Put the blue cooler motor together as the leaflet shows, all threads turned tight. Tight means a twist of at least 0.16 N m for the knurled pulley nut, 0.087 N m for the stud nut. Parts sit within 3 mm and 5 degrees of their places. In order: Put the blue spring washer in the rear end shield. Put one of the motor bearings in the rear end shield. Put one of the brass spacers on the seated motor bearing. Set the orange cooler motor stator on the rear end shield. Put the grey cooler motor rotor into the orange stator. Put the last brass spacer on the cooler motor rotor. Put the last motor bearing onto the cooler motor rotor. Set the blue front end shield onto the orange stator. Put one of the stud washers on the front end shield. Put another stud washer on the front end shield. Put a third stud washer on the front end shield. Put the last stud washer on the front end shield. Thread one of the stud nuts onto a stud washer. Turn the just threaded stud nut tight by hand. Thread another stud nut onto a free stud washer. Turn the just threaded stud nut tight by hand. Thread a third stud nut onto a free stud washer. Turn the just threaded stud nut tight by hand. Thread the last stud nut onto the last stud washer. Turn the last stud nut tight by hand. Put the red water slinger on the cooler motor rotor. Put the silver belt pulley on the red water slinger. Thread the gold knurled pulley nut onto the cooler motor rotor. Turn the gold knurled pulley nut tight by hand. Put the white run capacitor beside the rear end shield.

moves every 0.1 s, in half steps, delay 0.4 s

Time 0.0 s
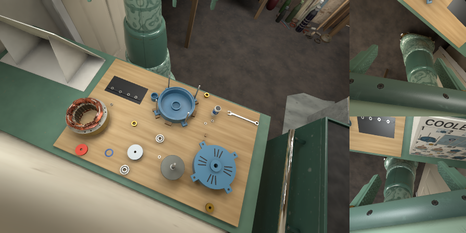C567 R424583377500600500400500499110e412530448 L517584382499600500400499499110e530531454

hold
B501502498
B504509494
B509518489
B513527484
B517535479
B521541474
B524547470
B526552467
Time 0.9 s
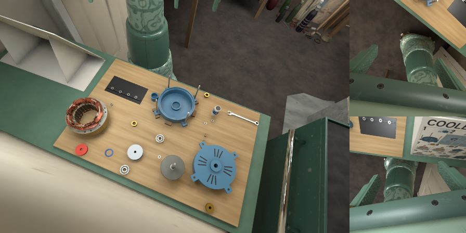C567 R427583376500600500400500501110e415530447 L520584379500600499400500501110e534531451

B528556464
B530558463
B531559463
B530559463
B529558463
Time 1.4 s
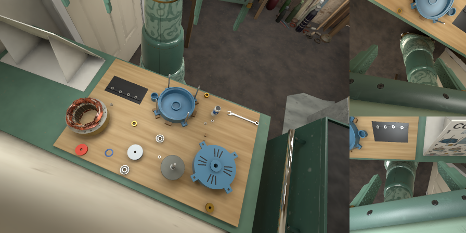C567 R442583367500600500401500512110e437530440 L535584360499600500401500512110e555531431

B528555465
B525550469
B523545472
B520539475
B515531480
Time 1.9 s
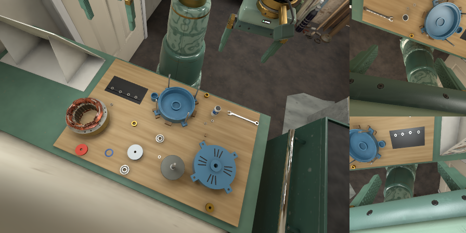C567 R460583354500600500404500526110e465530427 L551584333499600500404499526110e581531401

B511523485
B507515491
B503507496
hold
hold
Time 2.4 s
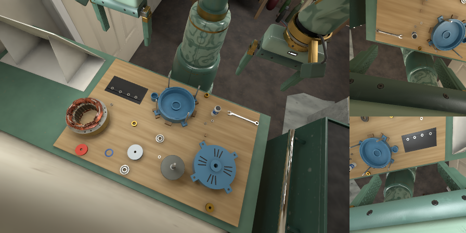C567 R471583343500600501407499536110e484530415 L559585314499600500407499536110e596531377

hold
hold
hold
E497497
E487490
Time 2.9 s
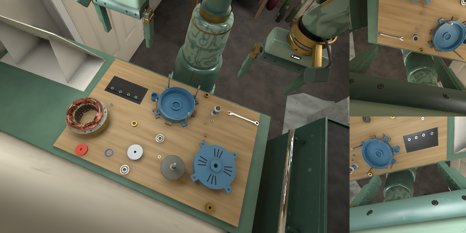C567 R471583343500600500407500537110e487530413 L559584312499600500407499537110e599531373

E480484
E483486
L500500500
hold
hold
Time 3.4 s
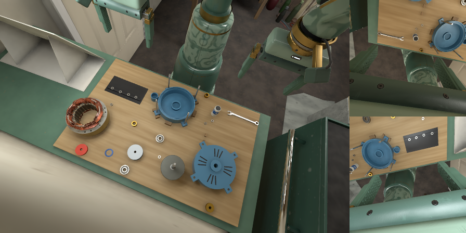C567 R472583342500600500407500537110e487530413 L560584312499600500407499537110e599531373

hold
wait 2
R491506499500500500460 L504506494500500500460
R480516497500500500460 L511518485500500500460
R462530491500500500460 L518534469500500500460
R445544485500500500475 L524548456500500500475
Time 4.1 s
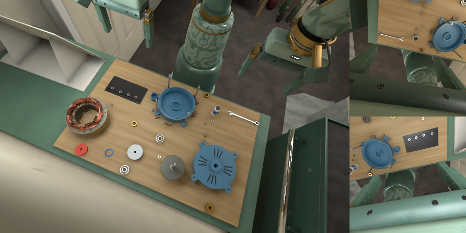C567 R472583342500600500407500537110e487529412 L560584312499600500407499537110e599531373

R431556482 L530562445
R422564481 L533572437
R424560483 L533566442
R434548485 L530554450
R456532492 L521536466497500499500
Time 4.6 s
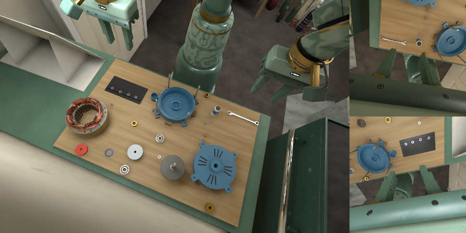C567 R464590341500600501407500537045e480528410 L563592306499600500407499537045e601529367

R474520495 L514520481
R488508498 L506508493
hold
hold
hold
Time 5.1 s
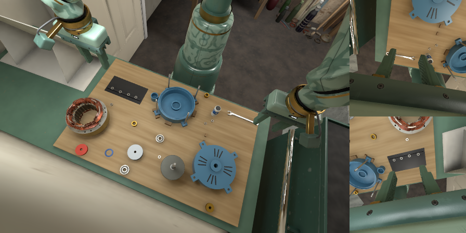C567 R445605336500600501407500537045e467522399 L571608291500600500407500537045e599523351

L500500500e506496493
Le519490484
Le528488478
Le527486476
L502498499e524482473
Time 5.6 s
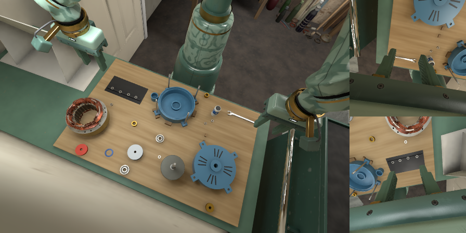C567 R444606336500600500407500537045e466521398 L571609290500600500407500537045e599522350

Le521480472
Le519480473
Le515480473
L502498499e512478471
Le509476473
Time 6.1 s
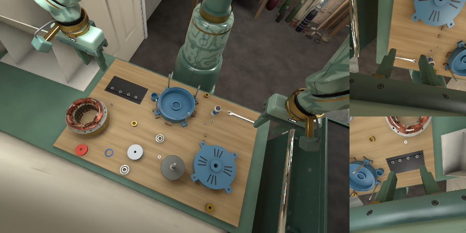C567 R444606336500600500407500537045e466521398 L571609290500600500407500537045e605519344

Le507476474
Le504476473
L500498500e500478474
Le500484483
hold
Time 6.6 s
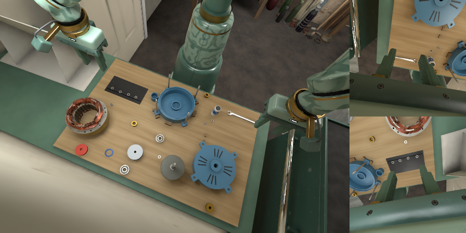C567 R444606336500600500407500537045e466521398 L571609290500600500407500537045e609513336

hold
hold
Re489498504
Re472494507 L500500500
Re464488506 L500500500
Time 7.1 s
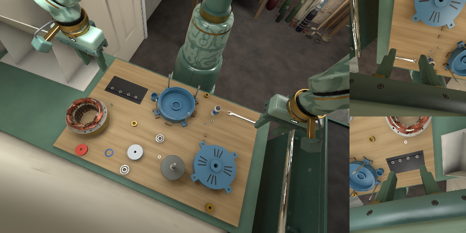C567 R444606336500600500407500537045e466521398 L572609290500600500407500537045e609508331

Re463486504
Re464484501
Re465480499
Re465478494
R501500502e469478493
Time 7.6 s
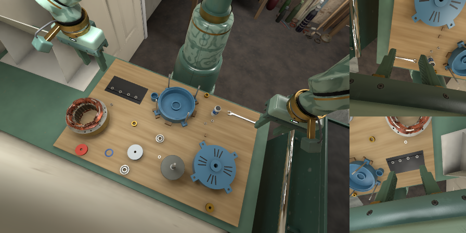C567 R444606336499600500407499537045e461519399 L572609290500600500407500537045e609508331

Re471476492
Re474474489
Re475474486
Re479474485
Re483474483
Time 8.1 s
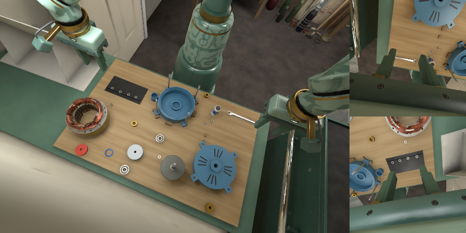C567 R444606336499600500407499537045e451514398 L572609290500600500407500537045e609508331

Re484472481
R499500503e486472480
Re489474478
Re494476479
R501498502
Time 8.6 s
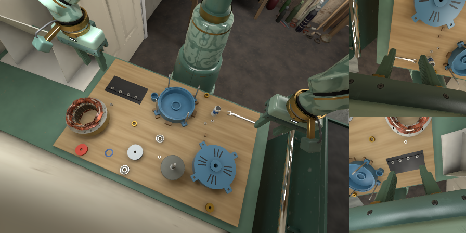C567 R444606336500600500407500537045e445507394 L572609290500600500407500537045e609508331

hold
hold
hold
hold
hold
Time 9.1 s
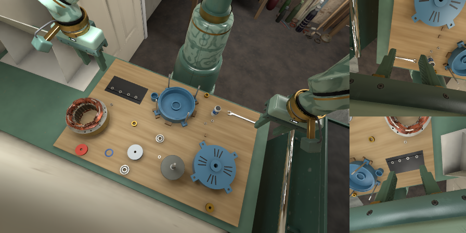C567 R444606336500600500407500537045e442501389 L572609290500600500407500537045e609508331

R500498500
Re492500501 Le508504499
hold
Re488504503 L500498500e514506497
Re484504504 Le517508495
Re484506504 Le517510495
Re484506504 Le516508496
Re484506504 Le517510495
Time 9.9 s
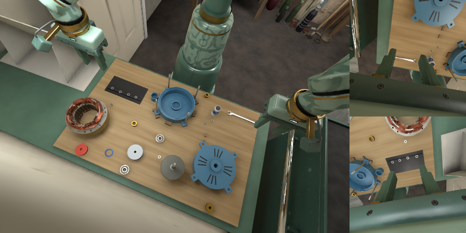C567 R444606336500600500407500537045e441501389 L571610290500600500407500537045e610509331

Re483508505 Le517512495
Re483510507 Le517512495
Re483510507 Le519514495
Re483510505 Le519514495
Re481510505 L500498500e519516495
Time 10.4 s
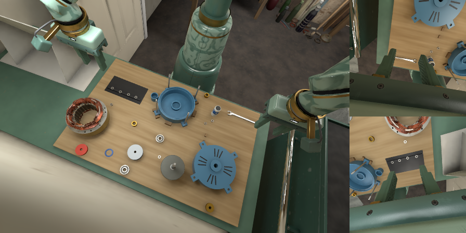C567 R444606336500600500407500537045e437503390 L571609290500600500407500537045e615512330

R501498502e481512505 Le519518495
Re481514507 L500498500500498500500e519518495
Re483514507 Le519518493
Re483514507 Le517520493
Re483516507 Le517520493
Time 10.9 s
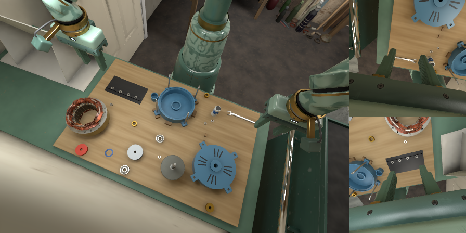C567 R444605336500600500407500537045e432506391 L571609290500600500407500537045e620516328

Re483516507 Le517520493
Re485518506 Le517522493
Re485518506 Le515522494
Re485518506 Le515522494
R498498501e485518506 Le514522492
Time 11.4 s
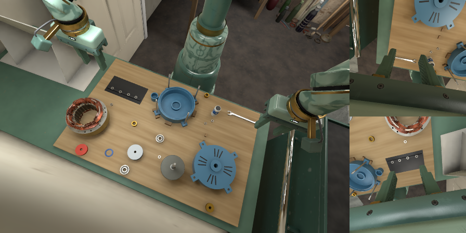C567 R444605336500600500407500537045e427510393 L571609290500600500407500536045e625521326

Re485520506 Le514522492
R499500503e487520505 L499500503e513524495
Re489520504 Le511522496
Re491518504 Le510520494
Re491518504 L500500500e510520494
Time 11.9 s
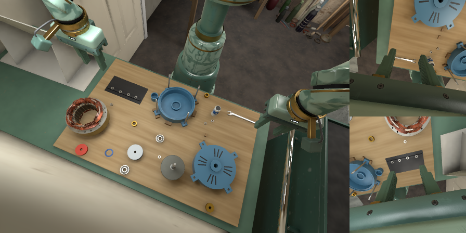C567 R444605336500600500407500537045e423515395 L572609290500600500407500536045e630527325

Re491520504 Le510522494
Re491520504 Le510522494
Re491520504 Le510522494
Re491520504 Le509522494
Re493520503 Le508522493
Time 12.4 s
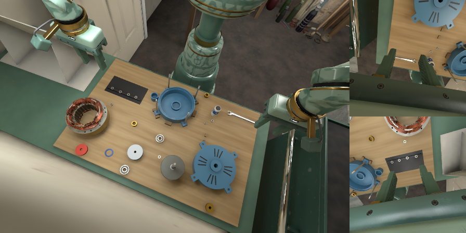C567 R444605336500600500407500537045e419520397 L572609290500600500407500536045e633533323

Re493520503 Le508522493
Re493522503 Le508522493
Re493522503 L498498501e506522493
Re493520503 Le506520493
Re494520500 Le506520493
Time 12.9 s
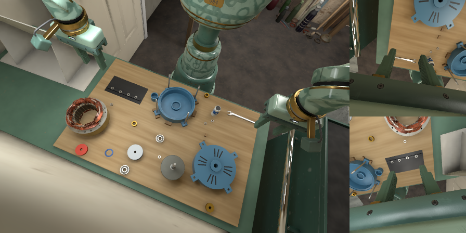C567 R444605336500600500407500537045e417526398 L572609290500600500407500537045e636539321

Re494520500 Le506522493
Re494520500 Le506522493
Re494520500 Le506520493
R501500502e494520500 Le506520493
Re494520500 Le503520492
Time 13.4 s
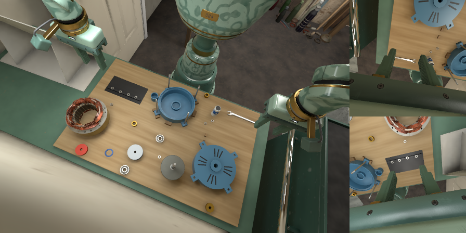C567 R444605336500600500407500537045e414531399 L571609290500600500407500537045e637545319

R498502501501500502500e494522500 Le503520492
Re496522500 Le503522492
Re494520500 Le503522492
Re494520500 L500500500e503520492
Re496520500 Le503518492
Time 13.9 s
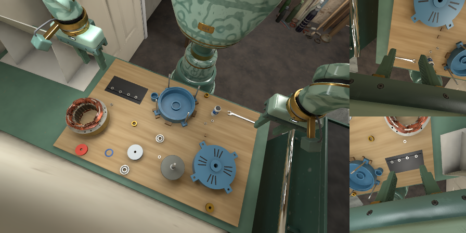C567 R444605336500600500407500537045e412537400 L571609290500600500407500537045e639551317

Re496516500 Le502516495
Re496514500 Le502514495
Re497512499 Le502512495
Re497512499 L499502503e500512496
Re497512499 Le500510496
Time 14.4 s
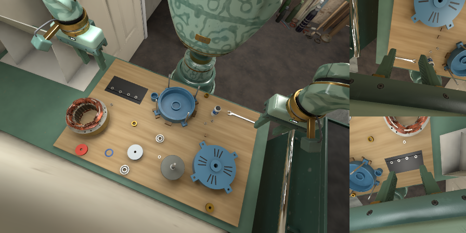C567 R444605336500600500407500537045e411543400 L572609290500600500407500537045e640557315

Re497510499 L500502500501500502500e500510496
R501502502 Le501510497
Re498506501 L501500502e501506497
Le499506498
hold
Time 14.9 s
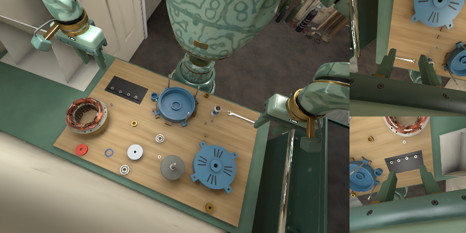C567 R444605336500600500407500537045e410546399 L571609290500600500407500537045e640560314

Re500506500 L500502500e499502498
L500502500
hold
hold
hold
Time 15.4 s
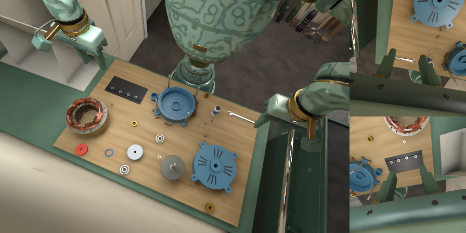C567 R444606336500600500407500537045e410547399 L572609290500600500407500537045e640562313

R500498500 L501498502
Re498504501 Le499504496
R501498502e497510499 L500498500e500510494
Re496516500 Le499514492
R500498500e497516499 Le499516492
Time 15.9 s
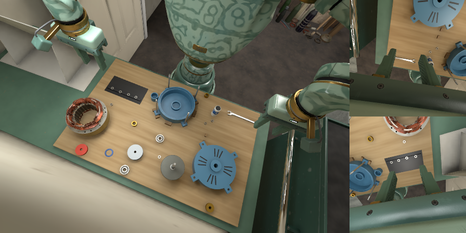C567 R444606336500600500407500537045e410548399 L572609290500600500407500537045e640562313

Re497516497 Le499516492
Re497516497 L501500502e499514492
R500502500 Le498514494
Re499510498 L500500500e499510496
hold
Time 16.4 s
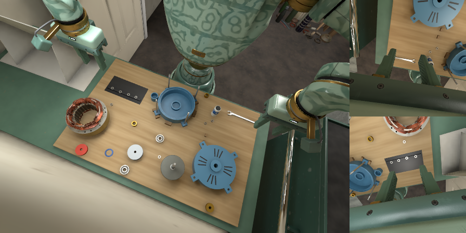C567 R444606336500600500407500537045e409551399 L571609290500600500407500537045e640565312

hold
hold
hold
R501506491500498500503
R504512477500496500500
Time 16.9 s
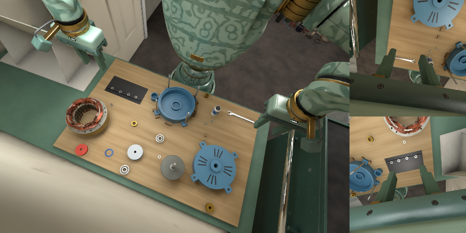C567 R444606336500600500407500537045e408554398 L572609290500600500407500537045e640568311

R506524455498494501500
R507534435498492501500
R508544417498490501500
R510552406496488501500
R511558403496486500500
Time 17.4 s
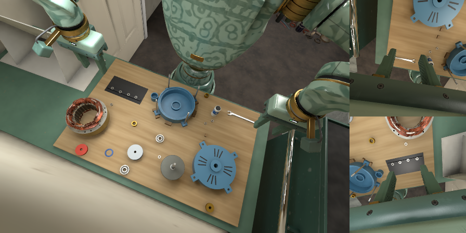C567 R444608332500600500406500535048e409555396 L571609290500600500407500537045e640568311

R512562405496486500500
R511564408494488502500
R509566408494488502500
R509570413496488500500
R509576419496490500500
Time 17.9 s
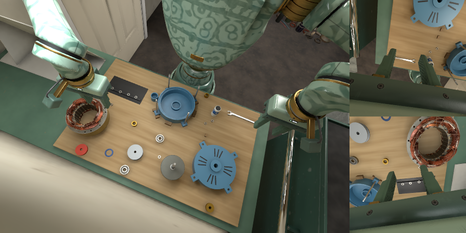C567 R446622308500600499403500524048e417563377 L572609290500600500407500537045e640568311

R507574437494492502500
R505568453494494502500
R502550473496496501500
R500532489
R499514498
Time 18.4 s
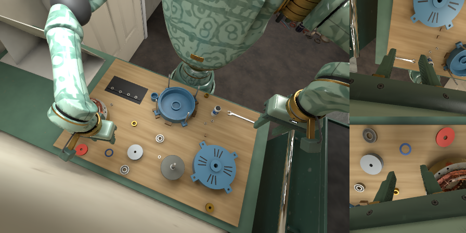C567 R449642284500600497401500514048e435576358 L571609290500600500407500537045e640568311

R498504501
hold
hold
R498508501
R494518502
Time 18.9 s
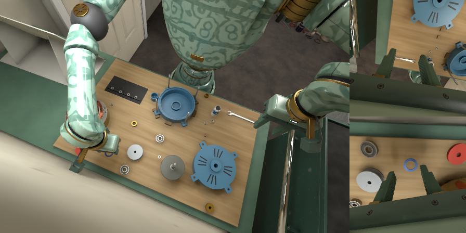C567 R449652280499600495401500511048e445583353 L571609290500600500407500537045e640568311

R494526500
R496528500
R498522501
R499514503
R498506501
R500502500
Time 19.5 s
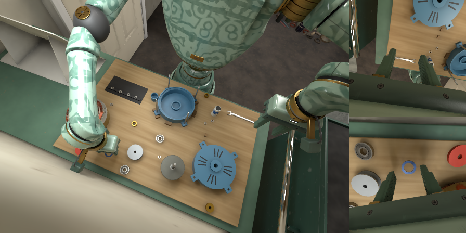C567 R448656280499600495401500512048e446585353 L571609290500600500407500537045e640568311

hold
hold
hold
hold
R499496503
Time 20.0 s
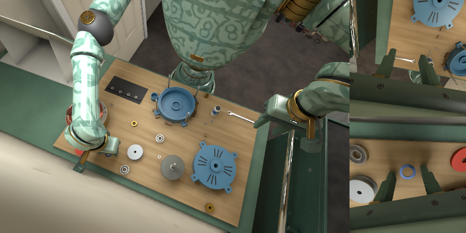C567 R448659280499600495401500512048e448587353 L572609290500600500407500537045e640568311

hold
hold
hold
R500500500
R500502500
hold
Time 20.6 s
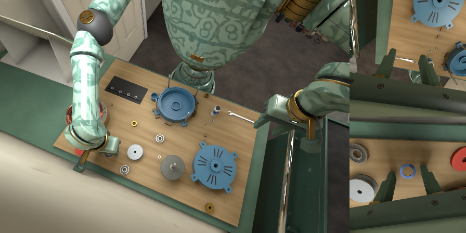C567 R448659280499600495401500512048e447587353 L572609290500600500407500537045e640568311

R501502502
hold
hold
hold
hold
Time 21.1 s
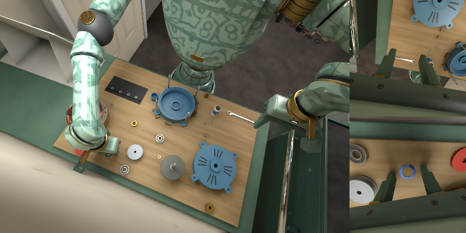C567 R448660280499600495401500512048e448587353 L572609290500600500407500537045e640568311

R500500500500500500460
R500500500500500500460
R498500501500500500469
hold
R501500502
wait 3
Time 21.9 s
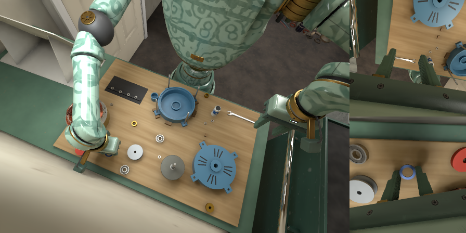C567 R448660280499600495401500512030e448587353 L572609290500600500407500537045e640568311

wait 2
R500488500
R500472500
R501446504
R507424508e463458510
R517408515e460448514
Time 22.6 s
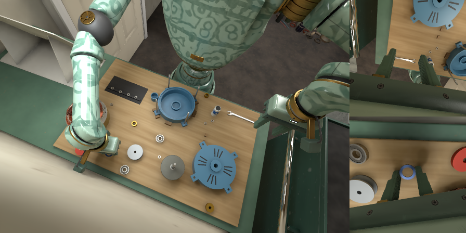C567 R448660280500600495401500512030e448587353 L572609290500600500407500537045e640568311

R526400522e463446515
R540402531e466446518
R553412541
R565426550
R574440557
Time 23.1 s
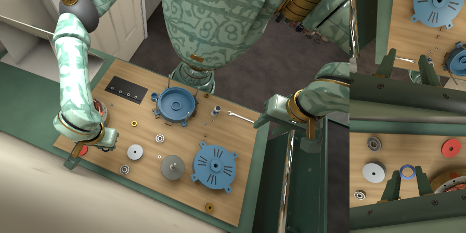C567 R450641282499600494401500512030e440578355 L571609290500600500407500537045e640568310

R581456563500500500500
R585472568
R587486569
R589500568
R591514567
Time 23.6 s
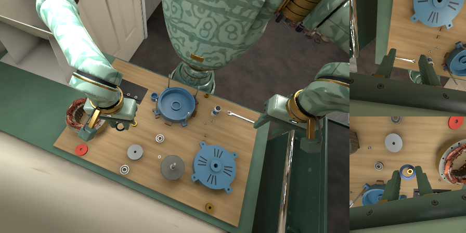C567 R467620294499600494401500512030e432565360 L572610290500600500407500537045e640568311

R588528566
R583540564
R577554558
R567568551
R556580543e531558479
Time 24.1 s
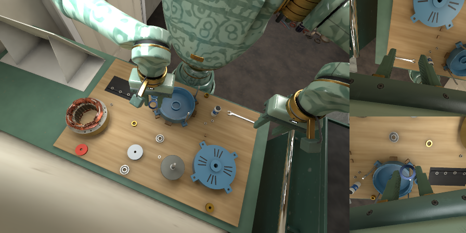C567 R491619312499600494401500512030e433559359 L572609290500600500407500537045e640568311

R540582531499500498500
R524578518
R513556510
R504534505
R501516502
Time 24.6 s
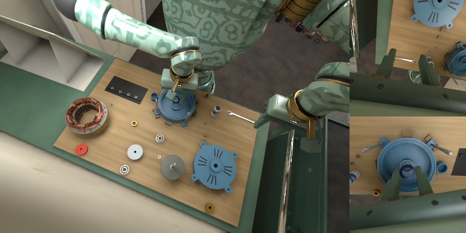C567 R510638326499600494401500512030e442567352 L572610290500600500407500537045e640568310

hold
hold
hold
R497504503
R496510506
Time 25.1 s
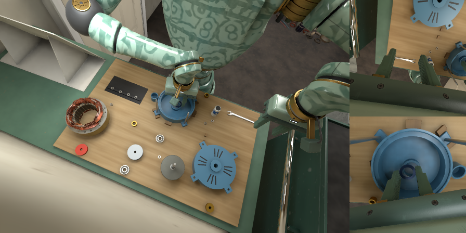C567 R512649328500600494401500512030e445577352 L572609290500600500407500537045e640568310

R495518509502500499500
R493524509502502499500
R496520506
R499512503
R500506500
hold
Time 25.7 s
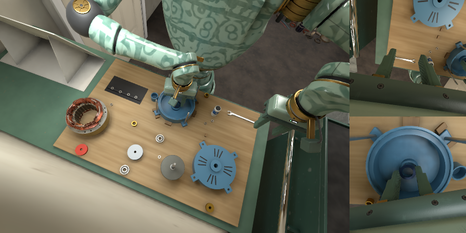C567 R511652329500600495401500512030e444579352 L572609290500600500407500537045e640568311

hold
R500500500
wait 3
R501500502500500500517
hold
hold
R500498500
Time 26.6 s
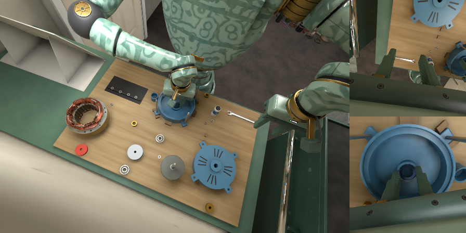C567 R511655330500600495401501513030e444581353 L572609290500600500407500537045e640568310

R500494500
R500482500
R498462501
R497434499
R495412493
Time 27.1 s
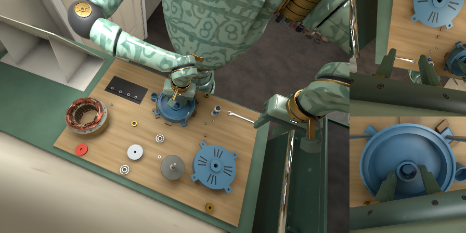C567 R511655330500600495401501513047e444581353 L572609290500600500407500537045e640568310

R486404482498500501500
R473410465
R460430447498500501500
R449456430496500500500e480488514
R438482415494500500500e483512511
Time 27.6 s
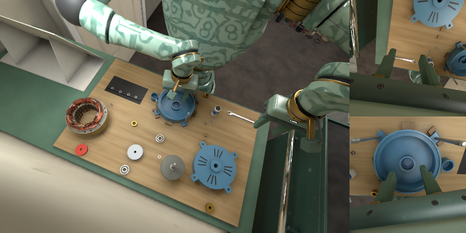C567 R510638328500600494401501513047e442571352 L572609290500600500407500537045e640568310

R434504410494500502500e490524506
R437516417494500502500
R449522430494500500500
R466520453494500500500
R482512475
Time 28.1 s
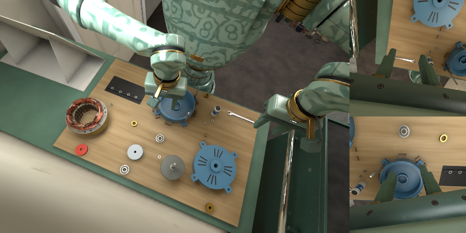C567 R496625310500600491401501513047e437562356 L571610290500600500407500537045e640568311

R492506490
hold
hold
hold
hold
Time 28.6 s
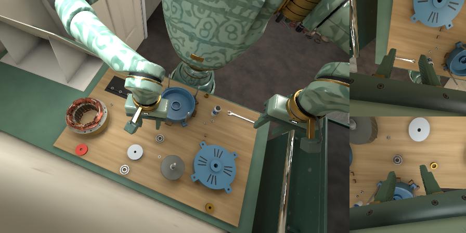C567 R485629296500599487401501513047e437568356 L572609290500600500407500537045e640568311

R501498502 L501498502
R501496502e499502498 Le499502498
Re496506495 Le498508494
Re493510494 Le499512492
R500500500e493510494 Le500512494
R500500500e496506495 L500498500
Re499504498
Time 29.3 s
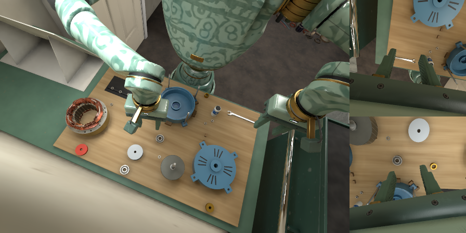C567 R485629296499599487401501513047e437569356 L572609290500600500407500537045e640568310

hold
hold
hold
hold
R492506490
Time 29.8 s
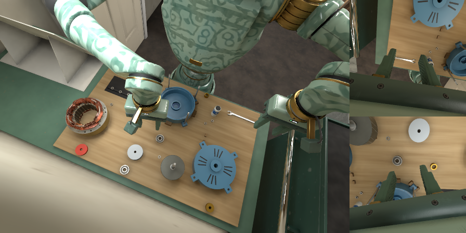C567 R485629296499599487401501513047e436571355 L572609290500600500407500537045e640570309

R482514475498500501500
R466526453496498501500
R452538433494498500500
R440550418494500500500
R436554414492500501500
R439554417493500503500
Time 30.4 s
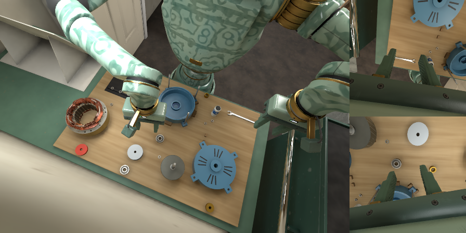C567 R483631293499599486401501513047e436572354 L572609290500600500407500537045e640570309

R447550426493500503500
R463540450
R479526474
R491512488
R499502496
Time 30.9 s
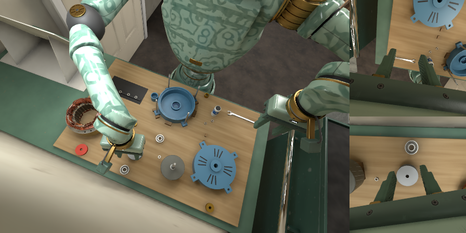C567 R468645272498598482401501512047e445583350 L572609290500600500407500537045e640570309

R500500500
hold
hold
R503504501
R506510500
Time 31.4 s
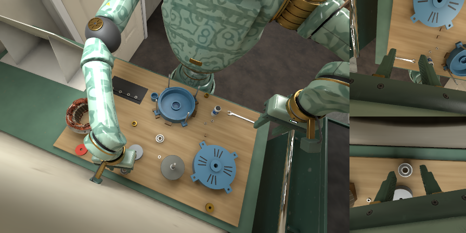C567 R462651264498598480401500512047e454587346 L572609290500600500407500537045e640570309

R509520501
R509528501
R505524502
R501516502
hold
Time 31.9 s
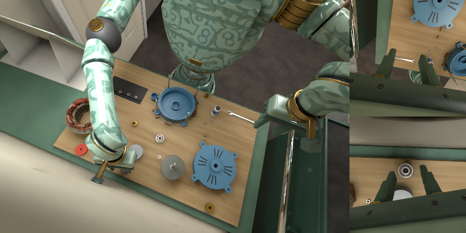C567 R463653264498598480401500512047e455588346 L572609290500600500407500537045e640570309

hold
hold
R501498502498502501460
R501500502498502501460
R500500500499500498465
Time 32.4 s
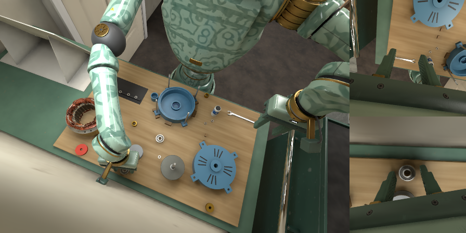C567 R464658264497598480401500512047e457590346 L572609290500600500407500537045e640570309

hold
hold
hold
R501488502
R504472505
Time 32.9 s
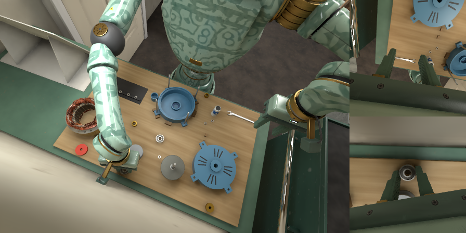C567 R464658264497598479401500512031e456590346 L572609290500600500407500537045e640570309

R514452518
R524440534e448466514
R539442556
R553450574
R560464586
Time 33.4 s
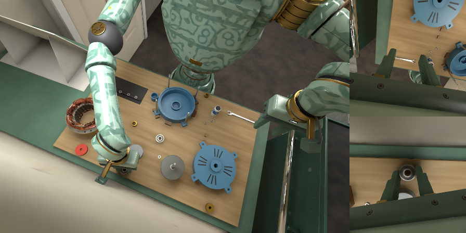C567 R464656265498598479401500512031e454589347 L572610290500600500407500537045e640570309

R566476590
R566488592
R566494590
R568500591
R566506592
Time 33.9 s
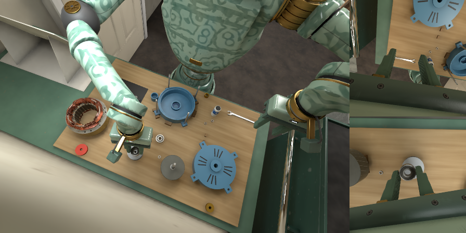C567 R476642280498597478401501512031e439581353 L572609290500600500407500537045e640570309

R566510592
R566516590
R560522582
R551524568
R535524546
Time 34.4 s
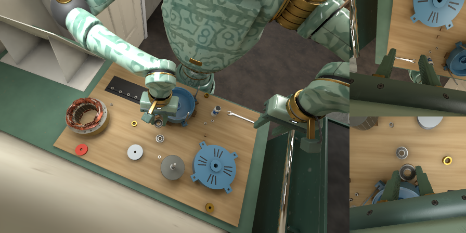C567 R495640305498598478401501512031e435577355 L572609290500600500407500537045e640570309

R518520525
R506510510
R501502504
hold
hold
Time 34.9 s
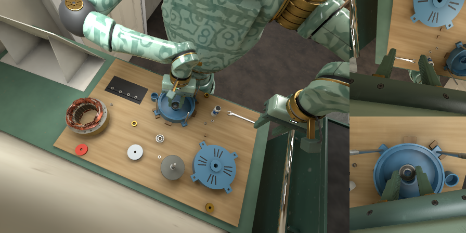C567 R509646325498598479401501513031e441578351 L572609290500600500407500537045e640570309

hold
R501500502
R501502504
R500504504
R500504506
R501504508
R501506508
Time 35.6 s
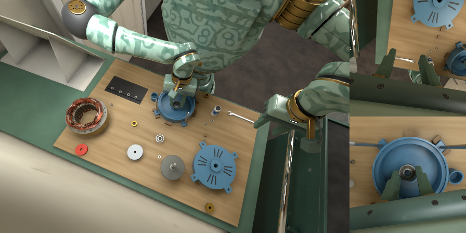C567 R510648326498598479401501512031e442580351 L572609290500600500407500537045e640570309

R501506508
R501506508
R501506508
R500506506
R500508504
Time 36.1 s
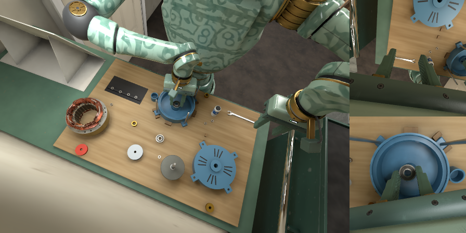C567 R510649328498598479401501512031e442581351 L572609290500600500407500537045e640570309

R500508504
R501508502
R501508502
R501508502
R500508500
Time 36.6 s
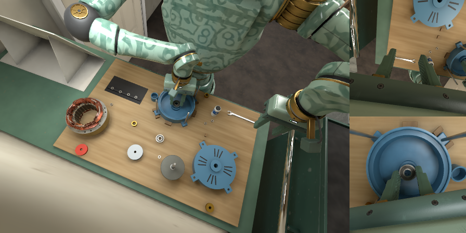C567 R511651329498598479401501512031e442582351 L572609290500600500407500537045e640570309

R500506500
R500500500
hold
hold
hold
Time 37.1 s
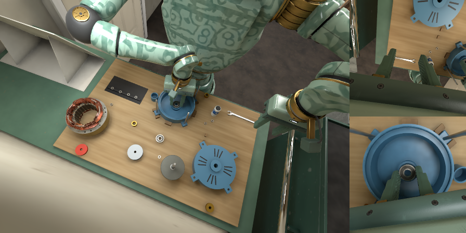C567 R511653330498598479401501512031e442584352 L572609290500600500407500537045e640570309

hold
hold
R500500500500500500510
R500500500500500500506
hold
R501498502
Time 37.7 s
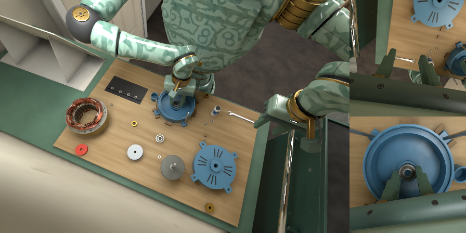C567 R511653330498598479401501512031e442584351 L572609290500600500407500537045e640570309

hold
R500498500504500500500
R500496500513500499500
R500492500521500498500
R501490502525500499500
R501492502523500497500
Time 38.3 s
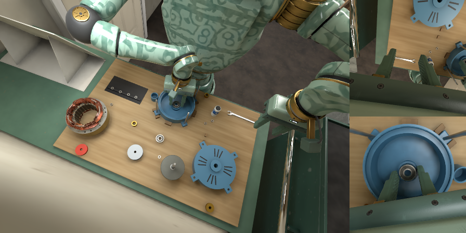C567 R511653330498598480401501512037e442584351 L572609290500600500407500537045e640570309

R500492500516500498500
hold
hold
R501500502
hold
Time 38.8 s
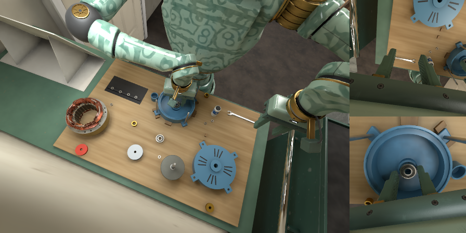C567 R511652329500600499401500512037e443581350 L572609290500600500407500537045e640570309

hold
hold
hold
R498502501
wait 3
R500498500500500500464
hold
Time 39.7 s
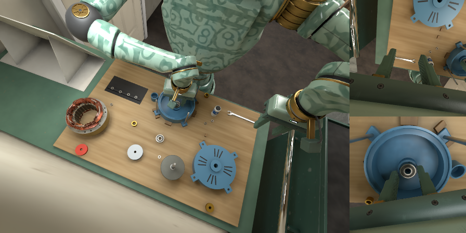C567 R511651329500600500401500512037e443581350 L572609290500600500407500537045e640570309

hold
hold
R501502502
R501508502
R501512502
R500514500
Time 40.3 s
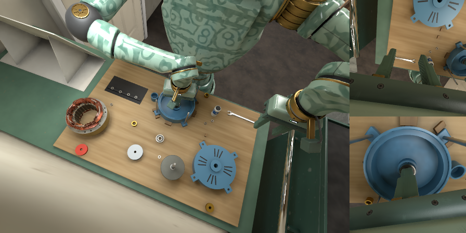C567 R510652329500600500401500512000e443581350 L572609290500600500407500537045e640570309

R500518500
R500520500
R498526501
R498526501
R498522501
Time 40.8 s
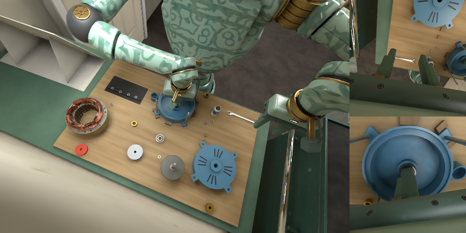C567 R511653329500600500401500512000e444582350 L572609290500600500407500537045e640570309

R500522500
hold
hold
R498508501500500500524
R498492501
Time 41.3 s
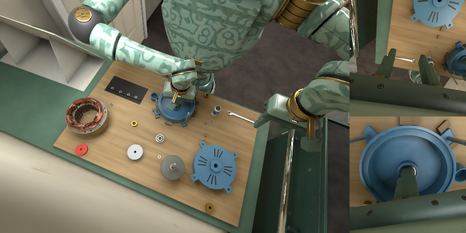C567 R511655329500600500401500512000e444584351 L572609291500600500407500537045e640570309

R496458500
R492422497
R481402490e483432507
R470396484e477430513
R454408477e468436523
R441426470e464456529
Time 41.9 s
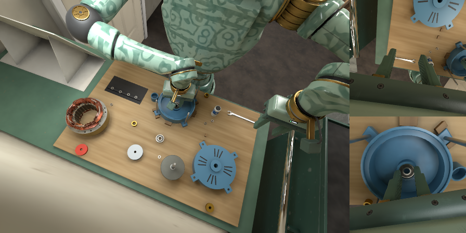C567 R510651329501600500401501512024e443581351 L572610290500600500407500537045e640570309

R428452464e464482529
R419482459
R413512455
R411536454
R419562459
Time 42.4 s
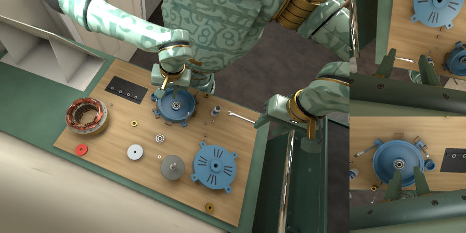C567 R500626324501600500401501512024e435564355 L572609290500600500407500537045e640570309

R432580464
R451586474
R471582486
R487562494
R497538499
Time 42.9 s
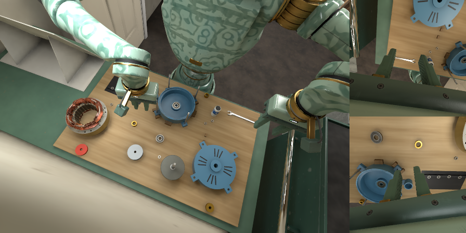C567 R477632312501600500401501512024e426571363 L572609290500600500407500537045e640570309

R500516500
hold
hold
R503500501
hold
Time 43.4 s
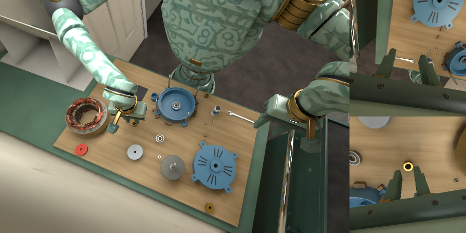C567 R468650308500600500401500512024e426583364 L572609290500600500407500537045e640570309

hold
R503500501
hold
hold
hold
R500500500 L500500500
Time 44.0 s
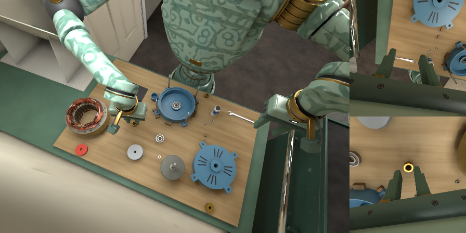C567 R469651308500600500401500512024e426583364 L572609290500600500407500537045e640570309

Re505500502 L500502500e501496502
Re509494505 Le500490506
R501500502e513488506 Le501486508
Re513488506 Le501486508
R500500500e510488505 L501498502e500486506
R500498500e508490503 Le500490506
Re505492502
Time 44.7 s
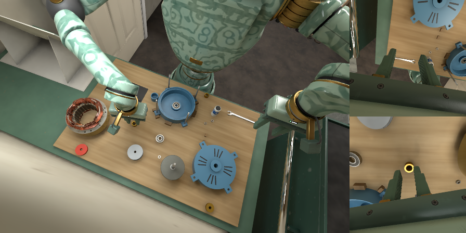C567 R469651307500600500401500512024e427583365 L571610290500600500407500537045e640569310

R501498502
hold
hold
hold
hold
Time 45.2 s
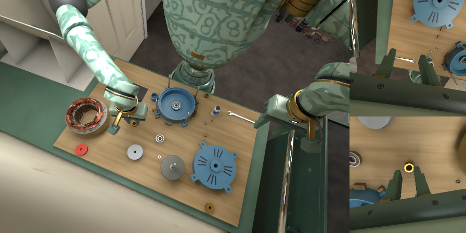C567 R469651308500600500401500512024e430580366 L572609290500600500407500537045e640566311

R500498500500500500513
hold
hold
hold
R499502503
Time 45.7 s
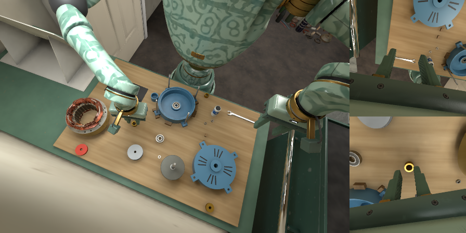C567 R469651308500600500401500512024e430580366 L572609290500600500407500537045e640566311

R499508503
R497518503
R497528503
R497532503499502498500
R501524502
R501514502500500500500
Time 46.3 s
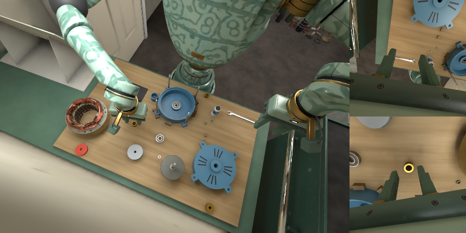C567 R469652308500600500401500512037e430580366 L572609290500600500407500537045e640566311

hold
hold
hold
hold
hold
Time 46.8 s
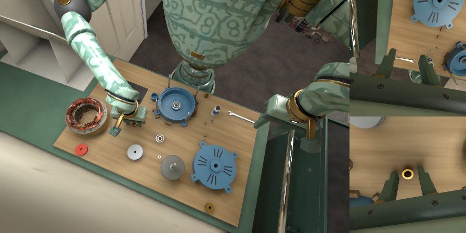C567 R468658308501600500401501513037e430584367 L572609290500600500407500537045e640566311

R498498501
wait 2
R500498500
hold
R500498500500500500463
hold
R501500502
hold
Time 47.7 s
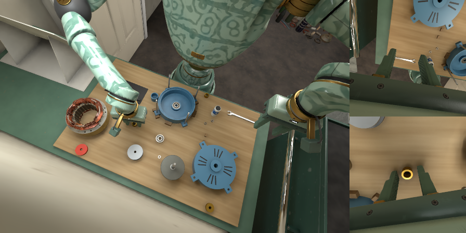C567 R468658308501600500401501513037e430584367 L572609290500600500407500537045e640566311

hold
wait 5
R501488502
R501472502
R506446504
R514422507
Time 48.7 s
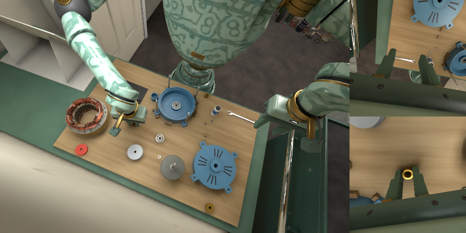C567 R468658308501600500401501513020e430584367 L572609290500600500407500537045e640566311

R527406513
R542402520
R558410527
R573422533
R584444540
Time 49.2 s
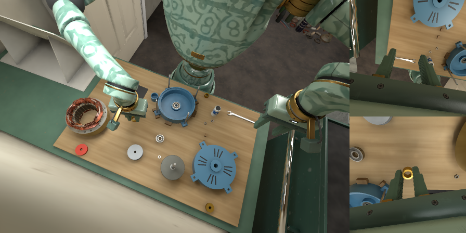C567 R470644309501600500401501513020e428578367 L572609290500600500407500537045e640566311

R590466542
R587496541
R579522537
R569550533
R556574527
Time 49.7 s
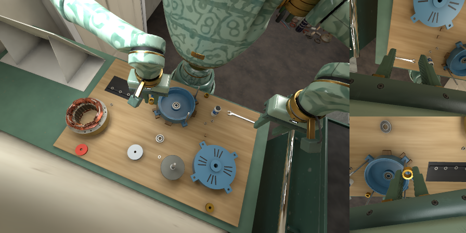C567 R489624318501600500401501513020e431563362 L572609290500600500407500537045e640566311

R537582518e527564487
R521580511e518566497
R509560505
R503536503498498501500
R501516502
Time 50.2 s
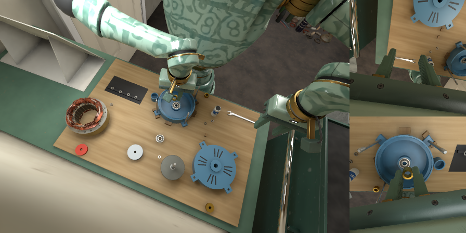C567 R508636327501600501401500513020e442566354 L572609290500600500407500537045e640566311

hold
hold
hold
hold
R500498500
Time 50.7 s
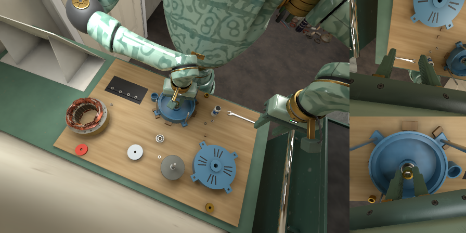C567 R510648328500600500401500512020e445577354 L572609290500600500407500537045e640566311

R500496500
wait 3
R501504502
R500510506
R501520508
R501526508
R502522506
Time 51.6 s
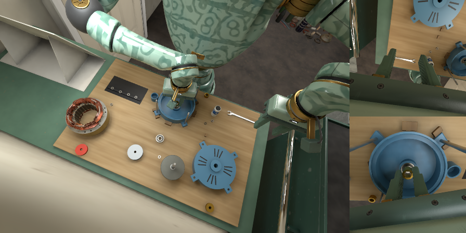C567 R510648327500600500401500512020e445577354 L572609290500600500407500537045e640566311

R501512504
R501506502
hold
hold
R500502500500500500539
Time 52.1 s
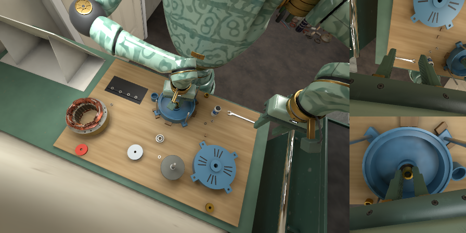C567 R511653329500600500401500512020e445580354 L572609290500600500407500537045e640566311

hold
hold
hold
R499496503
R499484503
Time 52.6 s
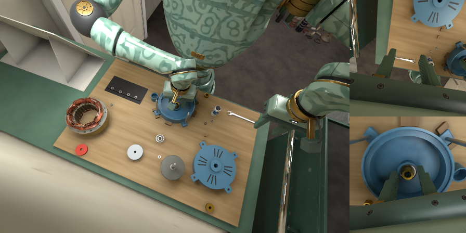C567 R511654329500600500401500512053e445581354 L572610290500600500407500537045e640566311

R498466501
R493436498500502500500
R484410493500504500500
R465400488502508499500
R445402481502512499500e458434523
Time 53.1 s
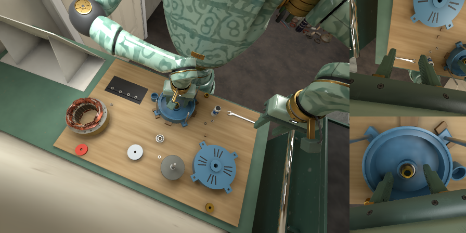C567 R510652329500600500401500512059e445580354 L572609290500600500407500537045e640566311

R422418471500516500500e451450534
R402440464500520500500
R390464460500524500500
R384484458501524502500
R384500456501524502500
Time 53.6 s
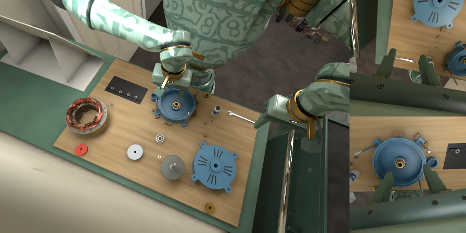C567 R501627325501600500402501519059e438563357 L572610290500600500407500537045e640566311

R384512456500524500500
R384524458500524500500
R385532459499524503500
R397538461499522503500
R411538466498520501500
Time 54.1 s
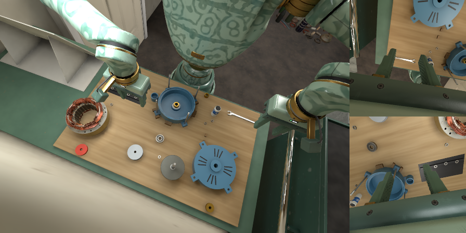C567 R469621314501600500409501541059e425559369 L572609290500600500407500537045e640566311

R439532477498512501500
R467524487499506503500
R487512494499504503500
hold
hold
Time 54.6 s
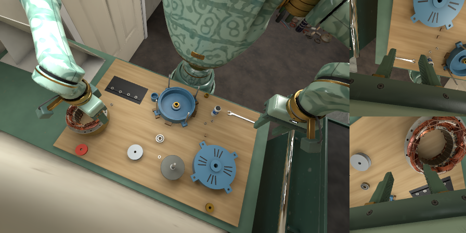C567 R441631303501600500419501559059e421565372 L572609290500600500407500537045e640566311

hold
hold
R501506502
R500516500
R500528500
R500540500500498500500
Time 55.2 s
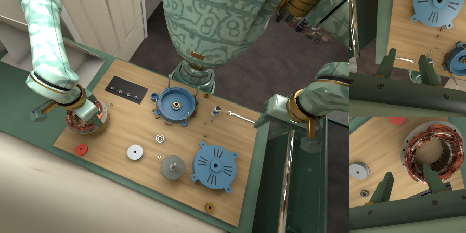C567 R438633302500600500420501560059e422567372 L572609290500600500407500537045e640566311

R500548500
R500552500
R501550502
R501544502
R500530500
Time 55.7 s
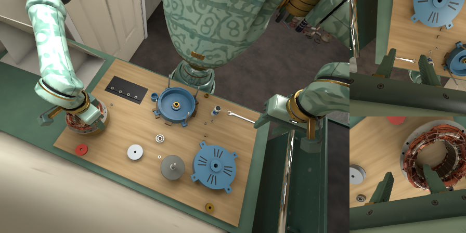C567 R438641302500600500420500560059e422571372 L572609290500600500407500537045e640566311

R500518500
hold
R501502502
hold
hold
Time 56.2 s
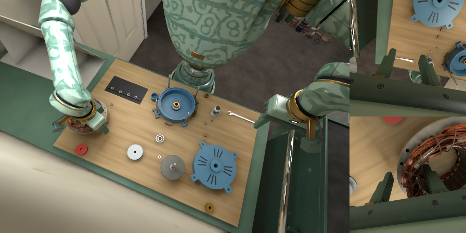C567 R438652302500600500420500560059e425578371 L572609290500600500407500537045e640566311

R501498502500500500460
R501498502500500500460
R500498500500500500460
R502498499500500500490
R500498500500500500490
R500498500500500500490
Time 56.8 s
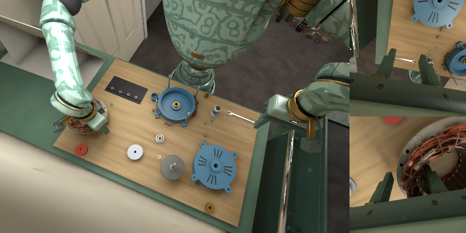C567 R438653302500600500420500560047e425578371 L572609290500600500407500537045e640566311

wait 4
R500496500
R500490500
R500484500
R500474500
R502462499
R499454503
R501440502
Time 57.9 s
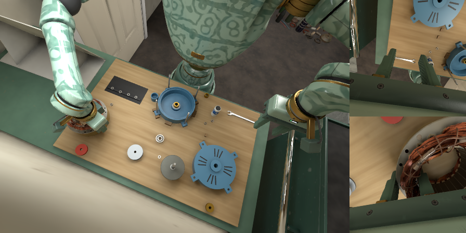C567 R438653302500600500420500560032e425578371 L571610290500600500407500537045e640566311

R503440503
R509452505
R520462507504498505500
R534458510504496505500
R546452514502494506500
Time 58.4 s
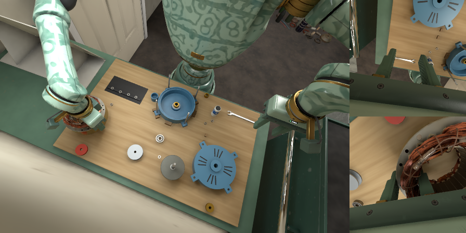C567 R438646302503600498420503560032e423575372 L571609290500600500407500537045e640566311

R557448518502494506500
R566444521504494505500
R573442521504492505500
R576444519504492505500
R575446522504492505500
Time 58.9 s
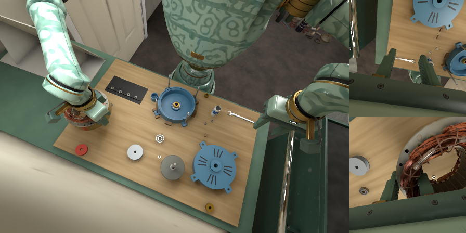C567 R445636304503600498419503558032e421570373 L571610290500600500407500537045e640566311

R576446524502492506500
R576448524502492506500
R578450523504492505500
R580452522504492505500
R582454522502492506500
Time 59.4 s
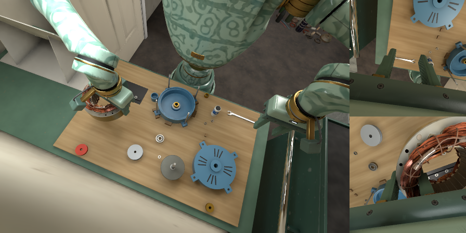C567 R465624309503600499416503554032e424562369 L571610290500600500407500537045e640566311

R582458523502492506500
R581462526502492506500
R583466525502492506500
R582470523502492506500
R578480523504492505500
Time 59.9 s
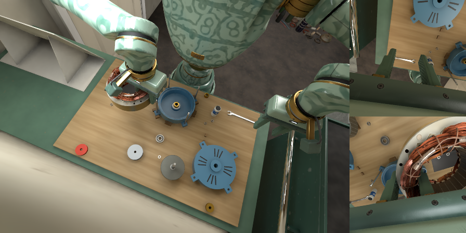C567 R487614314503600499412503548032e431553363 L571610290500600500407500537045e640566311

R572490523504492505500
R559502520502494506500e554500472
R550512517502496506500e548512475
R537522513502496506500e541512479
R528532511e534516482
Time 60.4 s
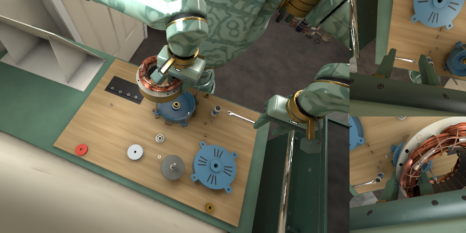C567 R509608320503600499409504541032e444546354 L572610290500600500407500537045e640566311

R516542507503498507500e526522485
R507548506e525524488
R500548504e516526492
R498546505e515526494
R495538504e515520494
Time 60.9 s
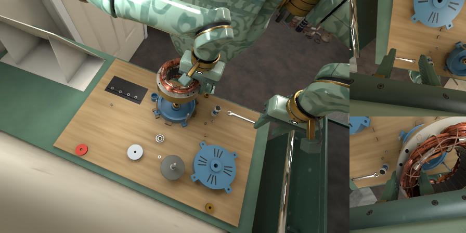C567 R523615323504600499407504538032e453552348 L572610290500600500407500537045e640566311

R495530504e515512494
R498518505e515506494
R497504503e515496494
R497496503e515490494
Re513488495
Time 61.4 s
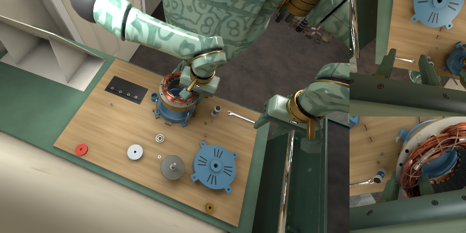C567 R524631323504600499407504537032e455563347 L572609290500600500407500537045e640566311

Re513484495
R497488503504500509500
hold
R499486503504500509500
hold
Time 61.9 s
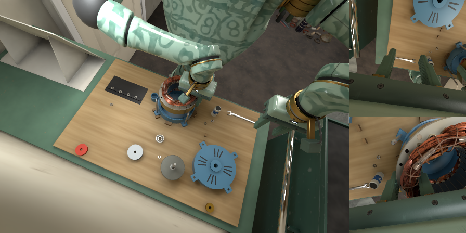C567 R524636324503600499407504537032e455567347 L572610290500600500407500537045e640566311

hold
hold
R500488504503500507500
R500492504
R499498503
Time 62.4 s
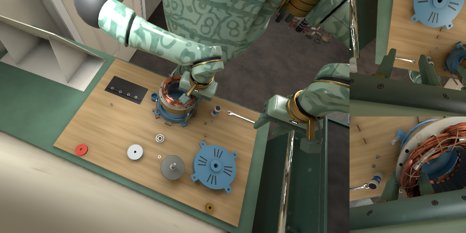C567 R524636324501600500407501537032e457566347 L572610290500600500407500537045e640566311

R499510503
R499524503503500507500
R499530503
R498526505
R498516505
R497508503
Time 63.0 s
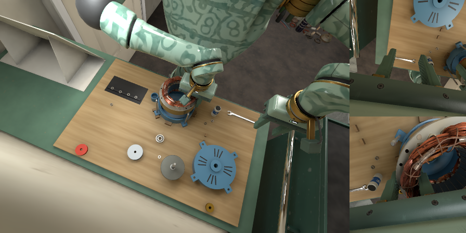C567 R524639324501600500407501537032e457568347 L572610290500600500407500537045e640566311

R499500503
R499496503
hold
hold
hold
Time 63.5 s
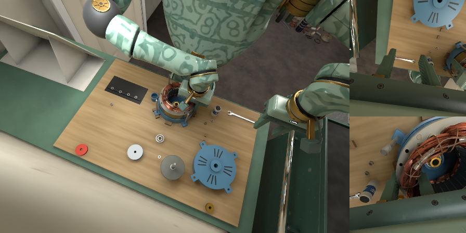C567 R524648324501600501407501537032e458574347 L571610290500600500407500537045e640566311

hold
R499500503500500500518 L501498502500500500487
hold
hold
hold
R499494503 L493500498
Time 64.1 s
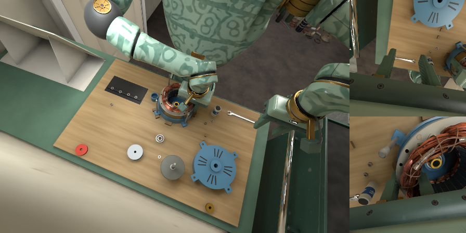C567 R524649324501600500407501537032e458574347 L572610290500600500407500537042e640566311

R497482503 L479500495500502500500
R494460502 L457502485500506500500
R490436502500498500500 L431506473500508500500
R475420503501494502500 L409510465498510501500
R457412506501492502500 L396512459498512501500
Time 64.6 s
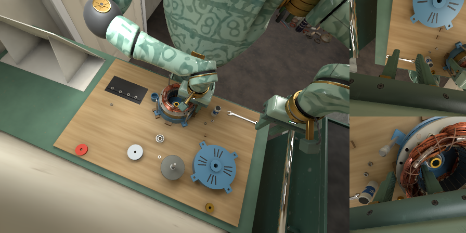C567 R524648324501600500407501537050e458574347 L570610290500600500407500537032e639566311

R437416510500488500500 L387514459498514501500
R420430510502484499500 L384512458498514501500
R404450512502482499500 L384512458498514501500e376518486
R392470515500480500500 L385512455498514501500e370518498
R386486515501480502500 L391514459498512501500
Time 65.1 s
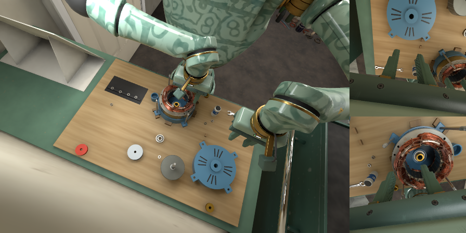C567 R517628325500600500405500533050e452561349 L548613281500600501411500545032e620568301

R386498515503478501500e420520575 L399512462496512501500
R387510514503478501500 L422508471496510501500
R386518515501480502500 L450504481
R388522516500480500500 L475502491498502501500
R392528515500480500500 L492500497
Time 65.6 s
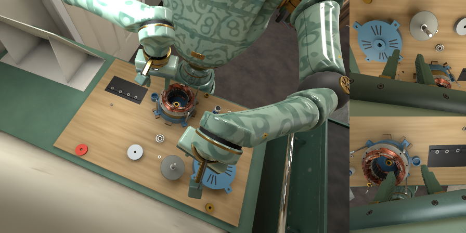C567 R489618328501600500401501515050e429555364 L517616269500600501417500556032e585572299

R397530513501480502500
R410530512501482502500
R433524509499488503500 L500498500
R455516507498492501500
R477508503
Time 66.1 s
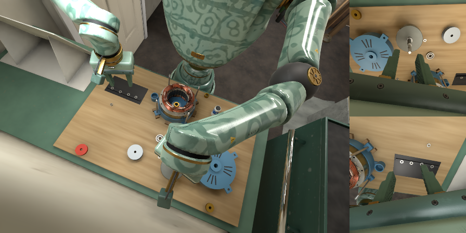C567 R457624332501600500400501495050e413563386 L507618265500600500420500560032e568571303

R492502501
R500500500501500502500
hold
hold
R501498502
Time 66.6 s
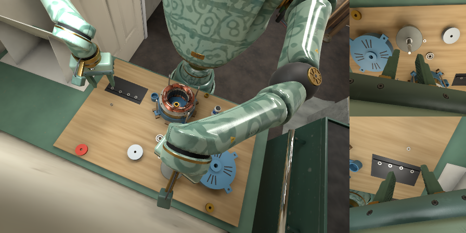C567 R443629334501600500401501486050e409567397 L507618265500600500420500559032e568571303

hold
R503498501
hold
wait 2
L499504503
L498514505
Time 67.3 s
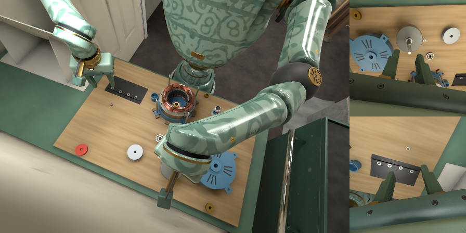C567 R444629334500600500401500486050e409567396 L507618265500600500420500559032e568571303

L498532507
L498546507
L500554504499502503500
L499556503
L500554500500500500500
L500550500
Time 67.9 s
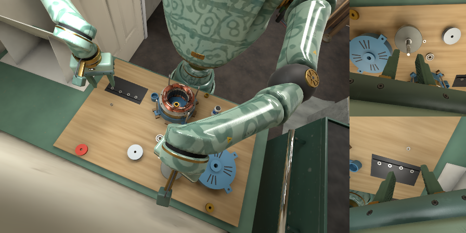C567 R444629334500600500401500486050e409567396 L506621266500600500420500559032e568573303

L501538502
L503522501
hold
L502502499
hold
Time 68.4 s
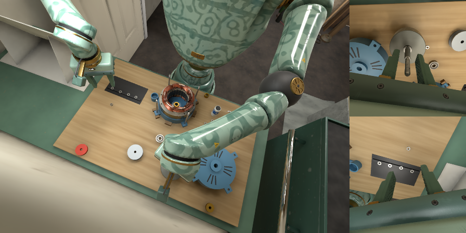C567 R444629334500600500401500486050e409567396 L506637266500600500420500560032e567581305

hold
L500498500500500500468
hold
hold
L501498502
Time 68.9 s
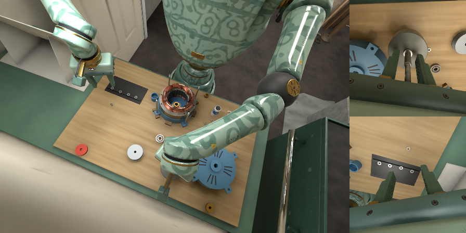C567 R444629334500600500401500486050e409567396 L506640266500600500420500560032e567583306

hold
hold
L501494502
L501488502
L501478502
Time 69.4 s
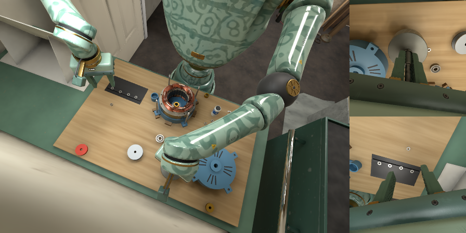C567 R444629334500600500401500486050e409567396 L506640266500600500420500560012e567583306

L501464502
L498448501
L499432503
L500432511
L500440522
R501498504 L501444540
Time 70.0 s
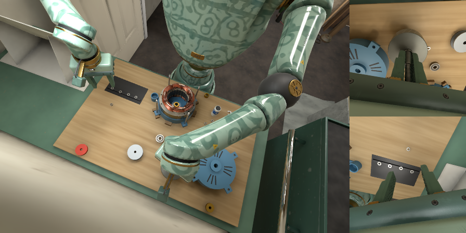C567 R444629333500600500401500486050e409567396 L506637266500600501420500560012e568582305

L502442559
L504446576499500503500
L505450584
L505454588
L504456593
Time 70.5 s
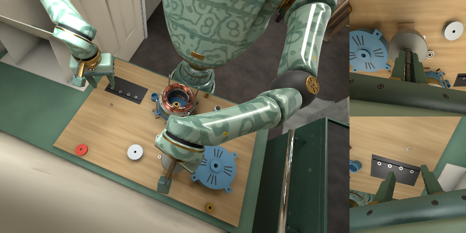C567 R444630333500600500401500486050e409567396 L506622273500600500420500560012e571576302

L505462595
L505466595
L507470594
L507474594e496480500
L506480592e488486503
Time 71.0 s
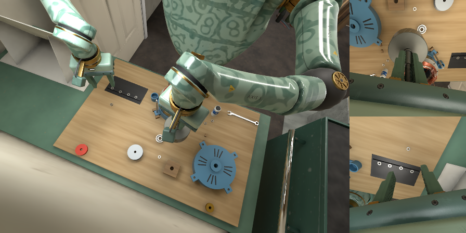C567 R444629334500600500401500486050e409567396 L508612296500600500420500560012e580569299

L503488585e486484503
L504498569e486490503
L503506551e488500503
L503510529e492504501
L501508513e498504501
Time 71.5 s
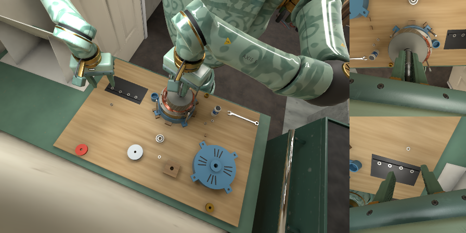C567 R444629334500600500401500486050e409567396 L510608320500600500420500560012e579564299

hold
L501490504
L501490504
hold
hold
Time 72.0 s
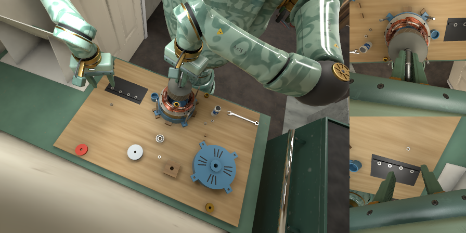C567 R444629334500600500401500486050e409567396 L510612329500600500420500560012e576565300

L502496506502500499500
L504506511504502499500
L504522509
L503536503
L503540501
L501536504
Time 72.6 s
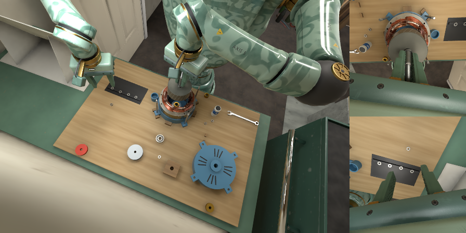C567 R444629334500600500401500486050e409567396 L511613330500600501420500560012e576565300

L501522504
L503510501
L502500499
L501494502
hold
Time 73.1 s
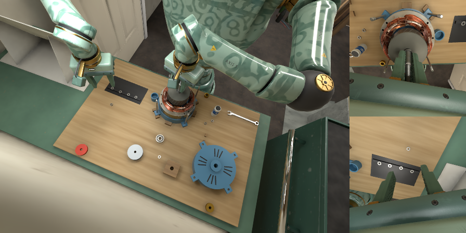C567 R444629334500600500401500486050e409567396 L511624331500600502420499560012e577574301

hold
hold
hold
hold
L501492502
L501496502
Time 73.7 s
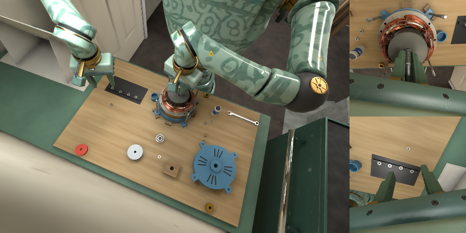C567 R444629334500600500401500486050e409567396 L511627331500600502420499561012e577576301

L503498501
L503498501
L501498502
L501500502
L501502502
L501500502
L501500502
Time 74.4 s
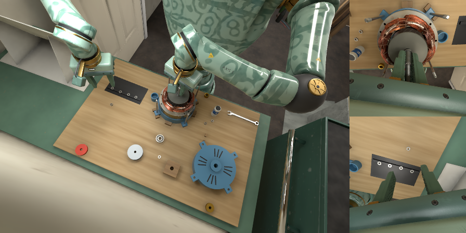C567 R444629334500600500401500486050e409567396 L511629331500600502420499560012e578577301

L501500504
L501500504e499514503
L501500502e499514503
L501500502e500506500
L501500502e500502500
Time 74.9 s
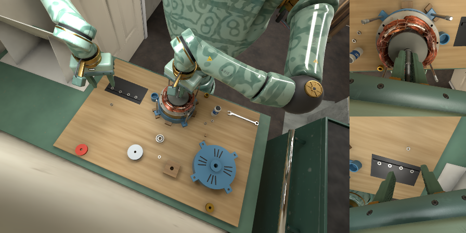C567 R444629334500600500401500486050e409567396 L511632331500600502420499560012e578579302

L501500502e500502500
L501500502e499500503
L501500502e501500502
L501500504
L501500504
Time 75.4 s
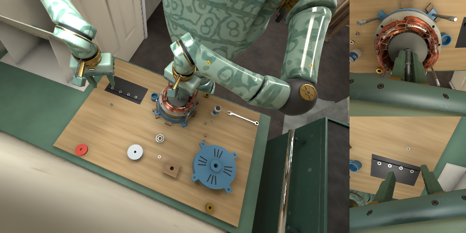C567 R444629334500600500401500486050e409567396 L511635331500600502420499560012e578583302

L501496502
L501496502
hold
hold
hold
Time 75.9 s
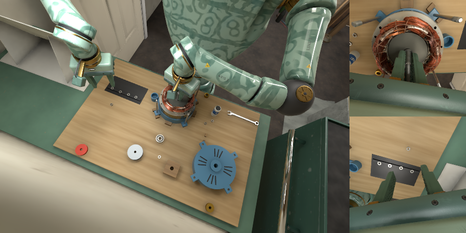C567 R444630334500600500401500486050e409567396 L511638331500600502420499561012e578585303

L501490502
hold
hold
hold
L501498502500500500525
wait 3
L502498499
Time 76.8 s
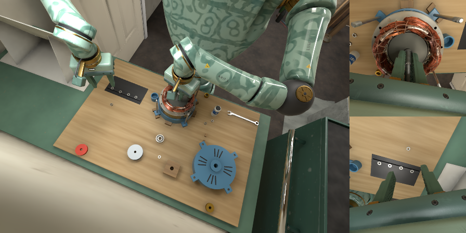C567 R444629334500600500401500486050e409567396 L511638331500600502420499561012e578585303

L503488501
L501470504
L503442503500502500500
L511422506500504500500
L521416509500508500500e507436486
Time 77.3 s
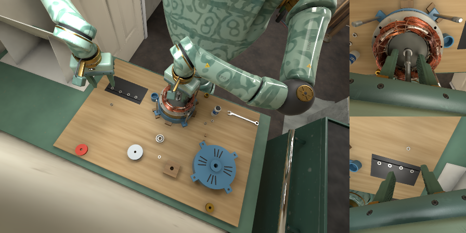C567 R444629334500600500401500486050e409567396 L511637331500600502420499561037e578585303

L531426514499514498500e515446490
L542452518499518498500e522464491
L549482521500520500500e532488494
L560514526500526500500e541518495
L567540529500530500500e547542499
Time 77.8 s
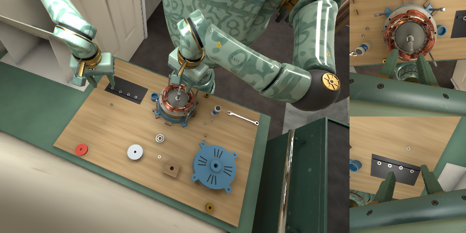C567 R444629334500600500401500486050e409567396 L515619332500600501423499564037e579572300

L570564530499530498500e552564505
L569580529499528498500e555578515
L562588527500526500500e558588522
L553590524500524500500e557586531
L540582519500518500500e551576536
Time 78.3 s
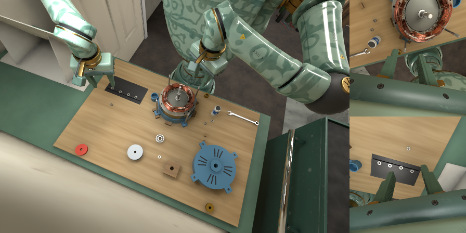C567 R444629334500600500401500486050e409567396 L530621339500600501441499581037e589572298

L529568514500512500500e542560535
L516548509e527540524
L507526502500502500500e512522515
L503510501e505510507
L500502500
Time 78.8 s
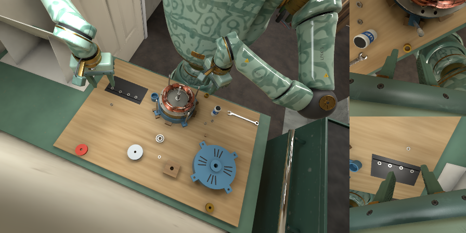C567 R444629334500600500401500486050e409567396 L544645345500600501459499591037e604595305

hold
hold
L498506501
L499514503
L499524503
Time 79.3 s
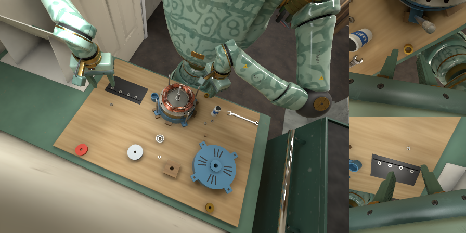C567 R444629334500600500401500486050e409567396 L546650346500600501461499592037e609601309

L499530503
L501526502
L500518500
L500508500
hold
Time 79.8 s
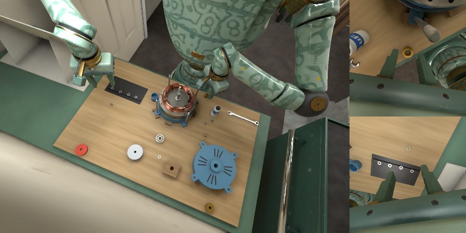C567 R444629334500600500401500486050e409567396 L545654346500600501461499592037e609604311

hold
L501500502500500500463
hold
hold
hold
hold
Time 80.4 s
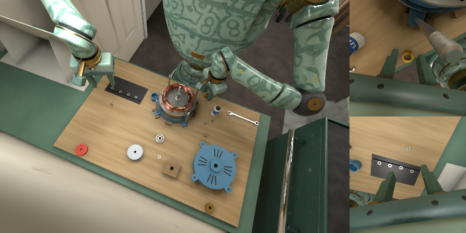C567 R444629334500600500401500486050e409567396 L545658346500600501461499592037e610606313

hold
L500488500
L500472500
L497450499
L495428498
L487410494e463434461
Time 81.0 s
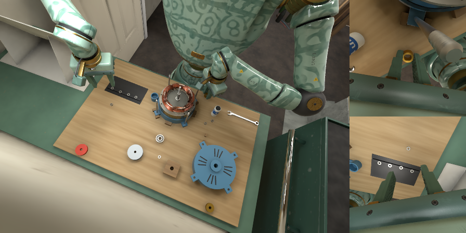C567 R444629334500600500401500486050e409567396 L545658346500600501461499592019e610606313

L479400491e456420459
L469400486e449412464
L456404481e448414471
L440416474
L428430470
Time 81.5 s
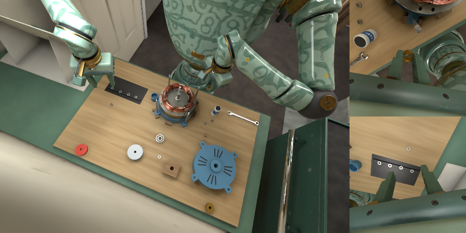C567 R444629334500600500401500486050e409567396 L544639345500600501461499592019e604595305

L417448464
L411466460e438482505
L416484462e442502510
L427498468
L448504477
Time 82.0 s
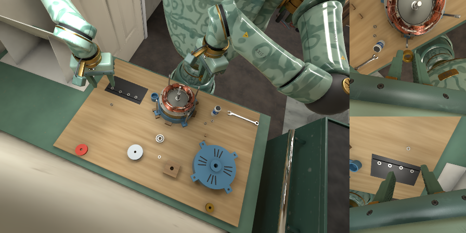C567 R444629334500600500401500486050e409567396 L528617338501600501461499592019e590573298

L469504486
L487504494
hold
L502500499
hold
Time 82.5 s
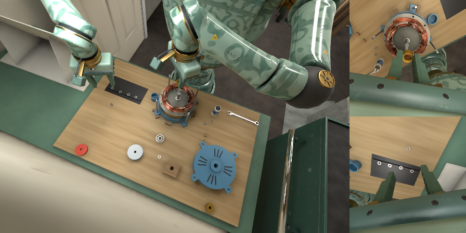C567 R444629334500600500401500486050e409567396 L509614330501600501461499592019e575571301

hold
L505504502
L510510505
L516518507
L517526506
L512538504
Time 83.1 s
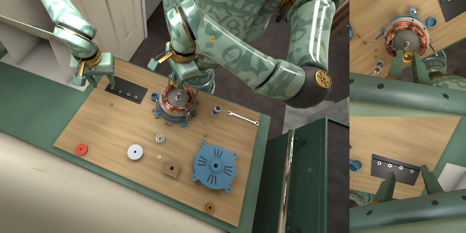C567 R444629334500600500401500486050e409567396 L508614329500600501461499592019e574572301

L503546503e507546508
L501544502e504548511
L501538502e506536509
L500528500
L500518500
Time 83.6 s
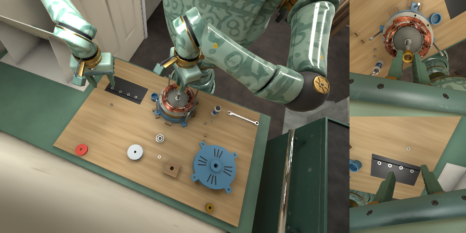C567 R444629334500600500401500486050e409567396 L511621330500600501461499592019e577576301

hold
hold
hold
L500508500
L500518500
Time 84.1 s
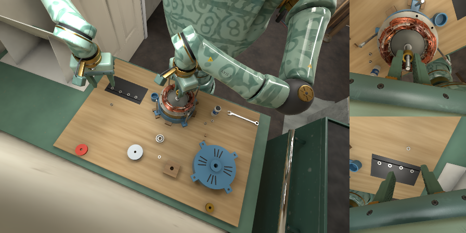C567 R444629334500600500401500486050e409567396 L511630330500600501461499592019e578585303

L501528502
L501534502
L500528500
L500520500
hold
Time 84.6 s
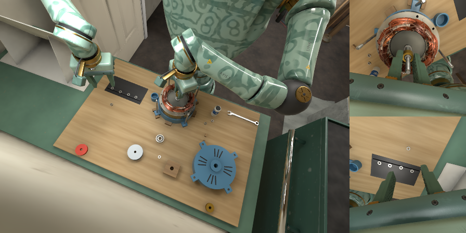C567 R444629334500600500401500486050e409567396 L511632330500600501461499592019e578587304

L501502502
hold
hold
L500500500
hold
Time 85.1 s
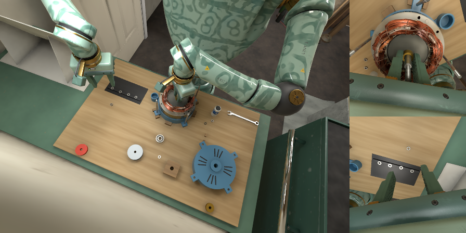C567 R444629334500600500401500486050e409567396 L511638330500600501461499592019e579592305

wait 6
L500500500500500500510
hold
hold
L501498502
L501496502
L501488502
L501474502
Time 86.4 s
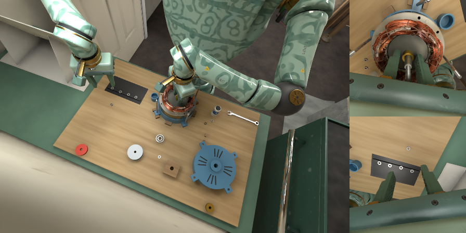C567 R444629334500600500401500486050e409567396 L511639330500600501461499592029e579592305

L500446500
L499424498
L496418491e492436484
L493426481500500500500e494446490
L488450468e493464494
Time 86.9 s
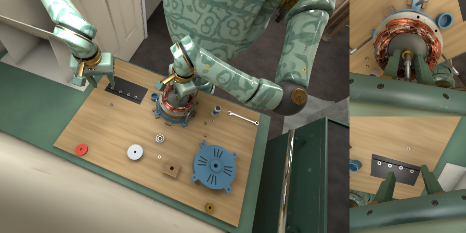C567 R444629334500600500401500486050e409567396 L511636330500600501461499592029e578589304

L481478458e494488500
L474510444e491516506
L469536433e489538511
L468560429e485558517
L468576429
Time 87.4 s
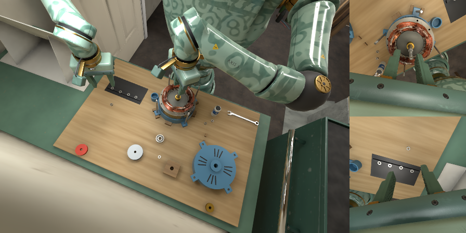C567 R444629334500600500401500486050e409567396 L509617326500600501461499592029e576574301

L471586432
L473590437497500503500
L478584451
L483574462
L489552477
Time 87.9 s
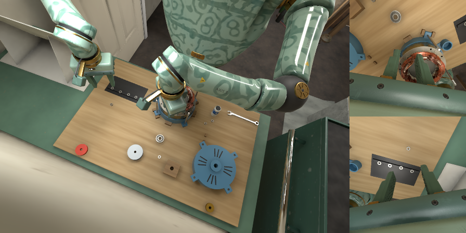C567 R444629334500600500401500486050e409567396 L500628308500600502461499592029e572585305

L496532489
L499516498
L500504500
hold
hold
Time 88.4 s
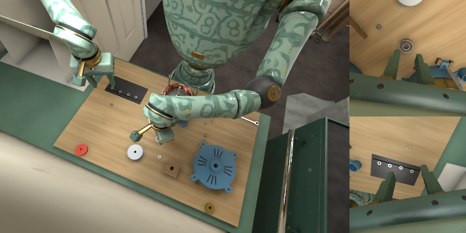C567 R444629334500600500401500486050e409567396 L495648295499600501461499592029e566596312

L501500502500500500518
hold
hold
L500498500
L500500500
L502506499
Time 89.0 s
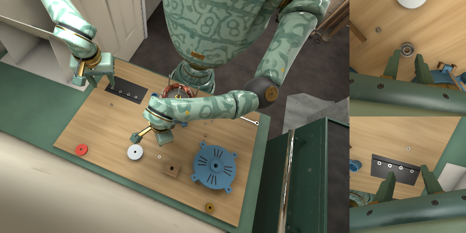C567 R444629334500600500401500486050e409567396 L494651295499600500461499592029e566597312

L502514499
L502526499
L500532500
L500526500
L500516500
hold
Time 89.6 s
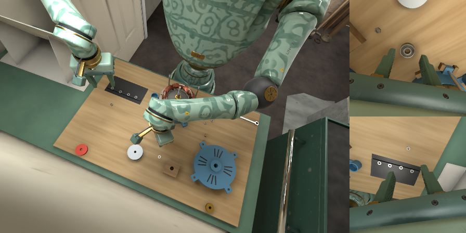C567 R444629334500600500401500486050e409567396 L494652295499600500461499592047e565597313

L501502502
hold
hold
L500498500499500498460
L500498500499500498460
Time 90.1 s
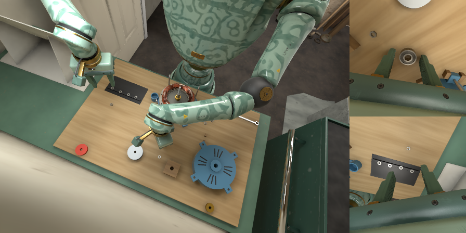C567 R444629334500600500401500486050e409567396 L494658294499600501461499592047e565600314

L501498502500500500460
L501498502501500502490
L500498500500500500490
L500500500500500500490
hold
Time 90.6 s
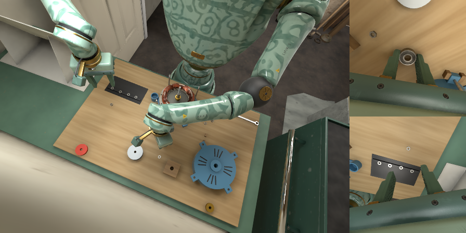C567 R444629334500600500401500486050e409567396 L494658294499600500461500592030e564600315

hold
hold
hold
L501488502
L501472504
L504448509
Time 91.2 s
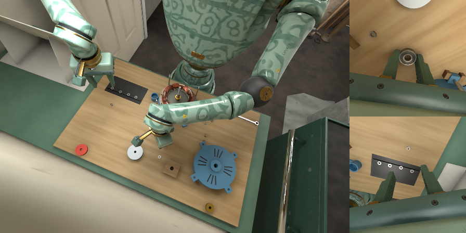C567 R444629334500600500401500486050e409567396 L494658294499600500461499592030e564600315

L508428516
L512416532
L517408547
L522412560
L525418568
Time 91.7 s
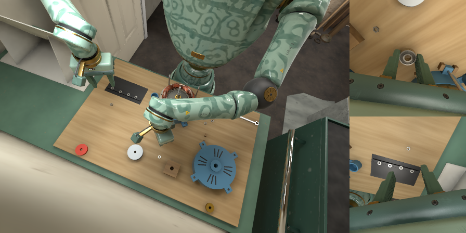C567 R444629334500600500401500486050e409567396 L495650296499600500461499592030e566598313

L528426575
L530434581
L530444576e506452487
L526456567e502460493
L519472548e498468494
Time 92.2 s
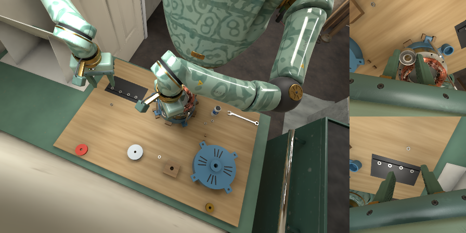C567 R444629334500600500401500486050e409567396 L500627311498600500461500592030e572586305

L512484530e497482497
L506492515
hold
hold
hold
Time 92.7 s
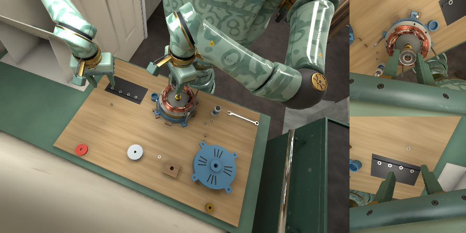C567 R444629334500600500401500486050e409567396 L507615328499600500461500592030e574574302

L505504502
L511508506
L516516509
L518524508
L510536505
L503546501
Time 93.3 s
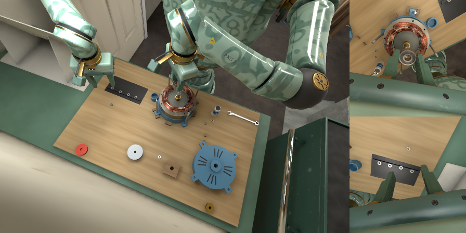C567 R444629334500600500401500486050e409567396 L508615329499600500461499592030e574573301

L500544500e504544511
L501538502
L501528502
L500518500
L500508500
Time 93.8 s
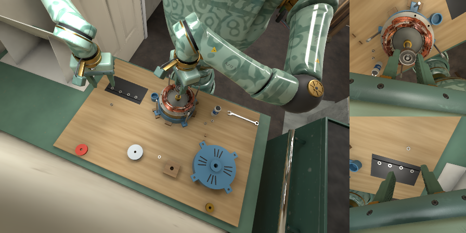C567 R444629334500600500401500486050e409567396 L511624330500600501461499592030e577580302

hold
hold
L501504502
L501512502
L500518500
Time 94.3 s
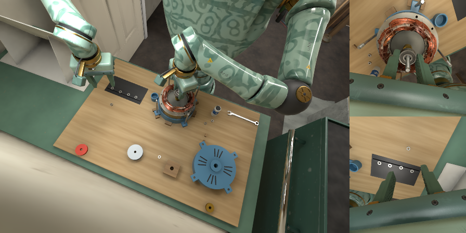C567 R444629334500600500401500486050e409567396 L511631330499600501461499592030e578586304

L500520500
L501518502
L501512502
L500504500
hold
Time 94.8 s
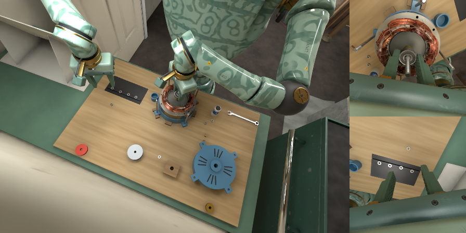C567 R444629334500600500401500486050e409567396 L511634330499600501461499592030e578588304

hold
L500502500500500500528
hold
hold
hold
L501490502
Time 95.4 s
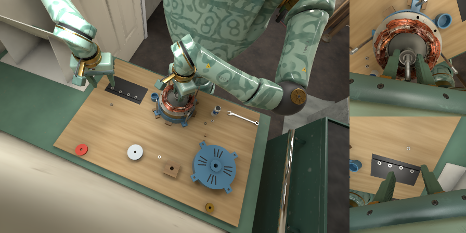C567 R444629334500600500401500486050e409567396 L511636330499600501461499592030e579591305

L501476502e496486495
L502452499e496468489
L504426494e495440481
L510418483e505430479
L519426467e521440481
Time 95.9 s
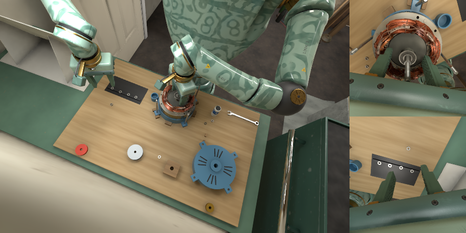C567 R444629334500600500401500486050e409567396 L511636330499600501461499592058e578590305

L532450444e542464486
L546476421e560490489
L555502405e573512495
L557524398e570530503
L556538396e561542508
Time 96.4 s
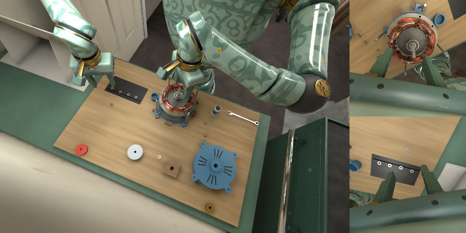C567 R444629334500600500401500486050e409567396 L513618326499600500461499592058e580576300

L557550398e553550514
L555558401e543550517
L554560403e531548520
L552562408e521546520
L547560417e511540517
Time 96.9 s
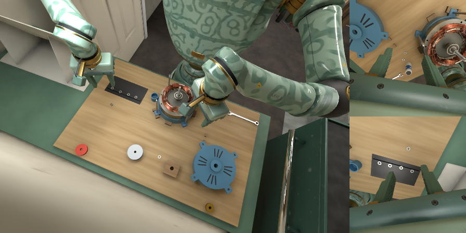C567 R444629334500600500401500486050e409567396 L527619300499600501461499592058e598581300

L536550434
L522534459
L511518479
L503506492
hold
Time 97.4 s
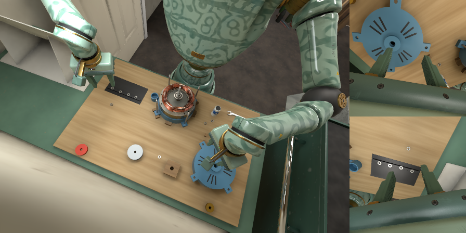C567 R444629334500600500401500486050e409567396 L541636274499600501461498592058e606593305

hold
L499506503
L499516503
L501526502
L501534502
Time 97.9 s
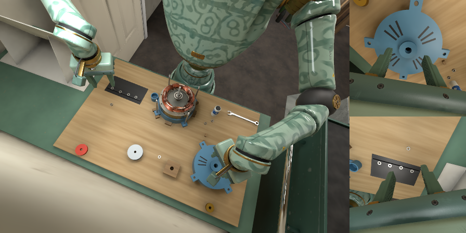C567 R444629334500600500401500486050e409567396 L545641268499600501461499592058e606595306

L501528502
L501520502
hold
hold
hold
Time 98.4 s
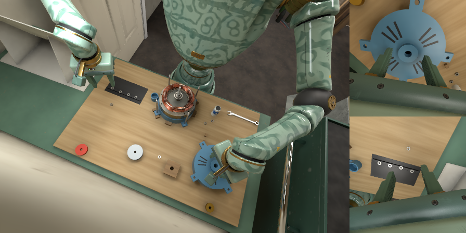C567 R444629334500600500401500486050e409567396 L545646268499600500461499592058e606598307

L501500502500500500460
L501500502500500500460
L500498500500500500460
L500498500500500500490
L500498500500500500490
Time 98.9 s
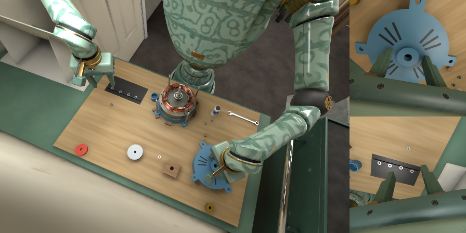C567 R444629334500600500401500486050e409567396 L545649268499600500461499592058e606600308

L500498500500500500490
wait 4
L501494502
L499488503
L499478503
L499468503
L498452505
L494438513
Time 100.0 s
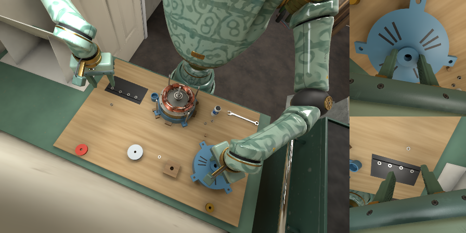C567 R444629334500600500401500486050e409567396 L545649268499600500461499592039e606599308

L488426524
L482418535
L475418544500502500500
L469420553
L466428561500502500500e486456486
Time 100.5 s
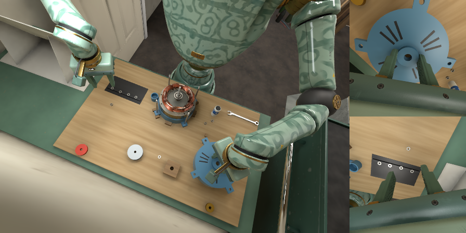C567 R444629334500600500401500486050e409567396 L544639270499600500461499592038e607594305

L464436568e480458488
L460444574500504500500
L459448576
L456456580
L455464582503502501500
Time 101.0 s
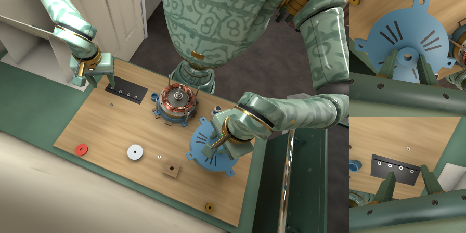C567 R444629334500600500401500486050e409567396 L537619282500600500462500593038e605581300

L454472585503504501500
L454480585500504500500e444480500
L454492585
L457506582500502500500
L464520568501502502500
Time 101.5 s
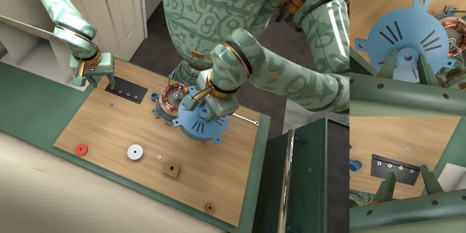C567 R444629334500600500401500486050e409567396 L526607303500600500464500593038e596569298

L471530552501502502500
L481544538e471542509
L488552524500502500500
L495554510
L500548504
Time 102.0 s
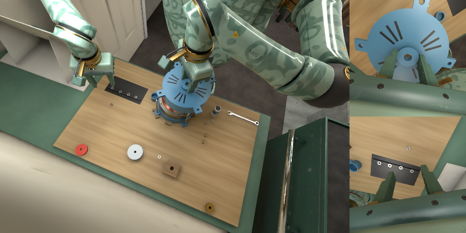C567 R444629334500600500401500486050e409567396 L514607325500600500466500594038e581567299

L503534501
L503520501
L501508502
hold
hold
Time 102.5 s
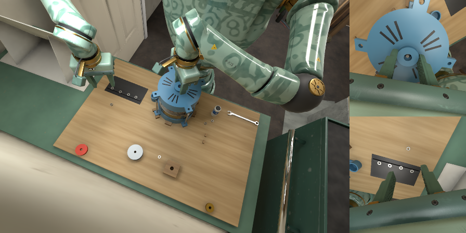C567 R444629334500600500401500486050e409567396 L511622330500600500467500595038e576579302

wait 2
L500496500500498500500
L500498500500494500500
L501500502500494500500
L503500501500494500500
L503502501500494500500
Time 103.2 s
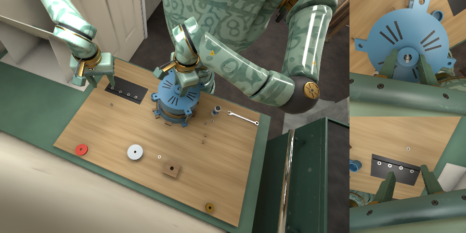C567 R444629334500600500401500486050e409567396 L511625331500600500467500595038e577581302

L500504500e501514504
L500506500500498500500e501514504
L501508502
L501508502
L501506502
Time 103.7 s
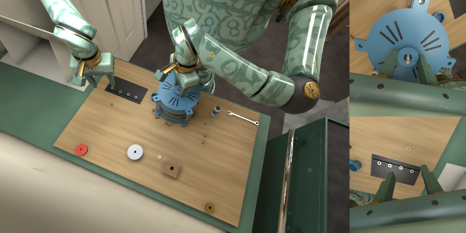C567 R444629334500600500401500486050e409567396 L511626330500600500462500593038e577581302

L501506502
L501506502
L500506500
L500506500
L503506501
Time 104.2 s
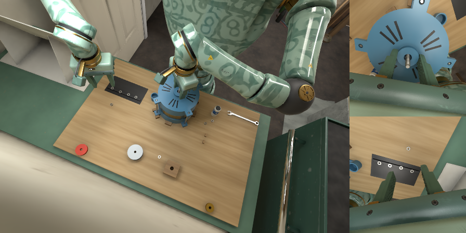C567 R444629334500600500401500486050e409567396 L511629330500600500461500592038e577585303

L503504501
L501502502
hold
hold
R501500502500500500476 L501502502498500501510
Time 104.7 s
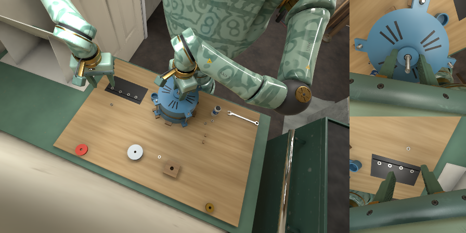C567 R444629334500600500401500486050e409567396 L511632330500600500461500592038e578587304

hold
L501502502500500500500
hold
R503502501500496500500 L500494500
R509506501500488500500 L500482500
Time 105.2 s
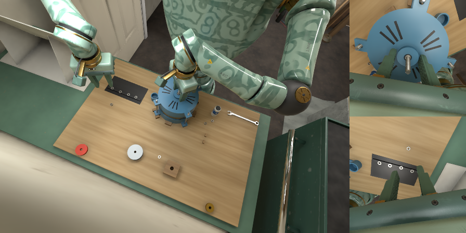C567 R444629334500600500401500486026e409567396 L511632330499600500461500592048e578587304

R519516503500476500500 L502462499
R531528507500462500500 L504440499
R540536510500448500500 L513434490e507450486
R547542509500440500500 L526442479
R553546509500434500500 L545458463
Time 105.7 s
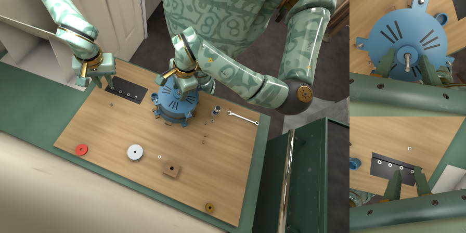C567 R445631334500600500402500479026e409567396 L511630330500600500461500592048e578586303

R553548509500434500500 L567474446
R549544509500438500500 L579492434e594504493
R544540508499444498500 L584506428e598520502
R535532508499456498500 L585520428e599526510
R522520506500472500500 L586528429e594530519
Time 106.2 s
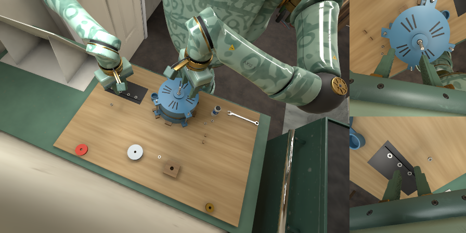C567 R457642336500600501428500431026e412575392 L519615324499600500461500592048e584574299

R512508504500484500500 L586532429e588532526
R505502502 L584536430e579530531
L578536435e568526531
L568534443e554522528
L551528456e537518522
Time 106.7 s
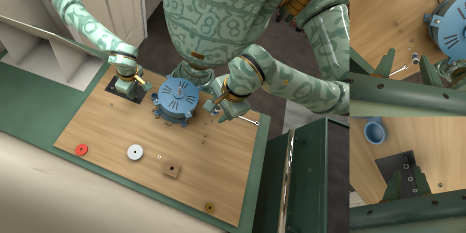C567 R467651338500600501462501408026e416583387 L542619304499600501461499592048e611579301

L532518472
L518510486
hold
L500500500
hold
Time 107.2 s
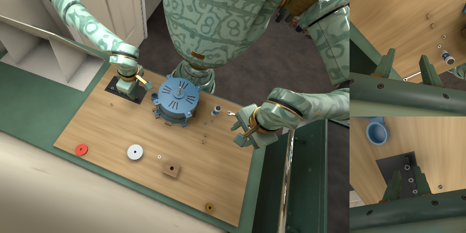C567 R467651338500600500463501407026e416583387 L560628288499600501461499592048e628586309

hold
hold
R500508500
R500516500
R500524500
R500526500
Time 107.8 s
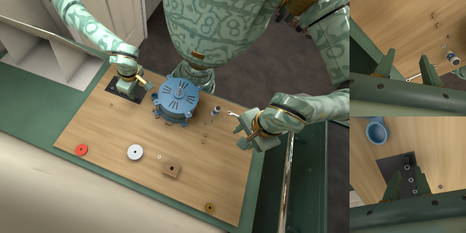C567 R467651338500600501463501407026e416583387 L561629287499600500461500592048e630586310

R503520501
R501512502
R501506502
hold
hold
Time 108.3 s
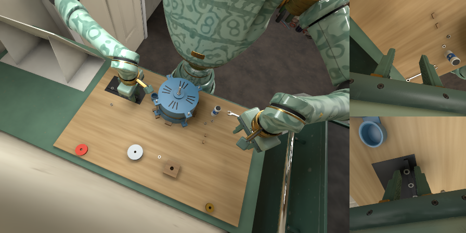C567 R467657338500600501463501407026e417586387 L561629287499600500461500592048e630586310

R500498500498500501474
hold
hold
hold
hold
hold
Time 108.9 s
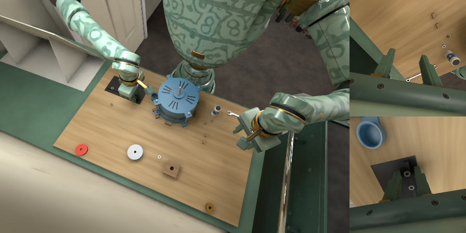C567 R467658338500600500463500407024e417587387 L561629287499600500461500592048e630586310

R501488502
R503474501
R511454496
R519434488
R532422477
R542416470
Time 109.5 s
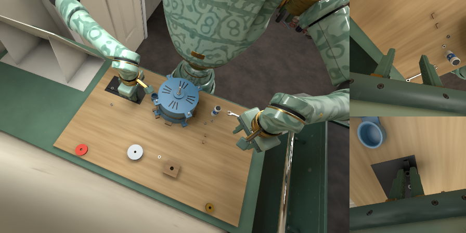C567 R467656338500600500463500407011e417586387 L561629287499600500461500592048e630586310

R553418464
R560426461
R563438458
R559452459
R549474466
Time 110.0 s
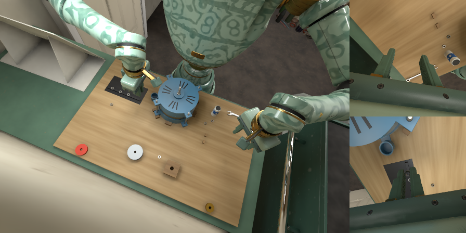C567 R475637332500600500463500407011e419576379 L561629287499600500461500592048e630586310

R537494475
R523510487
R509518496
R502512499
R500504500
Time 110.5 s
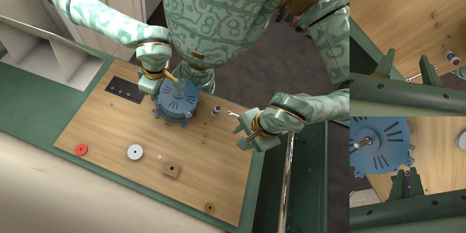C567 R491624322500600500463500407011e430566363 L561629287499600500461500592048e630586310

hold
hold
hold
hold
hold
hold
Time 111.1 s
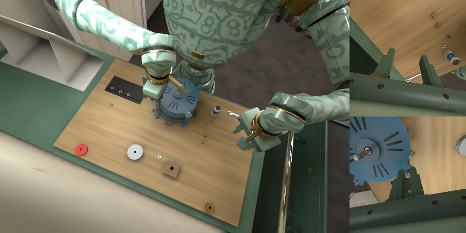C567 R493627320500600500463500407011e433568361 L561629287499600500461500592048e630586310

hold
R498500501
R496502501
R494502502
R494502502
R493504503
R493506505
R495508504
R499510503
R500510500
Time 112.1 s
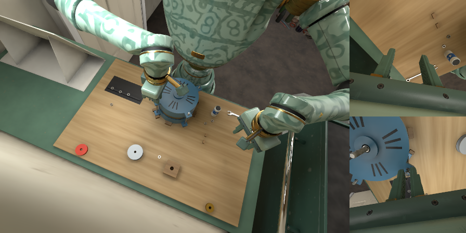C567 R491628320500600500463500407011e432569361 L561629287499600500461500592048e630586310

R500508500
R500508500
R501508502
R501508502
R501506502
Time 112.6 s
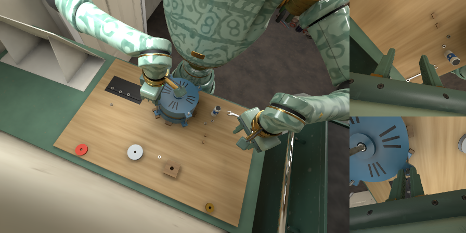C567 R490630321500600500463500407011e432570362 L561629287499600500461500592048e630586310

R500504500
hold
hold
hold
R501498502500500500515
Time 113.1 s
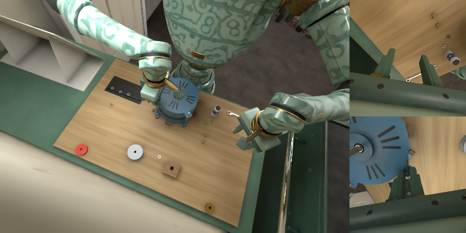C567 R491633321500600500463500407011e432572362 L561629287499600500461500592048e630586310

hold
hold
hold
R500496500
R497488503
R488480509
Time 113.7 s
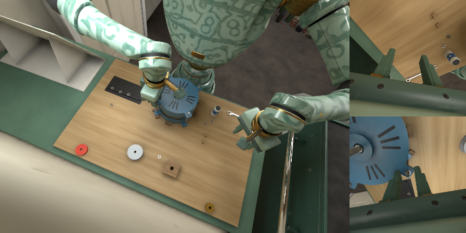C567 R491633321500600500463500407026e432572362 L561629287499600500461500592048e630586310

R471482520
R452492532
R431512544
R415534553
R414550555
R422560552
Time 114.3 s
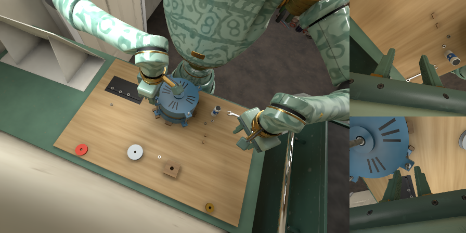C567 R487630323500600500463500407026e429570365 L562629287499600500461500592048e630586310

R435566543
R450564532
R472550517
R490532508
R497514503
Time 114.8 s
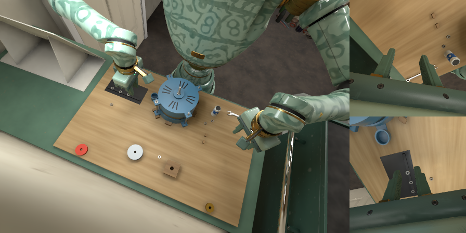C567 R466640336501600500463500407026e414576386 L561629287499600500461500592048e630586310

hold
hold
R502506499
R502516499
R500524500
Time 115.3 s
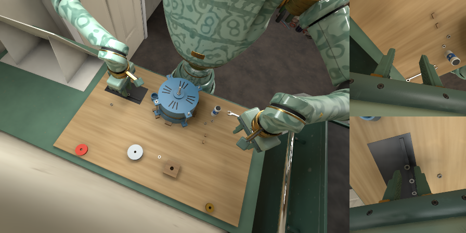C567 R459652341500600500463500407026e412581394 L561629287499600500461500592048e630586310

R501526502
R501520502
R500512500
hold
hold
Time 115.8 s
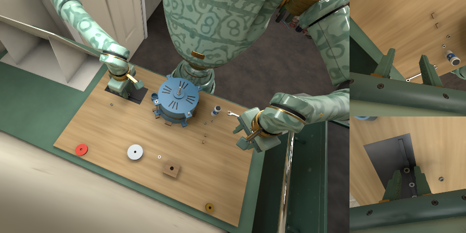C567 R459656341500600500463500407026e413583394 L561629287499600500461500592048e630586310

hold
R501498502500500500474
hold
R500500500
hold
hold
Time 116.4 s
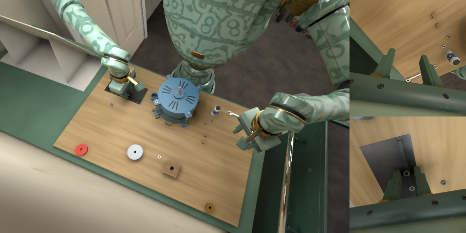C567 R459658341500600500463500407026e413585394 L561629287499600500461500592048e630586310

hold
R504488500
R510472503
R526450507
R547434509
R567426512
R579424514
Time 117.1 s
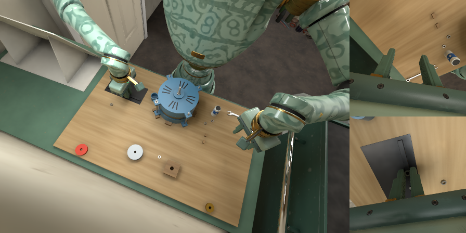C567 R459657341500600500463500407011e413584394 L561629287499600500461500592048e630586310

R586428516
R591432518
R595440516
R595450516e556466424
R581470515
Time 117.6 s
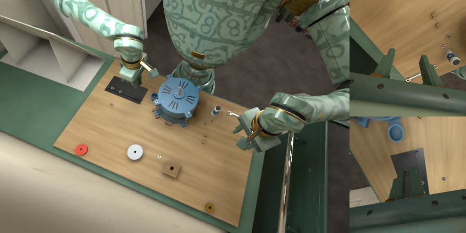C567 R473639343500600499463500407011e415576385 L561629287499600500461500592048e630586310

R565488513
R540506508
R519514503
R507512502
hold
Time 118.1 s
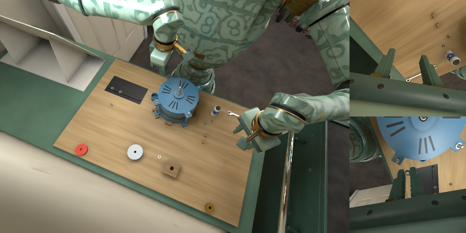C567 R498625348500600500463500407011e428566365 L562629287499600500461500592048e630586310

R501500502
hold
hold
R498500501
R496502501
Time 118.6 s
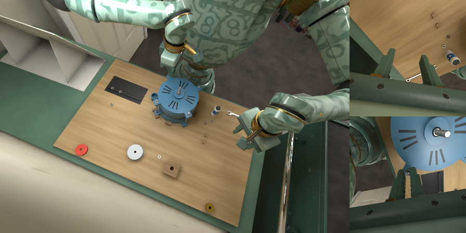C567 R504627349501600500463500407011e433567361 L561629287499600500461500592048e630586310

R494504502
R493504505
R493504505
R494506502
R498508501
R500510500
R501510502
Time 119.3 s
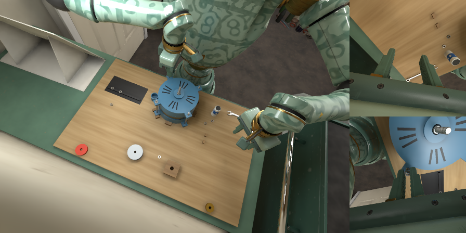C567 R503628349501600500463500407011e432568362 L561629287499600500461500592048e630586310

R501510502
R501508502
R500506500
R500506500
R500506500
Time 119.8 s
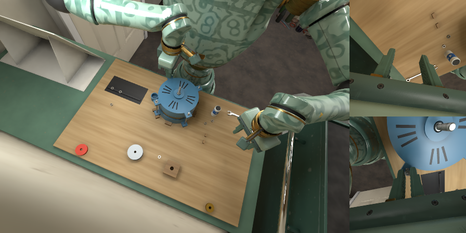C567 R502630349500600500463500407011e431570362 L561629287499600500461500592048e630586310

hold
hold
hold
R501498502500500500515
hold
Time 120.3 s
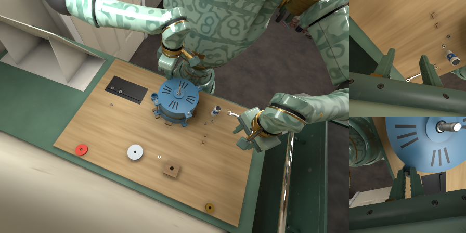C567 R502632349500600500463500407011e431571363 L561629287499600500461500592048e630586310

hold
hold
R498492501
R496480500
R482470498
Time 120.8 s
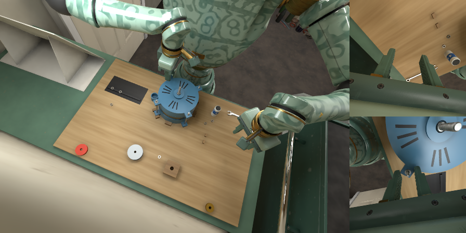C567 R502632349500600500463500407026e431571363 L561629287499600500461500592048e630586310

R460464496
R431474495e445490556
R402494491
R387516491
R384532490500500500500
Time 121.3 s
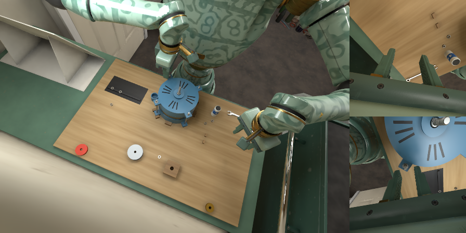C567 R499628349500600500463500407026e430568364 L562629287499600500461500592048e630586310

R389548490
R393562491
R406570492
R426576493
R453568495
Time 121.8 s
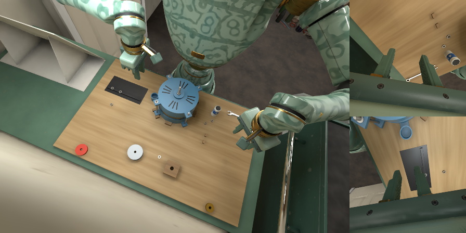C567 R471630346501600500463501407026e413570386 L561629287499600500461500592048e630586310

R478550498
R493528498
R500512500
hold
hold
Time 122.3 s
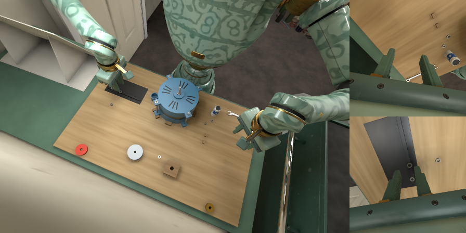C567 R451649345501600501463501407026e409579402 L561629287499600500461500592048e630586310

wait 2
R500508500
R500516500
R500522500
R500526500
R500520500
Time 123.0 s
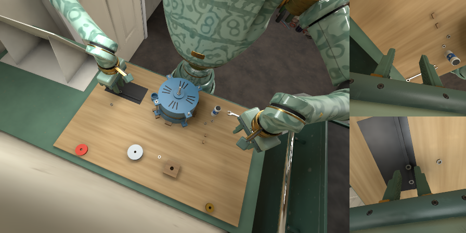C567 R450652345500600500463500407026e410580402 L561629287499600500461500592048e630586310

R501512502
R501506502
hold
hold
hold
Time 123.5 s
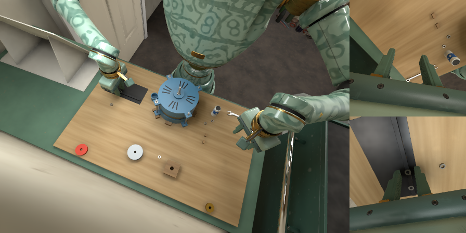C567 R450657344500600500463500407026e410583402 L561629287499600500461500592048e630586310

R500498500500500500474
hold
hold
hold
hold
hold
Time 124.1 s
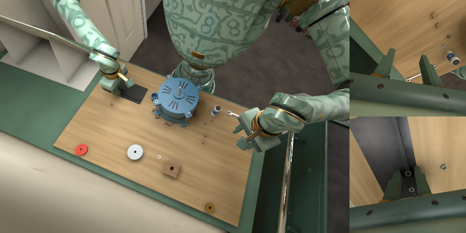C567 R450658345500600500463500407024e411584402 L561629287499600500461500592048e630586310

R503488501
R504472500
R509448496
R518430491
R538420481
R556420474
R570428466
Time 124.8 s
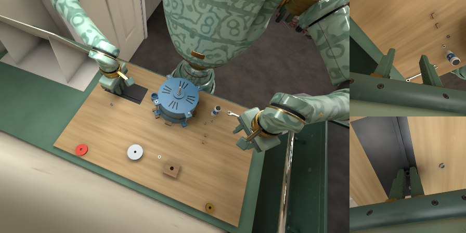C567 R451655344500600500463500407011e410582402 L561629287499600500461500592048e630586310

R582440461
R588450457
R590460456
R594470454
R595476452
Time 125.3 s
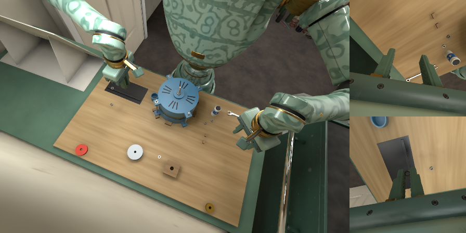C567 R463635338500600500463500407011e412574390 L561629287499600500461500592048e630586310

R597482451
R598488453
R598494453
R595500452e590508445
R586508457
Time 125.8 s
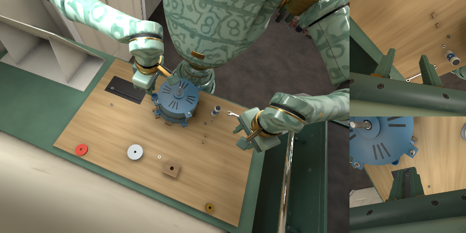C567 R488625325500600501463501407011e428567365 L561629287499600500461500592048e630586310

R572514465
R548516475
R525518486
R509512494
hold
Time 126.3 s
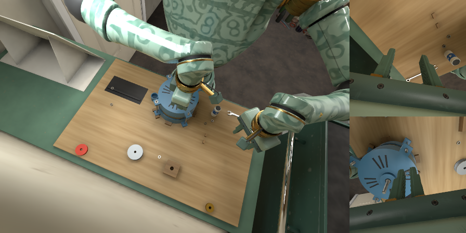C567 R514624312500600501463501407011e452566349 L561629287499600500461500592048e630586310

hold
hold
R498500501
R496502501
R495502504
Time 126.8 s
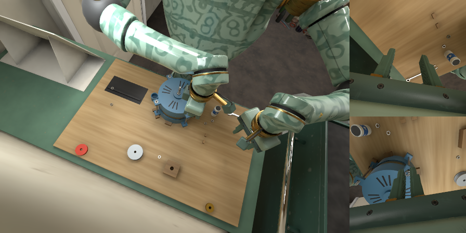C567 R521627309501600500463501407010e460569346 L561629287499600500461500592048e630586310

R493504505
R493504503
R494506502
R497508503
R497510503
R498510501
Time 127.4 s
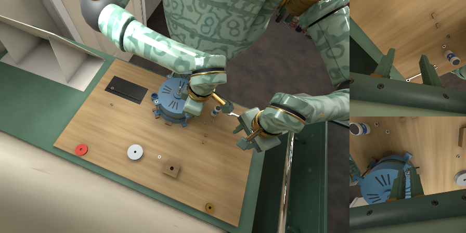C567 R520628309501600500463501407010e458569346 L561629287499600500461500592048e630586310

R500510500
R500510500
R501512502
R500510500
R500504500
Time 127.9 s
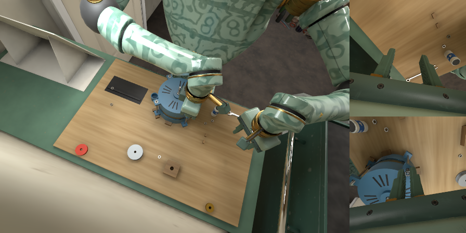C567 R519630309501600500463501407010e458571347 L561629287499600500461500592048e630586310

R501502502
hold
hold
hold
R502500499500500500516
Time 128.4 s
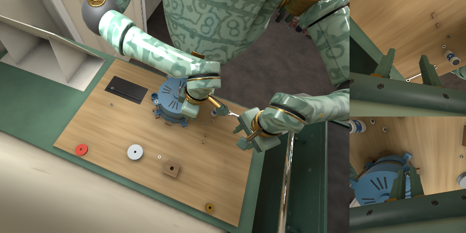C567 R519633309501600500463501407010e458572347 L561629287499600500461500592048e630586310

hold
hold
hold
R499494503
R495482504
R480470510
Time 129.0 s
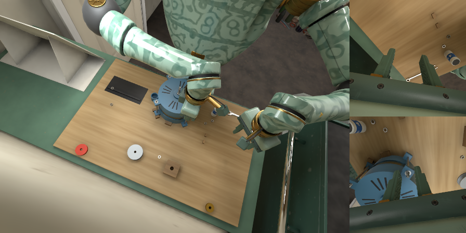C567 R519633309501600501463501407026e458573347 L561629287499600500461500592048e630586310

R459462521501500502500
R433464533501500504500
R413474545502500506500
R400484552503500507500e418486548
R396494552503500507500
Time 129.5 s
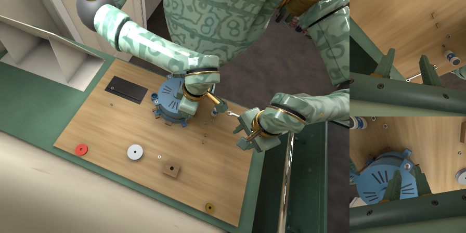C567 R516628311501600500463501407026e456570347 L562629287499600500461500592048e630586310

R394504553504500505500
R395512555505500507500
R397518554505500507500
R398522551505500507500
R398530551503500507500
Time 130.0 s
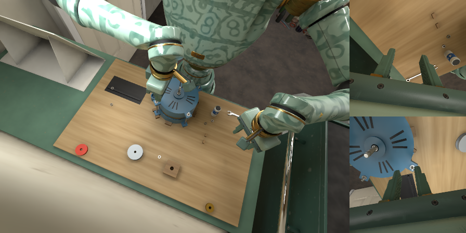C567 R491623323496600501463499407026e435564359 L561629287499600500461500592048e630586310

R400536550502500506500
R406546550502500506500
R411556546502500506500
R425564538502500506500
R446568528
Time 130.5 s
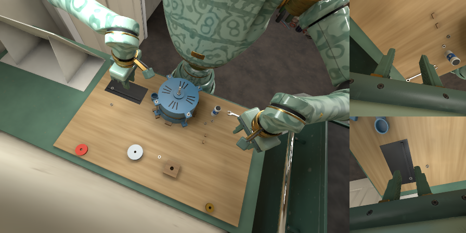C567 R463630337490599504463500407026e416567381 L561629287499600500461500592048e630586310

R466558518501500504500
R486540508
R496524501
hold
hold
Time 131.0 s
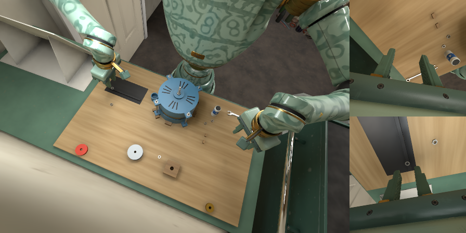C567 R442647348487599506463500407026e409575401 L561629287499600500461500592048e630586310

hold
R501508502
R501516502
R500522500
R500524500
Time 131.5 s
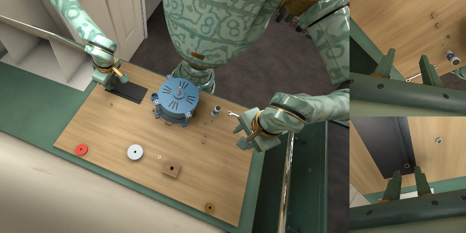C567 R441651348486599506463500407026e409577402 L561629287499600500461500592048e630586310

R500520500
R500514500
hold
R501500502
hold
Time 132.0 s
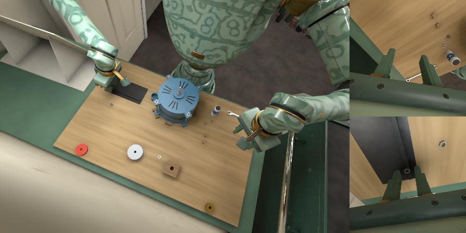C567 R441657348486599506463500407026e409580401 L561629287499600500461500592048e630586310

hold
R500500500500500500474
hold
hold
hold
hold
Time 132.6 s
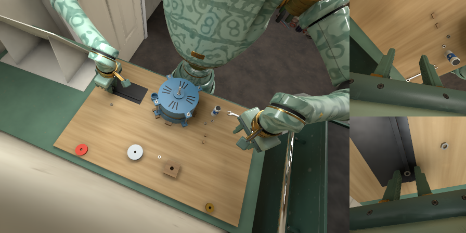C567 R441658348486599506463500407026e410581401 L561629287499600500461500592048e630586310

hold
R503486501
R507470502
R525448499
R545432495
R570430492
R589436491
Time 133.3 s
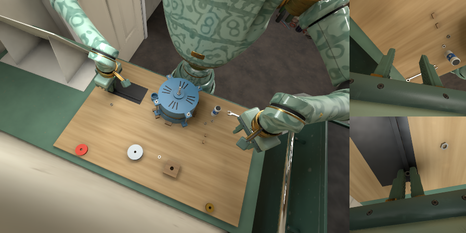C567 R441657348486599506463500407011e410580401 L561629287499600500461500592048e630586310

R599446489
R604454487
R607460488
R610464489
R611470488e573478413
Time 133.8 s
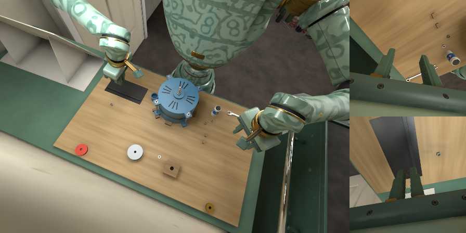C567 R456640346485599505463500407011e412573391 L561629287499600500461500592048e630586310

R613474487e582482418
R613478487e590478424
R613482486e592482434
R615486487e602488443
R615488487e606492452
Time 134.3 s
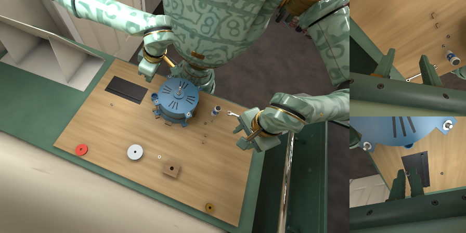C567 R486629343485599506463500407011e428565365 L561629287499600500461500592048e630586310

R605496489e596498464
R591504490e580506475
R563508490
R535512495
R514508497
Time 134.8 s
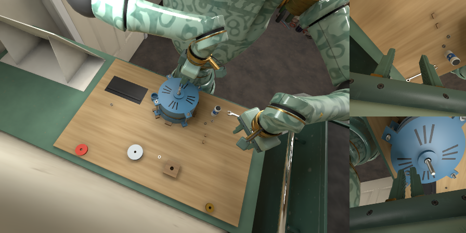C567 R518624339485599507463500407011e456560347 L561629287499600500461500592048e630586310

hold
R500500500
hold
hold
R498500501
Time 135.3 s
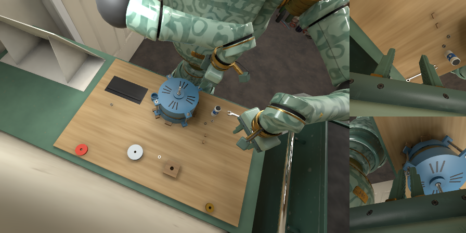C567 R533626337486599506463501407011e470562343 L561629287499600500461500592048e630586310

R496502501
R494504502
R493504503
R493504505
R495506504
R496508501
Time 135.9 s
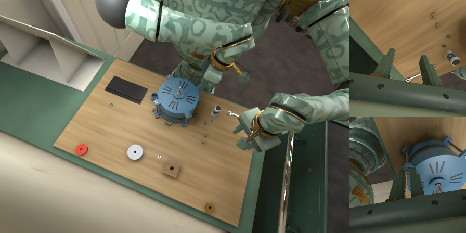C567 R532627337486599506463501407011e470562343 L561629287499600500461500592048e630586310

R498510501
R501510502
R501510502
R500510500
R500512500
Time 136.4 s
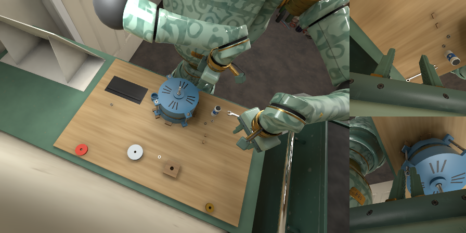C567 R531629338486599506463501407011e468563344 L561629287499600500461500592048e630586310

R500506500
R501504502
hold
hold
hold
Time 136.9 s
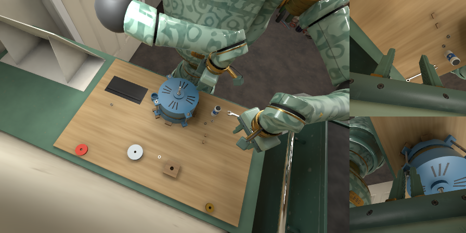C567 R531632338486599506463501407011e468566344 L561629287499600500461500592048e630586310

R500500500500500500512 L500498500500500500475
hold
hold
L501500502
R501492502 L494502502500504500500
R499480503 L483504500500508500500
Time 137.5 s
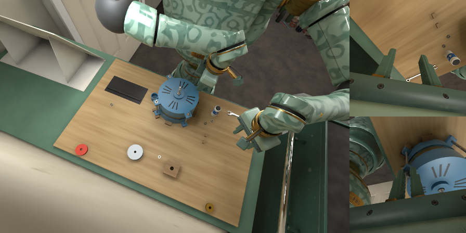C567 R531632338486599506463501407011e468566344 L561629287499600500461500592031e630586310

R492462501 L464510495500516500500
R478442498499500498500e474462506 L441516491500528500500
R458436497e451460513 L423522490500538500500
R435442500499500498500e433462522 L408526489500544500500
R415456497499500496500 L399530488500548500500
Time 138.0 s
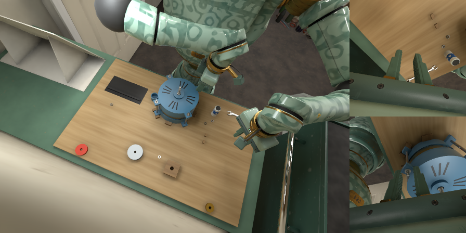C567 R531630338486599506463501407023e468564344 L560630287499600500464499593023e628587309

R397472495498500494500 L396530487498550501500
R387490497500500496500 L398530487498548501500
R385502496500500496500e397524566 L396532487498548501500e387526519
R386512495498500494500e405536574 L396532487498550501500
R386518495e415538579 L398534487498550501500
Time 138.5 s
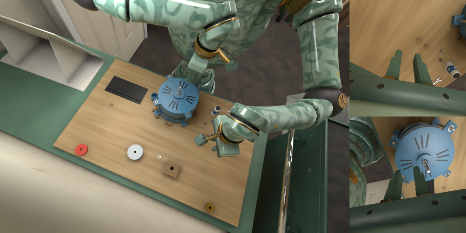C567 R517615337489599505463500407023e452555349 L538636284500600502500498600023e605594305

R386522495499500496500 L404532486496546501500
R389528497498500494500 L416530488497540503500
R391532496 L436526491499530503500
R393534495497500497500 L461520494498520501500
R399534495497500497500 L481512495496510501500
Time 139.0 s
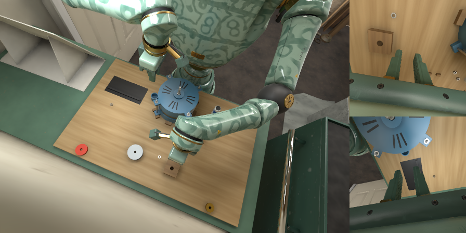C567 R485616336494600503463501407023e425561368 L509646280500600502546498589023e574599310

R411530497499500496500 L492504497
R430524497
R456516498497500499500
R478508498 L502500499500500500500
R491502499
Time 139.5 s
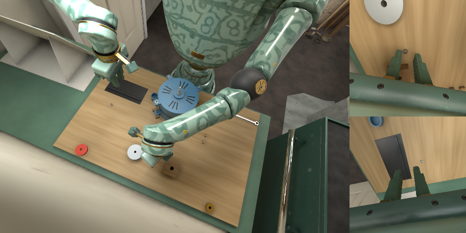C567 R455625334499600501463500407023e411571391 L494652278500600501566499575023e555592316

L501498502
hold
hold
hold
R503500501
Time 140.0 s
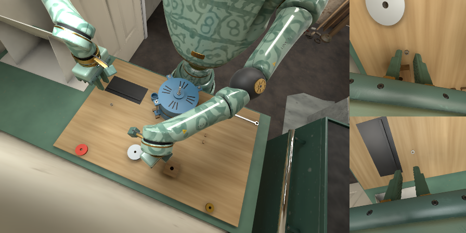C567 R443629334501600500463500407023e409573398 L494653278500600501566500575023e555592316

hold
R503498501
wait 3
L501506497
L504514494
L505522496499500503500
L503526497
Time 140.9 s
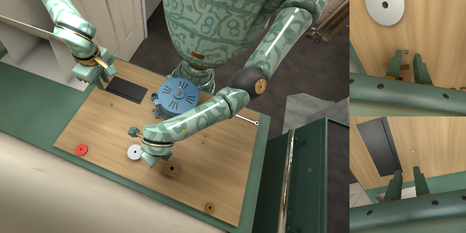C567 R443629334500600500463500407023e409573397 L494652278500600501566500575023e555592316

L504522499
L500512500
L500506500
hold
hold
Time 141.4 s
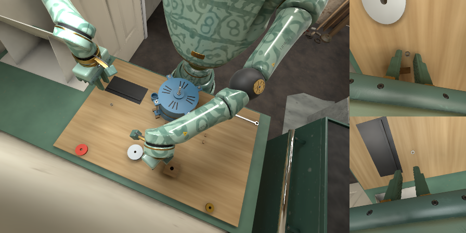C567 R443629334500600500463500407023e409573397 L494657277499600500566501575023e555593317

hold
L501498502500500500477
hold
hold
hold
hold
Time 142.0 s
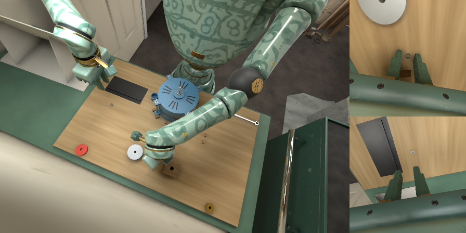C567 R443629334500600500463500407023e409573397 L494659277499600500566501575023e554594318

hold
L501486502500498500500
L500472506500492500500
L498454518500480500500
L497440529500464500500
L496438540500450500500
L496442549502442499500
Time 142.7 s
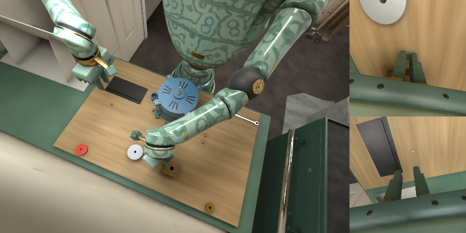C567 R443629334500600500463500407023e409573397 L494657277499600500565501576009e555594317

L495450552502438499500e510498492
L495454552502436499500
L495458552502436499500
L495464552502436499500
L495466552500434500500
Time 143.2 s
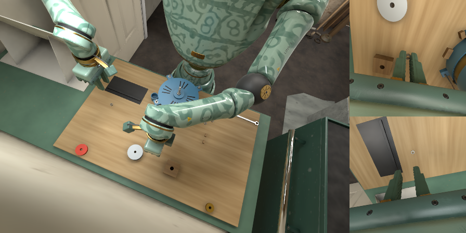C567 R443629334500600500463500407023e409573397 L493642287498600499528501596009e560596315

L495468552500434500500
L495470552502436499500
L495474553503434501500
L495476553503434501500
L495480552502436499500e491470495
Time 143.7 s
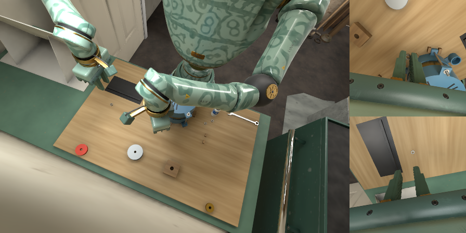C567 R443629334500600500463500407023e409573397 L492631300499600498467501594009e562593312

L493486548502440499500e490476497
L495494541500450500500e492482497
L498502529500466500500
L500506515500480500500
L499506509
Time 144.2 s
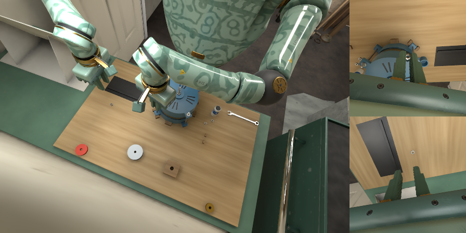C567 R443629334500600500463500407023e409573397 L491625314500600499419501558009e562585309

hold
hold
hold
hold
hold
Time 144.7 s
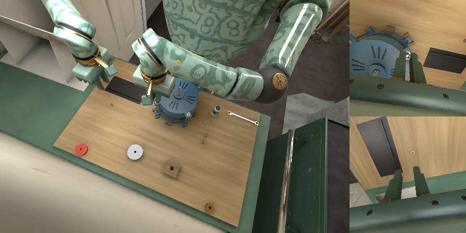C567 R443629334500600500463500407023e409573397 L490626320500600499407501538009e560582309

L503500501
L501502504501498502500
L502504506
L502504506502500499500
L503506507
L503508507
L502508506501500502500
L501508502
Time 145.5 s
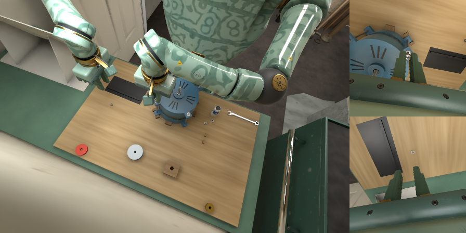C567 R443629334500600500463500407023e409573397 L490627321500600500407500537009e561583309

L500510500
L501510502
L501508502
L500506500
L500506500
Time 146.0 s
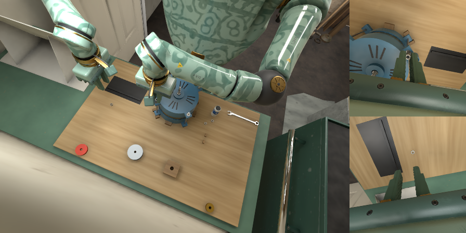C567 R443629334500600500463500407023e409573397 L491629322500600501407499537009e562585309

L500498500
hold
hold
hold
hold
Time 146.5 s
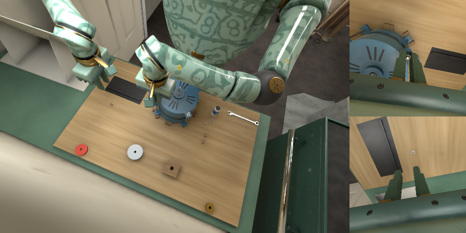C567 R443629334500600500463500407023e409573397 L491631322500600501407499537009e562586309

hold
L500500500500506500500
L500500500500540500500
L500502500500580500500
L501504502500598500500
L501504502500602500500
L501504502500604500500
L501504502500604500500
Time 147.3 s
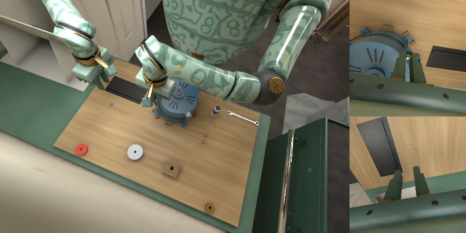C567 R443629334500600500463500407023e409573397 L491631322500600501413499549009e562587310

L501504502500604500500
L501502502500604500500
L501502502500602500500
L501502502502602499500
L501502504502604499500
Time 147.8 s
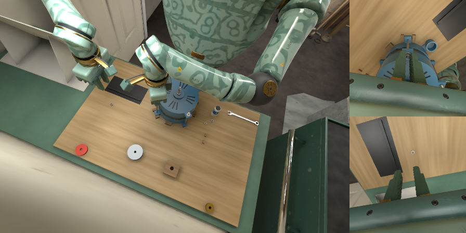C567 R443629334500600500463500407023e409573397 L491631322500600500491500600009e561592312

L501502504500604500500
L501502504500604500500
L501502504500604500500
L501502504502604499500
L501502504502604499500
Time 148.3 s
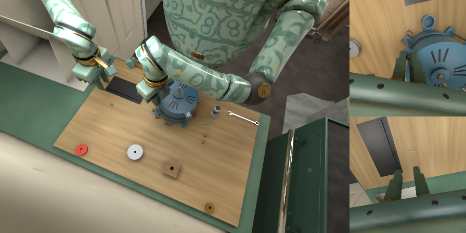C567 R443629334500600500463500407023e409573397 L491631321500600501578500563009e560596315

L501502504502602499500
L501502504500602500500
L501502504500604500500
L501502504502604499500
L503502503502604499500
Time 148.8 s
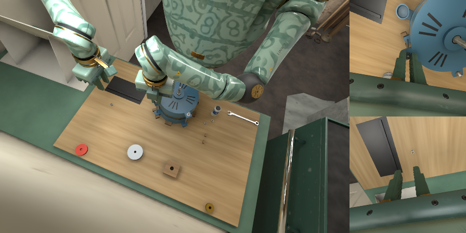C567 R443629334500600500463500407023e409573397 L491631321500600500595500469009e559601319

L503502503502604499500
L503502503502602499500
L503502503502602499500
L503504503502604499500
L503504503502598499500
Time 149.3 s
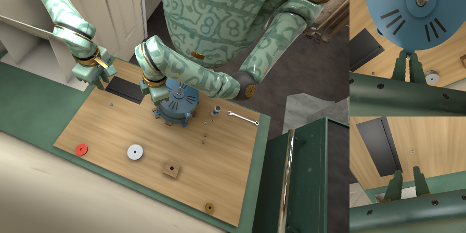C567 R443629334500600500463500407023e409573397 L490631321500600500527500404009e557605323

L503504503502564499500
hold
L503504503500504500500
hold
hold
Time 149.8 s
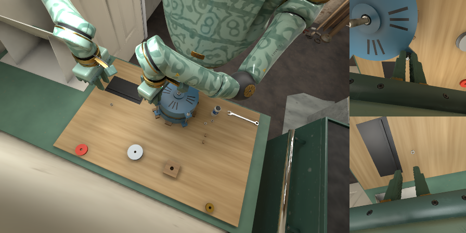C567 R443629334500600500463500407023e409573397 L490631322500600500436500423009e557606324

L501498502500500500500
hold
hold
hold
hold
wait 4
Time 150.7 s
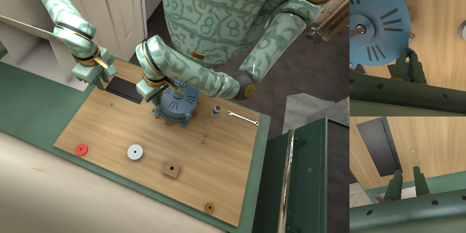C567 R443629334500600500463500407023e409573397 L490631322499600500428499431009e557606324

L501498502500500500510
L501498502500500500507
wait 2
L502502499502474499500e507488484
L503504501502428499500e517458457
L503502501500396500500e522436442
L502500499499388503500
L500498500499386503500
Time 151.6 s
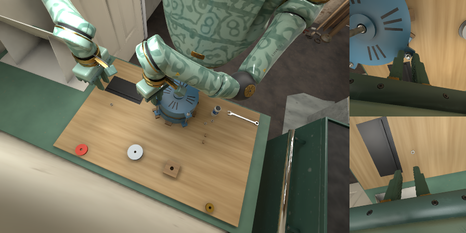C567 R443629334500600500463500407023e409573397 L490631322499600500428499431016e557606323

L500498500501386502500
L500498500501386502500
L500498500500388500500
L500498500500388500500e500474489
L500500500500386500500
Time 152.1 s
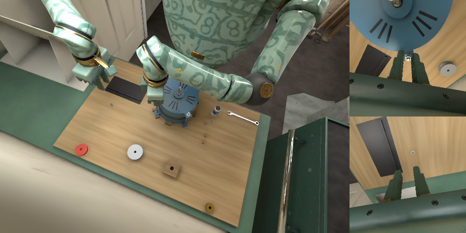C567 R443629334500600500463500407023e409574397 L491632322499600500511500401016e561594313

L501500502500388500500
L502498499499388503500
L502498499499388503500
L500498500500386500500e499484498
L501498502502386499500
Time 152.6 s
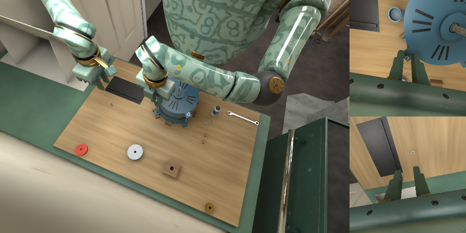C567 R443629334500600500463500407023e409574397 L491632322500600500593500463016e562585309

L501500502501386502500
L502500499498388501500
L502498499500388500500
L500498500501386502500e499474496
L501498502501386502500
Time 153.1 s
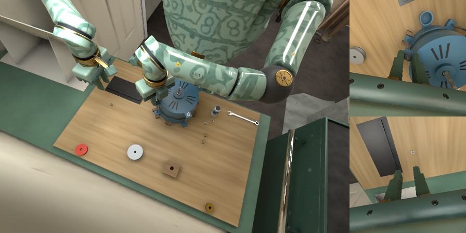C567 R443629334500600500463500407023e409573397 L491632322500600500575500566016e562578307

L501498502500388500500
L500498500500388500500
L500498500501388502500
L500498500501386502500
L501498502500412500500
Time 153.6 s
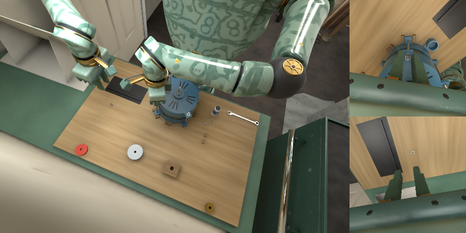C567 R443629334500600500463500407023e409573397 L491632322500600500477500597016e561570306

L501498502500460500500
hold
L502500499500500500500
hold
hold
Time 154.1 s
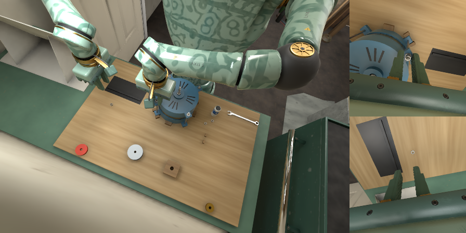C567 R443629334500600500463500407023e409573397 L491632322501600500405500531016e560561306

L501498502500500500484
hold
hold
hold
hold
hold
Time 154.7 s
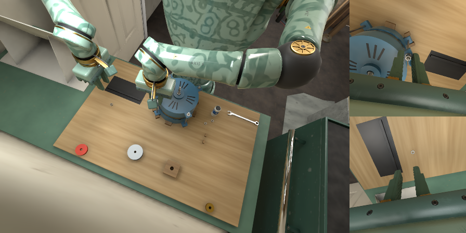C567 R443629334500600500463500407023e409573397 L491632322501600501404501528016e560561306

L502500499500526500500
L502500499500572500500
L502500499500604500500e506538498
L502500499500612500500
L502500499500612500500
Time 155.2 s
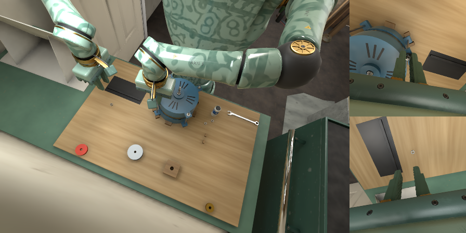C567 R443629334500600500463500407023e409573397 L491632322501600501405500530009e560561306

L502500499499612498500
L502500499499614498500
L502500499499614498500
L502500499500614500500e504538505
L502500499500614500500
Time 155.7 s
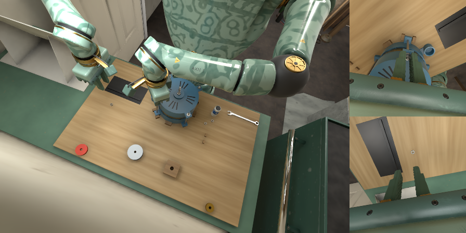C567 R443629334500600500463500407023e409573397 L491632322500600500473500596009e561569306

L502500499500612500500
L502500499499612498500
L502500499497612499500
L502500499500614500500e501534508
L502500499500614500500
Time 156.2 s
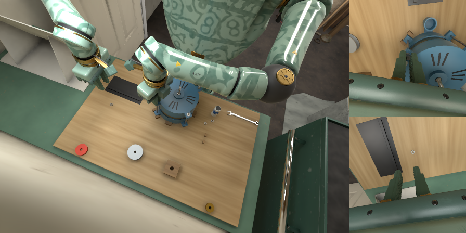C567 R443629334500600500463500407023e409573397 L491632322500600500573500568009e562578307

L500500500500614500500
L500500500500614500500
L500500500500614500500e498532516
L500500500500614500500
L500500500500612500500
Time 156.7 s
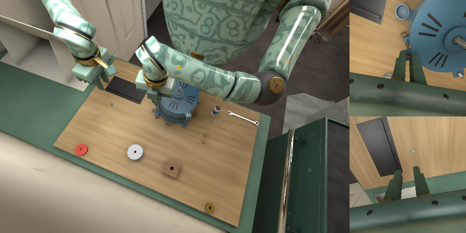C567 R443629334500600500463500407023e409574397 L491632322500600500594500467009e562586309

L500498500500614500500e494530517
L500498500500614500500
L500498500500612500500e497510508
L500498500500614500500
L500498500502586499500
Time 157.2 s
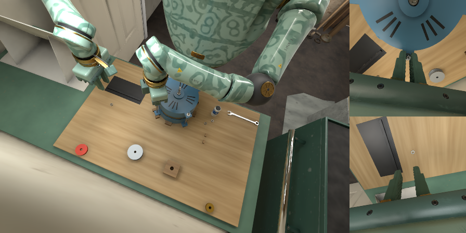C567 R443629334500600500463500407023e409573397 L491632322500600500514500401009e561593313

L501498502500542500500
hold
hold
L501498502500500500510
L501498502500500500507
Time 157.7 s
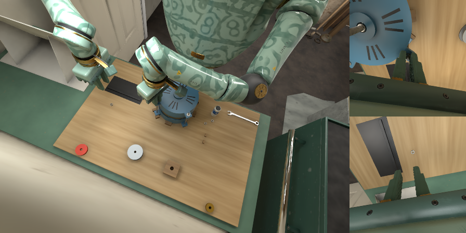C567 R443629334500600500463500407023e409573397 L491632322500600501429501430009e560598316

hold
hold
L500500500500492500500
L500500500500450500500
L502500499500408500500
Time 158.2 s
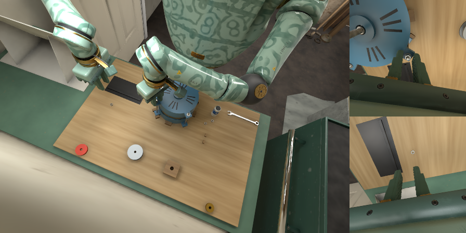C567 R443629334500600500463500407023e409573397 L491632322500600500428500431016e560599316

L502498499500390500500e507476484
L500498500500388500500
L501500502498388501500
L501498502498386501500
L500498500501386502500e504476488
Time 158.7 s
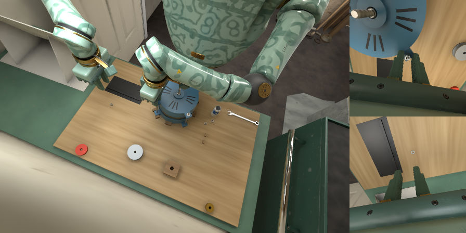C567 R443629334500600500463500407023e409573397 L491632321500600500468500405016e561596314

L502498499501388502500
L503498501500388500500
L501498502500388500500
L500500500498386501500
L500500500498386501500e500476494
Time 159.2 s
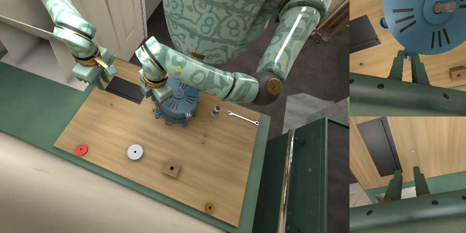C567 R443629334500600500463500407023e409573397 L491632322500600500569500428016e562588310

L500498500501386502500
L501498502501388502500
L503498501500388500500
L500498500500386500500
L500498500501386502500
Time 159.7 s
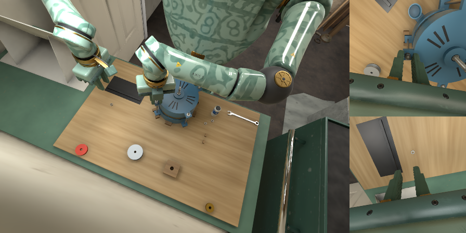C567 R443629334500600500463500407023e409573397 L491632322500600499596500528016e562580307

L501498502501388502500
L503498501500386500500
L500498500500386500500e496474500
L500498500501388502500
L501498502501388502500
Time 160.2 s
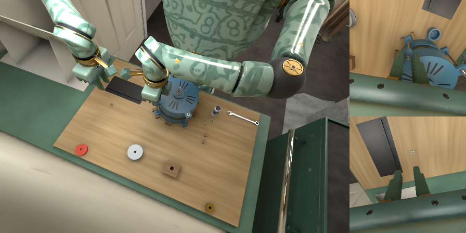C567 R443629334500600500463500407023e409573397 L491632322500600500520500598016e561571306

L501498502500386500500
L501500502500394500500
L500500500500436500500
L500498500500478500500
hold
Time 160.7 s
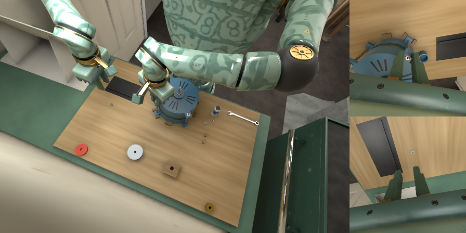C567 R443629334500600500463500407023e409573397 L491632322501600500422500563016e560563306

hold
L501500502500502500484
hold
hold
hold
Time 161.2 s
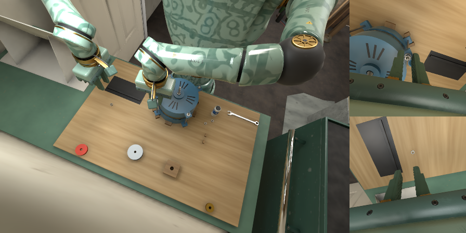C567 R443629334500600500463500407023e409573397 L491632322501600500404501527016e559558307

L502498499500508500500
L502498499500548500500
L502498499500592500500
L503498501500608500500
L503498501499612498500
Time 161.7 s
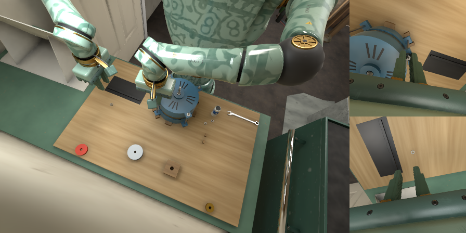C567 R443629334500600500463500407023e409573397 L491632322501600501404500529009e559558307

L502498499499614498500
L502498499499614498500
L502498499500612500500
L502498499500612500500
L502498499499612498500e504538505
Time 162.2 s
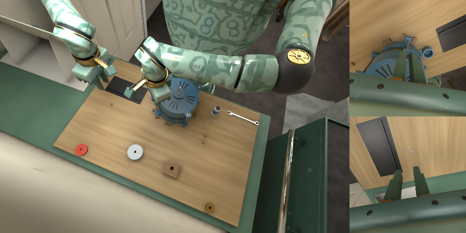C567 R443629334500600500463500407023e409573397 L491632322500600500463500593009e560565306

L502498499499608498500
L502498499500582500500
L502498499500552500500
L502498499498540501500
L502498499498538501500
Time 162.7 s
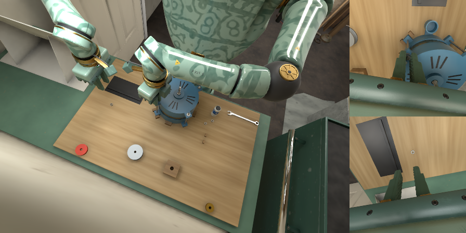C567 R443629334500600500463500407023e409573397 L491632322500600500565500576009e561574306

L502498499500536500500
L502498499500540500500
L502498499499568498500
L502498499499598498500
L502498499500610500500
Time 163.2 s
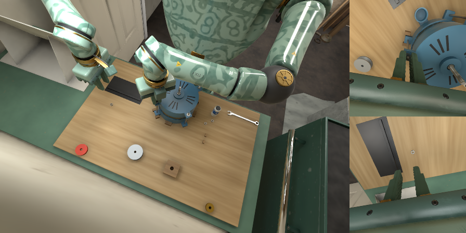C567 R443629334500600500463500407023e409573397 L491632322500600500593500536009e562579307

L502498499500614500500e500532511
L500498500500614500500
L500498500500612500500
L500498500500612500500
L500498500500612500500e495532515
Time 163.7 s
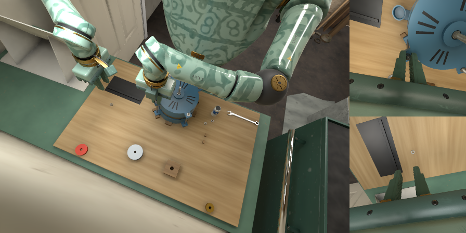C567 R443629334500600500463500407023e409573397 L491632322500600500590500457009e562584308

L500498500500614500500
L500498500500614500500
L500498500500614500500
L500498500500604500500e493526520
L501498502500564500500
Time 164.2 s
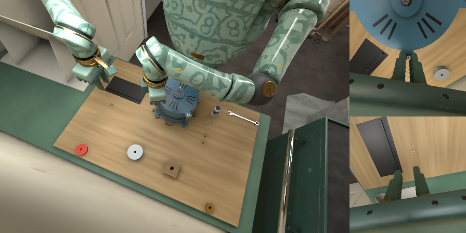C567 R443629334500600500463500407023e409574397 L491632322500600500504500400009e561592312

L501498502500522500500
hold
hold
L501498502500500500510
L501498502500500500507
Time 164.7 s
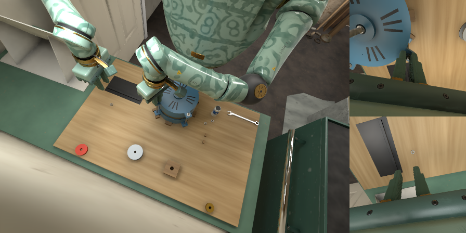C567 R443629334500600500463500407023e409573397 L491632321500600500428500430009e560599316

hold
hold
L500500500500492500500
L500500500500450500500
L502498499500408500500
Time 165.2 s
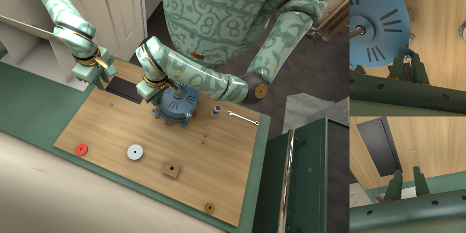C567 R443629334500600500463500407023e409573397 L491632322500600500428500431016e560599316

L502498499501390502500e506476483
L501498502501388502500
L501498502500388500500
L500498500498386501500
L500500500498386501500e504476488
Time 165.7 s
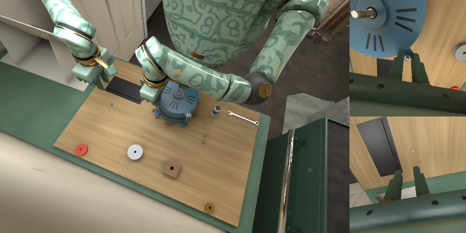C567 R443629334500600500463500407023e409573397 L491632321500600500468500405016e560595314

L503500501500388500500
L503498501501386502500
L500498500501386502500
L500498500500386500500e500474494
L500498500500386500500
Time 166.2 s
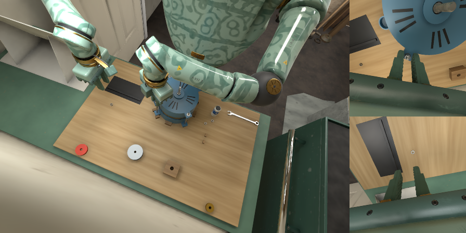C567 R443629334500600500463500407023e409574397 L491632322500600500569500427016e562588310

L501498502500386500500
L503500501500386500500
L502498499500388500500
L500498500500388500500
L501498502499388503500e499474496
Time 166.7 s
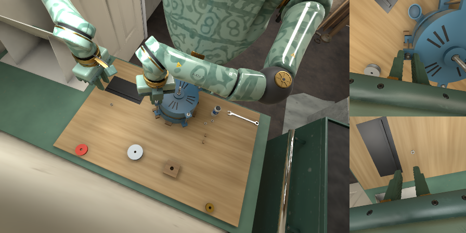C567 R443629334500600500463500407023e409573397 L491632322500600500596500528016e562580307

L501498502499388503500
L500498500500388500500
L500498500500386500500
L501498502501388502500
L501498502501388502500
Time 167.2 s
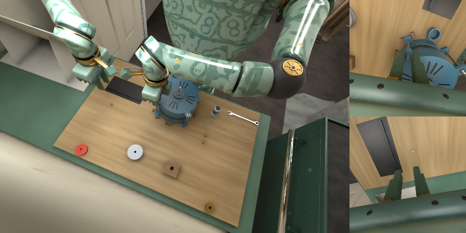C567 R443629334500600500463500407023e409573397 L491632322500600499520501598016e561571306

L501498502501388502500
L500500500501396502500
L500500500500434500500
L501498502500478500500
hold
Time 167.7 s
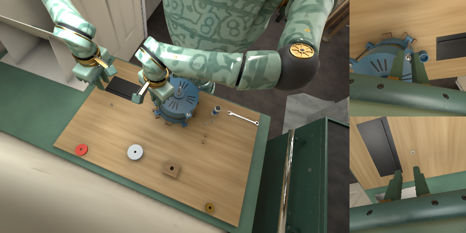C567 R443629334500600500463500407023e409573397 L491632322501600500422500563016e560562306

hold
L502500499500500500484
hold
hold
hold
L502498499500508500500
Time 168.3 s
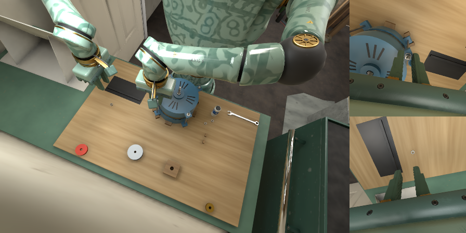C567 R443629334500600500463500407023e409573397 L491632322500600500404500528016e559558306

L503498501500550500500
L503498501499592498500
L503498501499610498500
L503498501499614498500
L502498499499614498500e508540499
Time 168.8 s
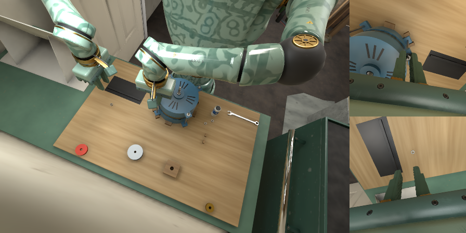C567 R443629334500600500463500407023e409573397 L491632322500600500404500530009e559558306

L502498499499614498500
L504498499499614498500
L504498499499614498500
L504498499499614498500
L502498499499614498500
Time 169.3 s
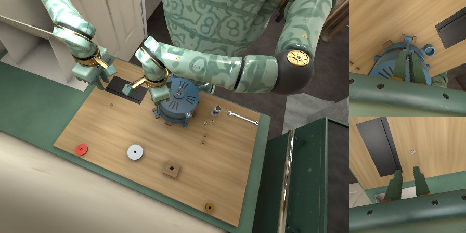C567 R443629334500600500463500407023e409573397 L491632322500600500473500596009e561567306

L502498499500612500500
L502498499500606500500
L502498499500580500500e502526506
L502498499500554500500
L502498499498540501500
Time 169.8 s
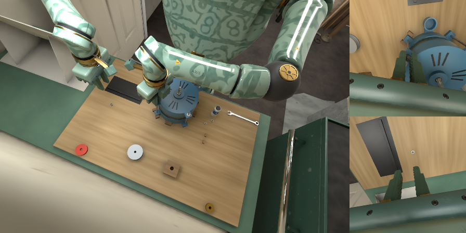C567 R443629334500600500463500407023e409573397 L491632322500600500574500568009e562575307

L501498497498536501500
L502498499499536498500
L502498499499542498500
L502498499500570500500
L502498499500598500500
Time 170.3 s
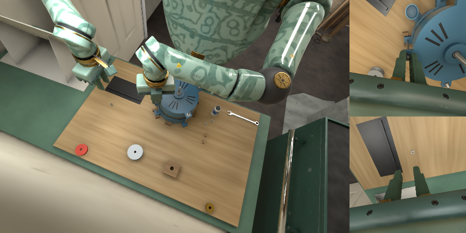C567 R443629334500600500463500407023e409573397 L491632322499600500600501504009e562581308

L502498499500610500500e498532512
L500498500500614500500
L500498500500614500500
L500498500500614500500
L500498500500612500500e496530517
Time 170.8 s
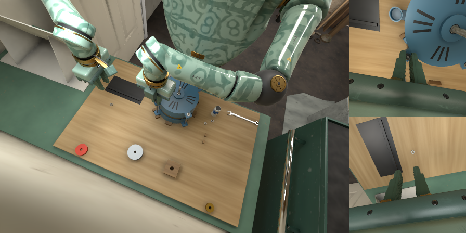C567 R443629334500600500463500407023e409573397 L491632322500600500585500447009e562585309

L500498500500612500500
L500498500500614500500
L500498500500604500500e494526517
L501498502500564500500
hold
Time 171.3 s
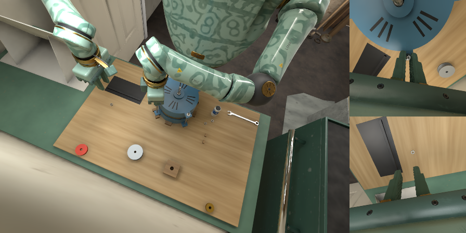C567 R443629334500600500463500407023e409573397 L491632322500600501492501400009e561593313

hold
hold
L501498502500500500510
L501498502500500500507
hold
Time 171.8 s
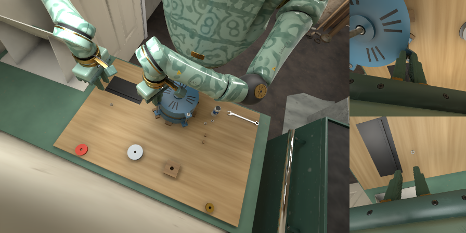C567 R443629334500600500463500407023e409573397 L491632321500600500428500431009e560599316

hold
L500500500500492500500
L500498500500452500500
L502498499500410500500
L502500499501390502500e509478484
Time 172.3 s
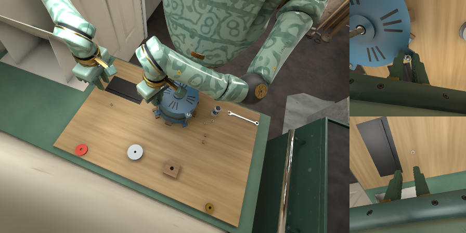C567 R443629334500600500463500407023e409573397 L491632322500600500428500430016e560598316

L500500500499386503500
L501498502498386501500
L501498502500386500500
L502498499501388502500e504476488
L502498499501388502500
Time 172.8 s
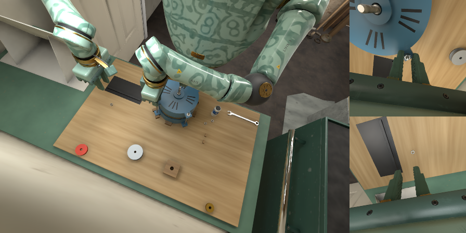C567 R443629334500600500463500407023e409573397 L491632321500600501478501402016e561594313

L501498502500388500500
L501500502500388500500
L500498500500386500500e501476491
L500498500500388500500
L500498500500386500500
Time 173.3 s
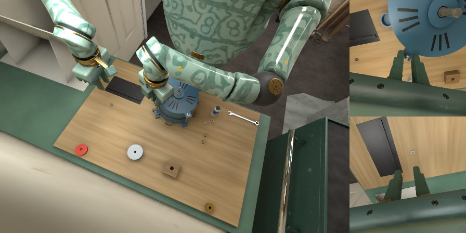C567 R443629334500600500463500407023e409573397 L491632321499600500577501436016e562587309

L501498502498386501500
L503500501498388501500
L503500501501388502500
L500498500501386502500
L500498500500388500500e497474499
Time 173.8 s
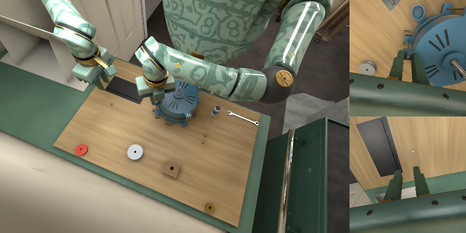C567 R443629334500600500463500407023e409574397 L491632321500600500592500538016e562578307

L501498502500388500500
L501498502501388502500
L500498500501386502500
L500498500501388502500
L501498502500386500500
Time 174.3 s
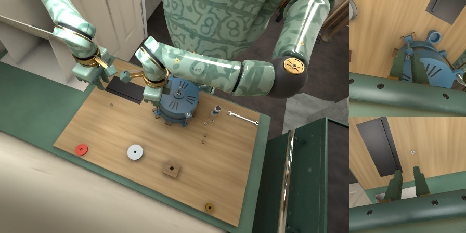C567 R443629334500600500463500407023e409573397 L491632321501600500509500600016e561570306

L501498502500394500500
L500498500500436500500
L502500499500478500500
hold
L501498502
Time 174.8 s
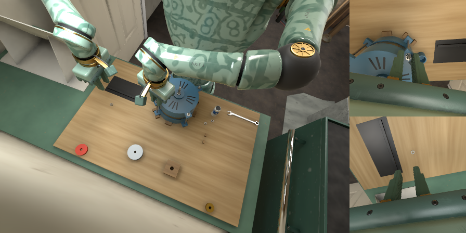C567 R443629334500600500463500407023e409573397 L491632322501600500416500554016e560560306

L501498502501502502484
hold
L500500500500500500500
hold
L502500499500508500500
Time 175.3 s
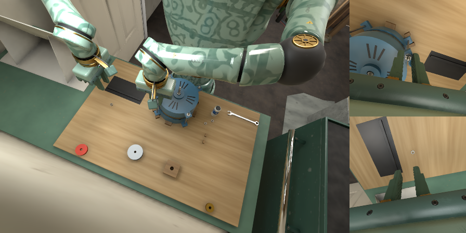C567 R443629334500600500463500407023e409573397 L491632322501600500404501527016e559558306

L503500501499546498500
L503500501499586498500
L503500501500604500500
L503500501500608500500
L502500499499608498500
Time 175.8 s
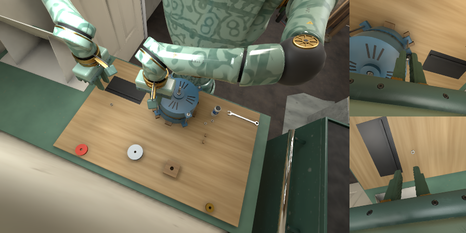C567 R443629334500600500463500407023e409573397 L491632322500600501405500530009e560558306

L502500499499608498500
L504500499499608498500e503534501
L504500499499606498500
L504500499499606498500
L504500499500608500500
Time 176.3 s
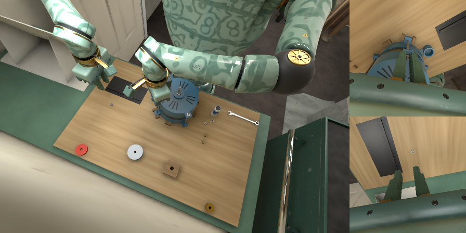C567 R443629334500600500463500407023e409573397 L491632322500600500468500595009e561566306

L504500499500606500500
L504500499499606498500e503536507
L502500499497608499500
L501500497498608501500
L501500497500608500500
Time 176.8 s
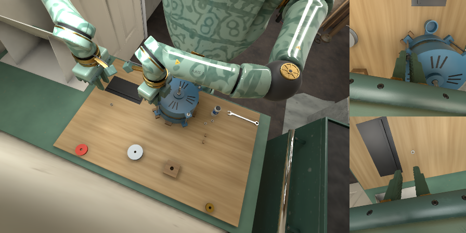C567 R443629334500600500463500407023e409573397 L491632322500600500566500575009e562575306

L501500497499608498500
L501500497500606500500
L501500497500606500500
L501500497500608500500e497532514
L501500497500608500500
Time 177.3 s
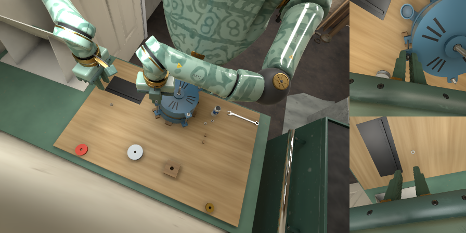C567 R443629334500600500463500407023e409573397 L491632322500600500598500482009e562583308

L500498500500608500500
L500498500500600500500
L500498500500562500500
hold
hold
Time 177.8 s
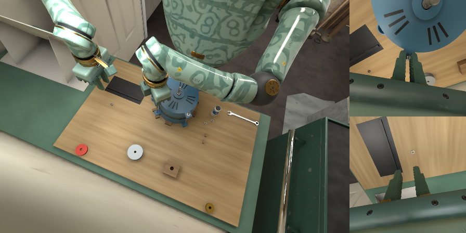C567 R443629334500600500463500407023e409573397 L491632322500600501535501406009e562590311

hold
L500498500498500501514
hold
hold
hold
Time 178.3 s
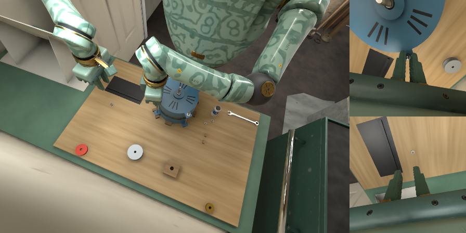C567 R443629334500600500463500407023e409573397 L491632322500600501488501401009e561593313

L503492501
L507478502
L523464497500490500500
L547450494502478499500
L576452491503466501500e567460456
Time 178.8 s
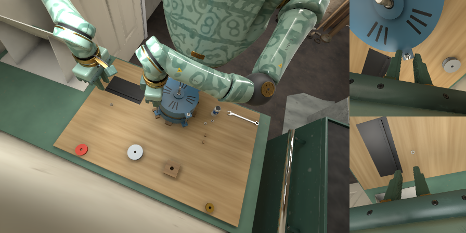C567 R443629334500600500463500407023e409573397 L491632322500600500488500401023e561593313

L601466490501456502500e593468457
L616484489500450500500e611474465
L619502490502448499500
L616522489502448499500
L614542489502450499500
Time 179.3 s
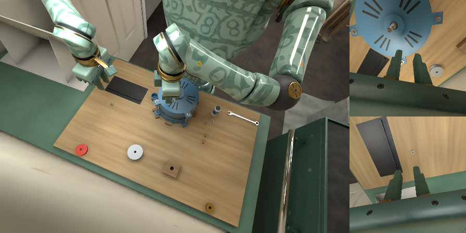C567 R443630334500600500463500407023e409573397 L504621320499600500508500400023e570585305

L603560489502454499500
L591580492502460499500
L571592494502468499500e580562544
L548596496501478497500e554566545
L527582498499488498500e530552538
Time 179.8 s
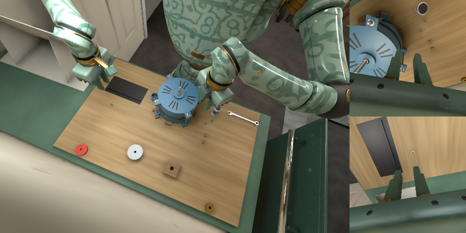C567 R443629334500600500463500407023e409573398 L535627317498600500553501415023e603583301

L511556500e513532523
L503530501
hold
L500500500
hold
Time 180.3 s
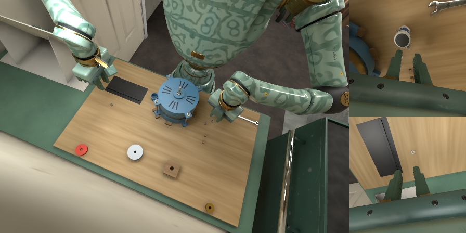C567 R443629334500600500463500407023e409573397 L549650315498600501570502429023e622598311

hold
L501508502500496500500
L501516502500492500500
L501522502502494499500
L501526502502496499500
L501522502500498500500
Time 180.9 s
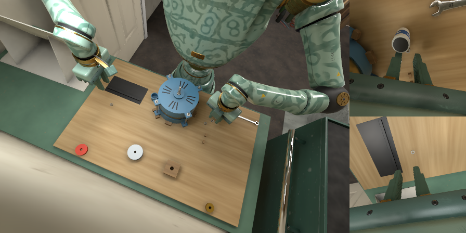C567 R443629334500600500463500407023e409573397 L549653315498600500571501429023e622600313

L500512500
hold
L500502500
hold
hold
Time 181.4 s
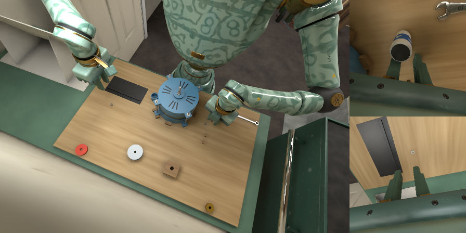C567 R443629334500600500463500407023e409573397 L549659315499600501574502432023e622603315

L500500500500500500477
hold
L501500502
hold
hold
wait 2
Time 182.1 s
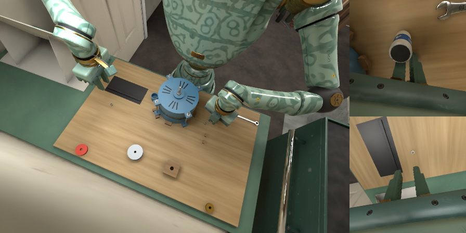C567 R443629334500600500463500407023e409573397 L549659315499600501574501432009e622604315

hold
L502502499
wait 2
L500488500
L501472502500496500500
L498444505500486500500
L492424507500474500500
L488420513500458500500
L486426519500444500500
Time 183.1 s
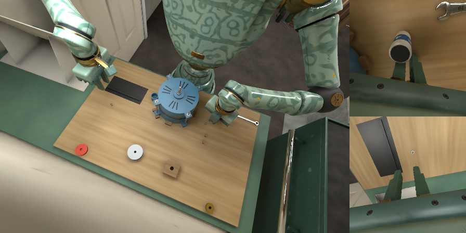C567 R443629334500600500463500407023e409573397 L549658315499600501574501432009e622603315

L484440519502436499500
L482452520502434499500
L482462520500434500500
L482468520500432500500
L482474520500432500500e473470485
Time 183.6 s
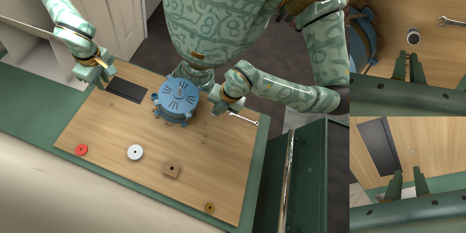C567 R443629334500600500463500407023e409573397 L547640318498600500591501459009e619591307

L482478520500432500500
L482480520501432502500
L484484519501434502500
L484486519500434500500
L484488519500432500500
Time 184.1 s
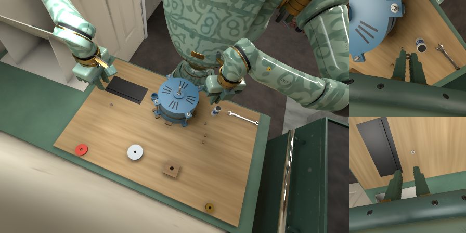C567 R443629334500600500463500407023e409573397 L542630323499600499598501522009e611580301

L483492522500432500500
L483494522501434502500e471482497
L482494520501434502500
L484496519501432502500
L484498519500432500500
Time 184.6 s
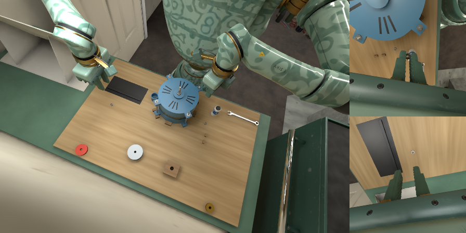C567 R443629334500600500463500407023e409573397 L538625329500600499564501577009e603571298

L482500520500434500500
L484504519501440502500
L487506516501446502500e480494499
L492506512500462500500
L494506507500478500500
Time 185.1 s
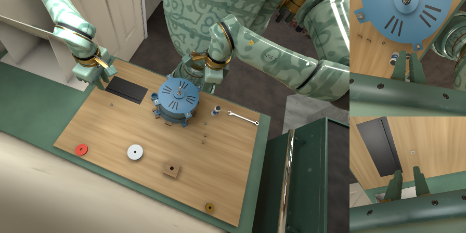C567 R443629334500600500463500407023e409573397 L533625334500600499505501600009e595564297

L497504503500490500500
L501502502500496500500
hold
hold
hold
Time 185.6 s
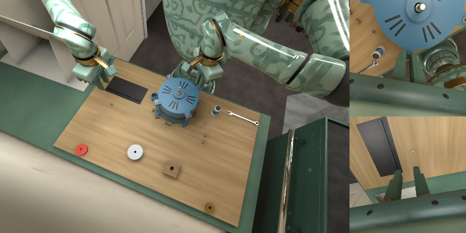C567 R443629334500600500463500407023e409574397 L530626338501600499463501593009e588561298

L503500503
L506502504503500501500
L506504504
L506506504
L506506504
L505506502
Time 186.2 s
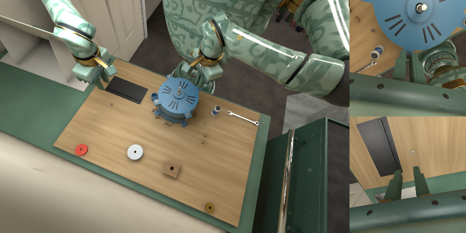C567 R443629334500600500463500407023e409574397 L530627338501600499461501592009e588561298

L503508501
L501510502
L501510502
L501510502
L500508500
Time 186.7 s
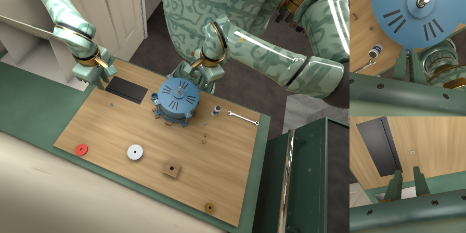C567 R443629334500600500463500407023e409574397 L531628339500600500461500592009e590563297

L500506500
L500500500
hold
hold
hold
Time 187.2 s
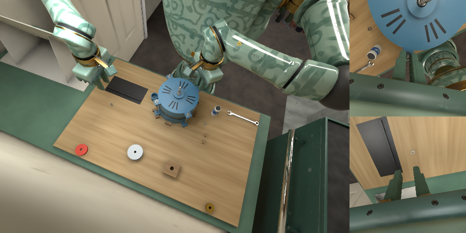C567 R443629334500600500463500407023e409574397 L531631339500600500461500592009e590565298

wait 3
L502500499502528499500
L502500499502570499500
L503502501500594500500
L501502502500600500500
L501502502500602500500
L501502502502602499500
L503502501502602499500
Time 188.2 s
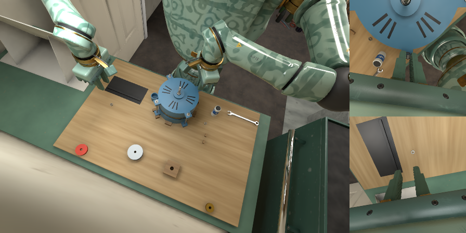C567 R443629334500600500463500407023e409574397 L531631339501600501495499600009e590567298

L503502501500602500500
L503502503499602498500
L503502503501602497500
L503502503502602499500
L503502503502602499500
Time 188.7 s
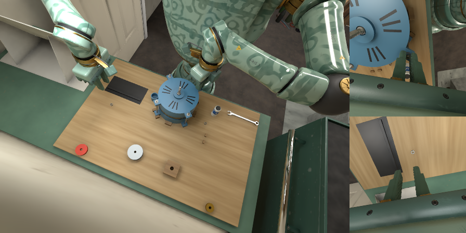C567 R443629334500600500463500407023e409574397 L531631339500600501580499560009e591573298

L503504503499602498500
L505502502499602498500
L505502502501602497500
L505502502501602497500
L505502502501602497500
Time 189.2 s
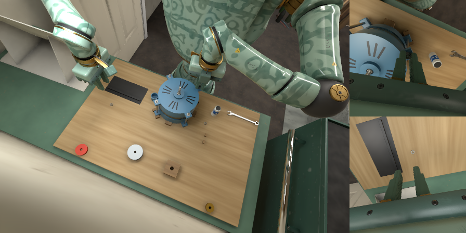C567 R443629334500600500463500407023e409574397 L531631339501600500594499467009e592579299

L505504502501604497500
L505504502501602497500
L505502502501602497500
L507502502502602499500
L507504502502602499500
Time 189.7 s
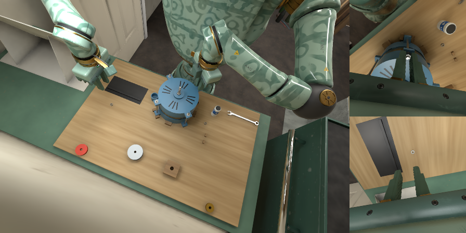C567 R443629334500600500463500407023e409574397 L531631339500600500525499403009e592586301

L506502500499602498500
L504502500499602498500
L504502500499574498500
L504502500499532498500
hold
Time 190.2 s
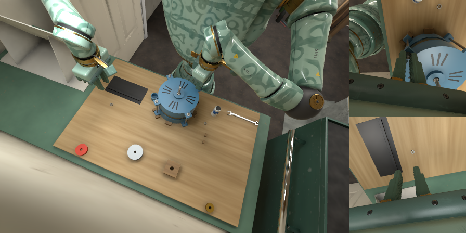C567 R443629334500600500463500407023e409574397 L531631339499600500433500426009e592593304

hold
L502500499500500500500
hold
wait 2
L500500500500500500500
hold
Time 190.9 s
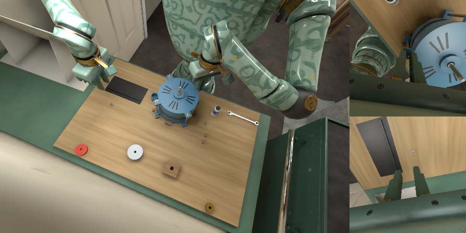C567 R443629334500600500463500407023e409574397 L531631339499600500408499462009e592597305

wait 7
L500500500500500500510
L500500500500500500507
hold
hold
L503500501500472500500
L504500500500426500500
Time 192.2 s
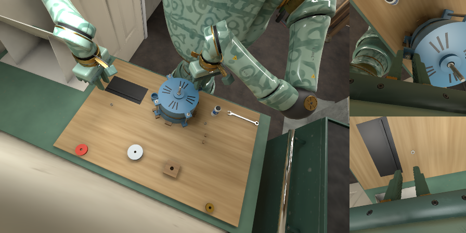C567 R443629334500600500463500407023e409574397 L531631339500600500408500462019e592597305

L503500501500396500500
L501500502500388500500e501468487
L500500500500388500500
L502500499501388502500
L502498499501386502500e501470491
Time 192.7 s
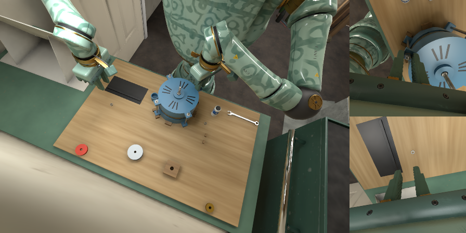C567 R443629334500600500463500407023e409574397 L531632339500600500428500431016e592594304

L501498502500386500500
L499500503500388500500
L498498501498388501500
L500498500500388500500e498472494
L500498500501388502500
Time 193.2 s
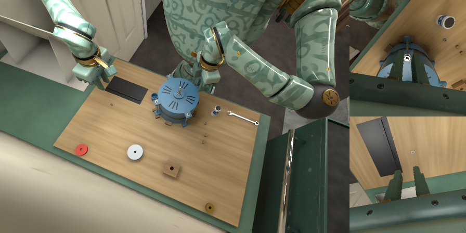C567 R443629334500600500463500407023e409574397 L531632339500600500529500404016e593585301

L502500499500386500500
L503500501500386500500
L501498502500386500500e494472496
L499498503500388500500
L500498500501388502500
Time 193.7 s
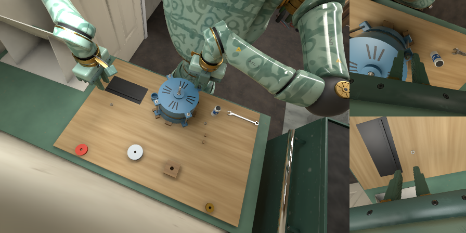C567 R443629334500600500463500407023e409573397 L531632339500600500598500480016e592576299

L500498500501386502500
L500498500500386500500e494474500
L500498500500388500500
L500500500500388500500
L500500500500386500500
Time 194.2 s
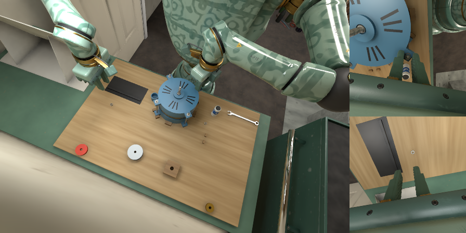C567 R443629334500600500463500407023e409574397 L531632339500600500563500578016e590567298

L501498502501386502500e494474502
L501498502501388502500
L502500499500414500500
L500500500500460500500
hold
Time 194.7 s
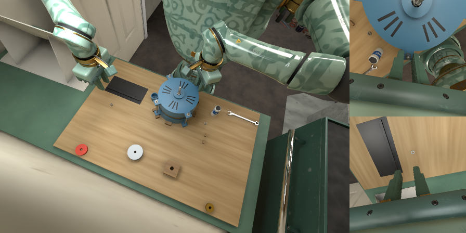C567 R443629334500600500463500407023e409574397 L531632339500600500459500591016e588558298

hold
L502498499500500500484
hold
hold
hold
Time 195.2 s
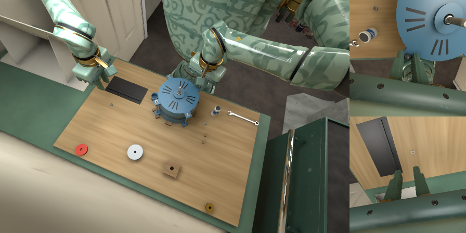C567 R443629334500600500463500407023e409574397 L531632339500600500420500560016e587554298

L502498499500510500500
L502498499500550500500
L502498499499592498500e507528497
L502498499497610499500
L502498499500612500500
L502498499499614498500
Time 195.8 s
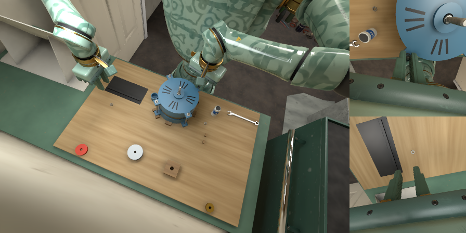C567 R443629334500600500463500407023e409574397 L531632339500600500422499562009e587554298

L502498499497614499500e506528498
L502498499500612500500
L502498499500614500500
L502498499497614499500e505532502
L502498499497614499500
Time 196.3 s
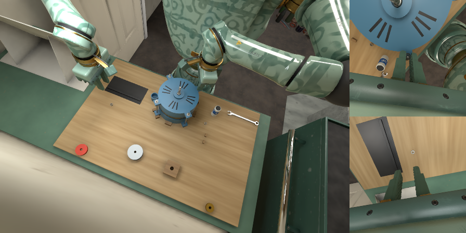C567 R443629334500600500463500407023e409573397 L531632339500600501510499600009e589562298

L502500499500612500500
L502500499500614500500
L502498499499614498500e503530503
L502498499499612498500
L502500499500612500500
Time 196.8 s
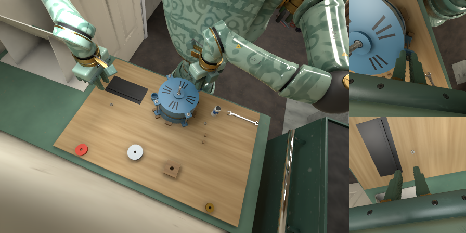C567 R443629334500600500463500407023e409573397 L531632339500600500593500538009e591571298

L500500500500608500500
L500498500500580500500e502526506
L500498500500552500500
L502498499500540500500
L502498499500538500500
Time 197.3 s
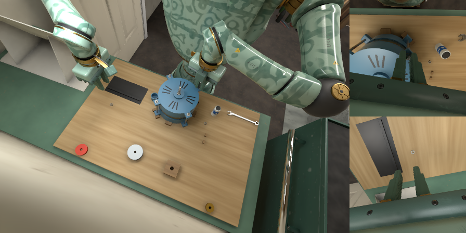C567 R443629334500600500463500407023e409574397 L531632339500600500576500435009e592579299

L502498499500538500500
L500498500500542500500
L500498500500568500500
L500500500500598500500e500532511
L502500499500610500500
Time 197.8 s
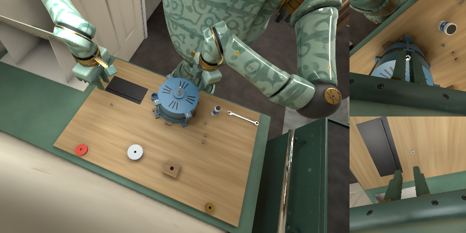C567 R443629334500600500463500407023e409574397 L531632339500600500530500405009e592584300

L503498501500612500500e500538515
L503498501500614500500
L501500502500604500500
L501498502500564500500
hold
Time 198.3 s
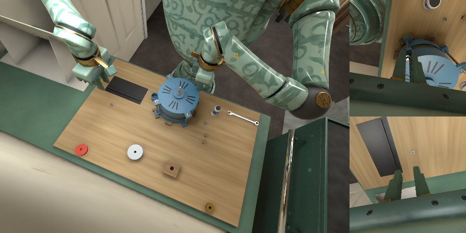C567 R443629334500600500463500407023e409574397 L531632339500600500457500410009e592590302

hold
L503498501500500500500
hold
L503498501500500500510
L503498501500500500507
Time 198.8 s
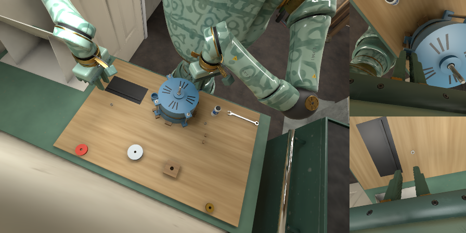C567 R443629334500600500463500407023e409574397 L531632339500600500408500461009e592596305

L500500500499492498500
L500500500500450500500e498488494
L500498500500408500500
L501498502500392500500
L500500500500388500500e502468488
L500500500501386502500
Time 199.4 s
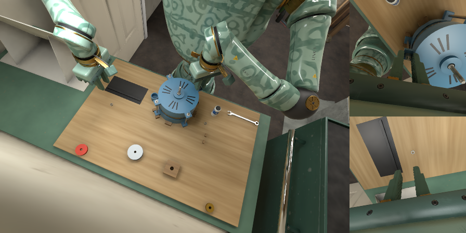C567 R443629334500600500463500407023e409574397 L531632339500600500409500459016e592596305

L501500502499386503500
L501498502498388501500e498468490
L500498500500386500500
L500498500500388500500
L501500502500388500500
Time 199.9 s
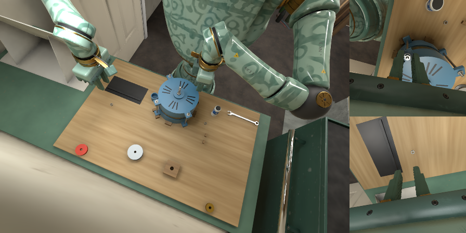C567 R443629334500600500463500407023e409573397 L531632339500600500485500401016e592587302

L501500502501388502500e498474494
L500498500501388502500
L502498499500386500500
L500498500500386500500e495472498
L501498502500388500500
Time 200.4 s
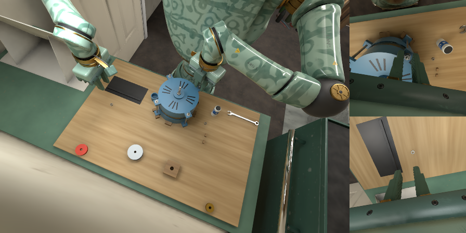C567 R443629334500600500463500407023e409573397 L531632339500600500581500441016e591577299

L501500502500388500500
L501500502500386500500
L500498500500386500500e495472498
L500498500501388502500
L500500500501388502500
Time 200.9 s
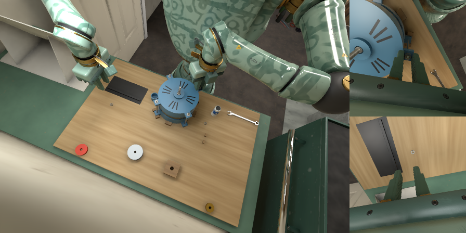C567 R443629334500600500463500407023e409573397 L531632339500600500590500544016e591570298

L501500502500386500500
L501498502500386500500e494474500
L500498500500388500500
L502500499501396502500
L503500501501434502500
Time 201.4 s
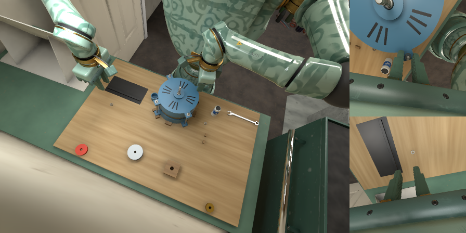C567 R443629334500600500463500407023e409574397 L531632339500600500502500600016e589561298

L501498502
hold
hold
L500500500500500500484
hold
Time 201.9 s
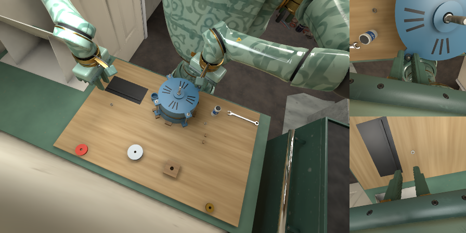C567 R443629334500600500463500407023e409574397 L531632339500600500421500561016e587554298

hold
hold
L502500499499508498500
L502500499499548498500
L502500499499592498500e507528497
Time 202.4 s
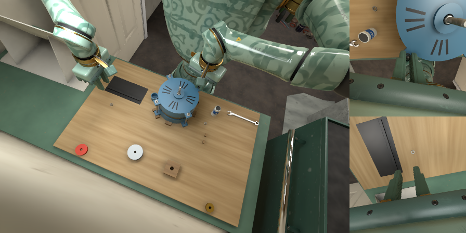C567 R443629334500600500463500407023e409574397 L531632339499600500420499560009e587554298

L502500499500610500500
L502500499500612500500
L502500499499614498500
L502500499497610499500e504532500
L502500499498580501500
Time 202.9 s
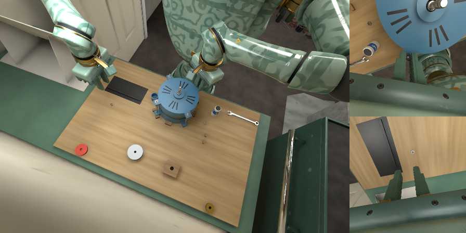C567 R443629334500600500463500407023e409574397 L531632339500600500457500590009e588557298

L502500499500552500500
L502500499500540500500
L502500499500538500500
L502500499499538498500
L502500499499542498500
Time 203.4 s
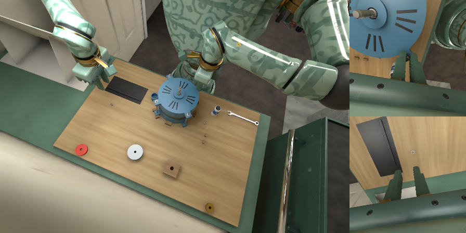C567 R443629334500600500463500407023e409573397 L531632339500600500545500589009e590565298

L502500499500568500500
L502500499500598500500e507528502
L502500499500610500500
L502500499500612500500
L502500499498614501500e504534505
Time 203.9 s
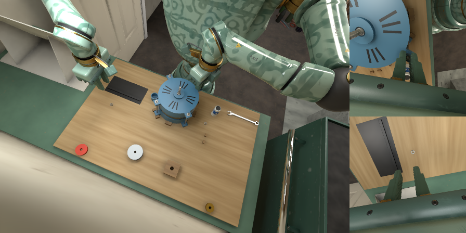C567 R443629334500600500463500407023e409573397 L531632339500600501578499563009e590567298

L502500499498612501500
L502500499500612500500
L502500499499612498500e503534507
L502500499499614498500
L502500499500614500500
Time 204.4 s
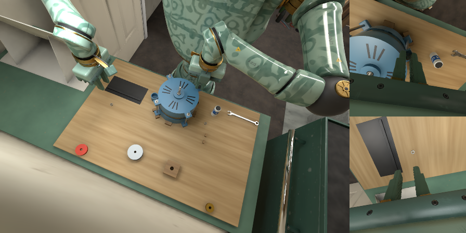C567 R443629334500600500463500407023e409574397 L531632339500600500593500463009e591575298

L500500500500612500500
L500500500500614500500e500538511
L500500500500614500500
L503500501500614500500
L503500501500612500500e500538517
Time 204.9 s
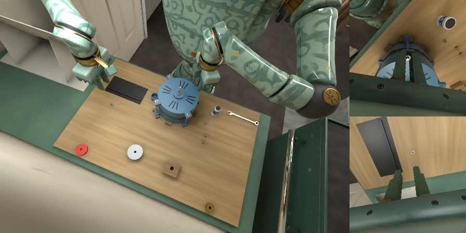C567 R443629334500600500463500407023e409573397 L531632339500600500510500400009e592584300

L503500501500604500500
L503500501500566500500
hold
hold
hold
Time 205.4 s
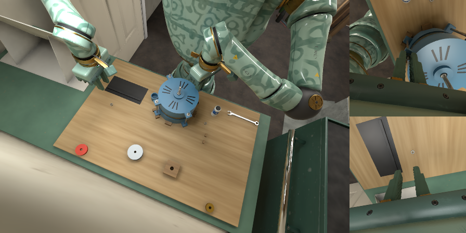C567 R443629334500600500463500407023e409574397 L531632339500600500417500444009e592594304

L503500501500500500510
L503500501500500500507
hold
hold
L500498500499472498500
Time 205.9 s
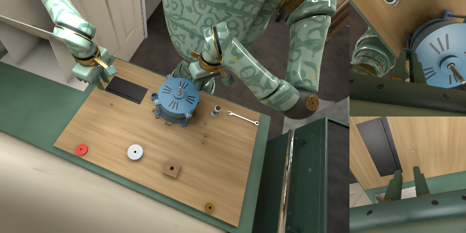C567 R443629334500600500463500407023e409574397 L531632339499600500408499462010e592596305

L500498500500426500500
L499500503501396502500e500472489
L501500502500388500500
L500498500500388500500
L500498500501388502500e501472491
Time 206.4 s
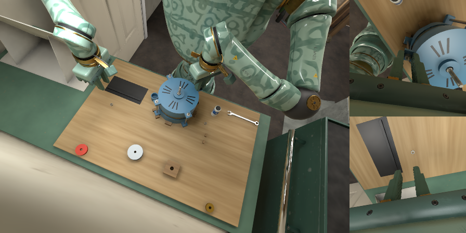C567 R443629334500600500463500407023e409574397 L531632339500600500415500447016e592595304

L500498500501386502500
L501498502500386500500
L501500502500386500500
L501500502500388500500e498472494
L500498500498388501500
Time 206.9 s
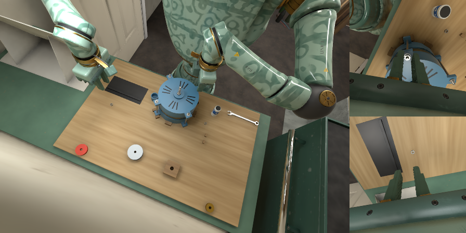C567 R443629334500600500463500407023e409574397 L531632339500600500506500400016e592586301

L500498500498388501500
L501500502501386502500e498472494
L501500502501386502500
L502498499500386500500
L500498500500388500500e495472498
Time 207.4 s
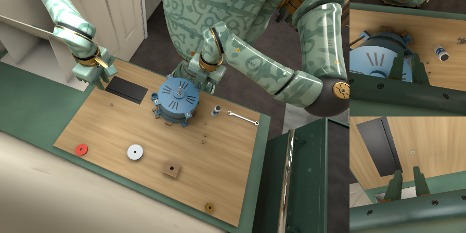C567 R443629334500600500463500407023e409573397 L531632339500600500592500460016e591577299

L501498502500388500500
L501500502501388502500
L500500500501386502500
L500498500500386500500e496476500
L500498500500388500500
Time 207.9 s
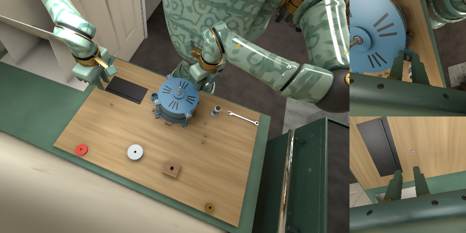C567 R443629334500600500463500407023e409574397 L531632339500600500578500563016e590568298

L500500500501386502500
L501500502501386502500
L503498501500388500500
L500498500500414500500
L500498500501460502500
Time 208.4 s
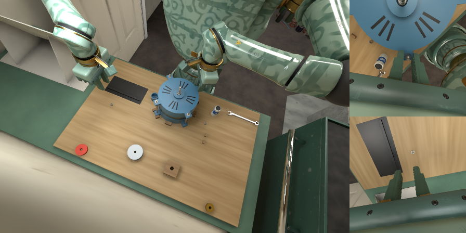C567 R443629334500600500463500407023e409573397 L531632339500600500480500598016e589561298

hold
L501500502500500500500
hold
hold
L500496500
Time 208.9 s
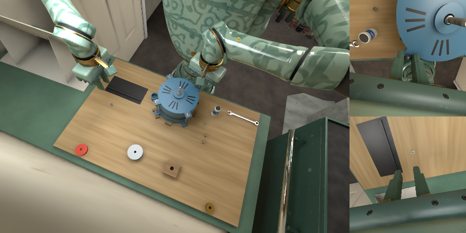C567 R443629334500600500463500407023e409573397 L531632339500600500420500560016e587554298

L500494500
Le502506499
hold
hold
hold
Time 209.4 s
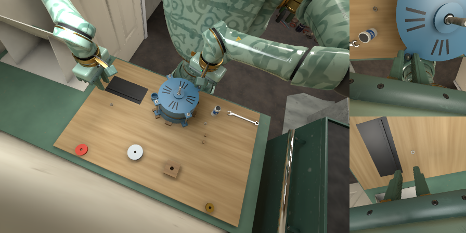C567 R443629334500600500463500407023e409573397 L531632339500600500420500560016e587554298

L501500502500500500484
hold
L500500500
hold
L500500500500526500500
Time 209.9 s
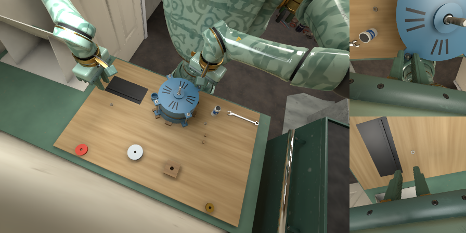C567 R443629334500600500463500407023e409574397 L531632339500600500420500560015e587554298

L500500500500572500500
L500500500499602498500
L500500500499610498500e506530498
L500500500500612500500
L500500500500614500500
L500500500500614500500e504530500
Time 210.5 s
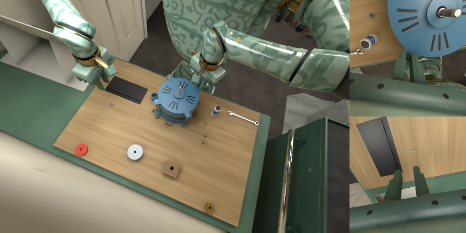C567 R443629334500600500463500407023e409574397 L531632339500600500439500579009e588556298

L500500500498614501500
L500500500498612501500
L500500500500612500500e505534502
L500500500500614500500
L500500500500614500500
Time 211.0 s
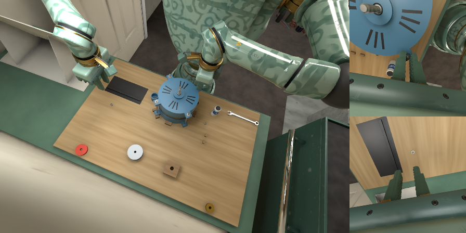C567 R443629334500600500463500407023e409574397 L531632339500600501541499591009e590564298

L500500500498614501500e504532505
L500500500498612501500
L500500500500612500500e503536507
L500500500500612500500
L500500500500612500500
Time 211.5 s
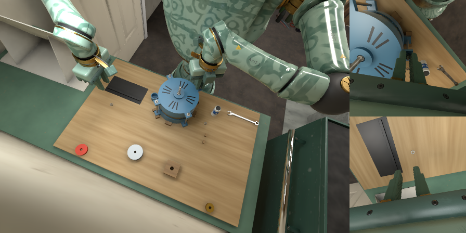C567 R443629334500600500463500407023e409574397 L531632339500600501600500505009e591572298

L500500500500614500500e499534509
L498500501500614500500
L498500501500614500500
L498500501500614500500e501538513
L500500500500612500500
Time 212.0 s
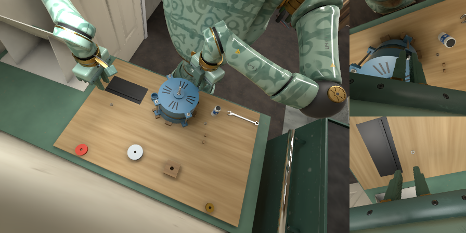C567 R443629334500600500463500407023e409574397 L531632339500600500551500414009e592581300

L501500502500614500500
L501500502500614500500e500538517
L501500502502586499500
L501500502500540500500
hold
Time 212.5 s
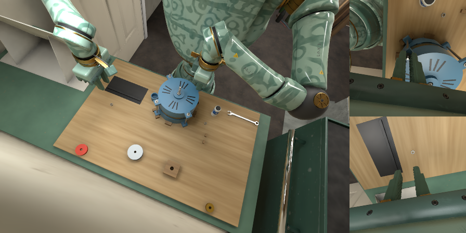C567 R443629334500600500463500407023e409574397 L531632339500600500448500415009e592591303

hold
L501500502502500499510
L501500502502500499507
hold
L500498500
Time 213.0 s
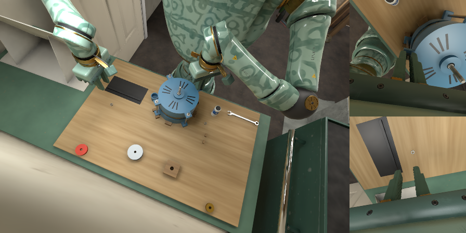C567 R443629334500600500463500407023e409574397 L531632339500600499408500461009e592596305

L500498500498492501500
L500498500498452501500
L500500500500408500500e502474488
L500500500501390502500
L501500502501386502500
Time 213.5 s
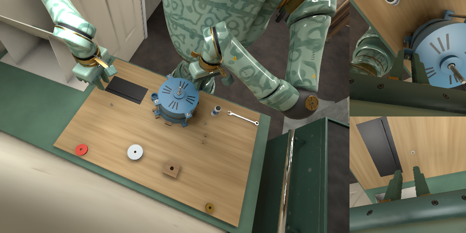C567 R443629334500600500463500407023e409574397 L531632339500600500408500461016e592596305

L501498502500386500500e499466487
L500498500500388500500
L500498500498388501500
L500498500498386501500e498468490
L501498502501388502500
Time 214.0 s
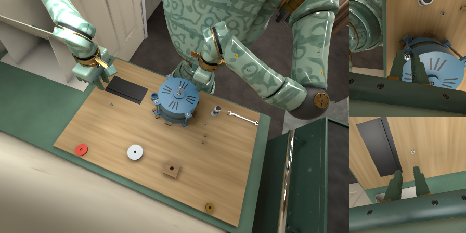C567 R443629334500600500463500407023e409574397 L531632339500600500464500407016e592589302

L501500502501388502500
L500500500500386500500
L500498500500386500500e495468493
L501498502500388500500
L501500502500388500500
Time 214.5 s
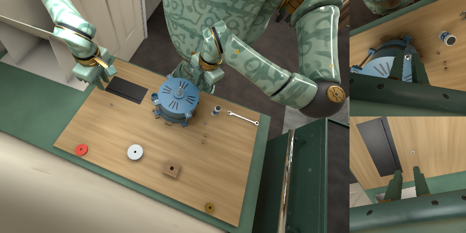C567 R443629334500600500463500407023e409574397 L531632339500600500566500425016e592580299

L500500500501386502500e497474499
L500498500501386502500
L503498501500388500500
L501500502500388500500e493474498
L500500500500386500500
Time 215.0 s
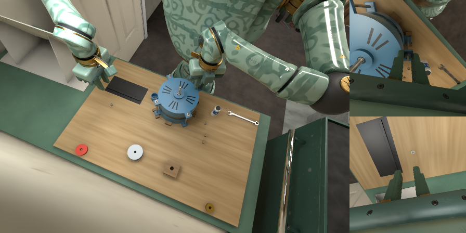C567 R443629334500600500463500407023e409574397 L531632339500600500597500523016e590570298

L500498500500386500500
L500498500501388502500e494472502
L501498502501388502500
L501500502500386500500
L500500500500394500500e491478504
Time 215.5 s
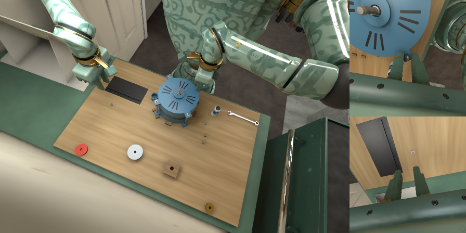C567 R443629334500600500463500407023e409574397 L531632339500600500523500597016e589563298

L500498500501434502500
hold
L503500501500498500500
hold
L500500500500500500484
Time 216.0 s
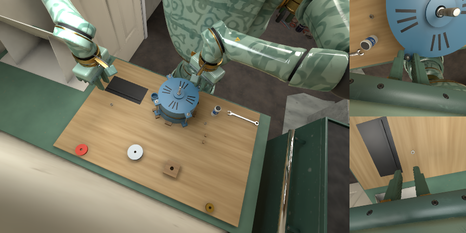C567 R443629334500600500463500407023e409574397 L531632339500600500426500568016e587555298

hold
L501498502
hold
L501498502500510500500
L501498502500550500500
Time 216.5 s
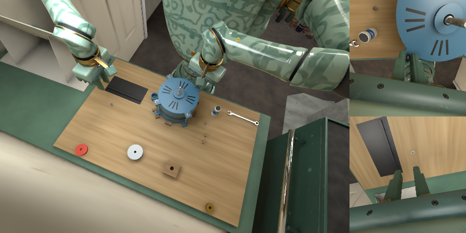C567 R443629334500600500463500407023e409574397 L531632339500600500420500560009e587554298

L501498502499592498500
L501498502499608498500
L501498502500612500500e508534499
L500498500500614500500
L500498500500614500500
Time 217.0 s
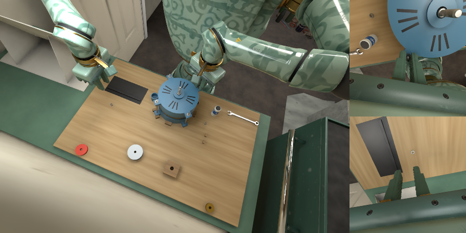C567 R443629334500600500463500407023e409574397 L531632339500600500439500579009e587555298

L500498500499612498500e504532500
L500498500499614498500
L500498500500614500500
L500498500500614500500
L500498500500612500500
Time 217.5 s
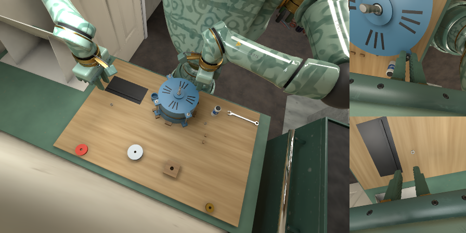C567 R443629334500600500463500407023e409573397 L531632339500600500541500591009e589563298

L500498500500614500500e506534504
L500498500500614500500
L500498500500614500500
L499498498500614500500
L498498501500614500500e504534505
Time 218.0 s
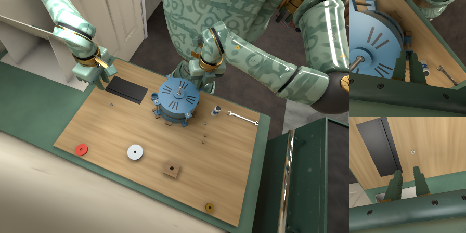C567 R443629334500600500463500407023e409573397 L531632339501600500600499506009e590571298

L498498501500612500500
L498498501501612502500
L498498501501614502500e504538511
L498498501500614500500
L498498501500612500500
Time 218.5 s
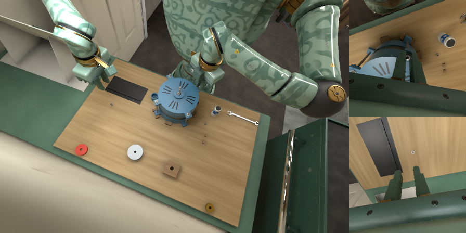C567 R443629334500600500463500407023e409574397 L531632339501600500551500414009e591580299

L498498501500608500500e501536514
L498498501500582500500
L499498503501554502500
L501500502500478500500
hold
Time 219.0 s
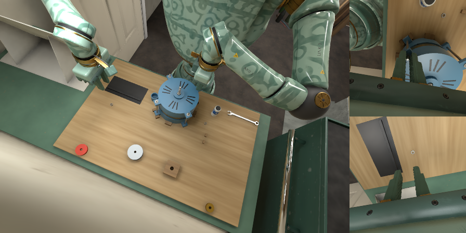C567 R443629334500600500463500407023e409574397 L531632339500600500449500414009e592589302

hold
hold
hold
L500500500500510500500
L500500500500518500500
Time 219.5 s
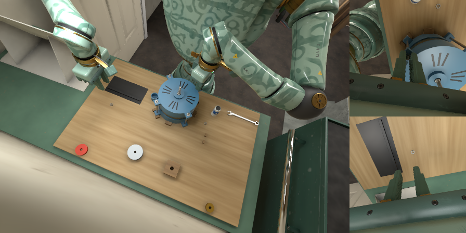C567 R443629334500600500463500407023e409573397 L531632339501600500437500422009e592591303

L500500500500512500500
hold
hold
L501500502500502500514
hold
hold
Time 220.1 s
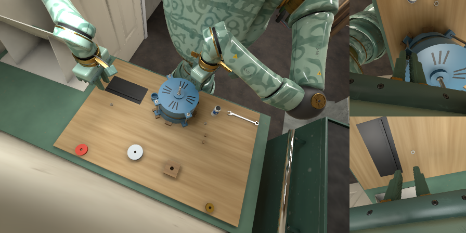C567 R443629334500600500463500407023e409574397 L531632339501600500432500427009e592592303

L500498500
L502490499
L502480499500496500500
L504470494500484500500
L507464484500468500500e507462486
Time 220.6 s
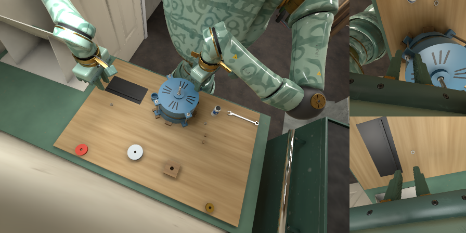C567 R443629334500600500463500407023e409574397 L531632339501600500431500428023e592592303

L510466477500452500500e516462487
L512478471500440500500
L514490469500432500500
L514498469501430502500
L514504469499432503500
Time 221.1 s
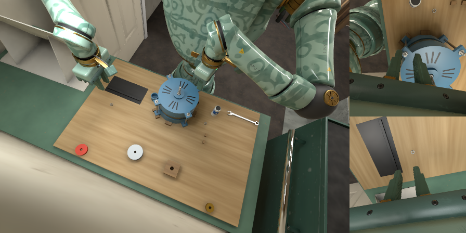C567 R443629334500600500463500407023e409574397 L532625336501600500445500417023e593585301

L515510468498432501500
L514516469500432500500
L514522469500432500500e530508505
L514528469498432501500
L515534466498432501500
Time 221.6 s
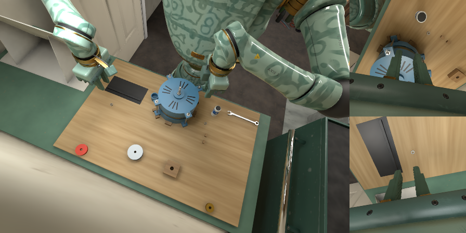C567 R443629334500600500463500407023e409574397 L536624327500600500507500400023e601578299

L514544469501434502500
L514556469499434503500
L513566473498442501500
L509574479498454501500
L506568487498470501500
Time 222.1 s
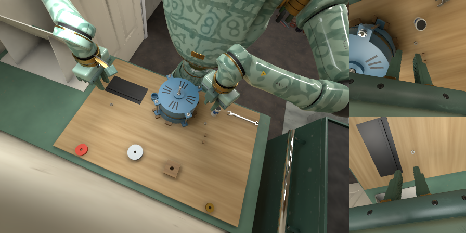C567 R443629334500600500463500407023e409573397 L539632318500600500567500426023e609579300

L504548494500486500500
L502524499
L500508500
hold
hold
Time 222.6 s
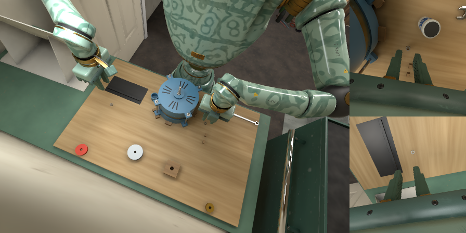C567 R443629334500600500463500407023e409573397 L542650312499600500592500462023e614589304

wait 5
L501506502500498500500
L501516502
L501524502502498499500
L501526502
L500520500
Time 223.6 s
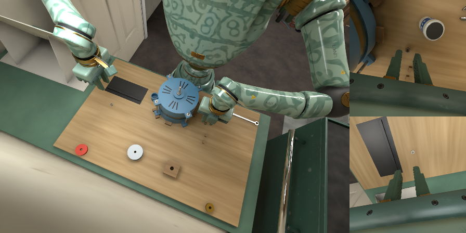C567 R443629334500600500463500407023e409573397 L542653312499600500593501462023e614591305

L498512501
L499506503
L501502502
hold
hold
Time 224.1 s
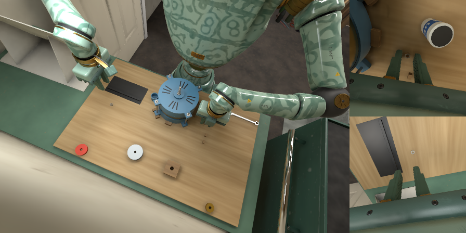C567 R443629334500600500463500407023e409573397 L542658312500600501593500464023e614594306

L500498500500500500477
hold
hold
hold
hold
hold
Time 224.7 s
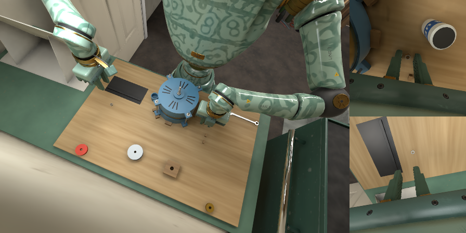C567 R443629334500600500463500407023e409573397 L542659312500600501593501464014e613594307

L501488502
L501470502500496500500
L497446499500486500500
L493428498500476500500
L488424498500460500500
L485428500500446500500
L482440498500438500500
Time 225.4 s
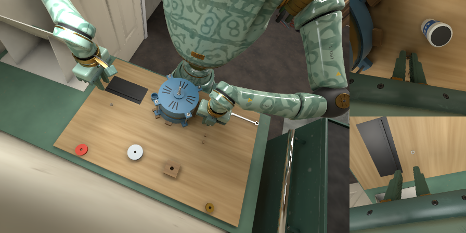C567 R443629334500600500463500407023e409573397 L542656312499600500594501465009e614593306

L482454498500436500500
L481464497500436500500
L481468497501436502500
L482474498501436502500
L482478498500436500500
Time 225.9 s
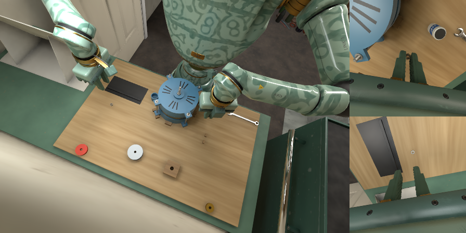C567 R443629334500600500463500407023e409573397 L538637312499600500600501506009e610579301

L481480497500434500500
L481482497500434500500e481478497
L482486498501436502500
L482488498501436502500
L481488497500436500500
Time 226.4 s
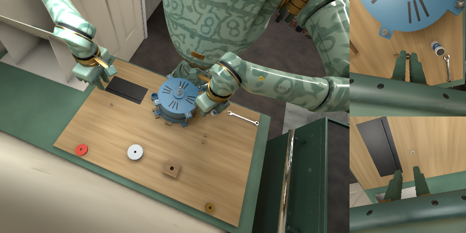C567 R443629334500600500463500407023e409573397 L533629311500600500578501563009e605569298

L482490498500436500500
L482494498500436500500
L482494498500436500500
L482496498498436501500
L482498498499434503500
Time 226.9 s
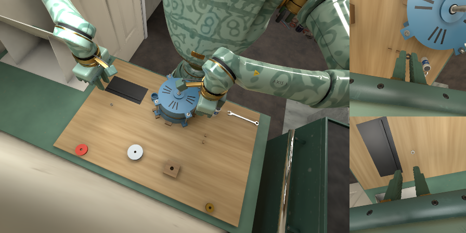C567 R443629334500600500463500407023e409573397 L528625310500600500525500597009e599562297

L481498497501434502500
L481502497500436500500
L484504498500442500500
L487504501500450500500
L491506499500464500500
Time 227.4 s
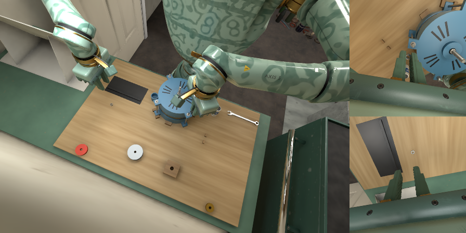C567 R443629334500600500463500407023e409573397 L523624309500600499463501593009e593556298

L496506500498478501500
L498504501
L501500502501498502500
L501500502
hold
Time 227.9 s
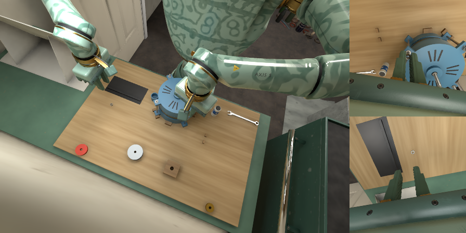C567 R443629334500600500463500407023e409573397 L519625308501600500423501564009e588552298

hold
L501500502
L503502503
L504502505
L504502505
L503504507502500499500
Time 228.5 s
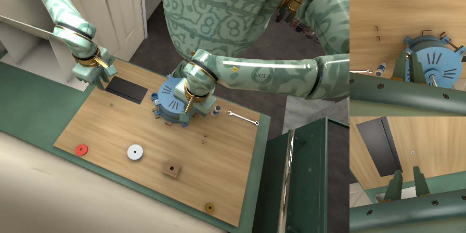C567 R443629334500600500463500407023e409573397 L518626309500600500420500560009e588553298

L503506507
L504506505
L504506505
L501508504
L501508502
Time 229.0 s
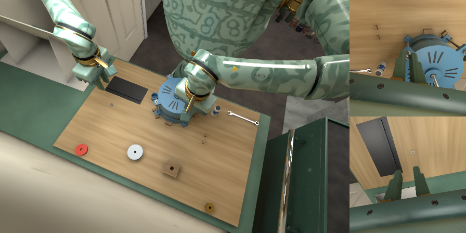C567 R443629334500600500463500407023e409573397 L519627310500600500420500560009e588553298

L500508500
L500510500
L501508502
L501506502
L501506502
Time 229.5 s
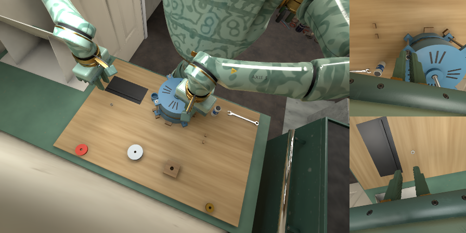C567 R443629334500600500463500407023e409573397 L520629311501600501420500560009e588554298

L501498502
hold
hold
hold
hold
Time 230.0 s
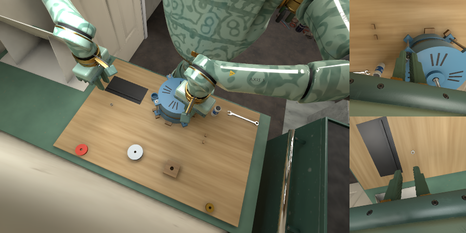C567 R443629334500600500463500407023e409573397 L520631311500600500420500560009e588556298

hold
L501500502500506500500
L501500502501540502500
L501502502502580499500
L501504502502598499500
L501502502502600499500
L501502502500602500500
L501502502500602500500
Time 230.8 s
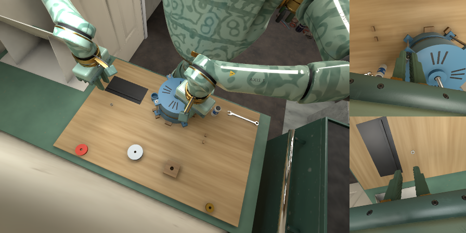C567 R443629334500600500463500407023e409573397 L520631311500600500429500570009e588557298

L501500502502602499500
L501502502502602499500
L501502502502602499500
L501502504502602499500
L501502504500602500500
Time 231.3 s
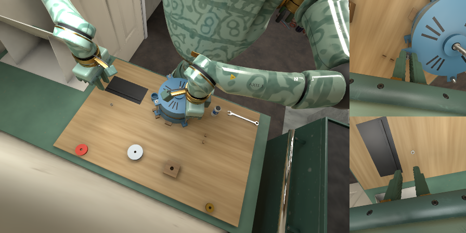C567 R443629334500600500463500407023e409573397 L520631310501600501517499599009e590564298

L501502504502602499500
L501502504502602499500
L503502503502602499500
L503502503502602499500
L503502503502602499500
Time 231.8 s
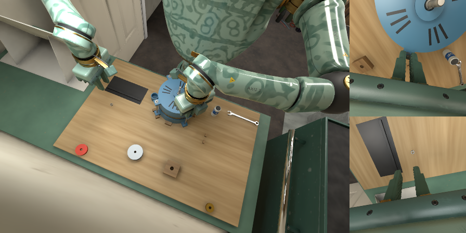C567 R443629334500600500463500407023e409573397 L519631310501600500591499541009e590571298

L503502503502602499500
L503502503502602499500
L503502503499602498500
L503502503499602498500
L503502503502602499500
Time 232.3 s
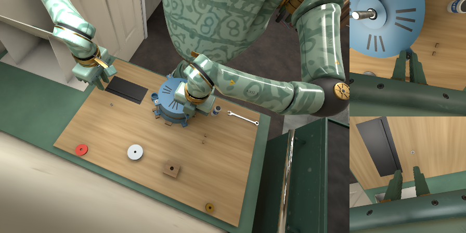C567 R443629334500600500463500407023e409573397 L519631310501600500585499447009e591578299

L503502503502602499500
L503502503502604499500
L503504503501598497500
L503504503499562498500
L503504503500522500500
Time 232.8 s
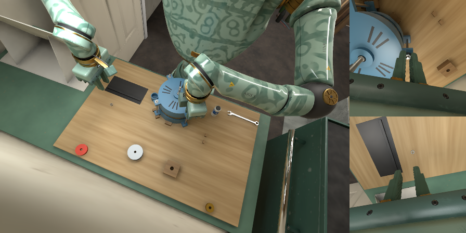C567 R443629334500600500463500407023e409573397 L519631310500600500503500400009e591585301

L503504503502504499500
hold
L501498502500500500500
hold
hold
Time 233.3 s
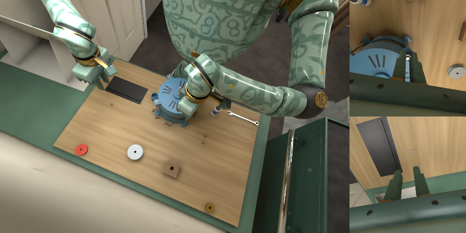C567 R443629334500600500463500407023e409573397 L519631310500600499440499420009e590590303

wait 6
L501498502500500500510
L501498502500500500507
hold
L500500500
L500502500500474500500
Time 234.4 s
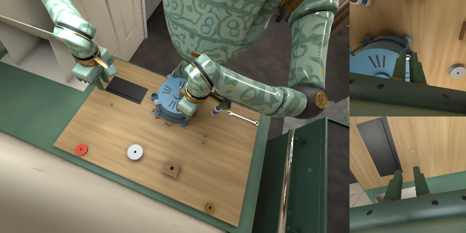C567 R443629334500600500463500407023e409573397 L519631310500600500439500420012e590590303

L503502501500426500500
L503502501500396500500
L503500501500388500500
L500498500500388500500
L500498500499386503500e502476493
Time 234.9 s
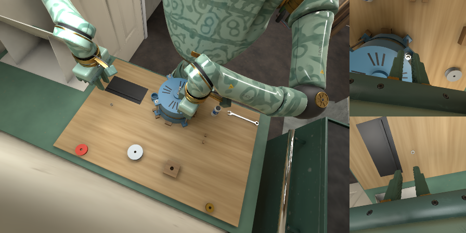C567 R443629334500600500463500407023e409573397 L519632311500600500453500412016e590589302

L500500500499386503500
L501500502500388500500
L501498502500388500500
L501498502500386500500
L500498500501388502500
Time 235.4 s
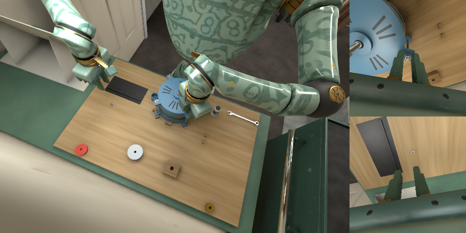C567 R443629334500600500463500407023e409573397 L519632311500600500556500417016e591581300

L500498500501386502500
L500500500500388500500
L500500500500388500500
L501498502500386500500
L501498502500386500500e497476499
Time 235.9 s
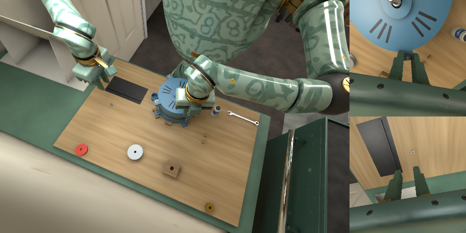C567 R443629334500600500463500407023e409573397 L519632310500600500599500511016e591572298

L500498500500388500500
L500498500500386500500
L501500502501386502500
L501500502501388502500
L500498500500388500500
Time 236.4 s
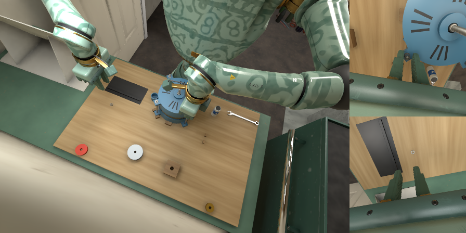C567 R443629334500600500463500407023e409573397 L519632311500600500536500593016e590564298

L500498500500388500500
L500498500500388500500
L501498502500388500500
L501498502501412502500
L502500499499458503500
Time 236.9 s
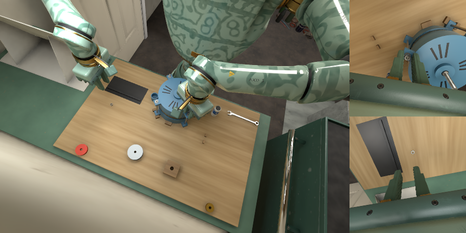C567 R443629334500600500463500407023e409573397 L519632310500600500434500575016e588556298

L502500499
hold
hold
L501498502502500499484
hold
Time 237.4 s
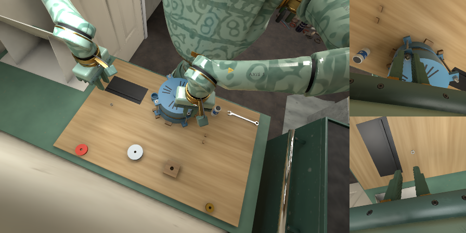C567 R443629334500600500463500407023e409573397 L520632310499600500401500512016e586549299

hold
hold
L500498500499528498500
L500498500499574498500
L501498502500602500500
L501498502500610500500
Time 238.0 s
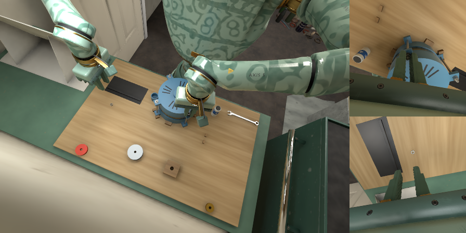C567 R443629334500600500463500407023e409573397 L520632310500600500401500512009e586549299

L501498502500612500500
L501498502500614500500
L501498502500614500500
L501498502500614500500
L501498502499612498500
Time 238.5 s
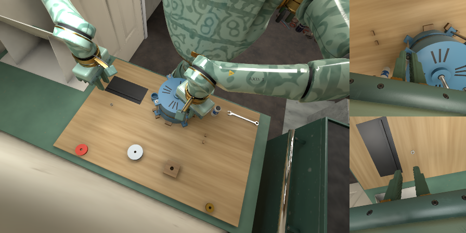C567 R443629334500600500463500407023e409573397 L519632310500600500440500580009e587555298

L501498502499612498500e504534500
L501498502500614500500
L501498502500614500500
L501498502500612500500
L501498502500612500500
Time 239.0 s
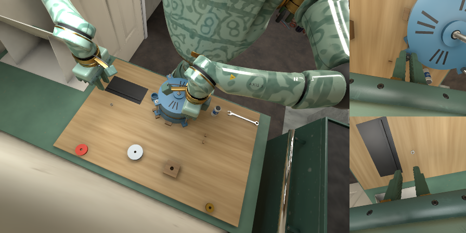C567 R443629334500600500463500407023e409573397 L519632310500600500543500590009e590563298

L501498502499614498500
L501498502499614498500
L501498502500596500500
L501498502500564500500
L501498502500544500500
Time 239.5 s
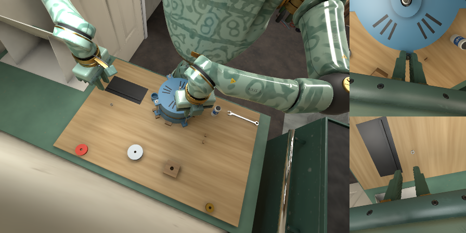C567 R443629334500600500463500407023e409573397 L519632310500600500600500504009e591572298

L501498502502538499500
L501498502502536499500e500516504
L501498502500536500500
L501498502500554500500
L501498502500586500500
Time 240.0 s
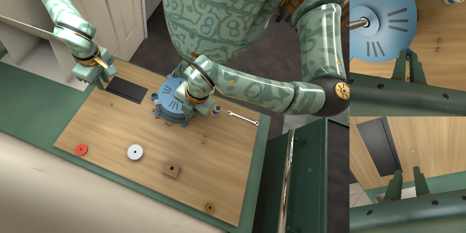C567 R443629334500600500463500407023e409573397 L519632310500600500578500438009e591577299

L501498502500606500500
L501498502500612500500
L501498502500614500500
L501498502499612498500e495534510
L501498502501588497500
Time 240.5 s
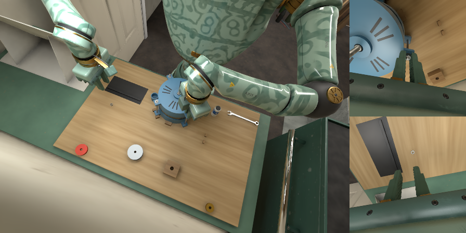C567 R443629334500600500463500407023e409573397 L519632310500600500529500404009e591582300

L501498502502540499500
hold
L501498502500500500500
hold
L501498502500500500510
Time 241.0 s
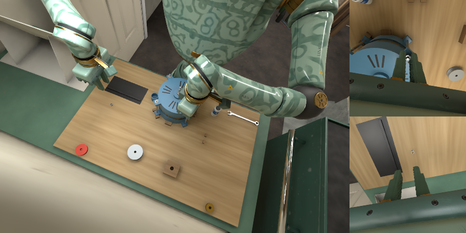C567 R443629334500600500463500407023e409573397 L519632310501600500441500420009e590590303

L501498502500500500507
hold
hold
L500500500500474500500
L500500500500428500500
L500498500498396501500
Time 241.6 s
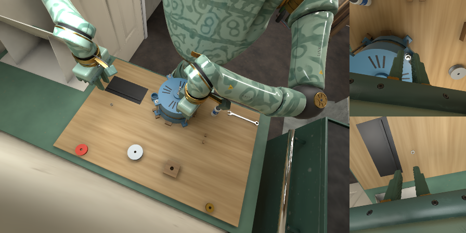C567 R443629334500600500463500407023e409573397 L519632310500600500440500420016e590590303

L501498502498388501500
L501498502501386502500
L501498502501386502500e504478494
L502498499500386500500
L500500500500388500500
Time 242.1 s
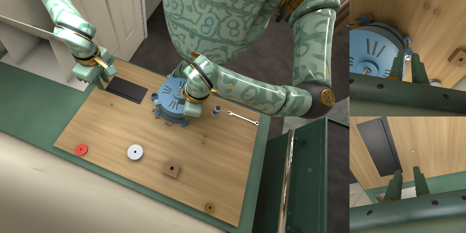C567 R443629334500600500463500407023e409573397 L519632310501600500493500400016e590586301

L501500502498388501500
L501498502498386501500
L500498500501386502500
L500498500501388502500
L500498500500388500500
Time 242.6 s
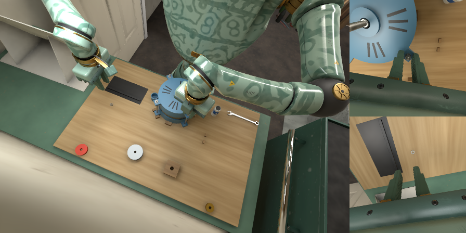C567 R443629334500600500463500407023e409573397 L519632310500600500585500448016e591578299

L501498502500388500500
L501498502500388500500
L501500502500388500500
L500500500501386502500e496478500
L500498500501386502500
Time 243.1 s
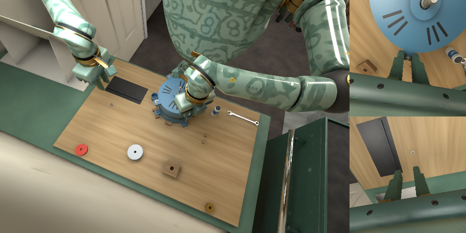C567 R443629334500600500463500407023e409573397 L519632310500600500585500552016e590569298

L502498499500386500500
L503498501500388500500
L501498502500388500500
L500498500500386500500
L500498500501388502500
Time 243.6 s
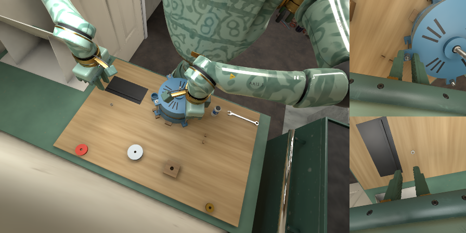C567 R443629334500600500463500407023e409574397 L519632310500600500493500600016e589561298

L501500502501386502500
L501500502500412500500
L500498500500460500500
hold
hold
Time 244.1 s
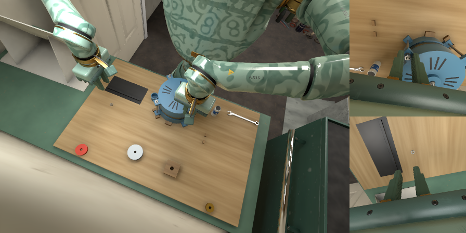C567 R443629334500600500463500407023e409573397 L519632310500600500408500540016e587552298

L501500502500500500484
hold
hold
hold
L501498502500508500500
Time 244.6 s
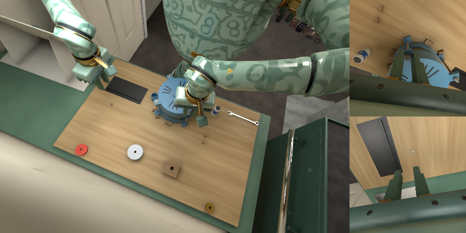C567 R443629334500600500463500407023e409573397 L519632310500600500401500512016e586549299

L501498502500550500500
L501498502500592500500
L501498502500608500500
L501498502500612500500
L501498502500614500500
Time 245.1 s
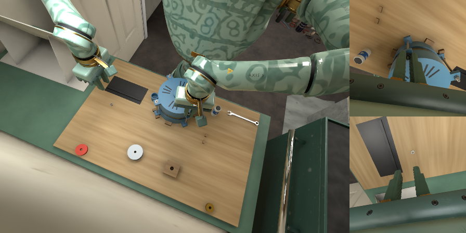C567 R443629334500600500463500407023e409573397 L520632310500600500402500520009e586549299

L501498502500614500500
L501498502499612498500
L501498502499608498500
L501498502500582500500
L501498502500552500500
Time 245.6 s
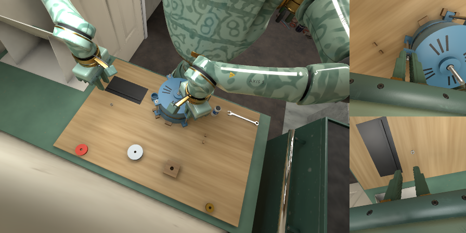C567 R443629334500600500463500407023e409573397 L519632310500600500469500595009e588557298

L501498502500538500500
L501498502500536500500e503516501
L501498502500538500500
L501498502500542500500
L501498502500568500500
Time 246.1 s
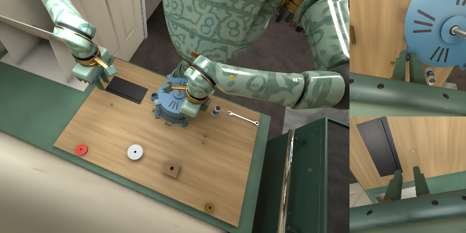C567 R443629334500600500463500407023e409573397 L519632310500600500545500590009e590564298

L501498502500598500500
L501498502500610500500
L501498502500614500500
L501498502499614498500
L501498502499614498500
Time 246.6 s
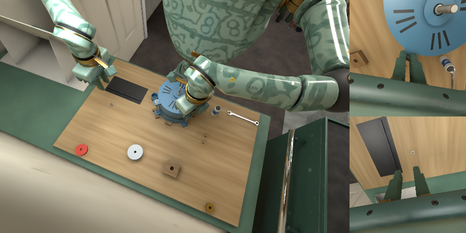C567 R443629334500600500463500407023e409573397 L519632310500600500584500555009e591568298

L501498502500612500500e500534506
L501498502500614500500
L501498502500614500500
L501498502502612499500
L501498502501612497500
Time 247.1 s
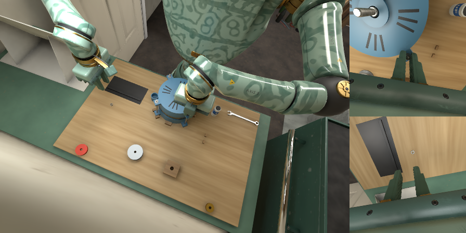C567 R443629334500600500463500407023e409573397 L519632310500600500587500451009e591575299

L501498502500614500500e497534510
L501498502500614500500
L501498502500606500500
L501498502500564500500
L501498502500520500500
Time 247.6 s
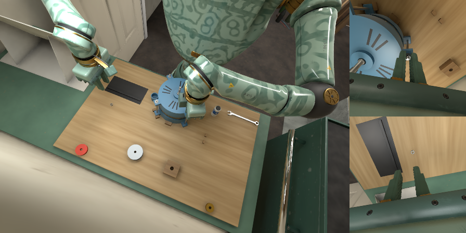C567 R443629334500600500463500407023e409573397 L519632310501600500497500400009e591584301

hold
hold
L501498502500500500510
L501498502500500500507
hold
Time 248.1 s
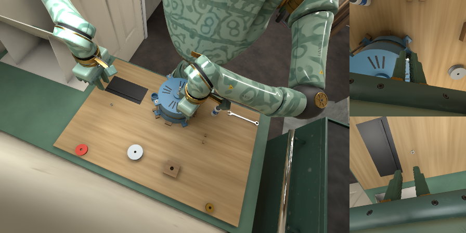C567 R443629334500600500463500407023e409573397 L519632310500600500440500420009e590590303

hold
L500500500500474500500
L500500500500428500500
L502498499500398500500
L503498501500388500500e503474492
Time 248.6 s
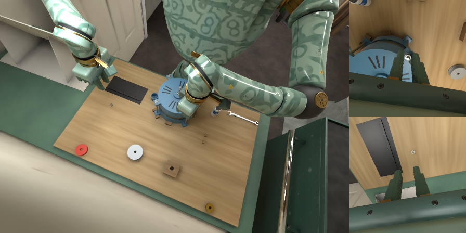C567 R443629334500600500463500407023e409573397 L519632310500600500440500420016e590589303

L501498502501386502500
L501500502499386503500
L501500502500386500500
L500498500500386500500
L500498500500386500500
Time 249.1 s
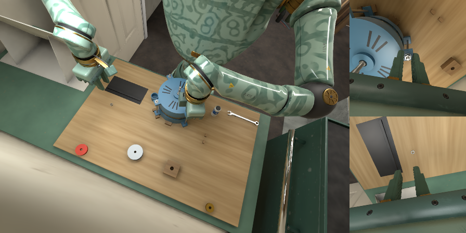C567 R443629334500600500463500407023e409573397 L519632310500600500515500401016e591584301

L501498502500388500500
L501498502500386500500
L500498500500386500500e499478496
L500500500498388501500
L501500502498388501500
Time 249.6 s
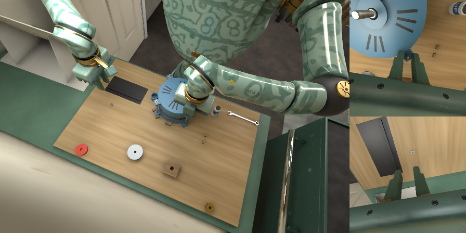C567 R443629334500600500463500407023e409573397 L519632311500600500595500468016e591576299

L501498502501388502500
L500498500501386502500
L502498499500386500500
L501498502500388500500
L501500502501386502500
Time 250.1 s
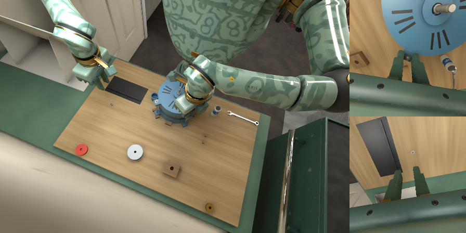C567 R443629334500600500463500407023e409573397 L519632311500600500572500569016e590568298

L501500502501386502500
L500498500500388500500
L500498500500388500500
L501498502501388502500
L503498501501388502500
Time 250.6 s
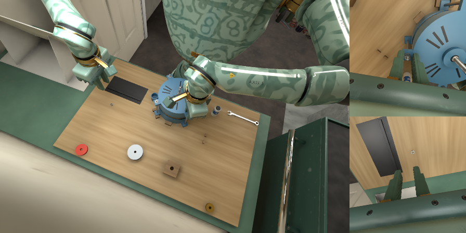C567 R443629334500600500463500407023e409573397 L520632310500600500472500596016e589560298

L502500499500414500500
L500500500500458500500
hold
L501498502
hold
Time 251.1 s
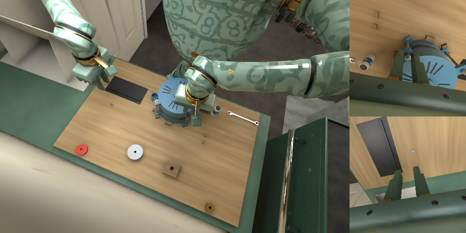C567 R443629334500600500463500407023e409573397 L520632310500600500403500523016e586551299

hold
L501496502
hold
hold
hold
L500498500500500500484
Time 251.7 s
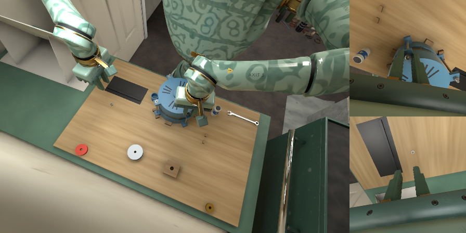C567 R443629334500600500463500407023e409573397 L519632311500600500401500512016e586549299

hold
hold
hold
L500498500500526500500
L500498500500572500500
L500498500500602500500
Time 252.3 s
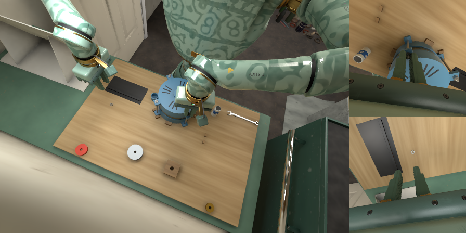C567 R443629334500600500463500407023e409573397 L520632311500600500401500512009e586549299

L500498500500610500500
L500498500500614500500
L500498500500614500500
L501498502500612500500
L501498502498612501500
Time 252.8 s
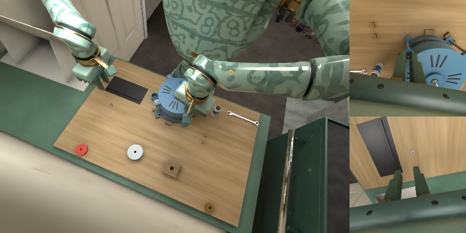C567 R443629334500600500463500407023e409573397 L520632311500600500424500565009e587553298

L501498502498614501500e506536500
L499498503499614498500
L499498503499612498500
L499498503500612500500
L501498502500596500500
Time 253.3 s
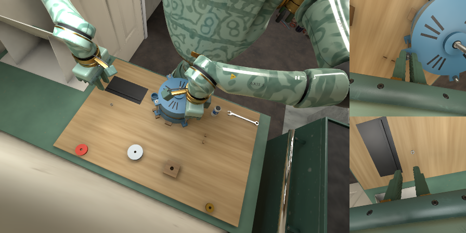C567 R443629334500600500463500407023e409573397 L520632310500600500523500597009e590561298

L501498504500564500500
L501498504500544500500
L501498504502538499500
L501498504502538499500
L501498504500538500500
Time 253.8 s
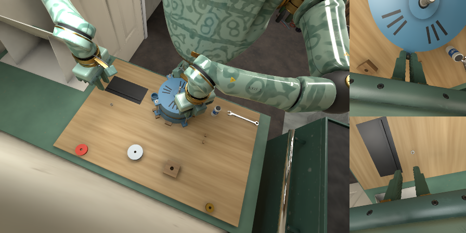C567 R443629334500600500463500407023e409573397 L519632310500600500594500535009e591570298

L501498504500554500500
L501498504500584500500
L501498504502606499500e500532506
L501498504501614497500
L501498504499614498500
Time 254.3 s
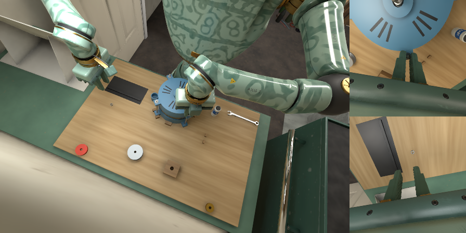C567 R443629334500600500463500407023e409573397 L519632310500600500600500496009e591572298

L501498504500614500500
L501498504502612499500
L501498504502614499500e497532510
L503498503500614500500
L503498501500612500500
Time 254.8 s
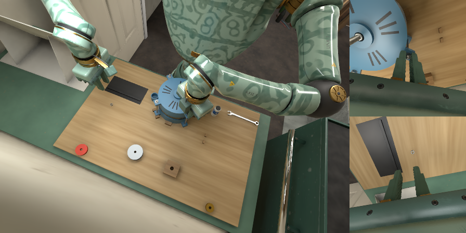C567 R443629334500600500463500407023e409573397 L519632310500600500549500413009e591580300

L503498501499586498500
L503496501499542498500
hold
hold
L503496501500498500510
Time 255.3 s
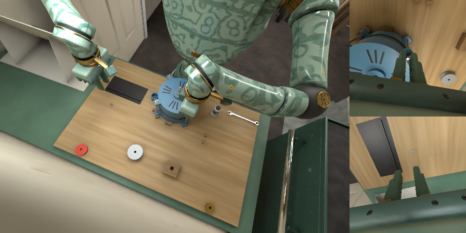C567 R443629334500600500463500407023e409573397 L519632310500600500448500414009e591588302

L503496501500498500507
hold
L501500502
L499500503500492500500
L501500502500452500500e499492496
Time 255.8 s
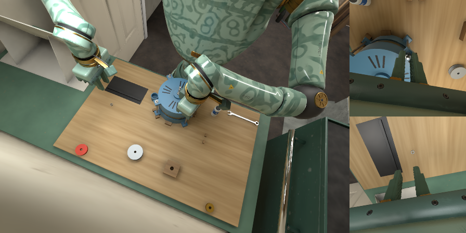C567 R443629334500600500463500407023e409573397 L519632310500600500439500420019e590590303

L500498500500408500500
L500498500500390500500
L500498500498388501500
L500500500498388501500
L501500502501386502500e502476495
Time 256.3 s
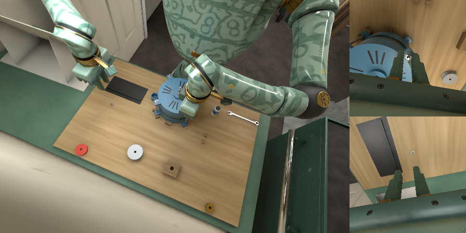C567 R443629334500600500463500407023e409573397 L519632311500600500462500407016e590588302

L503498501501386502500
L502498499500388500500
L500498500500388500500
L499498503500388500500
L501500502500386500500
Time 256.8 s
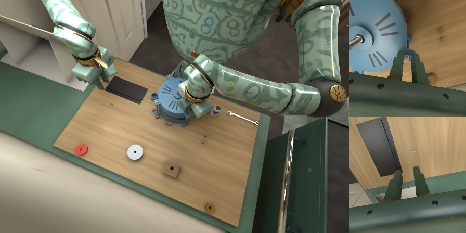C567 R443629334500600500463500407023e409573397 L519632311500600500565500424016e591580300

L501500502500386500500
L500498500498386501500e499476496
L500498500498388501500
L501498502501388502500
L501498502501388502500
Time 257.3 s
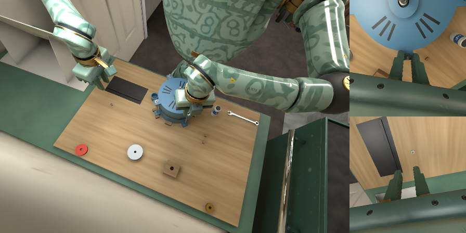C567 R443629334500600500463500407023e409573397 L519632311500600500598500522016e591571298

L503500501500386500500
L500498500500386500500
L500498500501386502500
L500498500501388502500
L501498502500388500500
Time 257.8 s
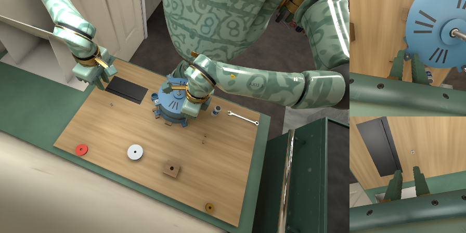C567 R443629334500600500463500407023e409574397 L519632311500600500526500597016e590564298

L501498502500386500500
L500500500501386502500
L500500500501396502500
L501498502500436500500
L501498502500478500500
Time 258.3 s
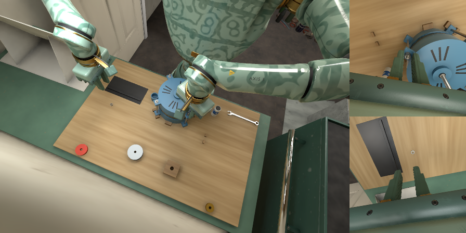C567 R443629334500600500463500407023e409574397 L520632311500600500426500567016e588555298

hold
hold
L502498499500502500484
hold
hold
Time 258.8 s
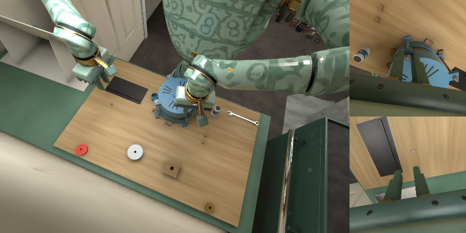C567 R443629334500600500463500407023e409574397 L519632311500600500401500512016e586549299

hold
L501500502498508501500
L501500502500548500500
L501500502500590500500
L501500502499610498500
L501498502499614498500
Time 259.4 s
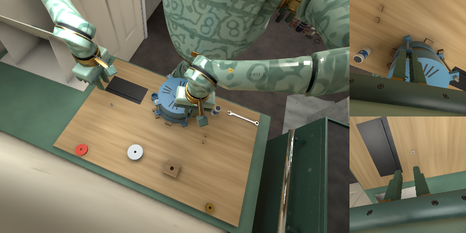C567 R443629334500600500463500407023e409574397 L520632311500600500401500512009e586549299

L501498502500612500500
L501498502500614500500e512540497
L501498502499614498500
L501498502499612498500
L501498502502614499500
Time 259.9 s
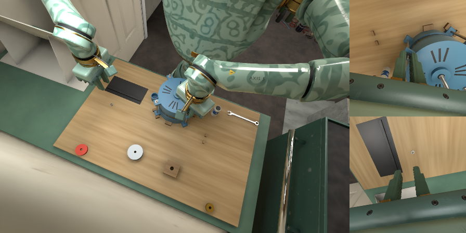C567 R443629334500600500463500407023e409574397 L520632310500600500440500580009e588555298

L501498502502614499500
L501498502500612500500
L501498502500612500500
L501498502500614500500
L501498502500614500500
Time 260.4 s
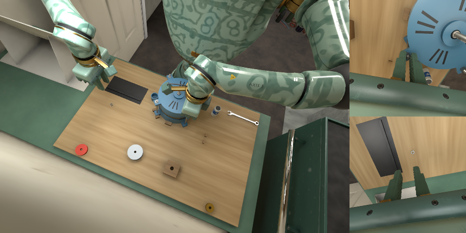C567 R443629334500600500463500407023e409573397 L519632310500600500543500590009e590564298

L501498502500612500500
L501498502500612500500
L501498502500614500500e500534506
L501498502500614500500
L501498502500614500500
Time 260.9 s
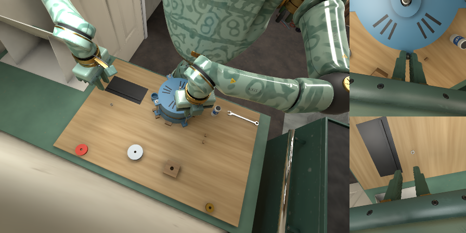C567 R443629334500600500463500407023e409573397 L519632310500600501600500503009e591572298

L501498502500614500500
L501498502500612500500
L501498502500614500500e497534510
L501498502500614500500
L501498502500604500500
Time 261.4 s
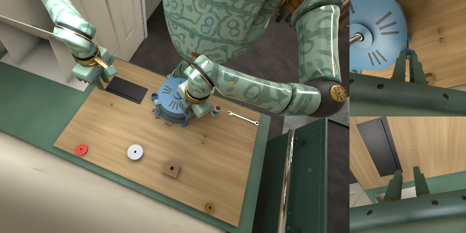C567 R443629334500600500463500407023e409573397 L519632310500600500549500413009e591581300

L501498502500466500500
hold
hold
hold
hold
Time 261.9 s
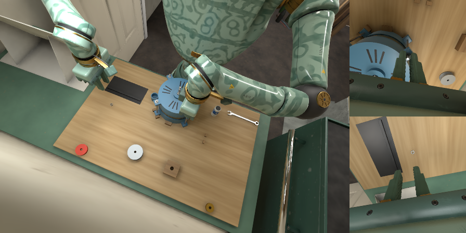C567 R443629334500600500463500407023e409573397 L519632310500600500449500414009e591589302

L501498502500508500500
L501498502500516500500
L501498502500514500500
hold
hold
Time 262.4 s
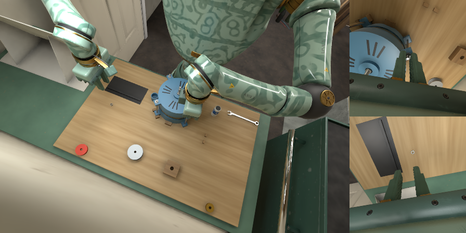C567 R443629334500600500463500407023e409573397 L519632310500600500478500402009e591586301

L501498502500500500535
hold
hold
hold
L502498499
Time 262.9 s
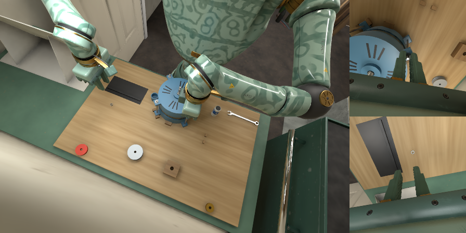C567 R443629334500600500463500407023e409573397 L519632310500600500471500404009e591586302

L501488497500498500500
L504476494500494500500
L514468481500482500500
L523464465500470500500
L531472449500456500500
L540482437500444500500
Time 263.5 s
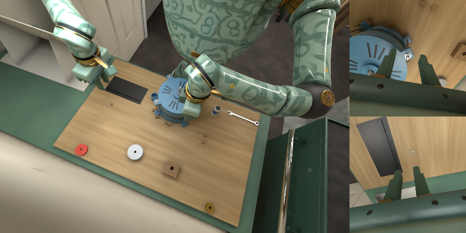C567 R443629334500600500463500407023e409573397 L519630310500600500472500404044e591585301

L544490433500440500500
L544498431500438500500e539494502
L542504432498438501500
L542506432498440501500
L544508431498440501500
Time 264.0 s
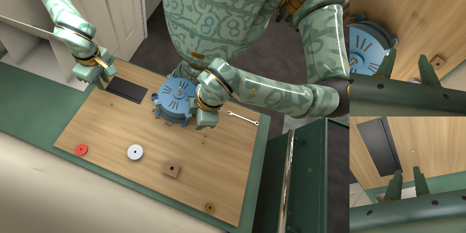C567 R443629334500600500463500407023e409573397 L526623299500600500506500400044e598577299

L544512431498440501500
L542514432498440501500
L541514434500440500500
L539514440500446500500
L532512451498456501500
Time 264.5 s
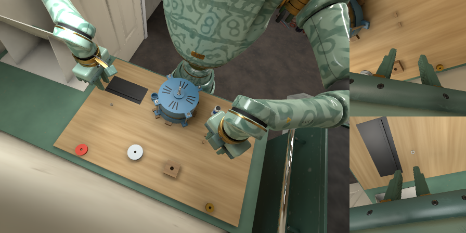C567 R443629334500600500463500407023e409573397 L538624279500600500561500421044e608576300

L523508465497468499500
L513504480497480499500
L505502491498492501500
hold
hold
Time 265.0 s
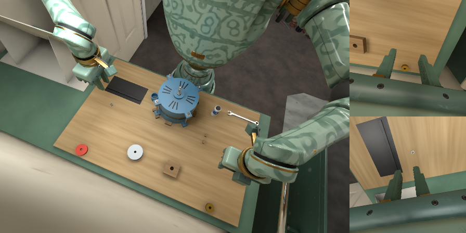C567 R443629334500600500463500407023e409573397 L549629262499600500593501462044e611576300

hold
hold
R501502502
Re503496501 L500500500e497494503
R500500500e505490502 Le494490507
Re507486502 L501500502e493488509
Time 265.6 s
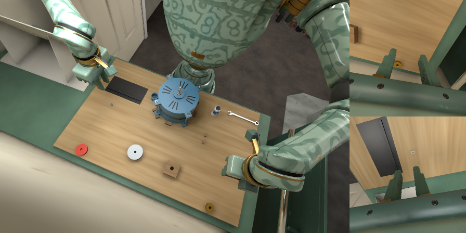C567 R443629334500600500463500407023e409573397 L550629259499600499596500471044e611576300

Re508486503 Le493486509
Re508484503 Le493484509
Re508482503 Le491482510
Re510480503 Le489480511
Re510480503 Le488480513
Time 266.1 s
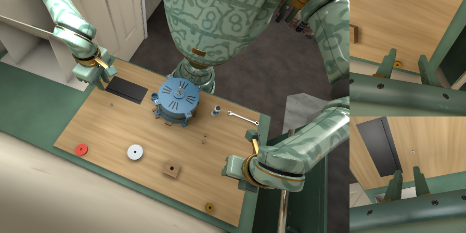C567 R443630334500600500463500407023e410572398 L550629259499600499596500471044e610574301

Re510480505 L501502502500500500500e488480513
Re512478502 Le487478511
Re512478502 L501498502e487478511
Re512480502 L501498502e487478511
Re512480502 Le485476512
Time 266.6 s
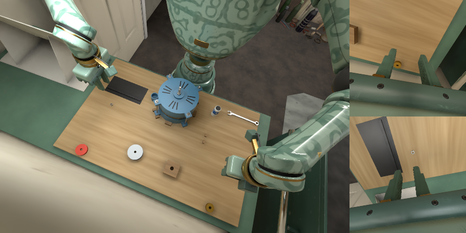C567 R443630334500600500463500407023e413566399 L550630259499600499596500471044e607569304

R503498501e511480500 Le487478511
Re509482501 Le488482509
R500498500e507486502 L501498502e490486508
Re506488500 Le493488505
hold
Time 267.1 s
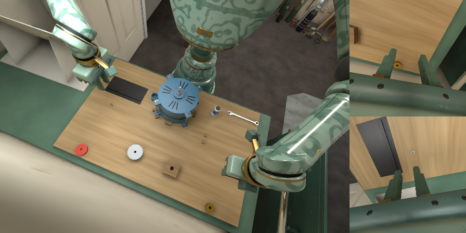C567 R443630334500600500463500407023e416560399 L550629259499600499596500471044e603562308

R501498502e503496501 Le496494501
hold
L500496500
hold
hold
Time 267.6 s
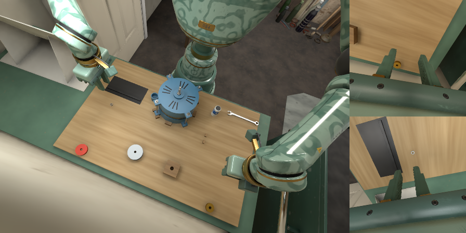C567 R443630334500600500463500407023e418557399 L550630259499600499596500471044e601559310

hold
R500504500500494500500
R499516498500484500500
R500532494500470500500
R499544492500458500500
R498556490500448500500
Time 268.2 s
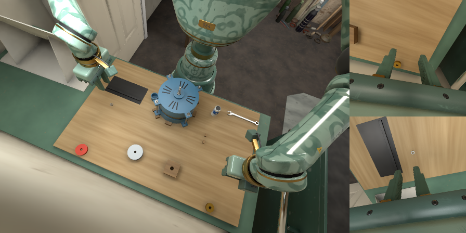C567 R443630334500600500464500407023e418557399 L550629259499600499596500471044e600558310

R497564488500442500500
R497560488498446501500
R498550490498452501500
R500534494500466500500
R499520496500480500500
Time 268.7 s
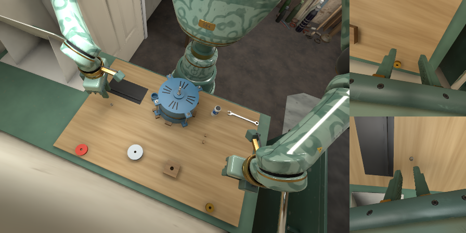C567 R443642331500600500501500400023e422562397 L550629259499600499596500471044e600558310

R500508500
R501502502498498501500
hold
hold
R500506500
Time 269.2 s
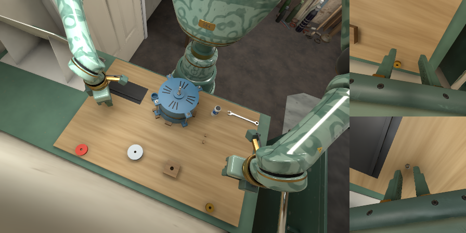C567 R442653329500600501534501406023e427568393 L550629259499600499596500471044e600558310

R500514500
R500522500
R500526500
R501522502
R501512502
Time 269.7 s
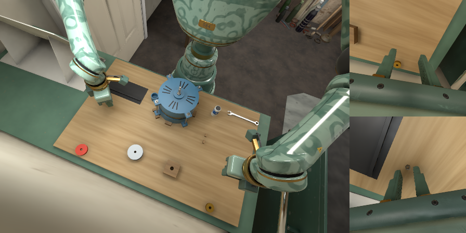C567 R442654330500600500534500406023e427569394 L550629259499600499596500471044e600558310

R500504500
hold
hold
R501500502500500500477
hold
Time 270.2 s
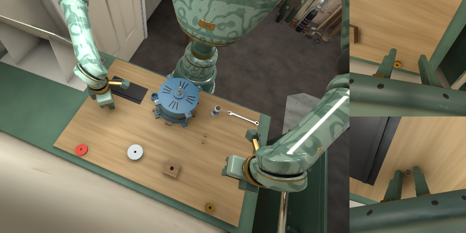C567 R442659330500600500534500406023e430572393 L550629259499600499596500471044e600558310

R500498500
hold
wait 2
R505488502500496500500
R510474505500490500500
R523462510500476500500
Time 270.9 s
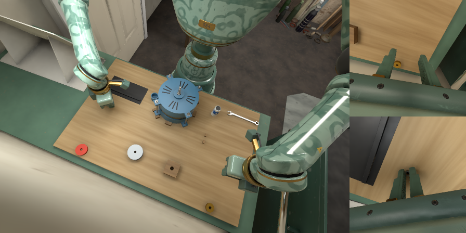C567 R442659330500600500534500406009e430572393 L550629259499600499596500471044e600558310

R538454515500460500500
R549452520500448500500
R554454522502442499500
R558458522502440499500
R558460522502438499500
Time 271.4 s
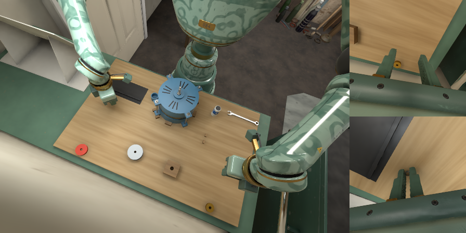C567 R446653331500600500547500412009e428570394 L550629259499600499596500471044e600558310

R560462521500436500500
R561466523500438500500
R558466522502438499500
R558468522502438499500
R560470521502438499500
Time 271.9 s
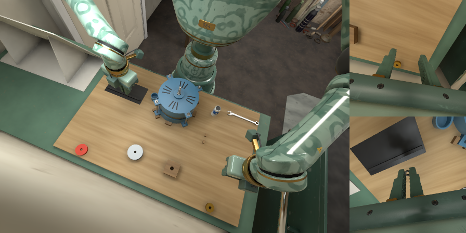C567 R462641336500600500587500451009e425565395 L550629259499600499596500471044e600558310

R558470522502438499500
R558474522500438500500
R558476522500438500500
R558476522502438499500
R558480522502440499500
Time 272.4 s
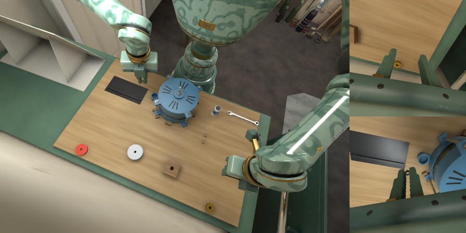C567 R478632342500600500599500510009e426564391 L550629259499600499596500471044e600558310

R553486520500444500500
R548492518500452500500
R533500513500466500500
R518506508500480500500
hold
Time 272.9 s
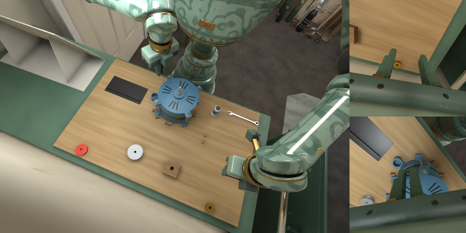C567 R494626348500600500576500564009e431563383 L550629259499600499596500471044e600558310

hold
R500500500
hold
hold
hold
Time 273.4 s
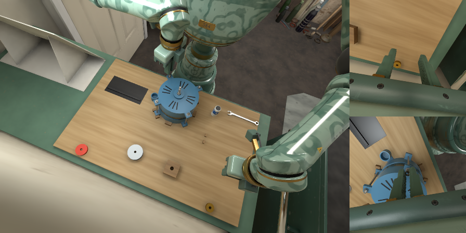C567 R501626351500600500560500580009e435565379 L550629259499600499596500471044e600558310

hold
R499500503
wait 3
R500500500
R501500497
R503502497
R506504498
R506506498499498498500
R506508498
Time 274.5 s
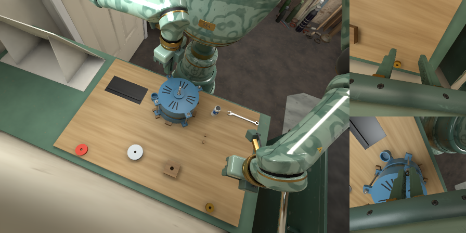C567 R500627351500600500560500580009e435565380 L550629259499600499596500471044e600558310

R504508499
R502508499
R502508499
R501510502
R501510502
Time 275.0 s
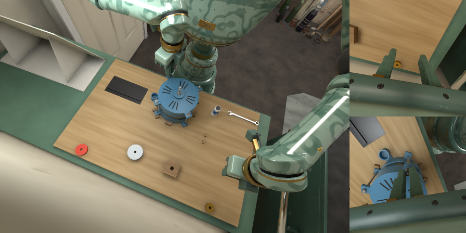C567 R502628350500600500559500580009e436566379 L550629259499600499596500471044e600558310

R500508500
R500506500
R500500500
hold
hold
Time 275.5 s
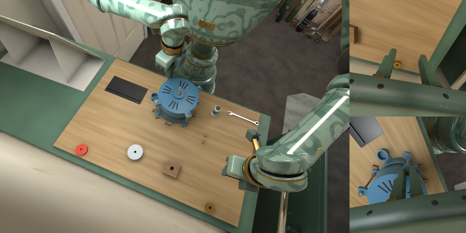C567 R502631350501600500559500580009e437568380 L550629259499600499596500471044e600558310

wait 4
R498500501500530500500
R498500501500574500500
R498502501500600500500
R498502501500608500500
R498502501500610500500
R498502501501610502500
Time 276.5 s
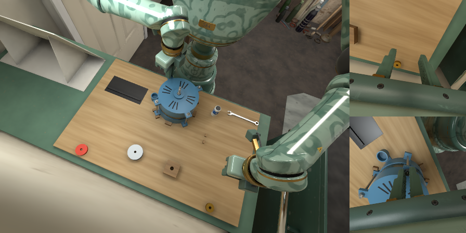C567 R502631350501600500567499574009e437568380 L550629259499600499596500471044e600558310

R498502501501608502500
R498502501500608500500
R498502501500608500500
R498502501501610502500
R498502501501610502500
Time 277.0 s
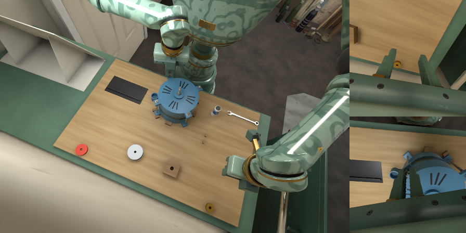C567 R502631350501600500598499483009e437567380 L550629259499600499596500471044e600558310

R498502501500608500500
R498502501500608500500
R498500501500608500500
R498502501500608500500
R498502501500610500500
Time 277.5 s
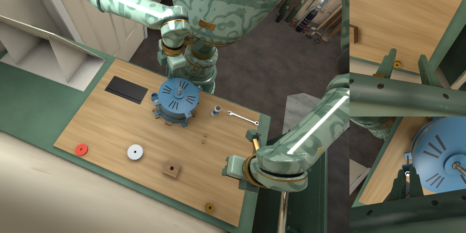C567 R502631349500600500534500406009e437567379 L550629259499600499596500471044e600558310

R498502501500608500500
R498502501502608499500
R498502501502610499500
R498502501501610502500
R498502501501610502500
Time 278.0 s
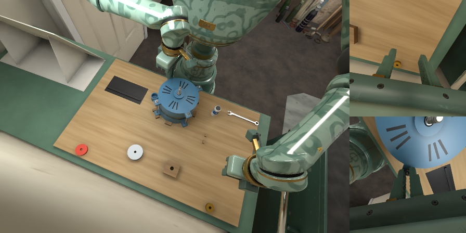C567 R502631349501600500436500423009e437566379 L550629259499600499596500471044e600558310

R498502501500608500500
R498502501500608500500
R498502501500608500500
R498502501500580500500
R498502501500536500500
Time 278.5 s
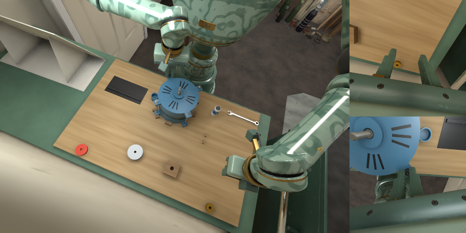C567 R502631349500600501402500517009e437565378 L550629259499600499596500471044e600558310

hold
hold
R500500500500500500500
hold
hold
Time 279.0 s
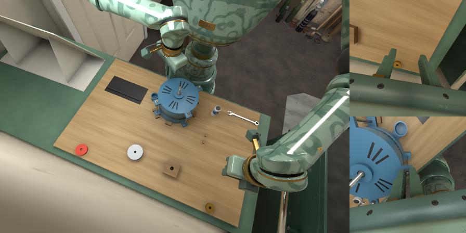C567 R502631349501600500442500582009e437565378 L550629259499600499596500471044e600558310

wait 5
R500500500500500500510
R500500500500500500507
hold
hold
R501498502500498500500
R501500502500464500500
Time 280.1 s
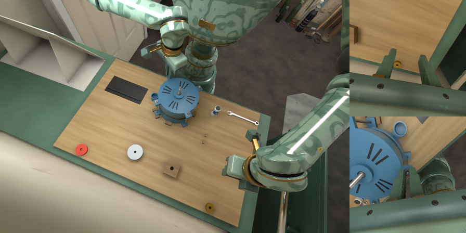C567 R502631349501600501443500582019e437565378 L550629259499600499596500471044e600558310

R499500503500418500500
R499500503500392500500
R500500500500386500500
R500500500500388500500
R501500502500388500500
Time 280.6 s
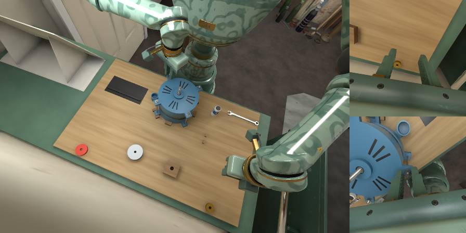C567 R502632349501600501427500569016e437565378 L550629259499600499596500471044e600558310

R501500502501386502500
R500498500501386502500e503504501
R500498500500388500500
R499500503500388500500
R499500503500386500500
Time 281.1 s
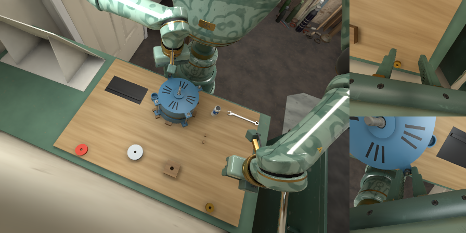C567 R502632350500600501405500468016e437564378 L550629259499600499596500471044e600558310

R500500500500386500500
R500500500500386500500
R500498500500386500500
R500498500500388500500
R500500500500388500500e501504502
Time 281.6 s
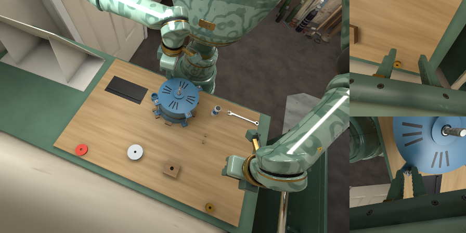C567 R502632350500600500485500401016e437565378 L550629259499600499596500471044e600558310

R500500500500388500500
R501500502500386500500
R501498502500386500500
R500498500500388500500
R500500500500388500500
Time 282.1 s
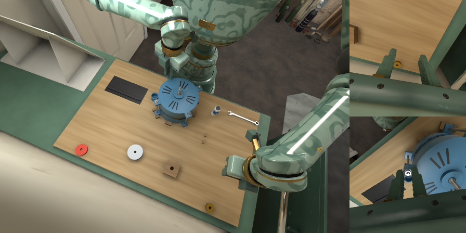C567 R502632349500600500581500441016e437564378 L550629259499600499596500471044e600558310

R500500500500388500500e499504503
R500498500500386500500
R501498502500388500500
R501500502500422500500
R500500500500466500500
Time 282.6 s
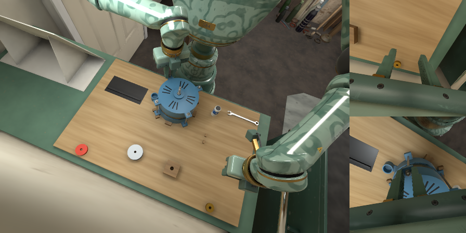C567 R502632349500600500590500544016e436564377 L550629259499600499596500471044e600558310

hold
hold
R501500502500502500484
hold
hold
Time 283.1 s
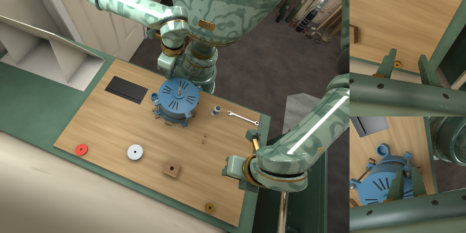C567 R502632349500600500541500591016e436564377 L550629259499600499596500471044e600558310

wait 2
R500500500500534500500
R500500500500582500500
R500500500498606501500
R500500500498612501500e501506504
R499500498500612500500
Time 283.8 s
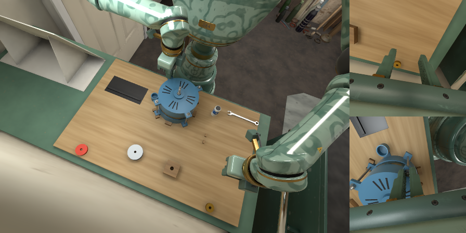C567 R502632350501600500542500591009e436564377 L550629259499600499596500471044e600558310

R499498498500614500500
R497498499498614501500
R497498499498614501500
R497498499498612501500
R497498499498614501500
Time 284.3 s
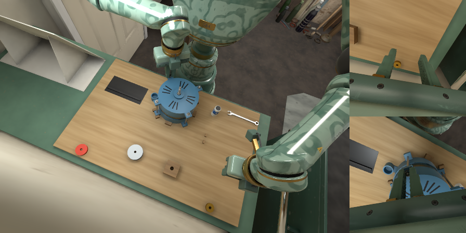C567 R502632350500600500598500519009e437565378 L550629259499600499596500471044e600558310

R497498499498614501500e501506502
R496498500500612500500
R496498500500612500500
R496498501498614501500
R496498501499614503500
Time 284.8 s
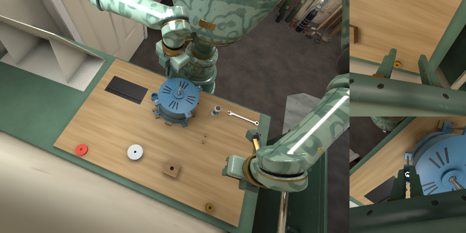C567 R502632350500600500562500421009e437564377 L550629259499600499596500471044e600558310

R496498501500612500500
R496498501500614500500
R496498501500614500500e499502503
R497498503500612500500
R497498503500614500500
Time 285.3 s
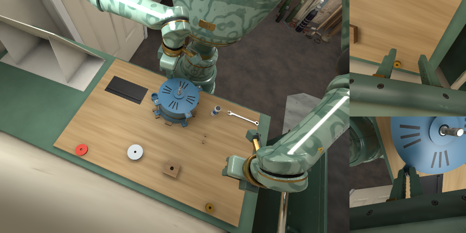C567 R502632349500600500459500409009e437565377 L550629259499600499596500471044e601558310

R497498503500614500500
R499498503500614500500
R499498503500612500500
R499498503500610500500e500504504
R499498503500578500500
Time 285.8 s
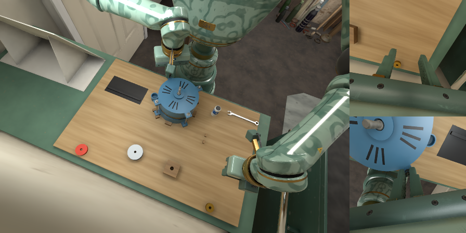C567 R502632349500600500400500494009e437565378 L550629259499600499596500471044e600558310

R499498503500534500500
hold
hold
R501498502500498500510
R501498502500498500507
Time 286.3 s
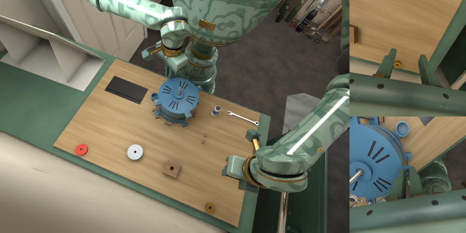C567 R502632349500600500440500580009e437565378 L550629259499600499596500471044e600558310

hold
hold
R500498500500486500500
R500498500500442500500
R499500503500404500500
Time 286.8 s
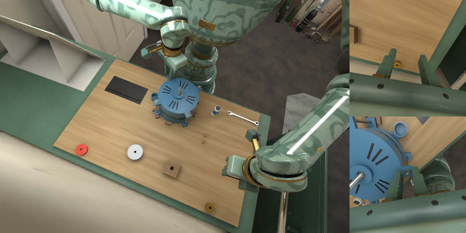C567 R502632349500600500442500581017e437565378 L550629259499600499596500471044e600558310

R499500503502388499500
R501500502501386502500
R503500501501386502500
R500498500500386500500e501504502
R500498500500388500500
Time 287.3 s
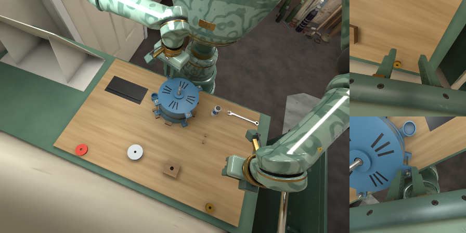C567 R502632350500600500415500552016e436565378 L550629259499600499596500471044e600558310

R501500502500388500500
R500500500501386502500
R500500500501386502500
R500498500500386500500
R501498502500386500500e500504504
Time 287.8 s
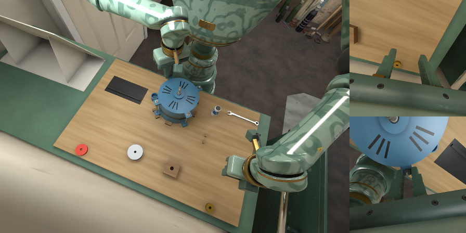C567 R502632350500600500415500448016e437565378 L550629259499600499596500471044e600558310

R501500502500388500500
R500500500500388500500
R498500501501386502500
R500500500501386502500
R500498500500386500500
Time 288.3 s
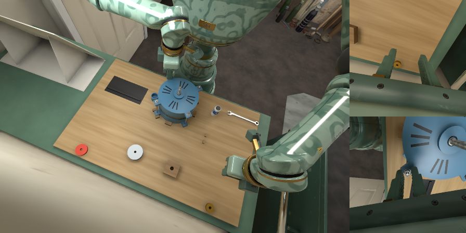C567 R502632349500600500507500400016e437565378 L550629259499600499596500471044e600558310

R500498500500388500500e497504503
R501500502500388500500
R501500502500388500500
R500498500500386500500
R500498500500386500500
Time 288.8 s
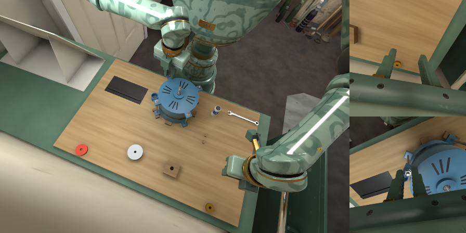C567 R502632349500600500592500460016e437564377 L550629259499600499596500471044e600558310

R500500500500388500500
R500500500500402500500
R501500502500444500500
R501498502500482500500
hold
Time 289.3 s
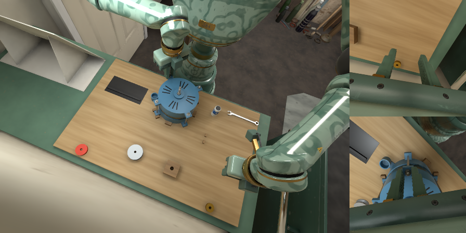C567 R502632349501600499578500563016e436564378 L550629259499600499596500471044e600558310

hold
R500500500500502500484
hold
hold
hold
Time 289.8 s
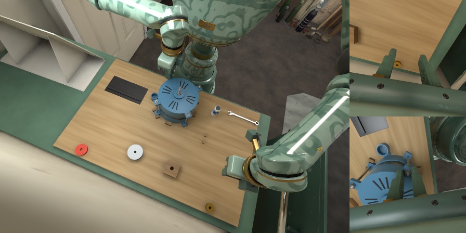C567 R502632349501600500541500591016e436564377 L550629259499600499596500471044e600558310

R500500500500514500500e501506504
R500500500500558500500
R500500500500596500500
R500500500500610500500
R500500500498614501500
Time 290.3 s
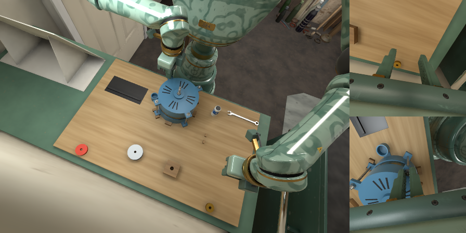C567 R502632350501600500543500590009e436564377 L550629259499600499596500471044e600558310

R500500500498612501500
R497500499500614500500e503504501
R497500499500614500500
R497500499500614500500
R497500499498612501500
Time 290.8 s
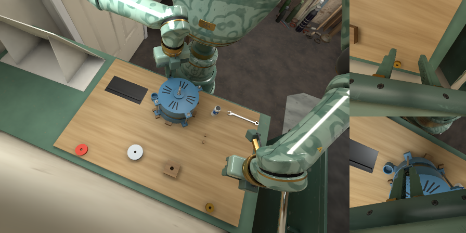C567 R502632350500600499598500519009e436564378 L550629259499600499596500471044e600558310

R497500499498612501500
R497500499500614500500e501504502
R496500501500614500500
R496500501500614500500
R496498501501614502500
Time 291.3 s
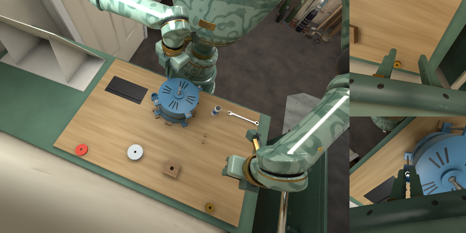C567 R502632350500600499562500422009e437564378 L550629259499600499596500471044e600558310

R496498501501614502500
R496498501500614500500e499502503
R496498501500614500500
R496498501500614500500
R497498503500612500500
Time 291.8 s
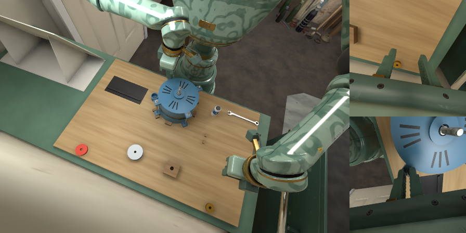C567 R502632349500600500459500409009e437565377 L550629259499600499596500471044e600558310

R499498503500612500500
R499498503500612500500e501504502
R499498503500614500500
R499498503500614500500
R499498503500600500500
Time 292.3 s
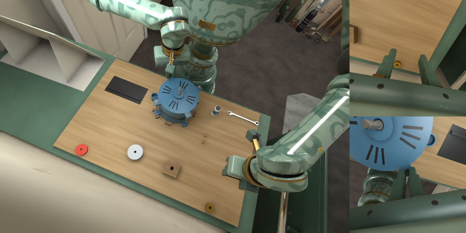C567 R502632349501600500400501494009e437565378 L550629259499600499596500471044e600558310

R499498503500556500500
hold
R499498503500502500500
hold
hold
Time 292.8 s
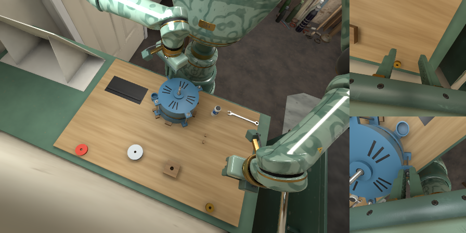C567 R502632349501600500440500580009e437565378 L550629259499600499596500471044e600558310

R499498503500498500510
R499498503500498500507
hold
hold
R502500499500486500500
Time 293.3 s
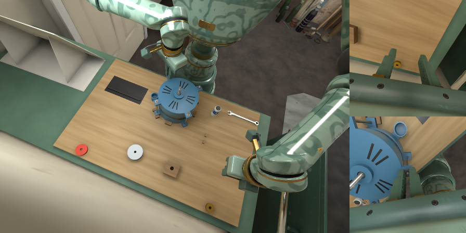C567 R502632349501600500442500582009e436565378 L550629259499600499596500471044e601558310

R502500499500442500500
R501500502501402502500
R499498503501390502500e503502501
R500498500502388499500
R501500502502386499500
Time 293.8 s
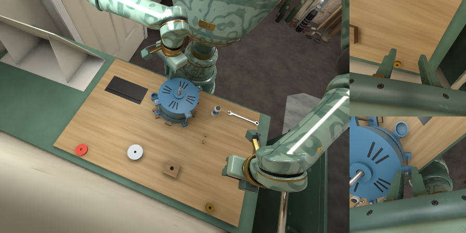C567 R502632349501600500433500575016e436565378 L550629259499600499596500471044e600558310

R501500502500386500500
R500498500500386500500
R500498500500388500500
R501500502500388500500
R501500502500386500500e501504502
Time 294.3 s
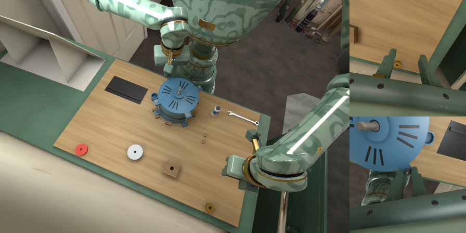C567 R502632350500600501402500478016e437565378 L550629259499600499596500471044e600558310

R500500500500386500500
R500500500500388500500
R500498500501388502500
R500498500500386500500
R500500500500386500500
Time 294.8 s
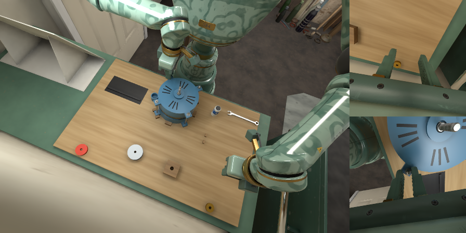C567 R502632350500600500475500403016e437565378 L550629259499600499596500471044e600558310

R501500502500386500500
R501498502500388500500e500506504
R500498500500386500500
R500500500500386500500
R500500500500388500500
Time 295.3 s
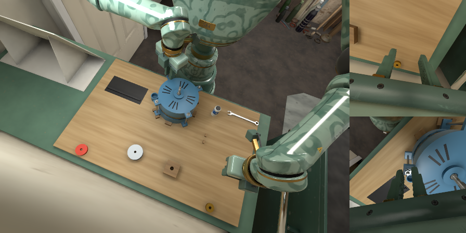C567 R502632349500600500574500432016e437564377 L550629259499600499596500471044e600558310

R501500502500386500500
R501500502500386500500
R500498500500388500500
R500498500500402500500
R500500500500444500500
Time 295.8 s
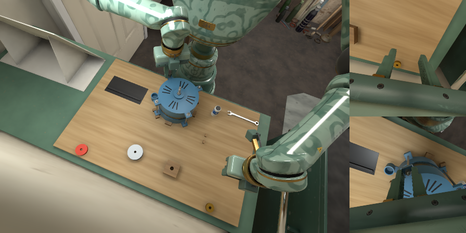C567 R502632349500600500594500534016e437564378 L550629259499600499596500471044e600558310

hold
hold
R501498502500500500484
hold
hold
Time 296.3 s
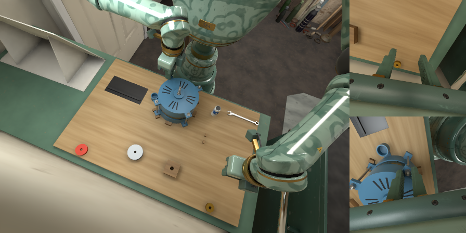C567 R502632349500600500541500591016e436564377 L550629259499600499596500471044e600558310

hold
R498500501500502500500
R498500501500536500500
R498500501500582500500e500506504
R498500501500606500500
R498500501498612501500
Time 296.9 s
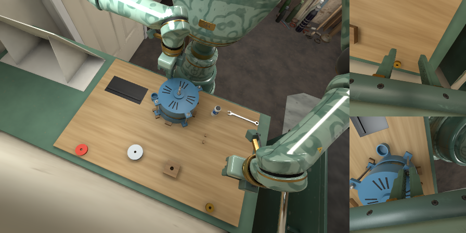C567 R502632349500600500541500591009e436564377 L550629259499600499596500471044e600558310

R498500501498614501500
R498500501500614500500
R498500501500614500500
R498500501500612500500e503504501
R498500501500612500500
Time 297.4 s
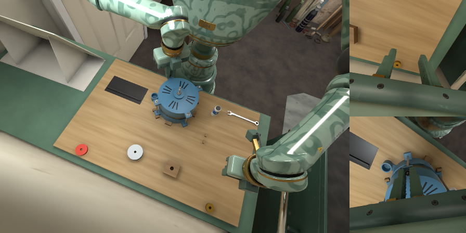C567 R502632350500600499595500530009e436564378 L550629259499600499596500471044e600558310

R498498501500614500500
R498498501500614500500
R498498501501614502500
R498498501501614502500e502504499
R498498501498614501500
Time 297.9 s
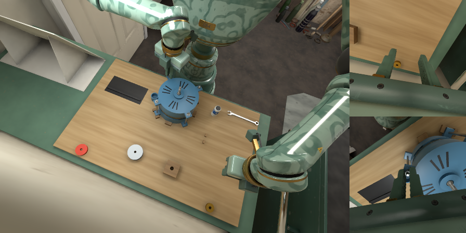C567 R502632350500600500571500429009e437565378 L550629259499600499596500471044e600558310

R498498501498614501500
R498498501500612500500
R498498501500612500500
R498498501500614500500
R498498501500614500500
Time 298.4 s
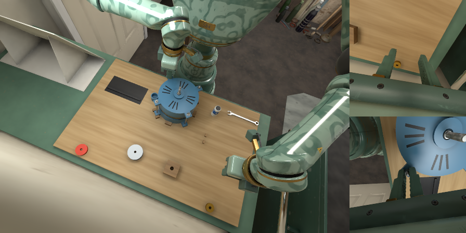C567 R502632349500600500469500405009e437565378 L550629259499600499596500471044e600558310

R499498503500612500500e500504504
R499498503500612500500
R499498503500612500500
R499498503500614500500
R499498503500612500500
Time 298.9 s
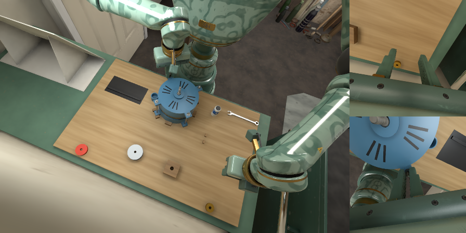C567 R502632349500600501401500483009e437564377 L550629259499600499596500471044e600558310

R499498503500580500500
R498498501500532500500
hold
hold
R499498503500500500510
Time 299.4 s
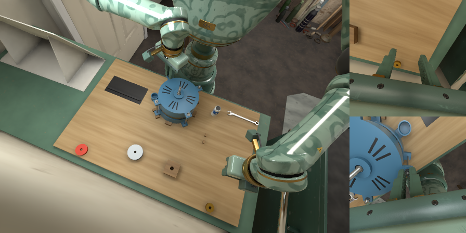C567 R502632349501600501436500577009e437565378 L550629259499600499596500471044e600558310

R499498503498500501507
hold
hold
R502500499501484502500
R502500499501442502500
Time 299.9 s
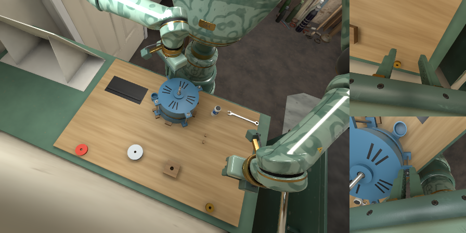C567 R502632349501600500443500582018e436565378 L550629259499600499596500471044e600558310

R500498500502404499500e501504502
R501498502502388499500
R499500503500386500500
R500500500500386500500
R501500502500386500500
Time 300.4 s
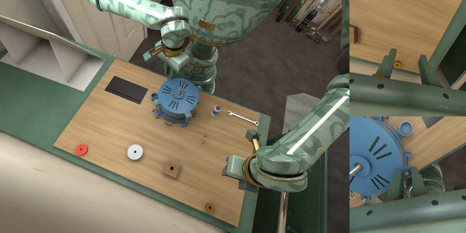C567 R502632349500600500421500561016e437564378 L550629259499600499596500471044e600558310

R501498502500386500500
R500498500501386502500
R500500500501388502500e503504501
R500500500500386500500
R501500502500386500500
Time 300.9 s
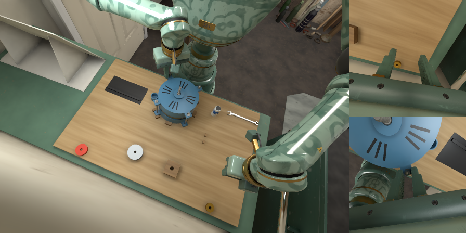C567 R502632350500600500410500457016e437565378 L550629259499600499596500471044e600558310

R501498502500388500500
R500498500500388500500
R500500500501386502500
R500500500501386502500
R500498500500386500500e499504503
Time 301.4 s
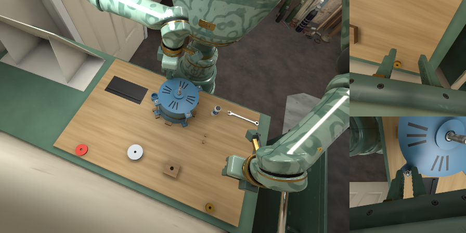C567 R502632350500600500496500400016e437565378 L550629259499600499596500471044e600558310

R501498502500388500500
R501500502500388500500
R500500500500386500500
R500500500500386500500
R500498500500386500500
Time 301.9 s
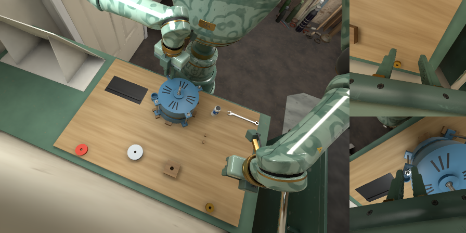C567 R502632349500600500587500450016e437564377 L550629259499600499596500471044e600558310

R500498500500388500500e499502503
R498500501500386500500
R499500503500400500500
R501500502500444500500
hold
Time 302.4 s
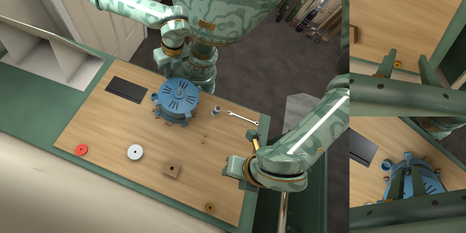C567 R502632349500600499584500554016e436564377 L550629259499600499596500471044e600558310

hold
R500498500500502500484
hold
hold
hold
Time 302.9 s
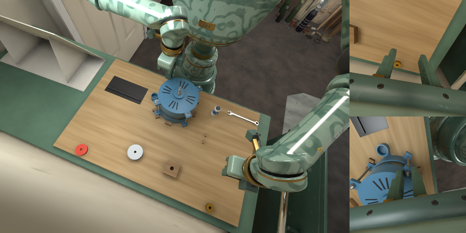C567 R502632350501600499541500591016e436564378 L550629259499600499596500471044e600558310

hold
R500498500500534500500
R500498500500582500500
R500498500500606500500
R500498500500612500500e501504502
R500498500498614501500
R499498498498612501500
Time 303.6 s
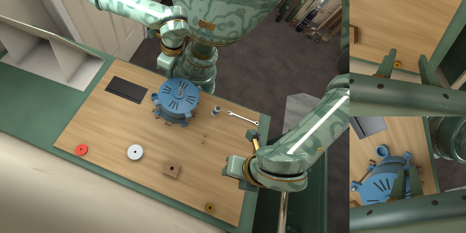C567 R502632350501600500551500586009e436564378 L550629259499600499596500471044e600558310

R499498498500612500500
R497498499500614500500
R497498499498590501500
R497498499498558501500
R497498499500542500500
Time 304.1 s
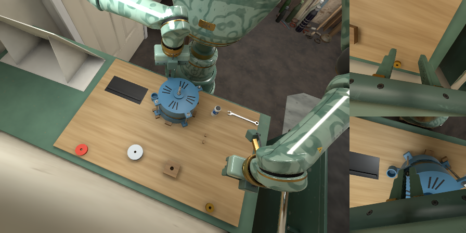C567 R502632350500600499600500498009e437565378 L550629259499600499596500471044e600558310

R497498499501538502500e501504502
R497498499501538502500
R497498499498538501500
R497498499498560501500
R496498500498592501500
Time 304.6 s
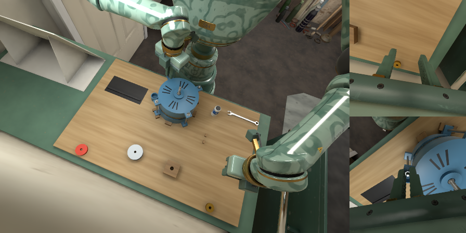C567 R502632350500600500572500430009e437564377 L550629259499600499596500471044e601558310

R496498501500608500500
R496498501500612500500
R496498501501614502500
R496498501501614502500
R496498501500612500500e499502503
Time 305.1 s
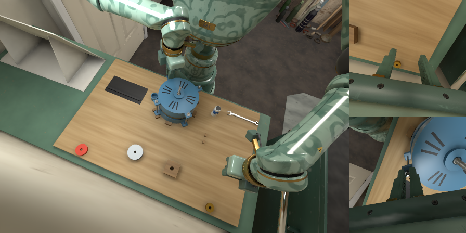C567 R502632350500600500523500403009e437565378 L550629259499600499596500471044e600558310

R496498501500612500500
R497498503500614500500
R497498503500614500500
R499498503500614500500
R499498503500614500500e499504503
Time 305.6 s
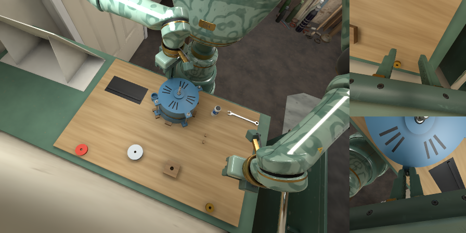C567 R502632349500600500424500434009e437565378 L550629259499600499596500471044e600558310

R501500502500496500500
hold
hold
R501500502500498500500
hold
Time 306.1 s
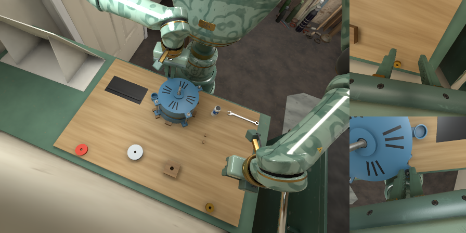C567 R502632349500600500407500536009e437565378 L550629259499600499596500471044e600558310

hold
R501500502500506500500
R501500502500516500500
R501500502500516500500
hold
hold
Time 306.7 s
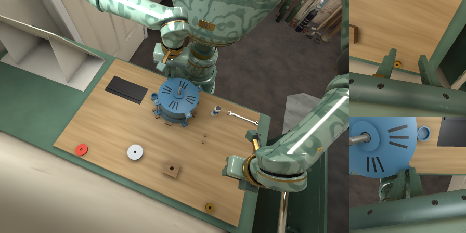C567 R502632349500600500401500514009e437565378 L550629259499600499596500471044e601558310

R500500500500500500540
R500500500500500500540
R500500500500500500540
R501498502500500500515
hold
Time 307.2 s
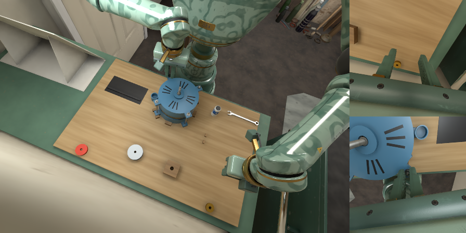C567 R502632349500600500402500522009e437565378 L550629259499600499596500471044e601558310

hold
R499496498
R497488493500496500500
R493480483500488500500
R485476463500476500500
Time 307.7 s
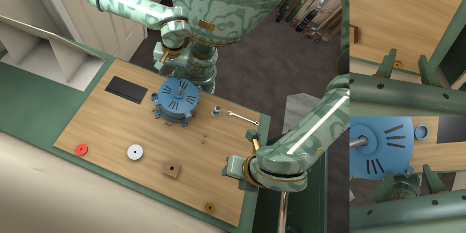C567 R502632349500600500402500522057e437565378 L550629259499600499596500471044e601558310

R476478440500462500500
R470484424500450500500
R467490416500446500500
R470496424500450500500
R475498437500458500500
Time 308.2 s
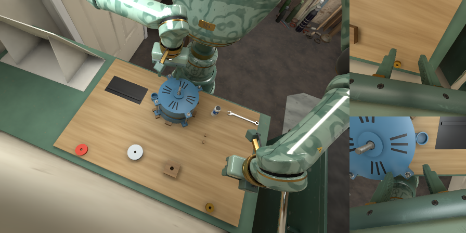C567 R500628345500600500401500512057e436562376 L550629259499600499596500471044e601558310

R482498455498470501500
R490500476498484501500
R496500491498494501500
hold
hold
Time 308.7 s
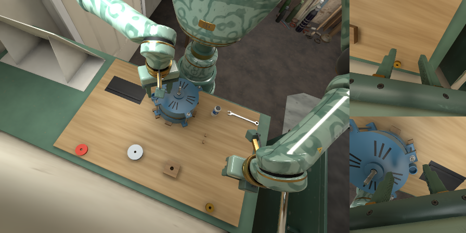C567 R492626324501600501406501467057e439560372 L550629259499600499596500471044e601558310

R501506502500500500463
R501512502
R501520502
R500526500
R500522500
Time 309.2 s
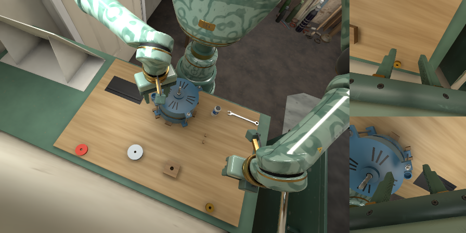C567 R491626321500600500408500460057e440560371 L550629259499600499596500471044e601558310

R500514500
R501506502
hold
hold
R500498500500502500480
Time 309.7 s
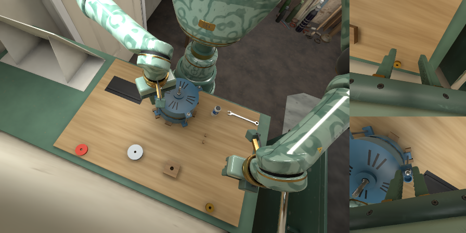C567 R491632321500600500408501460020e442563372 L550629259499600499596500471044e601558310

hold
hold
R501500502
hold
hold
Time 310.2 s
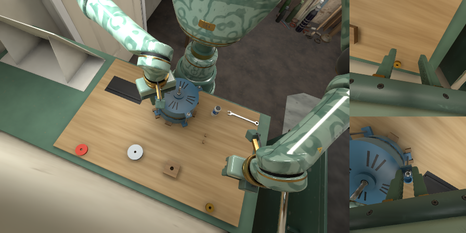C567 R491632321500600500408500460009e442563372 L550629259499600499596500471044e601558310

hold
R501500502500510500500
R501500502500518500500
hold
R501500502500506500500
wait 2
R501500502500502500540
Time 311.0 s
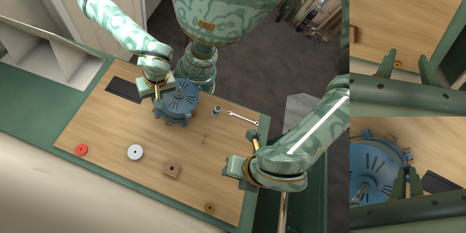C567 R491632321500600500406500467009e442563372 L550629259499600499596500471044e601558310

R501500502500502500540
R500500500500500500536
R500498500
R500496500
R497488499
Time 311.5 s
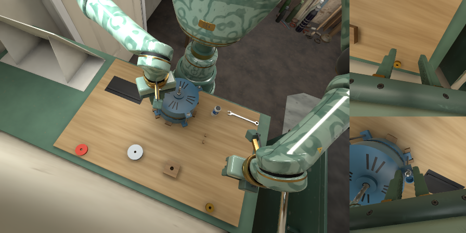C567 R491632321500600500405500468036e442563372 L550629259499600499596500471044e601558310

R492476497
R473468487
R454468475500502500500
R431478461500504500500
R412488451498504501500
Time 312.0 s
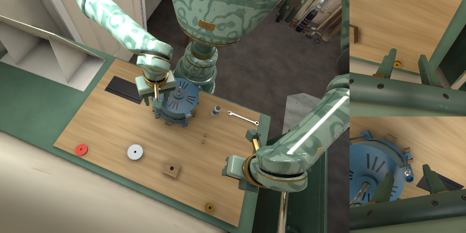C567 R490631321500600500405500468057e442562372 L550629259499600499596500471044e601558310

R415498454497506499500
R429506461497508499500
R448508473496508501500
R470504484
R486502493498502501500
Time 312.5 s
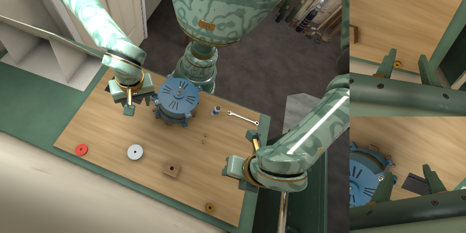C567 R473625311500600500404500471057e437558373 L550629259499600499596500471044e601558310

hold
hold
hold
hold
R500498500 L500498500
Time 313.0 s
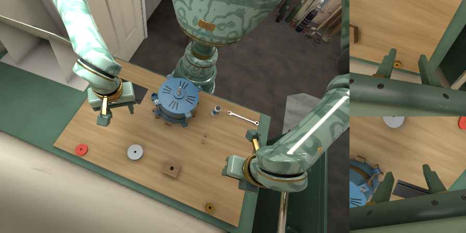C567 R462626305501600498403500475057e437558373 L550629259499600499596500471044e601558310

Re496506500 Le505506496
R501498502e491512499 L501496502e510512494
Re489514500 Le514514492
R500496500e488512498 Le513514490
Re488516496 L500498500e513518490
Re486518497 Le513520489
Re485518495 Le515520488
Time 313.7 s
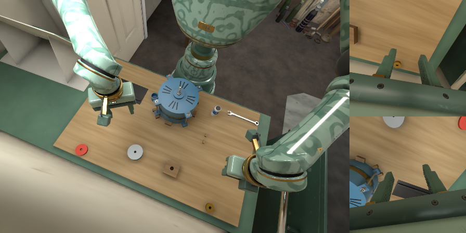C567 R463626305500600498403500475057e436559373 L550629259500600499596500471044e602560309

Re485518495 Le515522488
Re485518495 Le513522489
Re485520495 Le513522489
Re486520493 Le510522487
Re486518493 Le510522487
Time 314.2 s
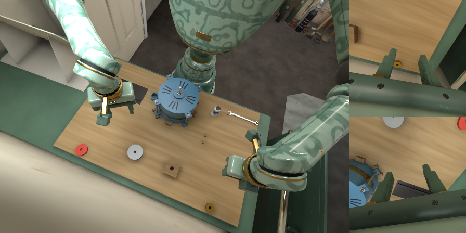C567 R462626305501600498403500475057e432564372 L550629259499600499596500471044e605565306

Re487518494 Le508520488
R499500503e489516494 Le507518491
Re491514495 Le505516491
Re493512494 L498500501e505514491
R501502502e493510494 L500502500e503512492
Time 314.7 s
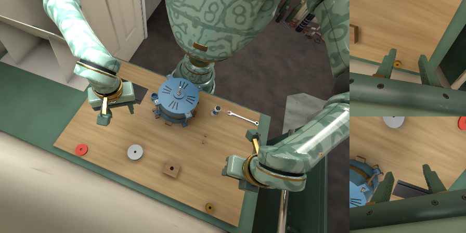C567 R463626305501600498403500475057e428569370 L550629259499600499596500471044e609571303

Re496506495 Le502508495
hold
hold
hold
hold
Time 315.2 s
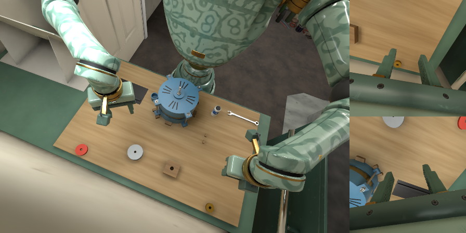C567 R462626305501600498403500475057e426573369 L550629259500600499596500471044e611575300

hold
hold
R490504495498504501500
R477512485497510499500
R456524475495520498500
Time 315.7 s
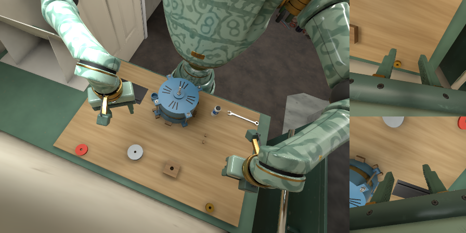C567 R462626305501600498403500475057e426573369 L550629259500600499596500471044e611575300

R436536463491528499500
R420544454487536501500
R411548449487540501500
R405552445487540501500
R408552446486540501500
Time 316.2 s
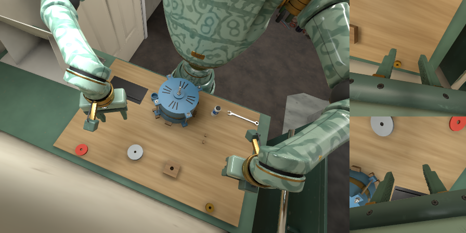C567 R455630301501600495401500486057e425575369 L550629259500600499596500471044e611575300

R417550453486536503500
R428544460489530504500
R450536472493522505500
R474524484495512504500
R489510494
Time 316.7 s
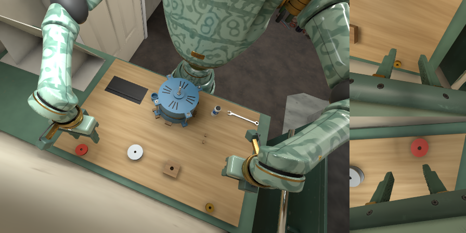C567 R430644287497599485403501523057e429582368 L550629259500600499596500471044e611575300

hold
hold
R500500500
hold
hold
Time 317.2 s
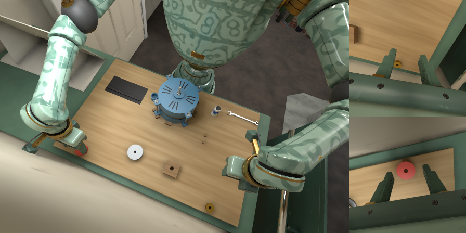C567 R421652282492598481407500536057e436585362 L550629259500600499596500471044e611575300

R504504500
R507512502
R510522503497502499500
R510528503
R505526502500500500500
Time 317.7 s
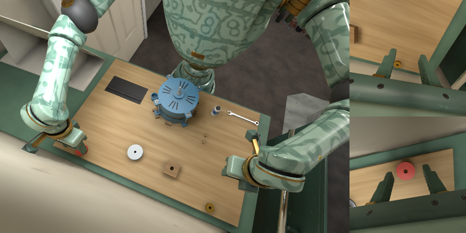C567 R421652282492598481407500536057e436585362 L550629259500600499596500471044e611576300

R503516501
R503508501
hold
hold
hold
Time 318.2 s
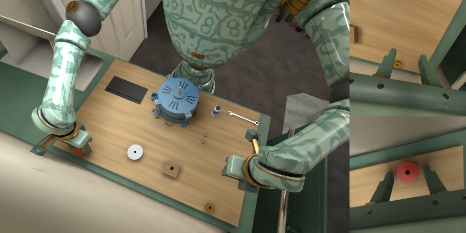C567 R423658282492598480407500537057e437588362 L550629259500600499596500471044e611576300

R500498500500500500460
R500498500500500500460
R500498500500500500460
R501498502500500500490
R501498502500500500490
R501500502500500500490
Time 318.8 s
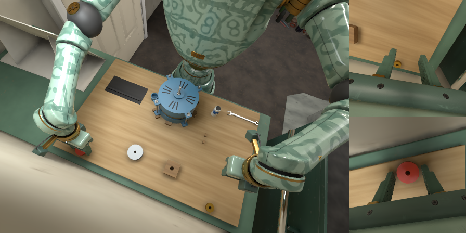C567 R423659282492598480407500537041e438588362 L550629259500600499596500471044e611576300

hold
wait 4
R504488500
R515476500
R534462504500496500500
R557450508500494500500
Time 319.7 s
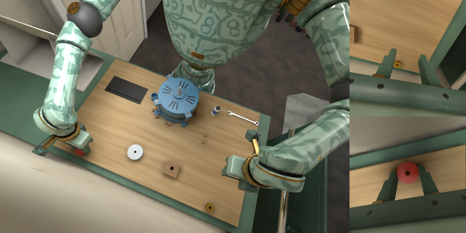C567 R423659282492598481407500537041e438588362 L550629259500600499596500471044e611576300

R574442514500492500500
R587442519502490499500e478476509
R592444526502492499500
R592446530502492499500
R591450535502490499500
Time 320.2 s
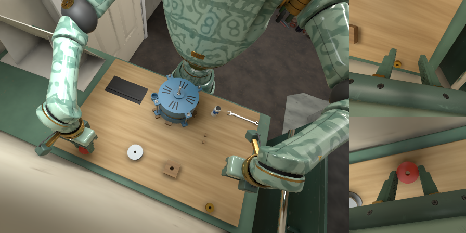C567 R430651282493598480406500535041e434586365 L550629259500600499596500471044e611576300

R592454541502492499500
R590454544502492499500
R592456548502492499500
R592458552500492500500
R590460555500492500500
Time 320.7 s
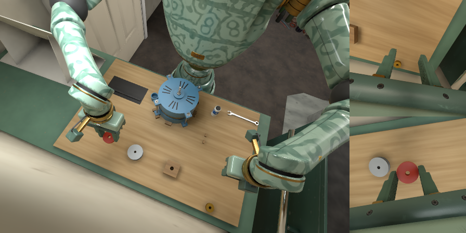C567 R455636289494598480404500527041e429580366 L550629259500600499596500471044e611576300

R589464555502494499500
R587466558502494499500
R587466562502492499500
R585468563502492499500
R577474558502494499500
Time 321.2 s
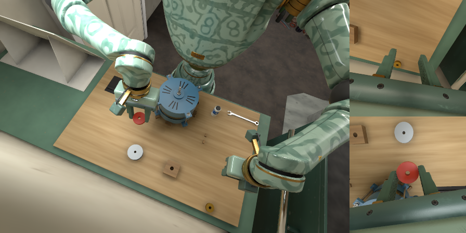C567 R480624303495598479402500520041e430573364 L550629259500600499596500471044e611576300

R567480551502496499500
R549488537501496497500
R528496523e516498492
R511500511e509504496
R503500503e504502499
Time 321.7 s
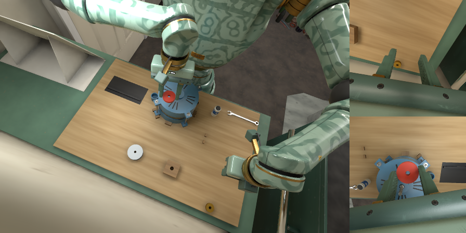C567 R503616319497598479401500514041e438563357 L550629259500600499596500471044e611576300

Re499502498
hold
hold
hold
hold
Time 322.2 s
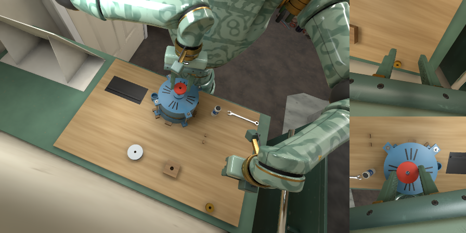C567 R510615324498598480401501512041e442561354 L550629259500600499596500471044e611575300

R502504510
R503510518
R503516523
R503520525
R502520516
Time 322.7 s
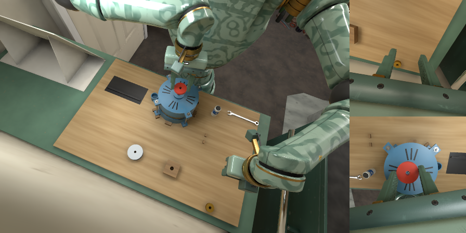C567 R510614324498598480401501512041e442561354 L550629259500600499596500471044e611576300

R500516506
R501510502
hold
hold
hold
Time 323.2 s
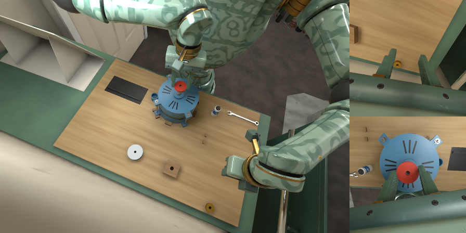C567 R511619329498598480401501512041e441563354 L550629259500600499596500471044e611576300

R498508501
R498518501
R501530502
R501538502e503536503
R501532502e503532503
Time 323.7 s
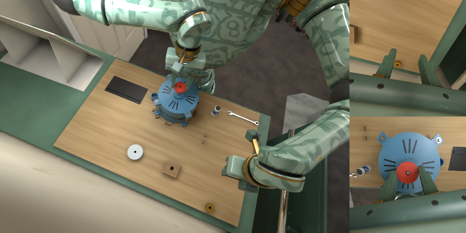C567 R511621329498598480401501512041e441564354 L550629259500600499596500471044e611576300

R500520500498500501500e503520501
hold
R501502502
hold
hold
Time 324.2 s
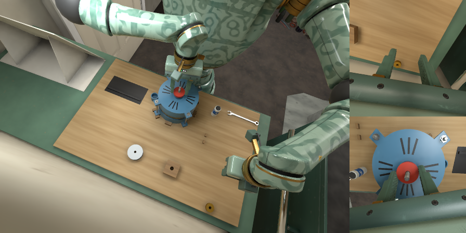C567 R511629329498598480401501512041e441571355 L550629259500600499596500471044e611576300

R500500500
hold
hold
hold
hold
hold
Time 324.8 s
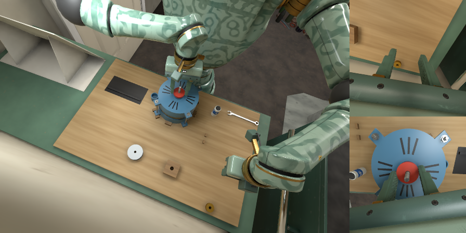C567 R511629329498598479401500512041e441572355 L550629259500600499596500471044e611576300

hold
hold
R500500500500500500532
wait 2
R501498502
hold
R500492500
R497482497
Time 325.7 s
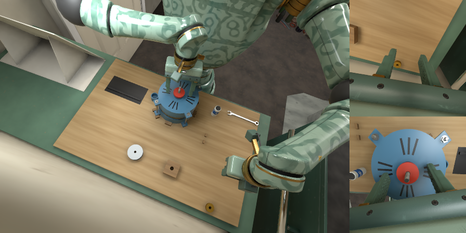C567 R511630329498598479401500512073e441572355 L550629259500600499596500471044e611576300

R488474485503500501500
R475470469504500500500
R459480445506500500500
R443496426508500499500
R435512416510500498500e487528511
R431524413510500498500e498534505
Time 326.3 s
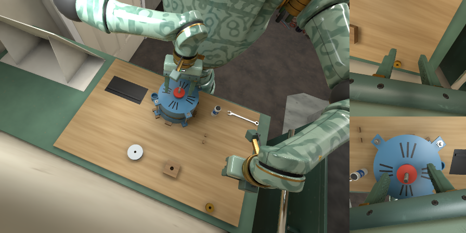C567 R509625327498598481401500512073e441569355 L550629259500600499596500471044e611576300

R434534414510500498500e510532498
R435540416508500499500e522532491
R435546418507500502500
R437554417507500502500
R445558427506500500500
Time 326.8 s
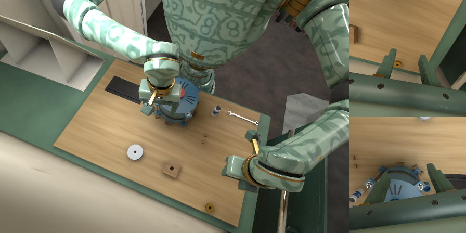C567 R492627305499599490401501512073e437572357 L550629259500600499596500471044e611576300

R455560440504500500500
R469550460503500501500
R486536480
R494520491
R499508498
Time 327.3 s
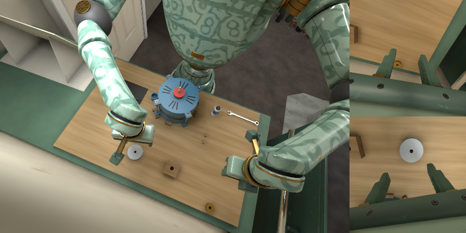C567 R475642283501600499401501512073e448580352 L550629259500600499596500471044e611576300

hold
hold
R501502502
R501508502
R501516504
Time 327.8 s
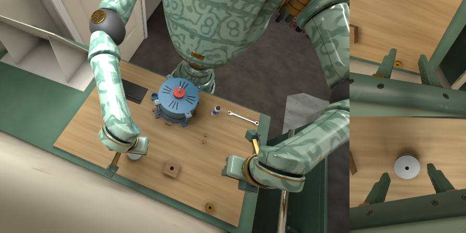C567 R472649279500600500401500512073e457583349 L550629259500600499596500471044e611576300

R503530503
R503540501
R501536502
R501524502
R500510500
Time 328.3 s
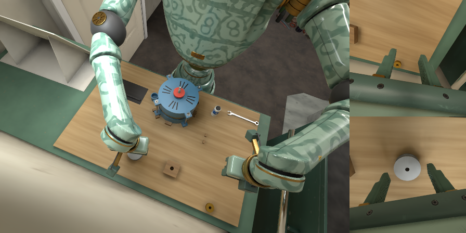C567 R472652280500600500401500512073e458585350 L550629259500600499596500471044e611576300

R500502500
hold
hold
R499498503500500500460
R501498502500500500460
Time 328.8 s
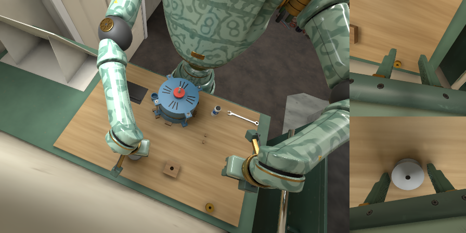C567 R472659280500600500401500512073e461588350 L550629259500600499596500471044e611576300

R501500502500500500460
hold
R500498500
hold
R500498500500500500460
R501498502500500500490
R501498502500500500490
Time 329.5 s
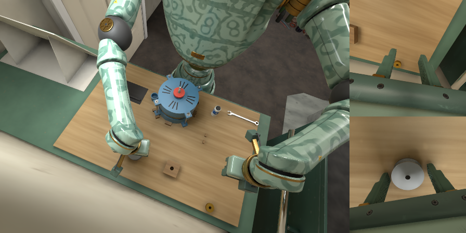C567 R472659280500600500401500512073e461588350 L550629259500600499596500471044e611576300

R498498501500500500490
R500498500
hold
hold
hold
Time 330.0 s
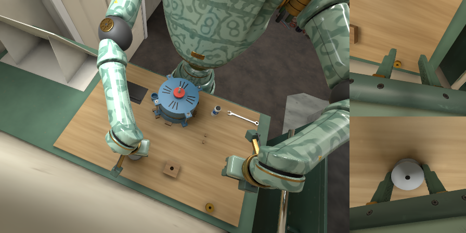C567 R472659280500600500401500512055e461588350 L550629259500600499596500471044e611576300

hold
R501488504
R507472508
R519454521
R529438536
R541430548e444472516
R551428557
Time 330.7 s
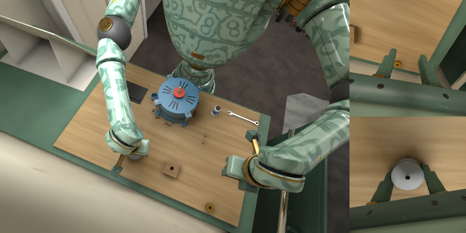C567 R472658280500600500401500512055e461588350 L550629259500600499596500471044e611576300

R556428566
R558430570
R560434571
R559436569
R562438570
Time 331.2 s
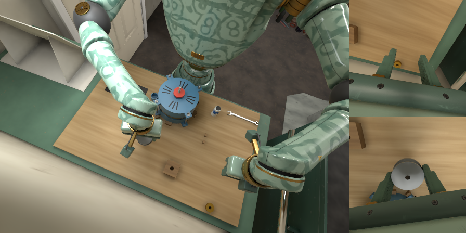C567 R483640292500600499401500512055e447582354 L550629259500600499596500471044e611576300

R562442570
R558450565
R551458557
R537474544
R524488527
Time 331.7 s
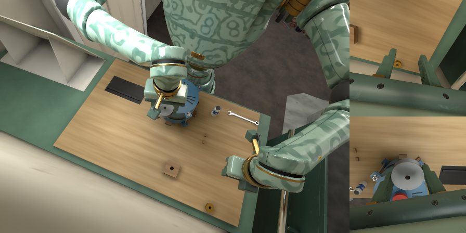C567 R500623311500600499401500512055e442570354 L550629259500600499596500471044e611576300

R511496513
hold
hold
R502500506
R503504514e496510501
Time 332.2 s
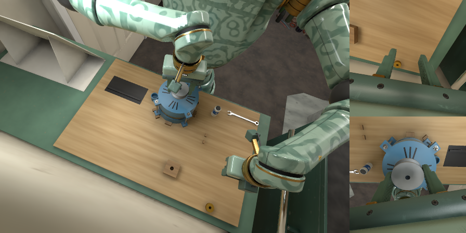C567 R510615322500600500401500512055e444560352 L550629259500600499596500471044e611576300

R503508525
R502512532
R503514529
R504516520
R502516510
R500512504
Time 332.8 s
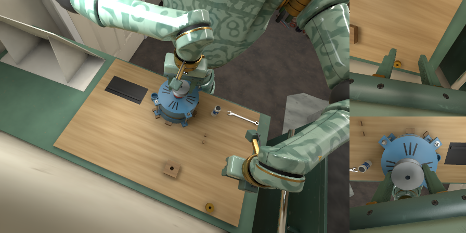C567 R511616325500600500401500511055e444562353 L550629259500600499596500471044e611576300

R500506500
hold
hold
hold
R501504502
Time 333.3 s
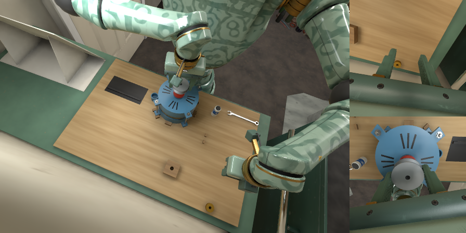C567 R511621330500600500401500512055e443564353 L550629259500600499596500471044e611576300

R501514502
R501524502
R500528500
R500524500
R501516502
hold
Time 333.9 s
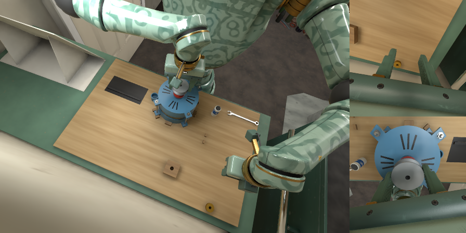C567 R511623329500600500401500512055e443565353 L550629259500600499596500471044e611576300

hold
hold
R498502501500500500510
hold
hold
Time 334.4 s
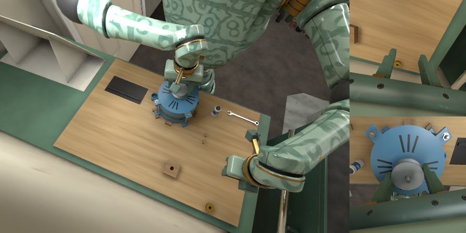C567 R511628329500600500401500512055e443569353 L550629259500600499596500471044e611576300

hold
R501490502 L500500500500496500500
R501478502e498492501 L499502498500488500500
R492462501 L496504495502474499500
R477448503 L494508491503456501500
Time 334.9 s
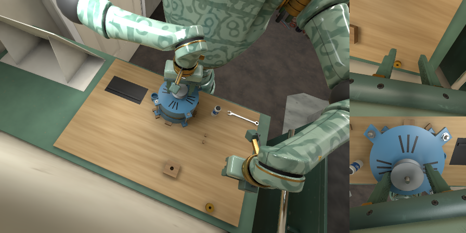C567 R511628329500600500401500512065e443570353 L550629259500600499596500471044e611576300

R454448503 L493512488503444501500
R427462505 L492516484504436500500
R402482507e428498558 L489516483504430500500
R387500508e422516574 L489514483503430503500
R381514508e428524580 L491514482503430503500
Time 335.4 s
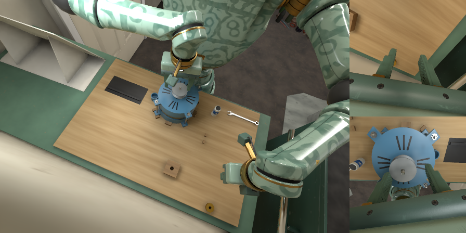C567 R507619330500600500401500511065e441564354 L549631257499600501600501497044e609576300

R381522508 L491516482503428503500
R383532508 L491516482501428504500
R384536507 L491516482501430504500
R390536509 L491516482502430506500
R402536508 L490514480502430506500
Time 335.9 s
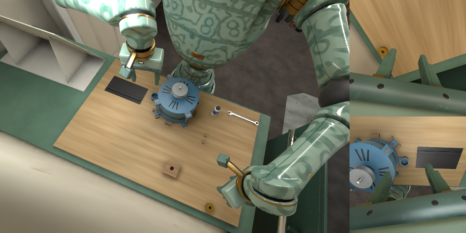C567 R478617331501600500401501512065e422564372 L547636252496600505580500560044e603576299

R424530504 L490516480500430504500
R451520502 L490518480500430504500e491498499
R475510503 L492516480500430506500
L494514479498430505500
R500500500 L492514480498430505500
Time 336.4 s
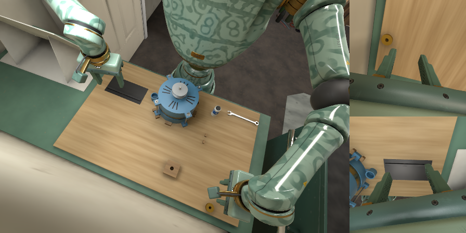C567 R448627333500600500401500511065e410571393 L544640247489599502524500597044e598577299

L492516480496430506500
L492516480495430504500
R501498502 L494516479495430504500
L494514479495434504500
L495512483497440503500
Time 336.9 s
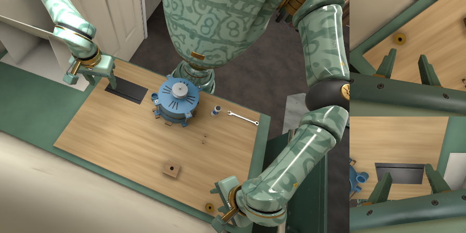C567 R443629334500600500401500512065e409573397 L541645241486599493457500590044e595578299

L495510487496452501500
L496506491496468501500
L499502496498482501500
hold
hold
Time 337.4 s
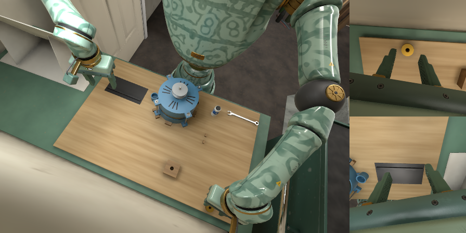C567 R443629334500600500401500512065e409573397 L539650235491598482412501548044e590579299

L501506502
L501514502501502502500
L501526502501502504500
L499532503
L501528502
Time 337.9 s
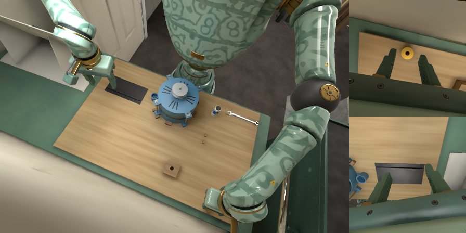C567 R443629334500600500401500512065e409573397 L539651234493598480407501537044e587580300

L501518502
L501508502
hold
hold
hold
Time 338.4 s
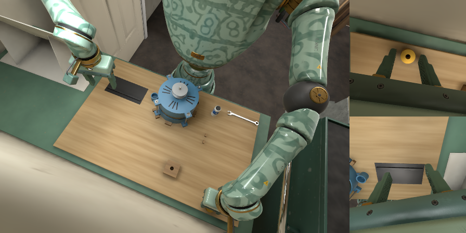C567 R443629334500600500401500512065e409573397 L539658234492598481407499538044e585584301

L501498502500500500460
L501498502500500500460
L500498500500500500461
Le496492501
hold
hold
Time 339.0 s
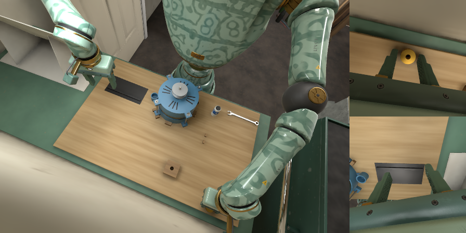C567 R443629334500600500401500512065e409573397 L539659235492598481407499538027e585584301

hold
L497488510
L494476522
L487462544
L480452568
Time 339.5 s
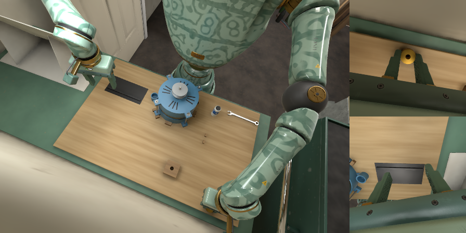C567 R443629334500600500401500512065e409573397 L539659234492598481407499538026e584583301

L473446588
L470446598
L467448601
L466448604e511456496
L466450604
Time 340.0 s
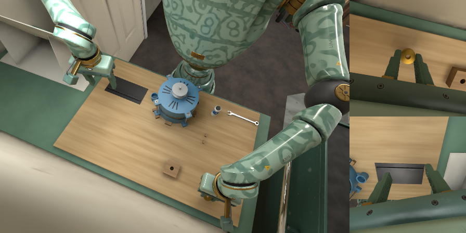C567 R443629334500600500401500512065e409573397 L535650246492598480407500538026e595578299

L466450606
L466452606
L465452606
L464454605
L464454605
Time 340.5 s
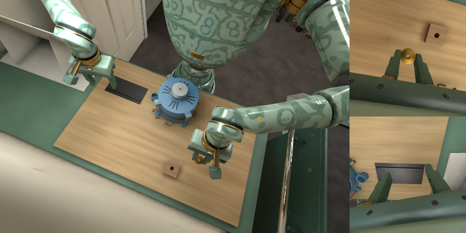C567 R443629334500600500401500512065e409573397 L526636274492598481407500538026e601567298

L465456606
L465456606
L466462599
L470470587
L480480564
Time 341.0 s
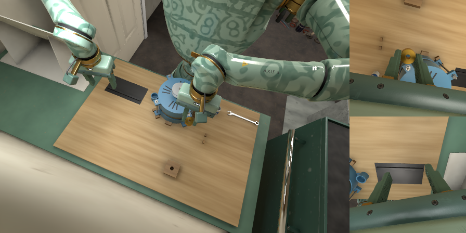C567 R443629334500600500401500512065e409573397 L517623303492598481407500538026e592555298

L488490539
L494498517
hold
hold
L501498502
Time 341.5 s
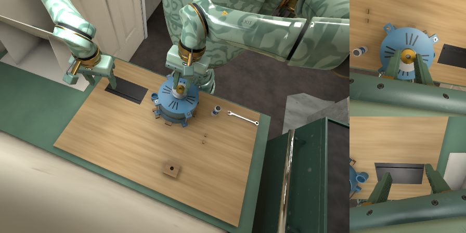C567 R443629334500600500401500512065e409573397 L510615326493598481407500538026e577544302

hold
L501500502
L501502504
L502502506
L503502507
L504504509
L504504509
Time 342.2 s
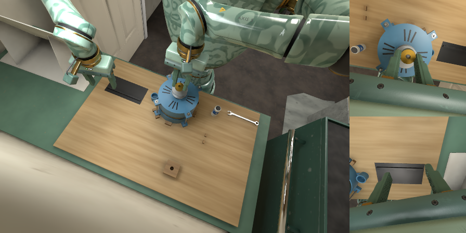C567 R443629334500600500401500512065e409573397 L510615327493598481407500538026e575543302

L503504507
L503506507
L503506507
L503506507
L502508506
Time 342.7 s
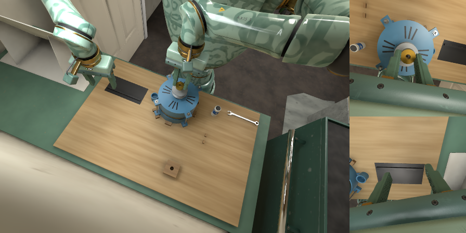C567 R443629334500600500401500512065e409573397 L511616329493598481407500538026e574543303

L501508502
L502508499
L502510499
L501510502
L501508502
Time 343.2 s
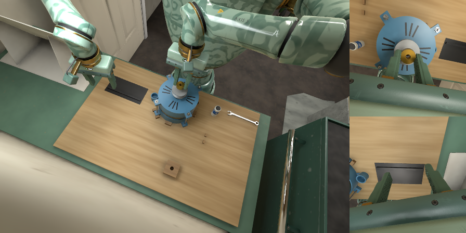C567 R443629334500600500401500512065e409573397 L511619331493598481407500538026e574544303

L500504500
L500504500
hold
L500500500
hold
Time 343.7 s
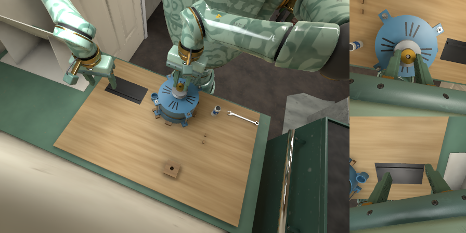C567 R443629334500600500401500512065e409573397 L511621331493598481407500538026e573546302

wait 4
L500500500501500502510
L501500502501500502509
hold
hold
L500498500
L500498500506500498500
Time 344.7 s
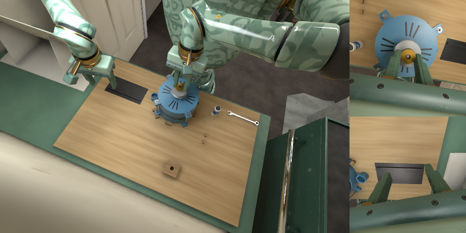C567 R443629334500600500401500512065e409573397 L511621330492598482407500538035e573546302

L500500500513500495500
L502502499520500492500
L502500499522500491500
L500500500519500493500
L500500500511500496500
L501500502506500498500
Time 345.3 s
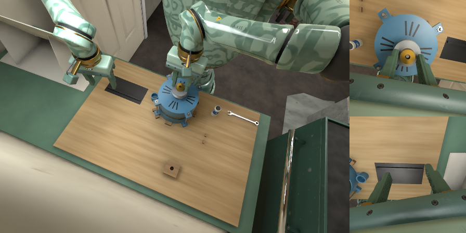C567 R443629334500600500401500512065e409573397 L511621331494599486407499538035e574547302

hold
hold
hold
L501498502500500500465
hold
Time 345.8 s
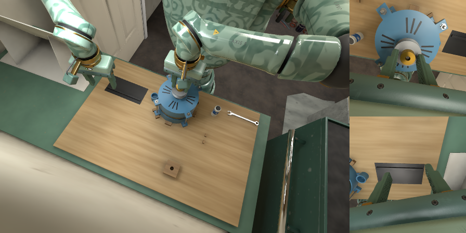C567 R443629334500600500401500512065e409573397 L511621330499600501407499538035e576550301

hold
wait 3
L500500500500516500500
L500502500498560501500
L500502500498596501500
L501504502500608500500
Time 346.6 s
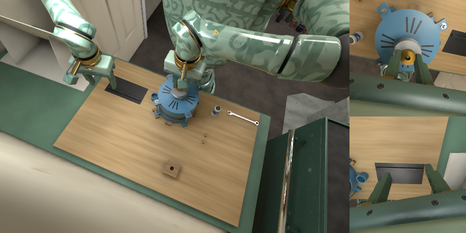C567 R443629334500600500401500512065e409573397 L511621330500600501407499538026e576550301

L501504502500608500500
L501502502500608500500
L501502502500610500500
L501502502500610500500
L501502502500610500500
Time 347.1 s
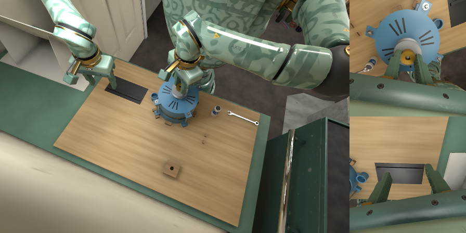C567 R443629334500600500401500512065e409573397 L511621330499600501455499589026e577556300

L501502502500610500500
L501502502501610502500
L501502502500610500500
L501502502500610500500
L501500502500610500500
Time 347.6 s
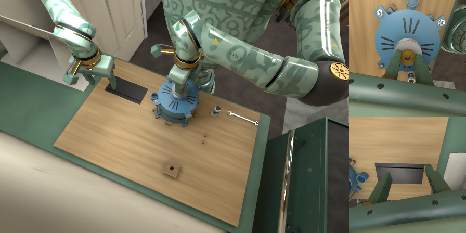C567 R443629334500600500401500512065e409573397 L511621330500600501555499583026e577565299

L501502502500608500500
L501502502500608500500
L501502502500610500500
L501502502500610500500
L501502502500608500500
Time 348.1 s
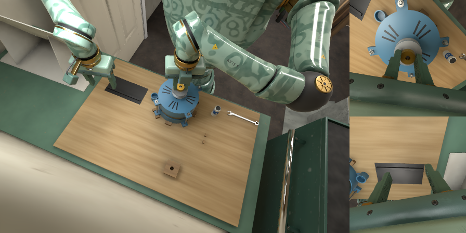C567 R443629334500600500401500512065e409573397 L511621330500600501600500494026e577574300

L501502502500608500500
L501502502500608500500
L501502502501608502500
L501502502501608502500
L503502501500608500500
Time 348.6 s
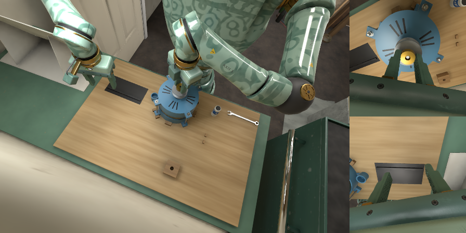C567 R443629334500600500401500512065e409573397 L511621330500600501544500410026e576583303

L501502502500610500500
L501502502500608500500
L501502502500592500500
L501502502502548499500
L501502502501514497500
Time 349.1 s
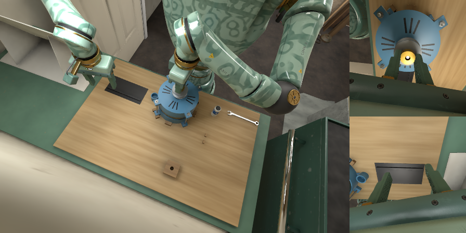C567 R443629334500600500401500512065e409573397 L511621330499600500445500417026e575592306

hold
L503502501500500500500
hold
hold
L501502502499498498510e498508505
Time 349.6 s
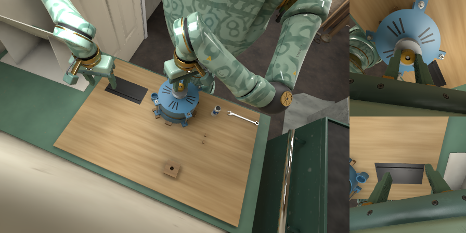C567 R443629334500600500401500512065e409573397 L511621330500600500410500456026e574596308

L501502502500498500509e498508505
hold
hold
L503500501499482498500
L503500501499440498500e508458477
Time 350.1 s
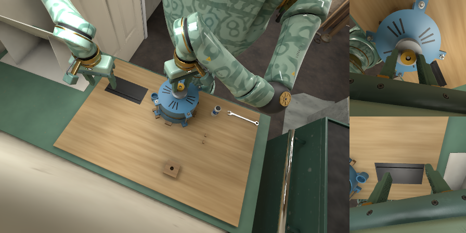C567 R443629334500600500401500512065e409573397 L511622330500600500410500456036e574597309

L500498500500406500500e515434466
L497498499501392502500
L500498500501390502500
L501498502499392503500
L500498500498392501500
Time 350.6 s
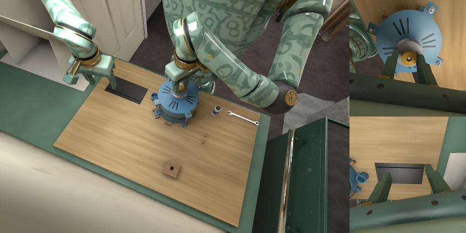C567 R443629334500600500401500512065e409573397 L511622330500600500428500431035e574593307

L500498500500392500500e503464492
L500500500501392502500
L500500500501392502500
L503498501500394500500
L503498501500392500500
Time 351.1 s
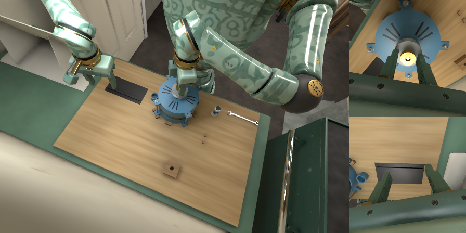C567 R443629334500600500401500512065e409573397 L511622330500600499524499403035e576579301

L501498502501392502500e499466498
L500498500501392502500
L500500500500392500500e497472499
L500500500500392500500
L501498502500392500500
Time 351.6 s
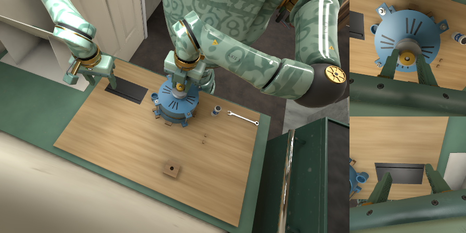C567 R443629334500600500401500512065e409573397 L511622330500600500596500472035e577567300

L501496502500392500500e497462503
L501498502500392500500
L500500500501392502500
L500500500501392502500
L501498502500392500500
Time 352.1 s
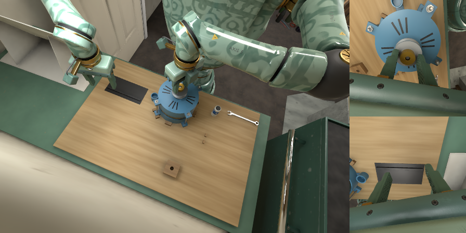C567 R443629334500600500401500512065e409573397 L511622330500600500572500569035e576558300

L501498502500392500500
L501498502501392502500
L500498500501392502500e494466511
L500498500501392502500
L500500500501392502500
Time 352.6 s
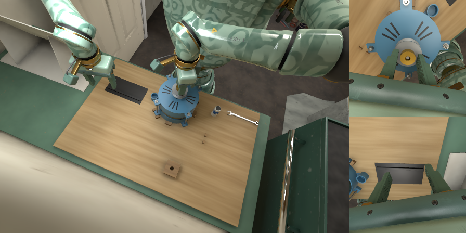C567 R443629334500600500401500512065e409573397 L511622330501600500476500597035e575547302

L501500502500392500500
L503498501502410499500
L500498500501452502500
hold
L503500501500500500500
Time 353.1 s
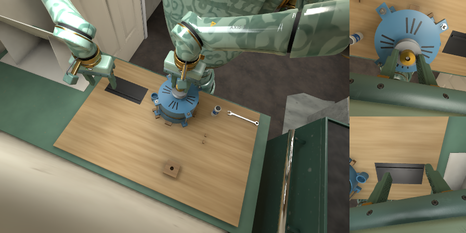C567 R443629334500600500401500512065e409573397 L511622330500600500404500528035e572536306

hold
hold
L500498500500500500465
hold
hold
hold
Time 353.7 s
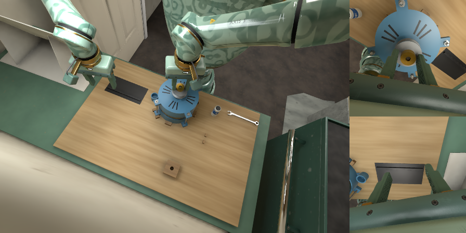C567 R443629334500600500401500512065e409573397 L511622330500600500400500496035e571531308

L501498502500504500500
L501498502500538500500
L501498502500582500500
L501498502500602500500
L501498502500608500500
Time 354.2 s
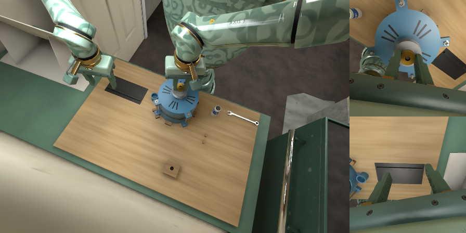C567 R443629334500600500401500512065e409573397 L511622330500600501400500496027e571531308

L501498502500608500500
L500498500499608498500
L500498500499610498500
L503498501500606500500e508546488
L503498501500584500500
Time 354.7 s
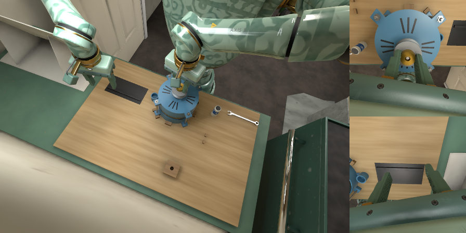C567 R443629334500600500401500512065e409573397 L511622330500600500423500564027e573539304

L501498502499554498500
L501498502499538498500
L501498502500536500500
L502498499500536500500
L502498499500538500500
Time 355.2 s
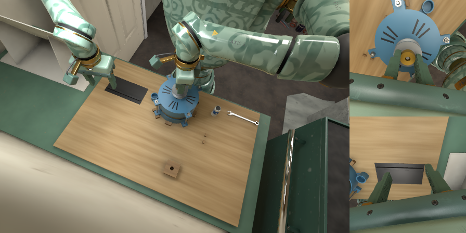C567 R443629334500600500401500512065e409573397 L511622330500600501509499600027e576551301

L501498502500560500500
L501498502498590501500
L501498502499606498500
L500498500499606498500e501542497
L501498502500584500500
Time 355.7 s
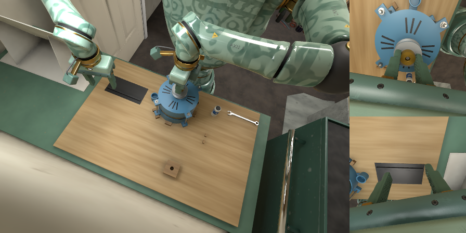C567 R443629334500600500401500512065e409573397 L511622330500600501545499590027e576554300

L501498502500554500500
L501498502500540500500
L501498502500536500500
L500498500500536500500
L500498500500538500500
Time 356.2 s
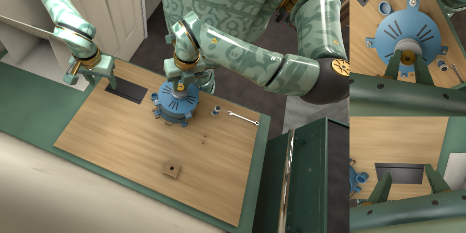C567 R443629334500600500401500512065e409573397 L511622330500600500597500522027e577564299

L501498502500560500500
L501498502500588500500e501536504
L503498501500604500500
L501498502500606500500
L500498500499584498500
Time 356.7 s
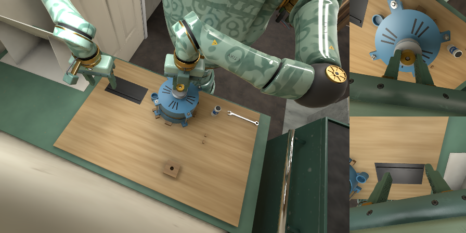C567 R443629334500600500401500512065e409573397 L511622330500600500599500485027e577567300

L500498500499554498500
L501498502500540500500e500520504
L503498501500536500500
L501498502500536500500
L500498500500538500500
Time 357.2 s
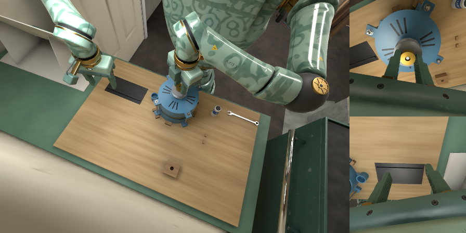C567 R443629334500600500401500512065e409573397 L511622330500600500552500414027e577576301

L500498500499560498500
L501498502500588500500e495532510
L501498502500604500500
L501498502500608500500
L500498500500610500500
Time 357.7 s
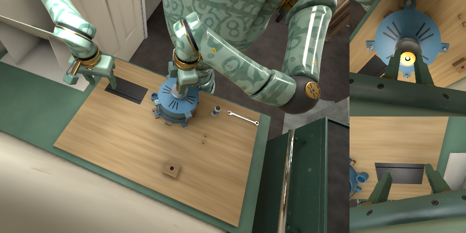C567 R443629334500600500401500512065e409573397 L511622330499600500516500401027e577581302

L501498502500606500500
L501498502500570500500
L501498502500526500500
hold
hold
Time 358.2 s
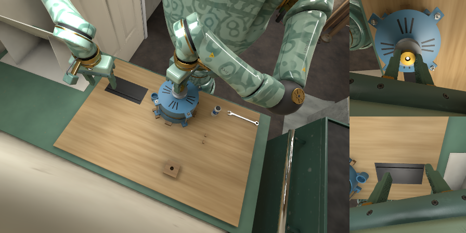C567 R443629334500600500401500512065e409573397 L511622330500600500428500430027e575590305

L501498502500500500510
L500498500500500500508
hold
hold
L503500501500482500500
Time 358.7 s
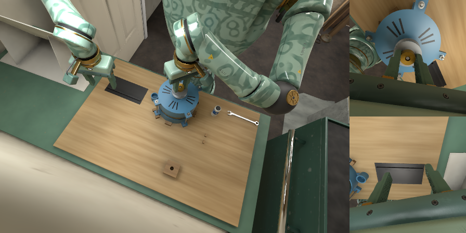C567 R443629334500600500401500512065e409573397 L511622330500600500410500456027e575592306

L503498501500440500500
L501498502500404500500
L500500500500392500500
L500500500500392500500
L500498500501392502500e505464490
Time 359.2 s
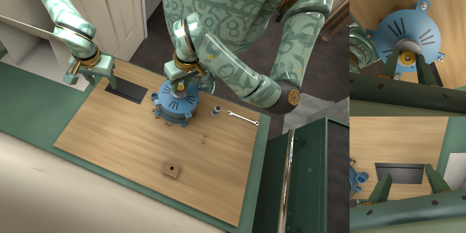C567 R443629334500600500401500512065e409573397 L511622330500600500416500446035e575592306

L501498502501392502500
L501498502500392500500
L500498500500392500500e502462493
L500498500498392501500
L503498501498392501500
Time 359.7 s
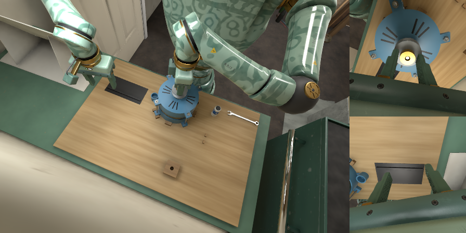C567 R443629334500600500401500512065e409573397 L511622330500600500503500400035e577581302

L501498502501392502500
L500498500501392502500e499466498
L500500500500392500500
L501500502500392500500
L501498502501390502500
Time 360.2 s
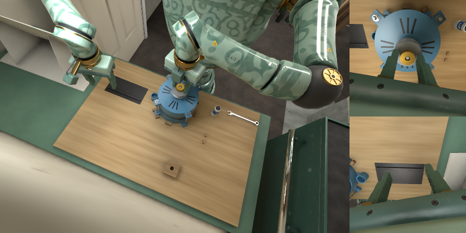C567 R443629334500600500401500512065e409573397 L511622330500600499588500452035e577569300

L501498502501392502500
L501498502500392500500
L500498500500394500500
L500498500501392502500e498468505
L503498501501392502500
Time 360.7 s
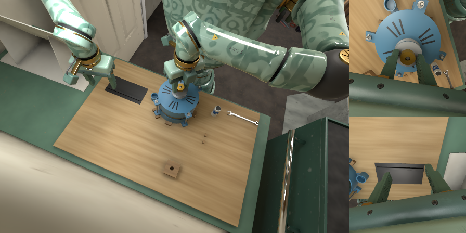C567 R443629334500600500401500512065e409573397 L511622330500600500585500553035e576558300

L503498501503392501500
L501498502502392499500
L500500500500392500500
L500500500500392500500
L501498502501390502500
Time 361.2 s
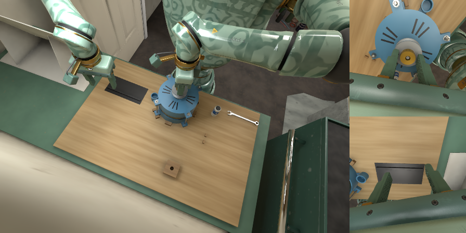C567 R443629334500600500401500512065e409573397 L511622330500600500497500600035e575547302

L501498502501390502500
L501498502500394500500
L500498500500410500500
L500498500501452502500
hold
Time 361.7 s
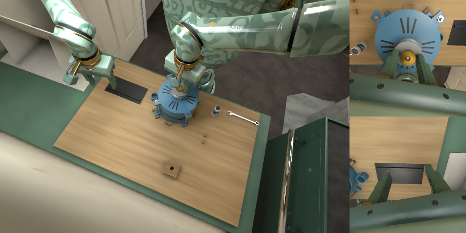C567 R443629334500600500401500512065e409573397 L511622330500600500412500547035e572536306

L502500499500500500500
L501500502
L501500502500500500465
hold
hold
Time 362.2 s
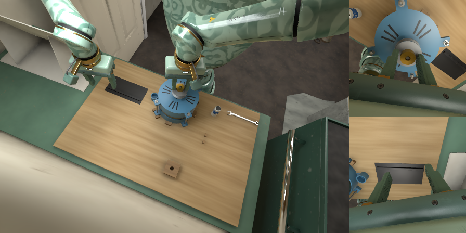C567 R443629334500600500401500512065e409573397 L511622330500600501400500496035e570529310

hold
L500498500500518500500
L501498502499560498500
L501500502499596498500
L500500500500606500500
L502498499500596500500
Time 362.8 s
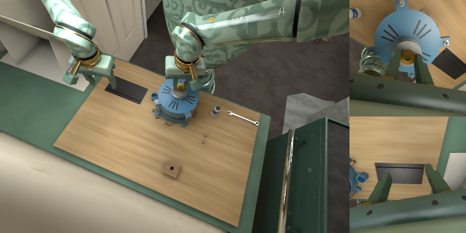C567 R443629334500600500401500512065e409573397 L511622330500600501400500496027e570529310

L501498502500568500500
L501498502499546498500
L501498502497538499500
L500498500500536500500
L500498500500534500500
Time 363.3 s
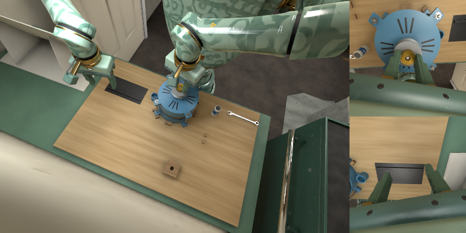C567 R443629334500600500401500512065e409573397 L511622330500600501427499569027e573538305

L501498502500546500500
L501498502500576500500
L500498500500598500500
L500498500500606500500
L501498502498596501500e505542491
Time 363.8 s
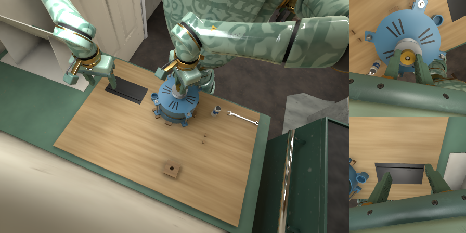C567 R443629334500600500401500512065e409573397 L511622330500600501459499591027e574542303

L501498502498568501500
L500498500500546500500
L500498500500538500500
L501498502498536501500
L501498502498534501500
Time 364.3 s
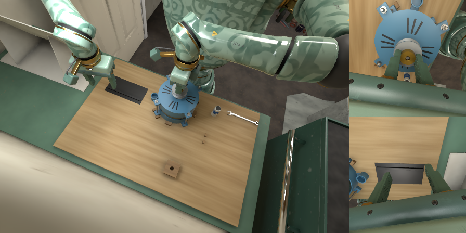C567 R443629334500600500401500512065e409573397 L511622330500600500543500590027e576552301

L500498500500546500500
L500498500500576500500
L501498502498600501500
L501498502498608501500
L501498502499608498500e502542499
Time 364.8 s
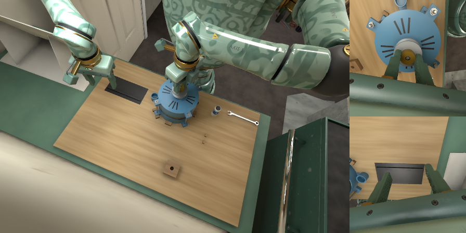C567 R443629334500600500401500512065e409573397 L511622330500600500574500567027e576556300

L500498500499610498500
L501498502500598500500
L501498502500568500500
L501498502500546500500
L501498502500538500500
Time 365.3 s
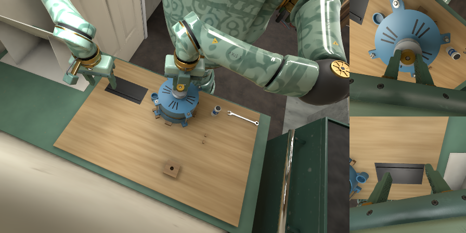C567 R443629334500600500401500512065e409573397 L511622330500600500599500484027e577565300

L501498502500536500500
L503498501500534500500
L501498502500546500500
L501498502499576498500e498532507
L501498502499600498500
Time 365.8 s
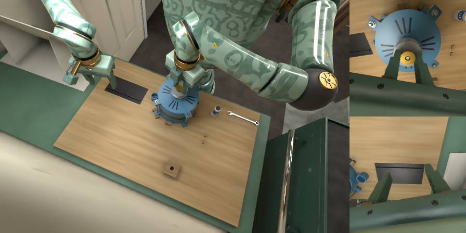C567 R443629334500600500401500512065e409573397 L511622330500600500569500428027e577572300

L500498500500608500500
L500498500500608500500
L501498502500608500500e494540513
L503498501500596500500
L503498501500568500500
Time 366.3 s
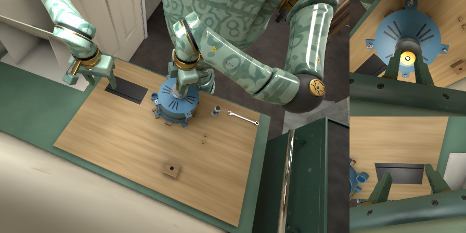C567 R443629334500600500401500512065e409573397 L511622330500600500514500401027e577579301

L501498502499544498500
L501498502499536498500
L501498502500536500500
L501498502500536500500
L500498500500530500500
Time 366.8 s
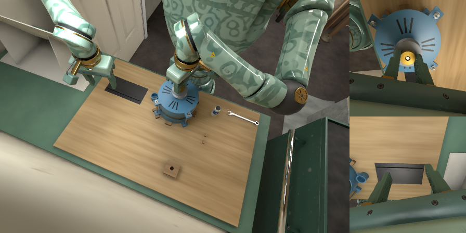C567 R443629334500600500401500512065e409573397 L511622330499600500431500428027e576588304

hold
L503498501500504500500
hold
hold
L500498500499498498510
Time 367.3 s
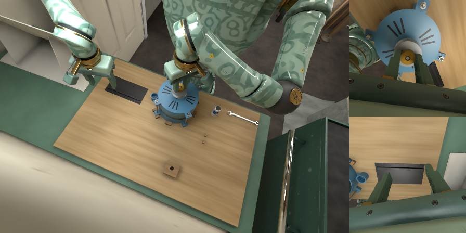C567 R443629334500600500401500512065e409573397 L511622330499600500411500455027e575591306

L500498500499500498508e496504501
L501500502500500500500
hold
L501500502500482500500
L500498500500440500500
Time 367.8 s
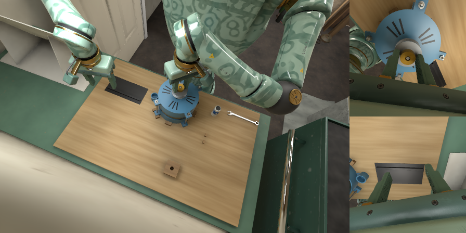C567 R443629334500600500401500512065e409573397 L511622330500600500410500456037e575591305

L502498499500406500500
L502498499500394500500e507464486
L501498502501390502500
L501500502501392502500
L500500500500392500500
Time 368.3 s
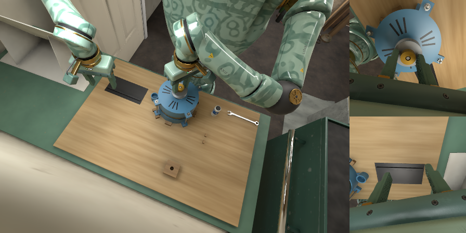C567 R443629334500600500401500512065e409573397 L511622330500600500421500438035e575589305

L500498500500392500500e501462491
L500498500500392500500
L501498502500392500500
L501498502498392501500
L501498502498392501500e500466496
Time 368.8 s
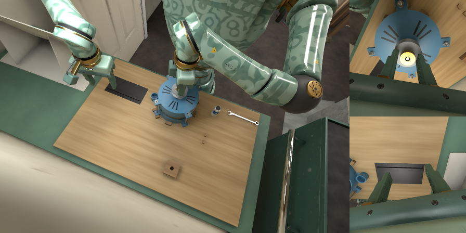C567 R443629334500600500401500512065e409573397 L511622330500600500514500401035e577578301

L501498502501392502500
L500500500501392502500
L500498500500392500500
L501498502500390500500
L501498502501392502500
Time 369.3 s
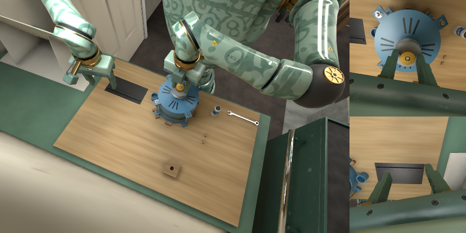C567 R443629334500600500401500512065e409573397 L511622330500600499593500462035e577567300

L500498500501392502500
L502498499500392500500
L501498502500392500500e494466507
L501498502501392502500
L501500502501392502500
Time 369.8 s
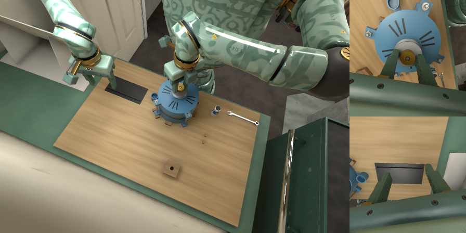C567 R443629334500600500401500512065e409573397 L511622330500600500579500561035e576556300

L501500502502392499500
L500498500502392499500
L500498500501392502500
L501498502501390502500
L501498502500392500500
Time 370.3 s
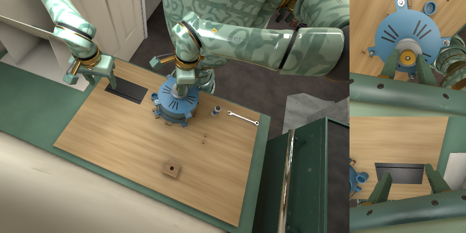C567 R443629334500600500401500512065e409573397 L511622330500600500487500599035e574545302

L500500500500394500500
L500500500501410502500
L503498501500450500500
L503498501500486500500
hold
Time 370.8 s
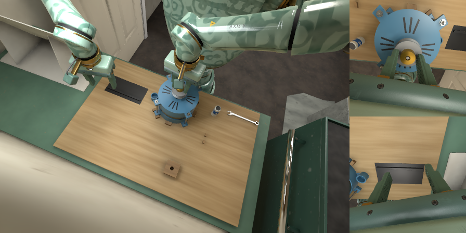C567 R443629334500600500401500512065e409573397 L511622330500600500407500537035e571533307

hold
L501500502500502500465
hold
hold
hold
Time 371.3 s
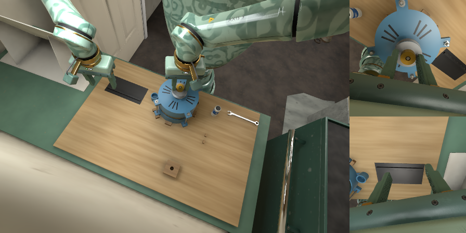C567 R443629334500600500401500512065e409573397 L511622330500600501400500496035e570529310

L500498500500518500500
L500498500500560500500
L500498500500594500500
L501498502500606500500
L501498502500608500500
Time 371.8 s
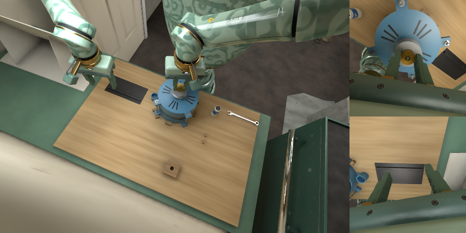C567 R443629334500600500401500512065e409573397 L511623330500600500400500496027e569529310

L501498502500608500500
L500498500500596500500
L500498500500568500500
L501498502500546500500
L501498502498538501500
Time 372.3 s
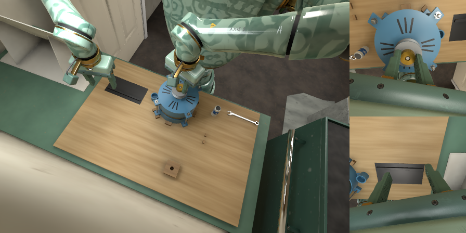C567 R443629334500600500401500512065e409573397 L511622330500600501430500572027e573538305

L501498502498536501500
L500498500500534500500
L500498500499546498500
L501498502499576498500
L501498502500598500500e507544491
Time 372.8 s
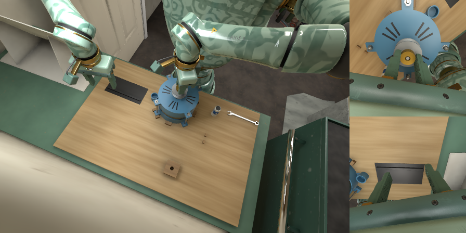C567 R443629334500600500401500512065e409573397 L511622330500600500487500599027e574545302

L501498502500606500500
L501498502500598500500
L501498502500568500500
L501498502500544500500
L501498502500538500500
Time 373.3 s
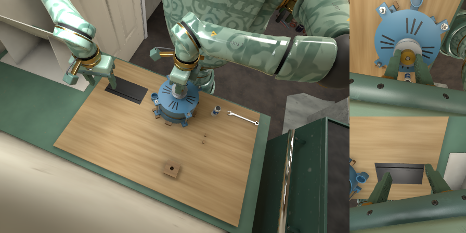C567 R443629334500600500401500512065e409573397 L511622330501600500546499589027e575552301

L500498500500536500500
L501498502500536500500
L501498502500548500500
L501498502500576500500
L501498502500598500500
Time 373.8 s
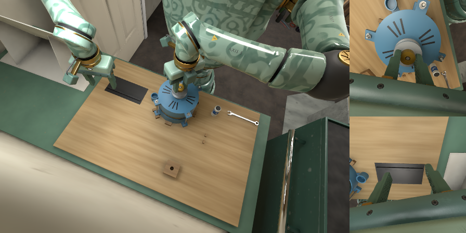C567 R443629334500600500401500512065e409573397 L511622330500600500590500544027e576559300

L501498502500606500500e503542501
L500498500500608500500
L500498500500608500500
L501498502500596500500
L501498502500568500500e500528504
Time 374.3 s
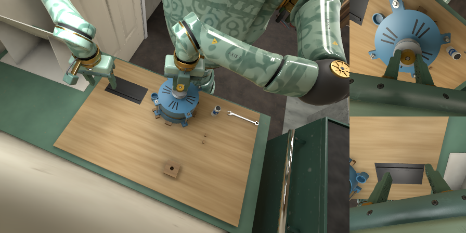C567 R443629334500600500401500512065e409573397 L511622330500600500599500483027e577565299

L501498502500546500500
L501498502500538500500
L501498502500536500500
L501498502499536498500
L501498502499546498500
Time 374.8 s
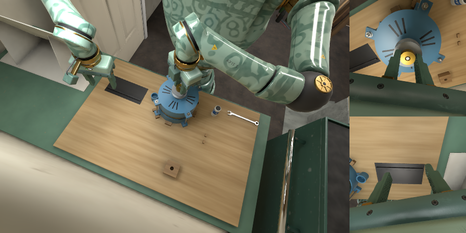C567 R443629334500600500401500512065e409573397 L511622330500600500548501412027e577575300

L502498499500574500500
L502498499500598500500e498540512
L501498502500608500500
L501498502500596500500
L501498502500568500500
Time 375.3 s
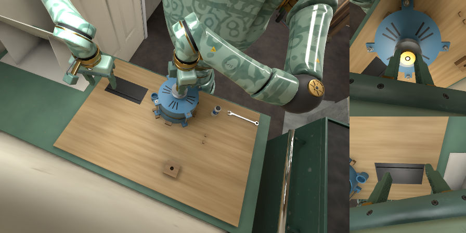C567 R443629334500600500401500512065e409573397 L511622330500600500510500401027e577579301

L501498502500546500500
L501498502500538500500
L501498502500536500500
L501498502500536500500e497516508
L501498502500528500500
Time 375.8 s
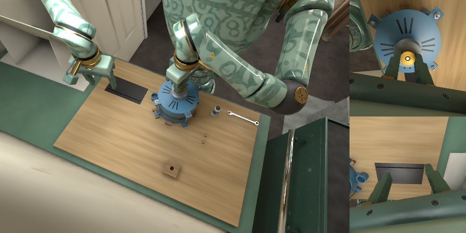C567 R443629334500600500401500512065e409573397 L511622330500600500431500428027e576588304

L500498500500514500500
hold
hold
L501498502500500500510
L501498502500500500508
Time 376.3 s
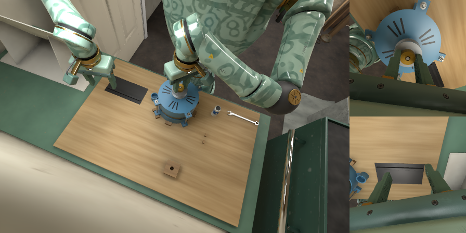C567 R443629334500600500401500512065e409573397 L511622330500600500411500454027e575591306

L503500501500498500500
L502500499500462500500
L500500500500418500500
L500498500500398500500e505468485
L501498502500392500500
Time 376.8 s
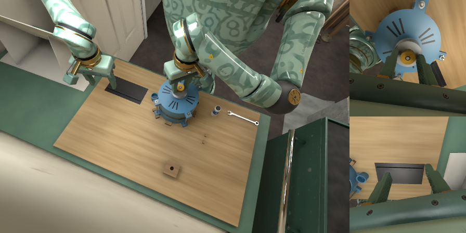C567 R443629334500600500401500512065e409573397 L511622330500600500410500456035e575591306

L501498502498390501500
L500498500499392503500
L500498500501392502500e505468491
L501498502501392502500
L500500500500392500500
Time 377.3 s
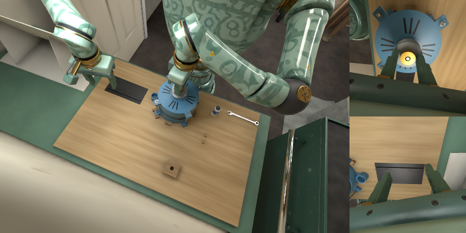C567 R443629334500600500401500512065e409573397 L511622330500600500462500407035e576584303

L501500502500394500500
L501498502500392500500e500464496
L502498499500390500500
L502498499501392502500
L501498502501396502500
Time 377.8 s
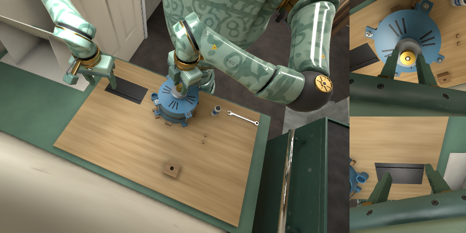C567 R443629334500600500401500512065e409573397 L511623330500600500561500421035e577573300

L501498502500430500500
L500498500500474500500
hold
hold
L501500502500500500465
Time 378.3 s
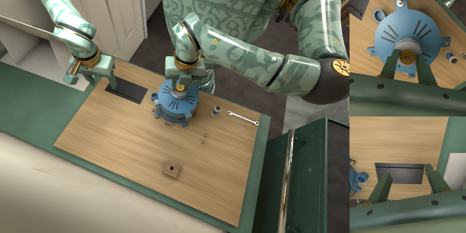C567 R443629334500600500401500512065e409573397 L511623330500600500599500513035e577562299

hold
hold
hold
L501500502500504500500
L501500502499538498500
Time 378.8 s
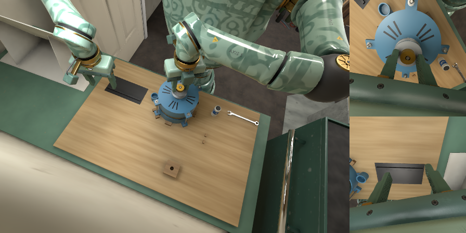C567 R443629334500600500401500512065e409573397 L511622330500600500597500525033e577561299

L501500502499582498500
L501500502500604500500e503544501
L501500502500606500500
L501500502500584500500
L500500500500554500500
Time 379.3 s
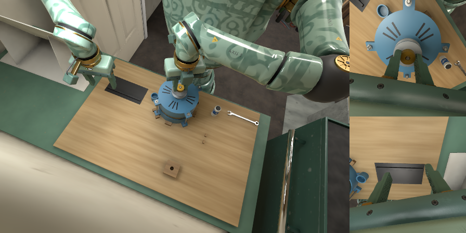C567 R443629334500600500401500512065e409573397 L511622330500600500599500512027e577562300

L500500500500540500500
L501500502499536498500
L503500501499536498500
L503498501500536500500e501518502
L501498502500560500500
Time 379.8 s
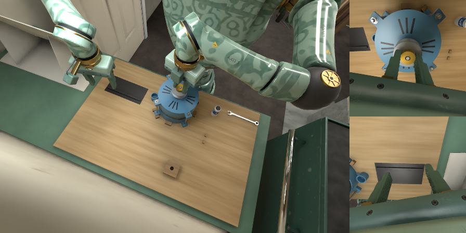C567 R443629334500600500401500512065e409573397 L511622330499600500577500436027e577571300

L500498500499590498500
L500498500499604498500e497540510
L501498502500608500500
L501498502500610500500
L501498502500486500500e499496498
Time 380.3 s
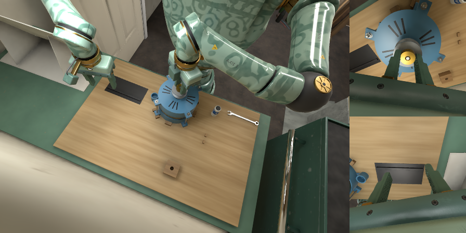C567 R443629334500600500401500512065e409573397 L511622330499600500543500409027e577575300

hold
hold
hold
hold
R501498502500500500513 L500500500500500500510
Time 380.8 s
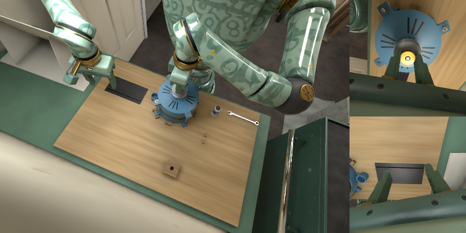C567 R443629334500600500401500512065e409573397 L511622330500600500479500402026e576582302

L500500500500500500509
hold
hold
L503498501500496500500
R505498502504506499500 L503498501500470500500
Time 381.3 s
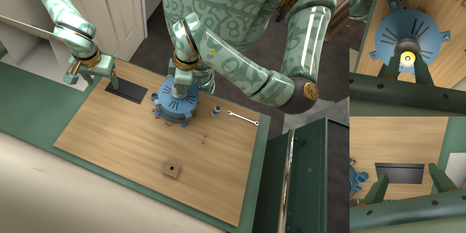C567 R443629334500600500401500512078e409573397 L511622330500600500489500401036e576582302

R514498503508514499500 L500500500500440500500
R528496506516526498500 L500500500500416500500
R542492509526540494500 L500498500501402502500
R551492510530550488500 L501498502499396503500e502466495
R558492511532556483500 L501500502500396500500
R565490511533558480500 L500498500500394500500
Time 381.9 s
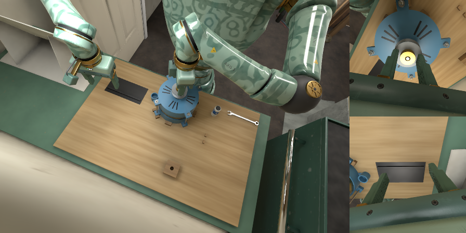C567 R445629334501600503401500517078e410572395 L511622330500600500512500401035e577579301

R565488507530558477500 L500498500500394500500
R566488504526558473500 L501498502501396502500
R566488504522558470500 L501498502501396502500e500470500
R566488504519558467500 L500498500500394500500
R567488501516558466500 L500500500500396500500
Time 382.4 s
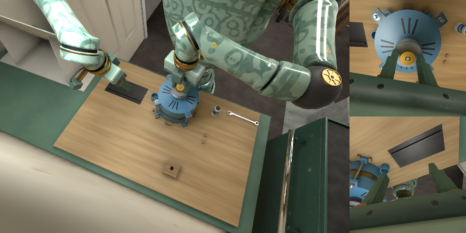C567 R459627337520594527420500560078e414568385 L511623330500600500590500456035e577568300

R566490498511558463500 L501500502500406500500
R565488496507558463500 L503500501500422500500
R562488495502560462500 L501498502500454500500
R562490493498560462500 L501498502500484500500
R553490492494554464500
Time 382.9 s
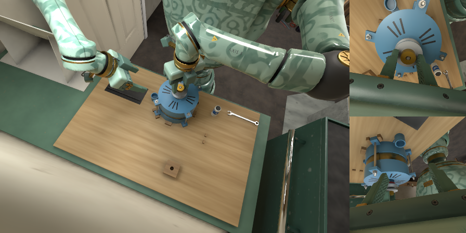C567 R478624337560576523465500594078e412572388 L511623330500600500585500553035e576558300

R545492493492548469500
R532498494494536479500
R520502496495522487500
R511502500495510493500
hold
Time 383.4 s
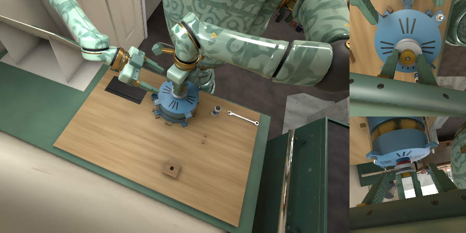C567 R494621335585550483520499598078e409581403 L511623330500600500559500581035e576553300

hold
hold
R507502497
R517506493
R530512488497500499500
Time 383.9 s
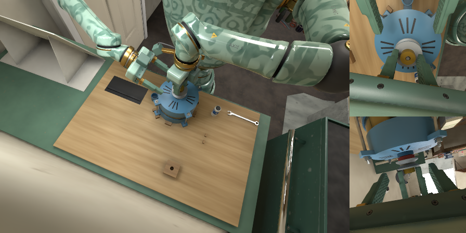C567 R499622334585539465538500593078e409585408 L511623330500600500559500581035e576553300

R541516484
R545520482
R543518483
R532512489
R521508494
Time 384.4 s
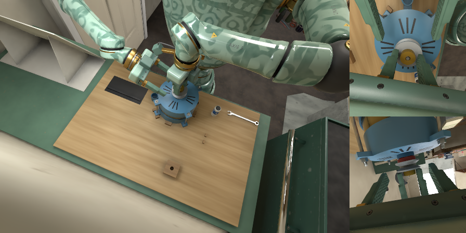C567 R503623332586538465538500593078e411587405 L511623330500600500559500581035e576553300

R509504496
hold
hold
hold
R501498502500498500460 L500498500500500500465
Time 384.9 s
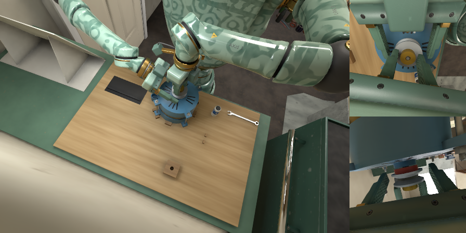C567 R513628328586538465538501593078e414590395 L511623330500600500559500581035e576553300

R501500502500498500460
R500500500500500500460
R500500500500502500490
R500500500500500500490
R501500502500500500490
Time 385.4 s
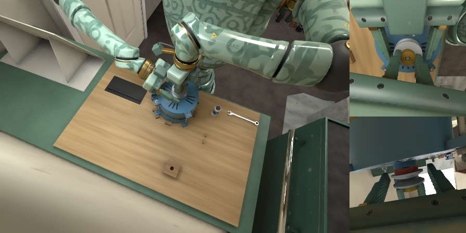C567 R513628328586538466537501593058e415590395 L511623330501600500559500581026e576553300

hold
hold
hold
hold
hold
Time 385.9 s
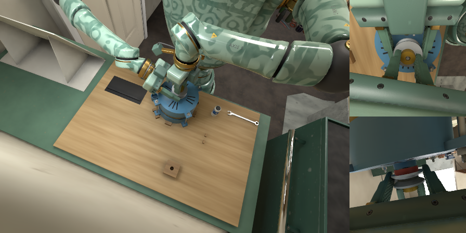C567 R513628328586538465538501593055e415590395 L511623330501600500559500581026e576553300

R500504500
R500508500
R500514500
R500518500
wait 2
R500518500
hold
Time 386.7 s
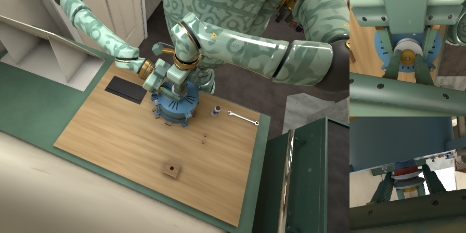C567 R513628328586537465537501593055e415591396 L511623330501600500559500581026e576554300

L500500500500502500500
L500500500500516500500
L500500500500530500500
L500500500500536500500
L500500500500534500500
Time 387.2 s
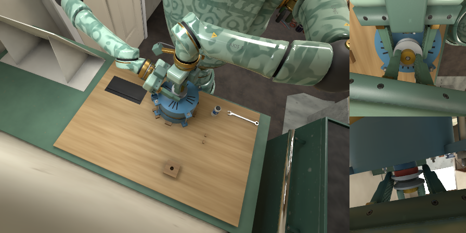C567 R513628328586536464538501593055e415592396 L511623330500600500559500581026e576554300

L500500500500520500500
hold
hold
hold
hold
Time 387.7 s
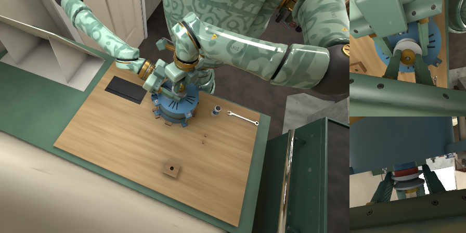C567 R513628328586536465538501593055e415592396 L511623330500600499578500562026e576556300

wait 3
L499500498500516500500
L499500498500530500500
L500500500500522500500
hold
hold
L500500500500516500500
L500500500500528500500e504520499
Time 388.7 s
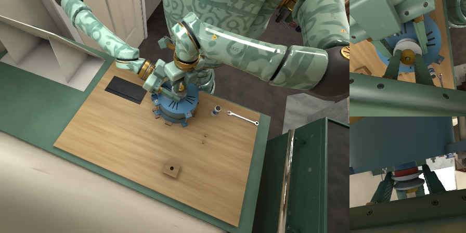C567 R513628328586536464538501593055e415592396 L511623330500600499585500552026e576557300

L499500498500522500500
hold
hold
R500506500
R500498500
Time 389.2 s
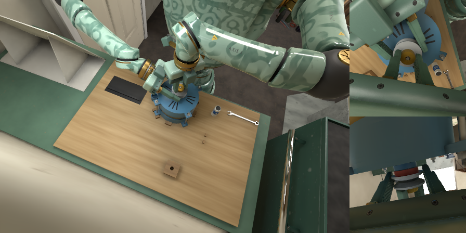C567 R513628328586536465538501593055e415592396 L511623330500600499591500541026e576559300

R501496502
hold
hold
R501496502499500498523 L502500499500500500515
hold
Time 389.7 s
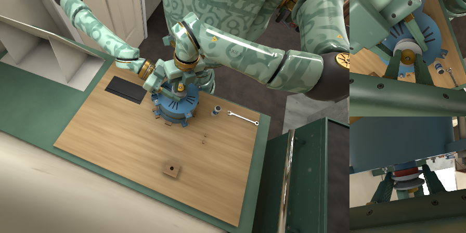C567 R513628328586538465538501593055e415591395 L511623330500600499593500537026e576560300

R500500500500500500500 L501502502
R500500500
R494498502 L501494502
R484492508 L503480501
R465484516 L506468500500508500500
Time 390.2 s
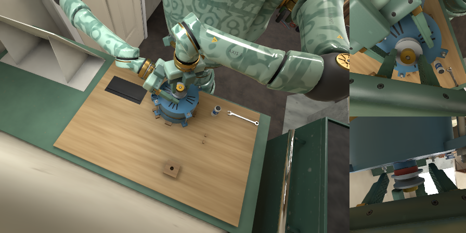C567 R513628328586537465538501593078e415591395 L511623330500600500593500537041e577560300

R447476523 L516460498500518500500
R442476523501496502500 L529466497500530500500
R455482516501494504500 L543482494500544500500
R458492508504486509500 L553502492500556500500
R448496503505472519500 L559518492500562500500
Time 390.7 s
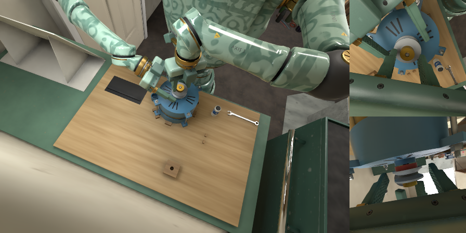C567 R509626330586538465538501593078e413589399 L512619330500600500594500535041e577558300

R434498502507460528500 L559530492501564497500
R423498500505452535500 L559536492501564497500
R414498500503448540500 L561542491499564498500
R411498498499448541500 L561546491500564500500e566564510
R409498497495448541500 L559550492500562500500e567566517
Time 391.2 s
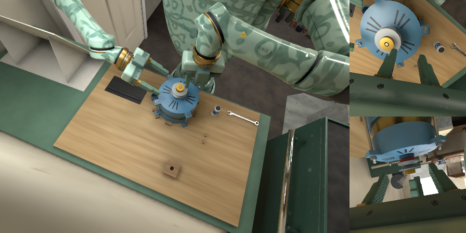C567 R494622334586546476526501596078e409584406 L524616328499600500600501491041e590560298

R406496496492448540500 L559552492499562498500e566560521
R407496494489448539500 L555548491499558498500
R406496492485446538500 L547546494500552500500
R404496491480446536500 L537536496500542500500
R405494488476448533500 L525524499499528498500
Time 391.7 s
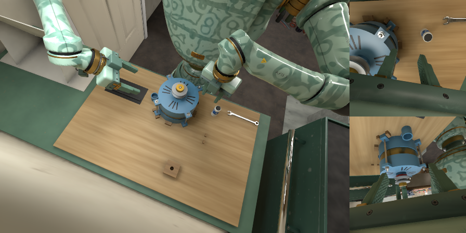C567 R471621334567573513479502598078e410574394 L540628326499600500576501435041e608577300

R404494486474448532500 L513512499499514498500
R406494485473448530500 L504504500
R412492483472452526500
R421492484471456520500
R439494487478464515500
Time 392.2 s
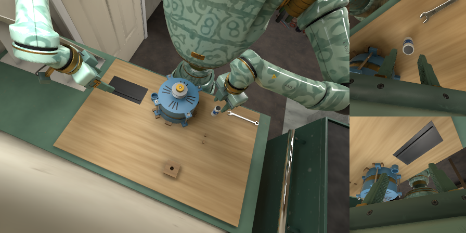C567 R445620331529593523434502575078e412567389 L552639324500600500541500409041e622587306

R460496492485478510500
R481498495490488506500
R493498498
hold
hold
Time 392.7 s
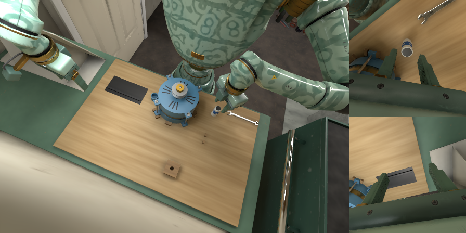C567 R423618328502600505409500541078e409568395 L552640324500600500539500408041e623587306

hold
L500508500
L498520501501500502500
L498534501
L500544500
L501536502
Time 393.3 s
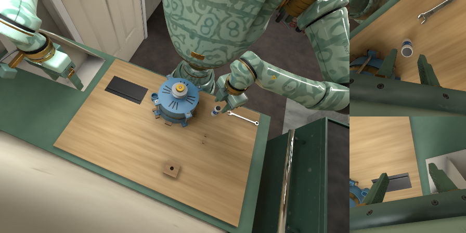C567 R420618327500600501407499536078e409569397 L552640324500600500539500408041e623587306

L501522502
L500512500
hold
hold
hold
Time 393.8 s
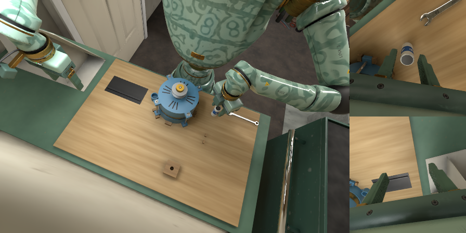C567 R420618327500600501407499536078e409569397 L552649324500600501539501408041e623593309

hold
L501498502500500500460
hold
hold
L500500500
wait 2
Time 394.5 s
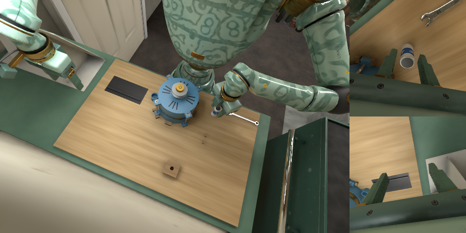C567 R420618327500600501407499536078e409569397 L552650324499600501539501408032e624594309

L500488500
L498472501
L496448501500502500500
L491426504500504500500
L479408506500504500500
L469400508502506499500
L457402511502510499500
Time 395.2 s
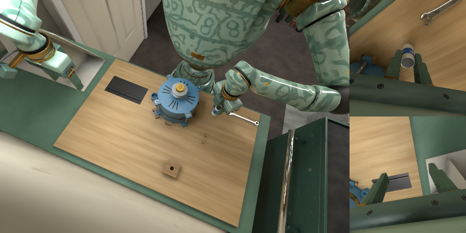C567 R420618327500600501407499536078e409569397 L552647324499600500539501408023e623592309

L444408516500514500500
L432420518500516500500
L422430520502518499500e405450488
L410442523500522500500e395462496
L404458525500522500500e395472505
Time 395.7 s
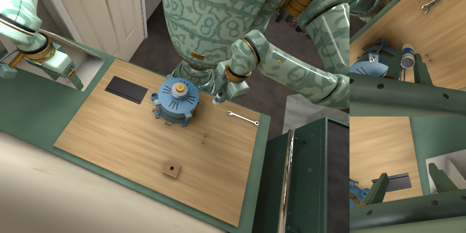C567 R420618327499600501407499536078e409569397 L545623325499600501534501406023e613575300

L400474524501522502500e394488516
L398490525499524503500
L398512525499524503500
L402534524501524502500
L415556519501520502500
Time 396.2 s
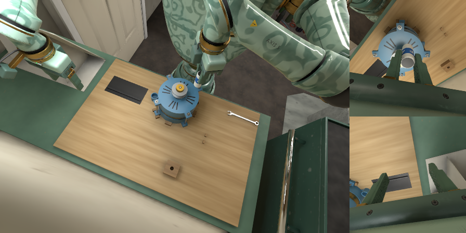C567 R420618327499600501407499536078e409569397 L522605331501600501516501401023e586561298

L431574516499516503500
L453586512499512503500
L471592507499506503500e483588528
L486582501499502503500
L497566499
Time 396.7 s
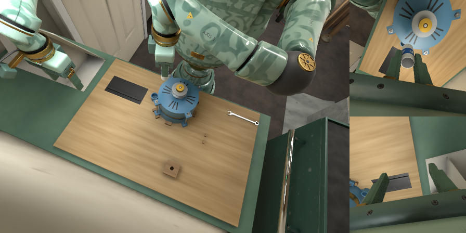C567 R420618327500600501407499536078e409569397 L495611338501600502494502400023e560568306

L502548499
L503534501
L503518501
hold
hold
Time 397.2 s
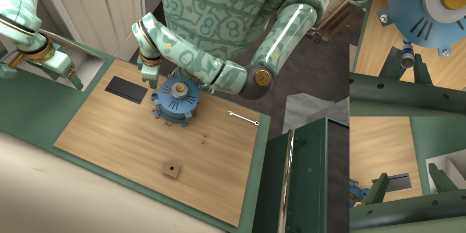C567 R420618327500600501407499536078e409569397 L487632339500600501488501401023e555587313

hold
L500506500
L500516500
L500526500
L498532501
L500526500
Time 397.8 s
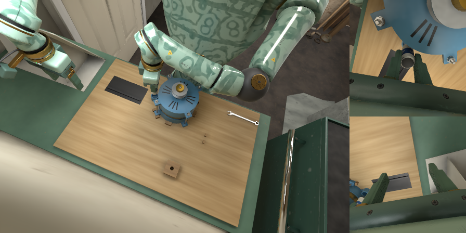C567 R420618327500600501407499536078e409569397 L488637340500600501488501401023e555590314

L500516500
L501508502
hold
hold
hold
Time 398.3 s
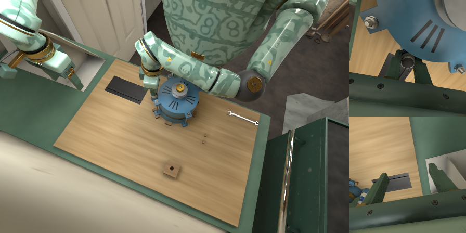C567 R420618327500600501407499536078e409569397 L487643339500600501488501401023e556595316

L500508500499500503500
L500518500
L500520500
L500518500
hold
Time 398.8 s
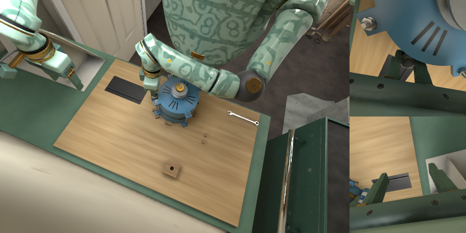C567 R420618327500600501407499536078e409569397 L487645339500600501488501401023e556596317

L500502500
hold
hold
L500500500500500500510
hold
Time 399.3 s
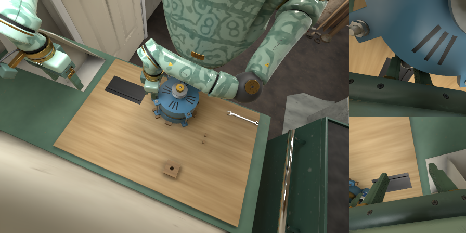C567 R420618327500600501407499536078e409569397 L488649340499600501488501401023e557599318

hold
hold
L501492502
L500478500
L502452499
L504422499
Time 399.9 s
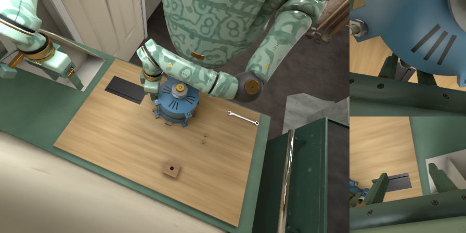C567 R420618327500600501407499536078e409569397 L487649339499600501488501401033e557599318

L513404490500492500500
L527396481500482500500
L546406469500472500500
L567422456502462499500e560432455
L580446447501454497500e580448458
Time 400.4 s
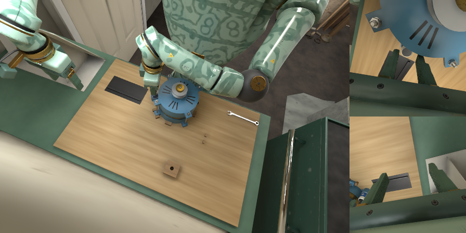C567 R420618327500600501407499536078e409569397 L488636339499600501489501401033e556592314

L588466439499446498500e593460463
L591484436500444500500
L593496435502444499500
L595506435501444497500
L595514435499444498500
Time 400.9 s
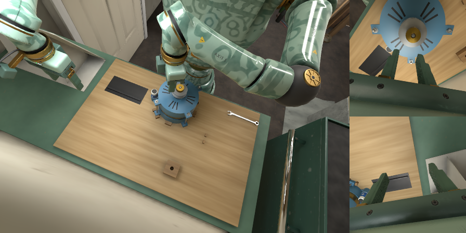C567 R420618327500600501407499536078e409569397 L504616327499600500523500403033e569572302

L593520435500444500500
L593526435500444500500
L592530438499446498500
L590534439499446498500
L584536441499448498500
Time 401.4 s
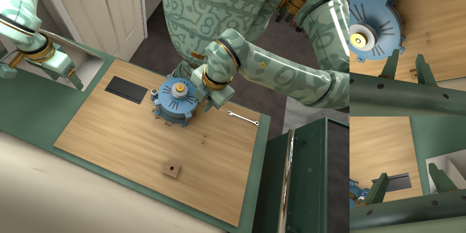C567 R420618327500600501407499536078e409569397 L530616309499600500570501428033e599568298

L577534446500454500500
L561528459500464500500
L541518473499476498500
L520508486499488498500
hold
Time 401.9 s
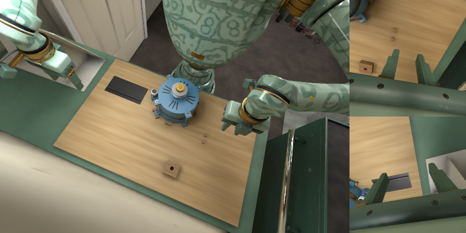C567 R420618327500600501407499536078e409569397 L554626292499600500596501472033e624571303

L503500501
L501500502498500501500
hold
hold
hold
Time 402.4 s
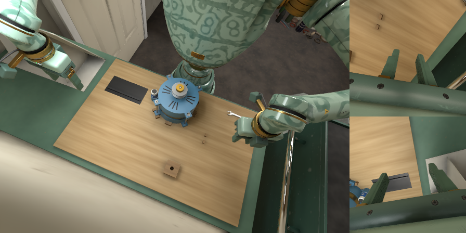C567 R420618327500600501407499536078e409569397 L561629287500600500599500487033e631573307

hold
hold
hold
hold
hold
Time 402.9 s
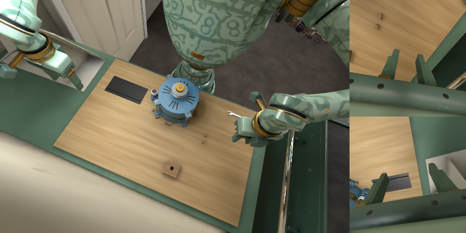C567 R420618327500600501407499536078e409569397 L561629287499600499599501487033e632573307

hold
hold
hold
hold
hold
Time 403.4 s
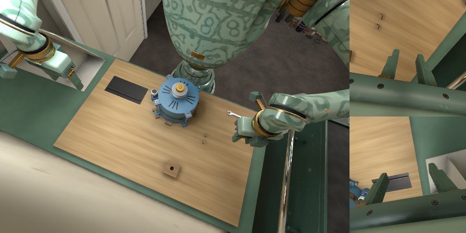C567 R420618327500600501407499536078e409569397 L561629287499600499599501487033e632573307

done
